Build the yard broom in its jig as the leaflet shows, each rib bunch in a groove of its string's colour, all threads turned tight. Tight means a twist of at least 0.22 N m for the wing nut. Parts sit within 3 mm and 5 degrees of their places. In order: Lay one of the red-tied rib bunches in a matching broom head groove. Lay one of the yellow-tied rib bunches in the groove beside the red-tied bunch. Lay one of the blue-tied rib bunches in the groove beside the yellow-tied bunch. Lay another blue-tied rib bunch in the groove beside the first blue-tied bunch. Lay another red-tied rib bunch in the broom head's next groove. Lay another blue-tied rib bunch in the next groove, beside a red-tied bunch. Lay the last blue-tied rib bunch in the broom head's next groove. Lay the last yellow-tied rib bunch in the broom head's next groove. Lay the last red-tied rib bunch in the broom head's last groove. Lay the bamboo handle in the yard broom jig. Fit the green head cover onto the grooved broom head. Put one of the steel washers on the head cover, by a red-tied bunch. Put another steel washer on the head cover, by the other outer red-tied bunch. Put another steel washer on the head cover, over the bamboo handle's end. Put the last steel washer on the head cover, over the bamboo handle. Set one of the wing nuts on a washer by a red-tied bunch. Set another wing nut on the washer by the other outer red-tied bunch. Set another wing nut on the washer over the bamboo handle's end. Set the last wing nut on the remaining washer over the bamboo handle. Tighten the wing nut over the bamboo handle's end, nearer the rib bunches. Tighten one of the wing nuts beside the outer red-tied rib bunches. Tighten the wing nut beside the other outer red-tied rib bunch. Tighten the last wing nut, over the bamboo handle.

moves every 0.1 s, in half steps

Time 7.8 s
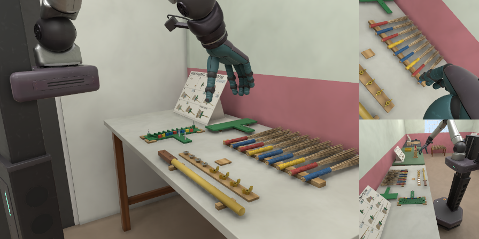C515 R526530422500600500570500571096t515488623i521606624m504606625r487607622l472604602e449424435

R497498501
B503497495
B510488482
B518475463
B526464447
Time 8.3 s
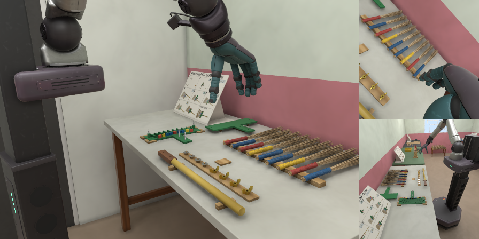C515 R529529412500600500575500566096t515488623i521606624m504606625r487607622l472604602e453424431

B531456437
B533453433
B532455435
B528462443
R495498503 B521471456
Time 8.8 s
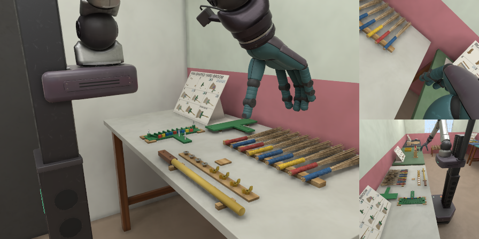C515 R542530377500600500587500548096t515488623i521606624m504606625r487607622l472604602e470424413

B512483474
hold
hold
hold
hold
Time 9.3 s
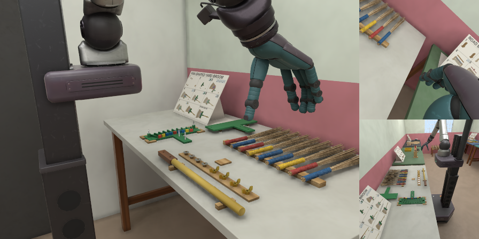C515 R541529373500600500589500546096t515488623i521606624m504606625r487607622l472604602e472424409

hold
hold
hold
hold
R498502502
R500510502e500514498
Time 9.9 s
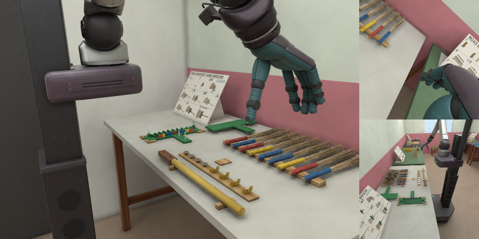C515 R542530373500600500589500546096t515488623i521606624m504606625r487607622l472604602e473424409

R500526502e500528500
R500542502e500544500
R498558502e503556496
R498564502e503560494
R498560502e503558496
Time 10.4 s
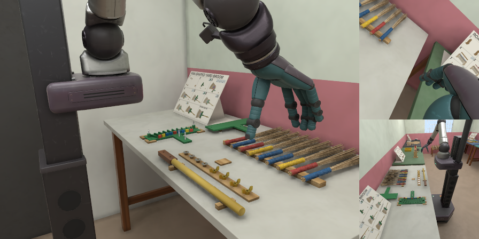C515 R542539373500600500589500546096t515488623i521606624m504606625r487607622l472604602e473433409

R498554502e500554498
R498550502e500552500
R500552502e500554498
R500552502e500554500
R500554502e500556500
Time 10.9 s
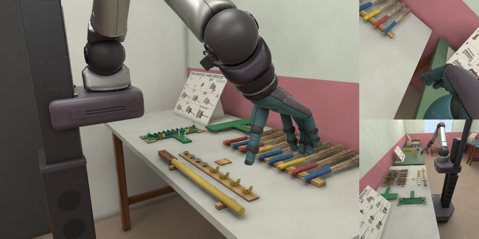C515 R542550373500600500589500546096t515488623i521606624m504606625r487607622l472604602e473444408

R498554502e500556500
R498552502e500554500
R498542502e499550504
R500528500e499538506
hold
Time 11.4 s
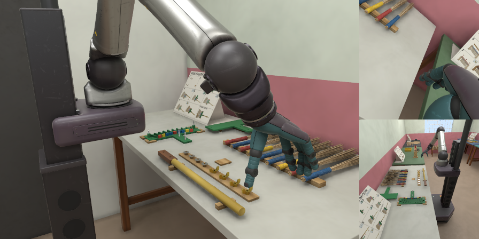C515 R542560373500600500589500546096t515488623i521606624m504606625r487607622l472604602e473455409

hold
R498500502
hold
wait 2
Ri501500500r500494501l500499500
Ri502500500m501500500r500467498l502482507
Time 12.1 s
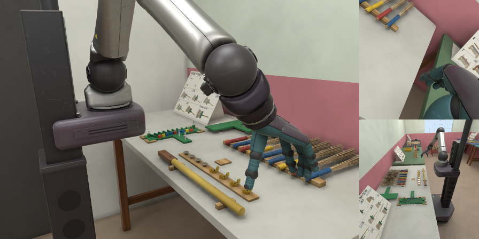C515 R542561373500600500589500546096t515488623i521606624m504606625r487605622l472604602e473456409

Rm502500500r502439474l505451500
Ri502500500m502500500r502446453l507438474
Rr504472453l505458452
Rr501494474l503486463
Rr500499492l500502483
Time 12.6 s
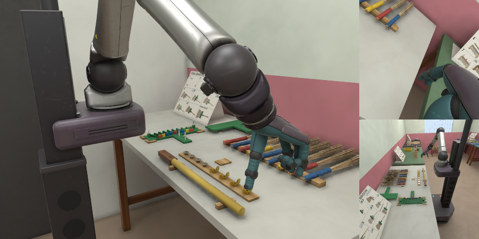C515 R542561373500600500589500546096t515488623i524605624m506606625r490540571l478538565e473456409

Rr500500498l500501496
R500500502r500501496l501500497
R503500505
R506500511500502500500r500500498
R513500519498504502500r500500499
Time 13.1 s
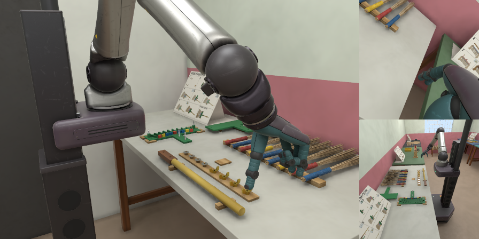C515 R542562373500600500589500546096t515488623i524605624m506606625r490540567l479539560e473456409

R519502528498506502500
R528502536498508502500
R534502545498510502500
R536504554495510503500e525484538
R538504565493512503500e530480547
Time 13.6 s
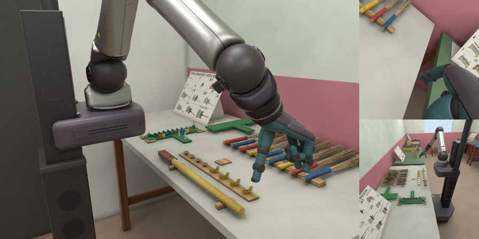C515 R548562381498600499591502540096t515488623i524605624m506606625r490540566l479539560e476454414

R541506573493514503500e530478553
R540504579493518503500
R538506585493520503500
R535506590491524502500
R533508594489526502500e523476570
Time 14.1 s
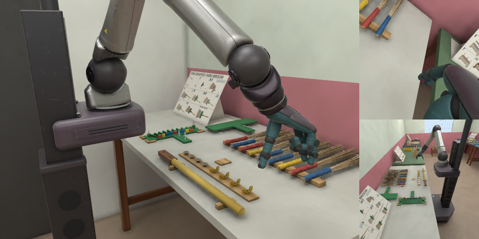C515 R556564397495600494596506528096t515488623i524605624m506606625r490540566l479539560e482449425

R530510596488528500500e526478574
R529516591484532497500
R527522583482534497500
R527526570479538494500
R528530556475538493500
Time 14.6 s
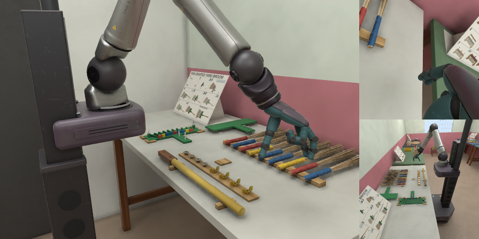C515 R563568414494599485600507504096t515488623i524605624m506606625r490540566l479539560e488446440

R528534544471540490500
R528536536468538488500
R525534529466538485500
R521532527463538483500
R515526525459538480500
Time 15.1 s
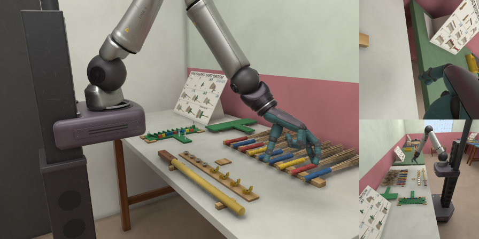C515 R569575421495593465597496476096t515488623i524605624m506606625r490540566l479539560e499451451

R509518528456534477500
R502508531454532473500
R493498537453528470500
R484488550451524468500
R476480571450518466500
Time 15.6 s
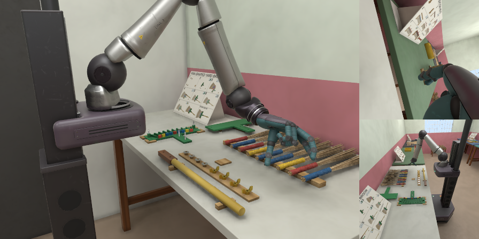C515 R570576426500580440587471460096t515488623i524605624m506606625r490540566l479539560e511461466

R470472602452510462500
R460470643459500459500
R448474683473488462500
R433484717488476467500
R419494737505464476500
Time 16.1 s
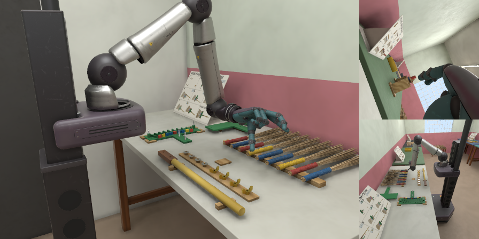C515 R563570453518558421573438471096t515488623i524605624m506606625r490540566l479539560e513471491

R402502744519458485500
R381508744530454494500
R361512742536452501500
R337516741543454508500
R322518732546460515500
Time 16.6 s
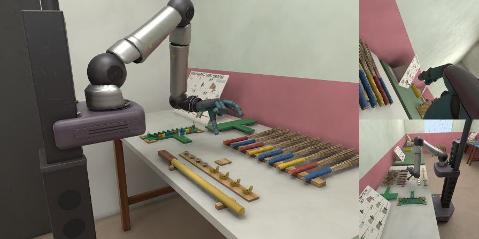C515 R538572509547569444575436484096t515488623i524605624m506606625r490540566l479539560e499470513

R320516714548470524500
R329514689545480529500e453500542
R344508665542488535500e472506527
R354502643538496536500e486510520
R365494627534500537500e491510517
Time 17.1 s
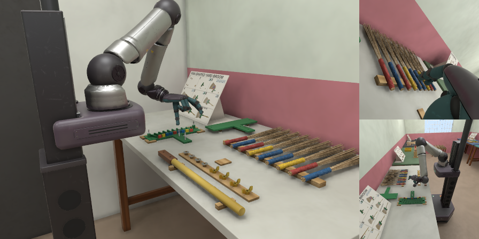C515 R503575550538589475588457479096t515488623i524605624m506606625r490540566l479539560e489471523

R374486612531502539500e493510513
R387482598528502536500e496510509
R398478586524502535500e498508508
R409476572521502530500e498510508
R419474560517502528500e499508506
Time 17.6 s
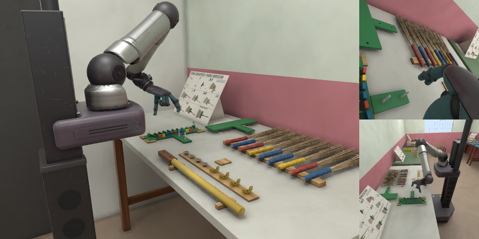C515 R479573571514599492595484472096t515488623i524605624m506606625r490540566l479539560e487473525

R432476548514502523500e499508506
R444478538510502520500e499506504
R458482526507502516500e499504504
R472488517506500509500e499504504
R484492507503500505500
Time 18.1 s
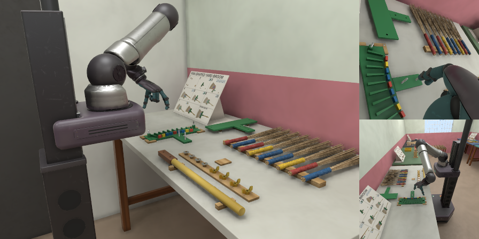C515 R467569580501600499595499470096t515488623i524605624m506606625r490540566l479539560e487474526

hold
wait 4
R499498496
hold
R499496496
hold
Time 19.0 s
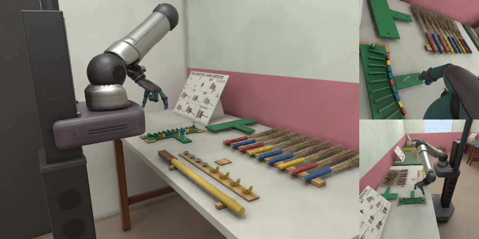C515 R466568580500600500595500470096t515488623i524605624m506606625r490540566l479539560e487474526

R499498496
hold
hold
R522504490502504502500t500506501i500491501m500493500
R549510479501510504500t500512501i500485501m500488500
R586518466503520507500t500513501i500487500m500488500
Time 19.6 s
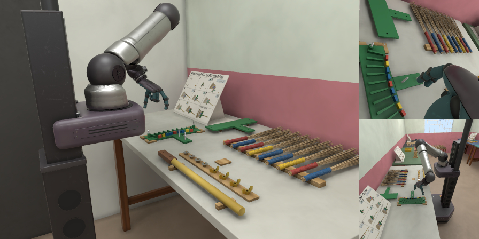C515 R468569579500600500595500469094t515492624i524599625m506602625r490540566l479539560e489474525

R610524456503526507500t500513500i500489500m500488500
R632528448504532509500t500513500i500488500m500488500
R643532444506534509500t500513500i500488500m500488500
R648534441506534509500t500512500i500488500m500488500
R650534440506534509500t500510500i500488500m500488500
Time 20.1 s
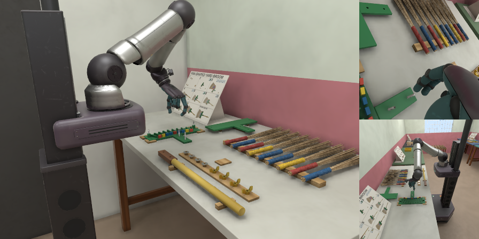C515 R492574570494600503586507450053t515513624i524578625m506582625r490540566l479539560e503474511

R650534440506534509500t500509500i500489500m500488500
R652534440507536507500t500509500i500494500m500493500
R652534440507536507500t500503500i500497500m500495500
R652534440509536506500t500504500m500496500
R650534440509536506500t500502499i499498499m500498499l500500499
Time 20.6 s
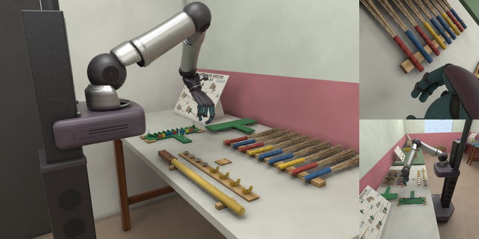C515 R527583558489599511568516429027t515525625i524566626m506567625r490540566l479539560e515478496

R648534439509534506500t501511497i499494498m500495498r500500498l500501498
R641532444509532506500t500503500i500498500m500498500r500500499l500501500
R628530448509530506500t501508498i500497499m500495499r500500498l500500499
R602522457507524503500t501513497i499495499m500493498r500500497l500500497
R576516466506518501500t499496501i500503501m500503501r500500501l500500501
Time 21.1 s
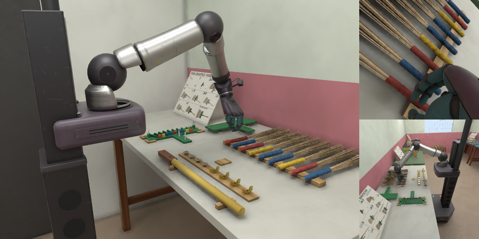C515 R556590547487597520549523416009t516537622i523560624m506560624r490540564l479539558e523487486

R543510480l500500502
R520504490502506498500l500500502
Rt500496501
Ri500501500
hold
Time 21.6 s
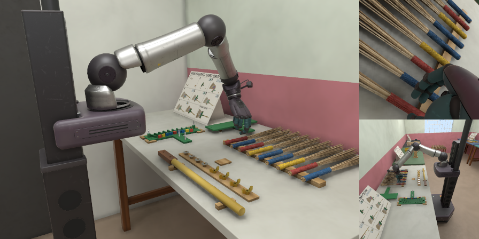C515 R562591545489597522545525414024t515528624i523566625m506566625r490540566l478539559e524489485

hold
hold
R498498500
R498498502
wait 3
R517508505
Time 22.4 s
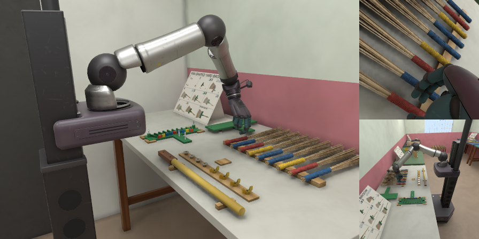C515 R562591545489597522545525414024t515528624i523566625m506566625r490540566l478539559e524489485

R536516515
R558528526498498502500
R568532529
R562532528
R549530522
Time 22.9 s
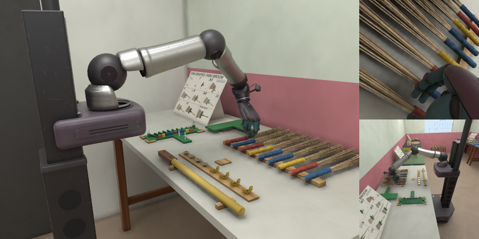C515 R573597551487597521546524415024t515528624i523566625m506566625r490540566l478539559e525500492

R529528518
R516526513
R507518507
hold
hold
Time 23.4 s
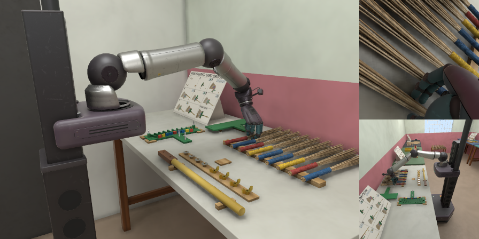C515 R576601553488597521546524414023t515528624i523566625m506565625r490540566l478539559e524507497

hold
Rt500504500i500496500m500497500
Rt500506500i500495500m500495500
Ri500495500
Rt500500499i500499500m500495500
Rt501507498i500497499m500498499
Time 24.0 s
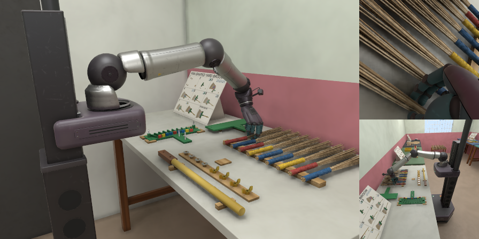C515 R577601553488597521546524414017t515530625i524562626m506561626r490540566l478539559e524507497

Rt501515495i499493497m500495497r500500497l501500498
Rt502522493i499490497m500492496
Rr500500497l501501497
Ri498490497r500500497
Rt502519494m499491496l501500498
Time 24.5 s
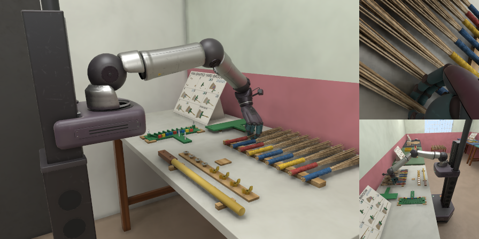C515 R577601553488597521546524415014t515533624i524561626m507561625r490540562l479540556e524507497

Rr500500497l500500498
hold
Rr500501497l500500498
R498490498
R500466498r500501498l500501498
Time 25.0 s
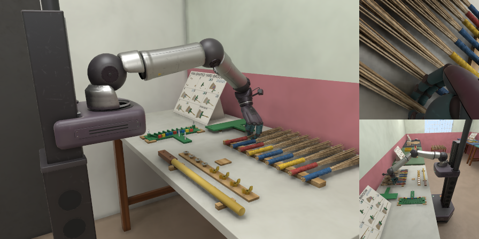C515 R576601553488597521546524415014t515533624i523562626m506561625r490541558l479540553e524507497

R496436497500498500500
R488408498500492500500
R465402499500482500500r499501499l500501499
R431422501502462500500
R398450501500444500500
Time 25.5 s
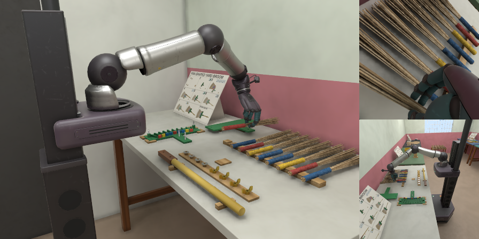C515 R572585553486597520554524419014t515533624i523562626m506561625r490542557l478542552e523494492

R376476498500432500500r500501499
R370488499500428500500
R368494499500428500500
R367496501500426502500
R365496502502426502500
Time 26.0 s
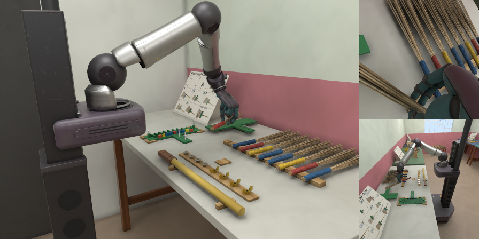C515 R545582553479597510587524456014t515533624i523562626m506561625r490543556l478542551e520479483

R365496500502426502500e486466479
R365496500502428502500e487470483
R367496501500428500500e485472493
R365496502500428500500e486476499
R365496502500426500500
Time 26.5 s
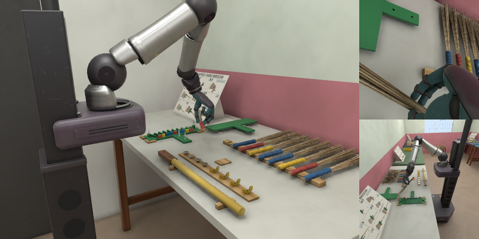C515 R517582553476597498597524506014t515533624i523562626m506561625r490543556l478542551e516471481

R360496505502426502500
R358496517502428502500
R352496536502434502500
R355496555500440500500
R364498571500452500500e480524592
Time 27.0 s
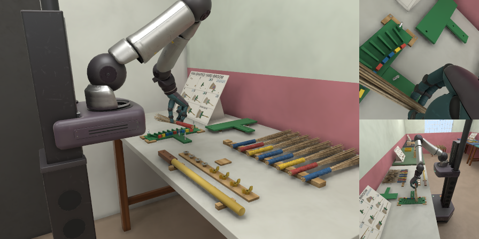C515 R488581558479597487582524552014t515533624i523562626m506561625r490543556l478542551e513470489

R382498575500464500500
R408498566500474502500
R434498546502482502500
R465498524
hold
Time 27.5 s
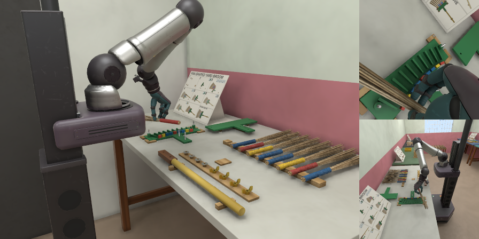C515 R469581571482597482569525567014t515533624i523562626m506561625r490543556l478542551e508474504

R496498501
hold
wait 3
R501498496
hold
R503498496
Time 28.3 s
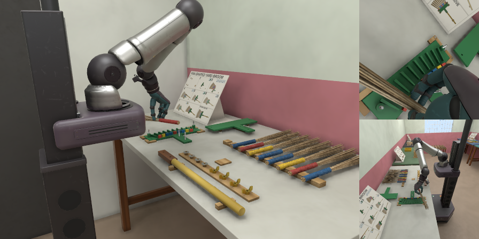C515 R469581571482597483569525568014t515533624i523562626m506561625r490543556l478542551e508474504

R501498496
hold
hold
hold
R485508513
R468516530
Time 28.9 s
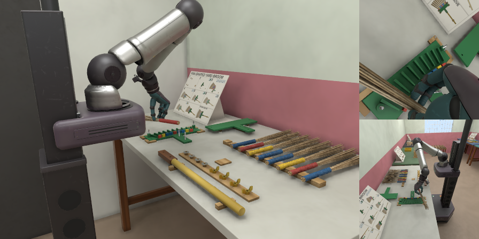C515 R468582572482597483569525568014t515533624i523562626m506561625r490543556l478542551e508474504

R447528553502500500500
R436534567504500501500
R429538574e463556586
R426540575504500501500
R427540573504500503500
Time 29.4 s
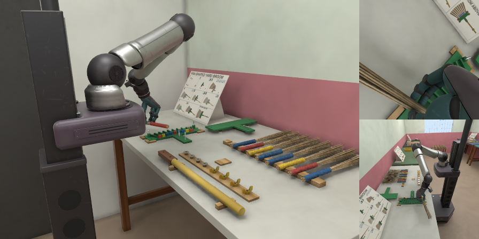C515 R455590587481597484569524568014t515533624i523562626m506561625r490543556l478542551e502484520

R429540570504500503500
R441536560t501518493i499489496m500492496
R454530546504500501500
R470528529
R483526513
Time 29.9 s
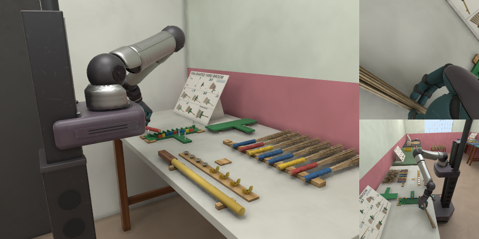C515 R444597598480597486569524568014t515532624i524561625m506561625r490543556l478542551e493493532

R493526503
R500522498
R503516494
R503510494
Ri498492497m499494498
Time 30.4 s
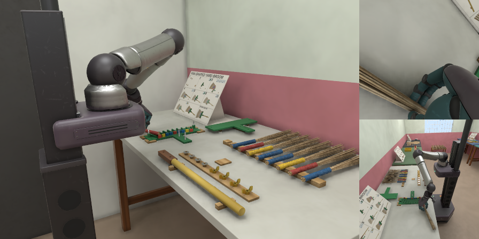C515 R444601598480597486569524568014t515531624i524560625m506559624r490543556l478542551e492496534

Rt502521493
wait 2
Rt501510498i499495499m500497499
Rt500499500i500499500m500499500
Rt500498500i500501500m500501500
hold
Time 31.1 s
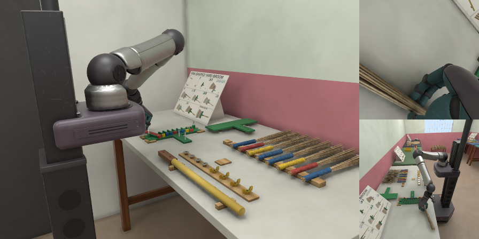C515 R444602598480597486569524568017t515529624i523562625m506561625r490543556l478542551e492496534

hold
hold
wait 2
R504476499t500499500i500502500m500502500
R508452502
R513422498500504500500r500500501e513458476
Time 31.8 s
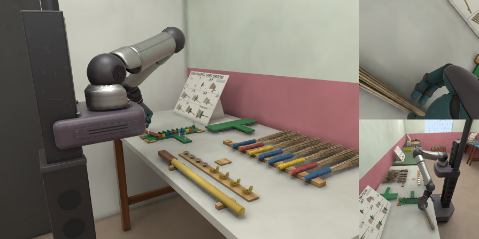C515 R445597598480597486569524568020t515529624i523564625m506563625r490543556l478542551e492494533

R520412490500508500500t500499500i500501500m500502500r500497503l500500503e519452467
R556430464500522500500i500501500r500498506l501498505
R596460437500536500500m501502500r500499504l501497504
R629486415498550500500i500501500r500500503l501498504
R640498407498554500500r500500502
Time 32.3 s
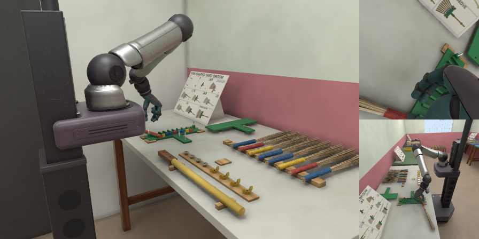C515 R458587590478597490580524555023t515528624i523565625m506565625r490540561l479539556e500484522

R641500405498556500500r500500502
R641502405498556500500r500500502l500500502e554476413
R641504405498556500500r500500502e550480410
R643504406498556500500r500500502e546484409
R641504405498556500500r500500502e540484410
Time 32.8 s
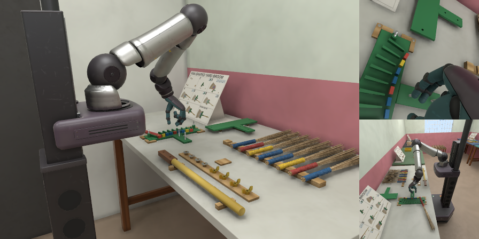C515 R491588569475597500596524515023t515528624i523566625m507566625r490540565l478539559e512478503

R641502403498556500500e534484411
R641502403498556500500e529488414
R641502405498556500500e524492417
R641504405498556500500e522496421
R641502405498556500500e519500424
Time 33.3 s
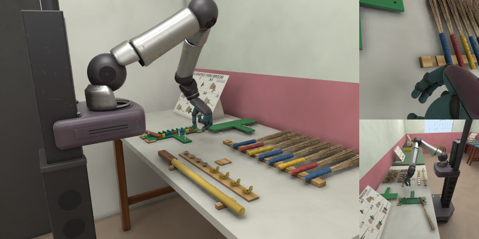C515 R518588552477597508595525479023t515528624i523566625m507566625r490540566l479539559e518476484

R641502405498556500500e518504428
R641502405498556500500e517510434
R641504405498556500500e515516442
R641504405498556500500e517522446
R640502407500556500500
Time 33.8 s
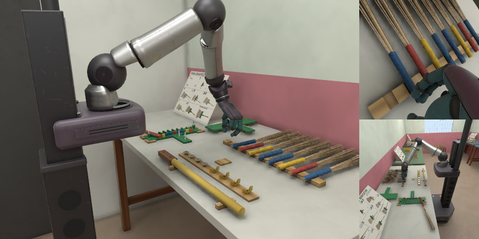C515 R548589533481597515578524442023t515528624i523566625m507566625r490540566l479539559e521478470

R638502407500556500500
R629502413500552500500
R617502421498548500500
R592502436498538500500
R568500454498528500500
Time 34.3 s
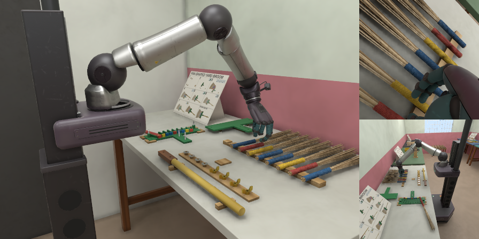C515 R575590516487597521552524418023t515528624i523566625m507566625r490540566l479539559e525485464

R538500473500516498500
hold
hold
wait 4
R498498502
hold
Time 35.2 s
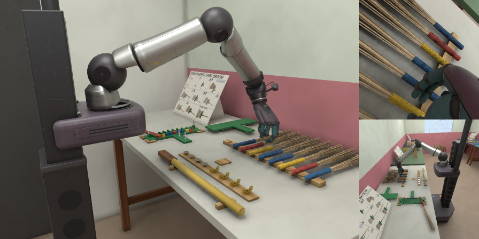C515 R580590512489597522546524415023t515528624i523566625m507566625r490540566l479539559e526487463

hold
R515508507
R534520515
R554532525500500502500
R564538529
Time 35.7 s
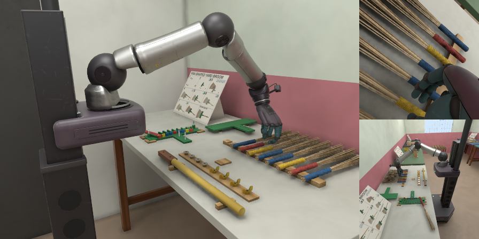C515 R584593515489597521546524415023t515528624i523566625m507566625r490540566l479539559e527491466

R560536528
R547532521
R529528518
R516526513
R506518509
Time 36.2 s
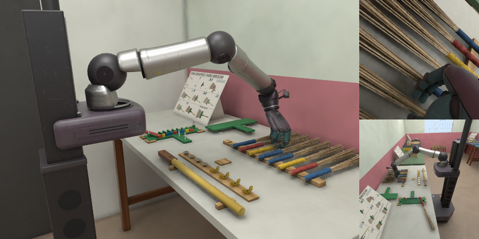C515 R594600520488597521546524414023t515528624i523566625m507566625r490540566l479539559e529503474

R502510502
Rm500501501
hold
hold
Rt500505500i500496500m500496500
hold
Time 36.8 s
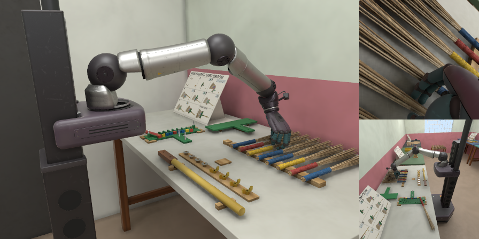C515 R594601520488597521546524414018t515530624i523564625m507563625r490540566l479539559e529504475

Ri500496500m500495500
Rt501500500i501500500m499500500
Rt501508498i500497499m499497499r500500499l500500499
Rt502516495i499494498m500494497r500500497l501500497
Rt502520493i498491497m500491496
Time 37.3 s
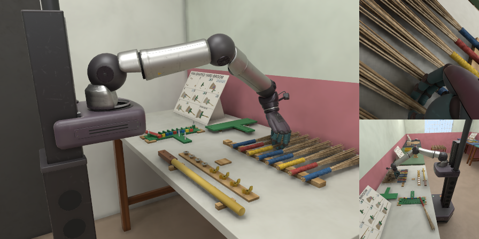C515 R594601520488597521546524414014t515533624i524562625m506561625r490540564l479539558e529504475

Rr500500497l501501497
Ri498490497m499490496r500500497
Rr500500497l500500498
Ri499490497r500500497l500500498
hold
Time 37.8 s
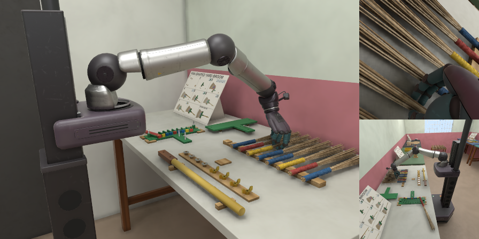C515 R594601520488597521546524414014t515533624i523562625m506561625r490540560l479540554e529504475

Rr500501497l500501498
hold
R498494500
R498470500t501518494r500501498l500501498
R496442499500498500500
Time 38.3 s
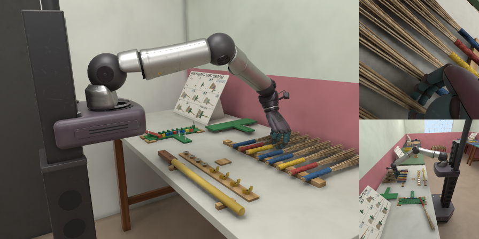C515 R594599520488597521546524414014t515533624i524562625m506561625r490541557l478541551e529504475

R489412502500494500500
R474400509500488500500r499502499
R437416522500470500500
R395444539500452500500
R362472551500436500500
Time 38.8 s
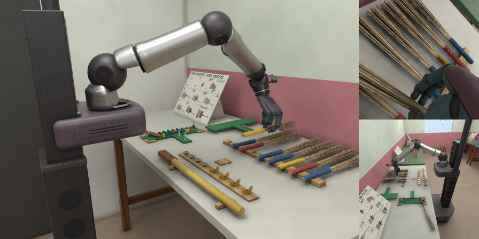C515 R583583525485597519561524425014t515533624i524562625m506561625r490543556l478542551e526489470

R347486556500430500500
R340492558500428502500
R339496560500428502500
R339496560500426502500
R338496560502426500500
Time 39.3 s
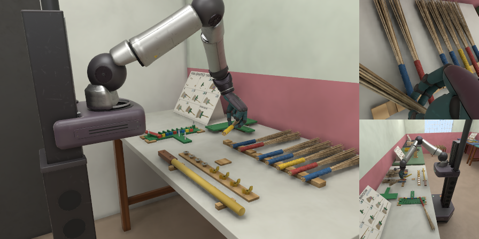C515 R553582536478597509589524461014t515533624i524562625m506561625r490543556l478542551e520475468

R338496558502426500500
R338496560502426502500e485480526
R339496560500426502500e487488534
R339496560500428502500e490494543
R339496562502430500500
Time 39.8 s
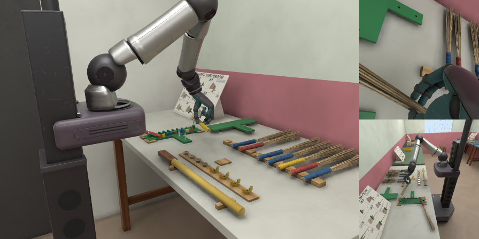C515 R519582548476597496596524512014t515533624i524562625m506561625r490543556l478542551e516470475

R341496565502432500500
R345498574502438500500
R352498581500446502500
R363498587500456502500e480528602
R377496588500464502500e479532600
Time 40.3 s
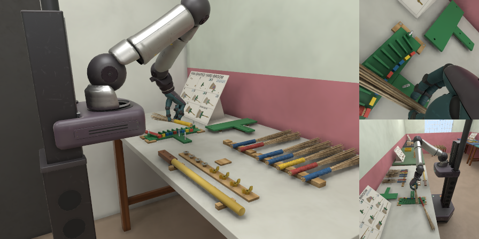C515 R485581566480597486581525554014t515533624i524562625m506561625r490543556l478542551e513472492

R402498575502472500500
R426498557502480500500
R455498532
hold
hold
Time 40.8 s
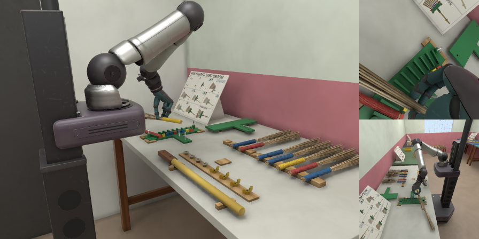C515 R473581575481597484574525563014t515533624i524562625m506561625r490543556l478542551e509476505

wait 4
R501498496
hold
hold
R487508514
R471518533502500500500
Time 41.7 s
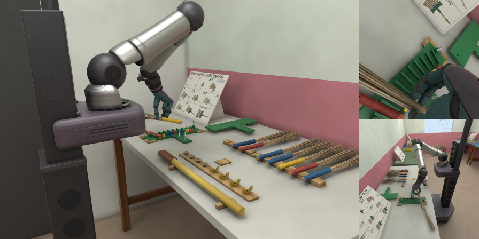C515 R473581576481597484574524563014t515533624i524562625m506561625r490543556l478542551e509476505

R452528556
R442534570504500501500
R434538577504502503500
R432540578
R432540576504502503500e455562577
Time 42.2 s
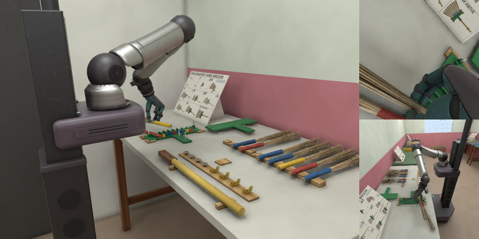C515 R460590592480597486574525562014t515533624i524562625m506561625r490543556l478542551e502485521

R435538573
R445536563
R458530549504500501500
R474530530
R487526514
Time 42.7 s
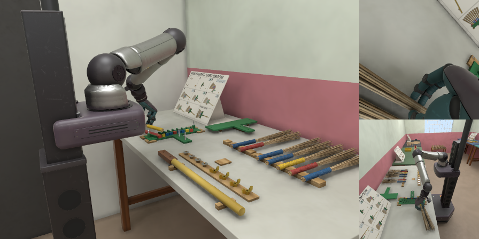C515 R450597603479597487574524562014t515533624i524562625m506561625r490543556l478542551e494495533

R495526503
R498522498
R501516494
R503510493
hold
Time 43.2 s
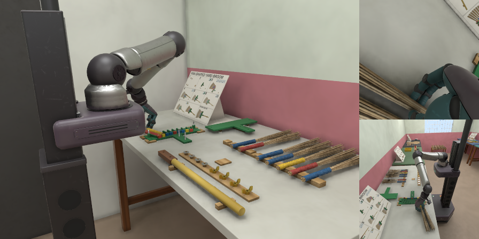C515 R450601603479597487574524563014t515533624i524562625m506561625r490543556l478542551e493498534

hold
hold
Rt500509497i499495498m500495498
Rt499500500i500499500m500499500
Rt500498500i500502500m500502500
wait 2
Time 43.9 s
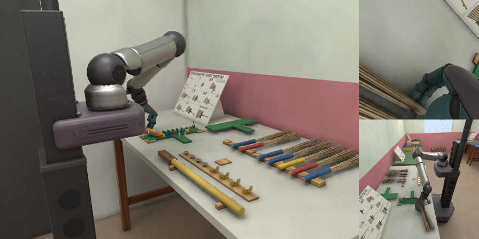C515 R450601603479597488574524563018t515530624i524563625m506563625r490543556l478542551e493498534

hold
hold
Rt500501500
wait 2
R504476501t500499500i500501500m500502500
R508452502500502500500t500498500
R515422497500504500500i500501500
R525412487500510500500i500501500m500501500r500498504l500499504
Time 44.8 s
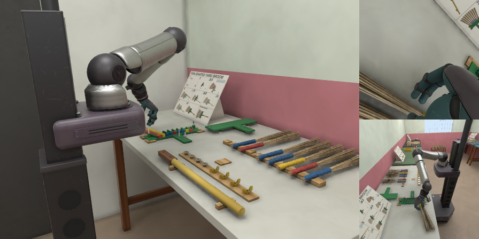C515 R452593603479597488575524562021t514529624i524565625m506565625r490543556l478542551e494494532

R563430461500526500500m500501500l500499503
R604460437498544500500i500501500r500498507l501498505e551460439
R634488416498558500500r500500504l500500503e563472427
R646498410498564500500r500500504l500501503
R647504406498564500500l500500502
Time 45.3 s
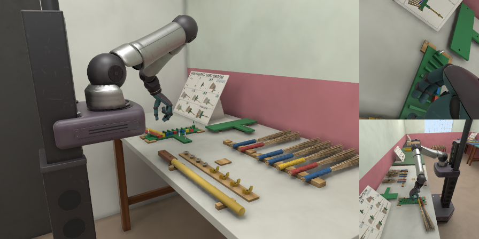C515 R475587590476597495591524532022t514528624i524566625m506565625r490541564l478541557e504485519

R649504407498564500500r500500502
R649506407498564500500r500500502
R649504407498564500500l501500501
R648504409498564500500r500499501
R648504409498564500500
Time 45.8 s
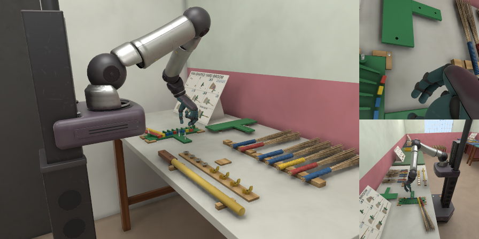C515 R503588573476597505597525492022t514528624i524566625m506565625r490541566l479540559e514481502

R646504408498564500500l500499501e535502427
R647504406498566500500e532508429
R646504408498566500500
R647504406498564500500
R646504408498564500500
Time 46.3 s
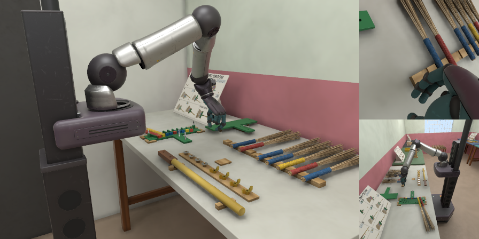C515 R538589553481597515580524445022t514528624i524566625m506565625r490540566l478539559e520482487

R644504408498564502500
R637504413498560502500
R625504421500556500500
R600504436500544500500
R574502453500534500500
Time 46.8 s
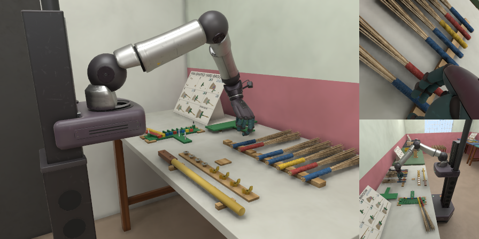C515 R564591537487597521551525418022t514528624i524566625m506565625r490540566l478539559e525487478

R542500472
hold
R503498494500502498500
hold
hold
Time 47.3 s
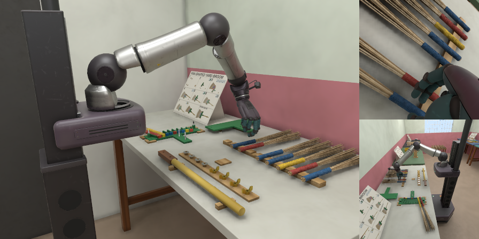C515 R568591534489597522546524415022t514528624i524566625m506565625r490540566l478539559e525489477

hold
R517508507
R536518515
R557530523500502500500
R566534527
R561534524498502500500
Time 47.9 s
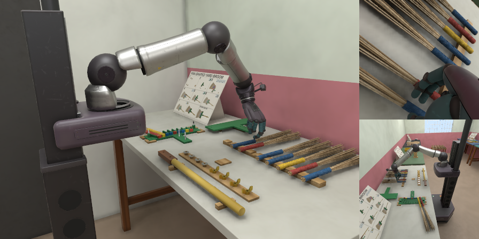C515 R575594537488597522546525415022t514528624i524566625m506565625r490540566l478539559e527496482

R547530519
R530528516
R516526511
R507520507
hold
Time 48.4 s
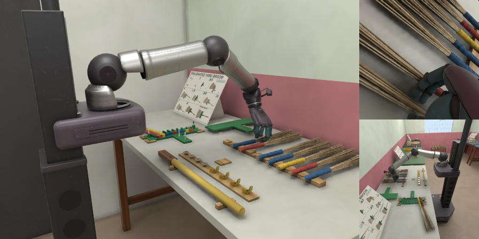C515 R583600541488597521545524414022t514528624i524566625m506565625r490540566l478539559e527506489

Rm500502501
hold
Rm501503501
Rm501503501
Rt501505500i500496500m500496500
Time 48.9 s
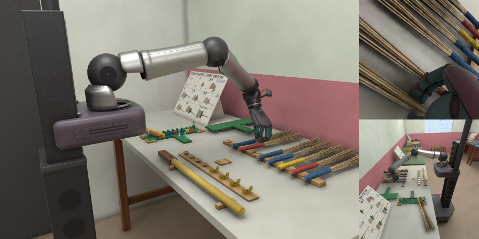C515 R583601542489597521545523414022t515529624i524566625m507565625r490540566l478539559e527506489

hold
Ri500496500m500495500
Rt500501500i500499500m500499500
Rt501509497i499497499m500496498r500501499l501500499
Rt502517495i499493498m499493497r500500497l501500497
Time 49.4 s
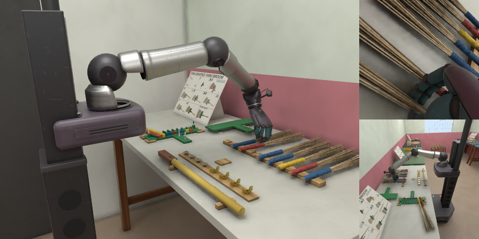C515 R583601541489597521545524414016t515531624i524562625m506561626r490540566l478539559e527506489

Rt502520493i499491497m499491496
Rr500500497l501500497
Ri498490497m500490496r500500497
Rr500500497l501501498
Rr500500497l500500498
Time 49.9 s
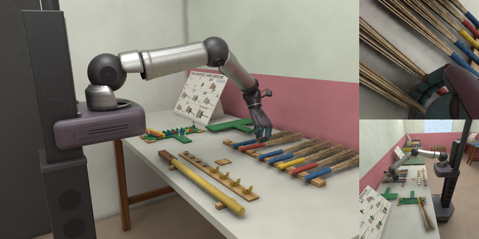C515 R583601542489597521545524414014t515533624i523562625m507561625r490540561l479540555e527506489

hold
Rr500501497l500500498
hold
hold
R498498500r500501499l500501499
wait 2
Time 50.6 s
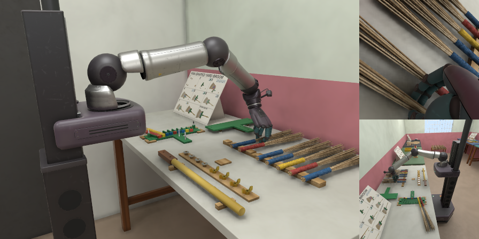C515 R583601542489597521545524414014t515533624i523562625m507561625r490541557l478540552e527506489

R498470500r500501499l500501499
R496440499
R485406501502494500500
R467396504502484500500r499501499
R430414513500462500500
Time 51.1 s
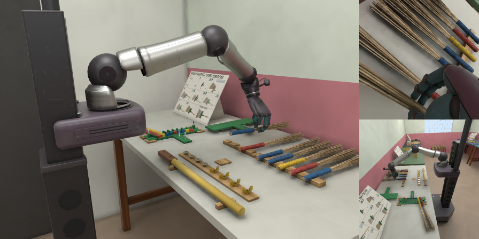C515 R580587542488597521550524417014t515533624i523562625m507561625r490542556l478541551e526497486

R394446522500444500500
R366476529500430500500
R357490531500424500500
R355494531500422502500
R353496533500422502500
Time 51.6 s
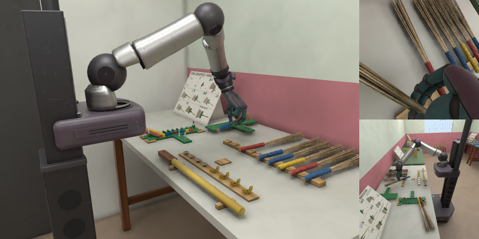C515 R553582548479597512584524451014t515533624i523562625m507561625r490543556l478541551e522481479

R353496531500424502500
R353496533500424500500
R353496531500422500500e484474507
R351496532500422502500e488482512
R350496536502422502500e488488520
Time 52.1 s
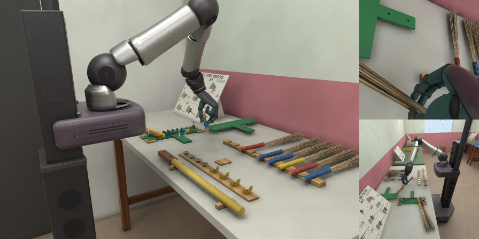C515 R525582554476597500597524499014t515533624i523562625m507561625r490543556l478541551e518474480

R347496544502424502500e487494536
R344496557502430500500e485502558
R345496574500438500500t500519494
R355498586500450500500
R370498591500460502500
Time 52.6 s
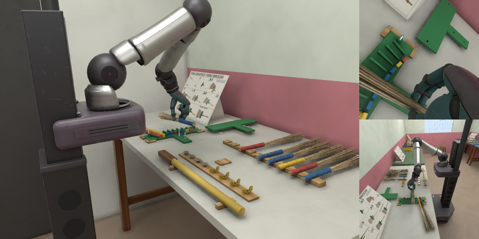C515 R490581569479597488585524547014t514533624i523562625m507561625r490543556l478541551e514474493

R397498580502472502500
R423498560502480500500
R455498534502488500500
R479498514
R493498503
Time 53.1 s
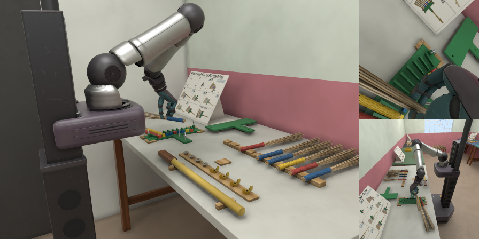C515 R478582579481597485578524557014t514533624i523561625m507561625r490543556l478541551e509477506

hold
hold
hold
R484508519502500500500
R467520543
R448532569504502503500e476552573
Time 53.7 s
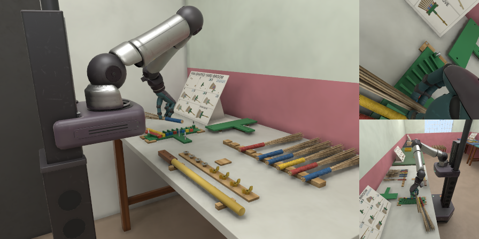C515 R475584584480597486578524557014t514533624i523561625m507561625r490543556l478541551e508479509

R437540583504502503500
R431544591506504503500
R429544592506502503500
R432542587507502503500
R442540576t502519493i499491497
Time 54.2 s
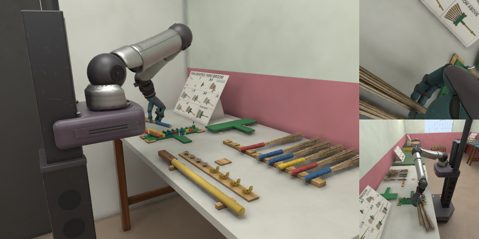C515 R461593603477597489579525557014t514533624i523561625m507561625r490543556l478541551e499492527

R459536555506502501500
R475532534
R488530512
R496528501
R501520494
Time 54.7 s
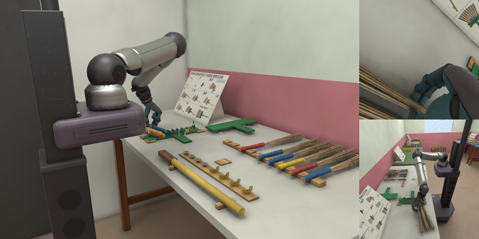C515 R456600609477597491579524556014t515533624i524561625m507561625r490543556l478541551e494499533

R503512494
hold
R501502494
hold
hold
hold
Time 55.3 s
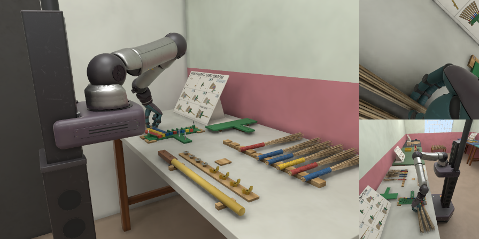C515 R457601608477597491579524557014t515533624i524561625m507561625r490543556l478541551e494500533

Rt501514496i499494498m499492497
Rt500505499i500498499m500497499
Rt500499500i500501500m500501500
Rt500498500i500503500m500503500
Ri500502500
hold
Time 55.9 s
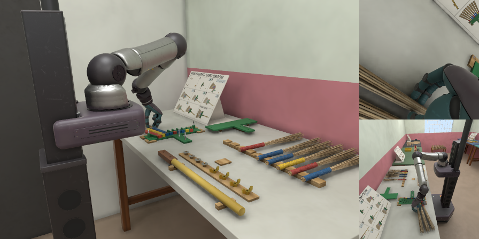C515 R457601608477597491579524557019t515530625i524564625m506564626r490543556l478541551e494500533

Ri500499500
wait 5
R504474501t500498500i500502500m500502500
R508450502
R515420495500504500500r500499501l500499501
R526410481500508500500r501497503e523452466
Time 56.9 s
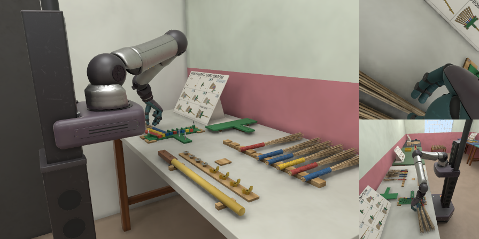C515 R457597609477597491579524557022t515528624i524565625m506566626r490543556l478541551e495496532

R559430448498522500500r500498506l501498505
R595460419498534500500l501499504
R622488395498546500500r500500503
R632500385498550500500r500500502l500500502
R633504383498550500500r500500502
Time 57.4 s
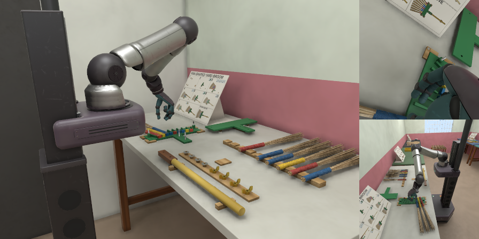C515 R477587593476597497590524535023t515528624i524565625m506566626r490540562l478539556e506486517

R633504383498550500500r500500502l500500502
R633504383498550500500r500500502e549476404
R633504383498552500500r500500502l501500502e543480402
R633504383496552499500r500500502e539484404
R633504383496550501500
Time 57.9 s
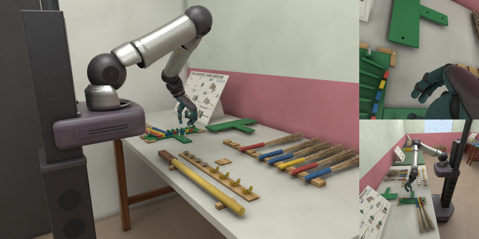C515 R505588569476597505597524500023t515528624i524565625m506566626r490540566l479539559e516480497

R632502385498550502500l500500501
R631504383498550500500
R631504383498550500500
R632502385498550500500
R633502383498552500500
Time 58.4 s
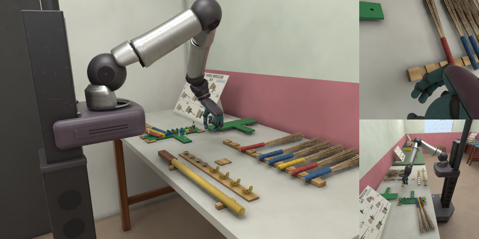C515 R533589546478597512590525465023t515528624i524565625m506566626r490540566l479539560e520477477

R632502385498552500500e513510425
R631504383498550502500e514518429
R630504385498550502500e515524436
R632504385498550502500
R630504387498550500500
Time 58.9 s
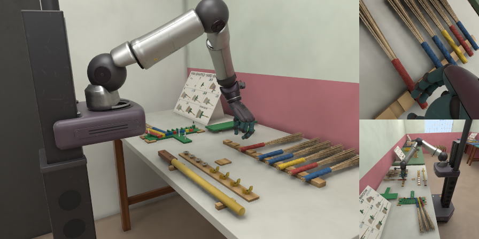C515 R561590522483597518571525434023t515528624i524565625m506566626r490540566l479539560e523480463

R623504391498548500500
R611504401500544500500
R589502420500536500500
R564500441500526500500
R537498466
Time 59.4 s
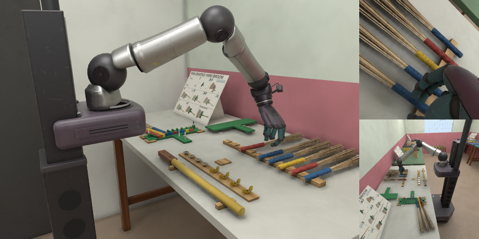C515 R584591503488597522548525416023t515528624i524565625m506566626r490540566l479539560e525487456

hold
hold
hold
hold
R517508507
R536518515
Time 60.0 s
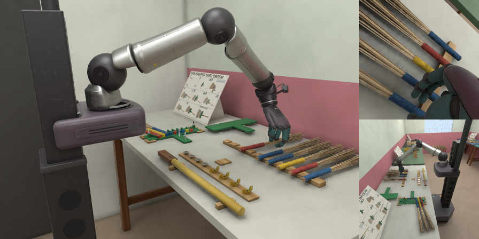C515 R586591501488597522546525415023t515528624i524565625m506566626r490540566l479539560e526488456

R557530523498502500500
R564536529
R558534526
R547530521
R530528516
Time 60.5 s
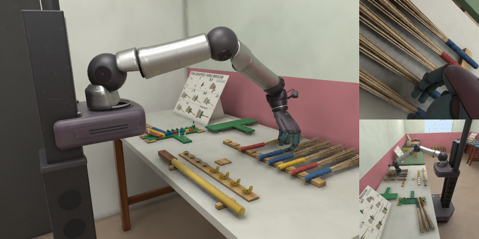C515 R597597506488597521545524414023t515528624i524565625m506566626r490540566l479539560e530501466

R516526513
R506520509
hold
hold
Rm500503500
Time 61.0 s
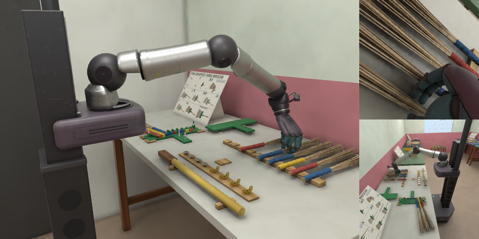C515 R601601509489597521545524414022t515528624i524565625m506564625r490540566l479539560e530505469

hold
Rm500504501
Rt500505500i500495500m500497501
hold
Rt500505500i500495500m500495500
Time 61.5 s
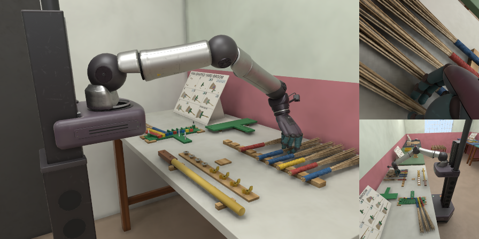C515 R601601509489597521545524414017t515530625i524562626m506563626r490540566l479539560e530506469

Rt501500500i499500500m500494500
Rt500502500i500499500m500499500
Rt501510497i499496498m500498498r500500499l500500499
Rt502518494i499492497m500495496r500500497l500500497
Rt502523492i498489497m499491496l501500497
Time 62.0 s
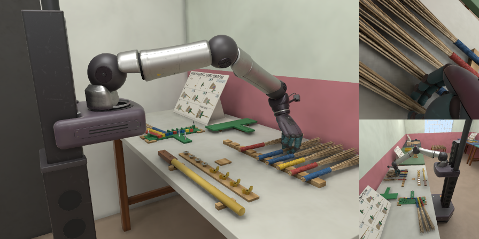C515 R601601508489597521545524414015t515531625i524561625m506561625r490540566l478539559e530506469

Rt502521493r500500497
Rt502520493r500500497l501501498
Ri499489496l501501498
Rm500491496r500500497l500500498
Rl500500498
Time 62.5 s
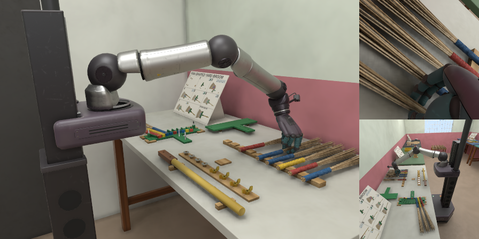C515 R601601509489597521545524414014t515532624i524561626m506560625r490540561l479540555e530505469

Rr500501497l500500498
R498496500
R498476500r500501498l500501498
R498446500
R489416504500496500500
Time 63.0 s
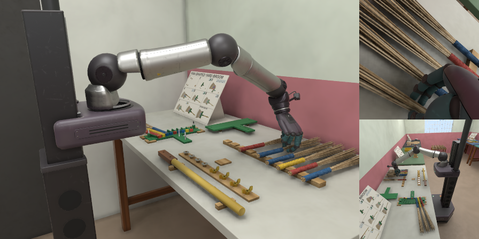C515 R601598509489597521545524414014t515532624i524561625m506560625r490541557l478541552e530504468

R475398512500490500500r499501499l500501499
R441412533500474500500
R401438556500458500500
R369470574500444500500r500502499
R354486582500436500500
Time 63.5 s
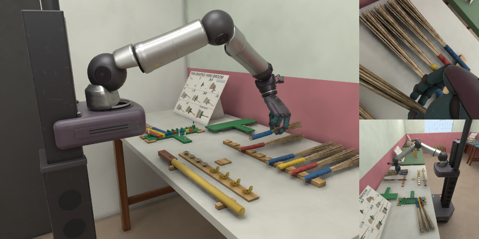C515 R587583516485597518562523425014t515532624i524561625m506560625r490542556l478542551e526487464

R349494587500434500500
R347496586500432502500
R346498588500432502500
R346498588502432502500
R346498588502434502500
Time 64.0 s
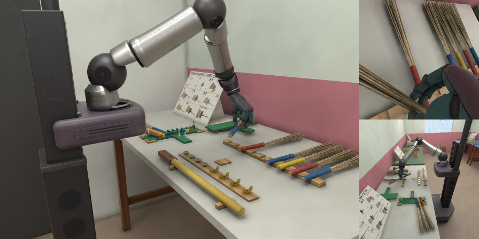C515 R555582535478597508590523463014t515532624i524561625m506560625r490543556l478542551e521476467

R345496586502434502500e488484540
R345496586500434500500e488490549
R345496586500434500500e491496555
R346498588500434500500
R348496591502438502500
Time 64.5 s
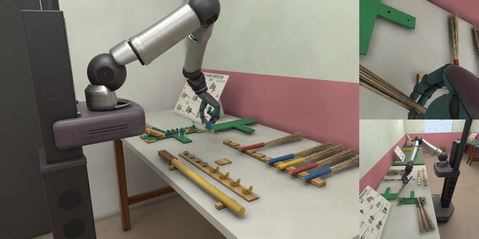C515 R523582553477597497597524509014t515532624i524561625m506560625r490543556l478542551e518474478

R351498595502442502500
R354498600502448502500
R364498602500456500500
R375498600500464500500e472530603
R396498584500472500500e473530586
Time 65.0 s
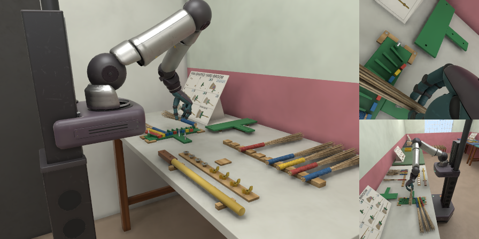C515 R494582574479597488587524543014t515532624i524561625m506560625r490543556l478542551e513477498

R418500566502480500500
R450498539502488500500
hold
R491498504
hold
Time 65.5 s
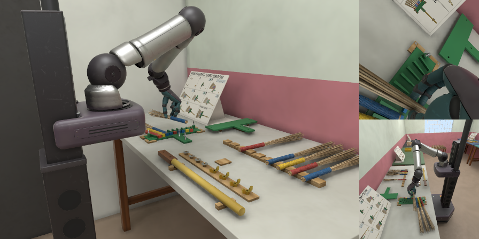C515 R483582583480597487582524551014t515532624i524561625m506560625r490543556l478542551e510480507

hold
hold
R486508520
R471518543502502500500
R453532572
R444538589502502500500
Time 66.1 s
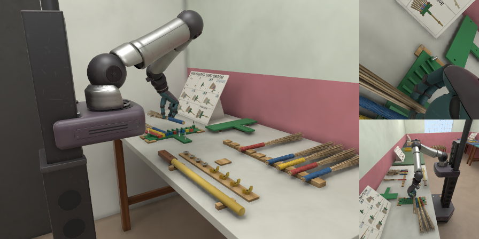C515 R479585589479597487583524551014t515532624i524561625m506560625r490543556l478542551e508483513

R436542598504502501500
R436542598
R439540592504502501500
R446538581504502501500
R460534557
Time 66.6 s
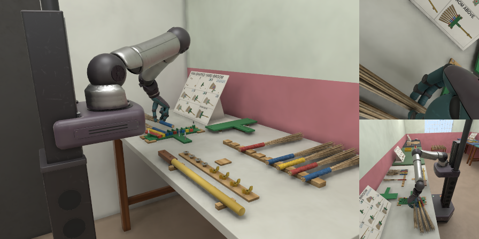C515 R467593607479597489583524550014t515532624i524561625m506560625r490543556l478542551e496496531

R477532532
R491530513
R498528502
R501522496
R501512494
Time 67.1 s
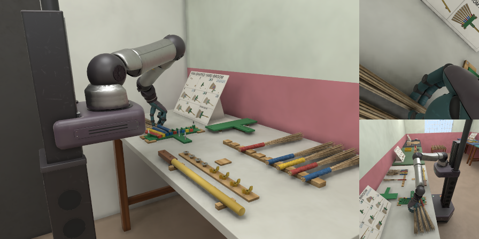C515 R463600614478597489583524550014t515532624i524561625m506560625r490543556l478542551e493502535

R501504494
Ri497489496
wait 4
R501498496
hold
hold
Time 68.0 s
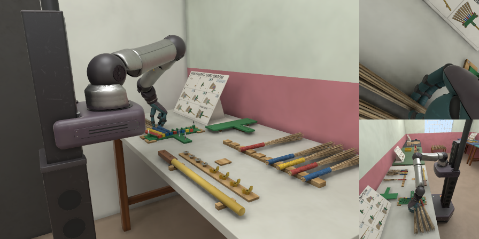C515 R464601613478597490583524550014t514532624i523561625m506560625r490543556l478542551e493502535

Rt501510497i500494498m500496498
Rt499500500i500499500m500499500
Rt500498500i500502500m500502500
Rt500498500i499503500m500503500
Rm500502500
hold
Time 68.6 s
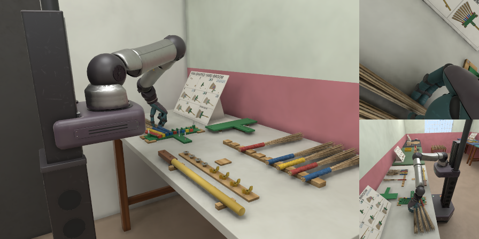C515 R464601613478597490583524550019t514529625i523564625m506563625r490543556l478542551e493502535

Ri501500500r500498504l500499503
Rr500499503
Rt501500500r500498506l501498506
Rr500499504l500499503
Rr500500504l500500503
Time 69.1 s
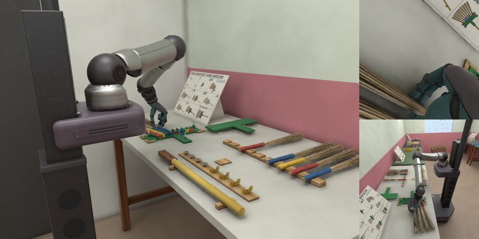C515 R464601613478597490583524550020t515529625i523564625m506563625r490541561l478540556e493502535

Rm500501500r500500502l500500502
Rr500500502
Rr500500502l501500501
Rr500500502l501500501
Rr500499501
R500494498t500499500i500502500m500502500r500499501
R504474499l500499501
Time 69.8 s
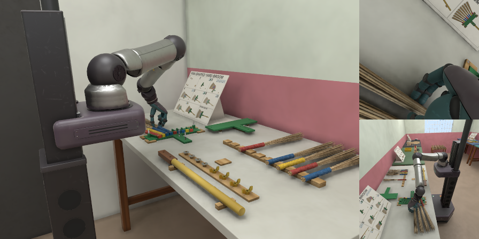C515 R464601613478597490583524550021t515529625i524564625m506565625r490540566l479540559e493502535

R508450500e511480488
R516422493500504500500t500499500
R529410479500510500500
R561430447500526500500
R598462415500542500500
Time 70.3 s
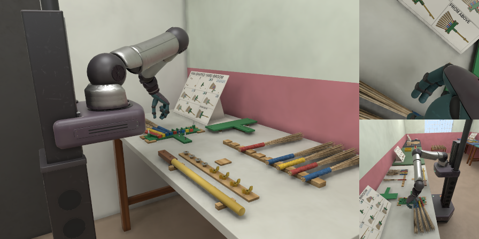C515 R469588610478597491586524546023t515528625i524566625m506566625r490540566l478539560e497493529

R625490392498554500500
R637502384498558502500
R637504382498558502500
R637504382498558500500
R635504382498558500500e552482408
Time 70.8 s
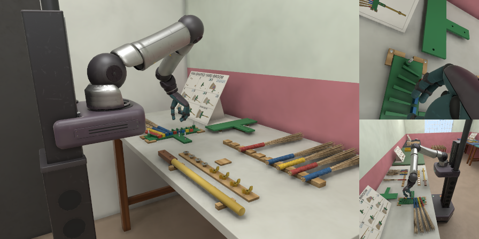C515 R493587590475597499596524512023t515528625i524566625m506566625r490540566l478539560e510485511

R637504382498558500500
R637504382498558500500
R637504382498558500500
R635504382498558500500
R635504382500560500500
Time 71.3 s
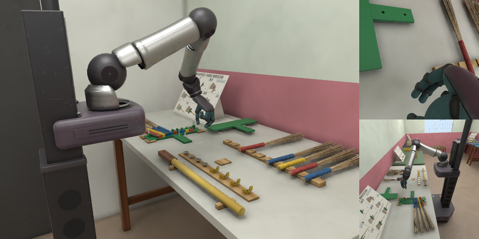C515 R525589564478597509591524467023t515528625i524566625m506566625r490540566l478539560e519482492

R635504382500560500500
R635504382500560500500
R635504382498558500500
R635504384498558500500e521522433
R627504390498554500500
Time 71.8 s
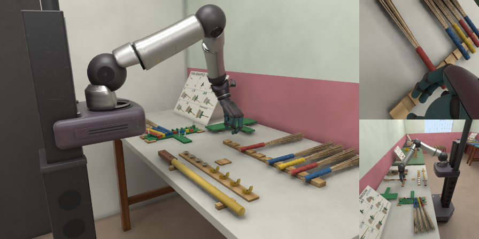C515 R554590540483597518569524432023t515528625i524566625m506566625r490540566l478539560e523483476

R618504399500550500500
R594504416500540500500
R569502436500530500500
R538500463500518500500
R518498483
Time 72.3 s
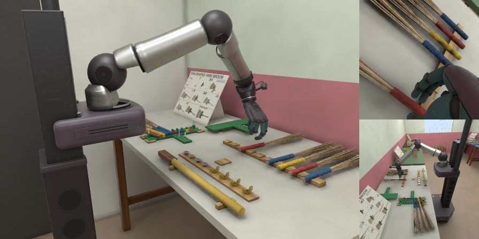C515 R573591523488597522547525415023t515528625i524566625m506566625r490540566l478539560e526488469

hold
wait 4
R498498502
hold
R498500502
hold
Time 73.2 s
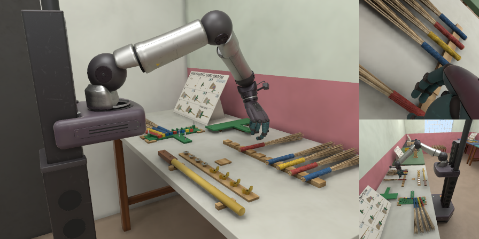C515 R574590523489597522546524415023t515528625i524566625m506566625r490540566l478539560e526488469

hold
R517508505500502500500
R537518511500504500500
R559530520
R569534524498506500500
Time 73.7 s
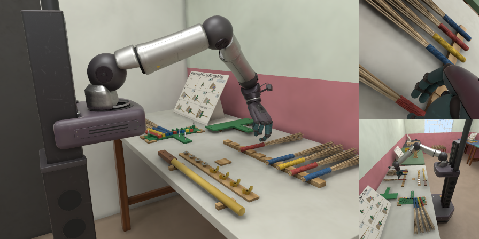C515 R579593525489597522545525414023t515528625i524566625m506566625r490540566l478539560e527493472

R563534522
R549532520500504500500
R530530514500502500500
R516526511
R507518507
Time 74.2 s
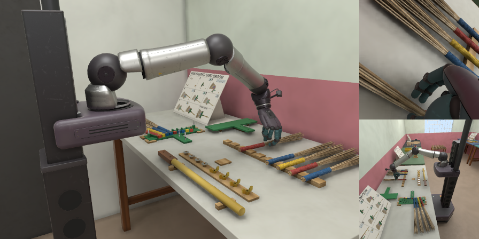C515 R589600529488597521542524413023t515528625i524566625m506566625r490540566l478539560e529505480

hold
R500502500
hold
hold
Rt500506500i500495500m500495500
hold
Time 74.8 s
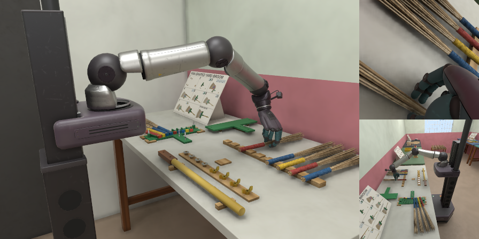C515 R589601530489597521542524413018t515530625i524563626m506564625r490540566l478539560e529506481

Rt500506500i500494500m500495500
Rt500500499i500499500m500495500
Rt501506498i500497499m500498499
Rt501515495i499493497m500495497r500500497l501501498
Rt502522493i498490497m499493496
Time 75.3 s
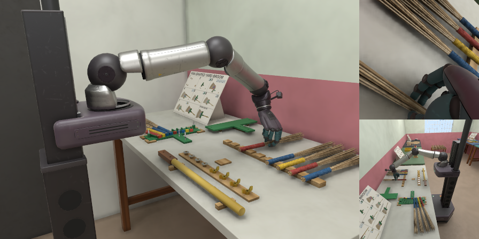C515 R589601530489597521542524413015t515532624i524561625m507561625r490540565l479539558e529506481

Rt502522493i498490497m499492496r500500497l501500497
Rt502521493r500500497l500500497
Rr500500497
Ri499489496m500491496r500500497l500500498
Rr500500497l501501498
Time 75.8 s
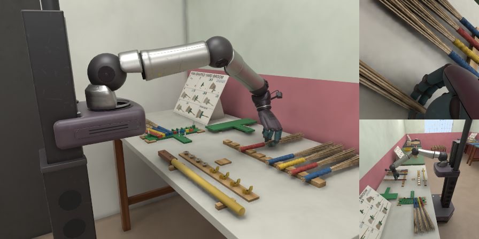C515 R589601530489597521542524413014t515533624i524561626m506561625r490540560l479540555e529506481

hold
Rr500501497l500501498
R498494498
R498472500
R498442500r500501499l500501499
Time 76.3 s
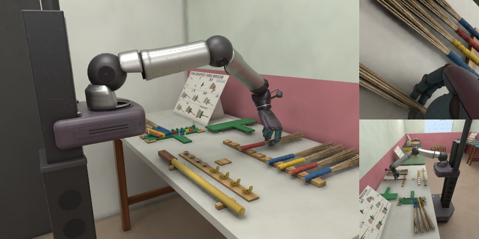C515 R589599530489597521542524413014t515533624i524561625m506561625r490541557l479541552e529505481

R489412504500494500500
R473398511500486500500
R436416526500468500500r499501499l500500499
R400444544500448500500
R370472558500434500500
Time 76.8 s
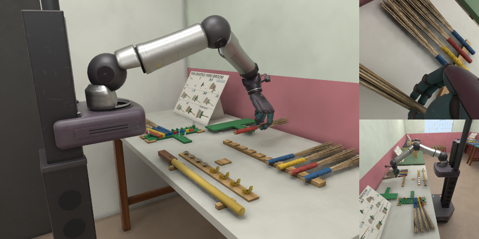C515 R578583535485597519559524423014t515533624i524561625m506561625r490542556l478542551e526491477

R359486564500428500500
R355494565502426500500
R353496565502424502500
R353496565502424502500
R353496565500424502500
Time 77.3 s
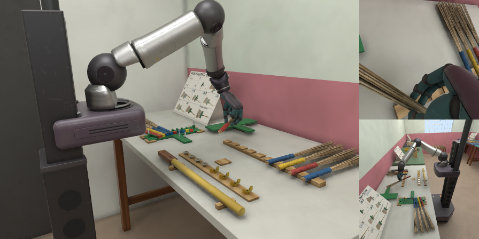C515 R551582547478597510588524460014t515533624i524561625m506561625r490542556l478542551e522480476

R353496565500424500500
R352496567500426500500
R352496569502428500500
R351496575502430500500e486502552
R351496583502436502500e485510566
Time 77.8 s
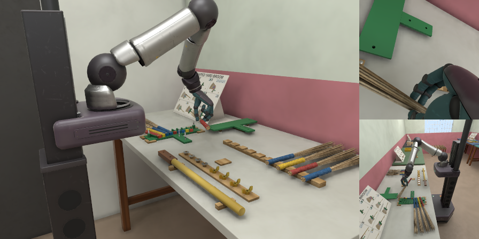C515 R520582562476597497596524511014t515533624i524561625m506561625r490542556l478542551e518476484

R356496592500444502500e482518582
R365498596500454500500e476522593
R378498594500464500500
R401498579502474500500
R427498559502482500500
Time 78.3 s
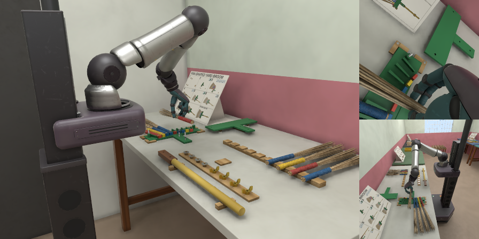C515 R491582582478597488587524543014t515533624i524561625m506561625r490542556l478542551e513480503

R459498533502490500500
R481498515
Rt503520493m499492497r500501500
hold
R498498498
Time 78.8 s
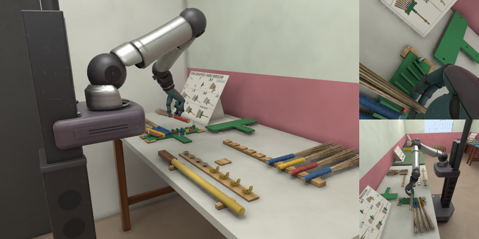C515 R488582585479597488586524546014t515533624i524561625m506561625r490543556l478542551e511481507

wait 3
R501498496
hold
hold
R486508520
R473518546
R457532575502502500500
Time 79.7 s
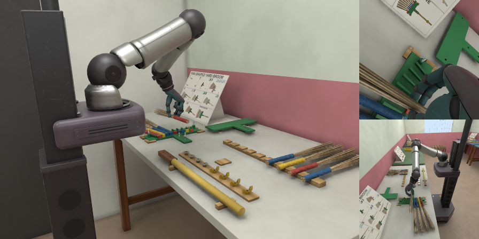C515 R486583588478597488586524546014t515533624i524561625m506561625r490543556l478542551e510483510

R449540592
R444544601504502501500
R443544603
R447542596504502501500
R451538584
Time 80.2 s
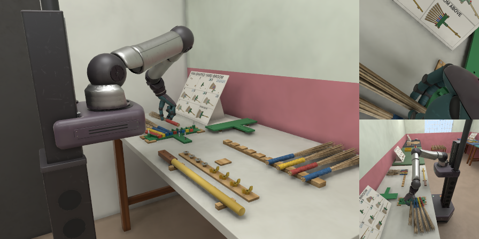C515 R475592609478597490586525545014t515533624i524561625m506561625r490543556l478542551e499495528

R464534560
R479532537
R491530515
R498528502
R501520494502500500500
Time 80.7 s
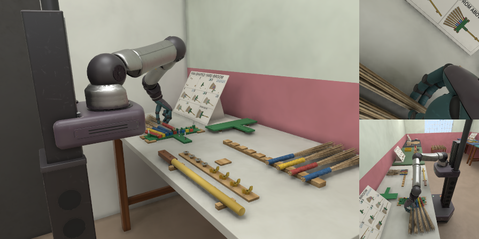C515 R470599617478597490586524545014t515533624i524561625m506561625r490543556l478542551e493503535

R502512492
R501504494
R501500496
hold
hold
Rt502510497i499494498m500496498
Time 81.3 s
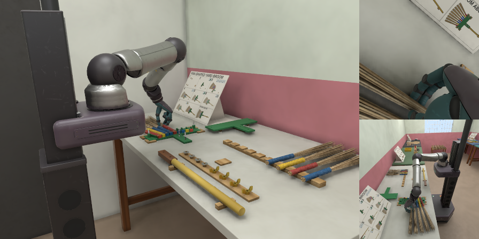C515 R471601617477597491586524545014t515533624i524561625m506561625r490543556l478542551e493504535

Rt499500500i500499500m500499500
Rt500498500i500502500m500502500
Rt500498500i500503500m500503500
Ri500502500m500502500
hold
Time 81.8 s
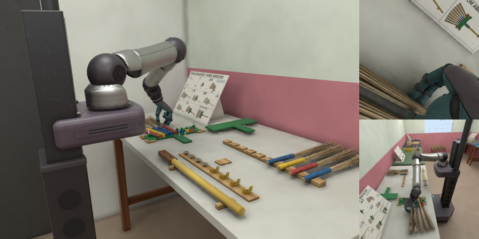C515 R471601617477597491586524545019t515530625i524564626m506563625r490543556l478542551e494504535

Rm500499500
hold
hold
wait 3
R504476499t500498500i500502500m500502500
R508452500
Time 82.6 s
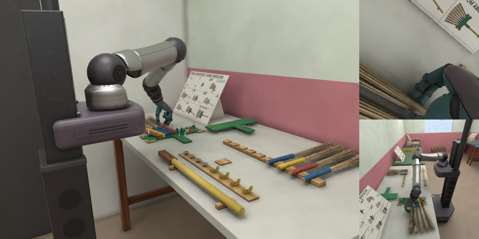C515 R471601617477597491586524545020t515529625i525565626m506563625r490543556l478542551e494504535

R513422494500502500500t500498500r500500501l500500501
R520412483500506500500m500501500r500498504l500499504e519454473
R546430450500518500500i499500500m500501500r500499503l501497504
R580460414500530500500r500498506l501499504
R604486386498538500500r500500504
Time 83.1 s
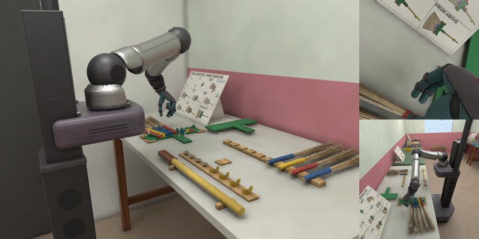C515 R476587613477597492589524540024t515528625i524566626m506565625r490542559l478539554e500494527

R614498375498542500500r500500504l500500502
R614502373498542500500r500500502l500500502
R617504372498544500500r500500502
R615502372500544500500r500500502l500500502
R615502372500544500500e548476401
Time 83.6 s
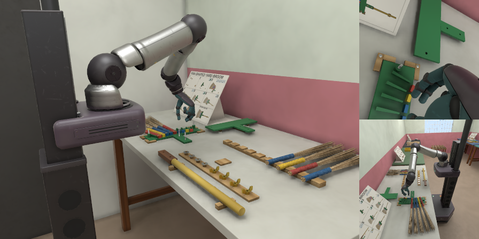C515 R500587588476597499596524511024t515527625i524566626m506566625r490541565l478540558e512485508

R615504372498542500500r500499501l501500501
R614504374498542502500
R614504374498542502500l501499501
R614502374498544500500
R615502372498544500500
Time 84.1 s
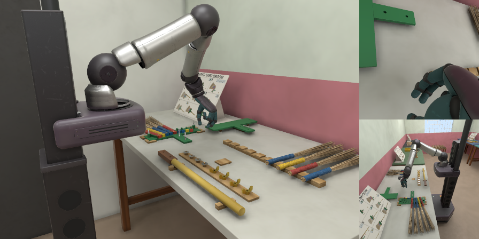C515 R527588559476597507594525478024t515527625i524566626m506566625r490540566l479539560e520481487

R614502374498544500500
R615502372500542500500e514498409
R614504374500542500500e511502412
R614504373500542500500e510508418
R614504373498544500500e508512428
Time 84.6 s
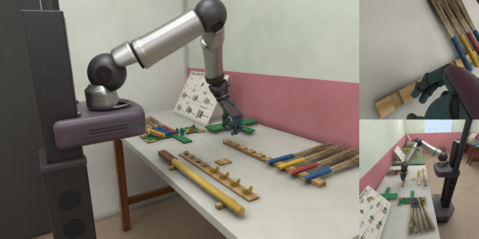C515 R551589533479597514583525450024t515527625i524566626m506566625r490540566l479539560e522479468

R614504373498544500500
R614504373498544500500
R614502374500544500500
R612502375500542500500
R604502384500540500500
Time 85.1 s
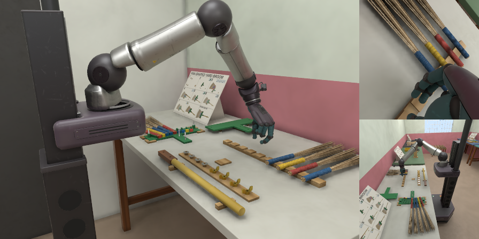C515 R576590507484597519563525426024t515527625i524566626m506566625r490540566l479539560e524483455

R594502394498536500500
R573502416498530500500
R555500437498522500500
R531500465
hold
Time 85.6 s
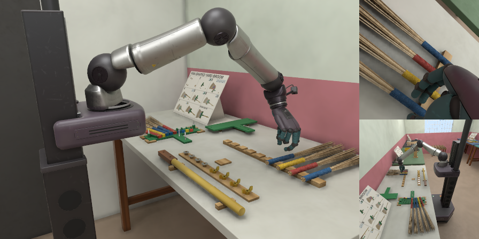C515 R591590491488597521547525415024t515527625i524566626m506566625r490540566l479539560e525489450

hold
R498500500500500498500
hold
hold
hold
R498498500
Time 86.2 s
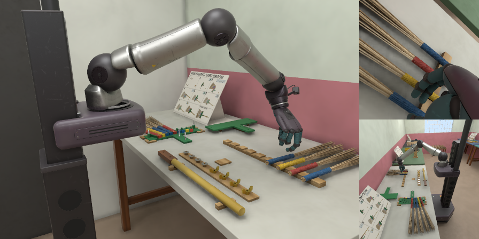C515 R592591490489597521546524415024t515527625i524566626m506566625r490540566l479539560e525489450

hold
R498498502
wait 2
R515508507500502500500
R534518515
R557528523500504500500
R566534527500504500500
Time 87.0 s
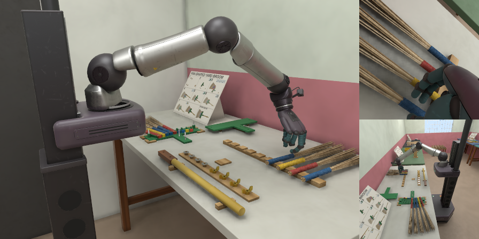C515 R598594493488597522545524414024t515527625i524566626m506566625r490540566l479539560e527494454

R561532524500504500500
R547530519500504500500
R530528516
R516526513
R506520509
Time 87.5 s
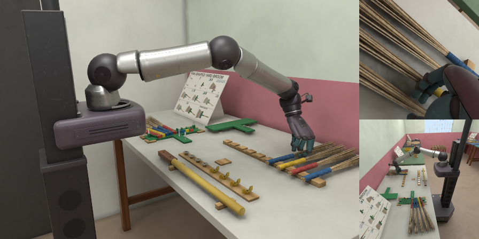C515 R606600497488597522543525413023t515527625i524566626m506565625r490540566l479539560e530506463

hold
Rm501502501
Rm501503501
Rm501504501
hold
Rt500506500i500494500m500497501
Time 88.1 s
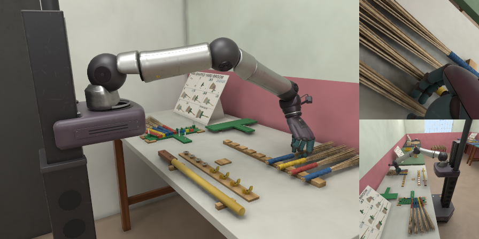C515 R607601497489597521543524413023t515527625i524566626m506564625r490540566l479539560e531508464

hold
Rt500505500i500494500m500495500
Rt500500499i500499500m500494500
Rt500504499i500497499m500498499
Rt501513497i499494498m499496498r500500498l500501498
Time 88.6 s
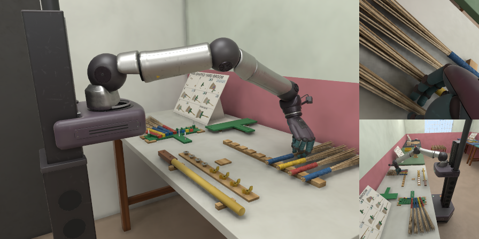C515 R607601497489597522543524413017t515529625i524561626m507560626r490540566l479539560e531508464

R498498500t502521494i499491497m499493496r500500497l501500497
Rt502523492i498490496m499491495r500500497l501500497
Ri498489496m500490495r500500497l501500497
Rr500500497
Rr500500497l500500498
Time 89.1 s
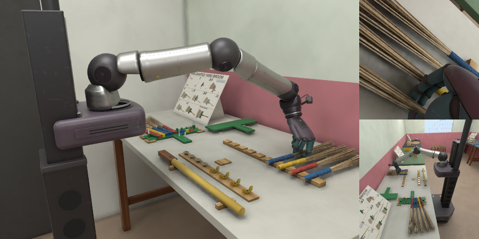C515 R607601497489597522543525413013t515532624i524561625m506560625r490540562l479539556e531508464

Rm499490496r500500497l500500498
hold
Rr500501497l500501498
hold
R498480500
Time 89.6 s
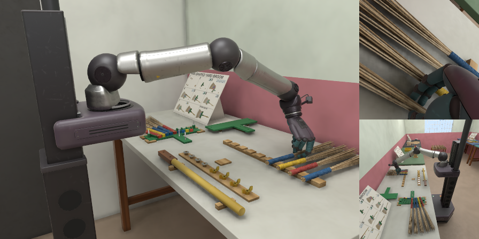C515 R607601497489597522543525413013t515532624i524561625m506560625r490540558l479540553e531508464

R498454500r500501499l500501499
R493422505500498498500
R486400509500494500500
R457408532500482500500r499501499l500501499
R423432558500468500500
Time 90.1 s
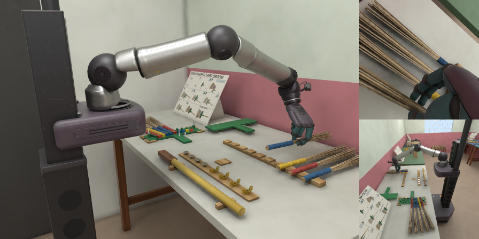C515 R606589498489597522544524414013t515532624i524561626m506560625r490541557l478541551e529497461

R392462585500456500500
R375482596500448500500
R368492601500446500500
R366496602500444500500
R366496602500444500500
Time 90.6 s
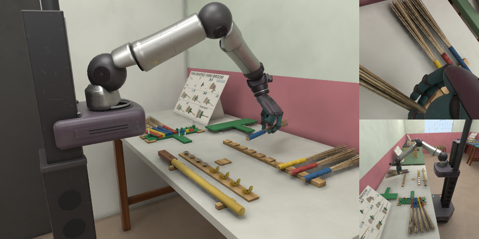C515 R580582518482597516573524436013t515532624i524561625m506560625r490542556l478542551e524483461

R366496604502444502500
R366496604502444502500
R368496605502444502500
R366496604500444500500
R366496602500444500500
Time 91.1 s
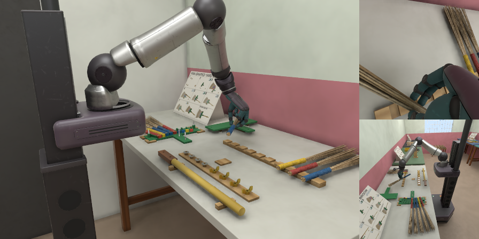C515 R552582540477597507592524470013t515532624i524561625m506560625r490542556l478542551e521477469

R366496602500444500500e492498560
R366496602502444500500e494506564
R366496604502446500500
R366498604502448500500
R368498605500452500500
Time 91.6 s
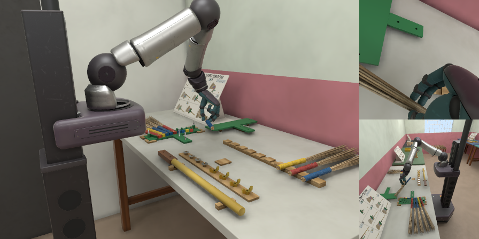C515 R524581562476597498597524509013t515532624i524561625m506560625r490542556l478542551e519477483

R370498605500456500500
R374496602502462500500
R381496597502466500500
R401498581502474500500
R422498564500480500500e478524561
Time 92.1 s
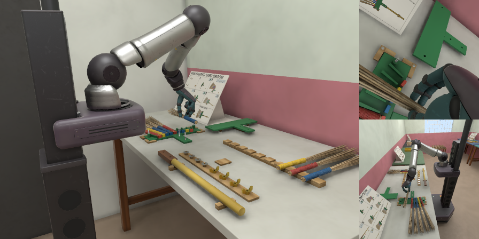C515 R499581583478597491590524535013t515532624i524561625m506560625r490542556l478542551e513480503

R452498539
R474498519
R491498504502498500500
hold
hold
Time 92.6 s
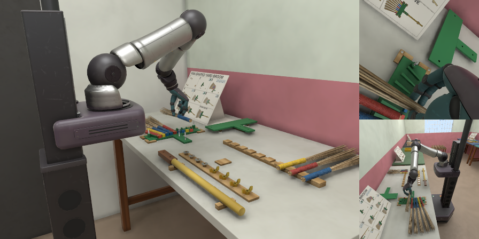C515 R492581588478597490589524540013t515532624i524561625m506560625r490542556l478542551e511482508

hold
hold
hold
R501498496
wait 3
R488508520
R477520546
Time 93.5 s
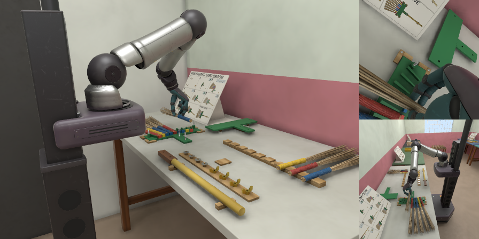C515 R493581588478597490589524540013t515532624i524561625m506560625r490542556l478542551e511483508

R462534578502502502500
R457540596
R453544605
R451546605504502501500
R454544599
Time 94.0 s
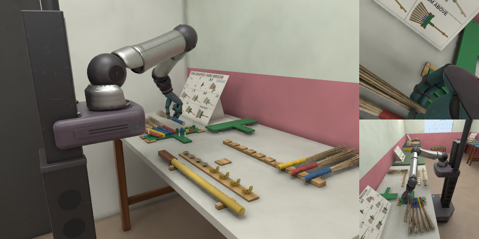C515 R484590608477597491589525539013t515532624i524561626m506560625r490542556l478542551e502495525

R458540588
R471536564
R481532537
R491530515
R497526504
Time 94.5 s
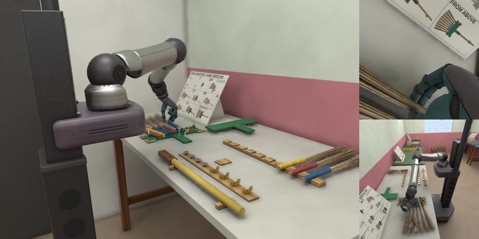C515 R478598621476597492589525539013t515532624i524561626m506560625r490542556l478542551e493505535

R501520496
R503514493502502500500
hold
hold
hold
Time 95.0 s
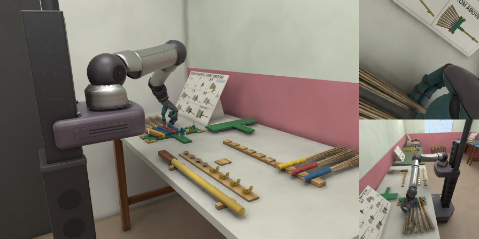C515 R478601621476597493589525538013t515532624i524561625m506560625r490542556l478542551e494506535

hold
Rt502511497i499494498m500495498r500501500
Rt500501500i500499500m500499500r500500499
Rt500498500i500502500m500502500r500499500
Rt500498500i500503500m500503500r500499500
hold
Rr500501500
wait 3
Rt500499500
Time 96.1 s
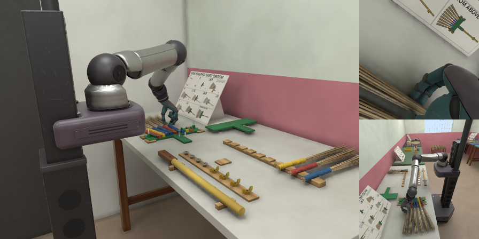C515 R478601621476597493589525538019t515529625i524564626m506563626r490542556l478542551e494506535

Rt500499499
hold
hold
Rt500500501m500501500r500499502l500499501
hold
Rl500500501
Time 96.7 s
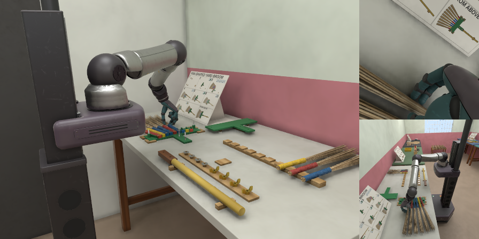C515 R478601621476597493589525538020t515529625i524564626m506564626r490541557l478541551e494506535

R498494498t500498500i500502500m500502500
R502476498
R509452498l501500501
R516424493r500500501
R523410478500504498500r500499504l500500501
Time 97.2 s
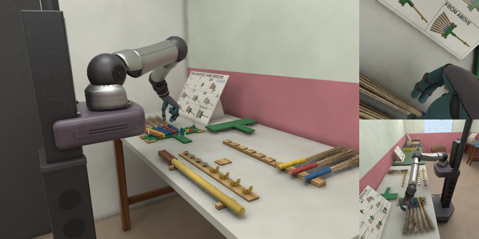C515 R480593620476597493589525538024t514527625i524566626m506566626r490541558l478541553e495503534

R546428442500514498500t501500500l501498503
R574458402500524498500r500498503l500499503
R598486374500532500500r500500502
R606498362498536500500t500501500r500500502l500500502e574460402
R607502360498536500500r500500502
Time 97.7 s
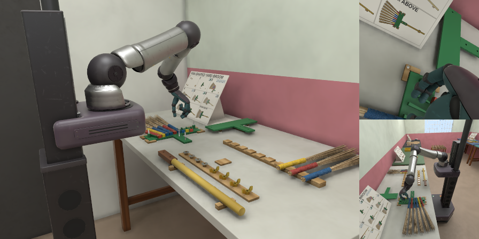C515 R497586599476597498595524520024t515528625i524566626m506566626r490540563l478540556e506490519

R607504360498536500500r500500502l500500502
R607502360498536500500r500500502
R607502360498536500500l500500502
R607502360498534498500r500501501l501499502
R607502360498534498500
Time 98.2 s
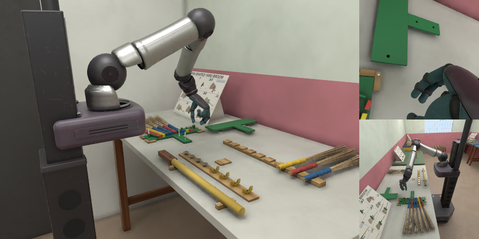C515 R519587571477597503597523495023t515528624i524566626m506566626r490540566l479539559e517483497

R607502360498534498500e527478395
R607502360498536500500
R606502362498536500500
R607502360498536500500
R607504360498536498500
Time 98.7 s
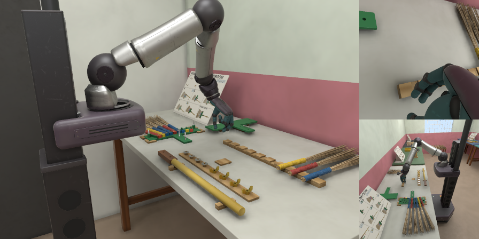C515 R542588542479597508593522470023t515528624i524566626m506566626r490540566l479539560e521478475

R604502361498536498500
R604502361498536498500e501498413
R606502362498534500500
R607504360498534500500
R606504362498536500500
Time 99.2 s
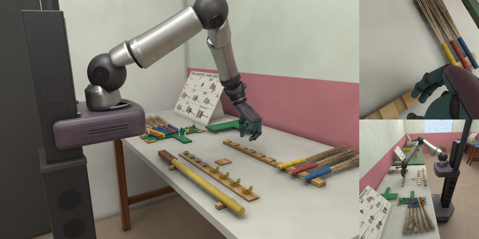C515 R565589513482598512582521448023t515528624i524566626m506566626r490540566l479539560e521478457

R604502361498536498500
R604502361498536498500
R604502361498536498500
R606502362498536500500
R606502362498534500500
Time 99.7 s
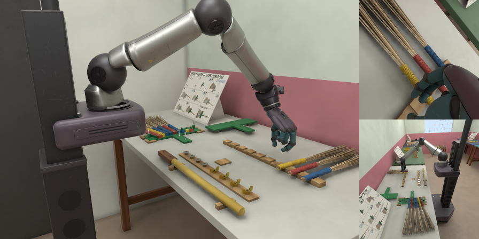C515 R585590487486598515568520429023t515528624i524566626m506566626r490540566l479539560e521482445

R604502365498534500500
R596502372498532498500
R586502384498530498500
R569502409498524498500
R549500434498518498500
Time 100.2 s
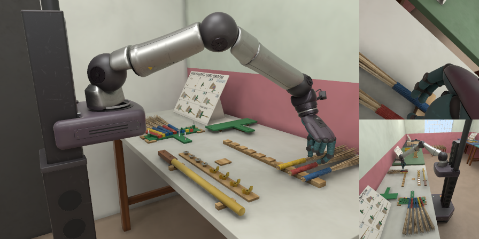C515 R607591460490598517549520415023t515528624i524566626m506566626r490540566l479539560e524493440

R528500463
hold
R501498494
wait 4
R498498502
R497498504
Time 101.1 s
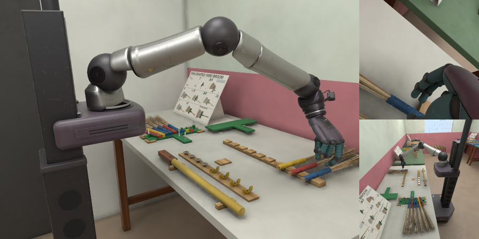C515 R609591457491598517547519414023t515528624i524566626m506566626r490540566l479539560e525495440

hold
R497498504
hold
hold
R515506509
R533516519
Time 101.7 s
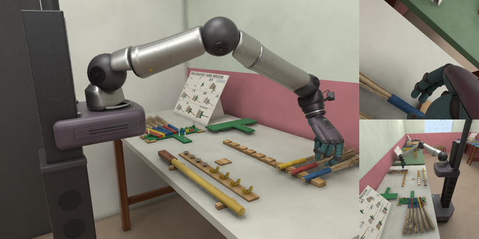C515 R609591457491598517547519414023t515528624i524566626m506566626r490540566l479539560e525496441

R555528529
R565534533
R559534530
R544530525500502500500
R527528518
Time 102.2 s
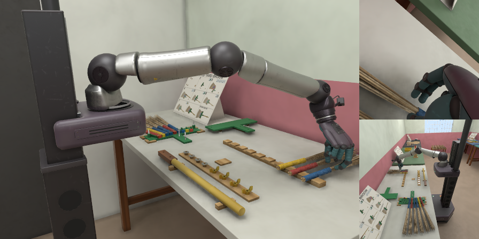C515 R621597463490598517547519414023t515528624i524566626m506566626r490540566l479539560e530512454

R514526513
R505520507
hold
hold
hold
hold
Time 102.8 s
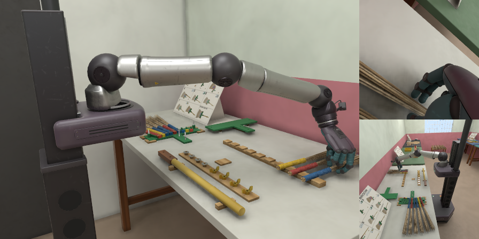C515 R624601465491598517546519413023t515528624i524566626m506566626r490540566l479539560e531518458

Rt500505500i500494500m500494500
hold
Rt500505500i500494500m500494500
Rt500502499i499498499m500499499
Rt501510497i499495498m500496498r500500499l500500499
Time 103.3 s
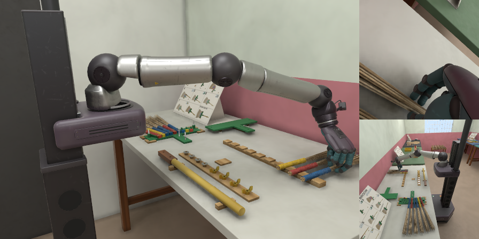C515 R624601465491598517546519413016t515530625i524561626m506561626r490540566l479539560e531518458

Rt501517494i498492497m499493496r500500497l500500497
Rt502522493i498489497m499491496
Rt502520493r500500497l501500497
Rm500491496r500500497
Ri499489496r500500497l501501498
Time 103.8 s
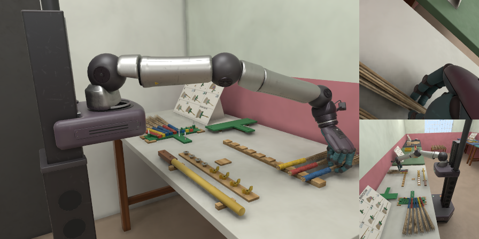C515 R624601465491598517546519413014t515532624i524561626m506561625r490540561l479539556e531518458

Rr500500497l500500498
hold
Rr500501497l500500498
hold
R498494500
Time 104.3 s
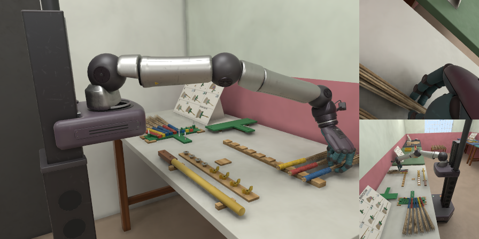C515 R624601465491598517546519413014t515532624i524561626m507561625r491541558l479540553e531518458

R498470500r499501499l500501499
R498442502
R490412508500496500500
R478400520500492500500r500501499l500501499
R450414549500482500500
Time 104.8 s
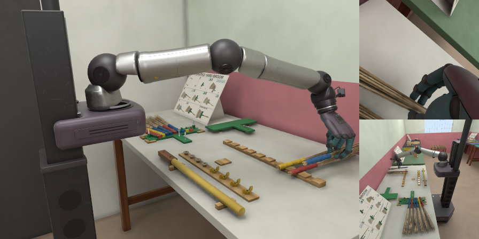C515 R622588467490598517548519414014t515532624i525561626m507560625r490542556l478541551e530509455

R419442580500474500500
R394470606500466500500
R382486616500462500500
R379494621502460500500
R377498621502458502500
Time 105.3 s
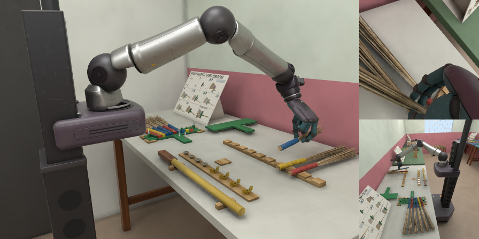C515 R603582486488598514566518427014t515532624i525561626m507560625r490542556l478542551e525488450

R377498621502458502500
R376496623500458502500
R378496623500460500500
R378496623502460500500
R379496621502460500500
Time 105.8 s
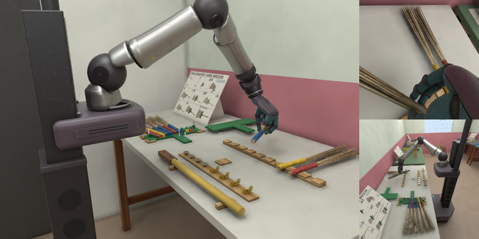C515 R575582514483598509586519452014t515532624i525561626m507560625r490542556l478542551e521477456

R379496621502458502500
R379496621500458502500
R379496619500460500500e496494560
R379496621500460500500
R377498621502460500500
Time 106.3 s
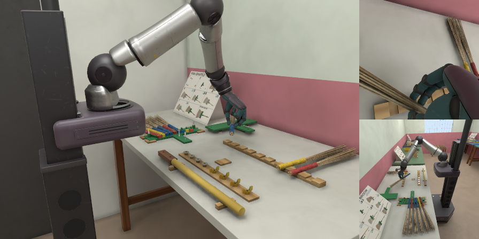C515 R550581540481598503596519480014t515532624i525561626m507560625r490542556l478542551e519474468

R377498621502460502500t503520493r500501500
R377498621502460500500
R379496619502460500500
R379496619502460500500
R377496619500460500500e484524593
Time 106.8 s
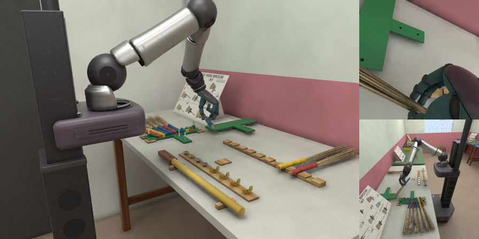C515 R524581565481598498598520508014t515532624i525561626m507560625r490543556l478542551e517475486

R377496617500462500500
R381498611502466500500
R391498601502470500500
R409498580502476500500
R431498560502482500500
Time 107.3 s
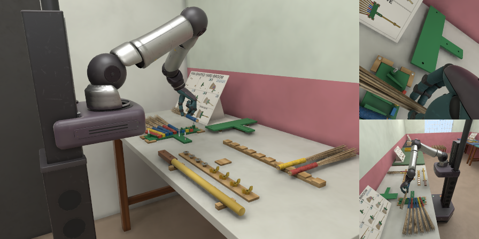C515 R502581587481598494593520530014t515532624i525561626m507560625r490543556l478542551e512481505

R459496535502488500500
hold
R493498503
hold
hold
Rt504520493i497489496m499492497
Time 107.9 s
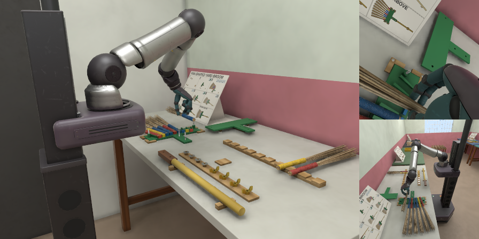C515 R498581590482598494592519534014t515532624i525561626m507560625r490543556l478542551e510482509

hold
R501498494
hold
hold
hold
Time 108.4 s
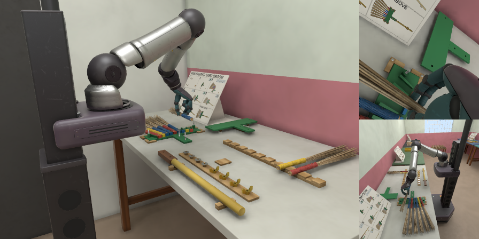C515 R498581590482598494592519534014t516532624i523561626m506560625r490543556l478542551e510481508

hold
R493506517t502520493m500493498
R484516540
R474528568502498500500
R467536583504498501500
R464540593
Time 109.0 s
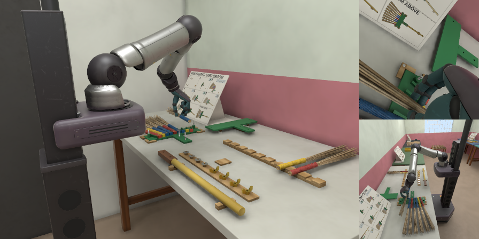C515 R495585600481598494592520535014t516532624i523561626m507560625r490543556l478542551e507487516

R463542595506498501500
R463540595
R466540591506498499500t501520493m499493497
R471536576504498499500
R476532559504498499500
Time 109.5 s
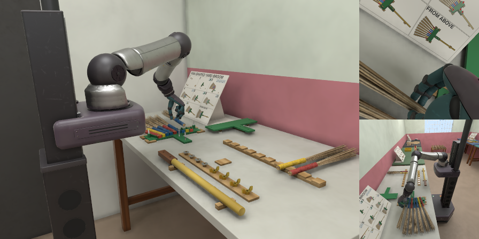C515 R488594619481598496591519536014t515532624i523561626m506560625r490543556l478542551e497500531

R485528536
R493526517
R499524504
R500522498502500500500
R501516494
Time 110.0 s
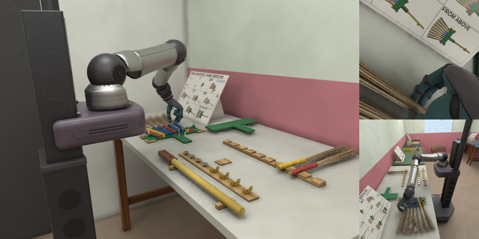C515 R486600624481598497591519537014t515532624i523561626m506560625r490543556l478542551e494506535

R502510492
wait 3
Rt500515495i499492497m500495498
Rt500505498i500497499m500498499
Rt500499500i500501500m500501500
Rt500498500i500503500m500503500
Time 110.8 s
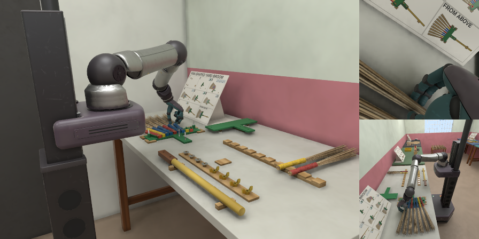C515 R486602624481598497591519537017t516530624i523562626m506561625r490543556l478542551e494507535

hold
R498498498t500499500
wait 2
Rt500501500m500501500r500499501l500499501
Rr500500503l500500503
Rr500498506l500499503
Rr500499504
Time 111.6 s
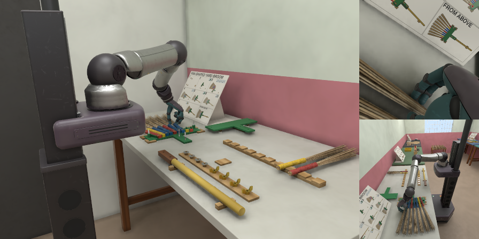C515 R486602624481598497591519537020t516530624i523564626m506564625r490542559l478541554e494507535

Rr500500503l500500502
Rr500500502l500500502
hold
hold
R502474498t500498500i500502500m500502500r500499501l501500501
R507450497
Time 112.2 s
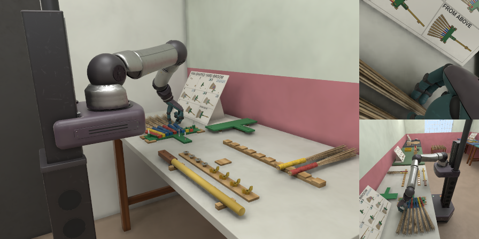C515 R486600624481598497591519537022t515529624i523565626m506565625r490541564l478541557e494506535

R512420490500502500500
R521410476500506500500r500500501l500499501
R547428438500516500500r500500502
R575460398498528502500l500500501e563450429
R597488370498536502500l500500501
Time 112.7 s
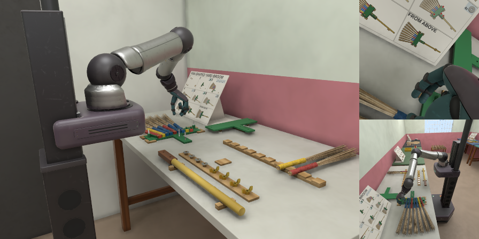C515 R495587613480598499594519528023t515528624i523566626m506566625r490540566l478540558e500495527

R605498359498540502500
R605502357498540502500
R606502355498542502500l501500501
R606502355498540502500
R606502356498542502500l500499501
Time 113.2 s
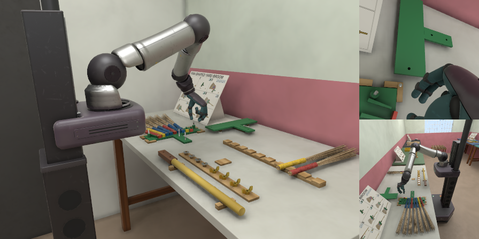C515 R518587584480598504598520499024t515528624i523566626m506566625r490540566l479540559e514486506

R603502357498540502500
R603502357498540502500e534480401
R605502357498540502500e530486400
R605502357498540502500l501500500
R605502357498540502500
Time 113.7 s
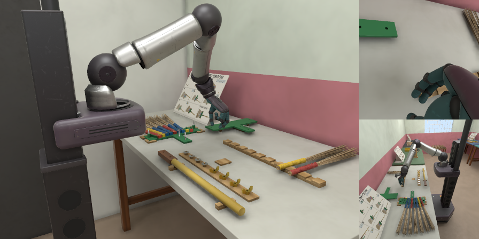C515 R540588555481598509593521470024t515528624i523566626m506566625r490540566l479539560e521481485

R603502357498540502500
R605502357500542502500
R605502357500542502500
R605502357500540502500
R603502357500540502500
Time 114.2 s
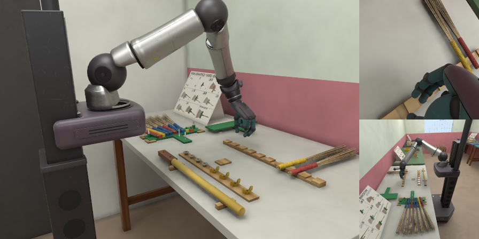C515 R562589525482597514580523444024t515528624i523566626m506566625r490540566l479539560e522479466

R603502357500540502500
R603502357500540502500e506524430
R605502357500540502500
R603502359500540500500
R595502368500538500500
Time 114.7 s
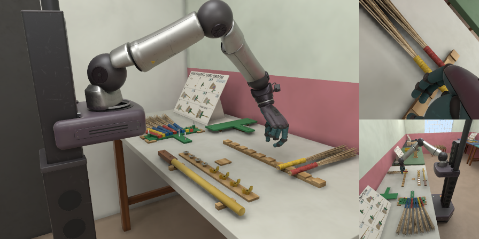C515 R585589496486597519560524423024t515528624i523566626m506566625r490540566l479539560e523484451

R586502380500534500500
R568502403500528502500
R551500428498520500500
R528500459498512500500
hold
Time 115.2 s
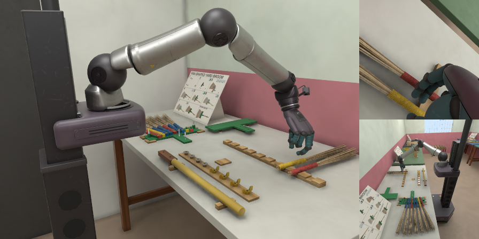C515 R597590479488597521546524415024t515528624i523566626m506566625r490540566l479539560e524489446

hold
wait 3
R498498502
R497498504
hold
hold
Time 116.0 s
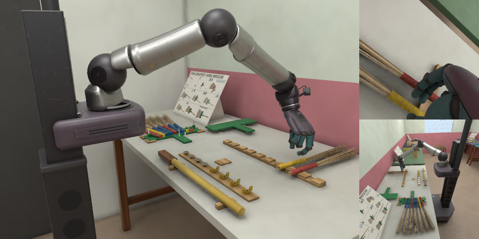C515 R597590479489597521546523414024t515528624i523566626m506566625r490540566l479539560e525490446

R498498502
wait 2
R517508507502502500500
R536518513
R559532522502504500500
R568538526
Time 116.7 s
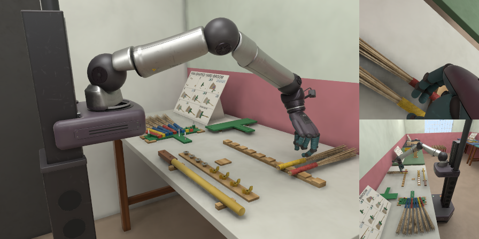C515 R604593481488597522544525414024t515528624i523566626m506566625r490540566l479539560e527495449

R562536524500504498500
R549532522500504498500
R531528516
R518528514
R507520507
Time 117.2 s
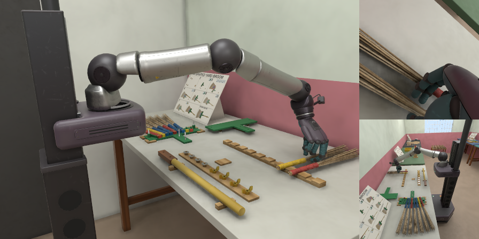C515 R613600486489597522543525413023t515528624i523566626m506565625r490540566l479539560e531508459

R501512504
hold
Rm501502500
hold
Rm501503501
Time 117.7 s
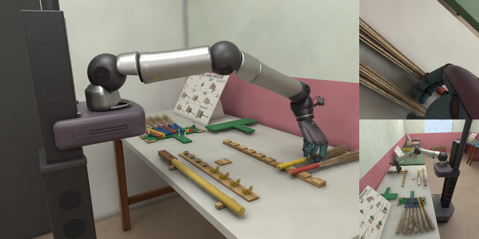C515 R613601486489597522543524413023t515528624i523566626m507565625r490540566l479539560e531510460

Rt500505500i500494500m500497501
Rm500496501
Rt499505500i500494500m500494500
Rt499500500i500499500m500494500
Rt500503499i500497499m500498499
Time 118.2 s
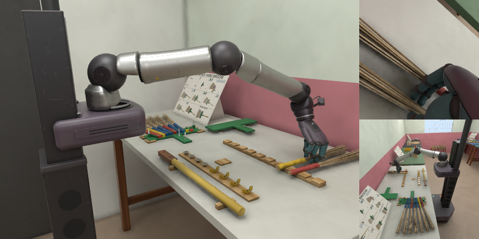C515 R613601486489597522543525413017t515529625i524562626m507560626r490540566l479539560e531510460

Rt501511497i499494498m499496498r500500499l500500499
Rt502519494i499491497m499493496r500500497l500500497
Rt502522492i498489496m499491495l501500497
Rt502521493r500500497
Rr500500497l501501497
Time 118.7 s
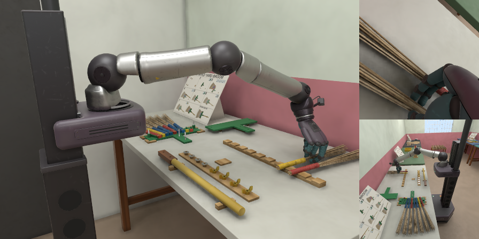C515 R613601486489597522543525413014t515532624i523561625m506560625r490540562l479539556e531510460

Rm500491496
Rr500500497l500500498
Rr500500497l500500498
hold
R498496500
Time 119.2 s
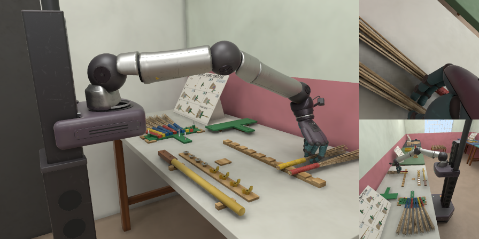C515 R613601486489597522543525413014t515532624i523560625m507560625r491540559l479540553e531510460

R498474500r499501498l500501499
R498446500
R493416507500498500500
R480398517500494500500r500501499l500501499
R451412543500482500500
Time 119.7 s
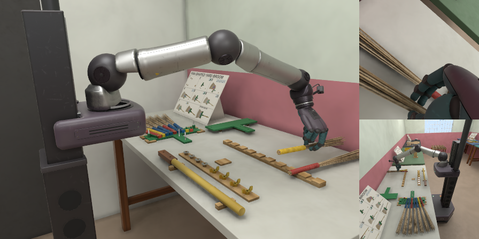C515 R611588488489597522544524414014t515532624i523560625m507560625r490541557l478541551e530502458

R416438573500470500500
R389468599500460500500r500502499
R374484612500454500500
R372494616500452500500
R370496615500452502500
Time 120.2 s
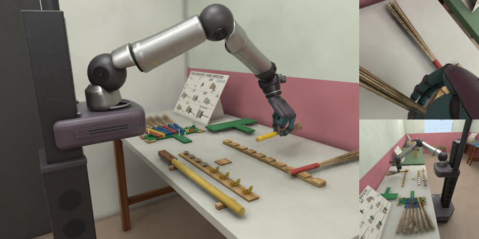C515 R588582508484597517568524430014t515532624i523560625m507560625r490543556l478542551e525485456

R369496617502452502500
R369496617502452500500
R369496617502452500500
R369496617500452500500
R369496617500452500500
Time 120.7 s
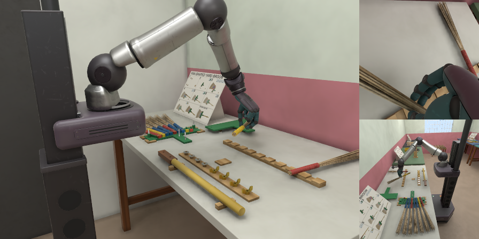C515 R561582533479597511588524458014t515532624i523560625m507560625r490543556l478542551e522478464

R370496615500452500500
R370496615500452500500
R370496615500454500500
R369498617500454500500
R371496618502454500500e490516582
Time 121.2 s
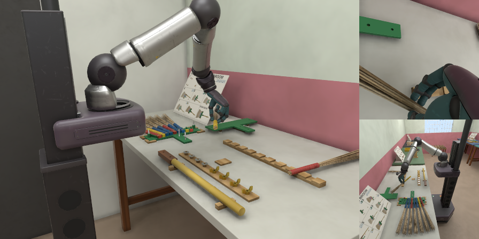C515 R534581557477597502597523490014t515532624i523560625m507560625r490543556l478542551e519476480

R373496620502454502500
R378496623502456502500
R388496625502460500500
R399498623500464500500
R417498604500470500500
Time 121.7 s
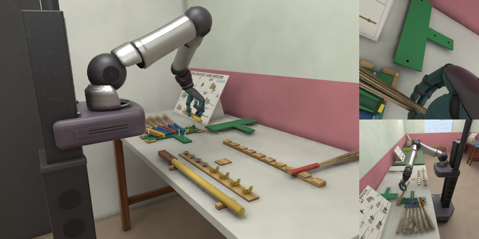C515 R510581583476597495595524519014t515532624i523560625m507560625r490543556l478542551e515481500

R435498581502476500500
R460498547
R481496523
R493498505
hold
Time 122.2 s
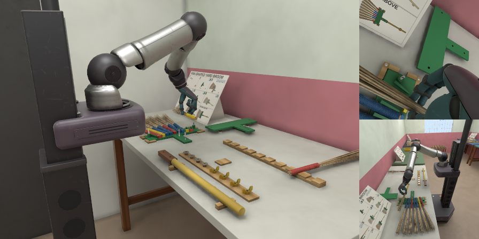C515 R503581592477597494593524527014t515532624i523560625m507560625r490543556l478542551e511484508

hold
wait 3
R501498494
hold
hold
hold
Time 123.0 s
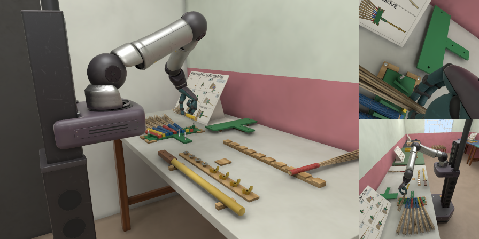C515 R504581592476597494593524527014t515532624i523560625m507560625r490543556l478542551e512484508

R495506517
R488516540
R478528569502500500500
R473536586504500501500
R471540596
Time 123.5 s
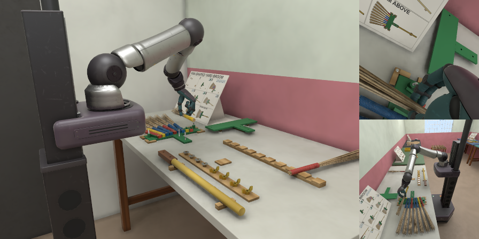C515 R502584599476597494593524527014t515532624i523560625m507560625r490543556l478542551e508490516

R471542598506502501500
R471540596
R472540592506502499500
R476536579
R482532562
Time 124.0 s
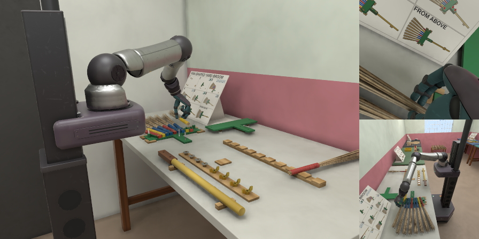C515 R495594622475597497593524527014t515532624i523560625m507560625r490543556l478542551e498504532

R489528537
R495526517m499492497
R497524504
R500522498
R501514496502500500500
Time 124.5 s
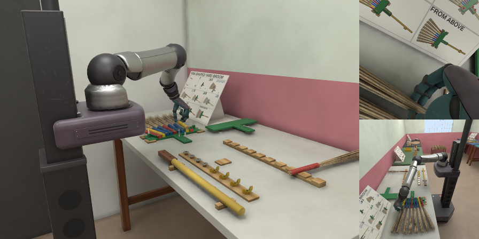C515 R494600627476597498593524527014t515532624i523561625m506560625r490543556l478542551e493510536

R502510492
hold
hold
hold
Rt502516495i499492498m499494498
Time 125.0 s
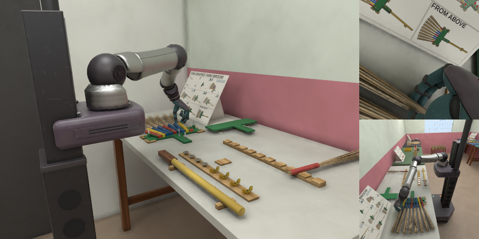C515 R494601626476597498593524527014t515532624i523560625m506560625r490543556l478542551e494510535

Rt501505498i500497499m500498499
Rt500499500i500501500m500501500
Rt500497500i500503500m500503500
hold
R498498498
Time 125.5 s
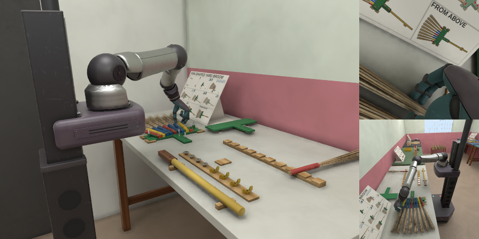C515 R494602626476597498593524527019t515529624i523563626m506563626r490543556l478542551e494510535

hold
hold
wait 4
R504476499t500498500i500502500m500502500
R509452498
R514420491500502500500t500499500m500502500r500499502l500499501
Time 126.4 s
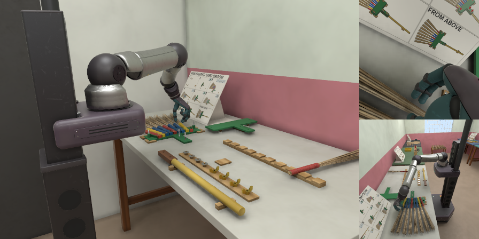C515 R495599626476597498593524527023t515528624i523565626m506565626r490543556l478542551e494509535

R519408477500506500500r500496503l501497503
R540428441500514500500r500499505l501498505
R566458401500524500500r500499503
R586486370498530500500r500501505l500500502
R595496358498534500500l500500502
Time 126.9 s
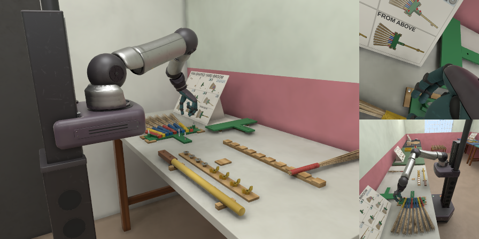C515 R504586613476597501596524516024t515527624i523566626m506566626r490541562l479539556e504496524

R595500356498534500500
R596502354498534502500r500500502l500500502e563468398
R598502354498534502500l500500502
R598502354498534502500
R595502356498534500500r500499501
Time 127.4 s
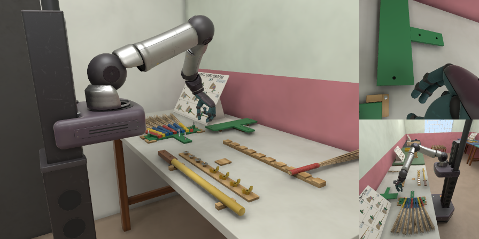C515 R527587580477597507596524489024t515527624i523566626m506566626r490541565l478539559e517488502

R595502356498536500500
R595502356498536500500
R597500356498536502500
R596502354498534502500
R595502356498534502500
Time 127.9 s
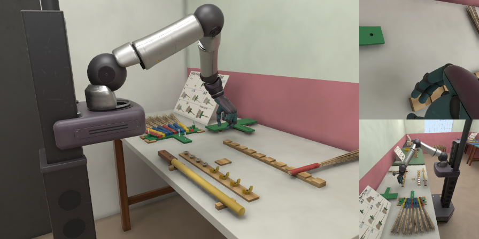C515 R548588551479597512590524465024t515527624i523566626m506566626r490540566l478539559e522482481

R595502356498534500500
R595502356498534500500
R595502356498534500500e505502413
R595502356498534500500
R595502356498534500500
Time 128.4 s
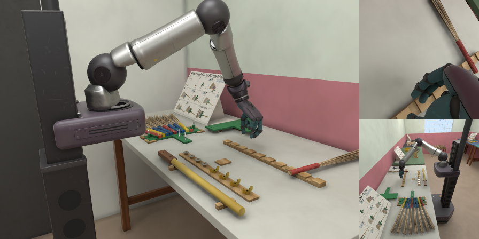C515 R568589521482597515579524443024t515527624i523566626m506566626r490540566l478539559e523481462

R595502358500534500500
R595502358500534500500
R595502358500536502500
R595502358498536502500
R595500359498534500500
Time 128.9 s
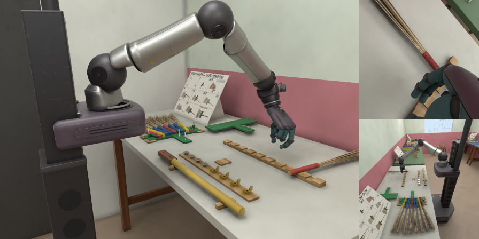C515 R589589491485597519562524425024t515527624i523566626m506566626r490540566l478539559e523484449

R587502366498532500500
R579500379498528500500
R561502404500524500500
R544500431500516500500
R524500460500510500500
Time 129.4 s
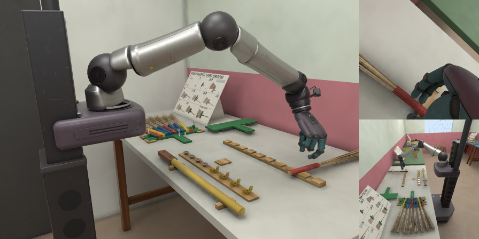C515 R603590470488597521547524415024t515527624i523566626m506566626r490540566l478539559e524492442

hold
hold
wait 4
R497496504
hold
hold
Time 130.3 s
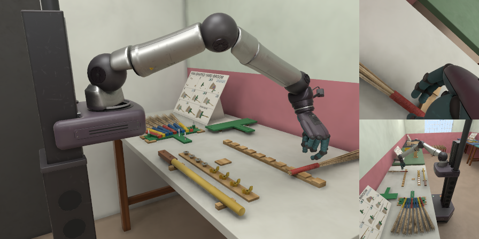C515 R604590468488597521546524415024t515527624i523566626m506566626r490540566l478539559e525493442

hold
hold
R515510505500502500500
R537520511500506500500
R558534517500508500500
R567540521500510500500
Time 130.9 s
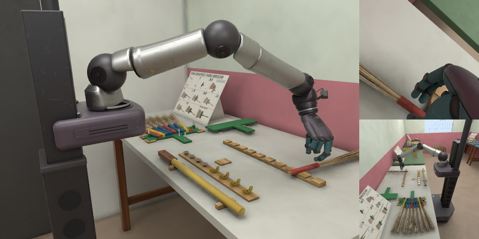C515 R609592470489597522544524414024t515527624i523566626m506566626r490540566l478539559e527499446

R561538520498508498500
R548534517498506498500
R528530514
R514528511
R504520509
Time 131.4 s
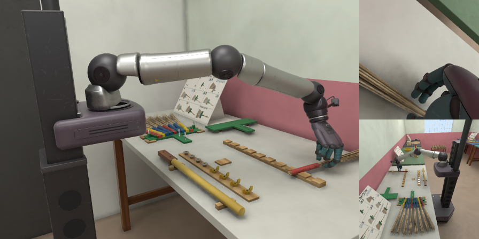C515 R619600474490597522541524412024t515527624i523566626m506566626r490540566l478539559e531513458

R501510504
hold
hold
hold
Rt500505500i500494500m500494500
hold
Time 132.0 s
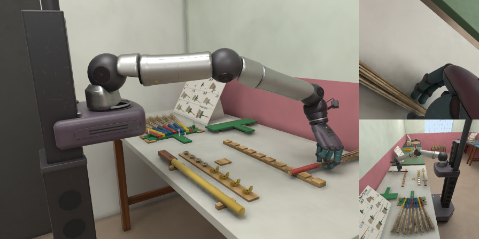C515 R619602474490597522541524412018t515530624i524563626m506563626r490540566l478539559e531515459

Ri500493499m500494499
Rt499500500i500497499m500499499
Rt500508497i499495498m500497498r500500499
Rt501517495i499493498m500494498r500500497l501500498
Rt502522493i498490497m500492497
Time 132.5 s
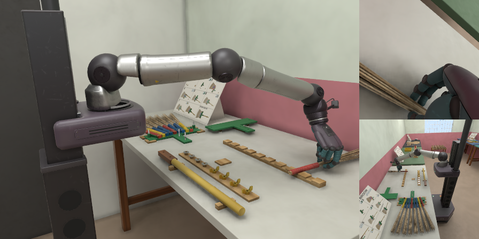C515 R619602474490597522541524412014t515531624i524560626m506560625r490540564l479539558e531515459

Rr500500497l501501497
Ri498489496m499491496r500500497
Rl500500498
Rr500500497l500500498
hold
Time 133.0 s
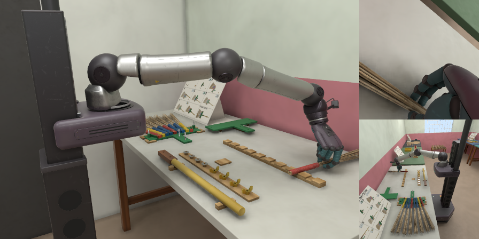C515 R619602474490597522541524412014t515531624i523560626m506560625r491540560l479540554e531515459

Rt503520493r500500497l500501498
hold
R498492500r499501498l500501498
R498470500
R498442502
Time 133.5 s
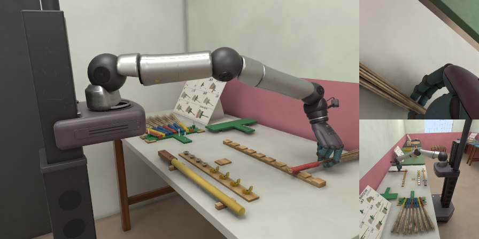C515 R619599474490597521541524412014t515532624i523560626m506559625r490541557l478541552e531514459

R490412508500498500500r500501499l500501499
R478400520500494500500
R448416549500484500500
R418444578500474500500t502520493r500502499
R392472603500464500500
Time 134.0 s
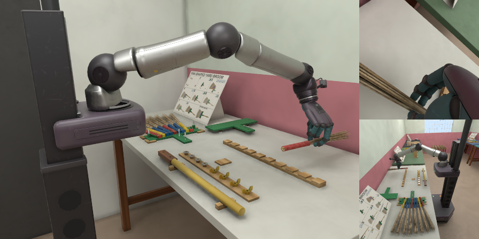C515 R611584483489597520549523416014t515532624i523560626m506559625r490543556l478542551e528498454

R380486613500460502500
R375494616502458502500
R373498618502460502500
R375498616502460500500
R375498618500460500500
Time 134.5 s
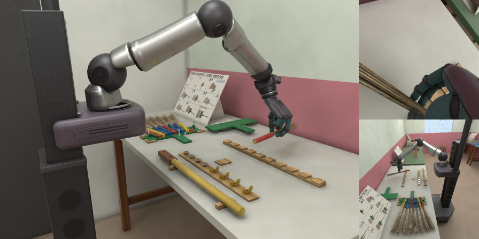C515 R585583507483597516571524434014t515532624i523560626m506559625r490543556l478542551e524483454

R375498618500458500500
R375498618500458502500
R375496618500458502500
R375496618502460502500
R375496618502460500500
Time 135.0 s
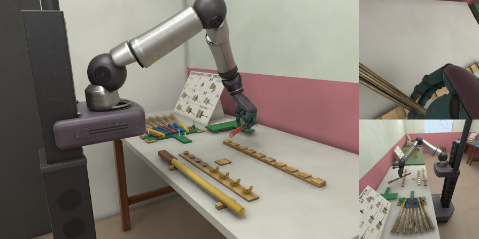C515 R559582532478597510588524458014t515532624i523560626m506559625r490543556l478542551e521477465

R375498618502460500500
R375498618500458500500
R377498619500458500500
R377498619500460500500e492514584
R379498619500460500500
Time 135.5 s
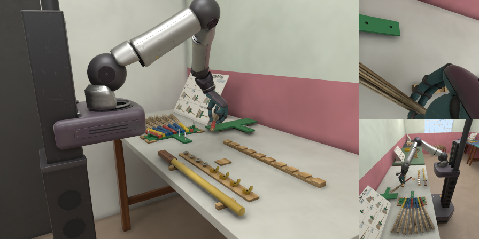C515 R533582557477597503596523486014t515532624i523560626m506559625r490543556l478542551e519476481

R384498626502460500500
R395498630502460500500
R411498633502462500500m500492497
R424498628500464502500
R442498609500470500500
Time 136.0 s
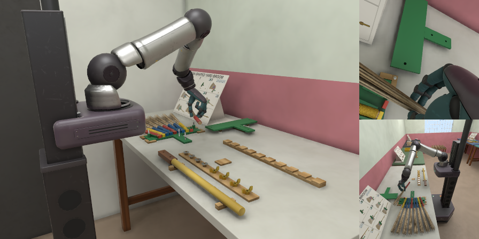C515 R513582585476597496596524513014t515532624i523560626m506559625r490543556l478542551e515482502

R458498581502478500500
R476498548
R490496520502494500500
hold
R498498498
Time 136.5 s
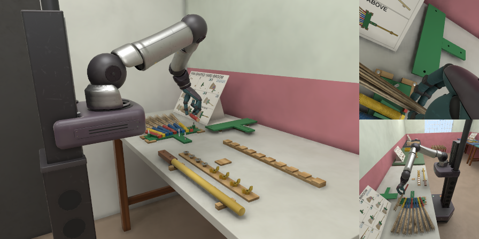C515 R509582593476597494595524521014t515532624i523560626m506559625r490543556l478542551e512486509

hold
hold
hold
hold
R501498494
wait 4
R495508524
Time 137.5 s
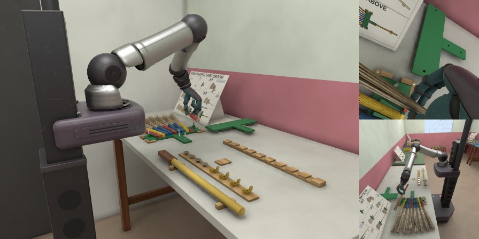C515 R509582593476597494595524521014t515532624i523560626m506559625r490543556l478542551e512486509

R490518553502502500500
R482532584
R478538604504502499500
R476542613
R475542615504502499500
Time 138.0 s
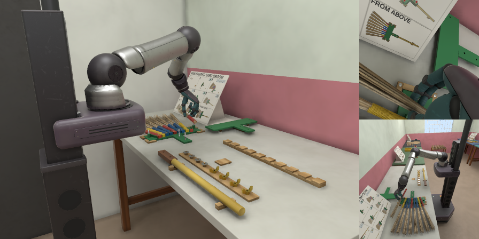C515 R506589610476597496595524520014t515532624i523560626m506559625r490543556l478542551e505497523

R477540608504502501500
R479538596
R485534568
R490532541504500499500
R497528516
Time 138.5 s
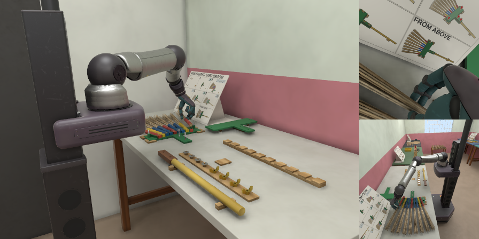C515 R502597628475597497595525519014t515532624i523560626m506559625r490543556l478542551e492512537

R499526504
R501520496
R500514492
hold
hold
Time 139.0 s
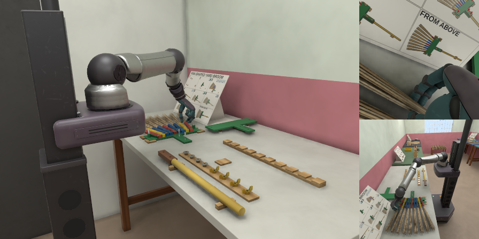C515 R502601629476597498595524520014t515532624i523560626m506560625r490543556l478542551e492514537

hold
hold
Rt501511497i499495499m500496499
Rt499500500i500499500m500499500
Rt500498500i500502500m500502500
Rt500498500
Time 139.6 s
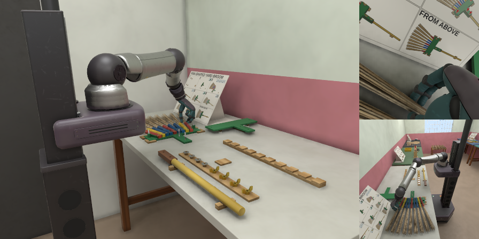C515 R502601628476597498595524520017t515529625i524561626m506561626r490543556l478542551e492514537

Ri500502500m500502500
Ri500501500m500501500
hold
Rt500501500i500501500m500501500r500499502l500500502
Rr500498506l501498505
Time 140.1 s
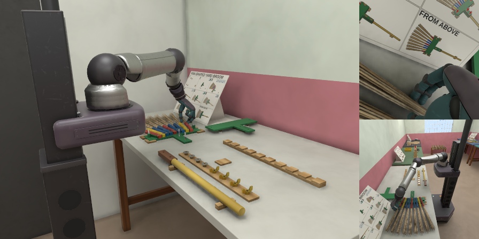C515 R502601628476597498595524520019t515529624i523563626m506563625r490543556l478542551e492514537

Rm500501500r500498504l501497505
Rl501498504
Rr500500502
Rr500500502l500500502
Rr500500502
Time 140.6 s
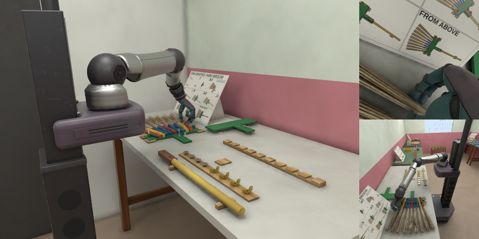C515 R502601628476597498595524520020t515529624i524564626m507564626r490541562l478539558e492514537

Rr500500502
hold
R500494498t500498500i500502500m500502500r500499501
R504476499
R509452498
R507424495r500500501l500500501
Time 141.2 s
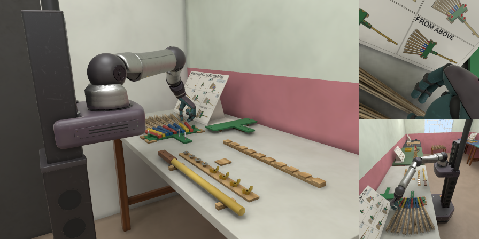C515 R503597628476597498595524520023t515528624i524566626m507565626r490540564l478539558e492513537

R497406485r500500502
R477408453500496500500
R456424414498494500500
R440444380498492502500
R432456367496492501500
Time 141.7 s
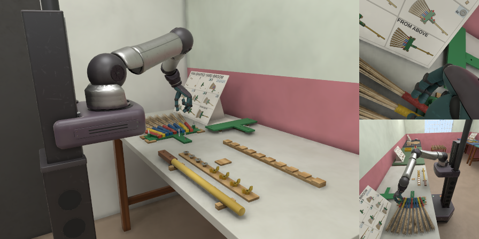C515 R498582618476597497595524522023t515528624i524566626m507565626r490540566l478539559e500495527

R429462362496490501500
R427464362496490501500
R429466364496490501500e522430427
R433468373495492503500
R445474396495492503500
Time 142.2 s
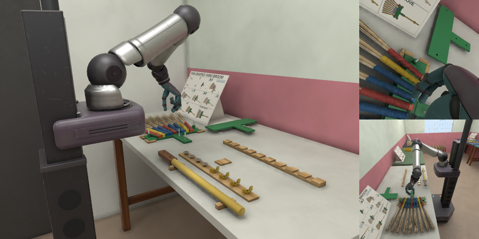C515 R482574587476597494593525528023t515528624i524566626m507565626r490540566l478539559e506478511

R458480421
R475490450
R487494475
hold
hold
hold
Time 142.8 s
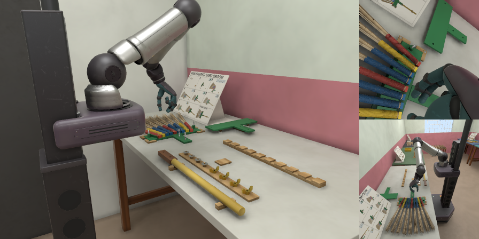C515 R478572579476597492592526530023t515528624i524566626m507565626r490540566l478539559e506473506

R503502474500498500500t500495500i500505500m500506500
R509508445500496502500
R515514403500494502500
R521518372499494504500t500498500
R523524350499492504500
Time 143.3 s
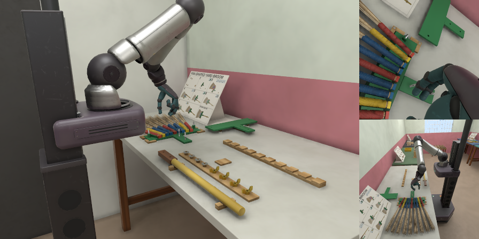C515 R480574567475596491591527532034t515523624i524571626m507571626r490540566l478539559e509470497

R525526338499490504500e521470380
R525526332497490504500e517472373
R525526330497490504500
R525526330497492506500
R525528330497492506500e485476357
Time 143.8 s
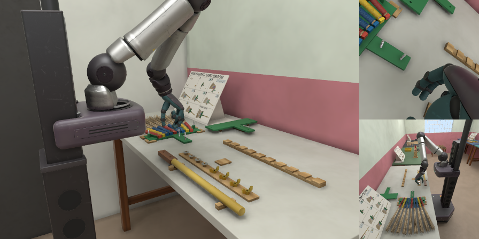C515 R486580532473596488588529538034t515522624i524571626m507571626r490540566l478539559e512463470

R525528330497492506500e474480350
R527528332497490504500e462482350
R525526340497490504500e448482357
R520524353499492504500e440482370
R515518381499494504500e442484399
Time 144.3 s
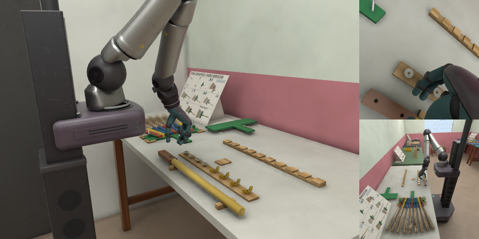C515 R491585501471594485584533543034t515522624i524571626m507571626r490540566l478539559e504459439

R509512410e451488427
R506508448498496500500e469492461
R503504476e485498483
Re496498497
hold
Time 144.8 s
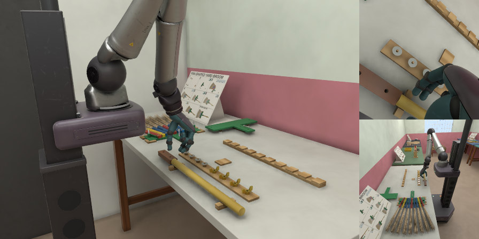C515 R493588486470594484583534545034t515522624i524571626m507571626r490540566l478539559e497458430

hold
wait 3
R500500502
hold
R500500502
hold
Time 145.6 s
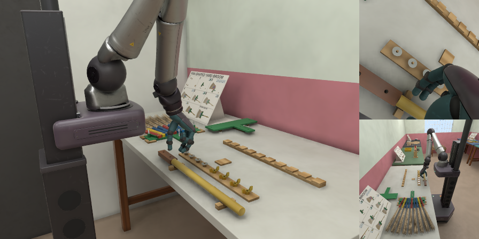C515 R493588486470594484583534545034t515522624i524571626m507571626r490540566l478539559e498458430

hold
R509508483
R521518465
R535530446500502500500e491520453
R541536437e490526447
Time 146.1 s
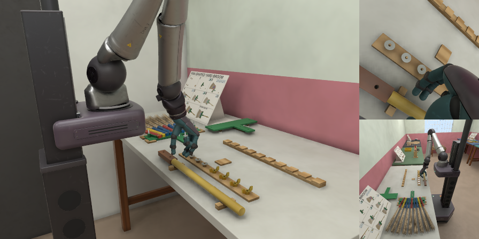C515 R497591481470594484583534545034t515522624i524571626m507571626r490540566l478539559e497459427

R539536438e491528449
R531534447e494526456
R518532461500500500500e499530463
R505530474e506536467
R497530483e510540467
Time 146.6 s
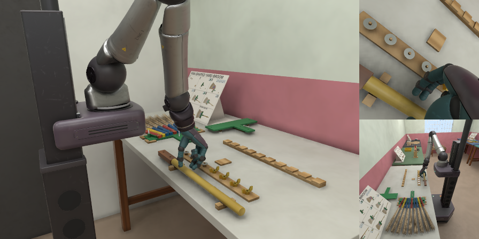C515 R502598472470594484583534544034t515522624i524571626m507571626r490540566l478539559e496465418

R494528489e512542470
R496520491
R497510495
hold
hold
hold
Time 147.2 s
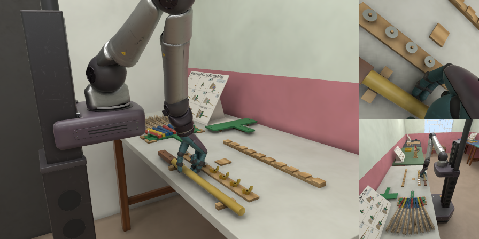C515 R501602470470594484583534544034t515522624i524571626m507571626r490540566l478539559e498471413

Rt500506500i500493500m500494500
hold
Rt500505500i500493500m500494500
Rt500505500i500496499m500494500
Rt501505499i500495499m500497499
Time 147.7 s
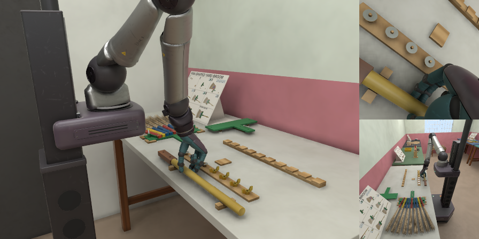C515 R501602470470594484583534544022t515528625i524564626m507564626r490540566l478539559e498471414

Rt502519494i499489496m499492496r500500498l501500498
Rt503531487i498484494m499487493r500500497
Rt503529488r500500497l501501497
Rt503528489i497484494r500500497
Rt503527490i497484495m499487495r500500497l500500498
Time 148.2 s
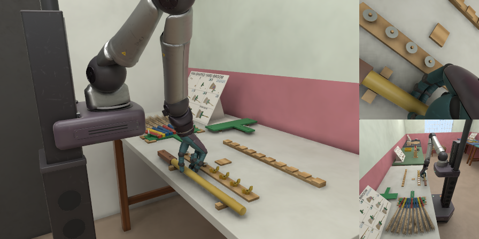C515 R501602470470594484583534544018t515530624i524563625m506563625r490540562l479540556e498471413

Rt503526491i497485495m499488495r500500497l500500498
Rt503524491i497486495m499489495r500500497l500500498
Rt502521493i497487496m500490496r500501497l500501498
Rt502519494i498488497m500491497l500501498
R498494500t502518495i499489497m500492497r500501498l500501498
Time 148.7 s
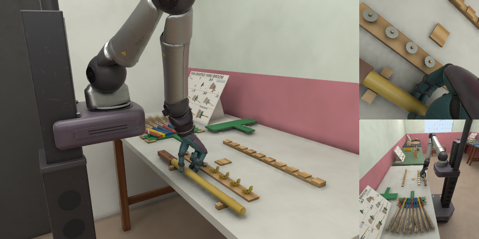C515 R501602470470594484583534544019t515529624i524563626m507563625r490541558l479541552e498471413

R498470500t502517495r499501498
R500442500t502516495i498490496m499493497l500501499
R501414506t502515496i498491497r499501499e431372584
R501402515t502514496m499494497r500502499e415356624
R511412549t503518495i499490497m500492497e433376648
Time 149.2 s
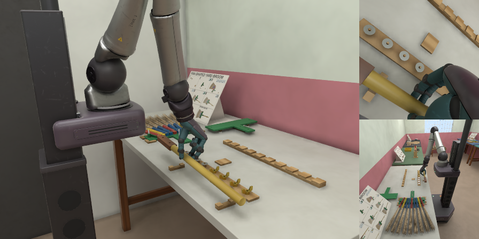C515 R502588471470594484583534544019t514529624i524562626m506563625r490543556l478542551e488453425

R520432585t503519494e463410660
R532460627i498489497e505458640
R536480648e537494613
R538494658e561522585
R538498660
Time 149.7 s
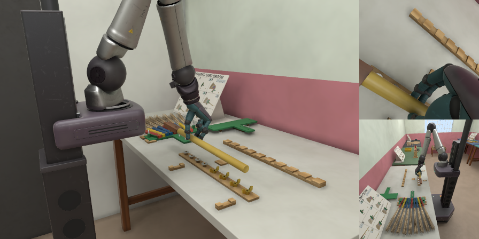C515 R509581499470594484583534544019t514529624i524562626m507563626r490543556l478542551e489444452

R538498660t503517495i499490497
R537498658
R533508643504500501500
R528522619507500503500t503516496i498491497m499493497
R520544577513500507500
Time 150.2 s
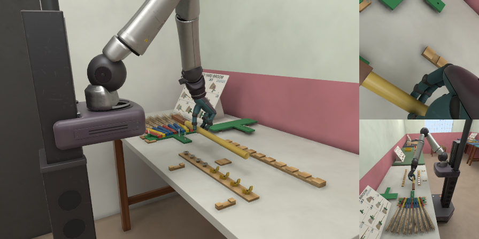C515 R516583527469594485582535545019t514529624i524562626m507564626r490543556l478542551e504454466

R511562539517500507500t503515496
R504562509515500507500
R500552498
R499530496
hold
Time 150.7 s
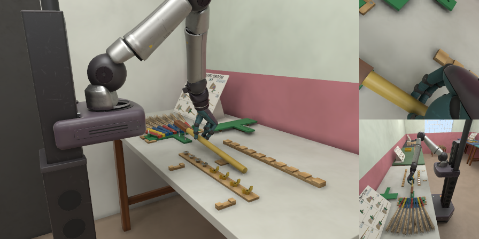C515 R517594532465593492581535548019t515529624i524562626m506563625r490543556l478542551e512463470

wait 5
R498498498
hold
hold
R498500498498502498500
R498504500
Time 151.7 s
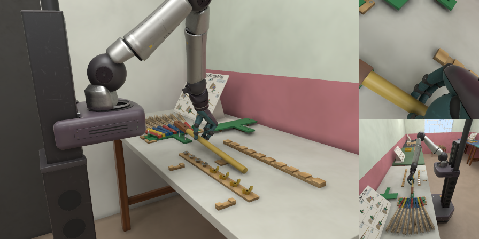C515 R517594532465593492581534547019t515529624i524562626m506563625r490543556l478542551e512464470

R498508500496502497500
R498510500
R498514500494500497500
R498516500493500497500
R498516500491500494500
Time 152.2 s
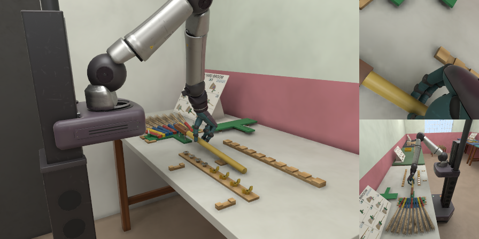C515 R517597532467594490582534546019t515529624i524562626m506563625r490543556l478542551e513465473

R498516500489500494500
R498514500489502494500
R498514500487502493500
R498514500487502493500t503516495
R496514501489500494500
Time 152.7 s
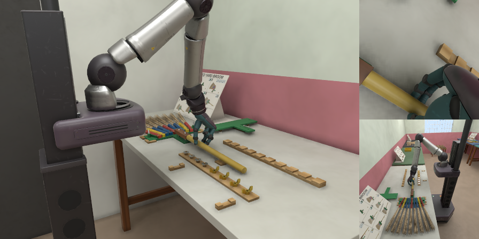C515 R517600532471594482584534542019t515529624i524562626m506563625r490543556l478542551e514468480

R496510499493500495500
R498504500
R500500500498500498500t503518494i498490496m500493497
Rt503519494i498489496
Rm500492497
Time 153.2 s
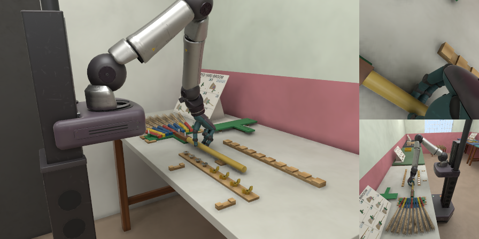C515 R517602532473594479585534541019t514529624i523562625m506563625r490543556l478542551e514469483

R498498498t504522493i498488496m500491496
Rt502511497i499494498m500495498
Rt500499500i501500500m499500500
Rt500498500i500502500m499502500
Rt500496500i500504500m500504500
Rt500494500i500508500m500507500r500499502l500499501
Rt501495500i500507500r500496503l501498505
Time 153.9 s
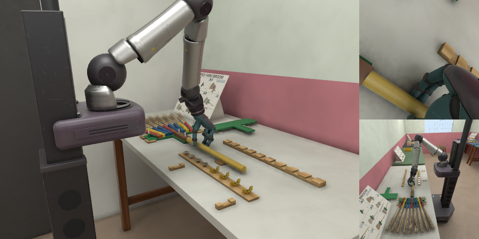C515 R516602532473594479585534541026t514525624i524566626m506567625r490543556l478542551e514469483

Rt501498500i500504500r500499505l500499503
Rr500499503l501498503
Rr500501505l501498503
hold
Rr500501503l500500502
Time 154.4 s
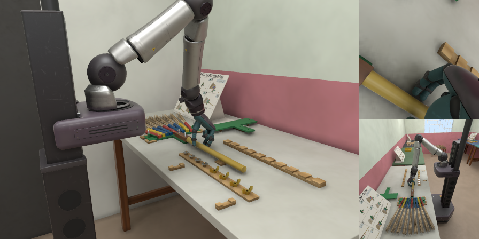C515 R516602532473594479585534541035t515522624i524571626m506572626r490541563l479538557e514469483

Rr500500502l500500502
hold
Rl500500501
R500496498r500499501
R504478503
R509454508
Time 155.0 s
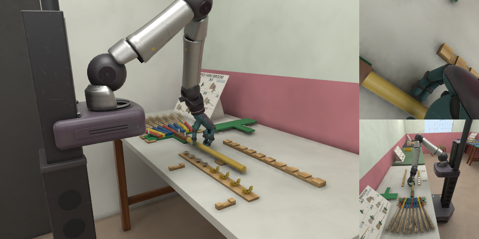C515 R517600533473594479585534541035t515522624i524571626m506572626r490540566l478539559e513468482

R504426511
R493410517
R463410544502500502500
R433422573504498503500
R410434597506498503500
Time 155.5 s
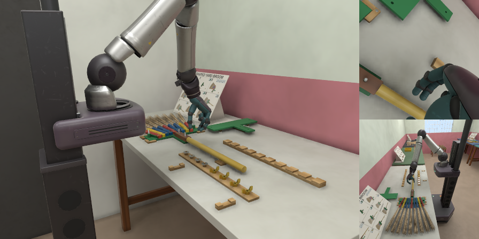C515 R511583541472594480584534542035t515522624i524571626m506572626r490540566l478539559e506458480

R402440605506498503500
R404444606506500503500
R410448599506500503500
R425456581506498503500
R443466560
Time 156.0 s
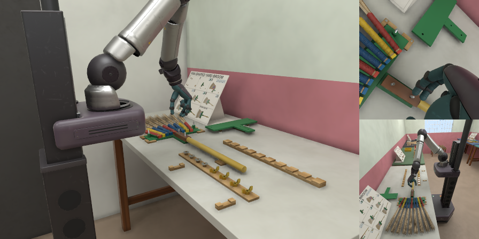C515 R493573562471594483583534544035t515522624i524571626m506572626r490540566l478539559e500456490

R467480534
R483490515502500502500
hold
hold
hold
Rt500499500i500502500
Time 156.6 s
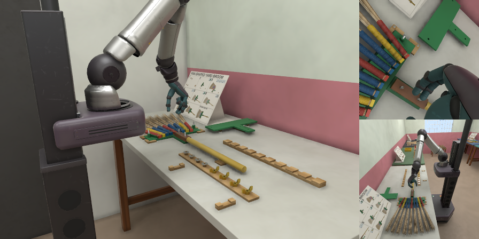C515 R489571566470594484583534544035t515522624i524571626m506572626r490540566l478539559e499456493

Rt500492502i500510502m500505501r500499505l501500501
Rt500480502i499519502m500517502r499501525l502496512
Rt500473500i498527499m499525501r496526550l499510539
Rt500475497i497523497m498526499r497558548l493543547
Ri498514497m498518498r499558527l491564528
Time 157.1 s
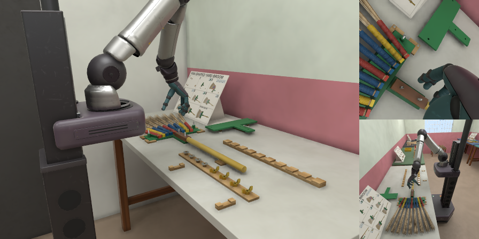C515 R489571566470594484583534544095t515492624i521603625m505600627r487579623l475564608e499456493

Rr501540504l495549504
Rr501517498l500522494
Rl500509495
R508500502502500498500t500513501i500487501m500491499r500491499l500488504
R529504508503500496500t500516501i500484501m500489499
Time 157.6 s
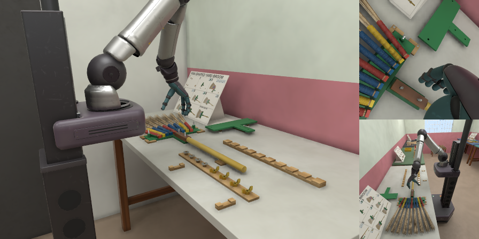C515 R490571566470594484583534544088t515496624i521597626m504600625r488599622l472593607e499456493

R560510518507500493500t500514501i500487501m500488500r500489500
R596518529510500490500t500511500i500490500m500487500r500488500
R623522538512500488500t500506500i500496500m500489500r500489500
R643526542515502485500t500505500i500497500m500495500r499495500
R650526545515502485500r499498500
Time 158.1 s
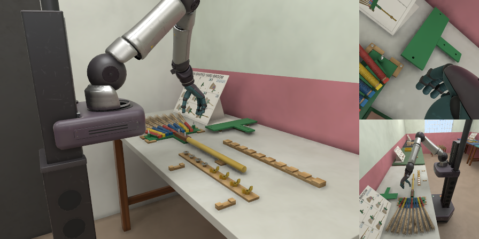C515 R513576573477597491585524546061t515509625i521585626m504585625r487585622l472586609e505462493

R654528546518502483500t501511499i500494500m500498500r500499500
R656528549518502483500t500502500i500500499m500499500
R658530549518500483500t500498500i500500499m500498500
R654528548518500483500i500501500
R646526545516502483500
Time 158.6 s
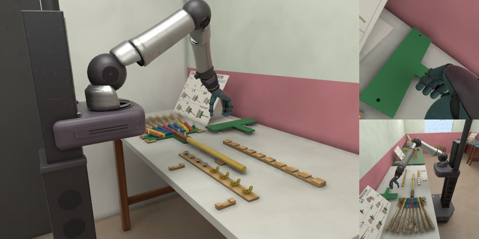C515 R546582585488599503587509548057t515511624i521583625m504583625r488584622l472586609e514476496

R629522539515502485500
R602518530512502488500
R573512520510500492500
R541506510
R518500503503500496500
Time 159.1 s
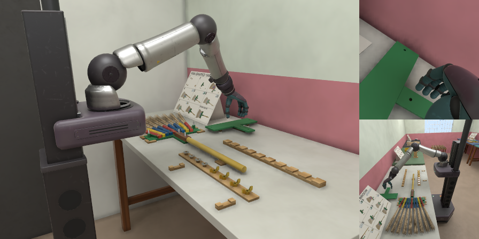C515 R564585590494599509588501548058t515511624i521583625m504583625r488584622l472586609e518487498

hold
hold
hold
R508516510
R519534520
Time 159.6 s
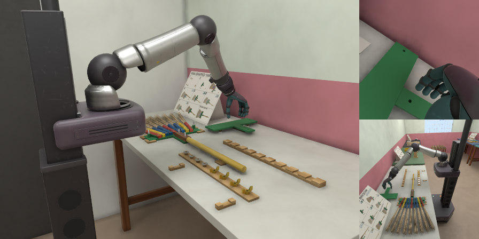C515 R565587591495599509588500547058t515511624i521583625m504583625r488584622l472586609e518488499

R529554530
R530558532
R526554523
R515544515
R507538505
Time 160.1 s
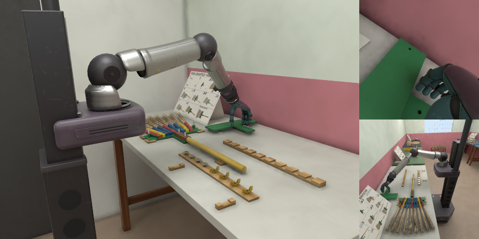C515 R570598597495599509588500547058t515511624i521583625m504583625r488584622l472586609e519502505

R502532500
R500522498
hold
R498502498
hold
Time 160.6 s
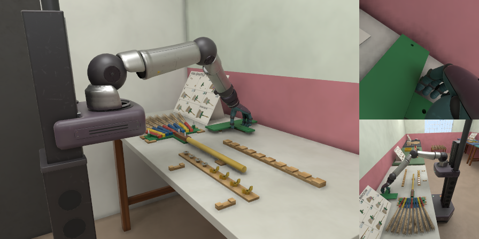C515 R571602597495599509588500547058t515511624i521583625m504583625r488584622l472586609e519505506

Ri500501500
hold
Rt500512500i500488500m500488500r500488500l500489500
hold
Rt500511500i500488500m500488500r500488500l500490499
Rt500499500i500493500m500499500r500491500l500493500
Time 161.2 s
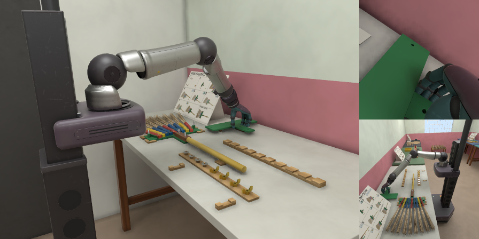C515 R570602597495599509588500547041t515518625i521573626m504573626r488573622l472575609e519505506

Rt501514497i500494498m500498498r500499500l500496500
R498498498t502530492i500488497m500495498r500497499
Rt503540486i500484495m500492497r500496499
Rt503537487i500482495m500491497
Rt502537487i500479494m500488497l500498500
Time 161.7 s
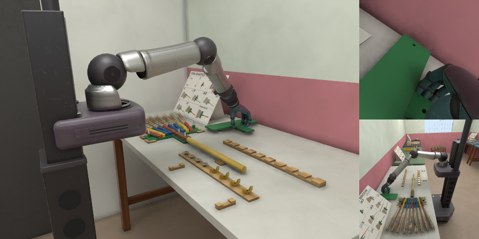C515 R570602597495599509588500547038t516520624i521573625m504573625r487573622l472571609e519505506

Rr501494498
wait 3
Rr500495499
hold
R498496498
hold
hold
R498472498
R498446498
R493422495
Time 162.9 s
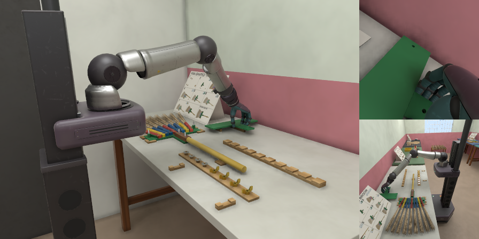C515 R570599597495599509588500547038t516520624i521573625m504573625r488572622l472569609e519503506

R480416490
R447432481t500536487
R414454473502500500500e476408487
R383476465
R367490460502500502500
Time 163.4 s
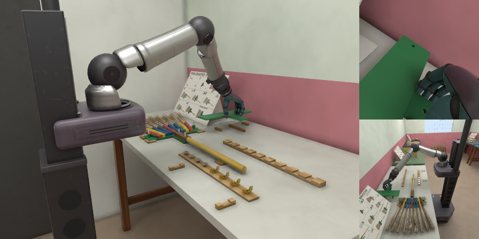C515 R561587594496599510588499547038t516520624i521573625m504573625r488572622l472569609e516486502

R359496458502500502500
R360500456
R357498458502498502500e468448498
R360500456e474460497
R360498456502498502500
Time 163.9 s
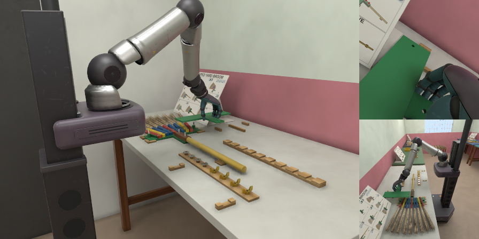C515 R529587586495599511588499548038t515520624i521573625m504573625r488573622l472569609e508472502

R357498458
R359498458502498502500
R363500461
R383502465e482494519
R406508471502500502500
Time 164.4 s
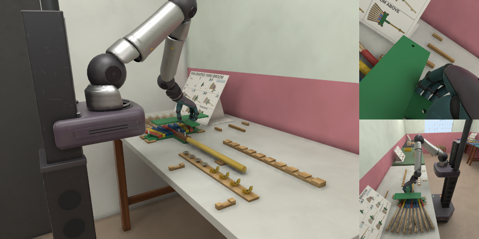C515 R500587578494599512588499548038t515520624i521573625m504573625r488573622l472569609e502467505

R441520480
R470532488
R487526493
R496514497
hold
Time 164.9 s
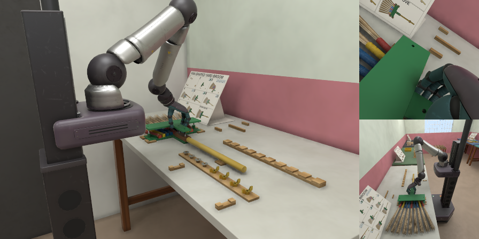C515 R493592575493599512588500548038t515520624i521573625m504573625r488573622l472569609e503471508

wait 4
R500498498
hold
hold
R499500496502498498500
R499504496
R499506496502498498500t499536487i499479494m501488496
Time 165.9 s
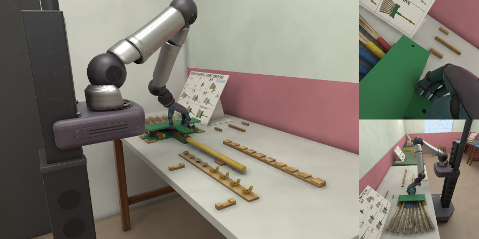C515 R493592575494599513587499549038t515520624i521573625m504573625r488573622l472569609e503471509

R501508496
R500508498
R500508498
hold
hold
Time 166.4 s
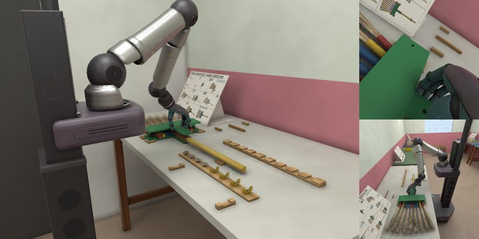C515 R493594575494599513587499549038t514520624i520572625m504573625r487573622l472569609e504473509

hold
hold
R498496498500498498500
Rt502537488i500480495m501489497
hold
R498502498
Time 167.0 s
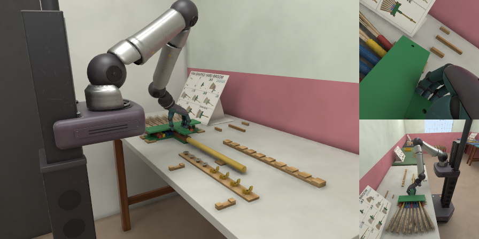C515 R493594575495599513587498550038t515520624i521573626m504573625r487573622l472569609e504473510

R498510498
R498518498
R500522498
R500518498
R500510498
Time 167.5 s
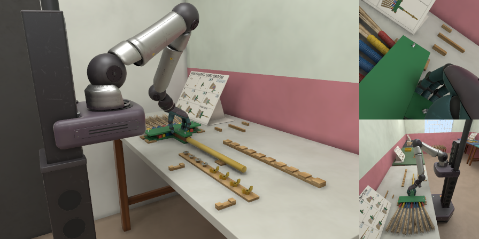C515 R493598575495599513587498550038t515520624i521573626m505573625r487573622l472569609e505476511

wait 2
R498502498t500528492i500484496m500491498r501496499
Rt500510498i500495499m500497499r500499500
Rt500499500i500501500m500501500r500501500l500501500
Rt500497500i500503500m500503500r500503500l500504500
Rt500496500i500505500m500505500r500505500l500505500
Rt500490500i500511500m500511500r500510500l498514500
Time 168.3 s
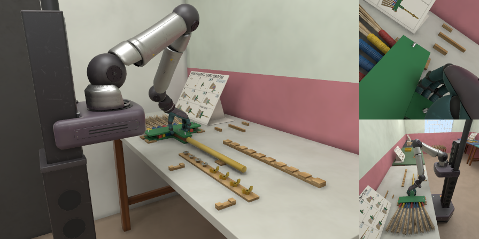C515 R493599575495599513587498550044t515517624i521575626m504575625r488575622l472571609e505477512

Rt500493500i500511500m500507500r500507500l500513500
Rt500497500i501509499m500503500
Rt500501500
hold
Ri501501500
Ri501500500
Ri500499500
Ri500498500
hold
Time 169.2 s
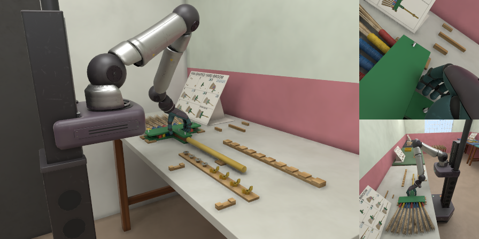C515 R493599575494599513587498550059t515511624i521586625m504583625r488583622l473585609e505477512

R501488496i501498501
R501474494i501498501
R502456492i500498501
R499444494i500498500e487456473
R501440494
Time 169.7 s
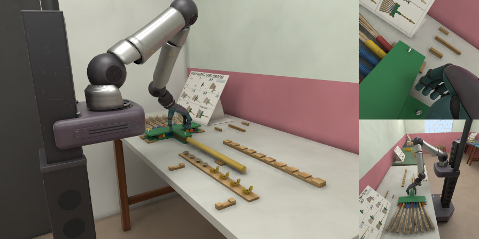C515 R493592574495599513587498550057t515511624i521583626m504583625r488583622l473585609e504472509

R500444498
R498456498
R498474498
hold
hold
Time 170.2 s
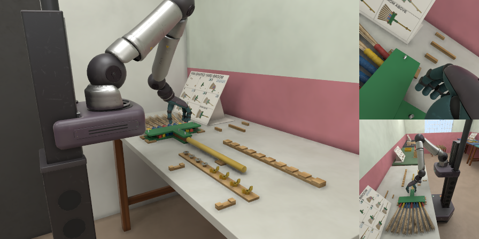C515 R493585574495599513587498550057t515511624i521582626m504583625r488583622l473585609e501465505

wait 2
Rt500498500i499504500m500495498r500499500
Rt500491501i497511501m500482489r500484495l501492500
Rt500483500i495518499m501468473r501468480l504471494
Rt500481499i495517498m502469461r502462457l506457475
Rt500486498i497511498m503482464r502476457l505465455
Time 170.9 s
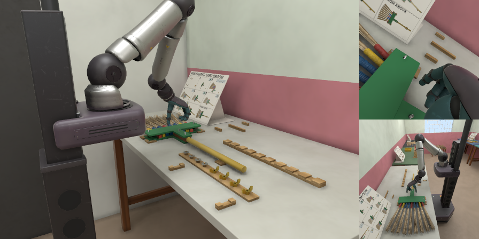C515 R493585574494599513587498550064t515498625i517598626m504555605r488556607l476563606e501465505

Rm501494482r501491472l502484461
Rm500498493r501499490l500500478
Rm500500496r500500497l500502494
Rt500504501i500498501r500501495l500501497
R501500482t500516501i499488501
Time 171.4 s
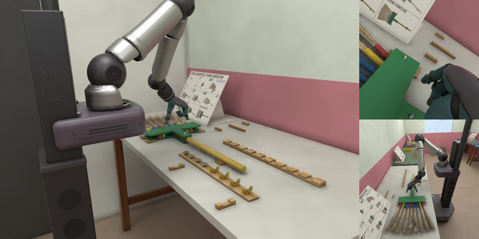C515 R493585574495599513587498550070t515489623i516603625m506544575r490540569l479539561e501465505

R506502460498502500500t500516500
R510506427496502497500t500512496i500489496
R516508399494502497500t500509490i500490488e515484456
R518510375493502497500t500511484i501488483e519484443
R521512359493502497500t501510487i501490487
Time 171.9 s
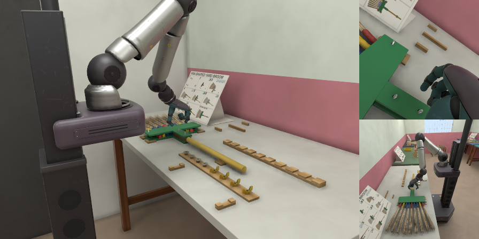C515 R496587560496599510587498549036t516512614i515581614m506544575r490540566l478539559e503463498

R521514351491502496500t501512492i501490494
R522516347491502496500t501510497i501490498
R522514347491502496500t501505499i501495500e524494421
R524516348493502497500t500501500i500496500
R522516356492502498500
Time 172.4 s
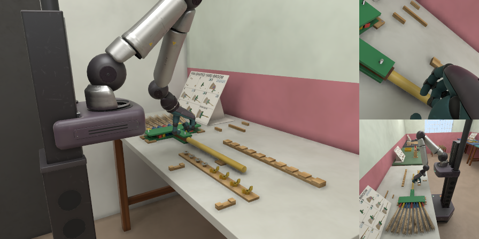C515 R501590528499600504588499548018t517524607i517569608m506544575r490540566l478539559e508461482

R518518367492500498500
R511528400t500500499i500498499
R506542440496500497500t500504498i501495498m500500498r500500498l501500499
R503540476t500502500i500500499m500499500r500499500l501500500
Rt500503499i500498499m500500499r500500499l500500499
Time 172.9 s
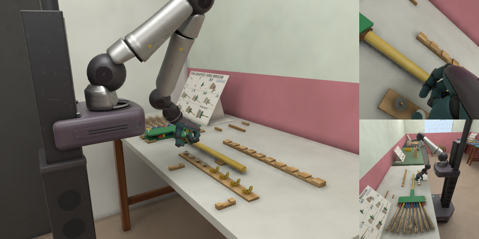C515 R504597509500600501588500548014t517526606i518565607m506543573r490540565l479539559e515467471

R500508498t500501501i499503501m500500501r500500501l500500501
hold
hold
hold
R494510511
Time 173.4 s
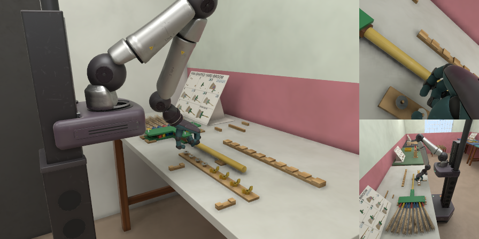C515 R504598509501600501588499548014t517527607i517568608m506543574r490540566l479539560e516469472

R490520520500502502500
R487528524e521540530
R490528518e520540524
R492526509498500500500e519538516
R498522502e516532511
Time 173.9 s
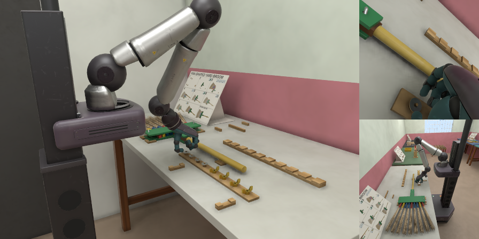C515 R502603513500600500588500547014t517527607i517568608m506543574r490540566l479539560e519476477

R498516500
hold
hold
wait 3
Rt501505500i501495500
hold
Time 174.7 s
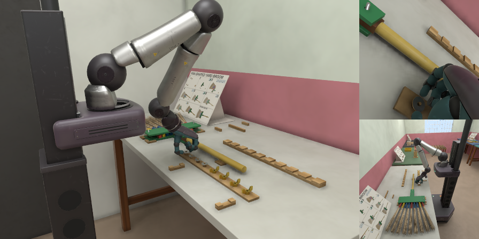C515 R502605513500600499588500547013t517528607i517567608m506543574r490540566l479539560e521479478

Ri501495500
Rt500498500i500499500
Rt500500499i500498499m500500499r500500499l500500499
Rt500502498i500497498m500500497r500500497l501500497
R500500498t500504498i500496498
Rm500500497r500500497l501500497
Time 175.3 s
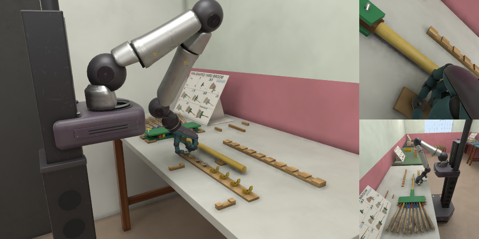C515 R502605513500600499588500547009t517530606i518563607m506543571r490540564l479539557e521479478

Rm500500497r500500497
Rm500500497r500500497l500500498
Rm500500497r500500497l500500498
hold
R498498500t500502499m500500497r500501498l500501498
R498486500
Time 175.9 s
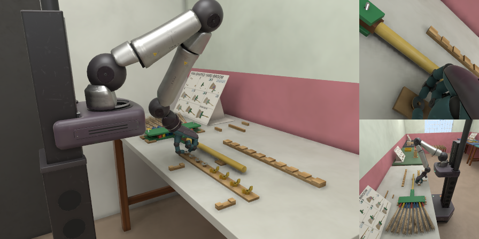C515 R502605513500600499588500547008t517531606i518563607m506544567r490540559l479540554e521479478

R498472500
R498452500i501496499m500501499r500501499l500501499
R493438505
R473442533
R448454569
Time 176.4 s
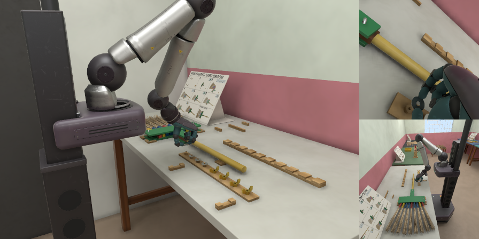C515 R501596514500600500588500547008t517531606i518563608m506544564r490541558l478541552e514467477

R425474602e463492605
R412488619e468514624
R405496624e465530626
R402498626e459532625
R402498626e453534615
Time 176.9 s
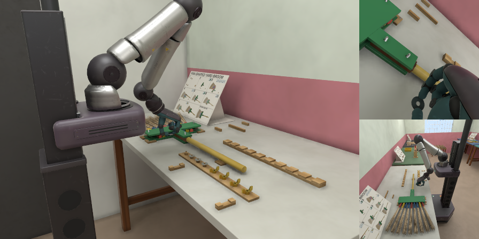C515 R484593538500600499588500547008t517531606i518563608m506544564r490541558l478541552e506469501

R403498624
R406502618
R413504609
R429508590
R448512567
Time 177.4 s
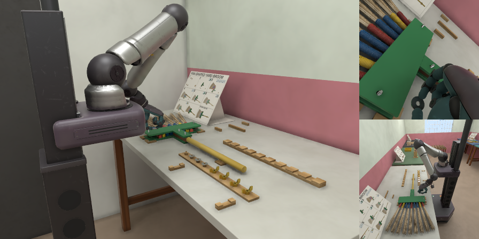C515 R467593561500600499588500547008t517531606i518562608m506544564r490541558l478541552e495476522

R470510539502500500500r499501500e486528532
Rt500501499i500498499m500500501l501500501
Rm500500502r500500501l501500502
Rm500499503r500499502
Rt500501500l500499502
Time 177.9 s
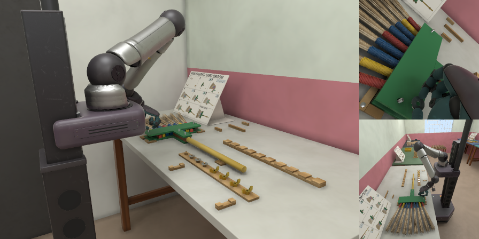C515 R461595568500600500588500547008t517531606i518563608m506544566r490542559l479541554e493479526

hold
R493500505504500503500
R484502517509500504500
R479504524513500507500
R481508523511500504500
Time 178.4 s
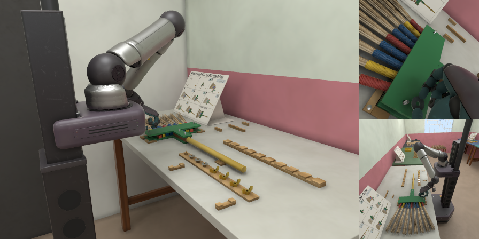C515 R460595570498600502588500547007t517531606i518562607m506543568r490541560l478540555e493481527

R487510514507500503500
R493514505
R498512500
hold
hold
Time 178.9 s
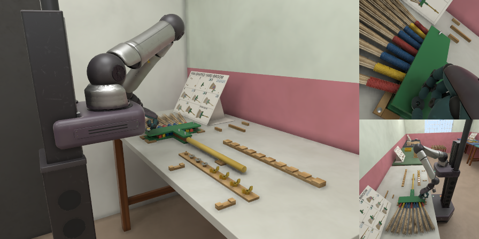C515 R458598572496600507588500547007t517531606i518562607m506543568r490541560l478540555e492483528

hold
R498498498
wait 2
R498502498
R498506498
R498510498
R498510498
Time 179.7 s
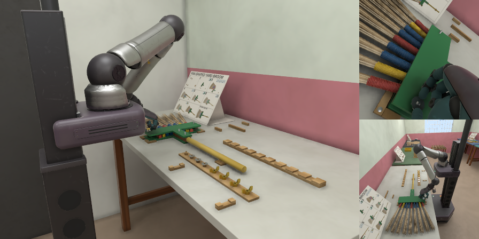C515 R458599572496600507588500547007t517531606i518562607m506543568r490541560l478540555e492484529

R498508498
hold
hold
hold
Ri500498500
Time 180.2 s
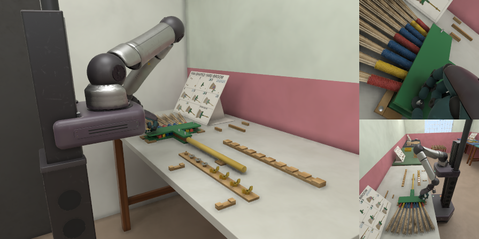C515 R458600572496600507588500547007t517531606i518562607m506543568r490541560l478540555e492485529

Rt500501500i500499500
Rt500499500i500501500
Rt500496501i500503499
R500498498t500495501i500504500
hold
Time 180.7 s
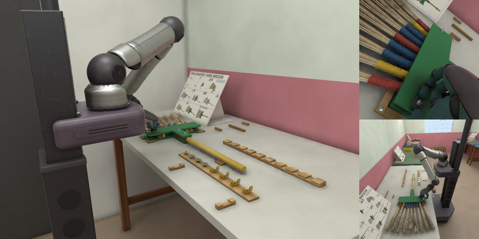C515 R458600572496600507588500547010t517529607i518564607m506543568r490541560l478540555e492485529

Rt500498500
Rm500500503r500500502l500500502
Rm500500504r500499504l501499503
Rm500500505r500499504
Rl501499502
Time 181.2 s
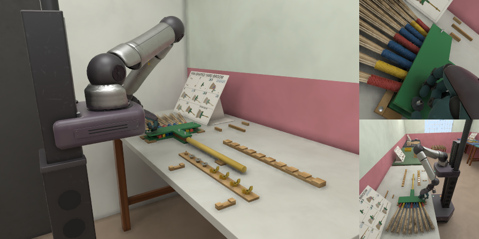C515 R458600573496600507588500547014t517526607i518567608m506543572r490540564l479539558e492485529

Ri500501500m500500502r500500502l500500502
Rm500500501
hold
Rr500500501
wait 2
R499476496
R502456490
R515444474
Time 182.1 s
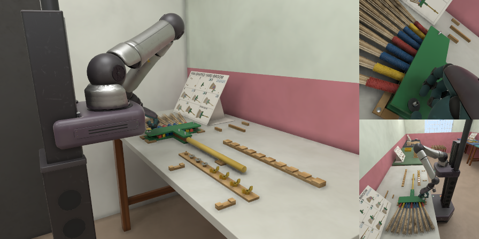C515 R458596572496600507588500547014t517526607i518568608m506543574r490540566l479539559e492482528

R532452451
R554470419498500500500e537456434
R574486390496500497500e547460424
R586496372e554464413
R592500363496500497500e553464404
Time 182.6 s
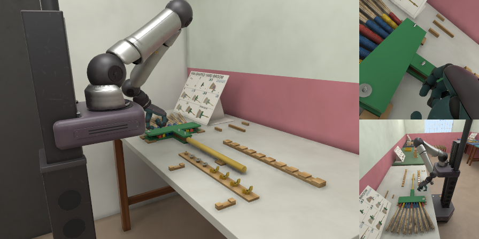C515 R470591556497600505588500547014t517526607i518568608m506543574r490540566l479539559e500473514

R592502363496500499500e551466394
R592502361496500499500e546466387
R592502361496500497500e542468378
R592500361496500497500e532468368
R592502361496500497500e524468358
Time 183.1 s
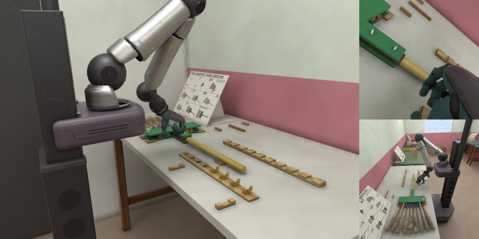C515 R490592527499600503588500547014t517526607i518568608m506543574r490540566l479539559e509466490

R592500363496500497500e511466351
R587502368e500470353
R578506381496500499500e493480366
R556524413e510510406
R532540449
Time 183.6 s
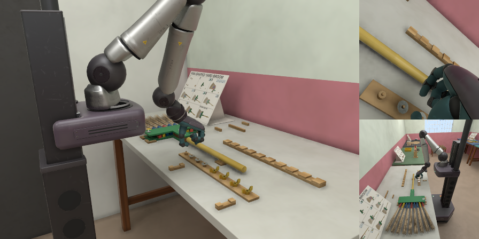C515 R507593501499600501588500547014t517526607i518568608m506543574r490540566l479539559e510461461

R512536480
R503520494
R500506498500500498500
hold
hold
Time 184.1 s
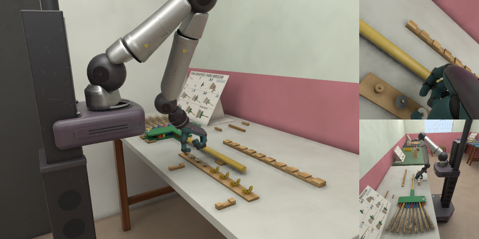C515 R509598499500600501588500547014t517526607i518568608m506543574r490540566l479539559e515467459

hold
R498498500
hold
R498498502
R498498502
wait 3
R494510509
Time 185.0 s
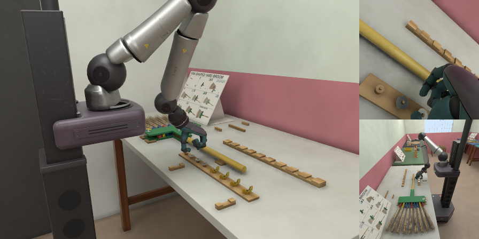C515 R509597499500600501588500547014t517526607i518568608m506543574r490540566l479539559e515466459

R490522518498500500500
R488528522
R491528517
R494526509
R498524502
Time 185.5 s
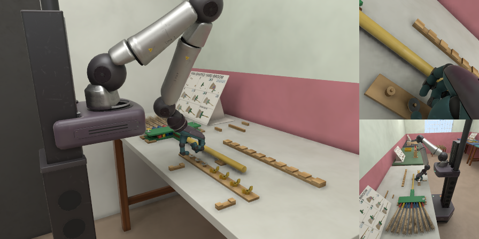C515 R507603503500600500588500547014t517526607i518568608m506543574r490540566l479539559e519474465

R498516500
hold
R498502500
hold
hold
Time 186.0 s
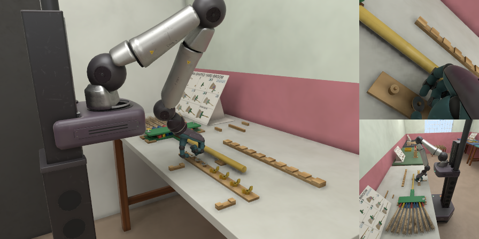C515 R507605503500600500588500547014t517526607i518568608m506543574r490540566l479539559e521477465

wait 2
Rt500505500i500495500
hold
Ri500495500
Rt500498500i500499500
Rt500500499i500498499m500500499r500500499l500500499
Rt500502498i501496498m500500497r500500497l501500497
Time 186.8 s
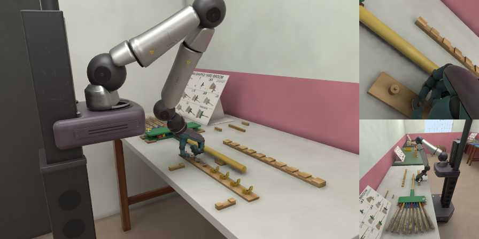C515 R507605503500600500588500547010t517529606i518563608m506543573r490540565l478539559e521476465

Rm500500497
Rt501504499i501496499m500500497r500500497l501501497
Rm500500497r500500497
Rt500503499m500500497l500500498
Rm500500497r500500497l500500498
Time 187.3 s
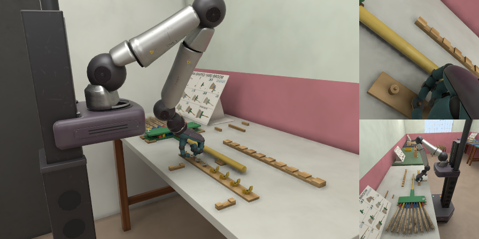C515 R507605503500600500588500547008t518530606i518563608m506543568r490540561l479540555e521476465

hold
Rm500501498r500501498l500501498
R500494498
R500482498
R500462500m500500499r500501499l500501499
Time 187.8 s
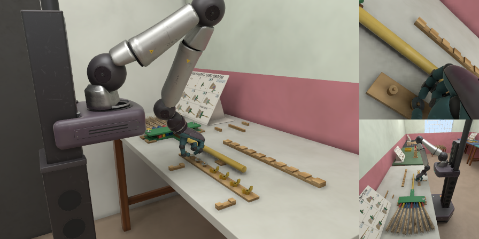C515 R507604503500600500588500547008t518530606i518563608m506544566r490541559l479541553e520475465

R498442502
R499438524
R506448564e449434543
R510466608e458458577
R512482637e468480600
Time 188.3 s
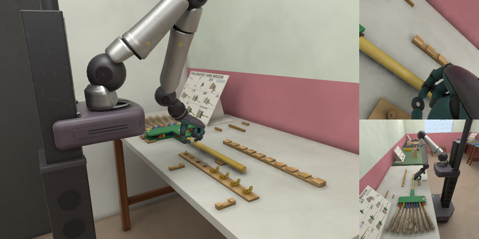C515 R509593514500600500588500547008t518530606i518563608m506544565r490541558l478542552e511462470

R511490651e473494609
R512496657e477506606
R512498657
R512498657
R512498657
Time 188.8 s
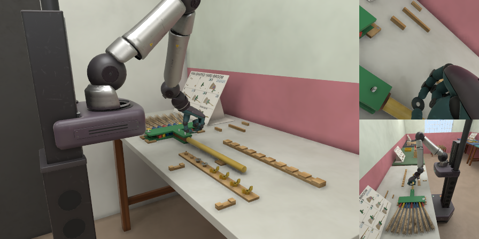C515 R512593547500600499588501547008t518530606i518563608m506544565r490541558l478542552e505462492

R512498657e480530584
R515498656e485540579
R515496656e487546575
R513498651
R513500645
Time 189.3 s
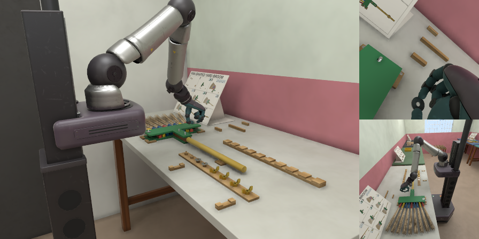C515 R515593580500600499588501547008t518530606i518563608m506544565r490541558l478542552e502470509

R512506625
R510510598
R506512564
hold
hold
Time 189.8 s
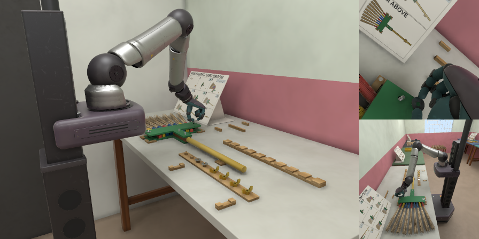C515 R516595597500600499588501547008t518530606i518563608m506544565r490541558l478542552e500480520

R500498500
hold
hold
R491498515508500502500
R484500528513500505500
R482504529513500507500
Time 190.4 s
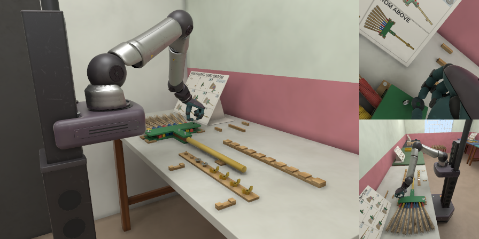C515 R515595600498600504588500547008t518530606i518563608m506544565r490541558l478542552e500481520

R488508520509500506500
R494512509
R497512504
R498508500
hold
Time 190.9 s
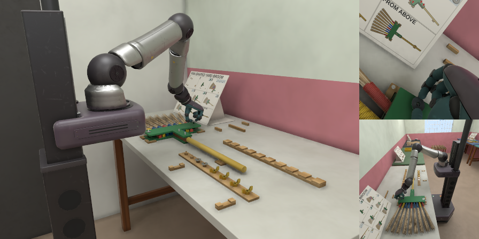C515 R514597603496600506588500547008t518530606i518562608m506544565r490541558l478542552e500483522

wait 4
R501498496
hold
hold
R499502496
R498506498
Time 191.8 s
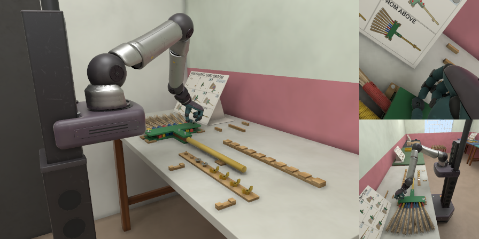C515 R514598603496600506588500547008t518530606i518562608m506544565r490541558l478542552e500483521

R498512498
R500512498
hold
hold
R498498498
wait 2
Rt500501500i500498499
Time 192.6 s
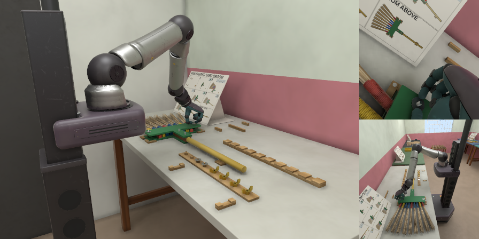C515 R514600602496600506588500547008t518530606i518562608m506544565r490541558l478542552e500485522

Rt501500500i500499500
Rt500498500i500502500
Rt500495501i500505500
Rt499496500
Ri499503500m500499504r500500502l500499501
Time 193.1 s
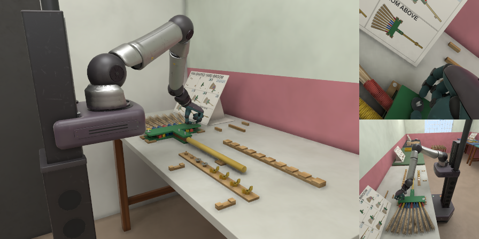C515 R514600602496600506588500547013t518527607i518566608m506544565r490541558l478542552e500485522

hold
Rm500500505r500499504l500500503
Rm500500505r500499505l500500503
Rm500500504r500499505l500499503
Rm500500503r500500502l500500503
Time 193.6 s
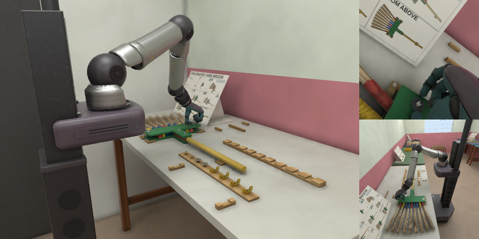C515 R514600602496600506588500547015t517526607i517567608m506543572r490540564l478540556e500485522

Rr500500502l500500502
hold
Rl501499502
hold
Rl501499501
R500494498
R501474496
R500454490
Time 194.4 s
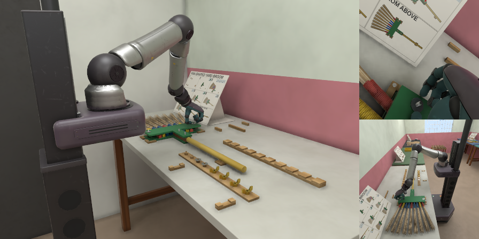C515 R514599602496600506588500547015t517526607i517567608m506543574r490540566l479539559e500484522

R499446461
R500454429
R501472382498500498500
R501486349l500500501e517438424
R501496329496500497500
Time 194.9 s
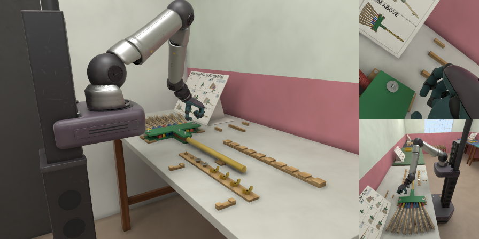C515 R514591586498600506588499547015t517526607i517567608m506543574r490540566l479539559e501471512

R500500323
R500502321496500499500
R498502320e523464403
R498502320496500499500e526472397
R498502320496500499500e526478389
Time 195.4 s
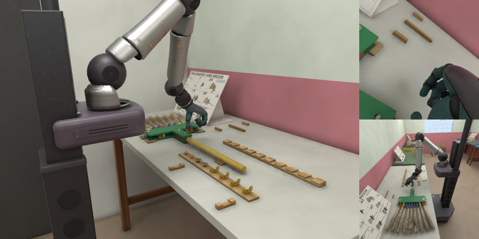C515 R514591549499600504588499547015t517526607i517567608m506543574r490540566l479539560e506462492

R498502320496500499500e522484386
R498502320496500499500e516486377
R498502320
R498504322496500499500
R499502329
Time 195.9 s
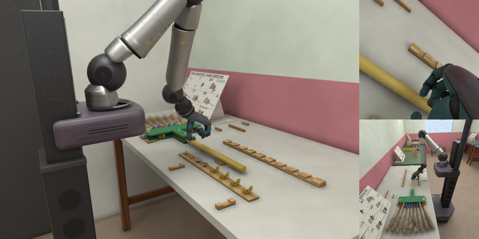C515 R515592512500600502588499547015t517526607i517567608m506543574r490540566l479539560e509459465

R498506343
R498524384498500498500
R497542430e527552426
R497538471e532550463
hold
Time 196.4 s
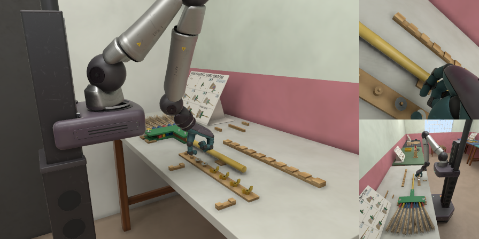C515 R515597489501600501588499547015t517526607i517567608m506543574r490540566l479539560e511465444

R498506498
hold
hold
hold
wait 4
R493508513500500502500
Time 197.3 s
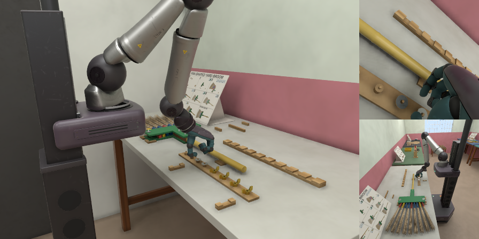C515 R515598489501600501588499547015t517526607i517567608m506543574r490540566l479539560e511466444

R490518522
R489526526
R490528518
R494526509
R495524503
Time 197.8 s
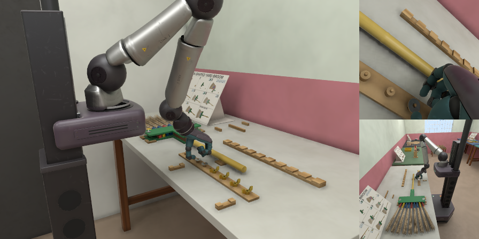C515 R513603493500600500588500547015t517526607i517567608m506543574r490540566l479539560e517473448

R498516502
hold
hold
hold
Rt500505500i500495500
hold
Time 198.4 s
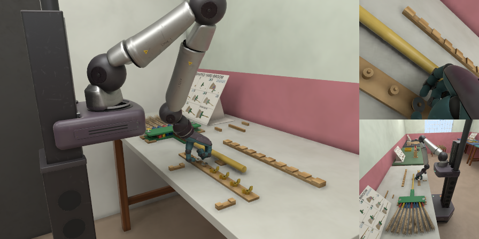C515 R513605493500600500588500547013t517527607i517566608m506543574r490540566l479539560e519475449

Ri501495500
Rt500498499i500499499
Rt500500498i500497498m500500499r500500499l500500499
Rt501502498i501496498m500500497r500500497l500500497
Rl501500497
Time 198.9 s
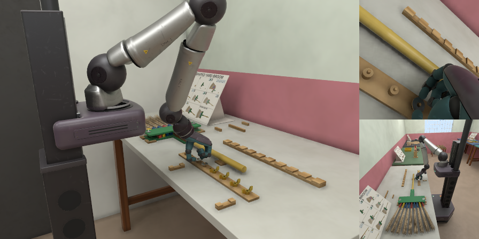C515 R513605493500600500588500547009t517529605i518562607m507543572r490540565l479539559e519475449

Rt500503499m500500497r500500497
Ri500496499m500500497r500500497l501501498
Rt499502499m500500497l500500498
Rm500500497r500500497l500500498
Rm500500497l500500498
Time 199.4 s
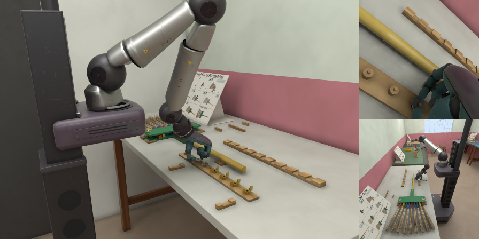C515 R513605493500600500588500547008t518530606i518563608m507543567r491540560l479540555e519475449

hold
R498494500m500501498r499501499l500501498
R500480500
R498460502
R497436504r500501499
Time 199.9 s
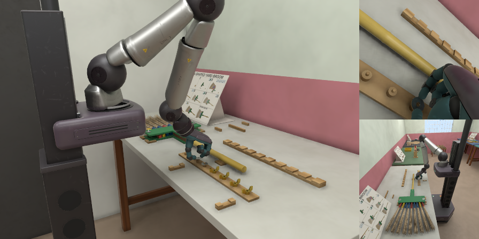C515 R513603493500600500588500547009t518530606i518562608m507544565r490541558l479541553e517472449

R492434531
R483448576e468442581
R474470621e490474622
R469486651e500496647
R465494660e495506652
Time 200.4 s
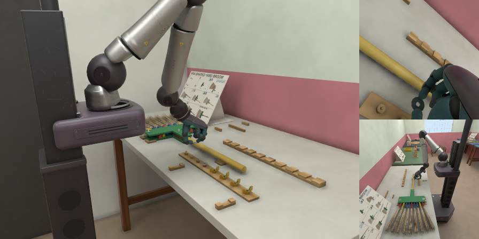C515 R511593506500600500588500547009t518530606i518562608m507544565r490541558l479541552e510461466

R462498664e488512646
R462498664e478516634
R464498664e474520623
R465500660e472524611
R466500654e472528601
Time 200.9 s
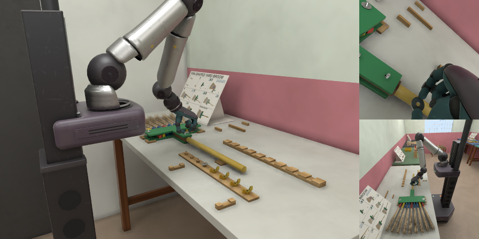C515 R503593541500600500588500547008t518530606i518562608m507544565r490541558l479541552e507464494

R470504635e477532587
R475510607e484536570
R484512570500500500500
R491510535
hold
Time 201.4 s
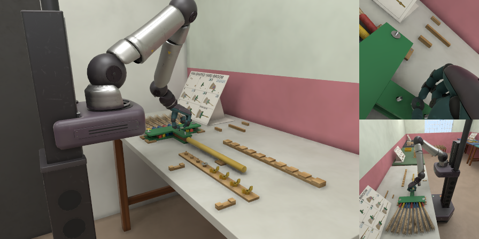C515 R498595565500600500588500547008t518530606i518562608m507544565r490541558l479541552e503471508

hold
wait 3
R501498496
hold
hold
R490498510507500503500
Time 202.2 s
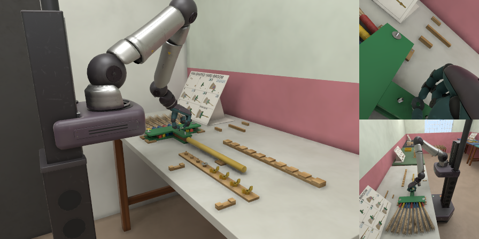C515 R498595566500600500588500547008t518530606i518562608m507544565r490541558l479541552e503471508

R483500523515500507500
R481504527517500507500
R486510520513500505500
R492512509
R495512503
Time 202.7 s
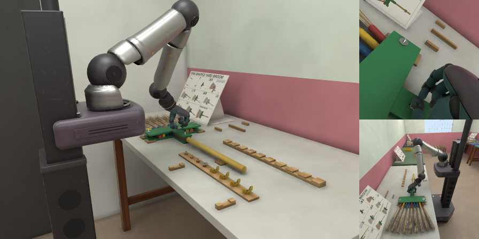C515 R495596571496600508588500547008t518530606i518562608m507544565r490541558l479541552e505474509

R498508500
R498504498
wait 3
R500498498
hold
R500500498
hold
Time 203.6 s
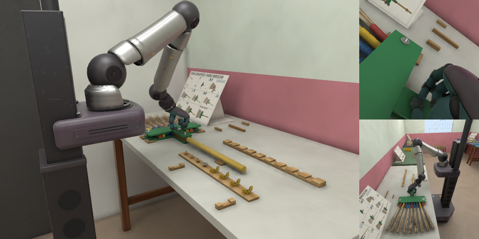C515 R495598571496600509588499547008t518530606i518562608m507544565r490541558l479541552e505475510

hold
hold
R500502498
R500506498
R500510498
R501512496
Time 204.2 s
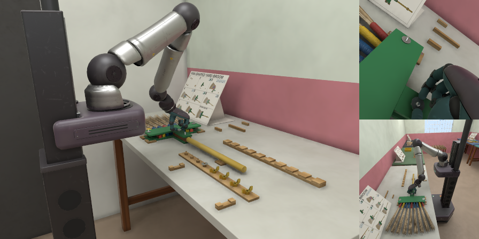C515 R495599571496600509588499547008t518530606i518562608m507544565r490541558l479541552e505476510

hold
hold
hold
hold
Rt499501500i500498499
Rt499500500i500499500
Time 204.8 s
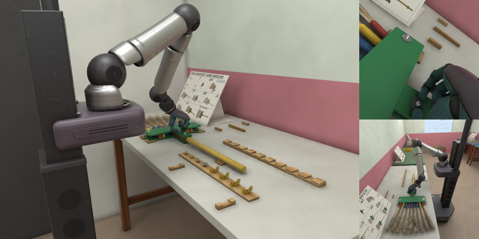C515 R495600571496600509588499547008t518530606i518562608m507544565r490541558l479541552e506477511

Rt500497500i500502500
Rt500495501i499505500
R498498500t500497500
Ri499504500m500499503r500500502l500500502
Ri500502500
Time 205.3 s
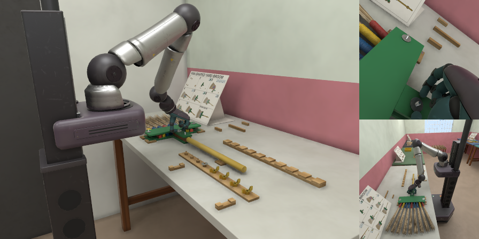C515 R495600571496600509588499547014t517526607i517567608m507544565r490541558l479541553e506477511

Rm500499505r500500503l500500503
Rm500500505r500500503l500500503
Rm500500505r500500503l500500502
Rm500500504l500500502
Rr500500502
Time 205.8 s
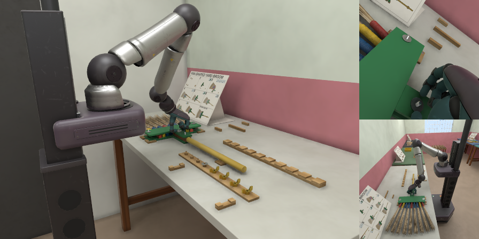C515 R495600571496600509588499547014t517526606i517568608m507543572r490541562l478541556e506477511

Rr500500502
Rl500500501
Rr500500502
Rr500499501
R499494496r500499501l501499501
R499476496
R502454490
R508446467l500499501
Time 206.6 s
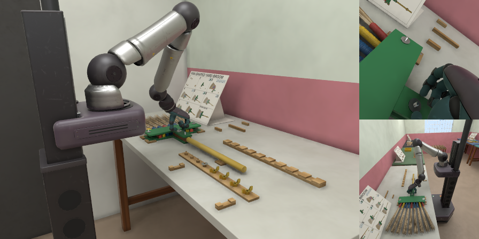C515 R495597571496600509588499547014t517526606i517568608m507543574r490540566l479540559e505474509

R517452436498500500500e499446441
R527470393e511454423
R535486362496500499500e520462408
R541496341496500499500e524468399
R541500333494500499500e523474390
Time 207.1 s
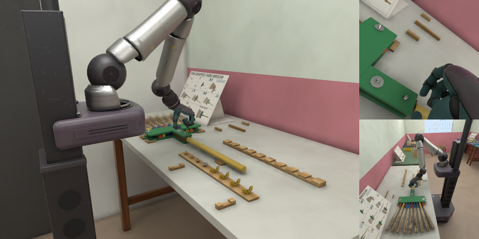C515 R500591553497600507588499547014t517526606i517568608m507543574r490540566l478539560e507464493

R541502331
R541502331494500497500
R541502329
R541500331494500497500e496484355
R541502331
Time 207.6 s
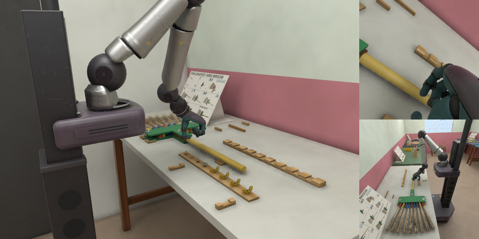C515 R510591514499600504588500547014t517526606i517568608m507543574r490540566l478539560e510460466

R543502333496502497500
R542502339496500497500
R535506352496500497500
R525524391496500499500
R513540433
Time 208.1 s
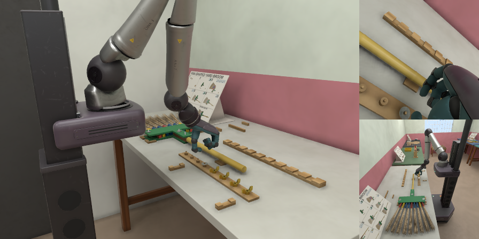C515 R519593482500600501588499547014t517526606i517568608m507543574r490540566l478539560e502459437

R505538473
hold
hold
hold
hold
hold
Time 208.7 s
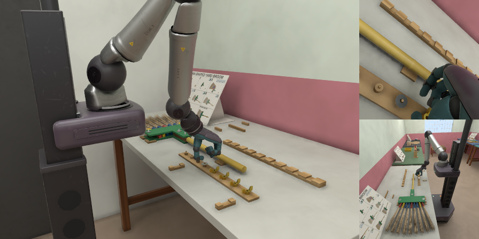C515 R520597479500600500588500547014t517526606i517568608m507543574r490540566l478539560e505464433

hold
R498498502
R497498504
hold
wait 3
R496512509
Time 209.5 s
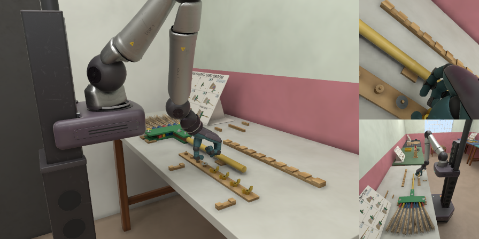C515 R519597479500600500588500547014t517526606i517568608m507543574r490540566l478539560e505463434

R492524521e533534510
R491530525498500500500e540544514
R492530519e537542511
R494526509e529536506
R495524503e522532502
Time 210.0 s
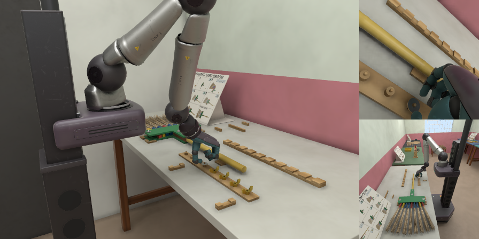C515 R518603483500600500588500547014t517526606i517568608m507543574r490540566l478539560e512471436

R498516502e515522499
Re506512499
hold
hold
Rt500505500i500495500
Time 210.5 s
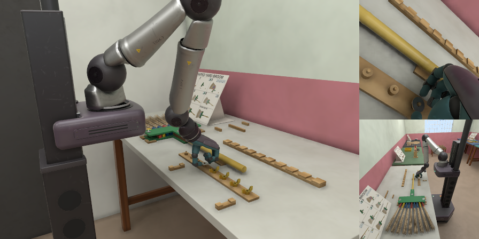C515 R518605483500600500588500547014t517527606i517568608m507543574r490540566l478539560e514473436

hold
Ri500495500
Rt500498500i500499500
R498500500t500500499i500498499m500500499r500500499l501501499
Rt501502498i501496498m500500497r500500497l501500497
Ri501497498l501500497
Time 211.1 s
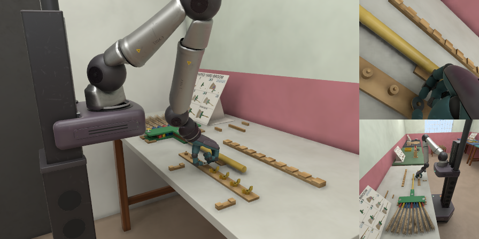C515 R518605483500600500588500547009t518530606i518563607m507543572r490540564l479539558e514473436

Rt501504499i501496499m500500497r500500497
Rt500503499m500500497r500500497l500500497
Rm500500497
Rm500500497r500500497l500501498
hold
Rm500500497r500501498l500501498
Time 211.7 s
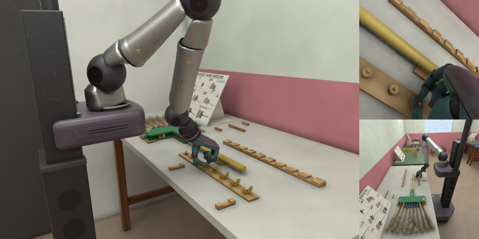C515 R518605483500600500588500547008t518530606i518563608m507543567r490540560l479540554e513473435

R498494500
R500482500
R500462502m500501499r499501499l500501499
R497440504
R491436527
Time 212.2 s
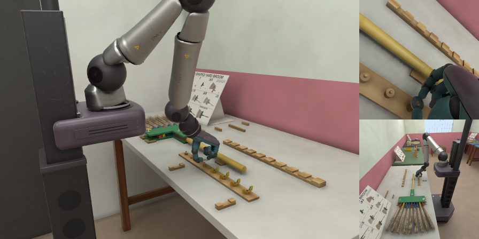C515 R518601483500600500588500547008t518531606i518563608m507544564r490541558l478541552e510467437

R485448568
R478468614
R472484643
R468494655e523506653
R467498659e514514649
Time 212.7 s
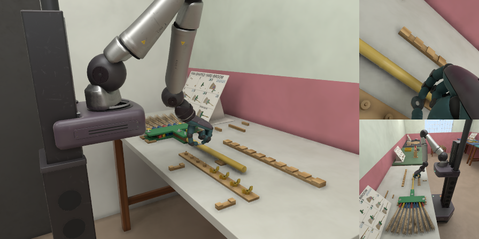C515 R514593505500600500588500547008t518531606i518563608m507544564r490542558l478541552e510460460

R467498659
R467498659
R468498655e483518627
R469502649e482522613
R473506629e486528593
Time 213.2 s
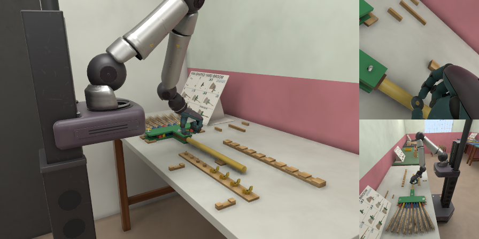C515 R509593535500600499588500547008t518531606i518563608m507544564r490542558l478541552e508463488

R478512602
R485512568
R491508535
hold
hold
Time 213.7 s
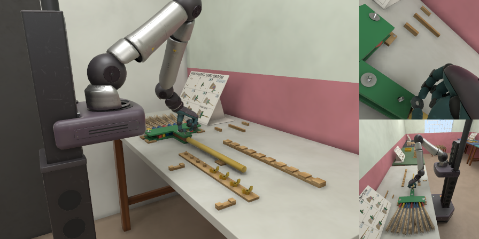C515 R505595553500600499588500547008t518531606i518563608m507544564r490542558l478541552e506468499

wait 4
R501498496
hold
hold
R490500510506500499500
R481502523510500500500
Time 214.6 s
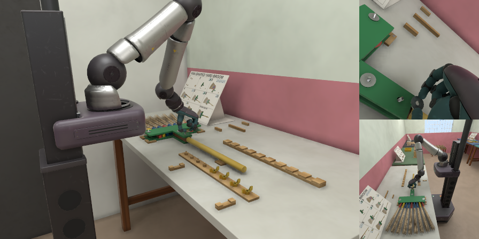C515 R505595553500600500588500547008t518531606i518563608m507544564r490542558l478541552e507468499

R479506526512498500500t500503499i501494497r500501500
R486508520
R493512507504500501500
R498512502
hold
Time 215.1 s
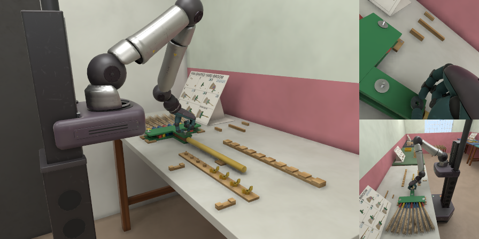C515 R502597557500600505588498547008t518531606i518562608m507544564r490542558l478541552e508472502

hold
hold
hold
R499504496
R499508496
R498512498
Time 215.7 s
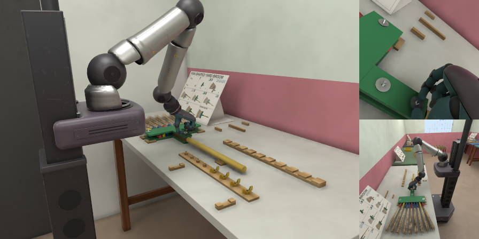C515 R502599557500600505588498547008t518531606i518562608m507544564r490542558l478541552e508473502

R500512498
hold
hold
hold
Rt500502499i500496498
Rt500501500i500499500
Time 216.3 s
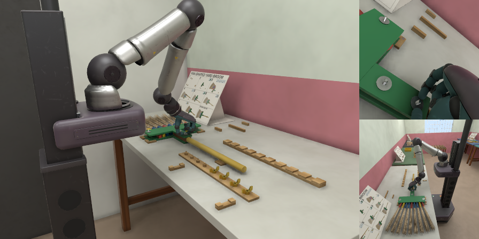C515 R502600557500600505588498547008t518531606i518562608m507544564r490542558l478541552e509474503

Rt500499500i500501500
Rt500496501i500503500
Rt500495501i500505500
Rt500496500
hold
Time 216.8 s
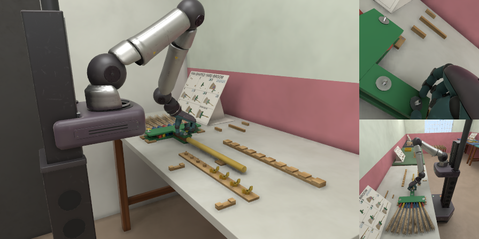C515 R502600557499600505588498547014t518527606i518567608m507544564r490542558l478541552e509474503

Rt500498500
Rt499498500
hold
R498498498
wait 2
Rt500501500m500500502r500499501l500499501
R498496498i499500500m500499505r500500502l501498503
R499482496m500499507r501497504l501498503
R499464496t500501500m500500506r500497504l501499505
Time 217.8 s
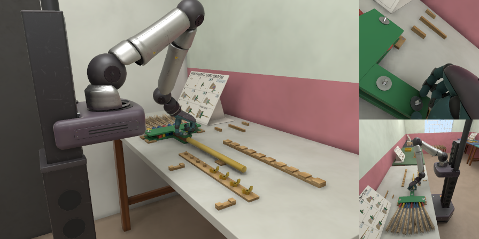C515 R502599557500600505588498547015t517526606i517567608m507543569r490541560l479539554e509474503

R499444496m500500504r500498504e481452472
R499436496m500500503
R501436496l500500502
R500444498r500501501
R500462498r500501501
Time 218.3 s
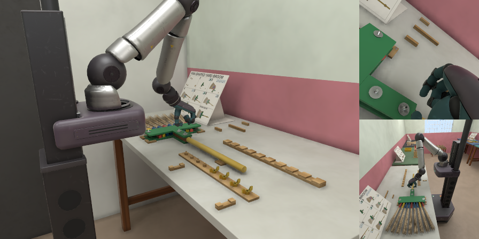C515 R502588557500600505588498547014t517527606i517567608m507543574r490539564l479539559e504463497

Rr500501501
Rr500500501
Rr500500501
hold
R498498498
hold
hold
R498498498
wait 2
Rt500499501i500502502m500500501
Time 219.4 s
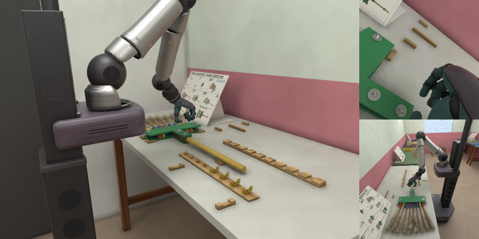C515 R502585557500600505588498547014t517527606i517567608m507543574r490540566l479539559e502461496

Rt501494509i500509511m499501512
Rt500482517i500523517m498511532
Rt499470516i504531513m499539546
Rt498471507i506523505m501559536
Rt498480499i506510500m502543516
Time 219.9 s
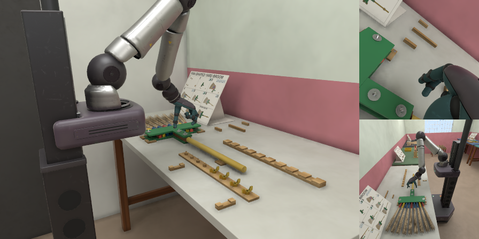C515 R502585557500600505588498547087t516494625i521602626m506590626r490540566l479539559e502461496

Ri503505499m501525502
Rt499496499m500510499
hold
R500498490500504500500t500513502i500491501m500491500
R505500466500516500500t500512501i500485501m500488500
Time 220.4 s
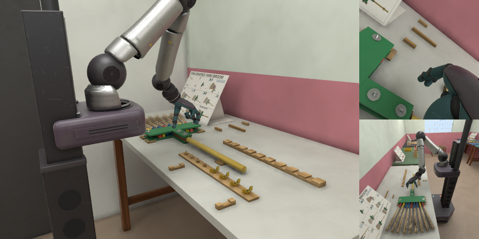C515 R502585556500600505589498546089t515495625i523599626m506599626r490540566l479539559e502461496

R513504435500532500500t500513500i500487500m500488500
R522506398500550500500t500510500i500490500m500488500
R527508371498564500500t500512500i500488500m500488500e510496471
R531510353498574502500t500514500i500488500m500488500e513496466
R533512343498580502500t500511500i500489500m500488500e516498460
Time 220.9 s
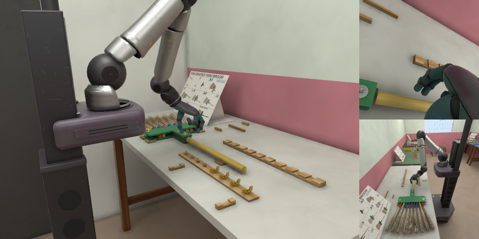C515 R507587534501600505600499508050t515514624i523578625m506580625r490540566l479539559e503459491

R533512339498582502500t500510500i500488500m500488500e517498456
R534512337496582501500t500509500i500495500m500489500e516498448
R534510337496582501500t500508500i500494500m500495500e515498442
R534512337496582501500t500503500m500497500e515498434
R533512339498582502500i500498500m500498500e512496429
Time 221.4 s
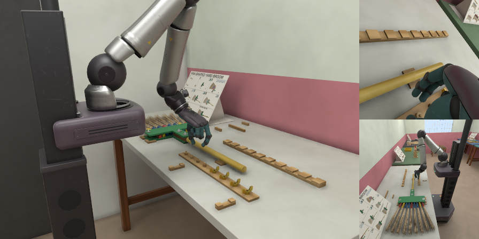C515 R515589500502600502587499451028t515525625i523568626m506568626r490540566l479539559e506459480

R533512341497580504500t500507498i500496499m500495499r500501499l500500499e509496422
R532510345499578504500t500501500i500499500m501500500r500501500l501500500e505494422
R529512359500572502500m500501500r500500501e506500426
R521522392498554502500l500500501
R514528429498536502500
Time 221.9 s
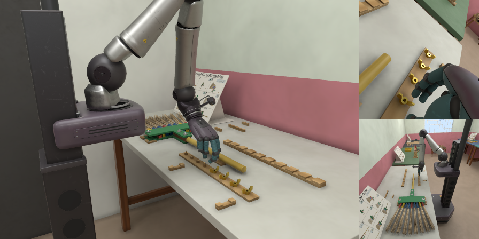C515 R521593471501600501552501415026t515526625i523567626m506567625r490540566l479539560e508458464

R505522466
R503510486
R499502496
hold
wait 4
R500500502
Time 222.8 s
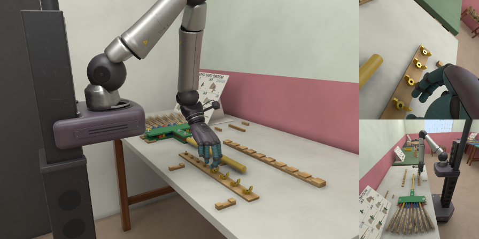C515 R521595468500600500548500412026t515526625i523567626m506567625r490540566l479539560e510461462

hold
hold
hold
R507510503500502498500
R517520507
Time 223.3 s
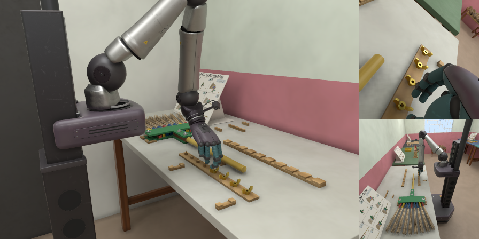C515 R522596469500600500547500412026t515526625i523567626m506567625r490540566l479539560e511461463

R519528508500502500500
R515528505
R506526501
R502522500
R500516500
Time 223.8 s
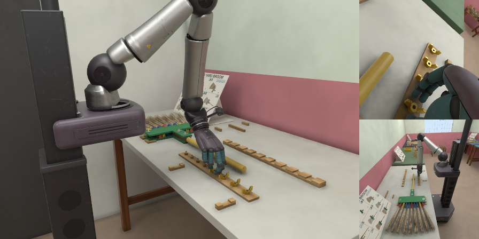C515 R525602470500600500547500412026t515526625i523567626m506567625r490540566l479539560e515467464

hold
hold
hold
Rt500506500i501494500m500495500
hold
Rt500507500i500494500m500495500
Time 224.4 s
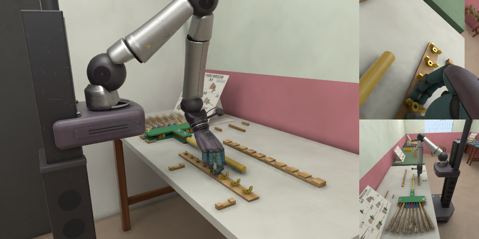C515 R525602470500600500547500412020t515528625i524563626m506563625r490540566l479539560e516468465

R498502498t500507500i500494500m500495500
Rt500507499i500494500m500495500
Rt500509499i500493500m500495500
Rt500509499i500493500m500495500
Rt500503499i499498499m500499499
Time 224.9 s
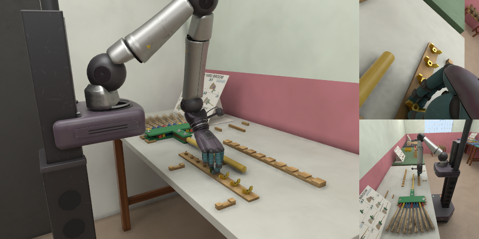C515 R525602470500600501547500412008t515533626i525554627m506557626r490540566l479539560e516468464

Rt501507497i499497498m500498498r500500499l500500499
Rt501510497i498496498m500496498r500500497l501500497
hold
Rr500500497l501501497
Rm500496498r500500497l500500497
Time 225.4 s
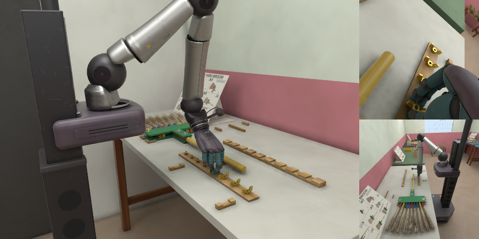C515 R525602470500600500547500412007t515534625i524554626m506557626r490540563l479539557e516468465

hold
Rr500500497l500500498
hold
R498500500
R498488500r500501498l500501499
R498472500
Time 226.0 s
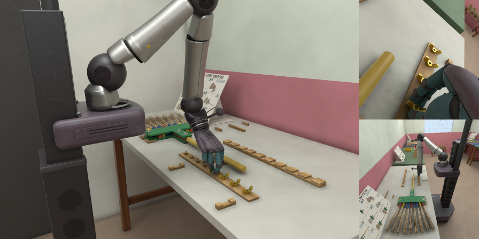C515 R525601470500600500547500412007t515534625i524554626m506557625r490541559l479540553e516468465

R498444500t501507498i500497499l500501499
R493426507500496500500t501506498r499501500
R472428537500480500500l500500501e444436505
R449444574500460500500i499498499m500497499r500501501e457454530
R428468610500440500500e478482561
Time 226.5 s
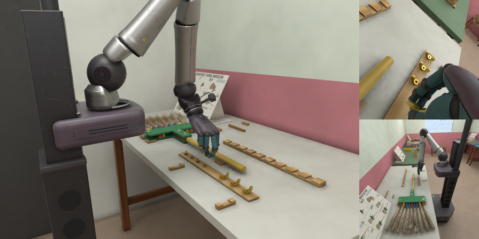C515 R521589475500600500555500416007t515534625i524554626m507557625r490542559l478541553e506456465

R416484630500428500500e492500584
R409494641500424500500e499514598
R407498643500422500500e498522606
R405500642500422500500i499496499m499495498e492526606
R405500642500422500500t500508498e486526605
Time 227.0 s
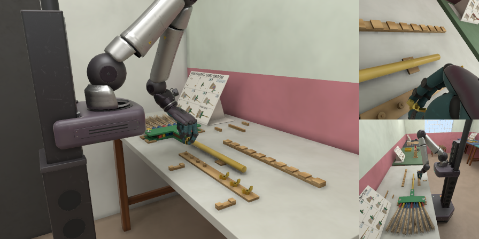C515 R501588507500600499592500462007t515534624i524554626m506557626r490542559l478541554e505458485

R405500641502422500500t500506499i499497499m500496498
R407500643502422500500
R407500641502422500500
R407500643502424500500t501508498
R407498641502422500500t501509497m499496498r500500499l501500499e468522569
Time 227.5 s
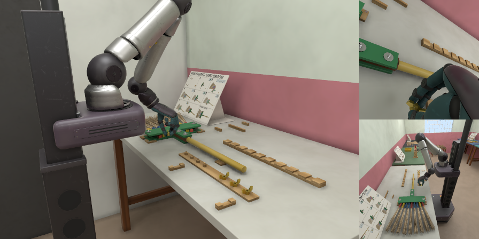C515 R482588538500600500599500517007t515534625i524554626m507557625r490542559l478541554e498463505

R408498639500424500500e470522561
R410500635500426500500i500496499e473522554
R416502628502434500500t500507498l500501499e472524552
R430508607502454500500i499496498m500495498r499501499e476528550
R448512580502474500500
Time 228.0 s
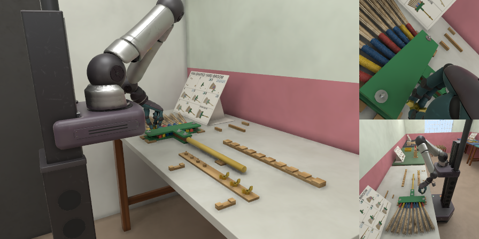C515 R464589565501600500580500560007t515534624i524554626m506557625r490542558l479541552e492468517

R468512547
hold
Rt500505499i500498500m500496499
Rr500499501l500499501
Rm500496498
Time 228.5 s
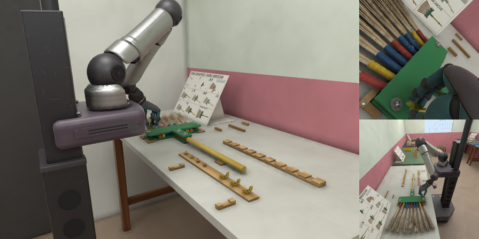C515 R462590569500600500579500562007t515534625i524554626m506557626r490542558l478541553e490471522

Ri499498499r500499501
hold
hold
R501498496
hold
hold
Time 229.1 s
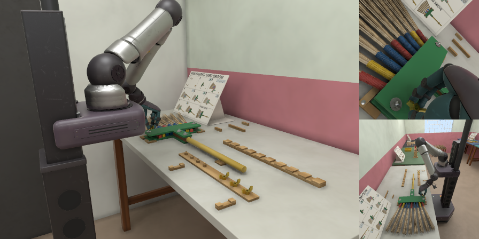C515 R462590569500600500579500561007t515533625i524554626m506557625r490541559l478541553e490471521

R493498507500512500500
R485498515500526500500
R477500522500536500500
R477502522500536500500
R483504515500526500500
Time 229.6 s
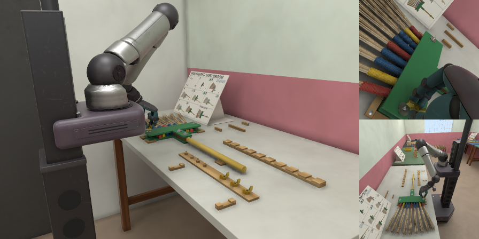C515 R459590573500600500589500546007t515533625i524554626m506557625r490541559l478541553e487473526

R490508508500516500500
R495510503500508500500
R500512500
hold
R500504498
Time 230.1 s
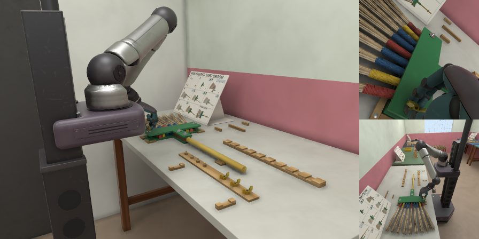C515 R458592574500600500591500541007t515533625i524554626m506557625r490541559l478541553e486476529

hold
hold
hold
R498498498
hold
R498500498
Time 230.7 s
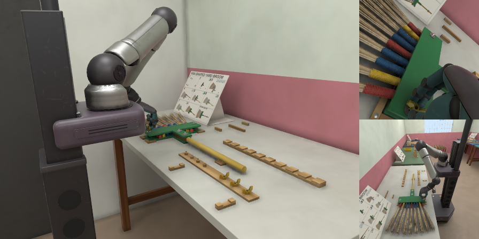C515 R458592574500600500591500541007t515533625i524554625m506557625r490541559l478541553e485476529

hold
hold
hold
R498500498
R498504500
hold
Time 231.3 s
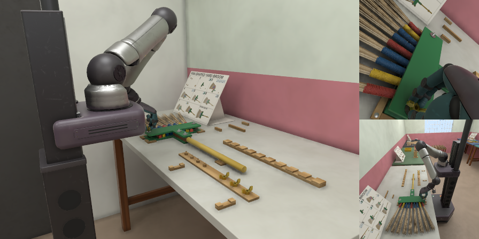C515 R458593574500600500591500541007t515533625i524554626m506557625r490541559l478541553e485477529

R500504500500504500500
R500502498500520500500
R500500498500542500500
R502500498502572500500
R502500498500596500500e488544530
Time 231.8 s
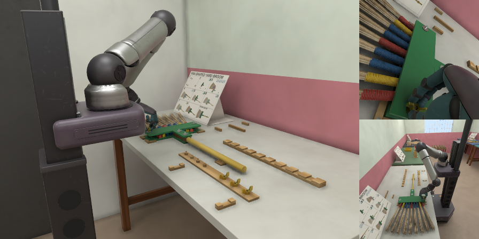C515 R458594574500600500598500522007t514533625i524554625m506557625r490541559l478541553e484479532

R502500498500612500500t502507498i500499500r500500501l501500501
R503498496500616500500t503509498
R503498496500610500500t504509498r500501500l501500500
R503498496500598500500t505510497m499495498r500501499
R502500498498566500500r500501498l500501499
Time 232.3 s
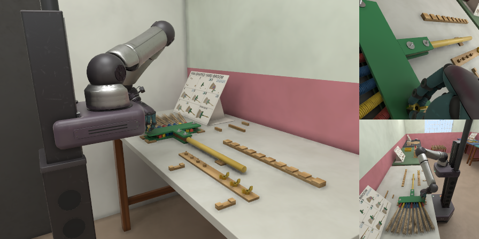C515 R458594574500600500585500447007t513533625i524553626m506557625r490542559l479541554e483489537

R502498498i499499499l500501499
Rt504509498i499498499m500495498
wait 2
Rt502504499i500499500m500498499
Rt500500499i500501500m499500500
Rt500498500i500502500m500502500
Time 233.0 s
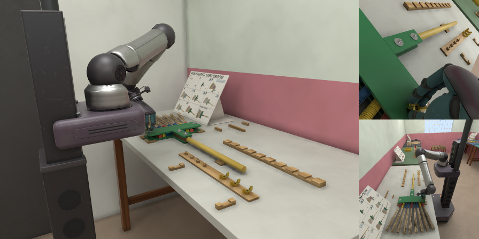C515 R459594574500600499576500435008t514533625i524554626m506557625r490542558l478541553e483490537

Rt500496500i500505500m500505500
Rt501494500i500511500m500508500r500500502l500500502
Rm500506500l500498503
Rt501499500r500497504l500499502
Rm501501500r500498504l501498503
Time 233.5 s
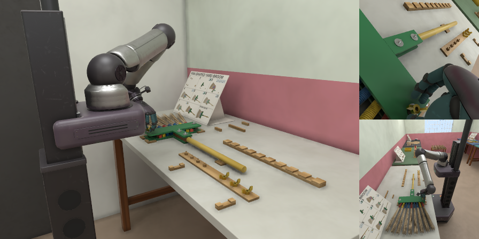C515 R459594574500600499576500435024t514527625i524565625m506565625r490541560l478540555e483490537

Rr500499505l501499503
Rl501499503
Rr500500502
Rr500500501l500500502
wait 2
R499474496t500498500i500502500m500502500
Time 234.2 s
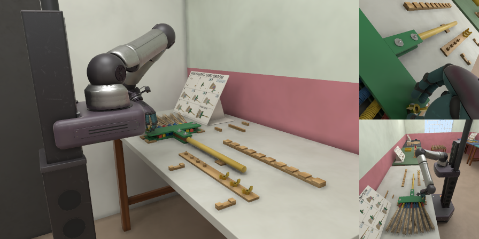C515 R459594574500600499576500435023t515528625i524565625m506566625r490540566l478539560e483490537

R504450491500502500500
R520444461502504500500t500499500
R541460426502508500500
R562484390500510500500
R576496370500512500500
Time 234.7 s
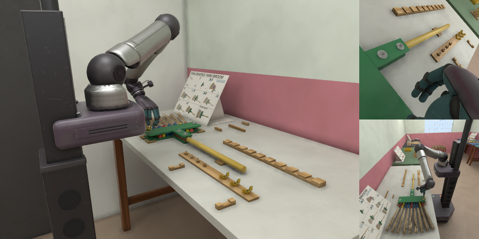C515 R463586567500600500574500433026t515526625i524567625m506567625r490540566l478539560e489481529

R580504359498512500500
R583506357500512500500
R581506355500514500500e559462406
R583506357500514500500e556464401
R581506355498514500500e548466397
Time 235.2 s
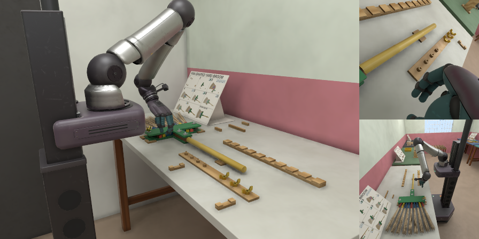C515 R482587535500600501567501426026t515526625i524567625m506567625r490540566l478539560e503472510

R583506357498512500500e539464395
R581506357498512500500e531464392
R581506357500512500500
R581506355500512500500
R581506355500512500500
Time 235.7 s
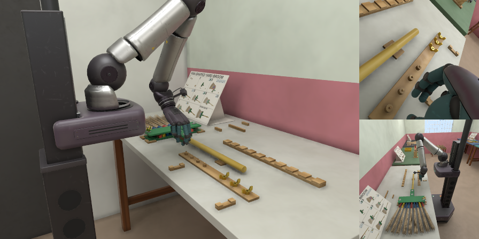C515 R499589505500600501560501420026t515526625i524567625m506567625r490540566l478539560e509464487

R581508357500514500500
R581508357500514500500e497476391
R581506357498514498500e492478393
R581506357498512498500e487482398
R577506364498512498500e485484408
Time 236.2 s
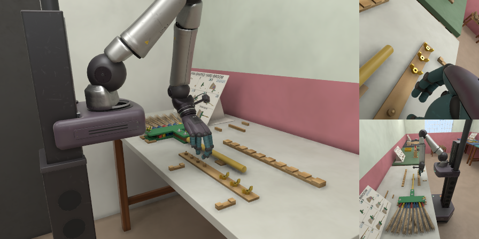C515 R515591479499600501553501415026t515526625i524567625m506568625r490540566l478539560e508459464

R571508375500510500500
R553516404500508500500
R535524435
R516522469
R507512487498502498500
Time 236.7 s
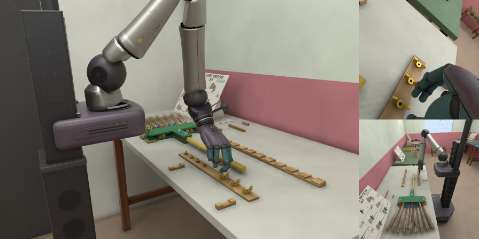C515 R528595457499600501548501412026t515526625i524567625m506568625r490540566l478539560e508459452

hold
hold
hold
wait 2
R498500502
hold
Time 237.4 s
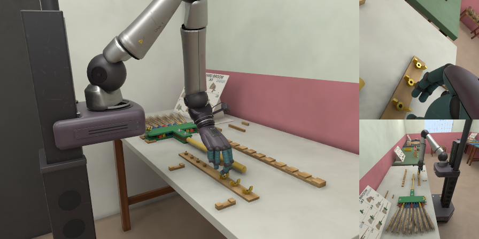C515 R528595456500600500547500412026t515526625i524567625m506568625r490540566l478539560e509460452

hold
R498498502
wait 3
R508510502
R515522505
R519530508
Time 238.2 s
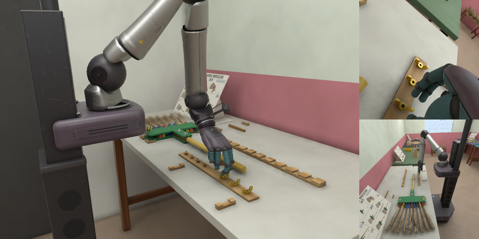C515 R529596457500600500547500412026t515526625i524567625m506568625r490540566l478539560e510462453

R513528505
R506526503
R502522500
R500516500
hold
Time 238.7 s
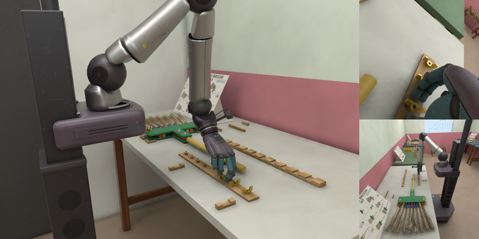C515 R531602458500600500547500412026t515526625i524567625m506568625r490540566l478539560e514467454

R498502500
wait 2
Rt500506500i500495500m500495500
hold
Rt500506500i500495500m500495500
Rt500507500i500495500m500495500
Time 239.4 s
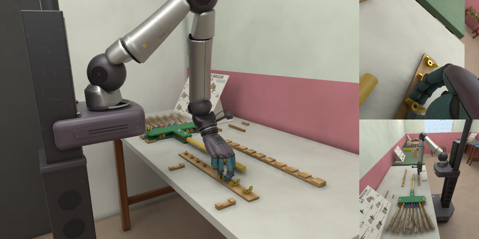C515 R531602458500600500547500412018t514530625i524562625m506563625r490540566l478539560e514467454

Rt501507499i500495500m500495500
Rt501508499i500494500m500495500
R498502498500500500500t500507499i500494500m500495500
Rt500503499i500498499m500499499
Rt501507497i499497498m500498498r500500499l501500499
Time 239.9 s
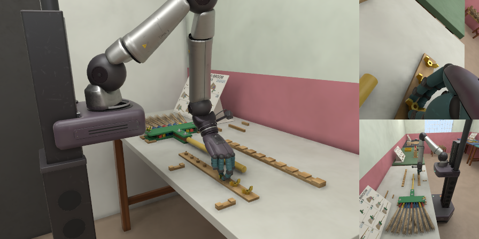C515 R531602458500600500547500412009t515533625i524557626m507557626r490540566l478539560e514467454

Rt501509497m500497498r500500497l501500497
hold
Ri499496499r500500497l501500497
Rr500500497l501500497
hold
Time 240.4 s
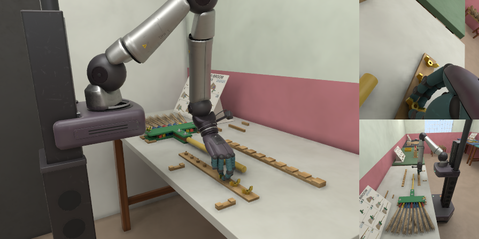C515 R531602458500600500547500412008t515534624i524557625m507557625r490540562l479539556e514467454

Rr500500497l500500498
hold
R498498498
R498488498r500501499l500501499
R498472498
R498448500
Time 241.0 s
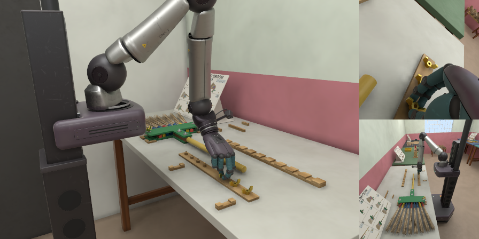C515 R531601458500600500547500412008t515535624i524557626m507557625r490541559l479540553e513466453

R498430508500498500500r499501499l500501499e446438496
R494428542500484500500e447440510
R490440582500470500500
R486462624500454500500
R483482650500444500500
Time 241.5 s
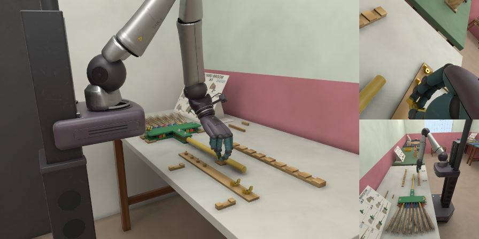C515 R530588469500600500559500419008t515535624i524557626m507557625r490541558l478541552e504455457

R481494661500440500500
R480500665500438500500e518518575
R482498666502438500500e517520571
R482498664502438500500e513522570
R482498664502438500500e509522569
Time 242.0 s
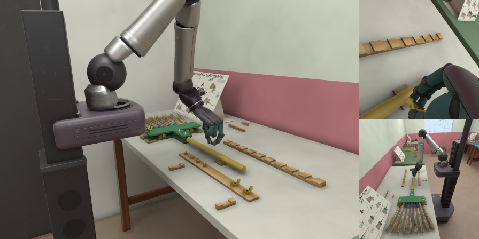C515 R527587503500600500588500452008t515535624i524557626m507557625r490541558l478541552e507458473

R480500663502438500500e507524571
R480498665502438500500e505526568
R482498664502436498500e503526566
R482498664502438498500e502530564
R482498664502438498500e503532560
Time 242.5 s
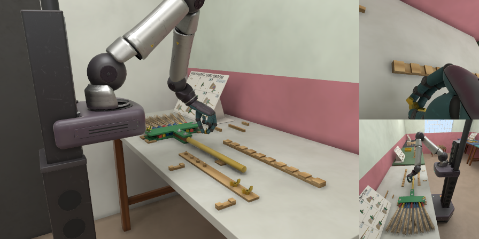C515 R523587538500600500600500496008t515535624i524557626m507557625r490541558l478541552e508463488

R480498663500438500500
R482496664500438500500
R483496662502438500500
R483498662502438500500
R484498656502440498500
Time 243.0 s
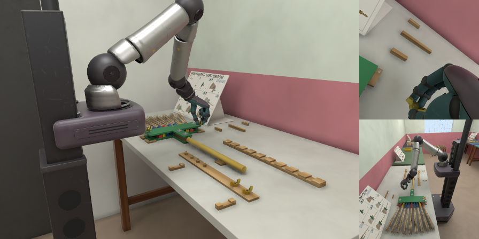C515 R519587573499600499592501540008t515535624i524557626m507557625r490541558l478541552e508471501

R486502646502448498500e501552555
R489506620502464498500
R491512590502480500500
R496510552
R498506522
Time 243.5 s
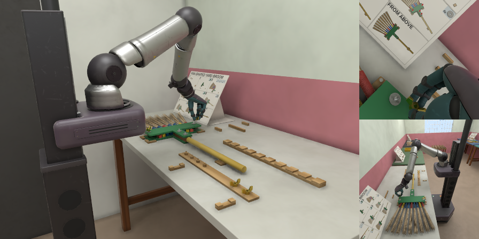C515 R517589597500600499578501562008t515535624i524557626m507557625r490541558l478541552e507480511

hold
R500498498
hold
R500498498502500500500
hold
hold
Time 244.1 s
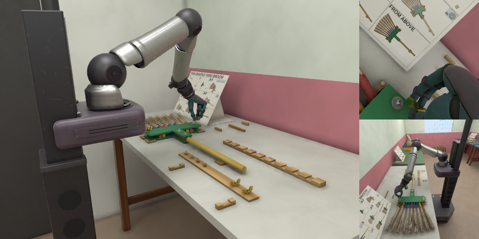C515 R517590598499600500578500562008t515535624i524557626m507557625r490541558l478541552e507481511

hold
hold
hold
R501496496
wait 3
R488502512500504500500
R477504524500506500500
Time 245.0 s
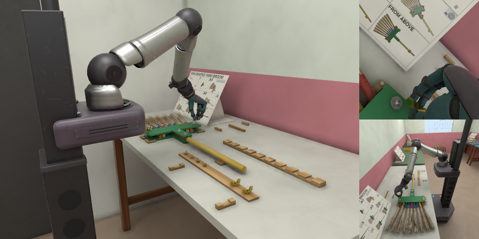C515 R517589598499600500579500562008t515535624i524557626m507557625r490541558l478541552e507481512

R474510528500508500500
R482512519
R492512509
R498512502
R498508498
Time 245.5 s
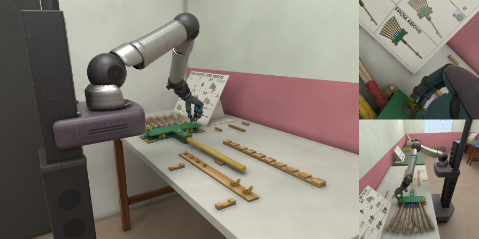C515 R514592603499600500581500559008t515535624i524557626m507557625r490541558l478541552e505484516

hold
hold
hold
R498502498
R498504498t500507498i499494498m499498499r500501499
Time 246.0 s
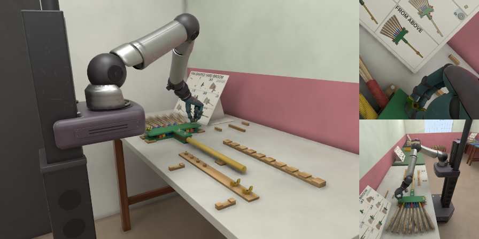C515 R513593603499600500581500559008t515535624i524558626m507557625r490541558l478541552e505484517

R498504498
R498504498500504500500
R498502498500520498500
R498500498500542498500
R498498498500572500500
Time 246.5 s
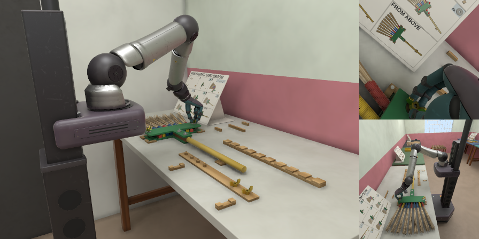C515 R513594603500600500586500551007t514535624i524557626m506557625r490542557l478541552e504485519

R500498498500596500500
R500498500500612500500
R498498498500616500500t503507498i499496498m500497499
R498498498500610500500i499498499
R496498497500596500500t504508498
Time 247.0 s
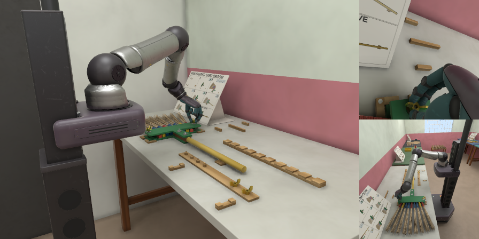C515 R514594603500600501598500478008t513535624i524556625m506558625r490542557l478541552e495495531

R496500497500564500500t504505499i499499500r500500501
Rl501500501
R499498496500510500500t502505499i499497499r500500502
Rl500500501
Rt501506499
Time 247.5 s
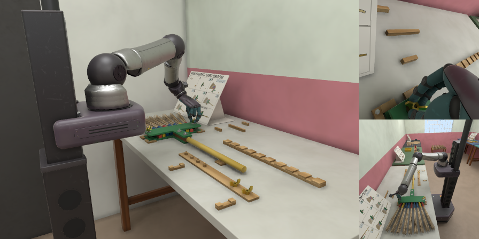C515 R513594603500600501587500451008t515535625i524557625m506558625r490542559l478541553e492501535

Rt501507498
Rt501503499i500498499m500498499
Rt500499500i500499500m500499500
Rt500497500i500502500m500502500
Rt500496500i500504500m500504500
Rt500494500i500508500m500507500r500499501l500500501
Rt500496500i500508500r500500502l501498503
Ri500504500m500503500r500501503
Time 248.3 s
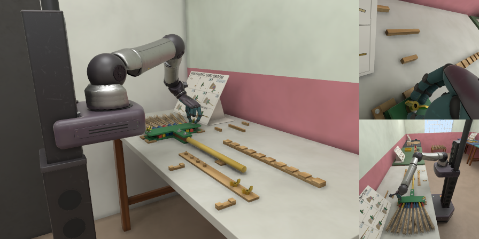C515 R513594603500600501588500452020t515529625i524563625m506564625r490541560l478541554e492501535

R500498498r500501503l501499503
Rr500500502
Rr500500502l500500502
Rl500500502
Rr500499501
Rr500499501
hold
Rr500499501
hold
Rr500499501
hold
R498494498t500498500i500502500m500502500
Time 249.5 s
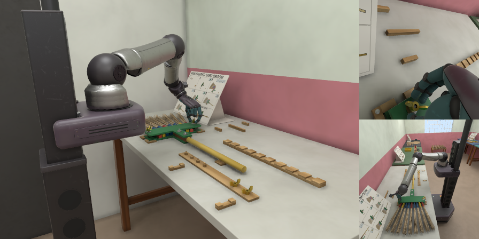C515 R513594603500600501588500452023t515528625i524565625m506565625r490540566l479539559e492501535

R499470496
R500448488500502500500
R506446450500506500500
R512462405500510500500
R517484361500514500500
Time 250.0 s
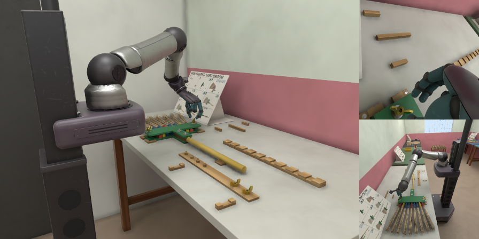C515 R514587597500600501586500449026t515526625i524567625m506567625r490540566l479539559e495493530

R522496337500516500500
R519502328498518500500
R522504325498518500500
R520506325498518502500
R522506325500518502500
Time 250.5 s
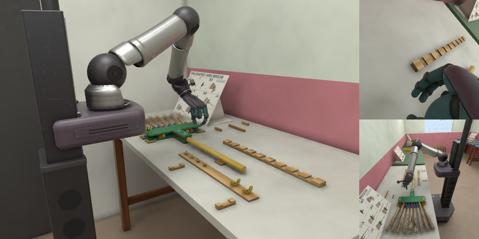C515 R518587566501600501580500441026t515526625i524567625m506567626r490540566l479539559e506478511

R522506325500518502500e532454400
R522506325498518500500
R520506325498518500500
R519506327498518500500
R519504327500520502500
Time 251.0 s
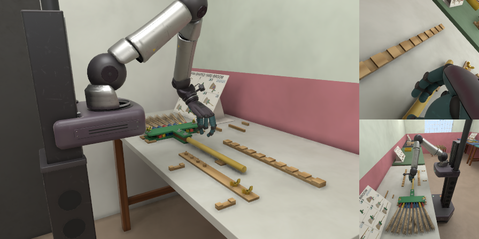C515 R523588526501600501571500430026t515526625i524567625m506567626r490540566l479539559e511467490

R521506327500520502500
R522506325500518502500
R519506327500518500500e492470403
R519506327498518500500e488474404
R519504327498518500500e484478405
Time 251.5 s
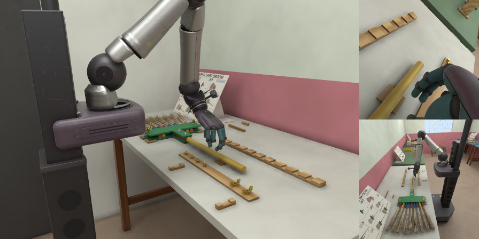C515 R528590490500600501561500421026t515526625i524567625m506567626r490540566l479539559e510460470

R519506327498518500500e481480409
R519504328500518500500e477482410
R518506334500518500500e478486416
R518506347500516500500e478492424
R513516380498512500500e493506442
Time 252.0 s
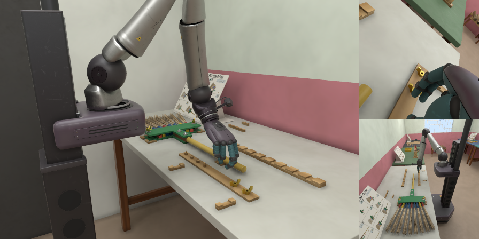C515 R532591455500600501551500414026t515526625i524567625m506567626r490540566l479539559e505456451

R510524418498508500500
R504522458
R501512482
hold
hold
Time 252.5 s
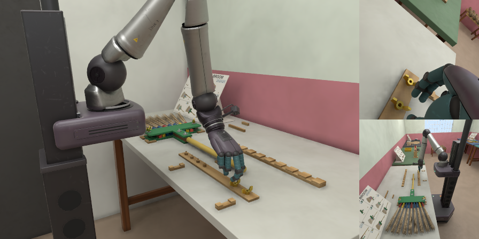C515 R534595444500600500547500412026t515526625i524567625m506567626r490540566l479539559e506459446

hold
hold
hold
R498500502
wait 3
R509510504
R519522508
R520528510502500500500
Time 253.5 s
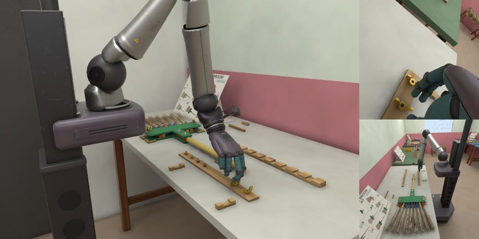C515 R535596445500600500547500412026t515526625i524567625m506567626r490540566l479539559e508461446

R515528507
R507526503
R502524500
R500516500
hold
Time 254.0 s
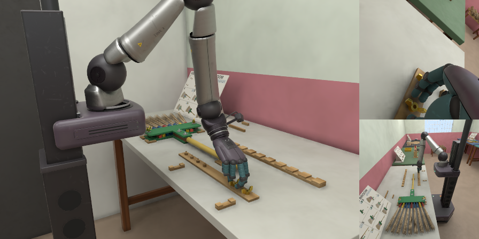C515 R538602446500600501547501412026t515526625i524567625m506567626r490540566l479539559e512466446

R498502500
hold
hold
Rt500506500i500495500m500495500
hold
Rt501507500i500495500m500495500
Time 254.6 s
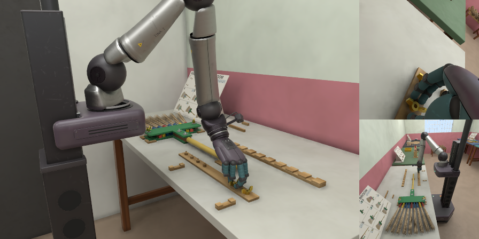C515 R538602446500600501548501412019t514529625i524563625m506563625r490540566l479539559e512466446

Rt501507500i500495500m500495500
Rt501507499i500495500m500495500
Rt500508499i500495500m500495500
Rt500507499i500495500m500494500
Rt500503499i499499499m500499499
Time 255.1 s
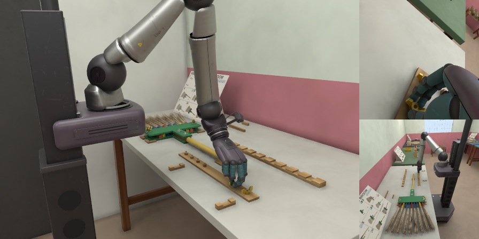C515 R538602446500600501547501412009t515534625i524557626m506557626r490540566l479539559e512466446

Rt501507498i499498499m500498498r500500499l500500499
Rt501509497i499497499m500497498r500500497l501500497
hold
Rr500500497l501501497
Rr500500497
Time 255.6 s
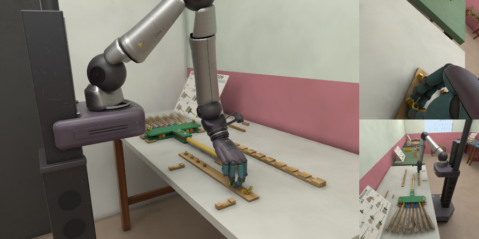C515 R538602446500600501547501412008t515535625i524557626m506557625r490540563l479539556e512466446

Rl500500498
Rr500500497l500500498
hold
R498498500
R498488500r500501499l500501499
R498472500
R498446500
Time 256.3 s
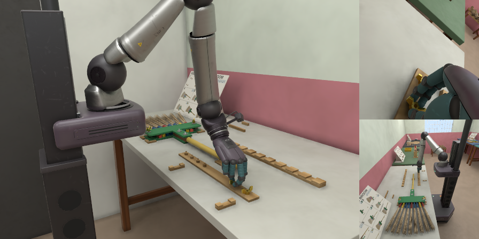C515 R538601446500600501548501412008t515535624i524558626m506557625r490541559l479540553e511465446

R497430507500498498500i499495498r500501499l500501499
R486428540500484498500
R472442580500466500500e457450532
R461464619500448500500e477470544
R452482641500438500500e498488553
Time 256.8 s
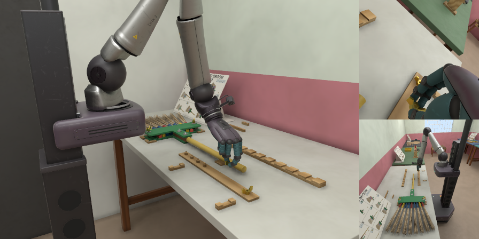C515 R535589454500600501557500418008t515535624i524557625m506557625r490542558l478542552e502453451

R448494653500432500500e511500561
R447498659500430500500e516508566
R447498659500430500500e517512571
R447498657500432500500e514514574
R447498657502432500500e512516576
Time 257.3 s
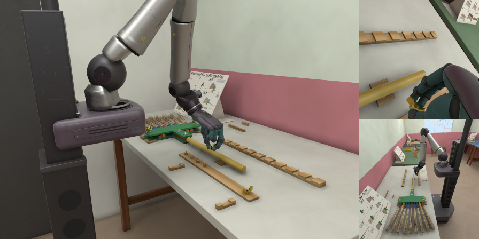C515 R525587486500600500589500454008t515535624i524557625m506557625r490542558l478542552e504455466

R445500656502432500500e510518575
R447498657502430500500e504518574
R447498657500430500500e502518572
R447498657500430500500
R447498657502432500500
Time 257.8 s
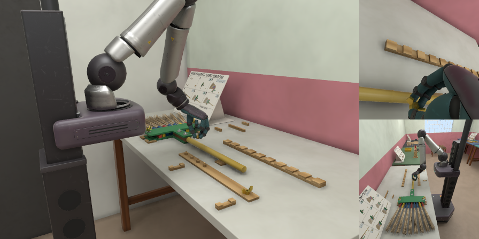C515 R513587523500600499600500508008t515535624i524557625m506557625r490542558l478542552e506458482

R447498657502430500500
R447498655502432500500e496522562
R450500651502434498500e499526559
R452502641502442500500e497528556
R461508617502460500500e497530556
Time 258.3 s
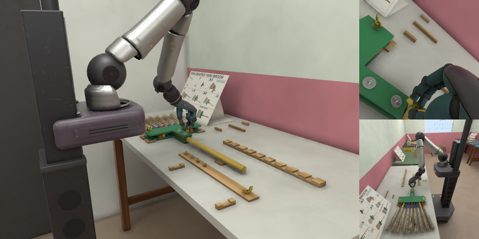C515 R502588556500600500584500554008t515535624i524557625m506557625r490542558l478542552e504463495

R471512586502478500500t499507498r499501499e498530551
R484510550e501524535
R492506521
hold
hold
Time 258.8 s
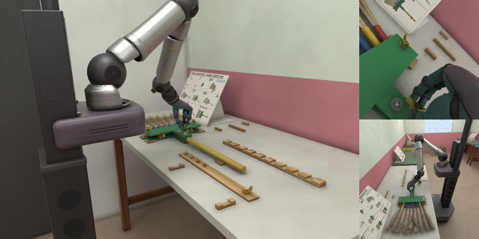C515 R498589567500600500579500562007t515535624i524557625m506557625r490542557l478542552e504467502

hold
hold
hold
R501498494
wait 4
R488500512500504500500
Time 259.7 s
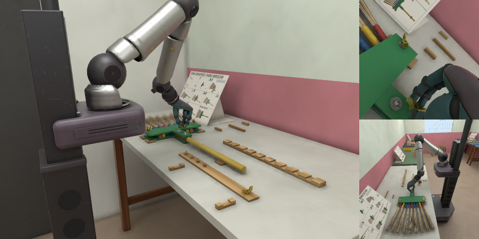C515 R499589567500600500579500561007t515535624i524557625m506557625r490542557l478542552e504467502

R475504524500510500500
R472508529500510500500
R480510521500508500500
R490512508t501507498
R496512501
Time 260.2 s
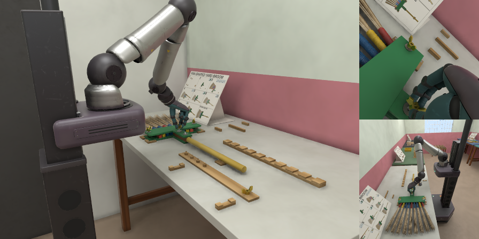C515 R495592571500600500582500557008t515535624i524557625m506557625r490542557l478542552e503469508

R498510500
hold
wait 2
R499500496
R499502496
R499504496
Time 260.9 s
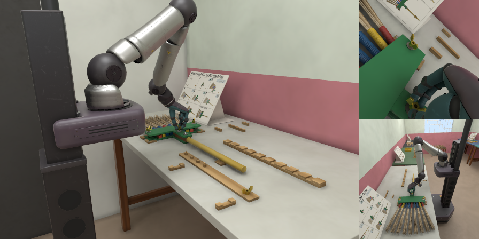C515 R494593572500600500582500557008t515535624i524557625m506557625r490542557l478542552e503471509

R498504498500504500500
R498502498500520500500
R498500500500542500500
R498498500500572500500e484526542
R500498500500596498500
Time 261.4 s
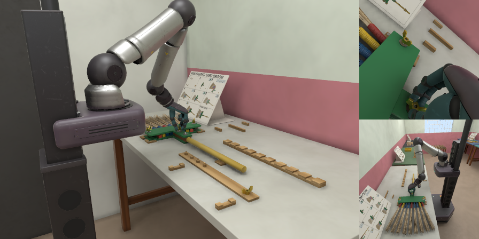C515 R494594572500600500589500545008t515535624i524557625m506557625r490542557l478542552e502473513

R500498500500612498500
R500498500500616500500
R498498498500610500500t504508498i499499499m499495498
R498498498500596500500
R498498498500566500500
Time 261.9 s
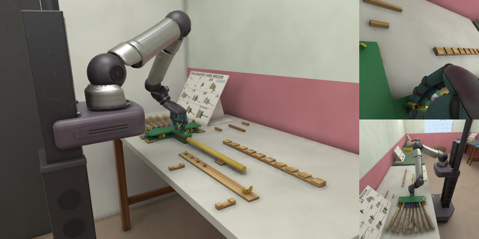C515 R495594572501600501593500463008t514534624i523556625m506558626r490542557l478542552e498482523

Rt503507498i500498500m500496498
Rt502505499i500498500r500500501l501499501
Rr500500502
Rl501499502
Rr500500501
Rt501503499i500499499m500498499l500500501
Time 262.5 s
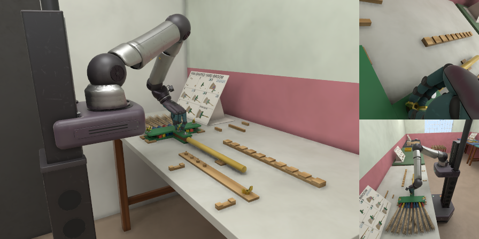C515 R495594572501600500587500450008t514534625i524556625m506558626r490542559l479540554e498484524

Rt500500499i500501500m500500501r500500499l500500499
Rt500498500i500502500m500502500
Rt500496500i500504500m500504499
Rt500493500i500508500m500507499r500499502l500500501
Rt500495500r500500503l501498503
Rt501498500r500500504
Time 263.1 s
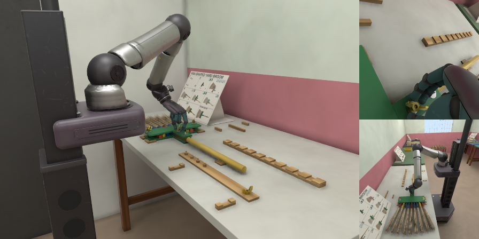C515 R495594572501600500587500450022t514528624i524564625m506565625r490541560l478540554e498484524

Rr500500503l501498503
Rl500500502
Rr500500502l500500502
Rr500500502
Rl500500501
Rr500499501l500501501
Rr500499501
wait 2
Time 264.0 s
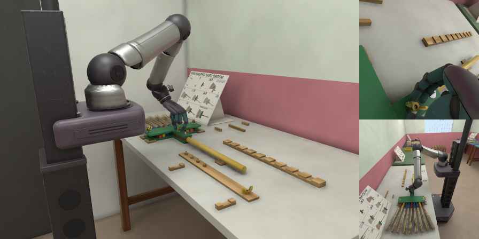C515 R495594572501600500587500450023t515528624i524565625m506566625r490540565l478539559e498484524

R501472496t500498500i500502500m500502500
R502448488500502500500
R516444450500506500500m500501500
R529462404500510500500l500500501
R543486364500516500500e541452416
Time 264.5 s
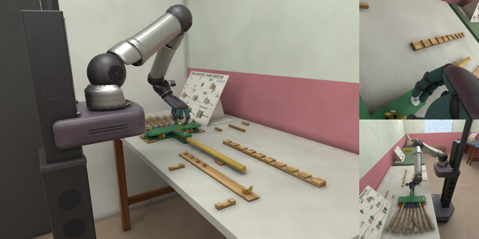C515 R498586563501600501585500447027t515526624i524567625m506567625r490540566l478539559e499476518

R551498343500518500500
R552504335500520500500
R555506333498518500500
R553506333498518500500
R553506331498518502500
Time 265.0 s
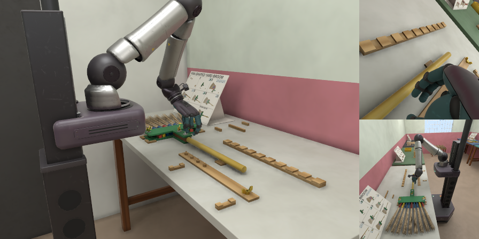C515 R509587529501600500577500436026t515526624i524567625m506567625r490540566l478539560e507467498

R553506331500520502500e515464393
R553506331500520500500e511468392
R553506333500520500500
R553506333500518500500
R553506333500518500500
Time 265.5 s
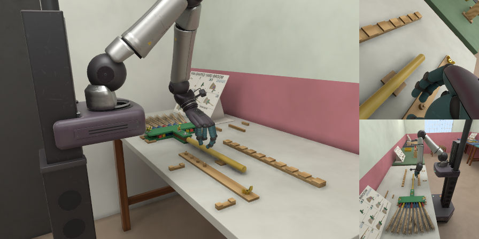C515 R520589498500600501568500427026t515526624i524567625m506567625r490540566l478539560e508460475

R553506333498518500500
R553506333498520500500e486484404
R553506333498520500500e484488403
R553506333500520500500
R553506333500518498500
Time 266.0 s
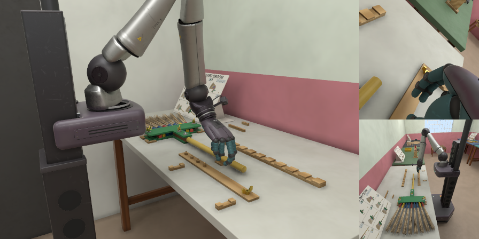C515 R531590463500600500557500418026t515526624i524567625m506567625r490540566l478539560e505456455

R552504339500518498500
R547506350498516498500
R535516385498514500500e501516445
R524524421
R510522459
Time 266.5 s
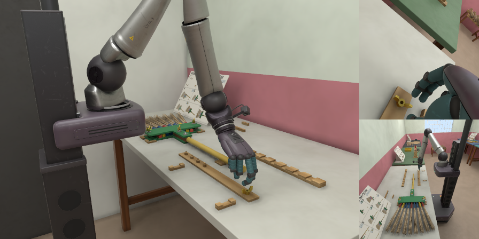C515 R541594433500600500548500412026t515526624i524567625m506567625r490540566l478539560e503457442

hold
hold
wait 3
R498500502
R497500504
hold
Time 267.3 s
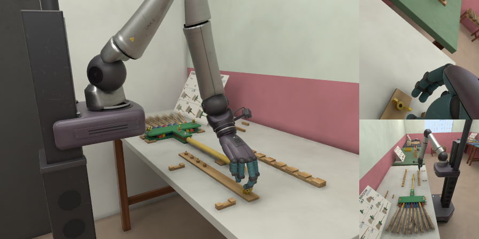C515 R541595432500600500548500412026t515526624i524567625m506567625r490540566l478539560e504459440

hold
hold
R507510503500502500500
R517522507
R521530508502502500500
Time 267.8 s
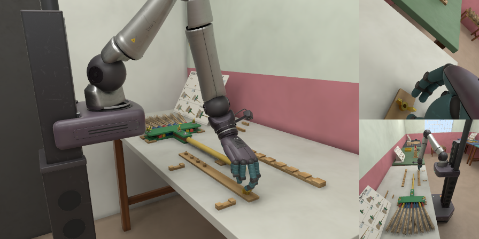C515 R543597433500600500547500412026t515526624i524567625m506567625r490540566l478539560e506461441

R515530505
R508526502
R500522500
R500514500
R498508502
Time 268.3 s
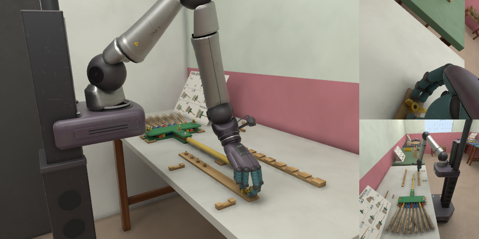C515 R544602434500600501547501412026t515526624i524567625m506567625r490540566l478539560e510466440

hold
hold
Rt500505500i500496500m500495500
R498500500
Rt500505500i500496500m500495500
Rt500505500i500496500m500495500
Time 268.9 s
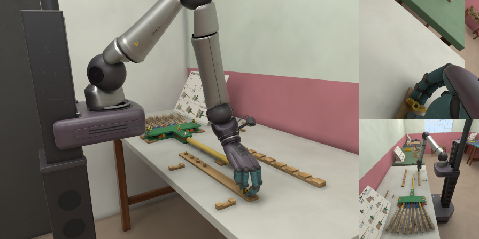C515 R544602434500600501547501412019t515529625i524563625m506562625r490540566l478539560e510466440

Rt500506500i500496500m500495500
Rt500506500i500495500m500495500
Rt500507499i500495500m500495500
Rt500508499i500495500m500495500
Rt500503499i500495500m500500499
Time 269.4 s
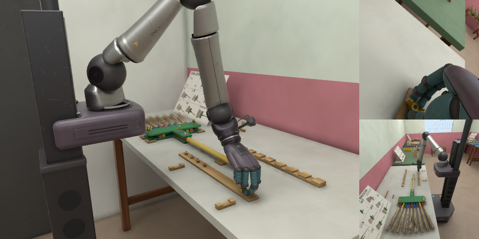C515 R544602434500600501547501412009t515533625i524557626m506556626r490540566l478539560e510466440

Rt500505499i499499500m500498499
Rt501510497i499498499m500496498r500500499l501500498
Rt501511497m500495498r500500497
Rt501511497i499496498l501500497
Rr500500497
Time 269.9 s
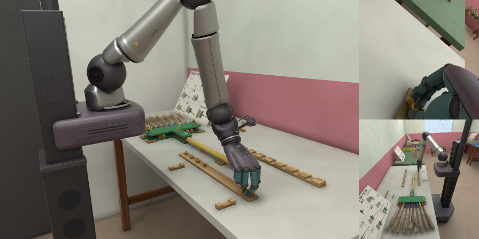C515 R544602434500600501547501412008t515534625i524557626m507556625r490540563l479539558e510466440

Rr500500497l501500497
hold
Rr500500497l500500498
hold
Rr500501498l500501498
R498494498
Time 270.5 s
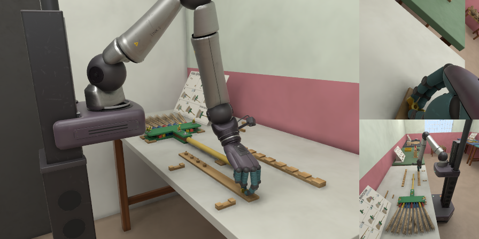C515 R544602434500600501547501412007t515534625i524557625m507556625r490541559l479540553e510466440

R498480498
R498460500r499501499l500501499
R498436502
R491428523498490500500
R479432557500476500500
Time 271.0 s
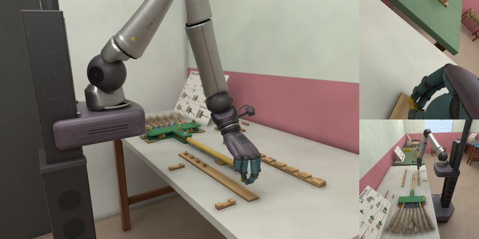C515 R544592436500600500549500413007t515534625i524557625m507556625r490542557l478541552e504458442

R466452599500456500500e463454534
R456472630500444500500e479472537
R451488647500434500500e496488540
R449496655500432500500e507498546
R447500657500430500500e515504550
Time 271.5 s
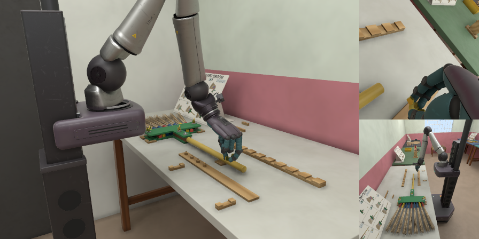C515 R535587464500600500580500441007t515534625i524557625m507556625r490542557l478541552e500452451

R447500657502430500500e518508552
R447500657502430500500e520510557
R447498657502430500500e519512561
R447498657502430498500e516514564
R447498657502430498500e513514568
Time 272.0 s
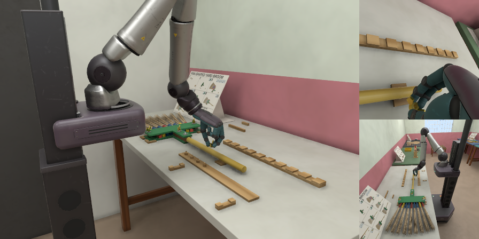C515 R524587497500600500599500488007t515534625i524557625m507556625r490542557l478541552e504454463

R447498657502430500500e509518569
R447498657500432500500e509516569
R447498655500432500500
R449498655502430500500
R450500653502432500500
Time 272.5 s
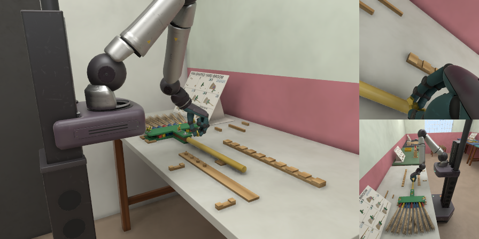C515 R514587530500600500593500537007t515534625i524557625m507556625r490542557l478541552e506457478

R451500647502436500500
R457504628502450500500e502524562
R466510601502470500500t499510497m499496499r500501500e506530554
R477512567502486500500
R487510534
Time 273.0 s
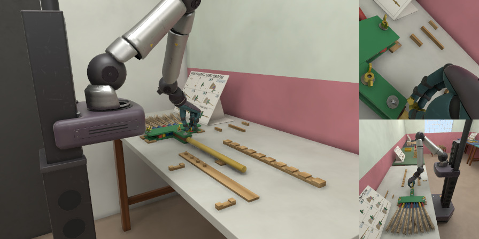C515 R506589552500600500579500561007t514535625i524557625m506556626r490542557l478541552e506462491

hold
hold
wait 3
R501498496
R501498494t501509498m500495498
hold
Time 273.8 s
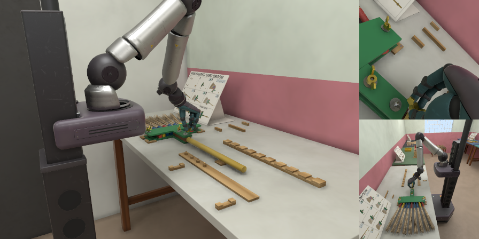C515 R506589554500600500579500562007t514535625i524557625m506556626r490542557l478541552e506463492

hold
hold
R486500511500496500500
R475502526500494500500
R470506529500494500500
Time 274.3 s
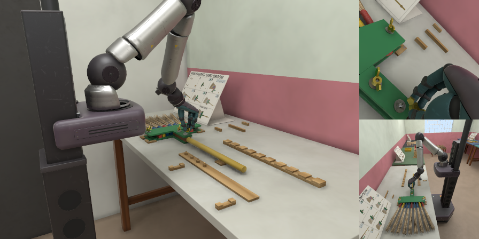C515 R504590556500600500578500563007t514535625i524557625m506556626r490542557l478541552e506463494

R478510520500496500500
R488512508
R496512501
R498510500
R500504498
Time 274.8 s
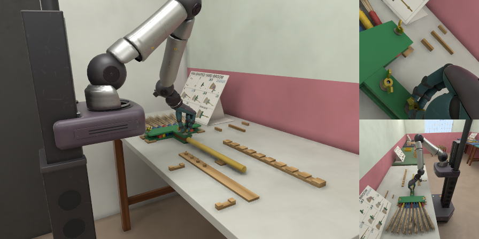C515 R502592558500600500577500564007t514535625i524557625m506556626r490542557l478541552e506466497

hold
hold
R498502498
R498504498
R498506498
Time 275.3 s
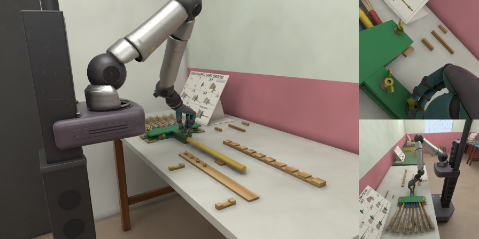C515 R502593558500600500577500564007t514535625i524557625m506556626r490542557l478541552e507467498

R500504498500502500500
R498502498500518500500
R498500498500540500500e495512527
R500498498500572498500
R500500498500598500500
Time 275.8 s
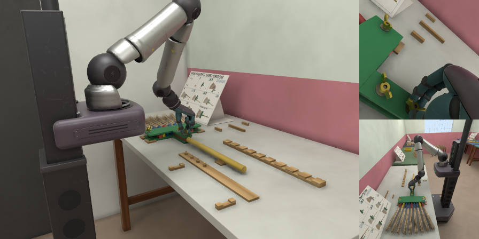C515 R502594558500600501588500548007t514535625i524557625m506556626r490542557l478541552e506469501

R500500498500614500500
R498500498500618500500t504510497e489542559
R498498498498610500500
R498500498498596500500
R498498498498564500500
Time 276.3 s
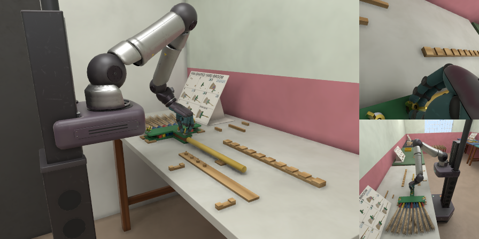C515 R502594558500600500594500466007t514534625i524556625m506556626r490542557l478541552e503476513

R498498498500534500500
R498498498500512500500
Rt503508498i500498500
Rr500500501l500500501
hold
Rt502504499i499499499m500497499
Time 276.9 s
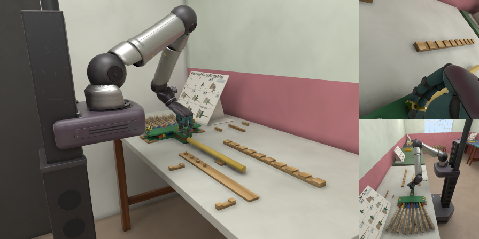C515 R502594558500600500591500458008t514534625i524556626m506556626r490542558l478541553e503478514

Rt499500500i500500499m500499500r500500499l500500499
Rt500498500i500502500m500502500
Rt500496500i500504500m500504500
Rt501492499i500509500m500510499r500500502l501500501
Rt501495499i500507500r500498503l501499504
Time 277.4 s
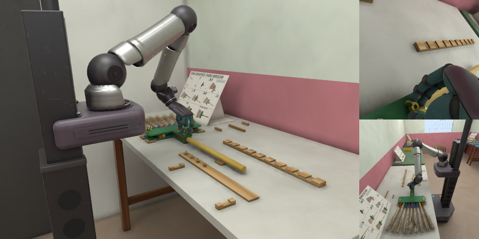C515 R502594558500600500591500458017t514529625i524561625m506561626r490542558l478541552e503478514

Rt501498499m500505499r500498506
Rt501501500r500499505l500500503
Rm500499500r500500504l500500503
Rr500500502l500500502
Rr500500502
Rl500499501
hold
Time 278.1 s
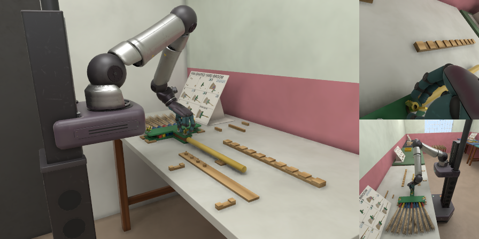C515 R502594558500600500591500458023t515528624i524565625m506566625r490540566l478540558e503478514

hold
R498476498l501500501
R498454500500496498500
R497446506499482496500
R493458513497464493500
R492476521498448491500
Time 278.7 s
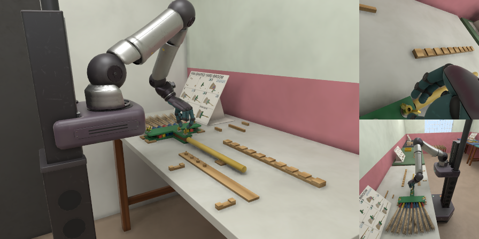C515 R501587559502600500594498466023t515528624i524565625m506566625r490540566l479539560e501472512

R489490526498436489500
R487496526498432487500
R487500526499430485500
R487500526501430486500e494490499
R487502524503428486500e499492494
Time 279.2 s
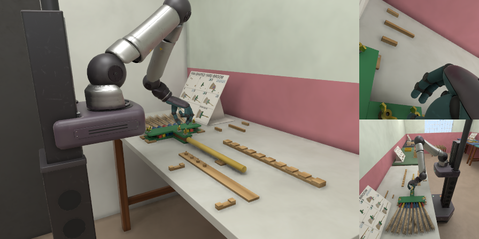C515 R500586566511599501599489513023t515528624i524565625m506565625r490540566l479539560e498469513

R487500524505428487500e502492488
R487500524507428487500e507494485
R489500524509430487500
R489502524508430489500
R490502520510436492500
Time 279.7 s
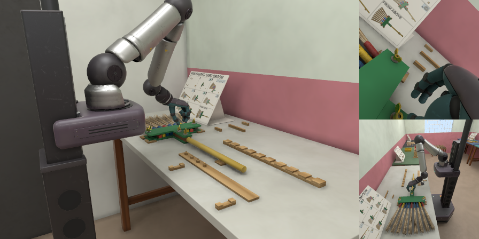C515 R498586571517598511581480555023t515528624i524565625m506565625r490540566l479539560e500467509

R491500517507444493500
R494500509507464495500
hold
hold
hold
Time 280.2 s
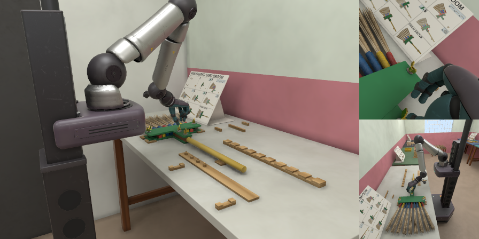C515 R496586575516597520559474576023t515528624i524565625m506565625r490540566l479539560e503468506

hold
Rt504502500i500504501m500501500
Rt527513497i502523501m500512503r500499505l500499501
Rt546532485i503552491m500545502r498509534l499500516
Rt545549469i502563477m499564493r494551553l493521540
Rt520556458i500546477m498566476r492596529l482564536
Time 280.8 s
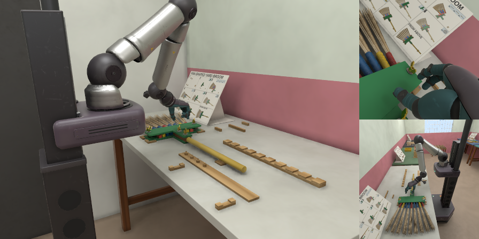C515 R496586575516597520560474576037t554549617i527605623m506597630r490542590l479538571e503468506

Rt494546464i499523484m498539478r493587499l480579508
Rt488527478i500509491m499517487r499547482l486555488
Rt492508494i499500500m500503498
Rt498494505i494479517m499479514r502495504l500502498
Rt495479513i490444528m499432517r503457516l503479512
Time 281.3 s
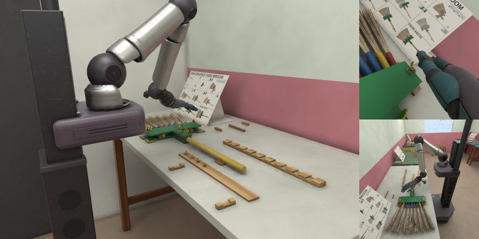C515 R496586575516597520560474576023t558601577i524634607m504643612r483637606l458618591e503468506

Rt485466512i493422520m501404483r506414497l512439508
Rt472458503i498434505m503425455r506417460l518426477
Rt472463494i500463497m502467457r504452451l513449457
Rl509484464
Rt492490496i500496499m500498493
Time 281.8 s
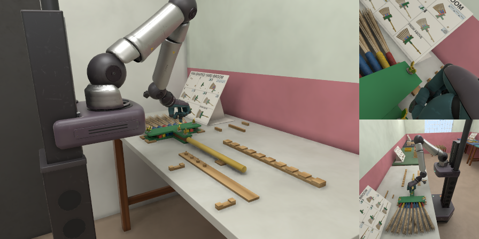C515 R496586575516597520560474576000t529551584i516552626m506544580r490540575l476538568e503468506

Rt497497498m500500495r500500494l501501496
R493502497t498498499i500498499
R480512496500498500500
R473520495t497499499i500499500
R474526495t498500499i500499500
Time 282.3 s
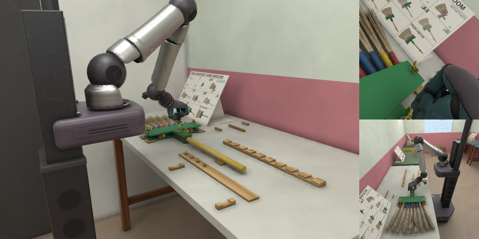C515 R495587574516597520559474576000t523544581i517548624m506544574r490540567l478539560e503470508

R483526495
R491526496i500499500
R502522500
R516514511i500501500
R526506511e512510492
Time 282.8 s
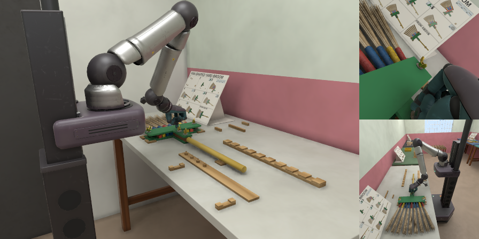C515 R493593575516597520559474577000t521544580i517546624m506544574r490540567l478539560e504475511

R532500504
R533498490i500502501
R531496477i500502501
R523498468i499502501
R510498457i499504501
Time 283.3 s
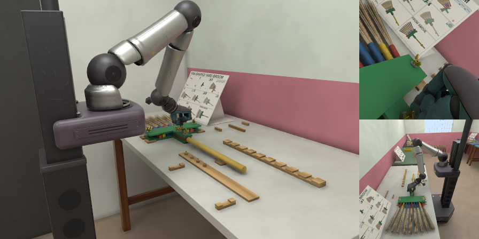C515 R499593574516597520559474577000t521544580i518546624m506544574r490540567l478539560e507475507

R498498457
R486498457i499503501
R474500466i499503501
R466500477
R463500493i500498499
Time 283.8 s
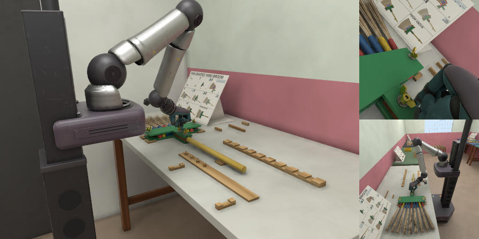C515 R496593567516597521559474576000t521544580i516553626m506544574r490540567l478539560e508474505

R464500505i500497499
R468500520i501494498
R475498532i501492498e492510521
R482498541i501492498e492510519
R496498542i500497499e495508513
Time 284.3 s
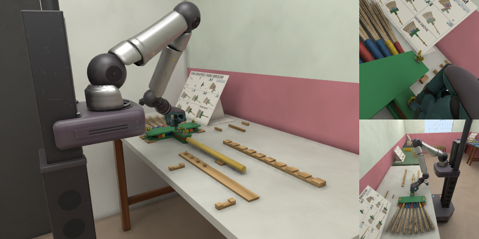C515 R491594570516597520559474576000t521544580i518545623m506544574r490540567l478539560e506476510

R511498539i499502501e497502507
R524498531i500501500
R533498519i499502501
R538498505i499505502
R536498491i499507503
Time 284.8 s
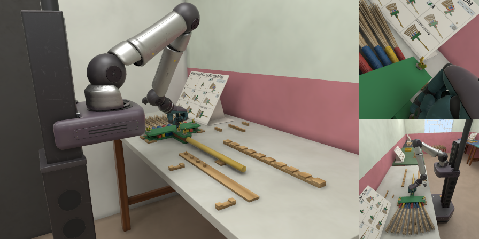C515 R495594576516597520559474577000t521544580i518542622m506544574r490540567l478539560e506476510

R531498476i499506502
R523498464i498507502
R512498458i499506502
R500498457i499506502
R488498459i499505501
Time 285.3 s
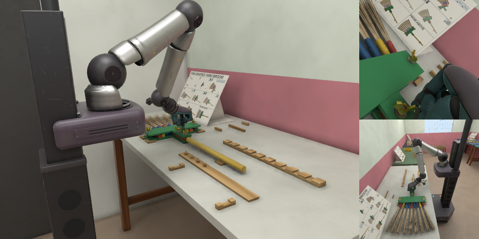C515 R499594570516597520559474577000t521544580i517552626m506544574r490540567l478539560e508475505

R476498467
R470500476i500499500
R465500491i500499500
R464500505i500498499
R468498520i500498499
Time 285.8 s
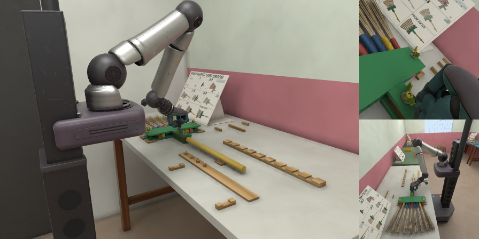C515 R494594566516597520559474576000t521544580i516553626m506544574r490540567l478539560e507475507

R475498532i500498500
R486498538i500497499
R498498542i500497500e495508513
R510498541i500498500
R522498533i500499500
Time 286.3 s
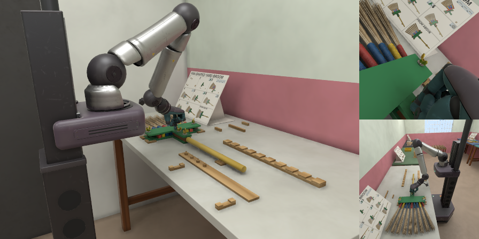C515 R491594573516597520559474577000t521544580i518544623m506544574r490540567l478539560e505477511

R531498520i499504501
R535498507i499505502
R536498493
R531498477i499503501
R523498474i499505502
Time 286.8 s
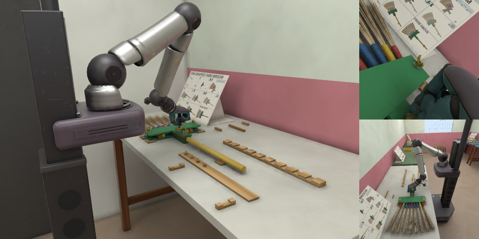C515 R497594575516597520559474577000t521544580i518545624m506544574r490540567l478539560e507476508

Ri499505502
R508498489i499504501
R503498494
hold
hold
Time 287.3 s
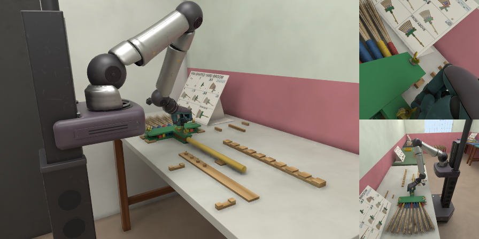C515 R499594573516597520559474577000t521544580i517549625m506544574r490540567l478539560e508476506

R499498484
R497498471
R491498462
R483498462
R473498470
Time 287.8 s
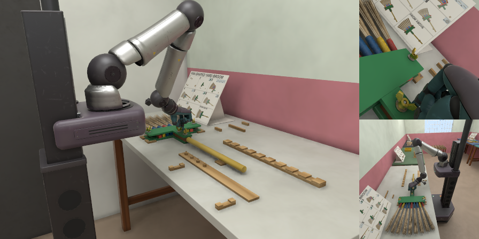C515 R498594568516597520559474576000t521544580i517550625m506544574r490540567l478539560e508475505

R467500481
R464500497i500499500
R463500511
R471498525i500498499e491510523
R479498535i500497499
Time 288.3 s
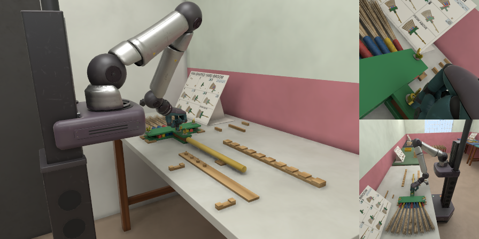C515 R492594568516597520559474576000t521544580i517550625m506544574r490540567l478539560e507476508

R490498541
R500500543i500498500
R515498538
R527498528i499504501
R534498515
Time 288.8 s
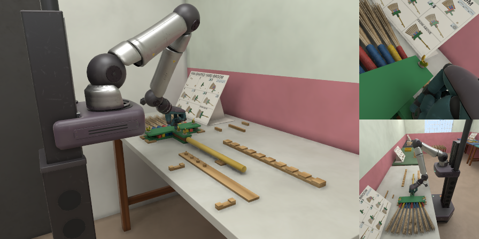C515 R492594575516597520559474577000t521544580i518543623m506544574r490540567l478539560e506477510

R538498501i499506502
R533498486i499507502
R530498473i499504501
R519498463i499504501
R508500457i499505502
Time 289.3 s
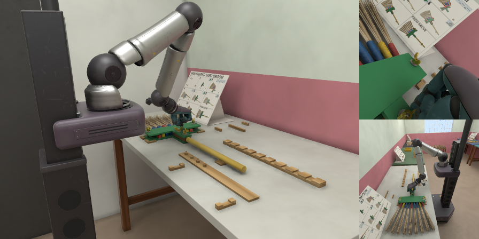C515 R498594574516597520559474577000t521544580i517546624m506544574r490540567l478539560e508476506

R494498456
R481498460i499505501
R473498472i500501500
R467500483e503508507
R464500499e497512516
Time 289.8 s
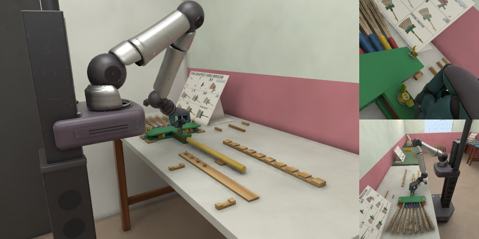C515 R497594567516597520559474576000t521544580i517551625m506544574r490540567l478539560e509476505

R464500509
R471500523
R479498533i500501500
R492498539
R503498539
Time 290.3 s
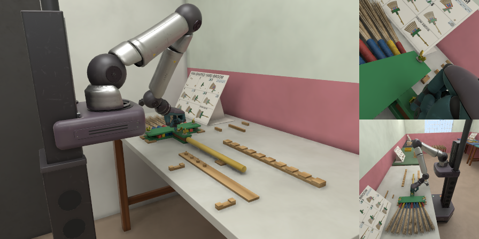C515 R491594570516597520559474576000t521544580i517546624m506544574r490540567l478539560e507477509

R514498533i499503501
R518498524
R524496515i499504501
R523498509i499505502
R522496504
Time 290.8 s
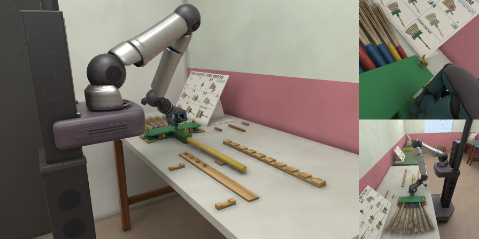C515 R493595575516597520559475577000t521543580i518542622m506544574r490540567l478539560e506477510

R520496502i499507502
Ri498509503
Ri498510503
Ri498511503
hold
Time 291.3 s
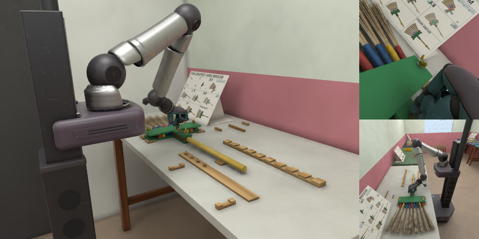C515 R494595576515597520559475577000t521543581i518542622m506544574r490540567l478539560e507477509

Ri498512504
Ri498513504
R508496500
R500496498i497515504
R493492497i497514504
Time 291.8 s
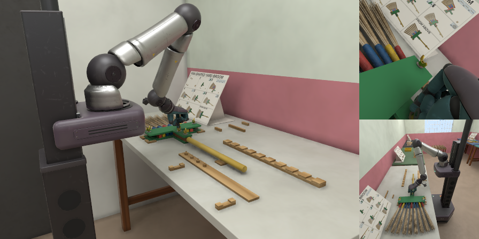C515 R494594576515597520559475577000t521544580i518544623m506544574r490540567l478539560e507477509

R489480496i497514504
R484468497i497514503
R470456498
R445454500i499505501
R408468501i501496499e463484534
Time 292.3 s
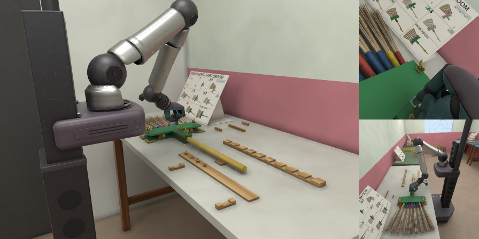C515 R489588575516597520559474576000t521544580i516557627m506544574r490540567l478539560e503472510

R383482504i501492498e457504555
R373494504e454520569
R379496503i501495499
R398498501
R425498500
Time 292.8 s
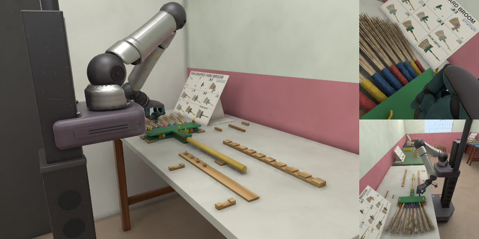C515 R465586576516597520559474577000t521544580i517548625m506544574r490540567l478539560e493474522

R456498497
hold
hold
hold
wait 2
R486508497
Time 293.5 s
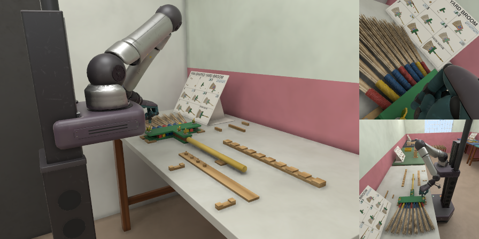C515 R460586576516597520559474577000t521544580i517548625m506544574r490540567l478539560e490475525

R476518497502500500500
R470526498
R478528498
R486526497
R496526497
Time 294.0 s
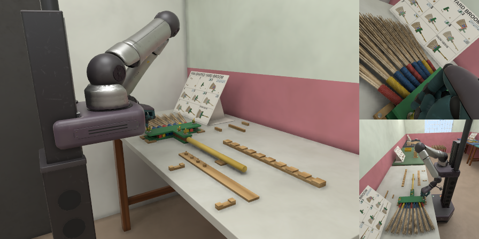C515 R456591576516596521559474576000t521544580i517548625m506544574r490540567l478539560e488481530

R509516506
R522510510
R531502506
R534500494
R529498479e524496480
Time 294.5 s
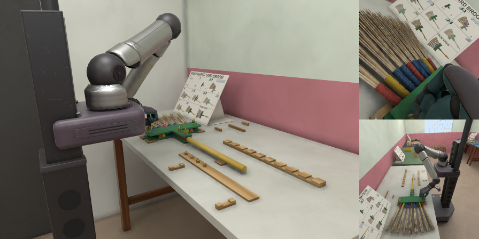C515 R459593578516596521559474576000t521544580i518546624m506544574r490540567l478539560e489482530

R525498468i499502501
R512498460
R503498456
R488500459
R478500465
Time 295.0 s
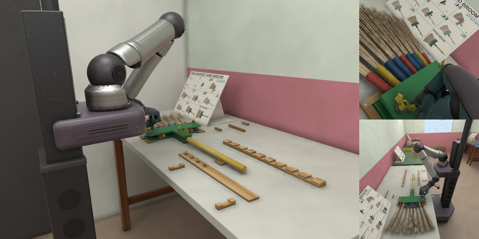C515 R462593571516596521559473576000t521544580i517549625m506544574r490540567l478539560e492481527

R468500475
R463500489
R463498503i500498499
R464498515500500502500
R474498528
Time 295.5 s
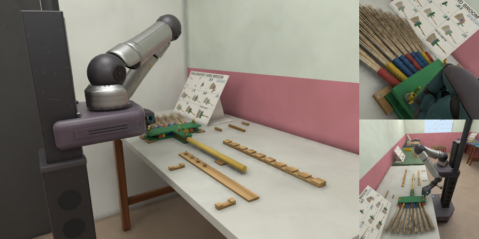C515 R456594569516597521559474576000t521544580i517546624m506544574r490540567l478539560e489483531

R485498536
R498498540i500501500
R509498538
R521498530
R531498520
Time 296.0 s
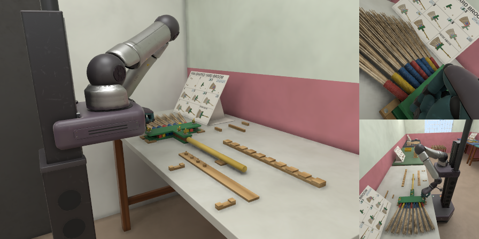C515 R455594577515597521559474576000t521543580i518543623m506544574r490540567l478539560e488483531

R535498507e521496484
R536498495i499504501e524496482
R532498480i499505502e522496482
R526500470e517496485
R516500460i499506502e512498488
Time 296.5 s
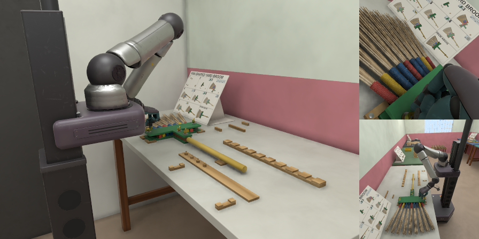C515 R461594576515597521559474576000t521544580i517547624m506544574r490540567l478539560e492482528

R504500456i499506502
R490500455
R479500461i499501500
R468500473i499500500
R464498485i500495499
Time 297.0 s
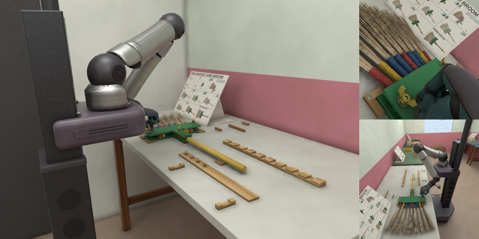C515 R460594569515597521559474576000t521544580i516556627m506544574r490540567l478539560e492482528

R463498501i501494498
R465498514i501492498
R472498527i501492497
R479498537i501494498
R492498539
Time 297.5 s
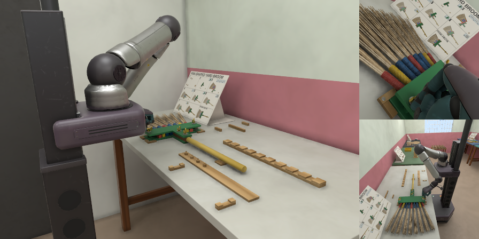C515 R454594571515597521559474576000t521544580i518546623m506544574r490540567l478539560e488484532

R506498540
R518498532i500500501e512502492
R528498526
R533500510
R535498499i499503501
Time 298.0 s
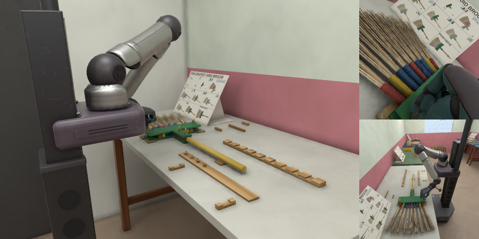C515 R456594578515597521559474576000t521544580i518543623m506544574r490540567l478539560e490483530

R532500482
R525498474i499503501
R517498477i499504501
R509498483i499504501
Ri499504501
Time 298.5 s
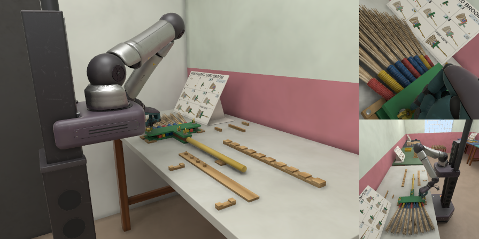C515 R462594575515597521559474576000t521544580i518546624m506544574r490540567l478539560e493482527

Ri499505502
hold
Ri499505501
Ri499503501
R499500496i500501500
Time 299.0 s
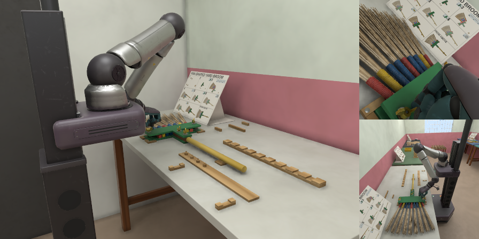C515 R462594575515597521559474576000t521544580i517549625m506544574r490540567l478539560e493482527

R499500485i500499500
R497500471
R491498462i500501500
R483498460i500498499
R473498470i501495498
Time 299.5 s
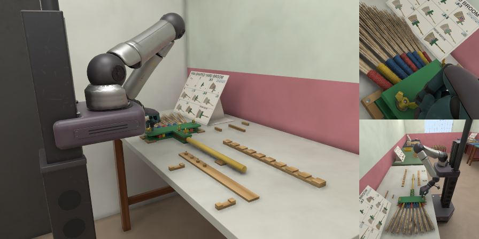C515 R462594571515597521559474576000t521544580i516552626m506544574r490540567l478539560e493482527

R467500483
R464500499
R465500512i501494498
R471498525i501494498
R479498535i501495498e489510512
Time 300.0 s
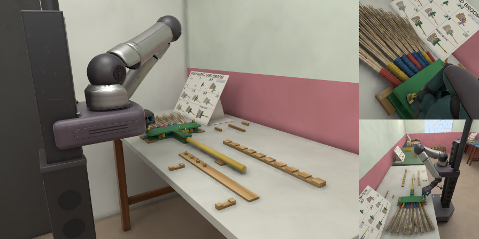C515 R455594570515597521559474576000t521544580i517547624m506544574r490540567l478539560e489484531

R492498539i500500501
R505498540i500502501
R518498534i500502501
R528498526i500501500
R534498513
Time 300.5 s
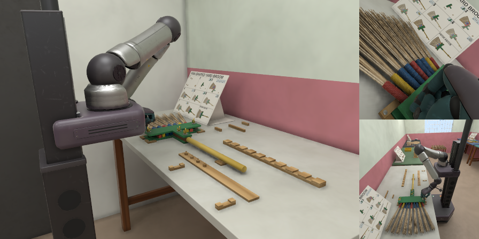C515 R456594577515597521559474576000t521544580i518542622m506544574r490540567l478539560e489484531

R537498499i499503501
R534500484
R528500471
R518500461i499502501
R509500455
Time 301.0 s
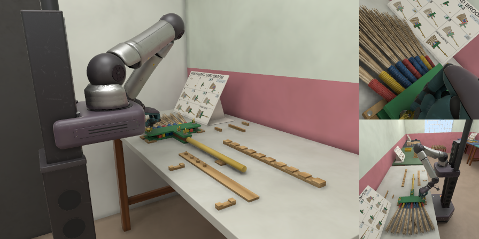C515 R462594575515597521559474576000t521544580i518545623m506544574r490540567l478539560e493482528

R493500454i499500500
R481500460i500499499
R471500470i500497499e491514513
R465498483i501492497
R462498497i502491496
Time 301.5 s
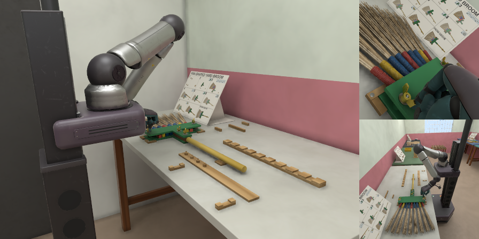C515 R459594568515597521559474576000t521544580i517548624m506544574r490540567l478539560e492484529

R463498511i501493497
R473500523i501494498
R481498533i501496498
R495498536i501495498
R505498536
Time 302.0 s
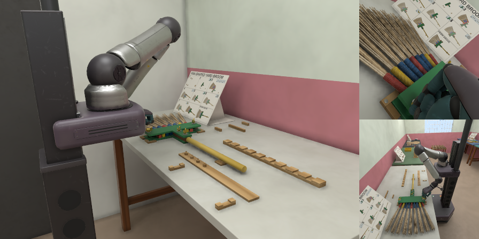C515 R454594573515597521559474576000t521544580i519537620m506544574r490540567l478539560e488485532

R515498529i500501500
R521498520i500501500
R524498511i500501500
R526500505i499504502
R527500499
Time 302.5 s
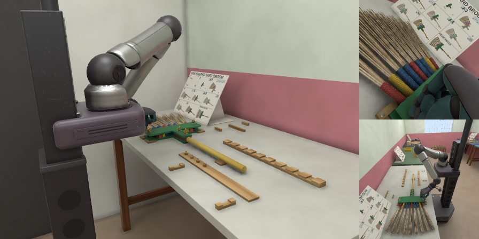C515 R457594577515597521559474576000t521544580i520535618m506544574r490540567l478539560e490484530

R524500492i499505503
R518500489i498505503
Ri498506503
R509500494
hold
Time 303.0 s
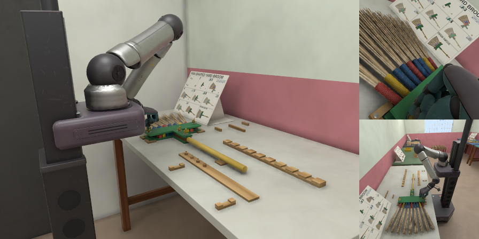C515 R459594577515597521559474577000t521544580i519537619m506544574r490540567l478539560e491483529

Ri498506503
Ri498507503
R503500494
R493500497i498508503
R486500499i498508504e494512511
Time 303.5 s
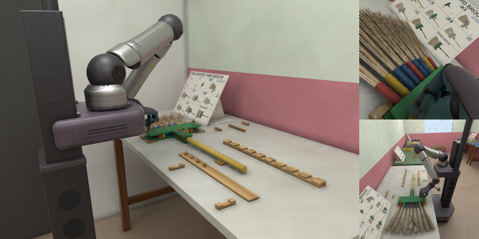C515 R459594577515597521559474576000t521544580i519538620m506544574r490540567l478539560e491483529

R488500500
R494500499
R505500497i499502501
R513498494i499502501
R516498493i500502501
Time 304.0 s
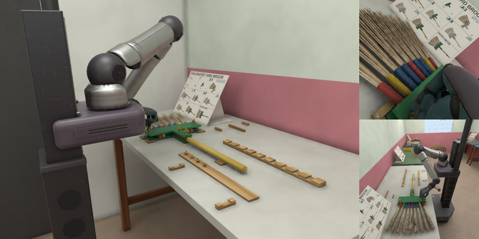C515 R459594577515597521559474576000t521544580i518546624m506544574r490540567l478539560e491484530

R516498491
R514498489
Ri499504501
Ri499505502
hold
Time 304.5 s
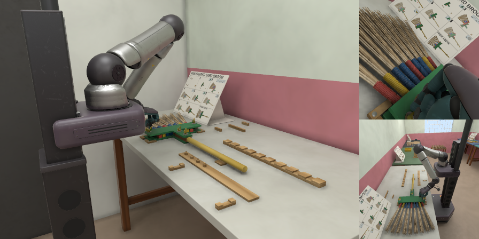C515 R460594577515597521559474577000t521544580i518545624m506544574r490540567l478539560e492483529

Ri499505502
hold
Ri498505501
hold
R502494498
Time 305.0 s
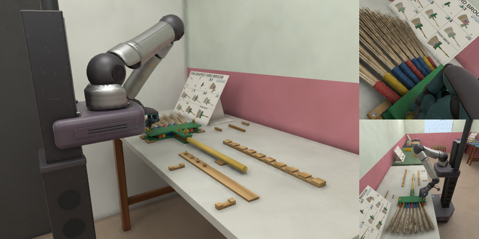C515 R460594577515597521559474576000t521544580i518546624m506544574r490540567l478539560e492483529

R497484504
R506466509i498506502
R521448516i498506502
R559452532i498505501
R596470549i500499500e537466444
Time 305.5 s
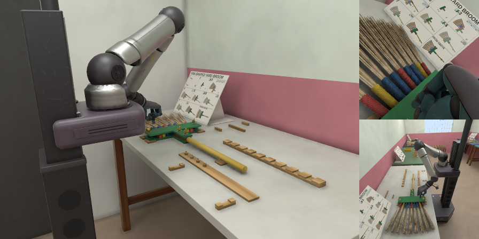C515 R465587581515597521559474576000t521544580i517550625m506544574r490540567l478539560e493477524

R628488564i500497499e545486446
R641496570e546498452
R643496573i500499500e538502461
R643496571e534508470
R640496568e529514477
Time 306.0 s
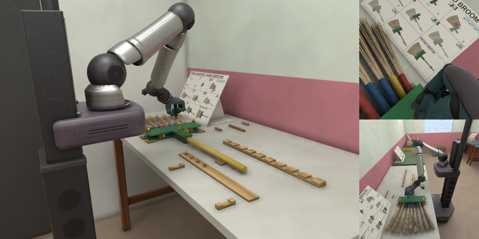C515 R494587596515597520559475576000t521544580i517547624m506544574r490540567l478539560e501475515

R634496565e525520487
R614496555e518520493
R589496544e512518500
R554496527e508514502
R526496511
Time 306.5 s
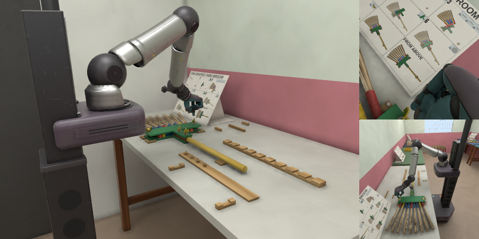C515 R515586606515597521559475576000t521544580i517547624m506544574r490540567l478539560e505479513

R508498502
hold
hold
hold
R485508495500500498500
R475516493
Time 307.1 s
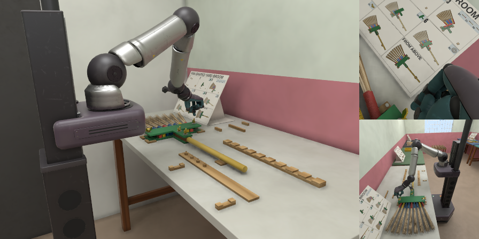C515 R514587606515597521559474576000t521544580i517547624m506544574r490540567l478539560e505479513

R469524492
R477526493
R485526495
R494526499
R509518506
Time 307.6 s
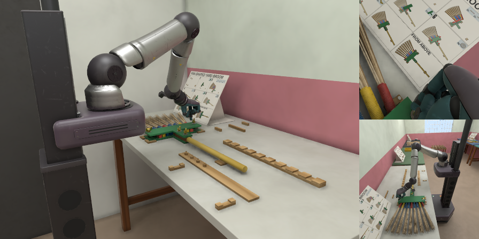C515 R511592605516597521559474576000t521544580i517547624m506544574r490540567l478539560e505483516

R522508512
R531502510
R533498500
R532496484
R526496470
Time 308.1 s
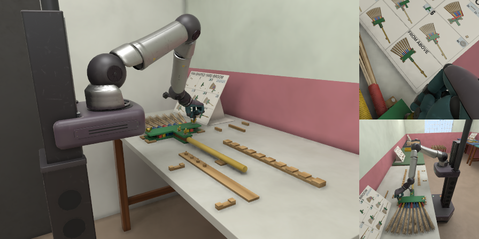C515 R516594607516597521559474577000t521544580i518545624m506544574r490540567l478539560e506485516

R518498461
R508498457i499503501
R492498456i500502501
R481498462i500501500e512498482
R469498472
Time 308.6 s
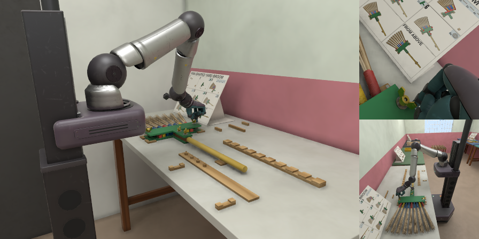C515 R516593599516596521559474576000t521544580i517550625m506544574r490540567l478539560e509483511

R464500485
R464500499
R465498514
R473498525
R481498535
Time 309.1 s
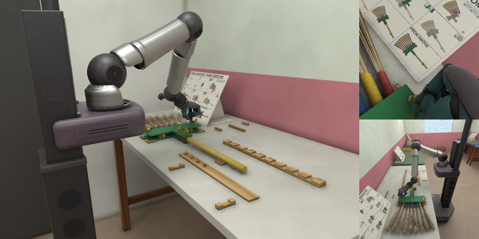C515 R510594600516597521559474576000t521544580i517546624m506544574r490540567l478539560e508483513

R494498540
R505498540i499503501
R520498534
R528498524
R535496511
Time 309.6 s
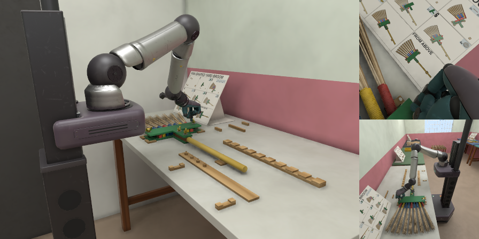C515 R512594607516597521559474576000t521544580i518545624m506544574r490540567l478539560e506485517

R535496497i499505501
R534496482i499505502
R528498471
R518498461i499506502
R506498456i499503501e520496471
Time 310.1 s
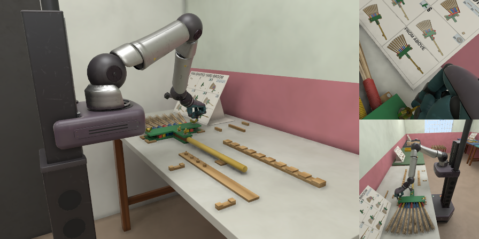C515 R518594604516597521559474576000t521544580i517551625m506544574r490540567l478539560e508485514

R492498456i500502500
R481498462
R471500472i500498499
R465500483
R462500499i500497499
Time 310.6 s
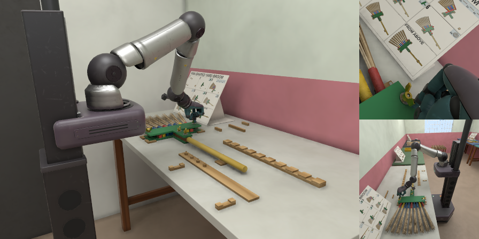C515 R514594598516596521559474576000t521544580i517550625m506544574r490540567l478539560e510483510

R463498511500500500500
R471498525
R479498535
R492498539
R504498542
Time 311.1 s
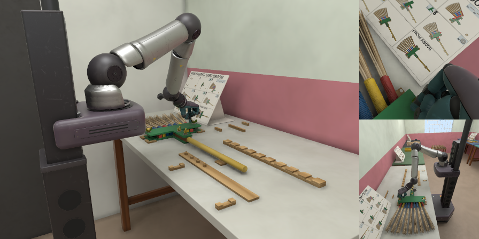C515 R509594602516597521559474576000t521544580i518545624m506544574r490540567l478539560e507484515

R518498534
R528498526
R533496510i499503501e509510496
R535496499i499504501
R532496484
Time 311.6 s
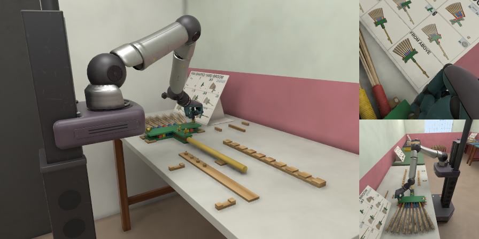C515 R515594607516597521559474576000t521544580i518545623m506544574r490540567l478539560e507486516

R525498474i499504501
R517498475i499505501
Ri499505501
Ri499505501
Ri499506501
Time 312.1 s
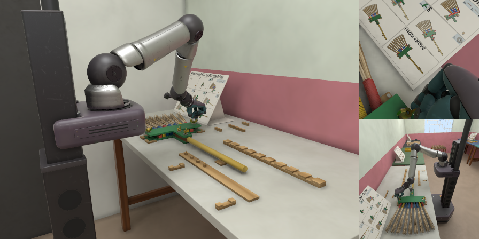C515 R518594604516596521559474576000t521544580i517548624m506544574r490540567l478539560e509485513

Ri499506501
Ri499507501
R500500490
R498500477i499506501
R494498466
R487498461
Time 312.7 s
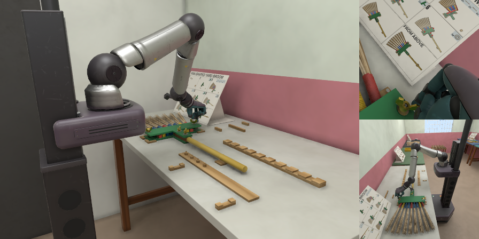C515 R518594602516596521559474576000t521544580i517552626m506544574r490540567l478539560e509485512

R478498465
R470500476i500501500
R463500489i500500499
R462500505
R466498518i500499499
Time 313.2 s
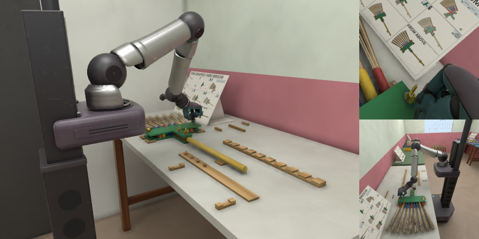C515 R512594598516596521559474576000t521544580i517551625m506544574r490540567l478539560e509483511

R474498532
R485498538e487514526
R498498542i499505501e490516522
R509498538
R522496533
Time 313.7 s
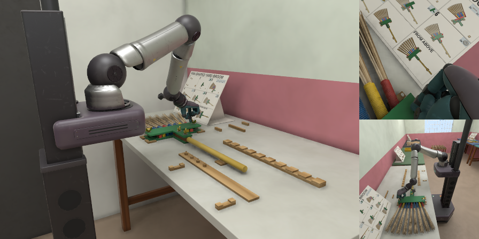C515 R510594606516597520559474576000t521544580i518546624m506544574r490540567l478539560e507486516

R531496520
R537496507i499508502
R534498490i499508502
R531498476i498509502
R523498464i498509502
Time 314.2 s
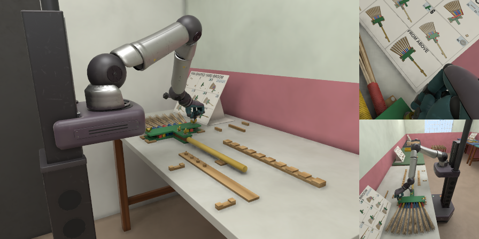C515 R517594606516597521559474576000t521544580i517549625m506544574r490540567l478539560e507486515

R514498458i498509502
R500498457
R488500459
R476500467
R468500475e503500496
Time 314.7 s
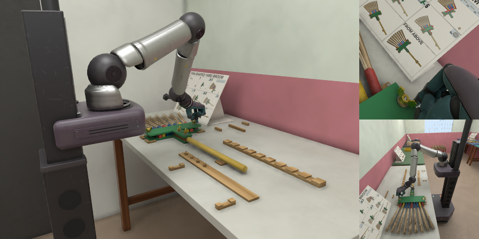C515 R516594598516596521559474576000t521544580i516555626m506544574r490540567l478539560e510484510

R463500489e499502504
R463500503
R466500518i500500499
R474500532i500499499
R480498539i500500499
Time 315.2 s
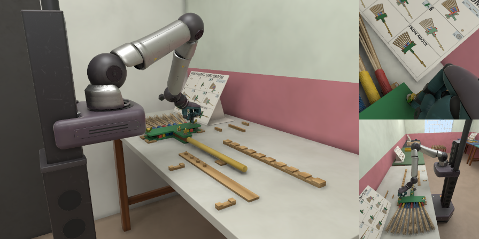C515 R511594600516596521560474576000t521544580i517549625m506544574r490540567l478539560e509484512

R491498545i500500499
R505498538i499504501
R513496527i499505501
R519496518i499505501
R520496512i499509502
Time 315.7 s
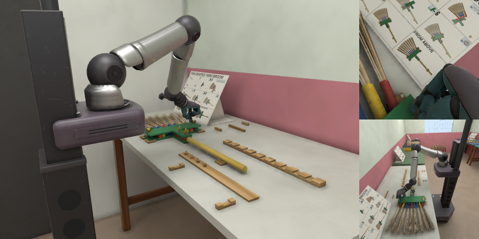C515 R511595606516597520559474576000t521543581i518542622m506544574r490540567l478539560e507486516

R520496510i498511503
R519496506i498512503
R518496503i498514504
Ri497515504
Ri497516504
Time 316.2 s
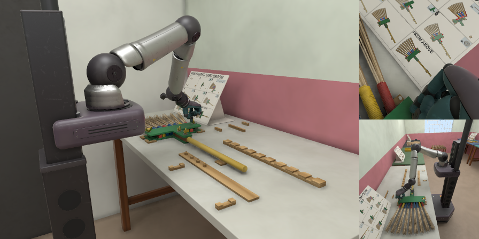C515 R512595607515597520559474577000t521543581i518542622m506544574r490540567l478539560e507486516

R514496503i497517504
Ri497517504
Ri497518504
Ri497519504
R507494497i497519504
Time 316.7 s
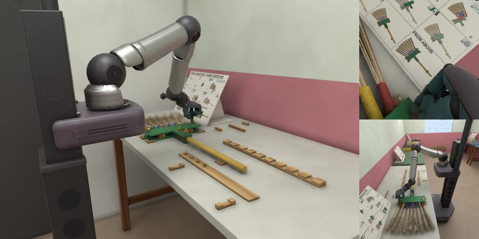C515 R512595607515597521559474577000t521543580i518544623m506544574r490540567l478539560e507486516

R497492493i497519504
R489486492i497516504
R487478491i497516503e497488495
R487464481i498514502e497472485
R490450468e499458471
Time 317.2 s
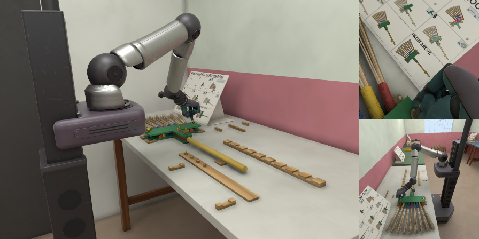C515 R510591605516597521559474576000t521544580i516555627m506544574r490540567l478539560e506484515

R488454435i498510501
R485468397i500502500
R478488370i501493498
R477496357i501491498e527470424
R476498359i501495499e527476426
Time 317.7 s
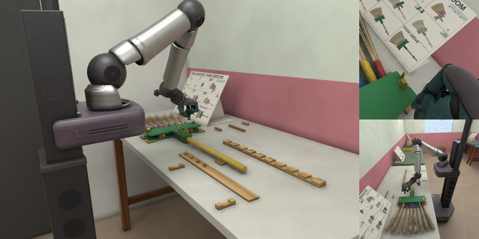C515 R507586582516596521559473576000t521544580i517549625m506544574r490540567l478539560e509475503

R478498363e524480427
R480498384e518484440
R485498408e514492450
R491500441e508494469
R496500469
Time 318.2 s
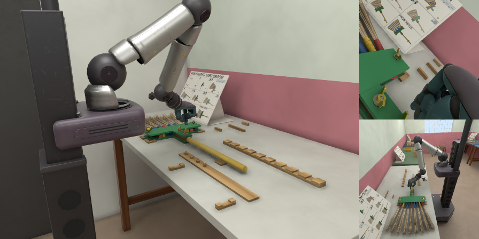C515 R503586562516596521559473576000t521544580i518547624m506544574r490540567l478539560e513472491

hold
hold
hold
R487508495
R474516495
R471524494
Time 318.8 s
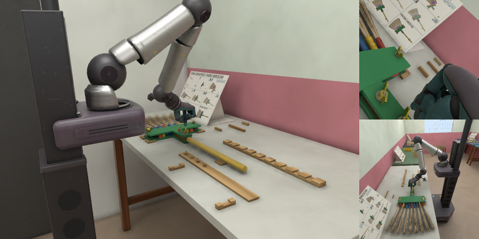C515 R502588561516596521559474576000t521544580i518547624m506544574r490540567l478539560e514473491

R476526495
R486526497
R494526499
R509516506
R522508510
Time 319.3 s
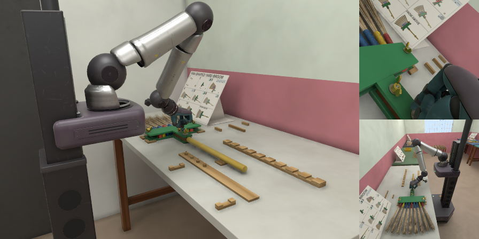C515 R499593561516597521559474576000t521544580i518547624m506544574r490540567l478539560e516478495

R531502508
R533500498
R532498484
R528498471e511496465
R516498460i499503501e511496463
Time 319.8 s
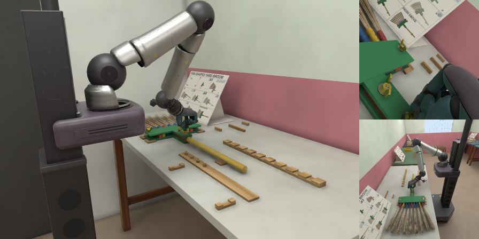C515 R505594561516597521559474576000t521544580i518546624m506544574r490540567l478539560e516478492

R504498456i499503501e510498467
R490498457e509500477
R481498462
R470500474i500497499
R466500485
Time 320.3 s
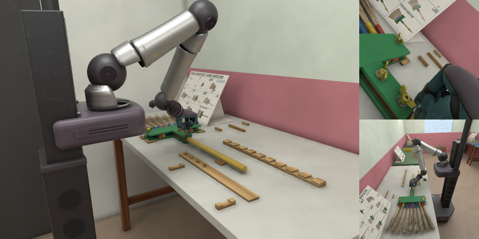C515 R504593554516596521559474576000t521544580i516552626m506544574r490540567l478539560e518478487

R463500501
R465498514
R470498527
R479498535
R492500541i500496499
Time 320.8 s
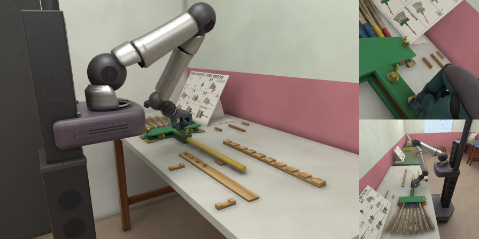C515 R499594555516596521560474576000t521544580i517550625m506544574r490540567l478539560e517479493

R504500542i500497499
R517498536
R528498526500500500500i500501500e501498494
R535498511
R537498497i500502501
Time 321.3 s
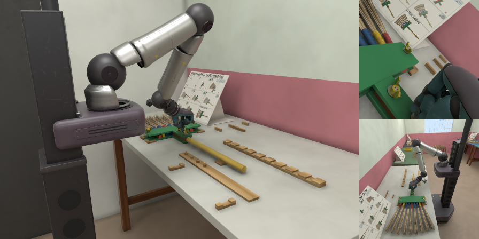C515 R501594563516597520559474576000t521543580i518543623m506544574r490540567l478539560e516479495

R534498482i499502501
R528498471
R518498461i499504501
R506498456i499505502
R492498456
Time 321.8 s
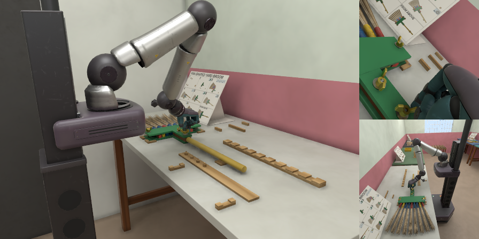C515 R506594558516597521559474576000t521544580i517549625m506544574r490540567l478539560e518478489

R479500461i499503501
R471500472
R465500483i500496499
R464500499i501494498
R465500512i501493498e499512526
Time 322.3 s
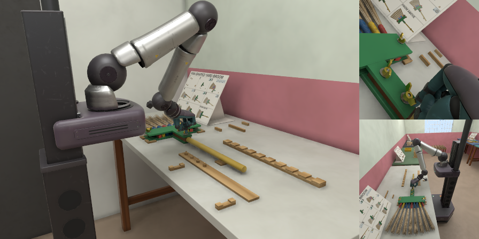C515 R501594553516597521559474576000t521544580i516553626m506544574r490540567l478539560e518479489

R471500525i501493498e496512530
R479498535e494510529
R490498541
R502498543i500498499
R517498538i500501500
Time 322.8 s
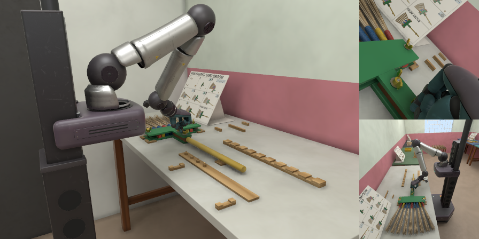C515 R498594558516597520559474576000t521544580i518544623m506544574r490540567l478539560e517480494

R527498528i499503501
R534498513i499504502
R535498497
R532498482i499504502
R526500472i499506502
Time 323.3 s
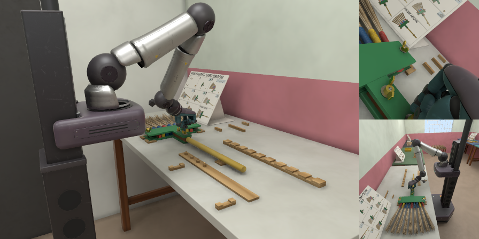C515 R504594562516597520559474576000t521544580i518545623m506544574r490540567l478539560e517479493

R517500477
Ri499505502
Ri499504501
R499498496
hold
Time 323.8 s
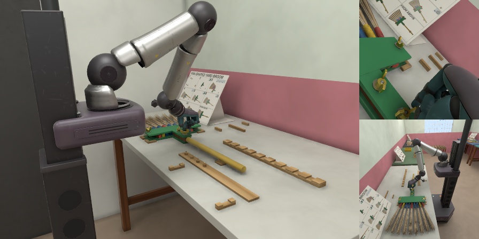C515 R506594560516597520559474576000t521544580i517551625m506544574r490540567l478539560e518479490

Ri501495498
Ri501494498
R499498496
R497498483
R496498471i500498499
R489500461e509504477
R481500462e510506482
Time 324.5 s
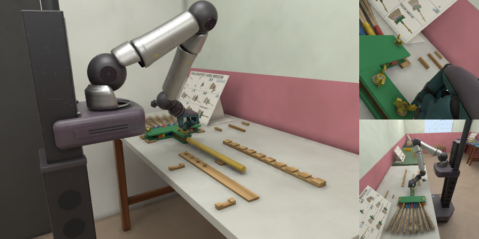C515 R506594556516597521559474576000t521544580i517550625m506544574r490540567l478539560e518478488

R473500470
R469498482i501496499
R464500497
R465500512
R471500525
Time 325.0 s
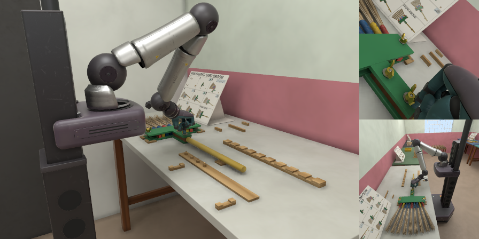C515 R500594553516597520560474576000t521544580i517550625m506544574r490540567l478539560e519480489

R479498535i501495498
R492498541i501495498
R504498542i500496498
R517498536
R527498528
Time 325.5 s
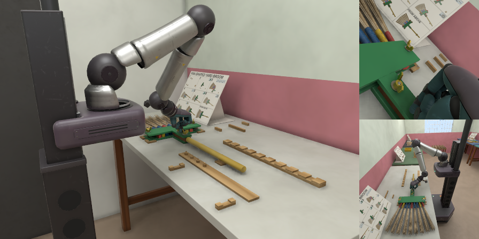C515 R498594561516597520559474576000t521544580i519539621m506544574r490540567l478539560e517480495

R534498513
R537500499i499503502e509498477
R534500484e510498469
R530500471e511498465
R518498461e509496465
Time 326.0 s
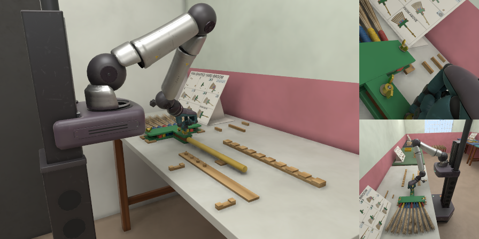C515 R505594562516597521559474576000t521544580i518541622m506544574r490540567l478539560e518480491

R509500455i500502500e510496467
R495500454i499503500e509500475
R482500458e507502485
R469500470i499503501e505506497
R463500481i501495499
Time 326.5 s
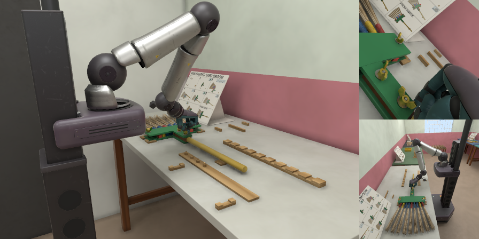C515 R505594554516597521559474576000t521544580i517550624m506544574r490540567l478539560e519480486

R462500499i501492498
R463500511i502490496
R471498525
R479498533i501493497
R495498538i501495498
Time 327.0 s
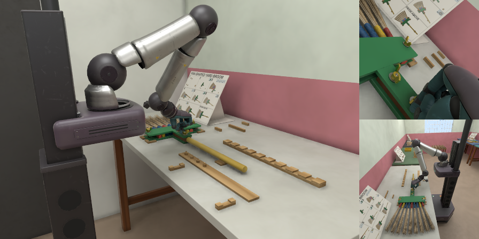C515 R498594555516597520559474576000t521544580i518542622m506544574r490540567l478539560e518481492

R505500538
R515500529
R518498522
R522498512
R526498505
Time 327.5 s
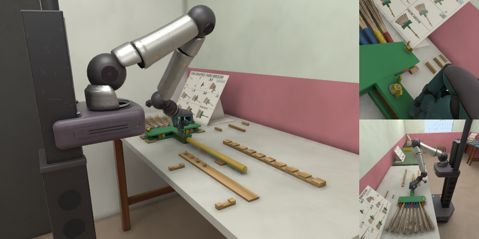C515 R500594562516597520559474576000t521544580i519536619m506544574r490540567l478539560e517481494

R525498497i499502501
R524498492i499503502
R518498491i499503502
hold
Ri499504502
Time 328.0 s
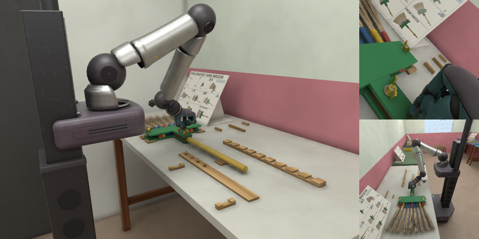C515 R503594562515597521559474577000t521543580i519538620m506544574r490540567l478539560e517480492

Ri498506502
Ri498507502
R509500494i498508502
R505500495i498507502
R496500497i498508502
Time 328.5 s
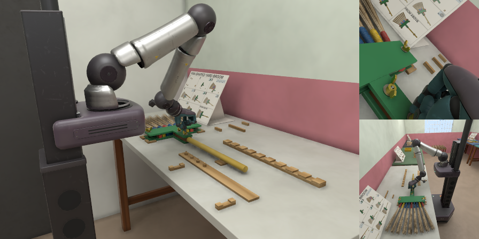C515 R503594562515597521559474577000t521543581i518541622m506544574r490540567l478539560e518480492

R490500498i498509502e501506506
R490498498i497509502e501506504
R496498497i498508502
R505498497i498506501
R511498494i499503501
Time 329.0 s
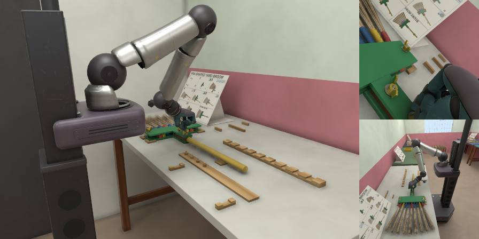C515 R502594562516597520559474576000t521544580i517547624m506544574r490540567l478539560e518481493

R516498493i499504501
R516498489i499504501
R517500487
R515498487
hold
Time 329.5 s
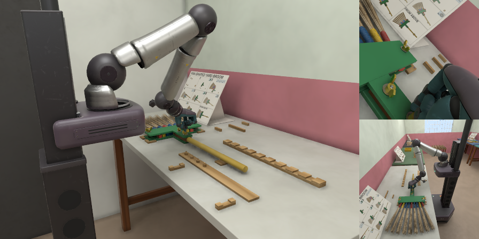C515 R503594562515597521559474577000t521544580i518546624m506544574r490540567l478539560e518480491

hold
Ri499505502
Ri498506502
hold
hold
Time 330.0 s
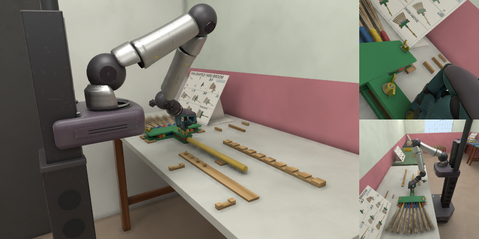C515 R503594562515597521559474577000t521544580i517547624m506544574r490540567l478539560e518480491

R505496497
R500492502i498506502
R497474506
R494456511
R480452531500506500500i499503501
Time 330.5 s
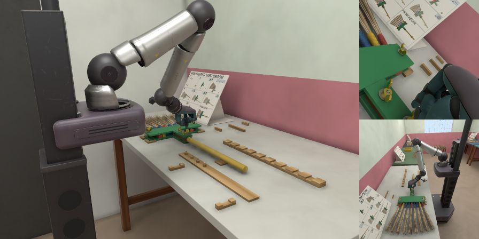C515 R503591563516597521559474576000t521544580i517551625m506544574r490540567l478539560e516477491

R467462555500510500500i499500500e467476547
R461478566500512500500i500497499e469496563
R466488561500510500500i501496499e474508558
R476494538e484508540
hold
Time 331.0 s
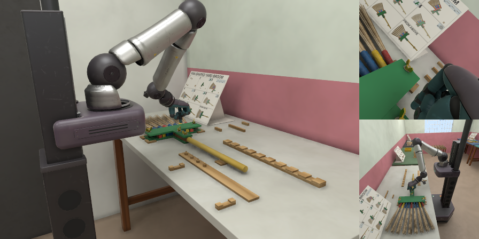C515 R497586574517597519564474572000t521544580i517548625m506544574r490540567l478539560e510475501

hold
hold
R489510496
R476522495500500498500
R473530495
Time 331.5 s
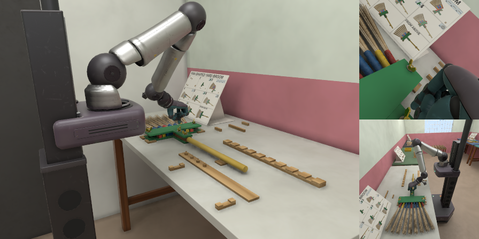C515 R494588574517597519564474572000t521544580i517548625m506544574r490540567l478539560e510477504

R476532495
R487530495
R494528497
R506518503
R515508507
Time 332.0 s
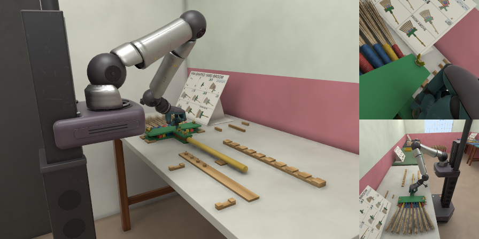C515 R493594575518596519564474572000t521544580i517548625m506544574r490540567l478539560e511483508

R521500508
R520498504
R517498497
R517498495i499503501
R516498493i499505502
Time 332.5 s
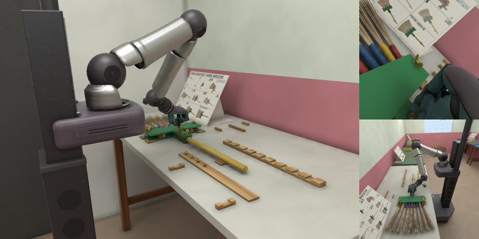C515 R495594576517597520564474572000t521544580i518544623m506544574r490540567l478539560e511482507

R514498492
R512498492i498506502
hold
Ri498507502
Ri498508503
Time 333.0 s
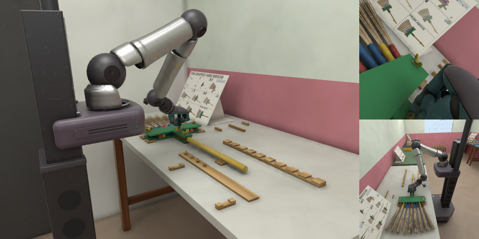C515 R496594575517597520564474572000t521544580i518544623m506544574r490540567l478539560e512482506

hold
Ri498509503
R505496497i498507502e503502496
R496492499
R492476500500504500500i498510503
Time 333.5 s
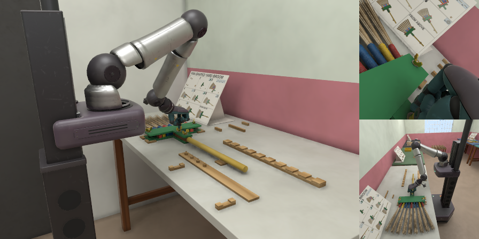C515 R496594575517597519564474572000t521544580i518546624m506544574r490540567l478539560e512483506

R489454502498504500500i498509503
R486436508495516503500i498508502
R481430515492532509500i499503501
R473432523489548514500i501496499e455456522
R468436526488556518500i501494498e458470529
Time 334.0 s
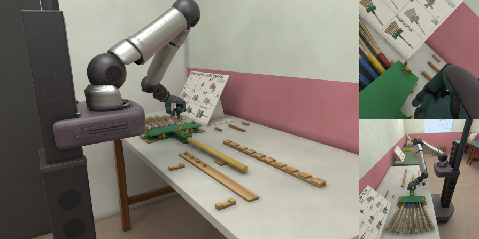C515 R493582578515598512578480559000t521544580i517552626m506544574r490540567l478539560e505473507

R466440526488560518500i501494498e464482530
R467440524488560520500
R467442524490560520500
R469442524491562523500
R467444522495562524500i500502501
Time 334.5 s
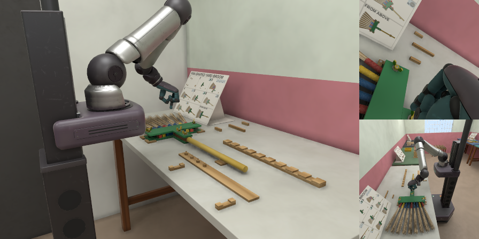C515 R485570584503600501598497520000t521544580i518546624m506544574r490540567l478539560e499470513

R467444522497560524500
R467442522499560524500
R469442523500560522500
R470442521502560523500
R470444521506560522500
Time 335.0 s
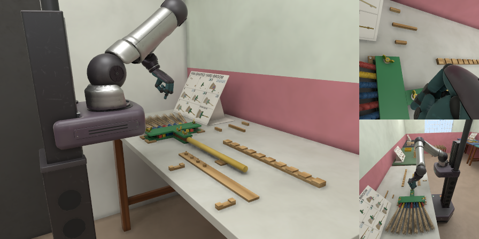C515 R478558589487599503596514476000t521544580i518548624m506544574r490540567l478539560e495471517

R470446519508558522500
R475450515509554518500
R479462512506540513500
R487476506504524509500
R494490501501510504500
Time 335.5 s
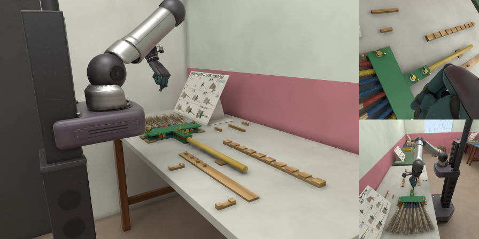C515 R474550592479597513583525450000t521544580i518548624m506544574r490540567l478539560e493470519

hold
hold
hold
R520514500497488493500
R542530504494474489500
R568550507491458482500
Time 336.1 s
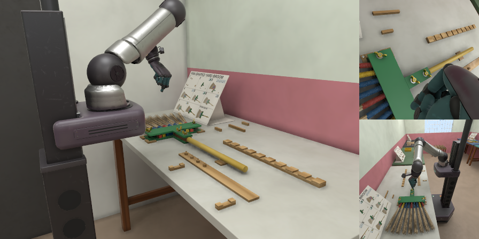C515 R476552593480597511585523453000t521544580i518548624m506544574r490540567l478539560e494471519

R584562508490448476500
R592568508491442472500
R596570509494440470500
R596572509498440469500
R598574507500440469500e531524490
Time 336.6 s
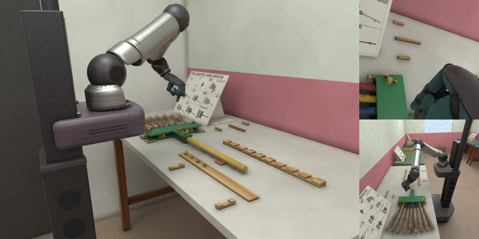C515 R494564595494600501599506486000t521544580i518548624m506544574r490540567l478539560e497476519

R597574505502438468500e534524484
R597574505504438468500
R597572505508440469500
R591572503509442473500
R573568502508452479500
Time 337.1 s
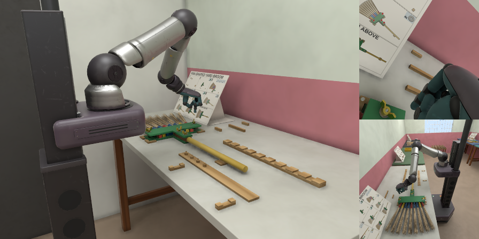C515 R517581597518598506593482532000t521544580i518548624m506544574r490540567l478539560e504481516

R551566500507466485500
R527562499506480491500
R511560496
R501552496
R497542495
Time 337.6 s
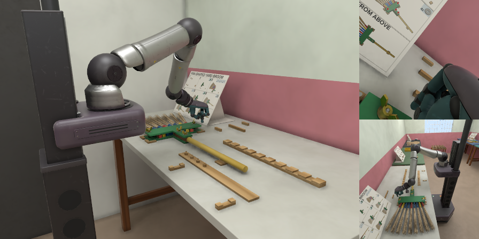C515 R524594597523597512585474546000t521544580i518548624m506544574r490540567l478539560e508489516

R495524495
R493512495
R491502492
R489498492
R489498492e505506497
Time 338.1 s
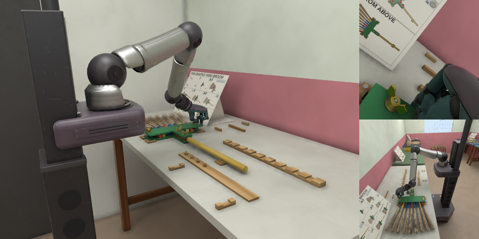C515 R523598597523597512585474546000t521544580i517548625m506544574r490540567l478539560e508491517

R489498494e505506497
R487498491e502504498
R487498491i500497499
R485498491i500495498
R485498491i500494498
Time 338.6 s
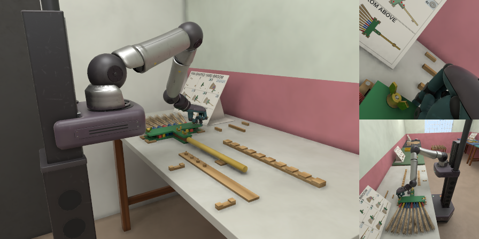C515 R521598596523597512585474546000t521544580i516553626m506544574r490540567l478539560e508491517

Ri501493498
Ri501491497
Ri501491497
Ri501491497
Ri501490497
Ri502488496
R498498498i502487496
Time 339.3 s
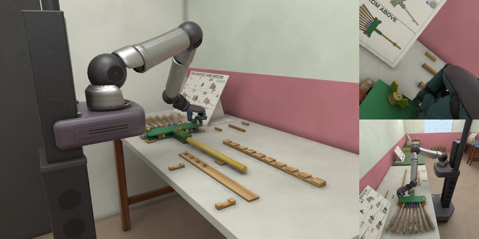C515 R520598595523596512585474546000t521544580i516556627m506544574r490540567l478539560e508491517

R508500502i502486496
R513498505i502486495
R519498508i502485495
R515486507i502488495
R509466504i502490496
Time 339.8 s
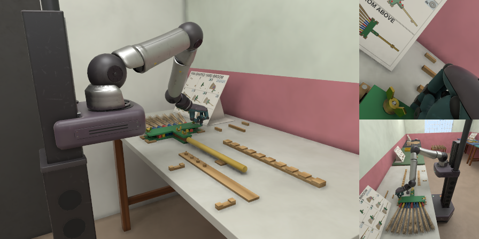C515 R524598597523597512585474546000t521544580i518543623m506544574r490540567l478539560e508491517

R500438502500502502500i501493497
R486414499499510504500i501494497
R464406497496522509500i500501500
R438410494493540517500i499503501e471452504
R414416491491552525500i499507503
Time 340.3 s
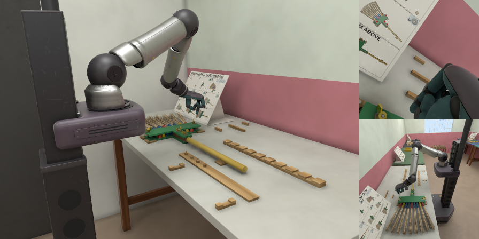C515 R517581597518598507592480533000t521544580i518542622m506544574r490540567l478539560e505481515

R402422491492560531500i499506503
R396424488494560531500
R396426488496562532500
R399424486498562532500
R399424486502562533500
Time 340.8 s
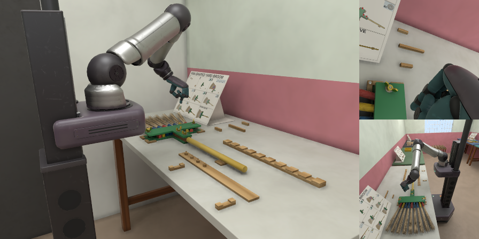C515 R496565595497600501600503490000t521544580i518546624m506544574r490540567l478539560e498476518

R399424486504562531500
R399426484506560530500
R407432486507556528500
R421442487508548524500
R445458489507534518500
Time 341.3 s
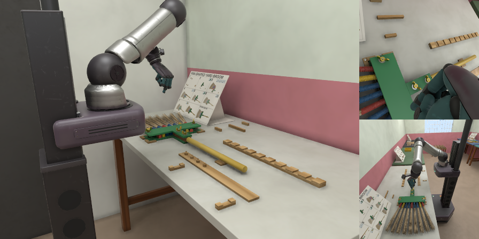C515 R476551593480597511586523454000t521544580i518546624m506544574r490540567l478539560e494471519

R469478492504520509500
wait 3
R498498498
hold
hold
Rt500500502i499505501m500500501
Rt499499516i499517504m500501511r500499504l500499501
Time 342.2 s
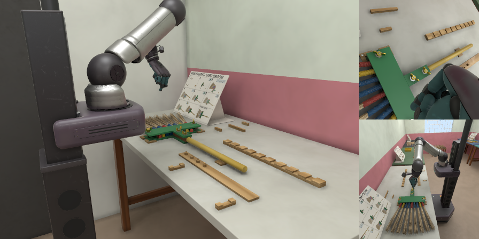C515 R474550592478597514582526449000t521544580i518547624m506544574r490540567l478539560e494470518

Rt497482538i498537505m499511533r499501524l501497514
Rt495454540i503551500m498541546r498527549l499510538
Rt496450525i503538498m499554537r498555549l495544545
Rt498463505i503520497m500543515r499563526l494565525
Rt499483498i502513497m500523501r500534506l497549504
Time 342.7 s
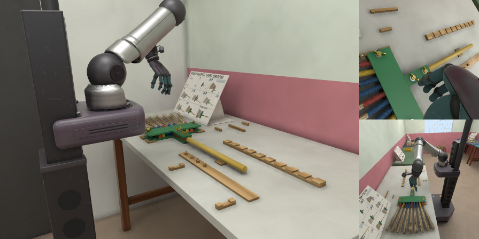C515 R474550592478597514582526449087t516495625i519598627m504594626r488589624l474579609e494470518

Rm500512499r500516498l499524494
Rr500507498l500508496
Rl499504498
hold
hold
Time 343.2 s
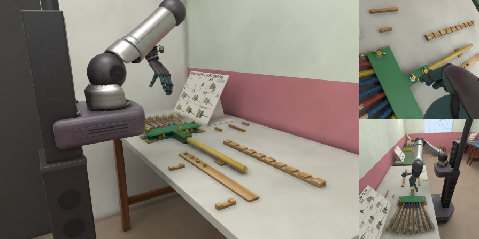C515 R474550592478597514582526449096t515488623i521604625m504606625r488607621l472603603e494470518

hold
hold
hold
hold
hold
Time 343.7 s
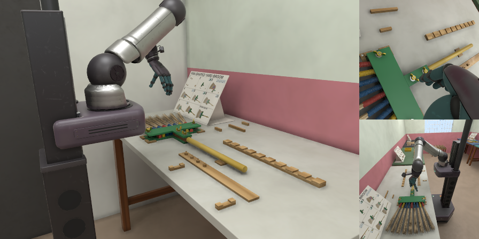C515 R474550592478597514582526449096t515488623i521604625m504606625r488607621l472604602e494470518

hold
hold
hold
hold
hold
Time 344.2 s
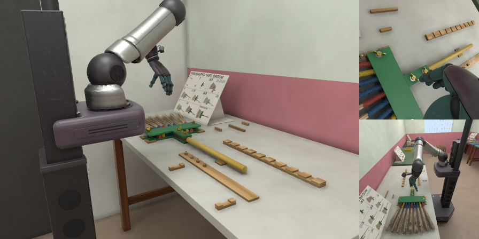C515 R474550592478597514582526449096t515488623i521604625m504606625r488607621l472604602e494470518

done
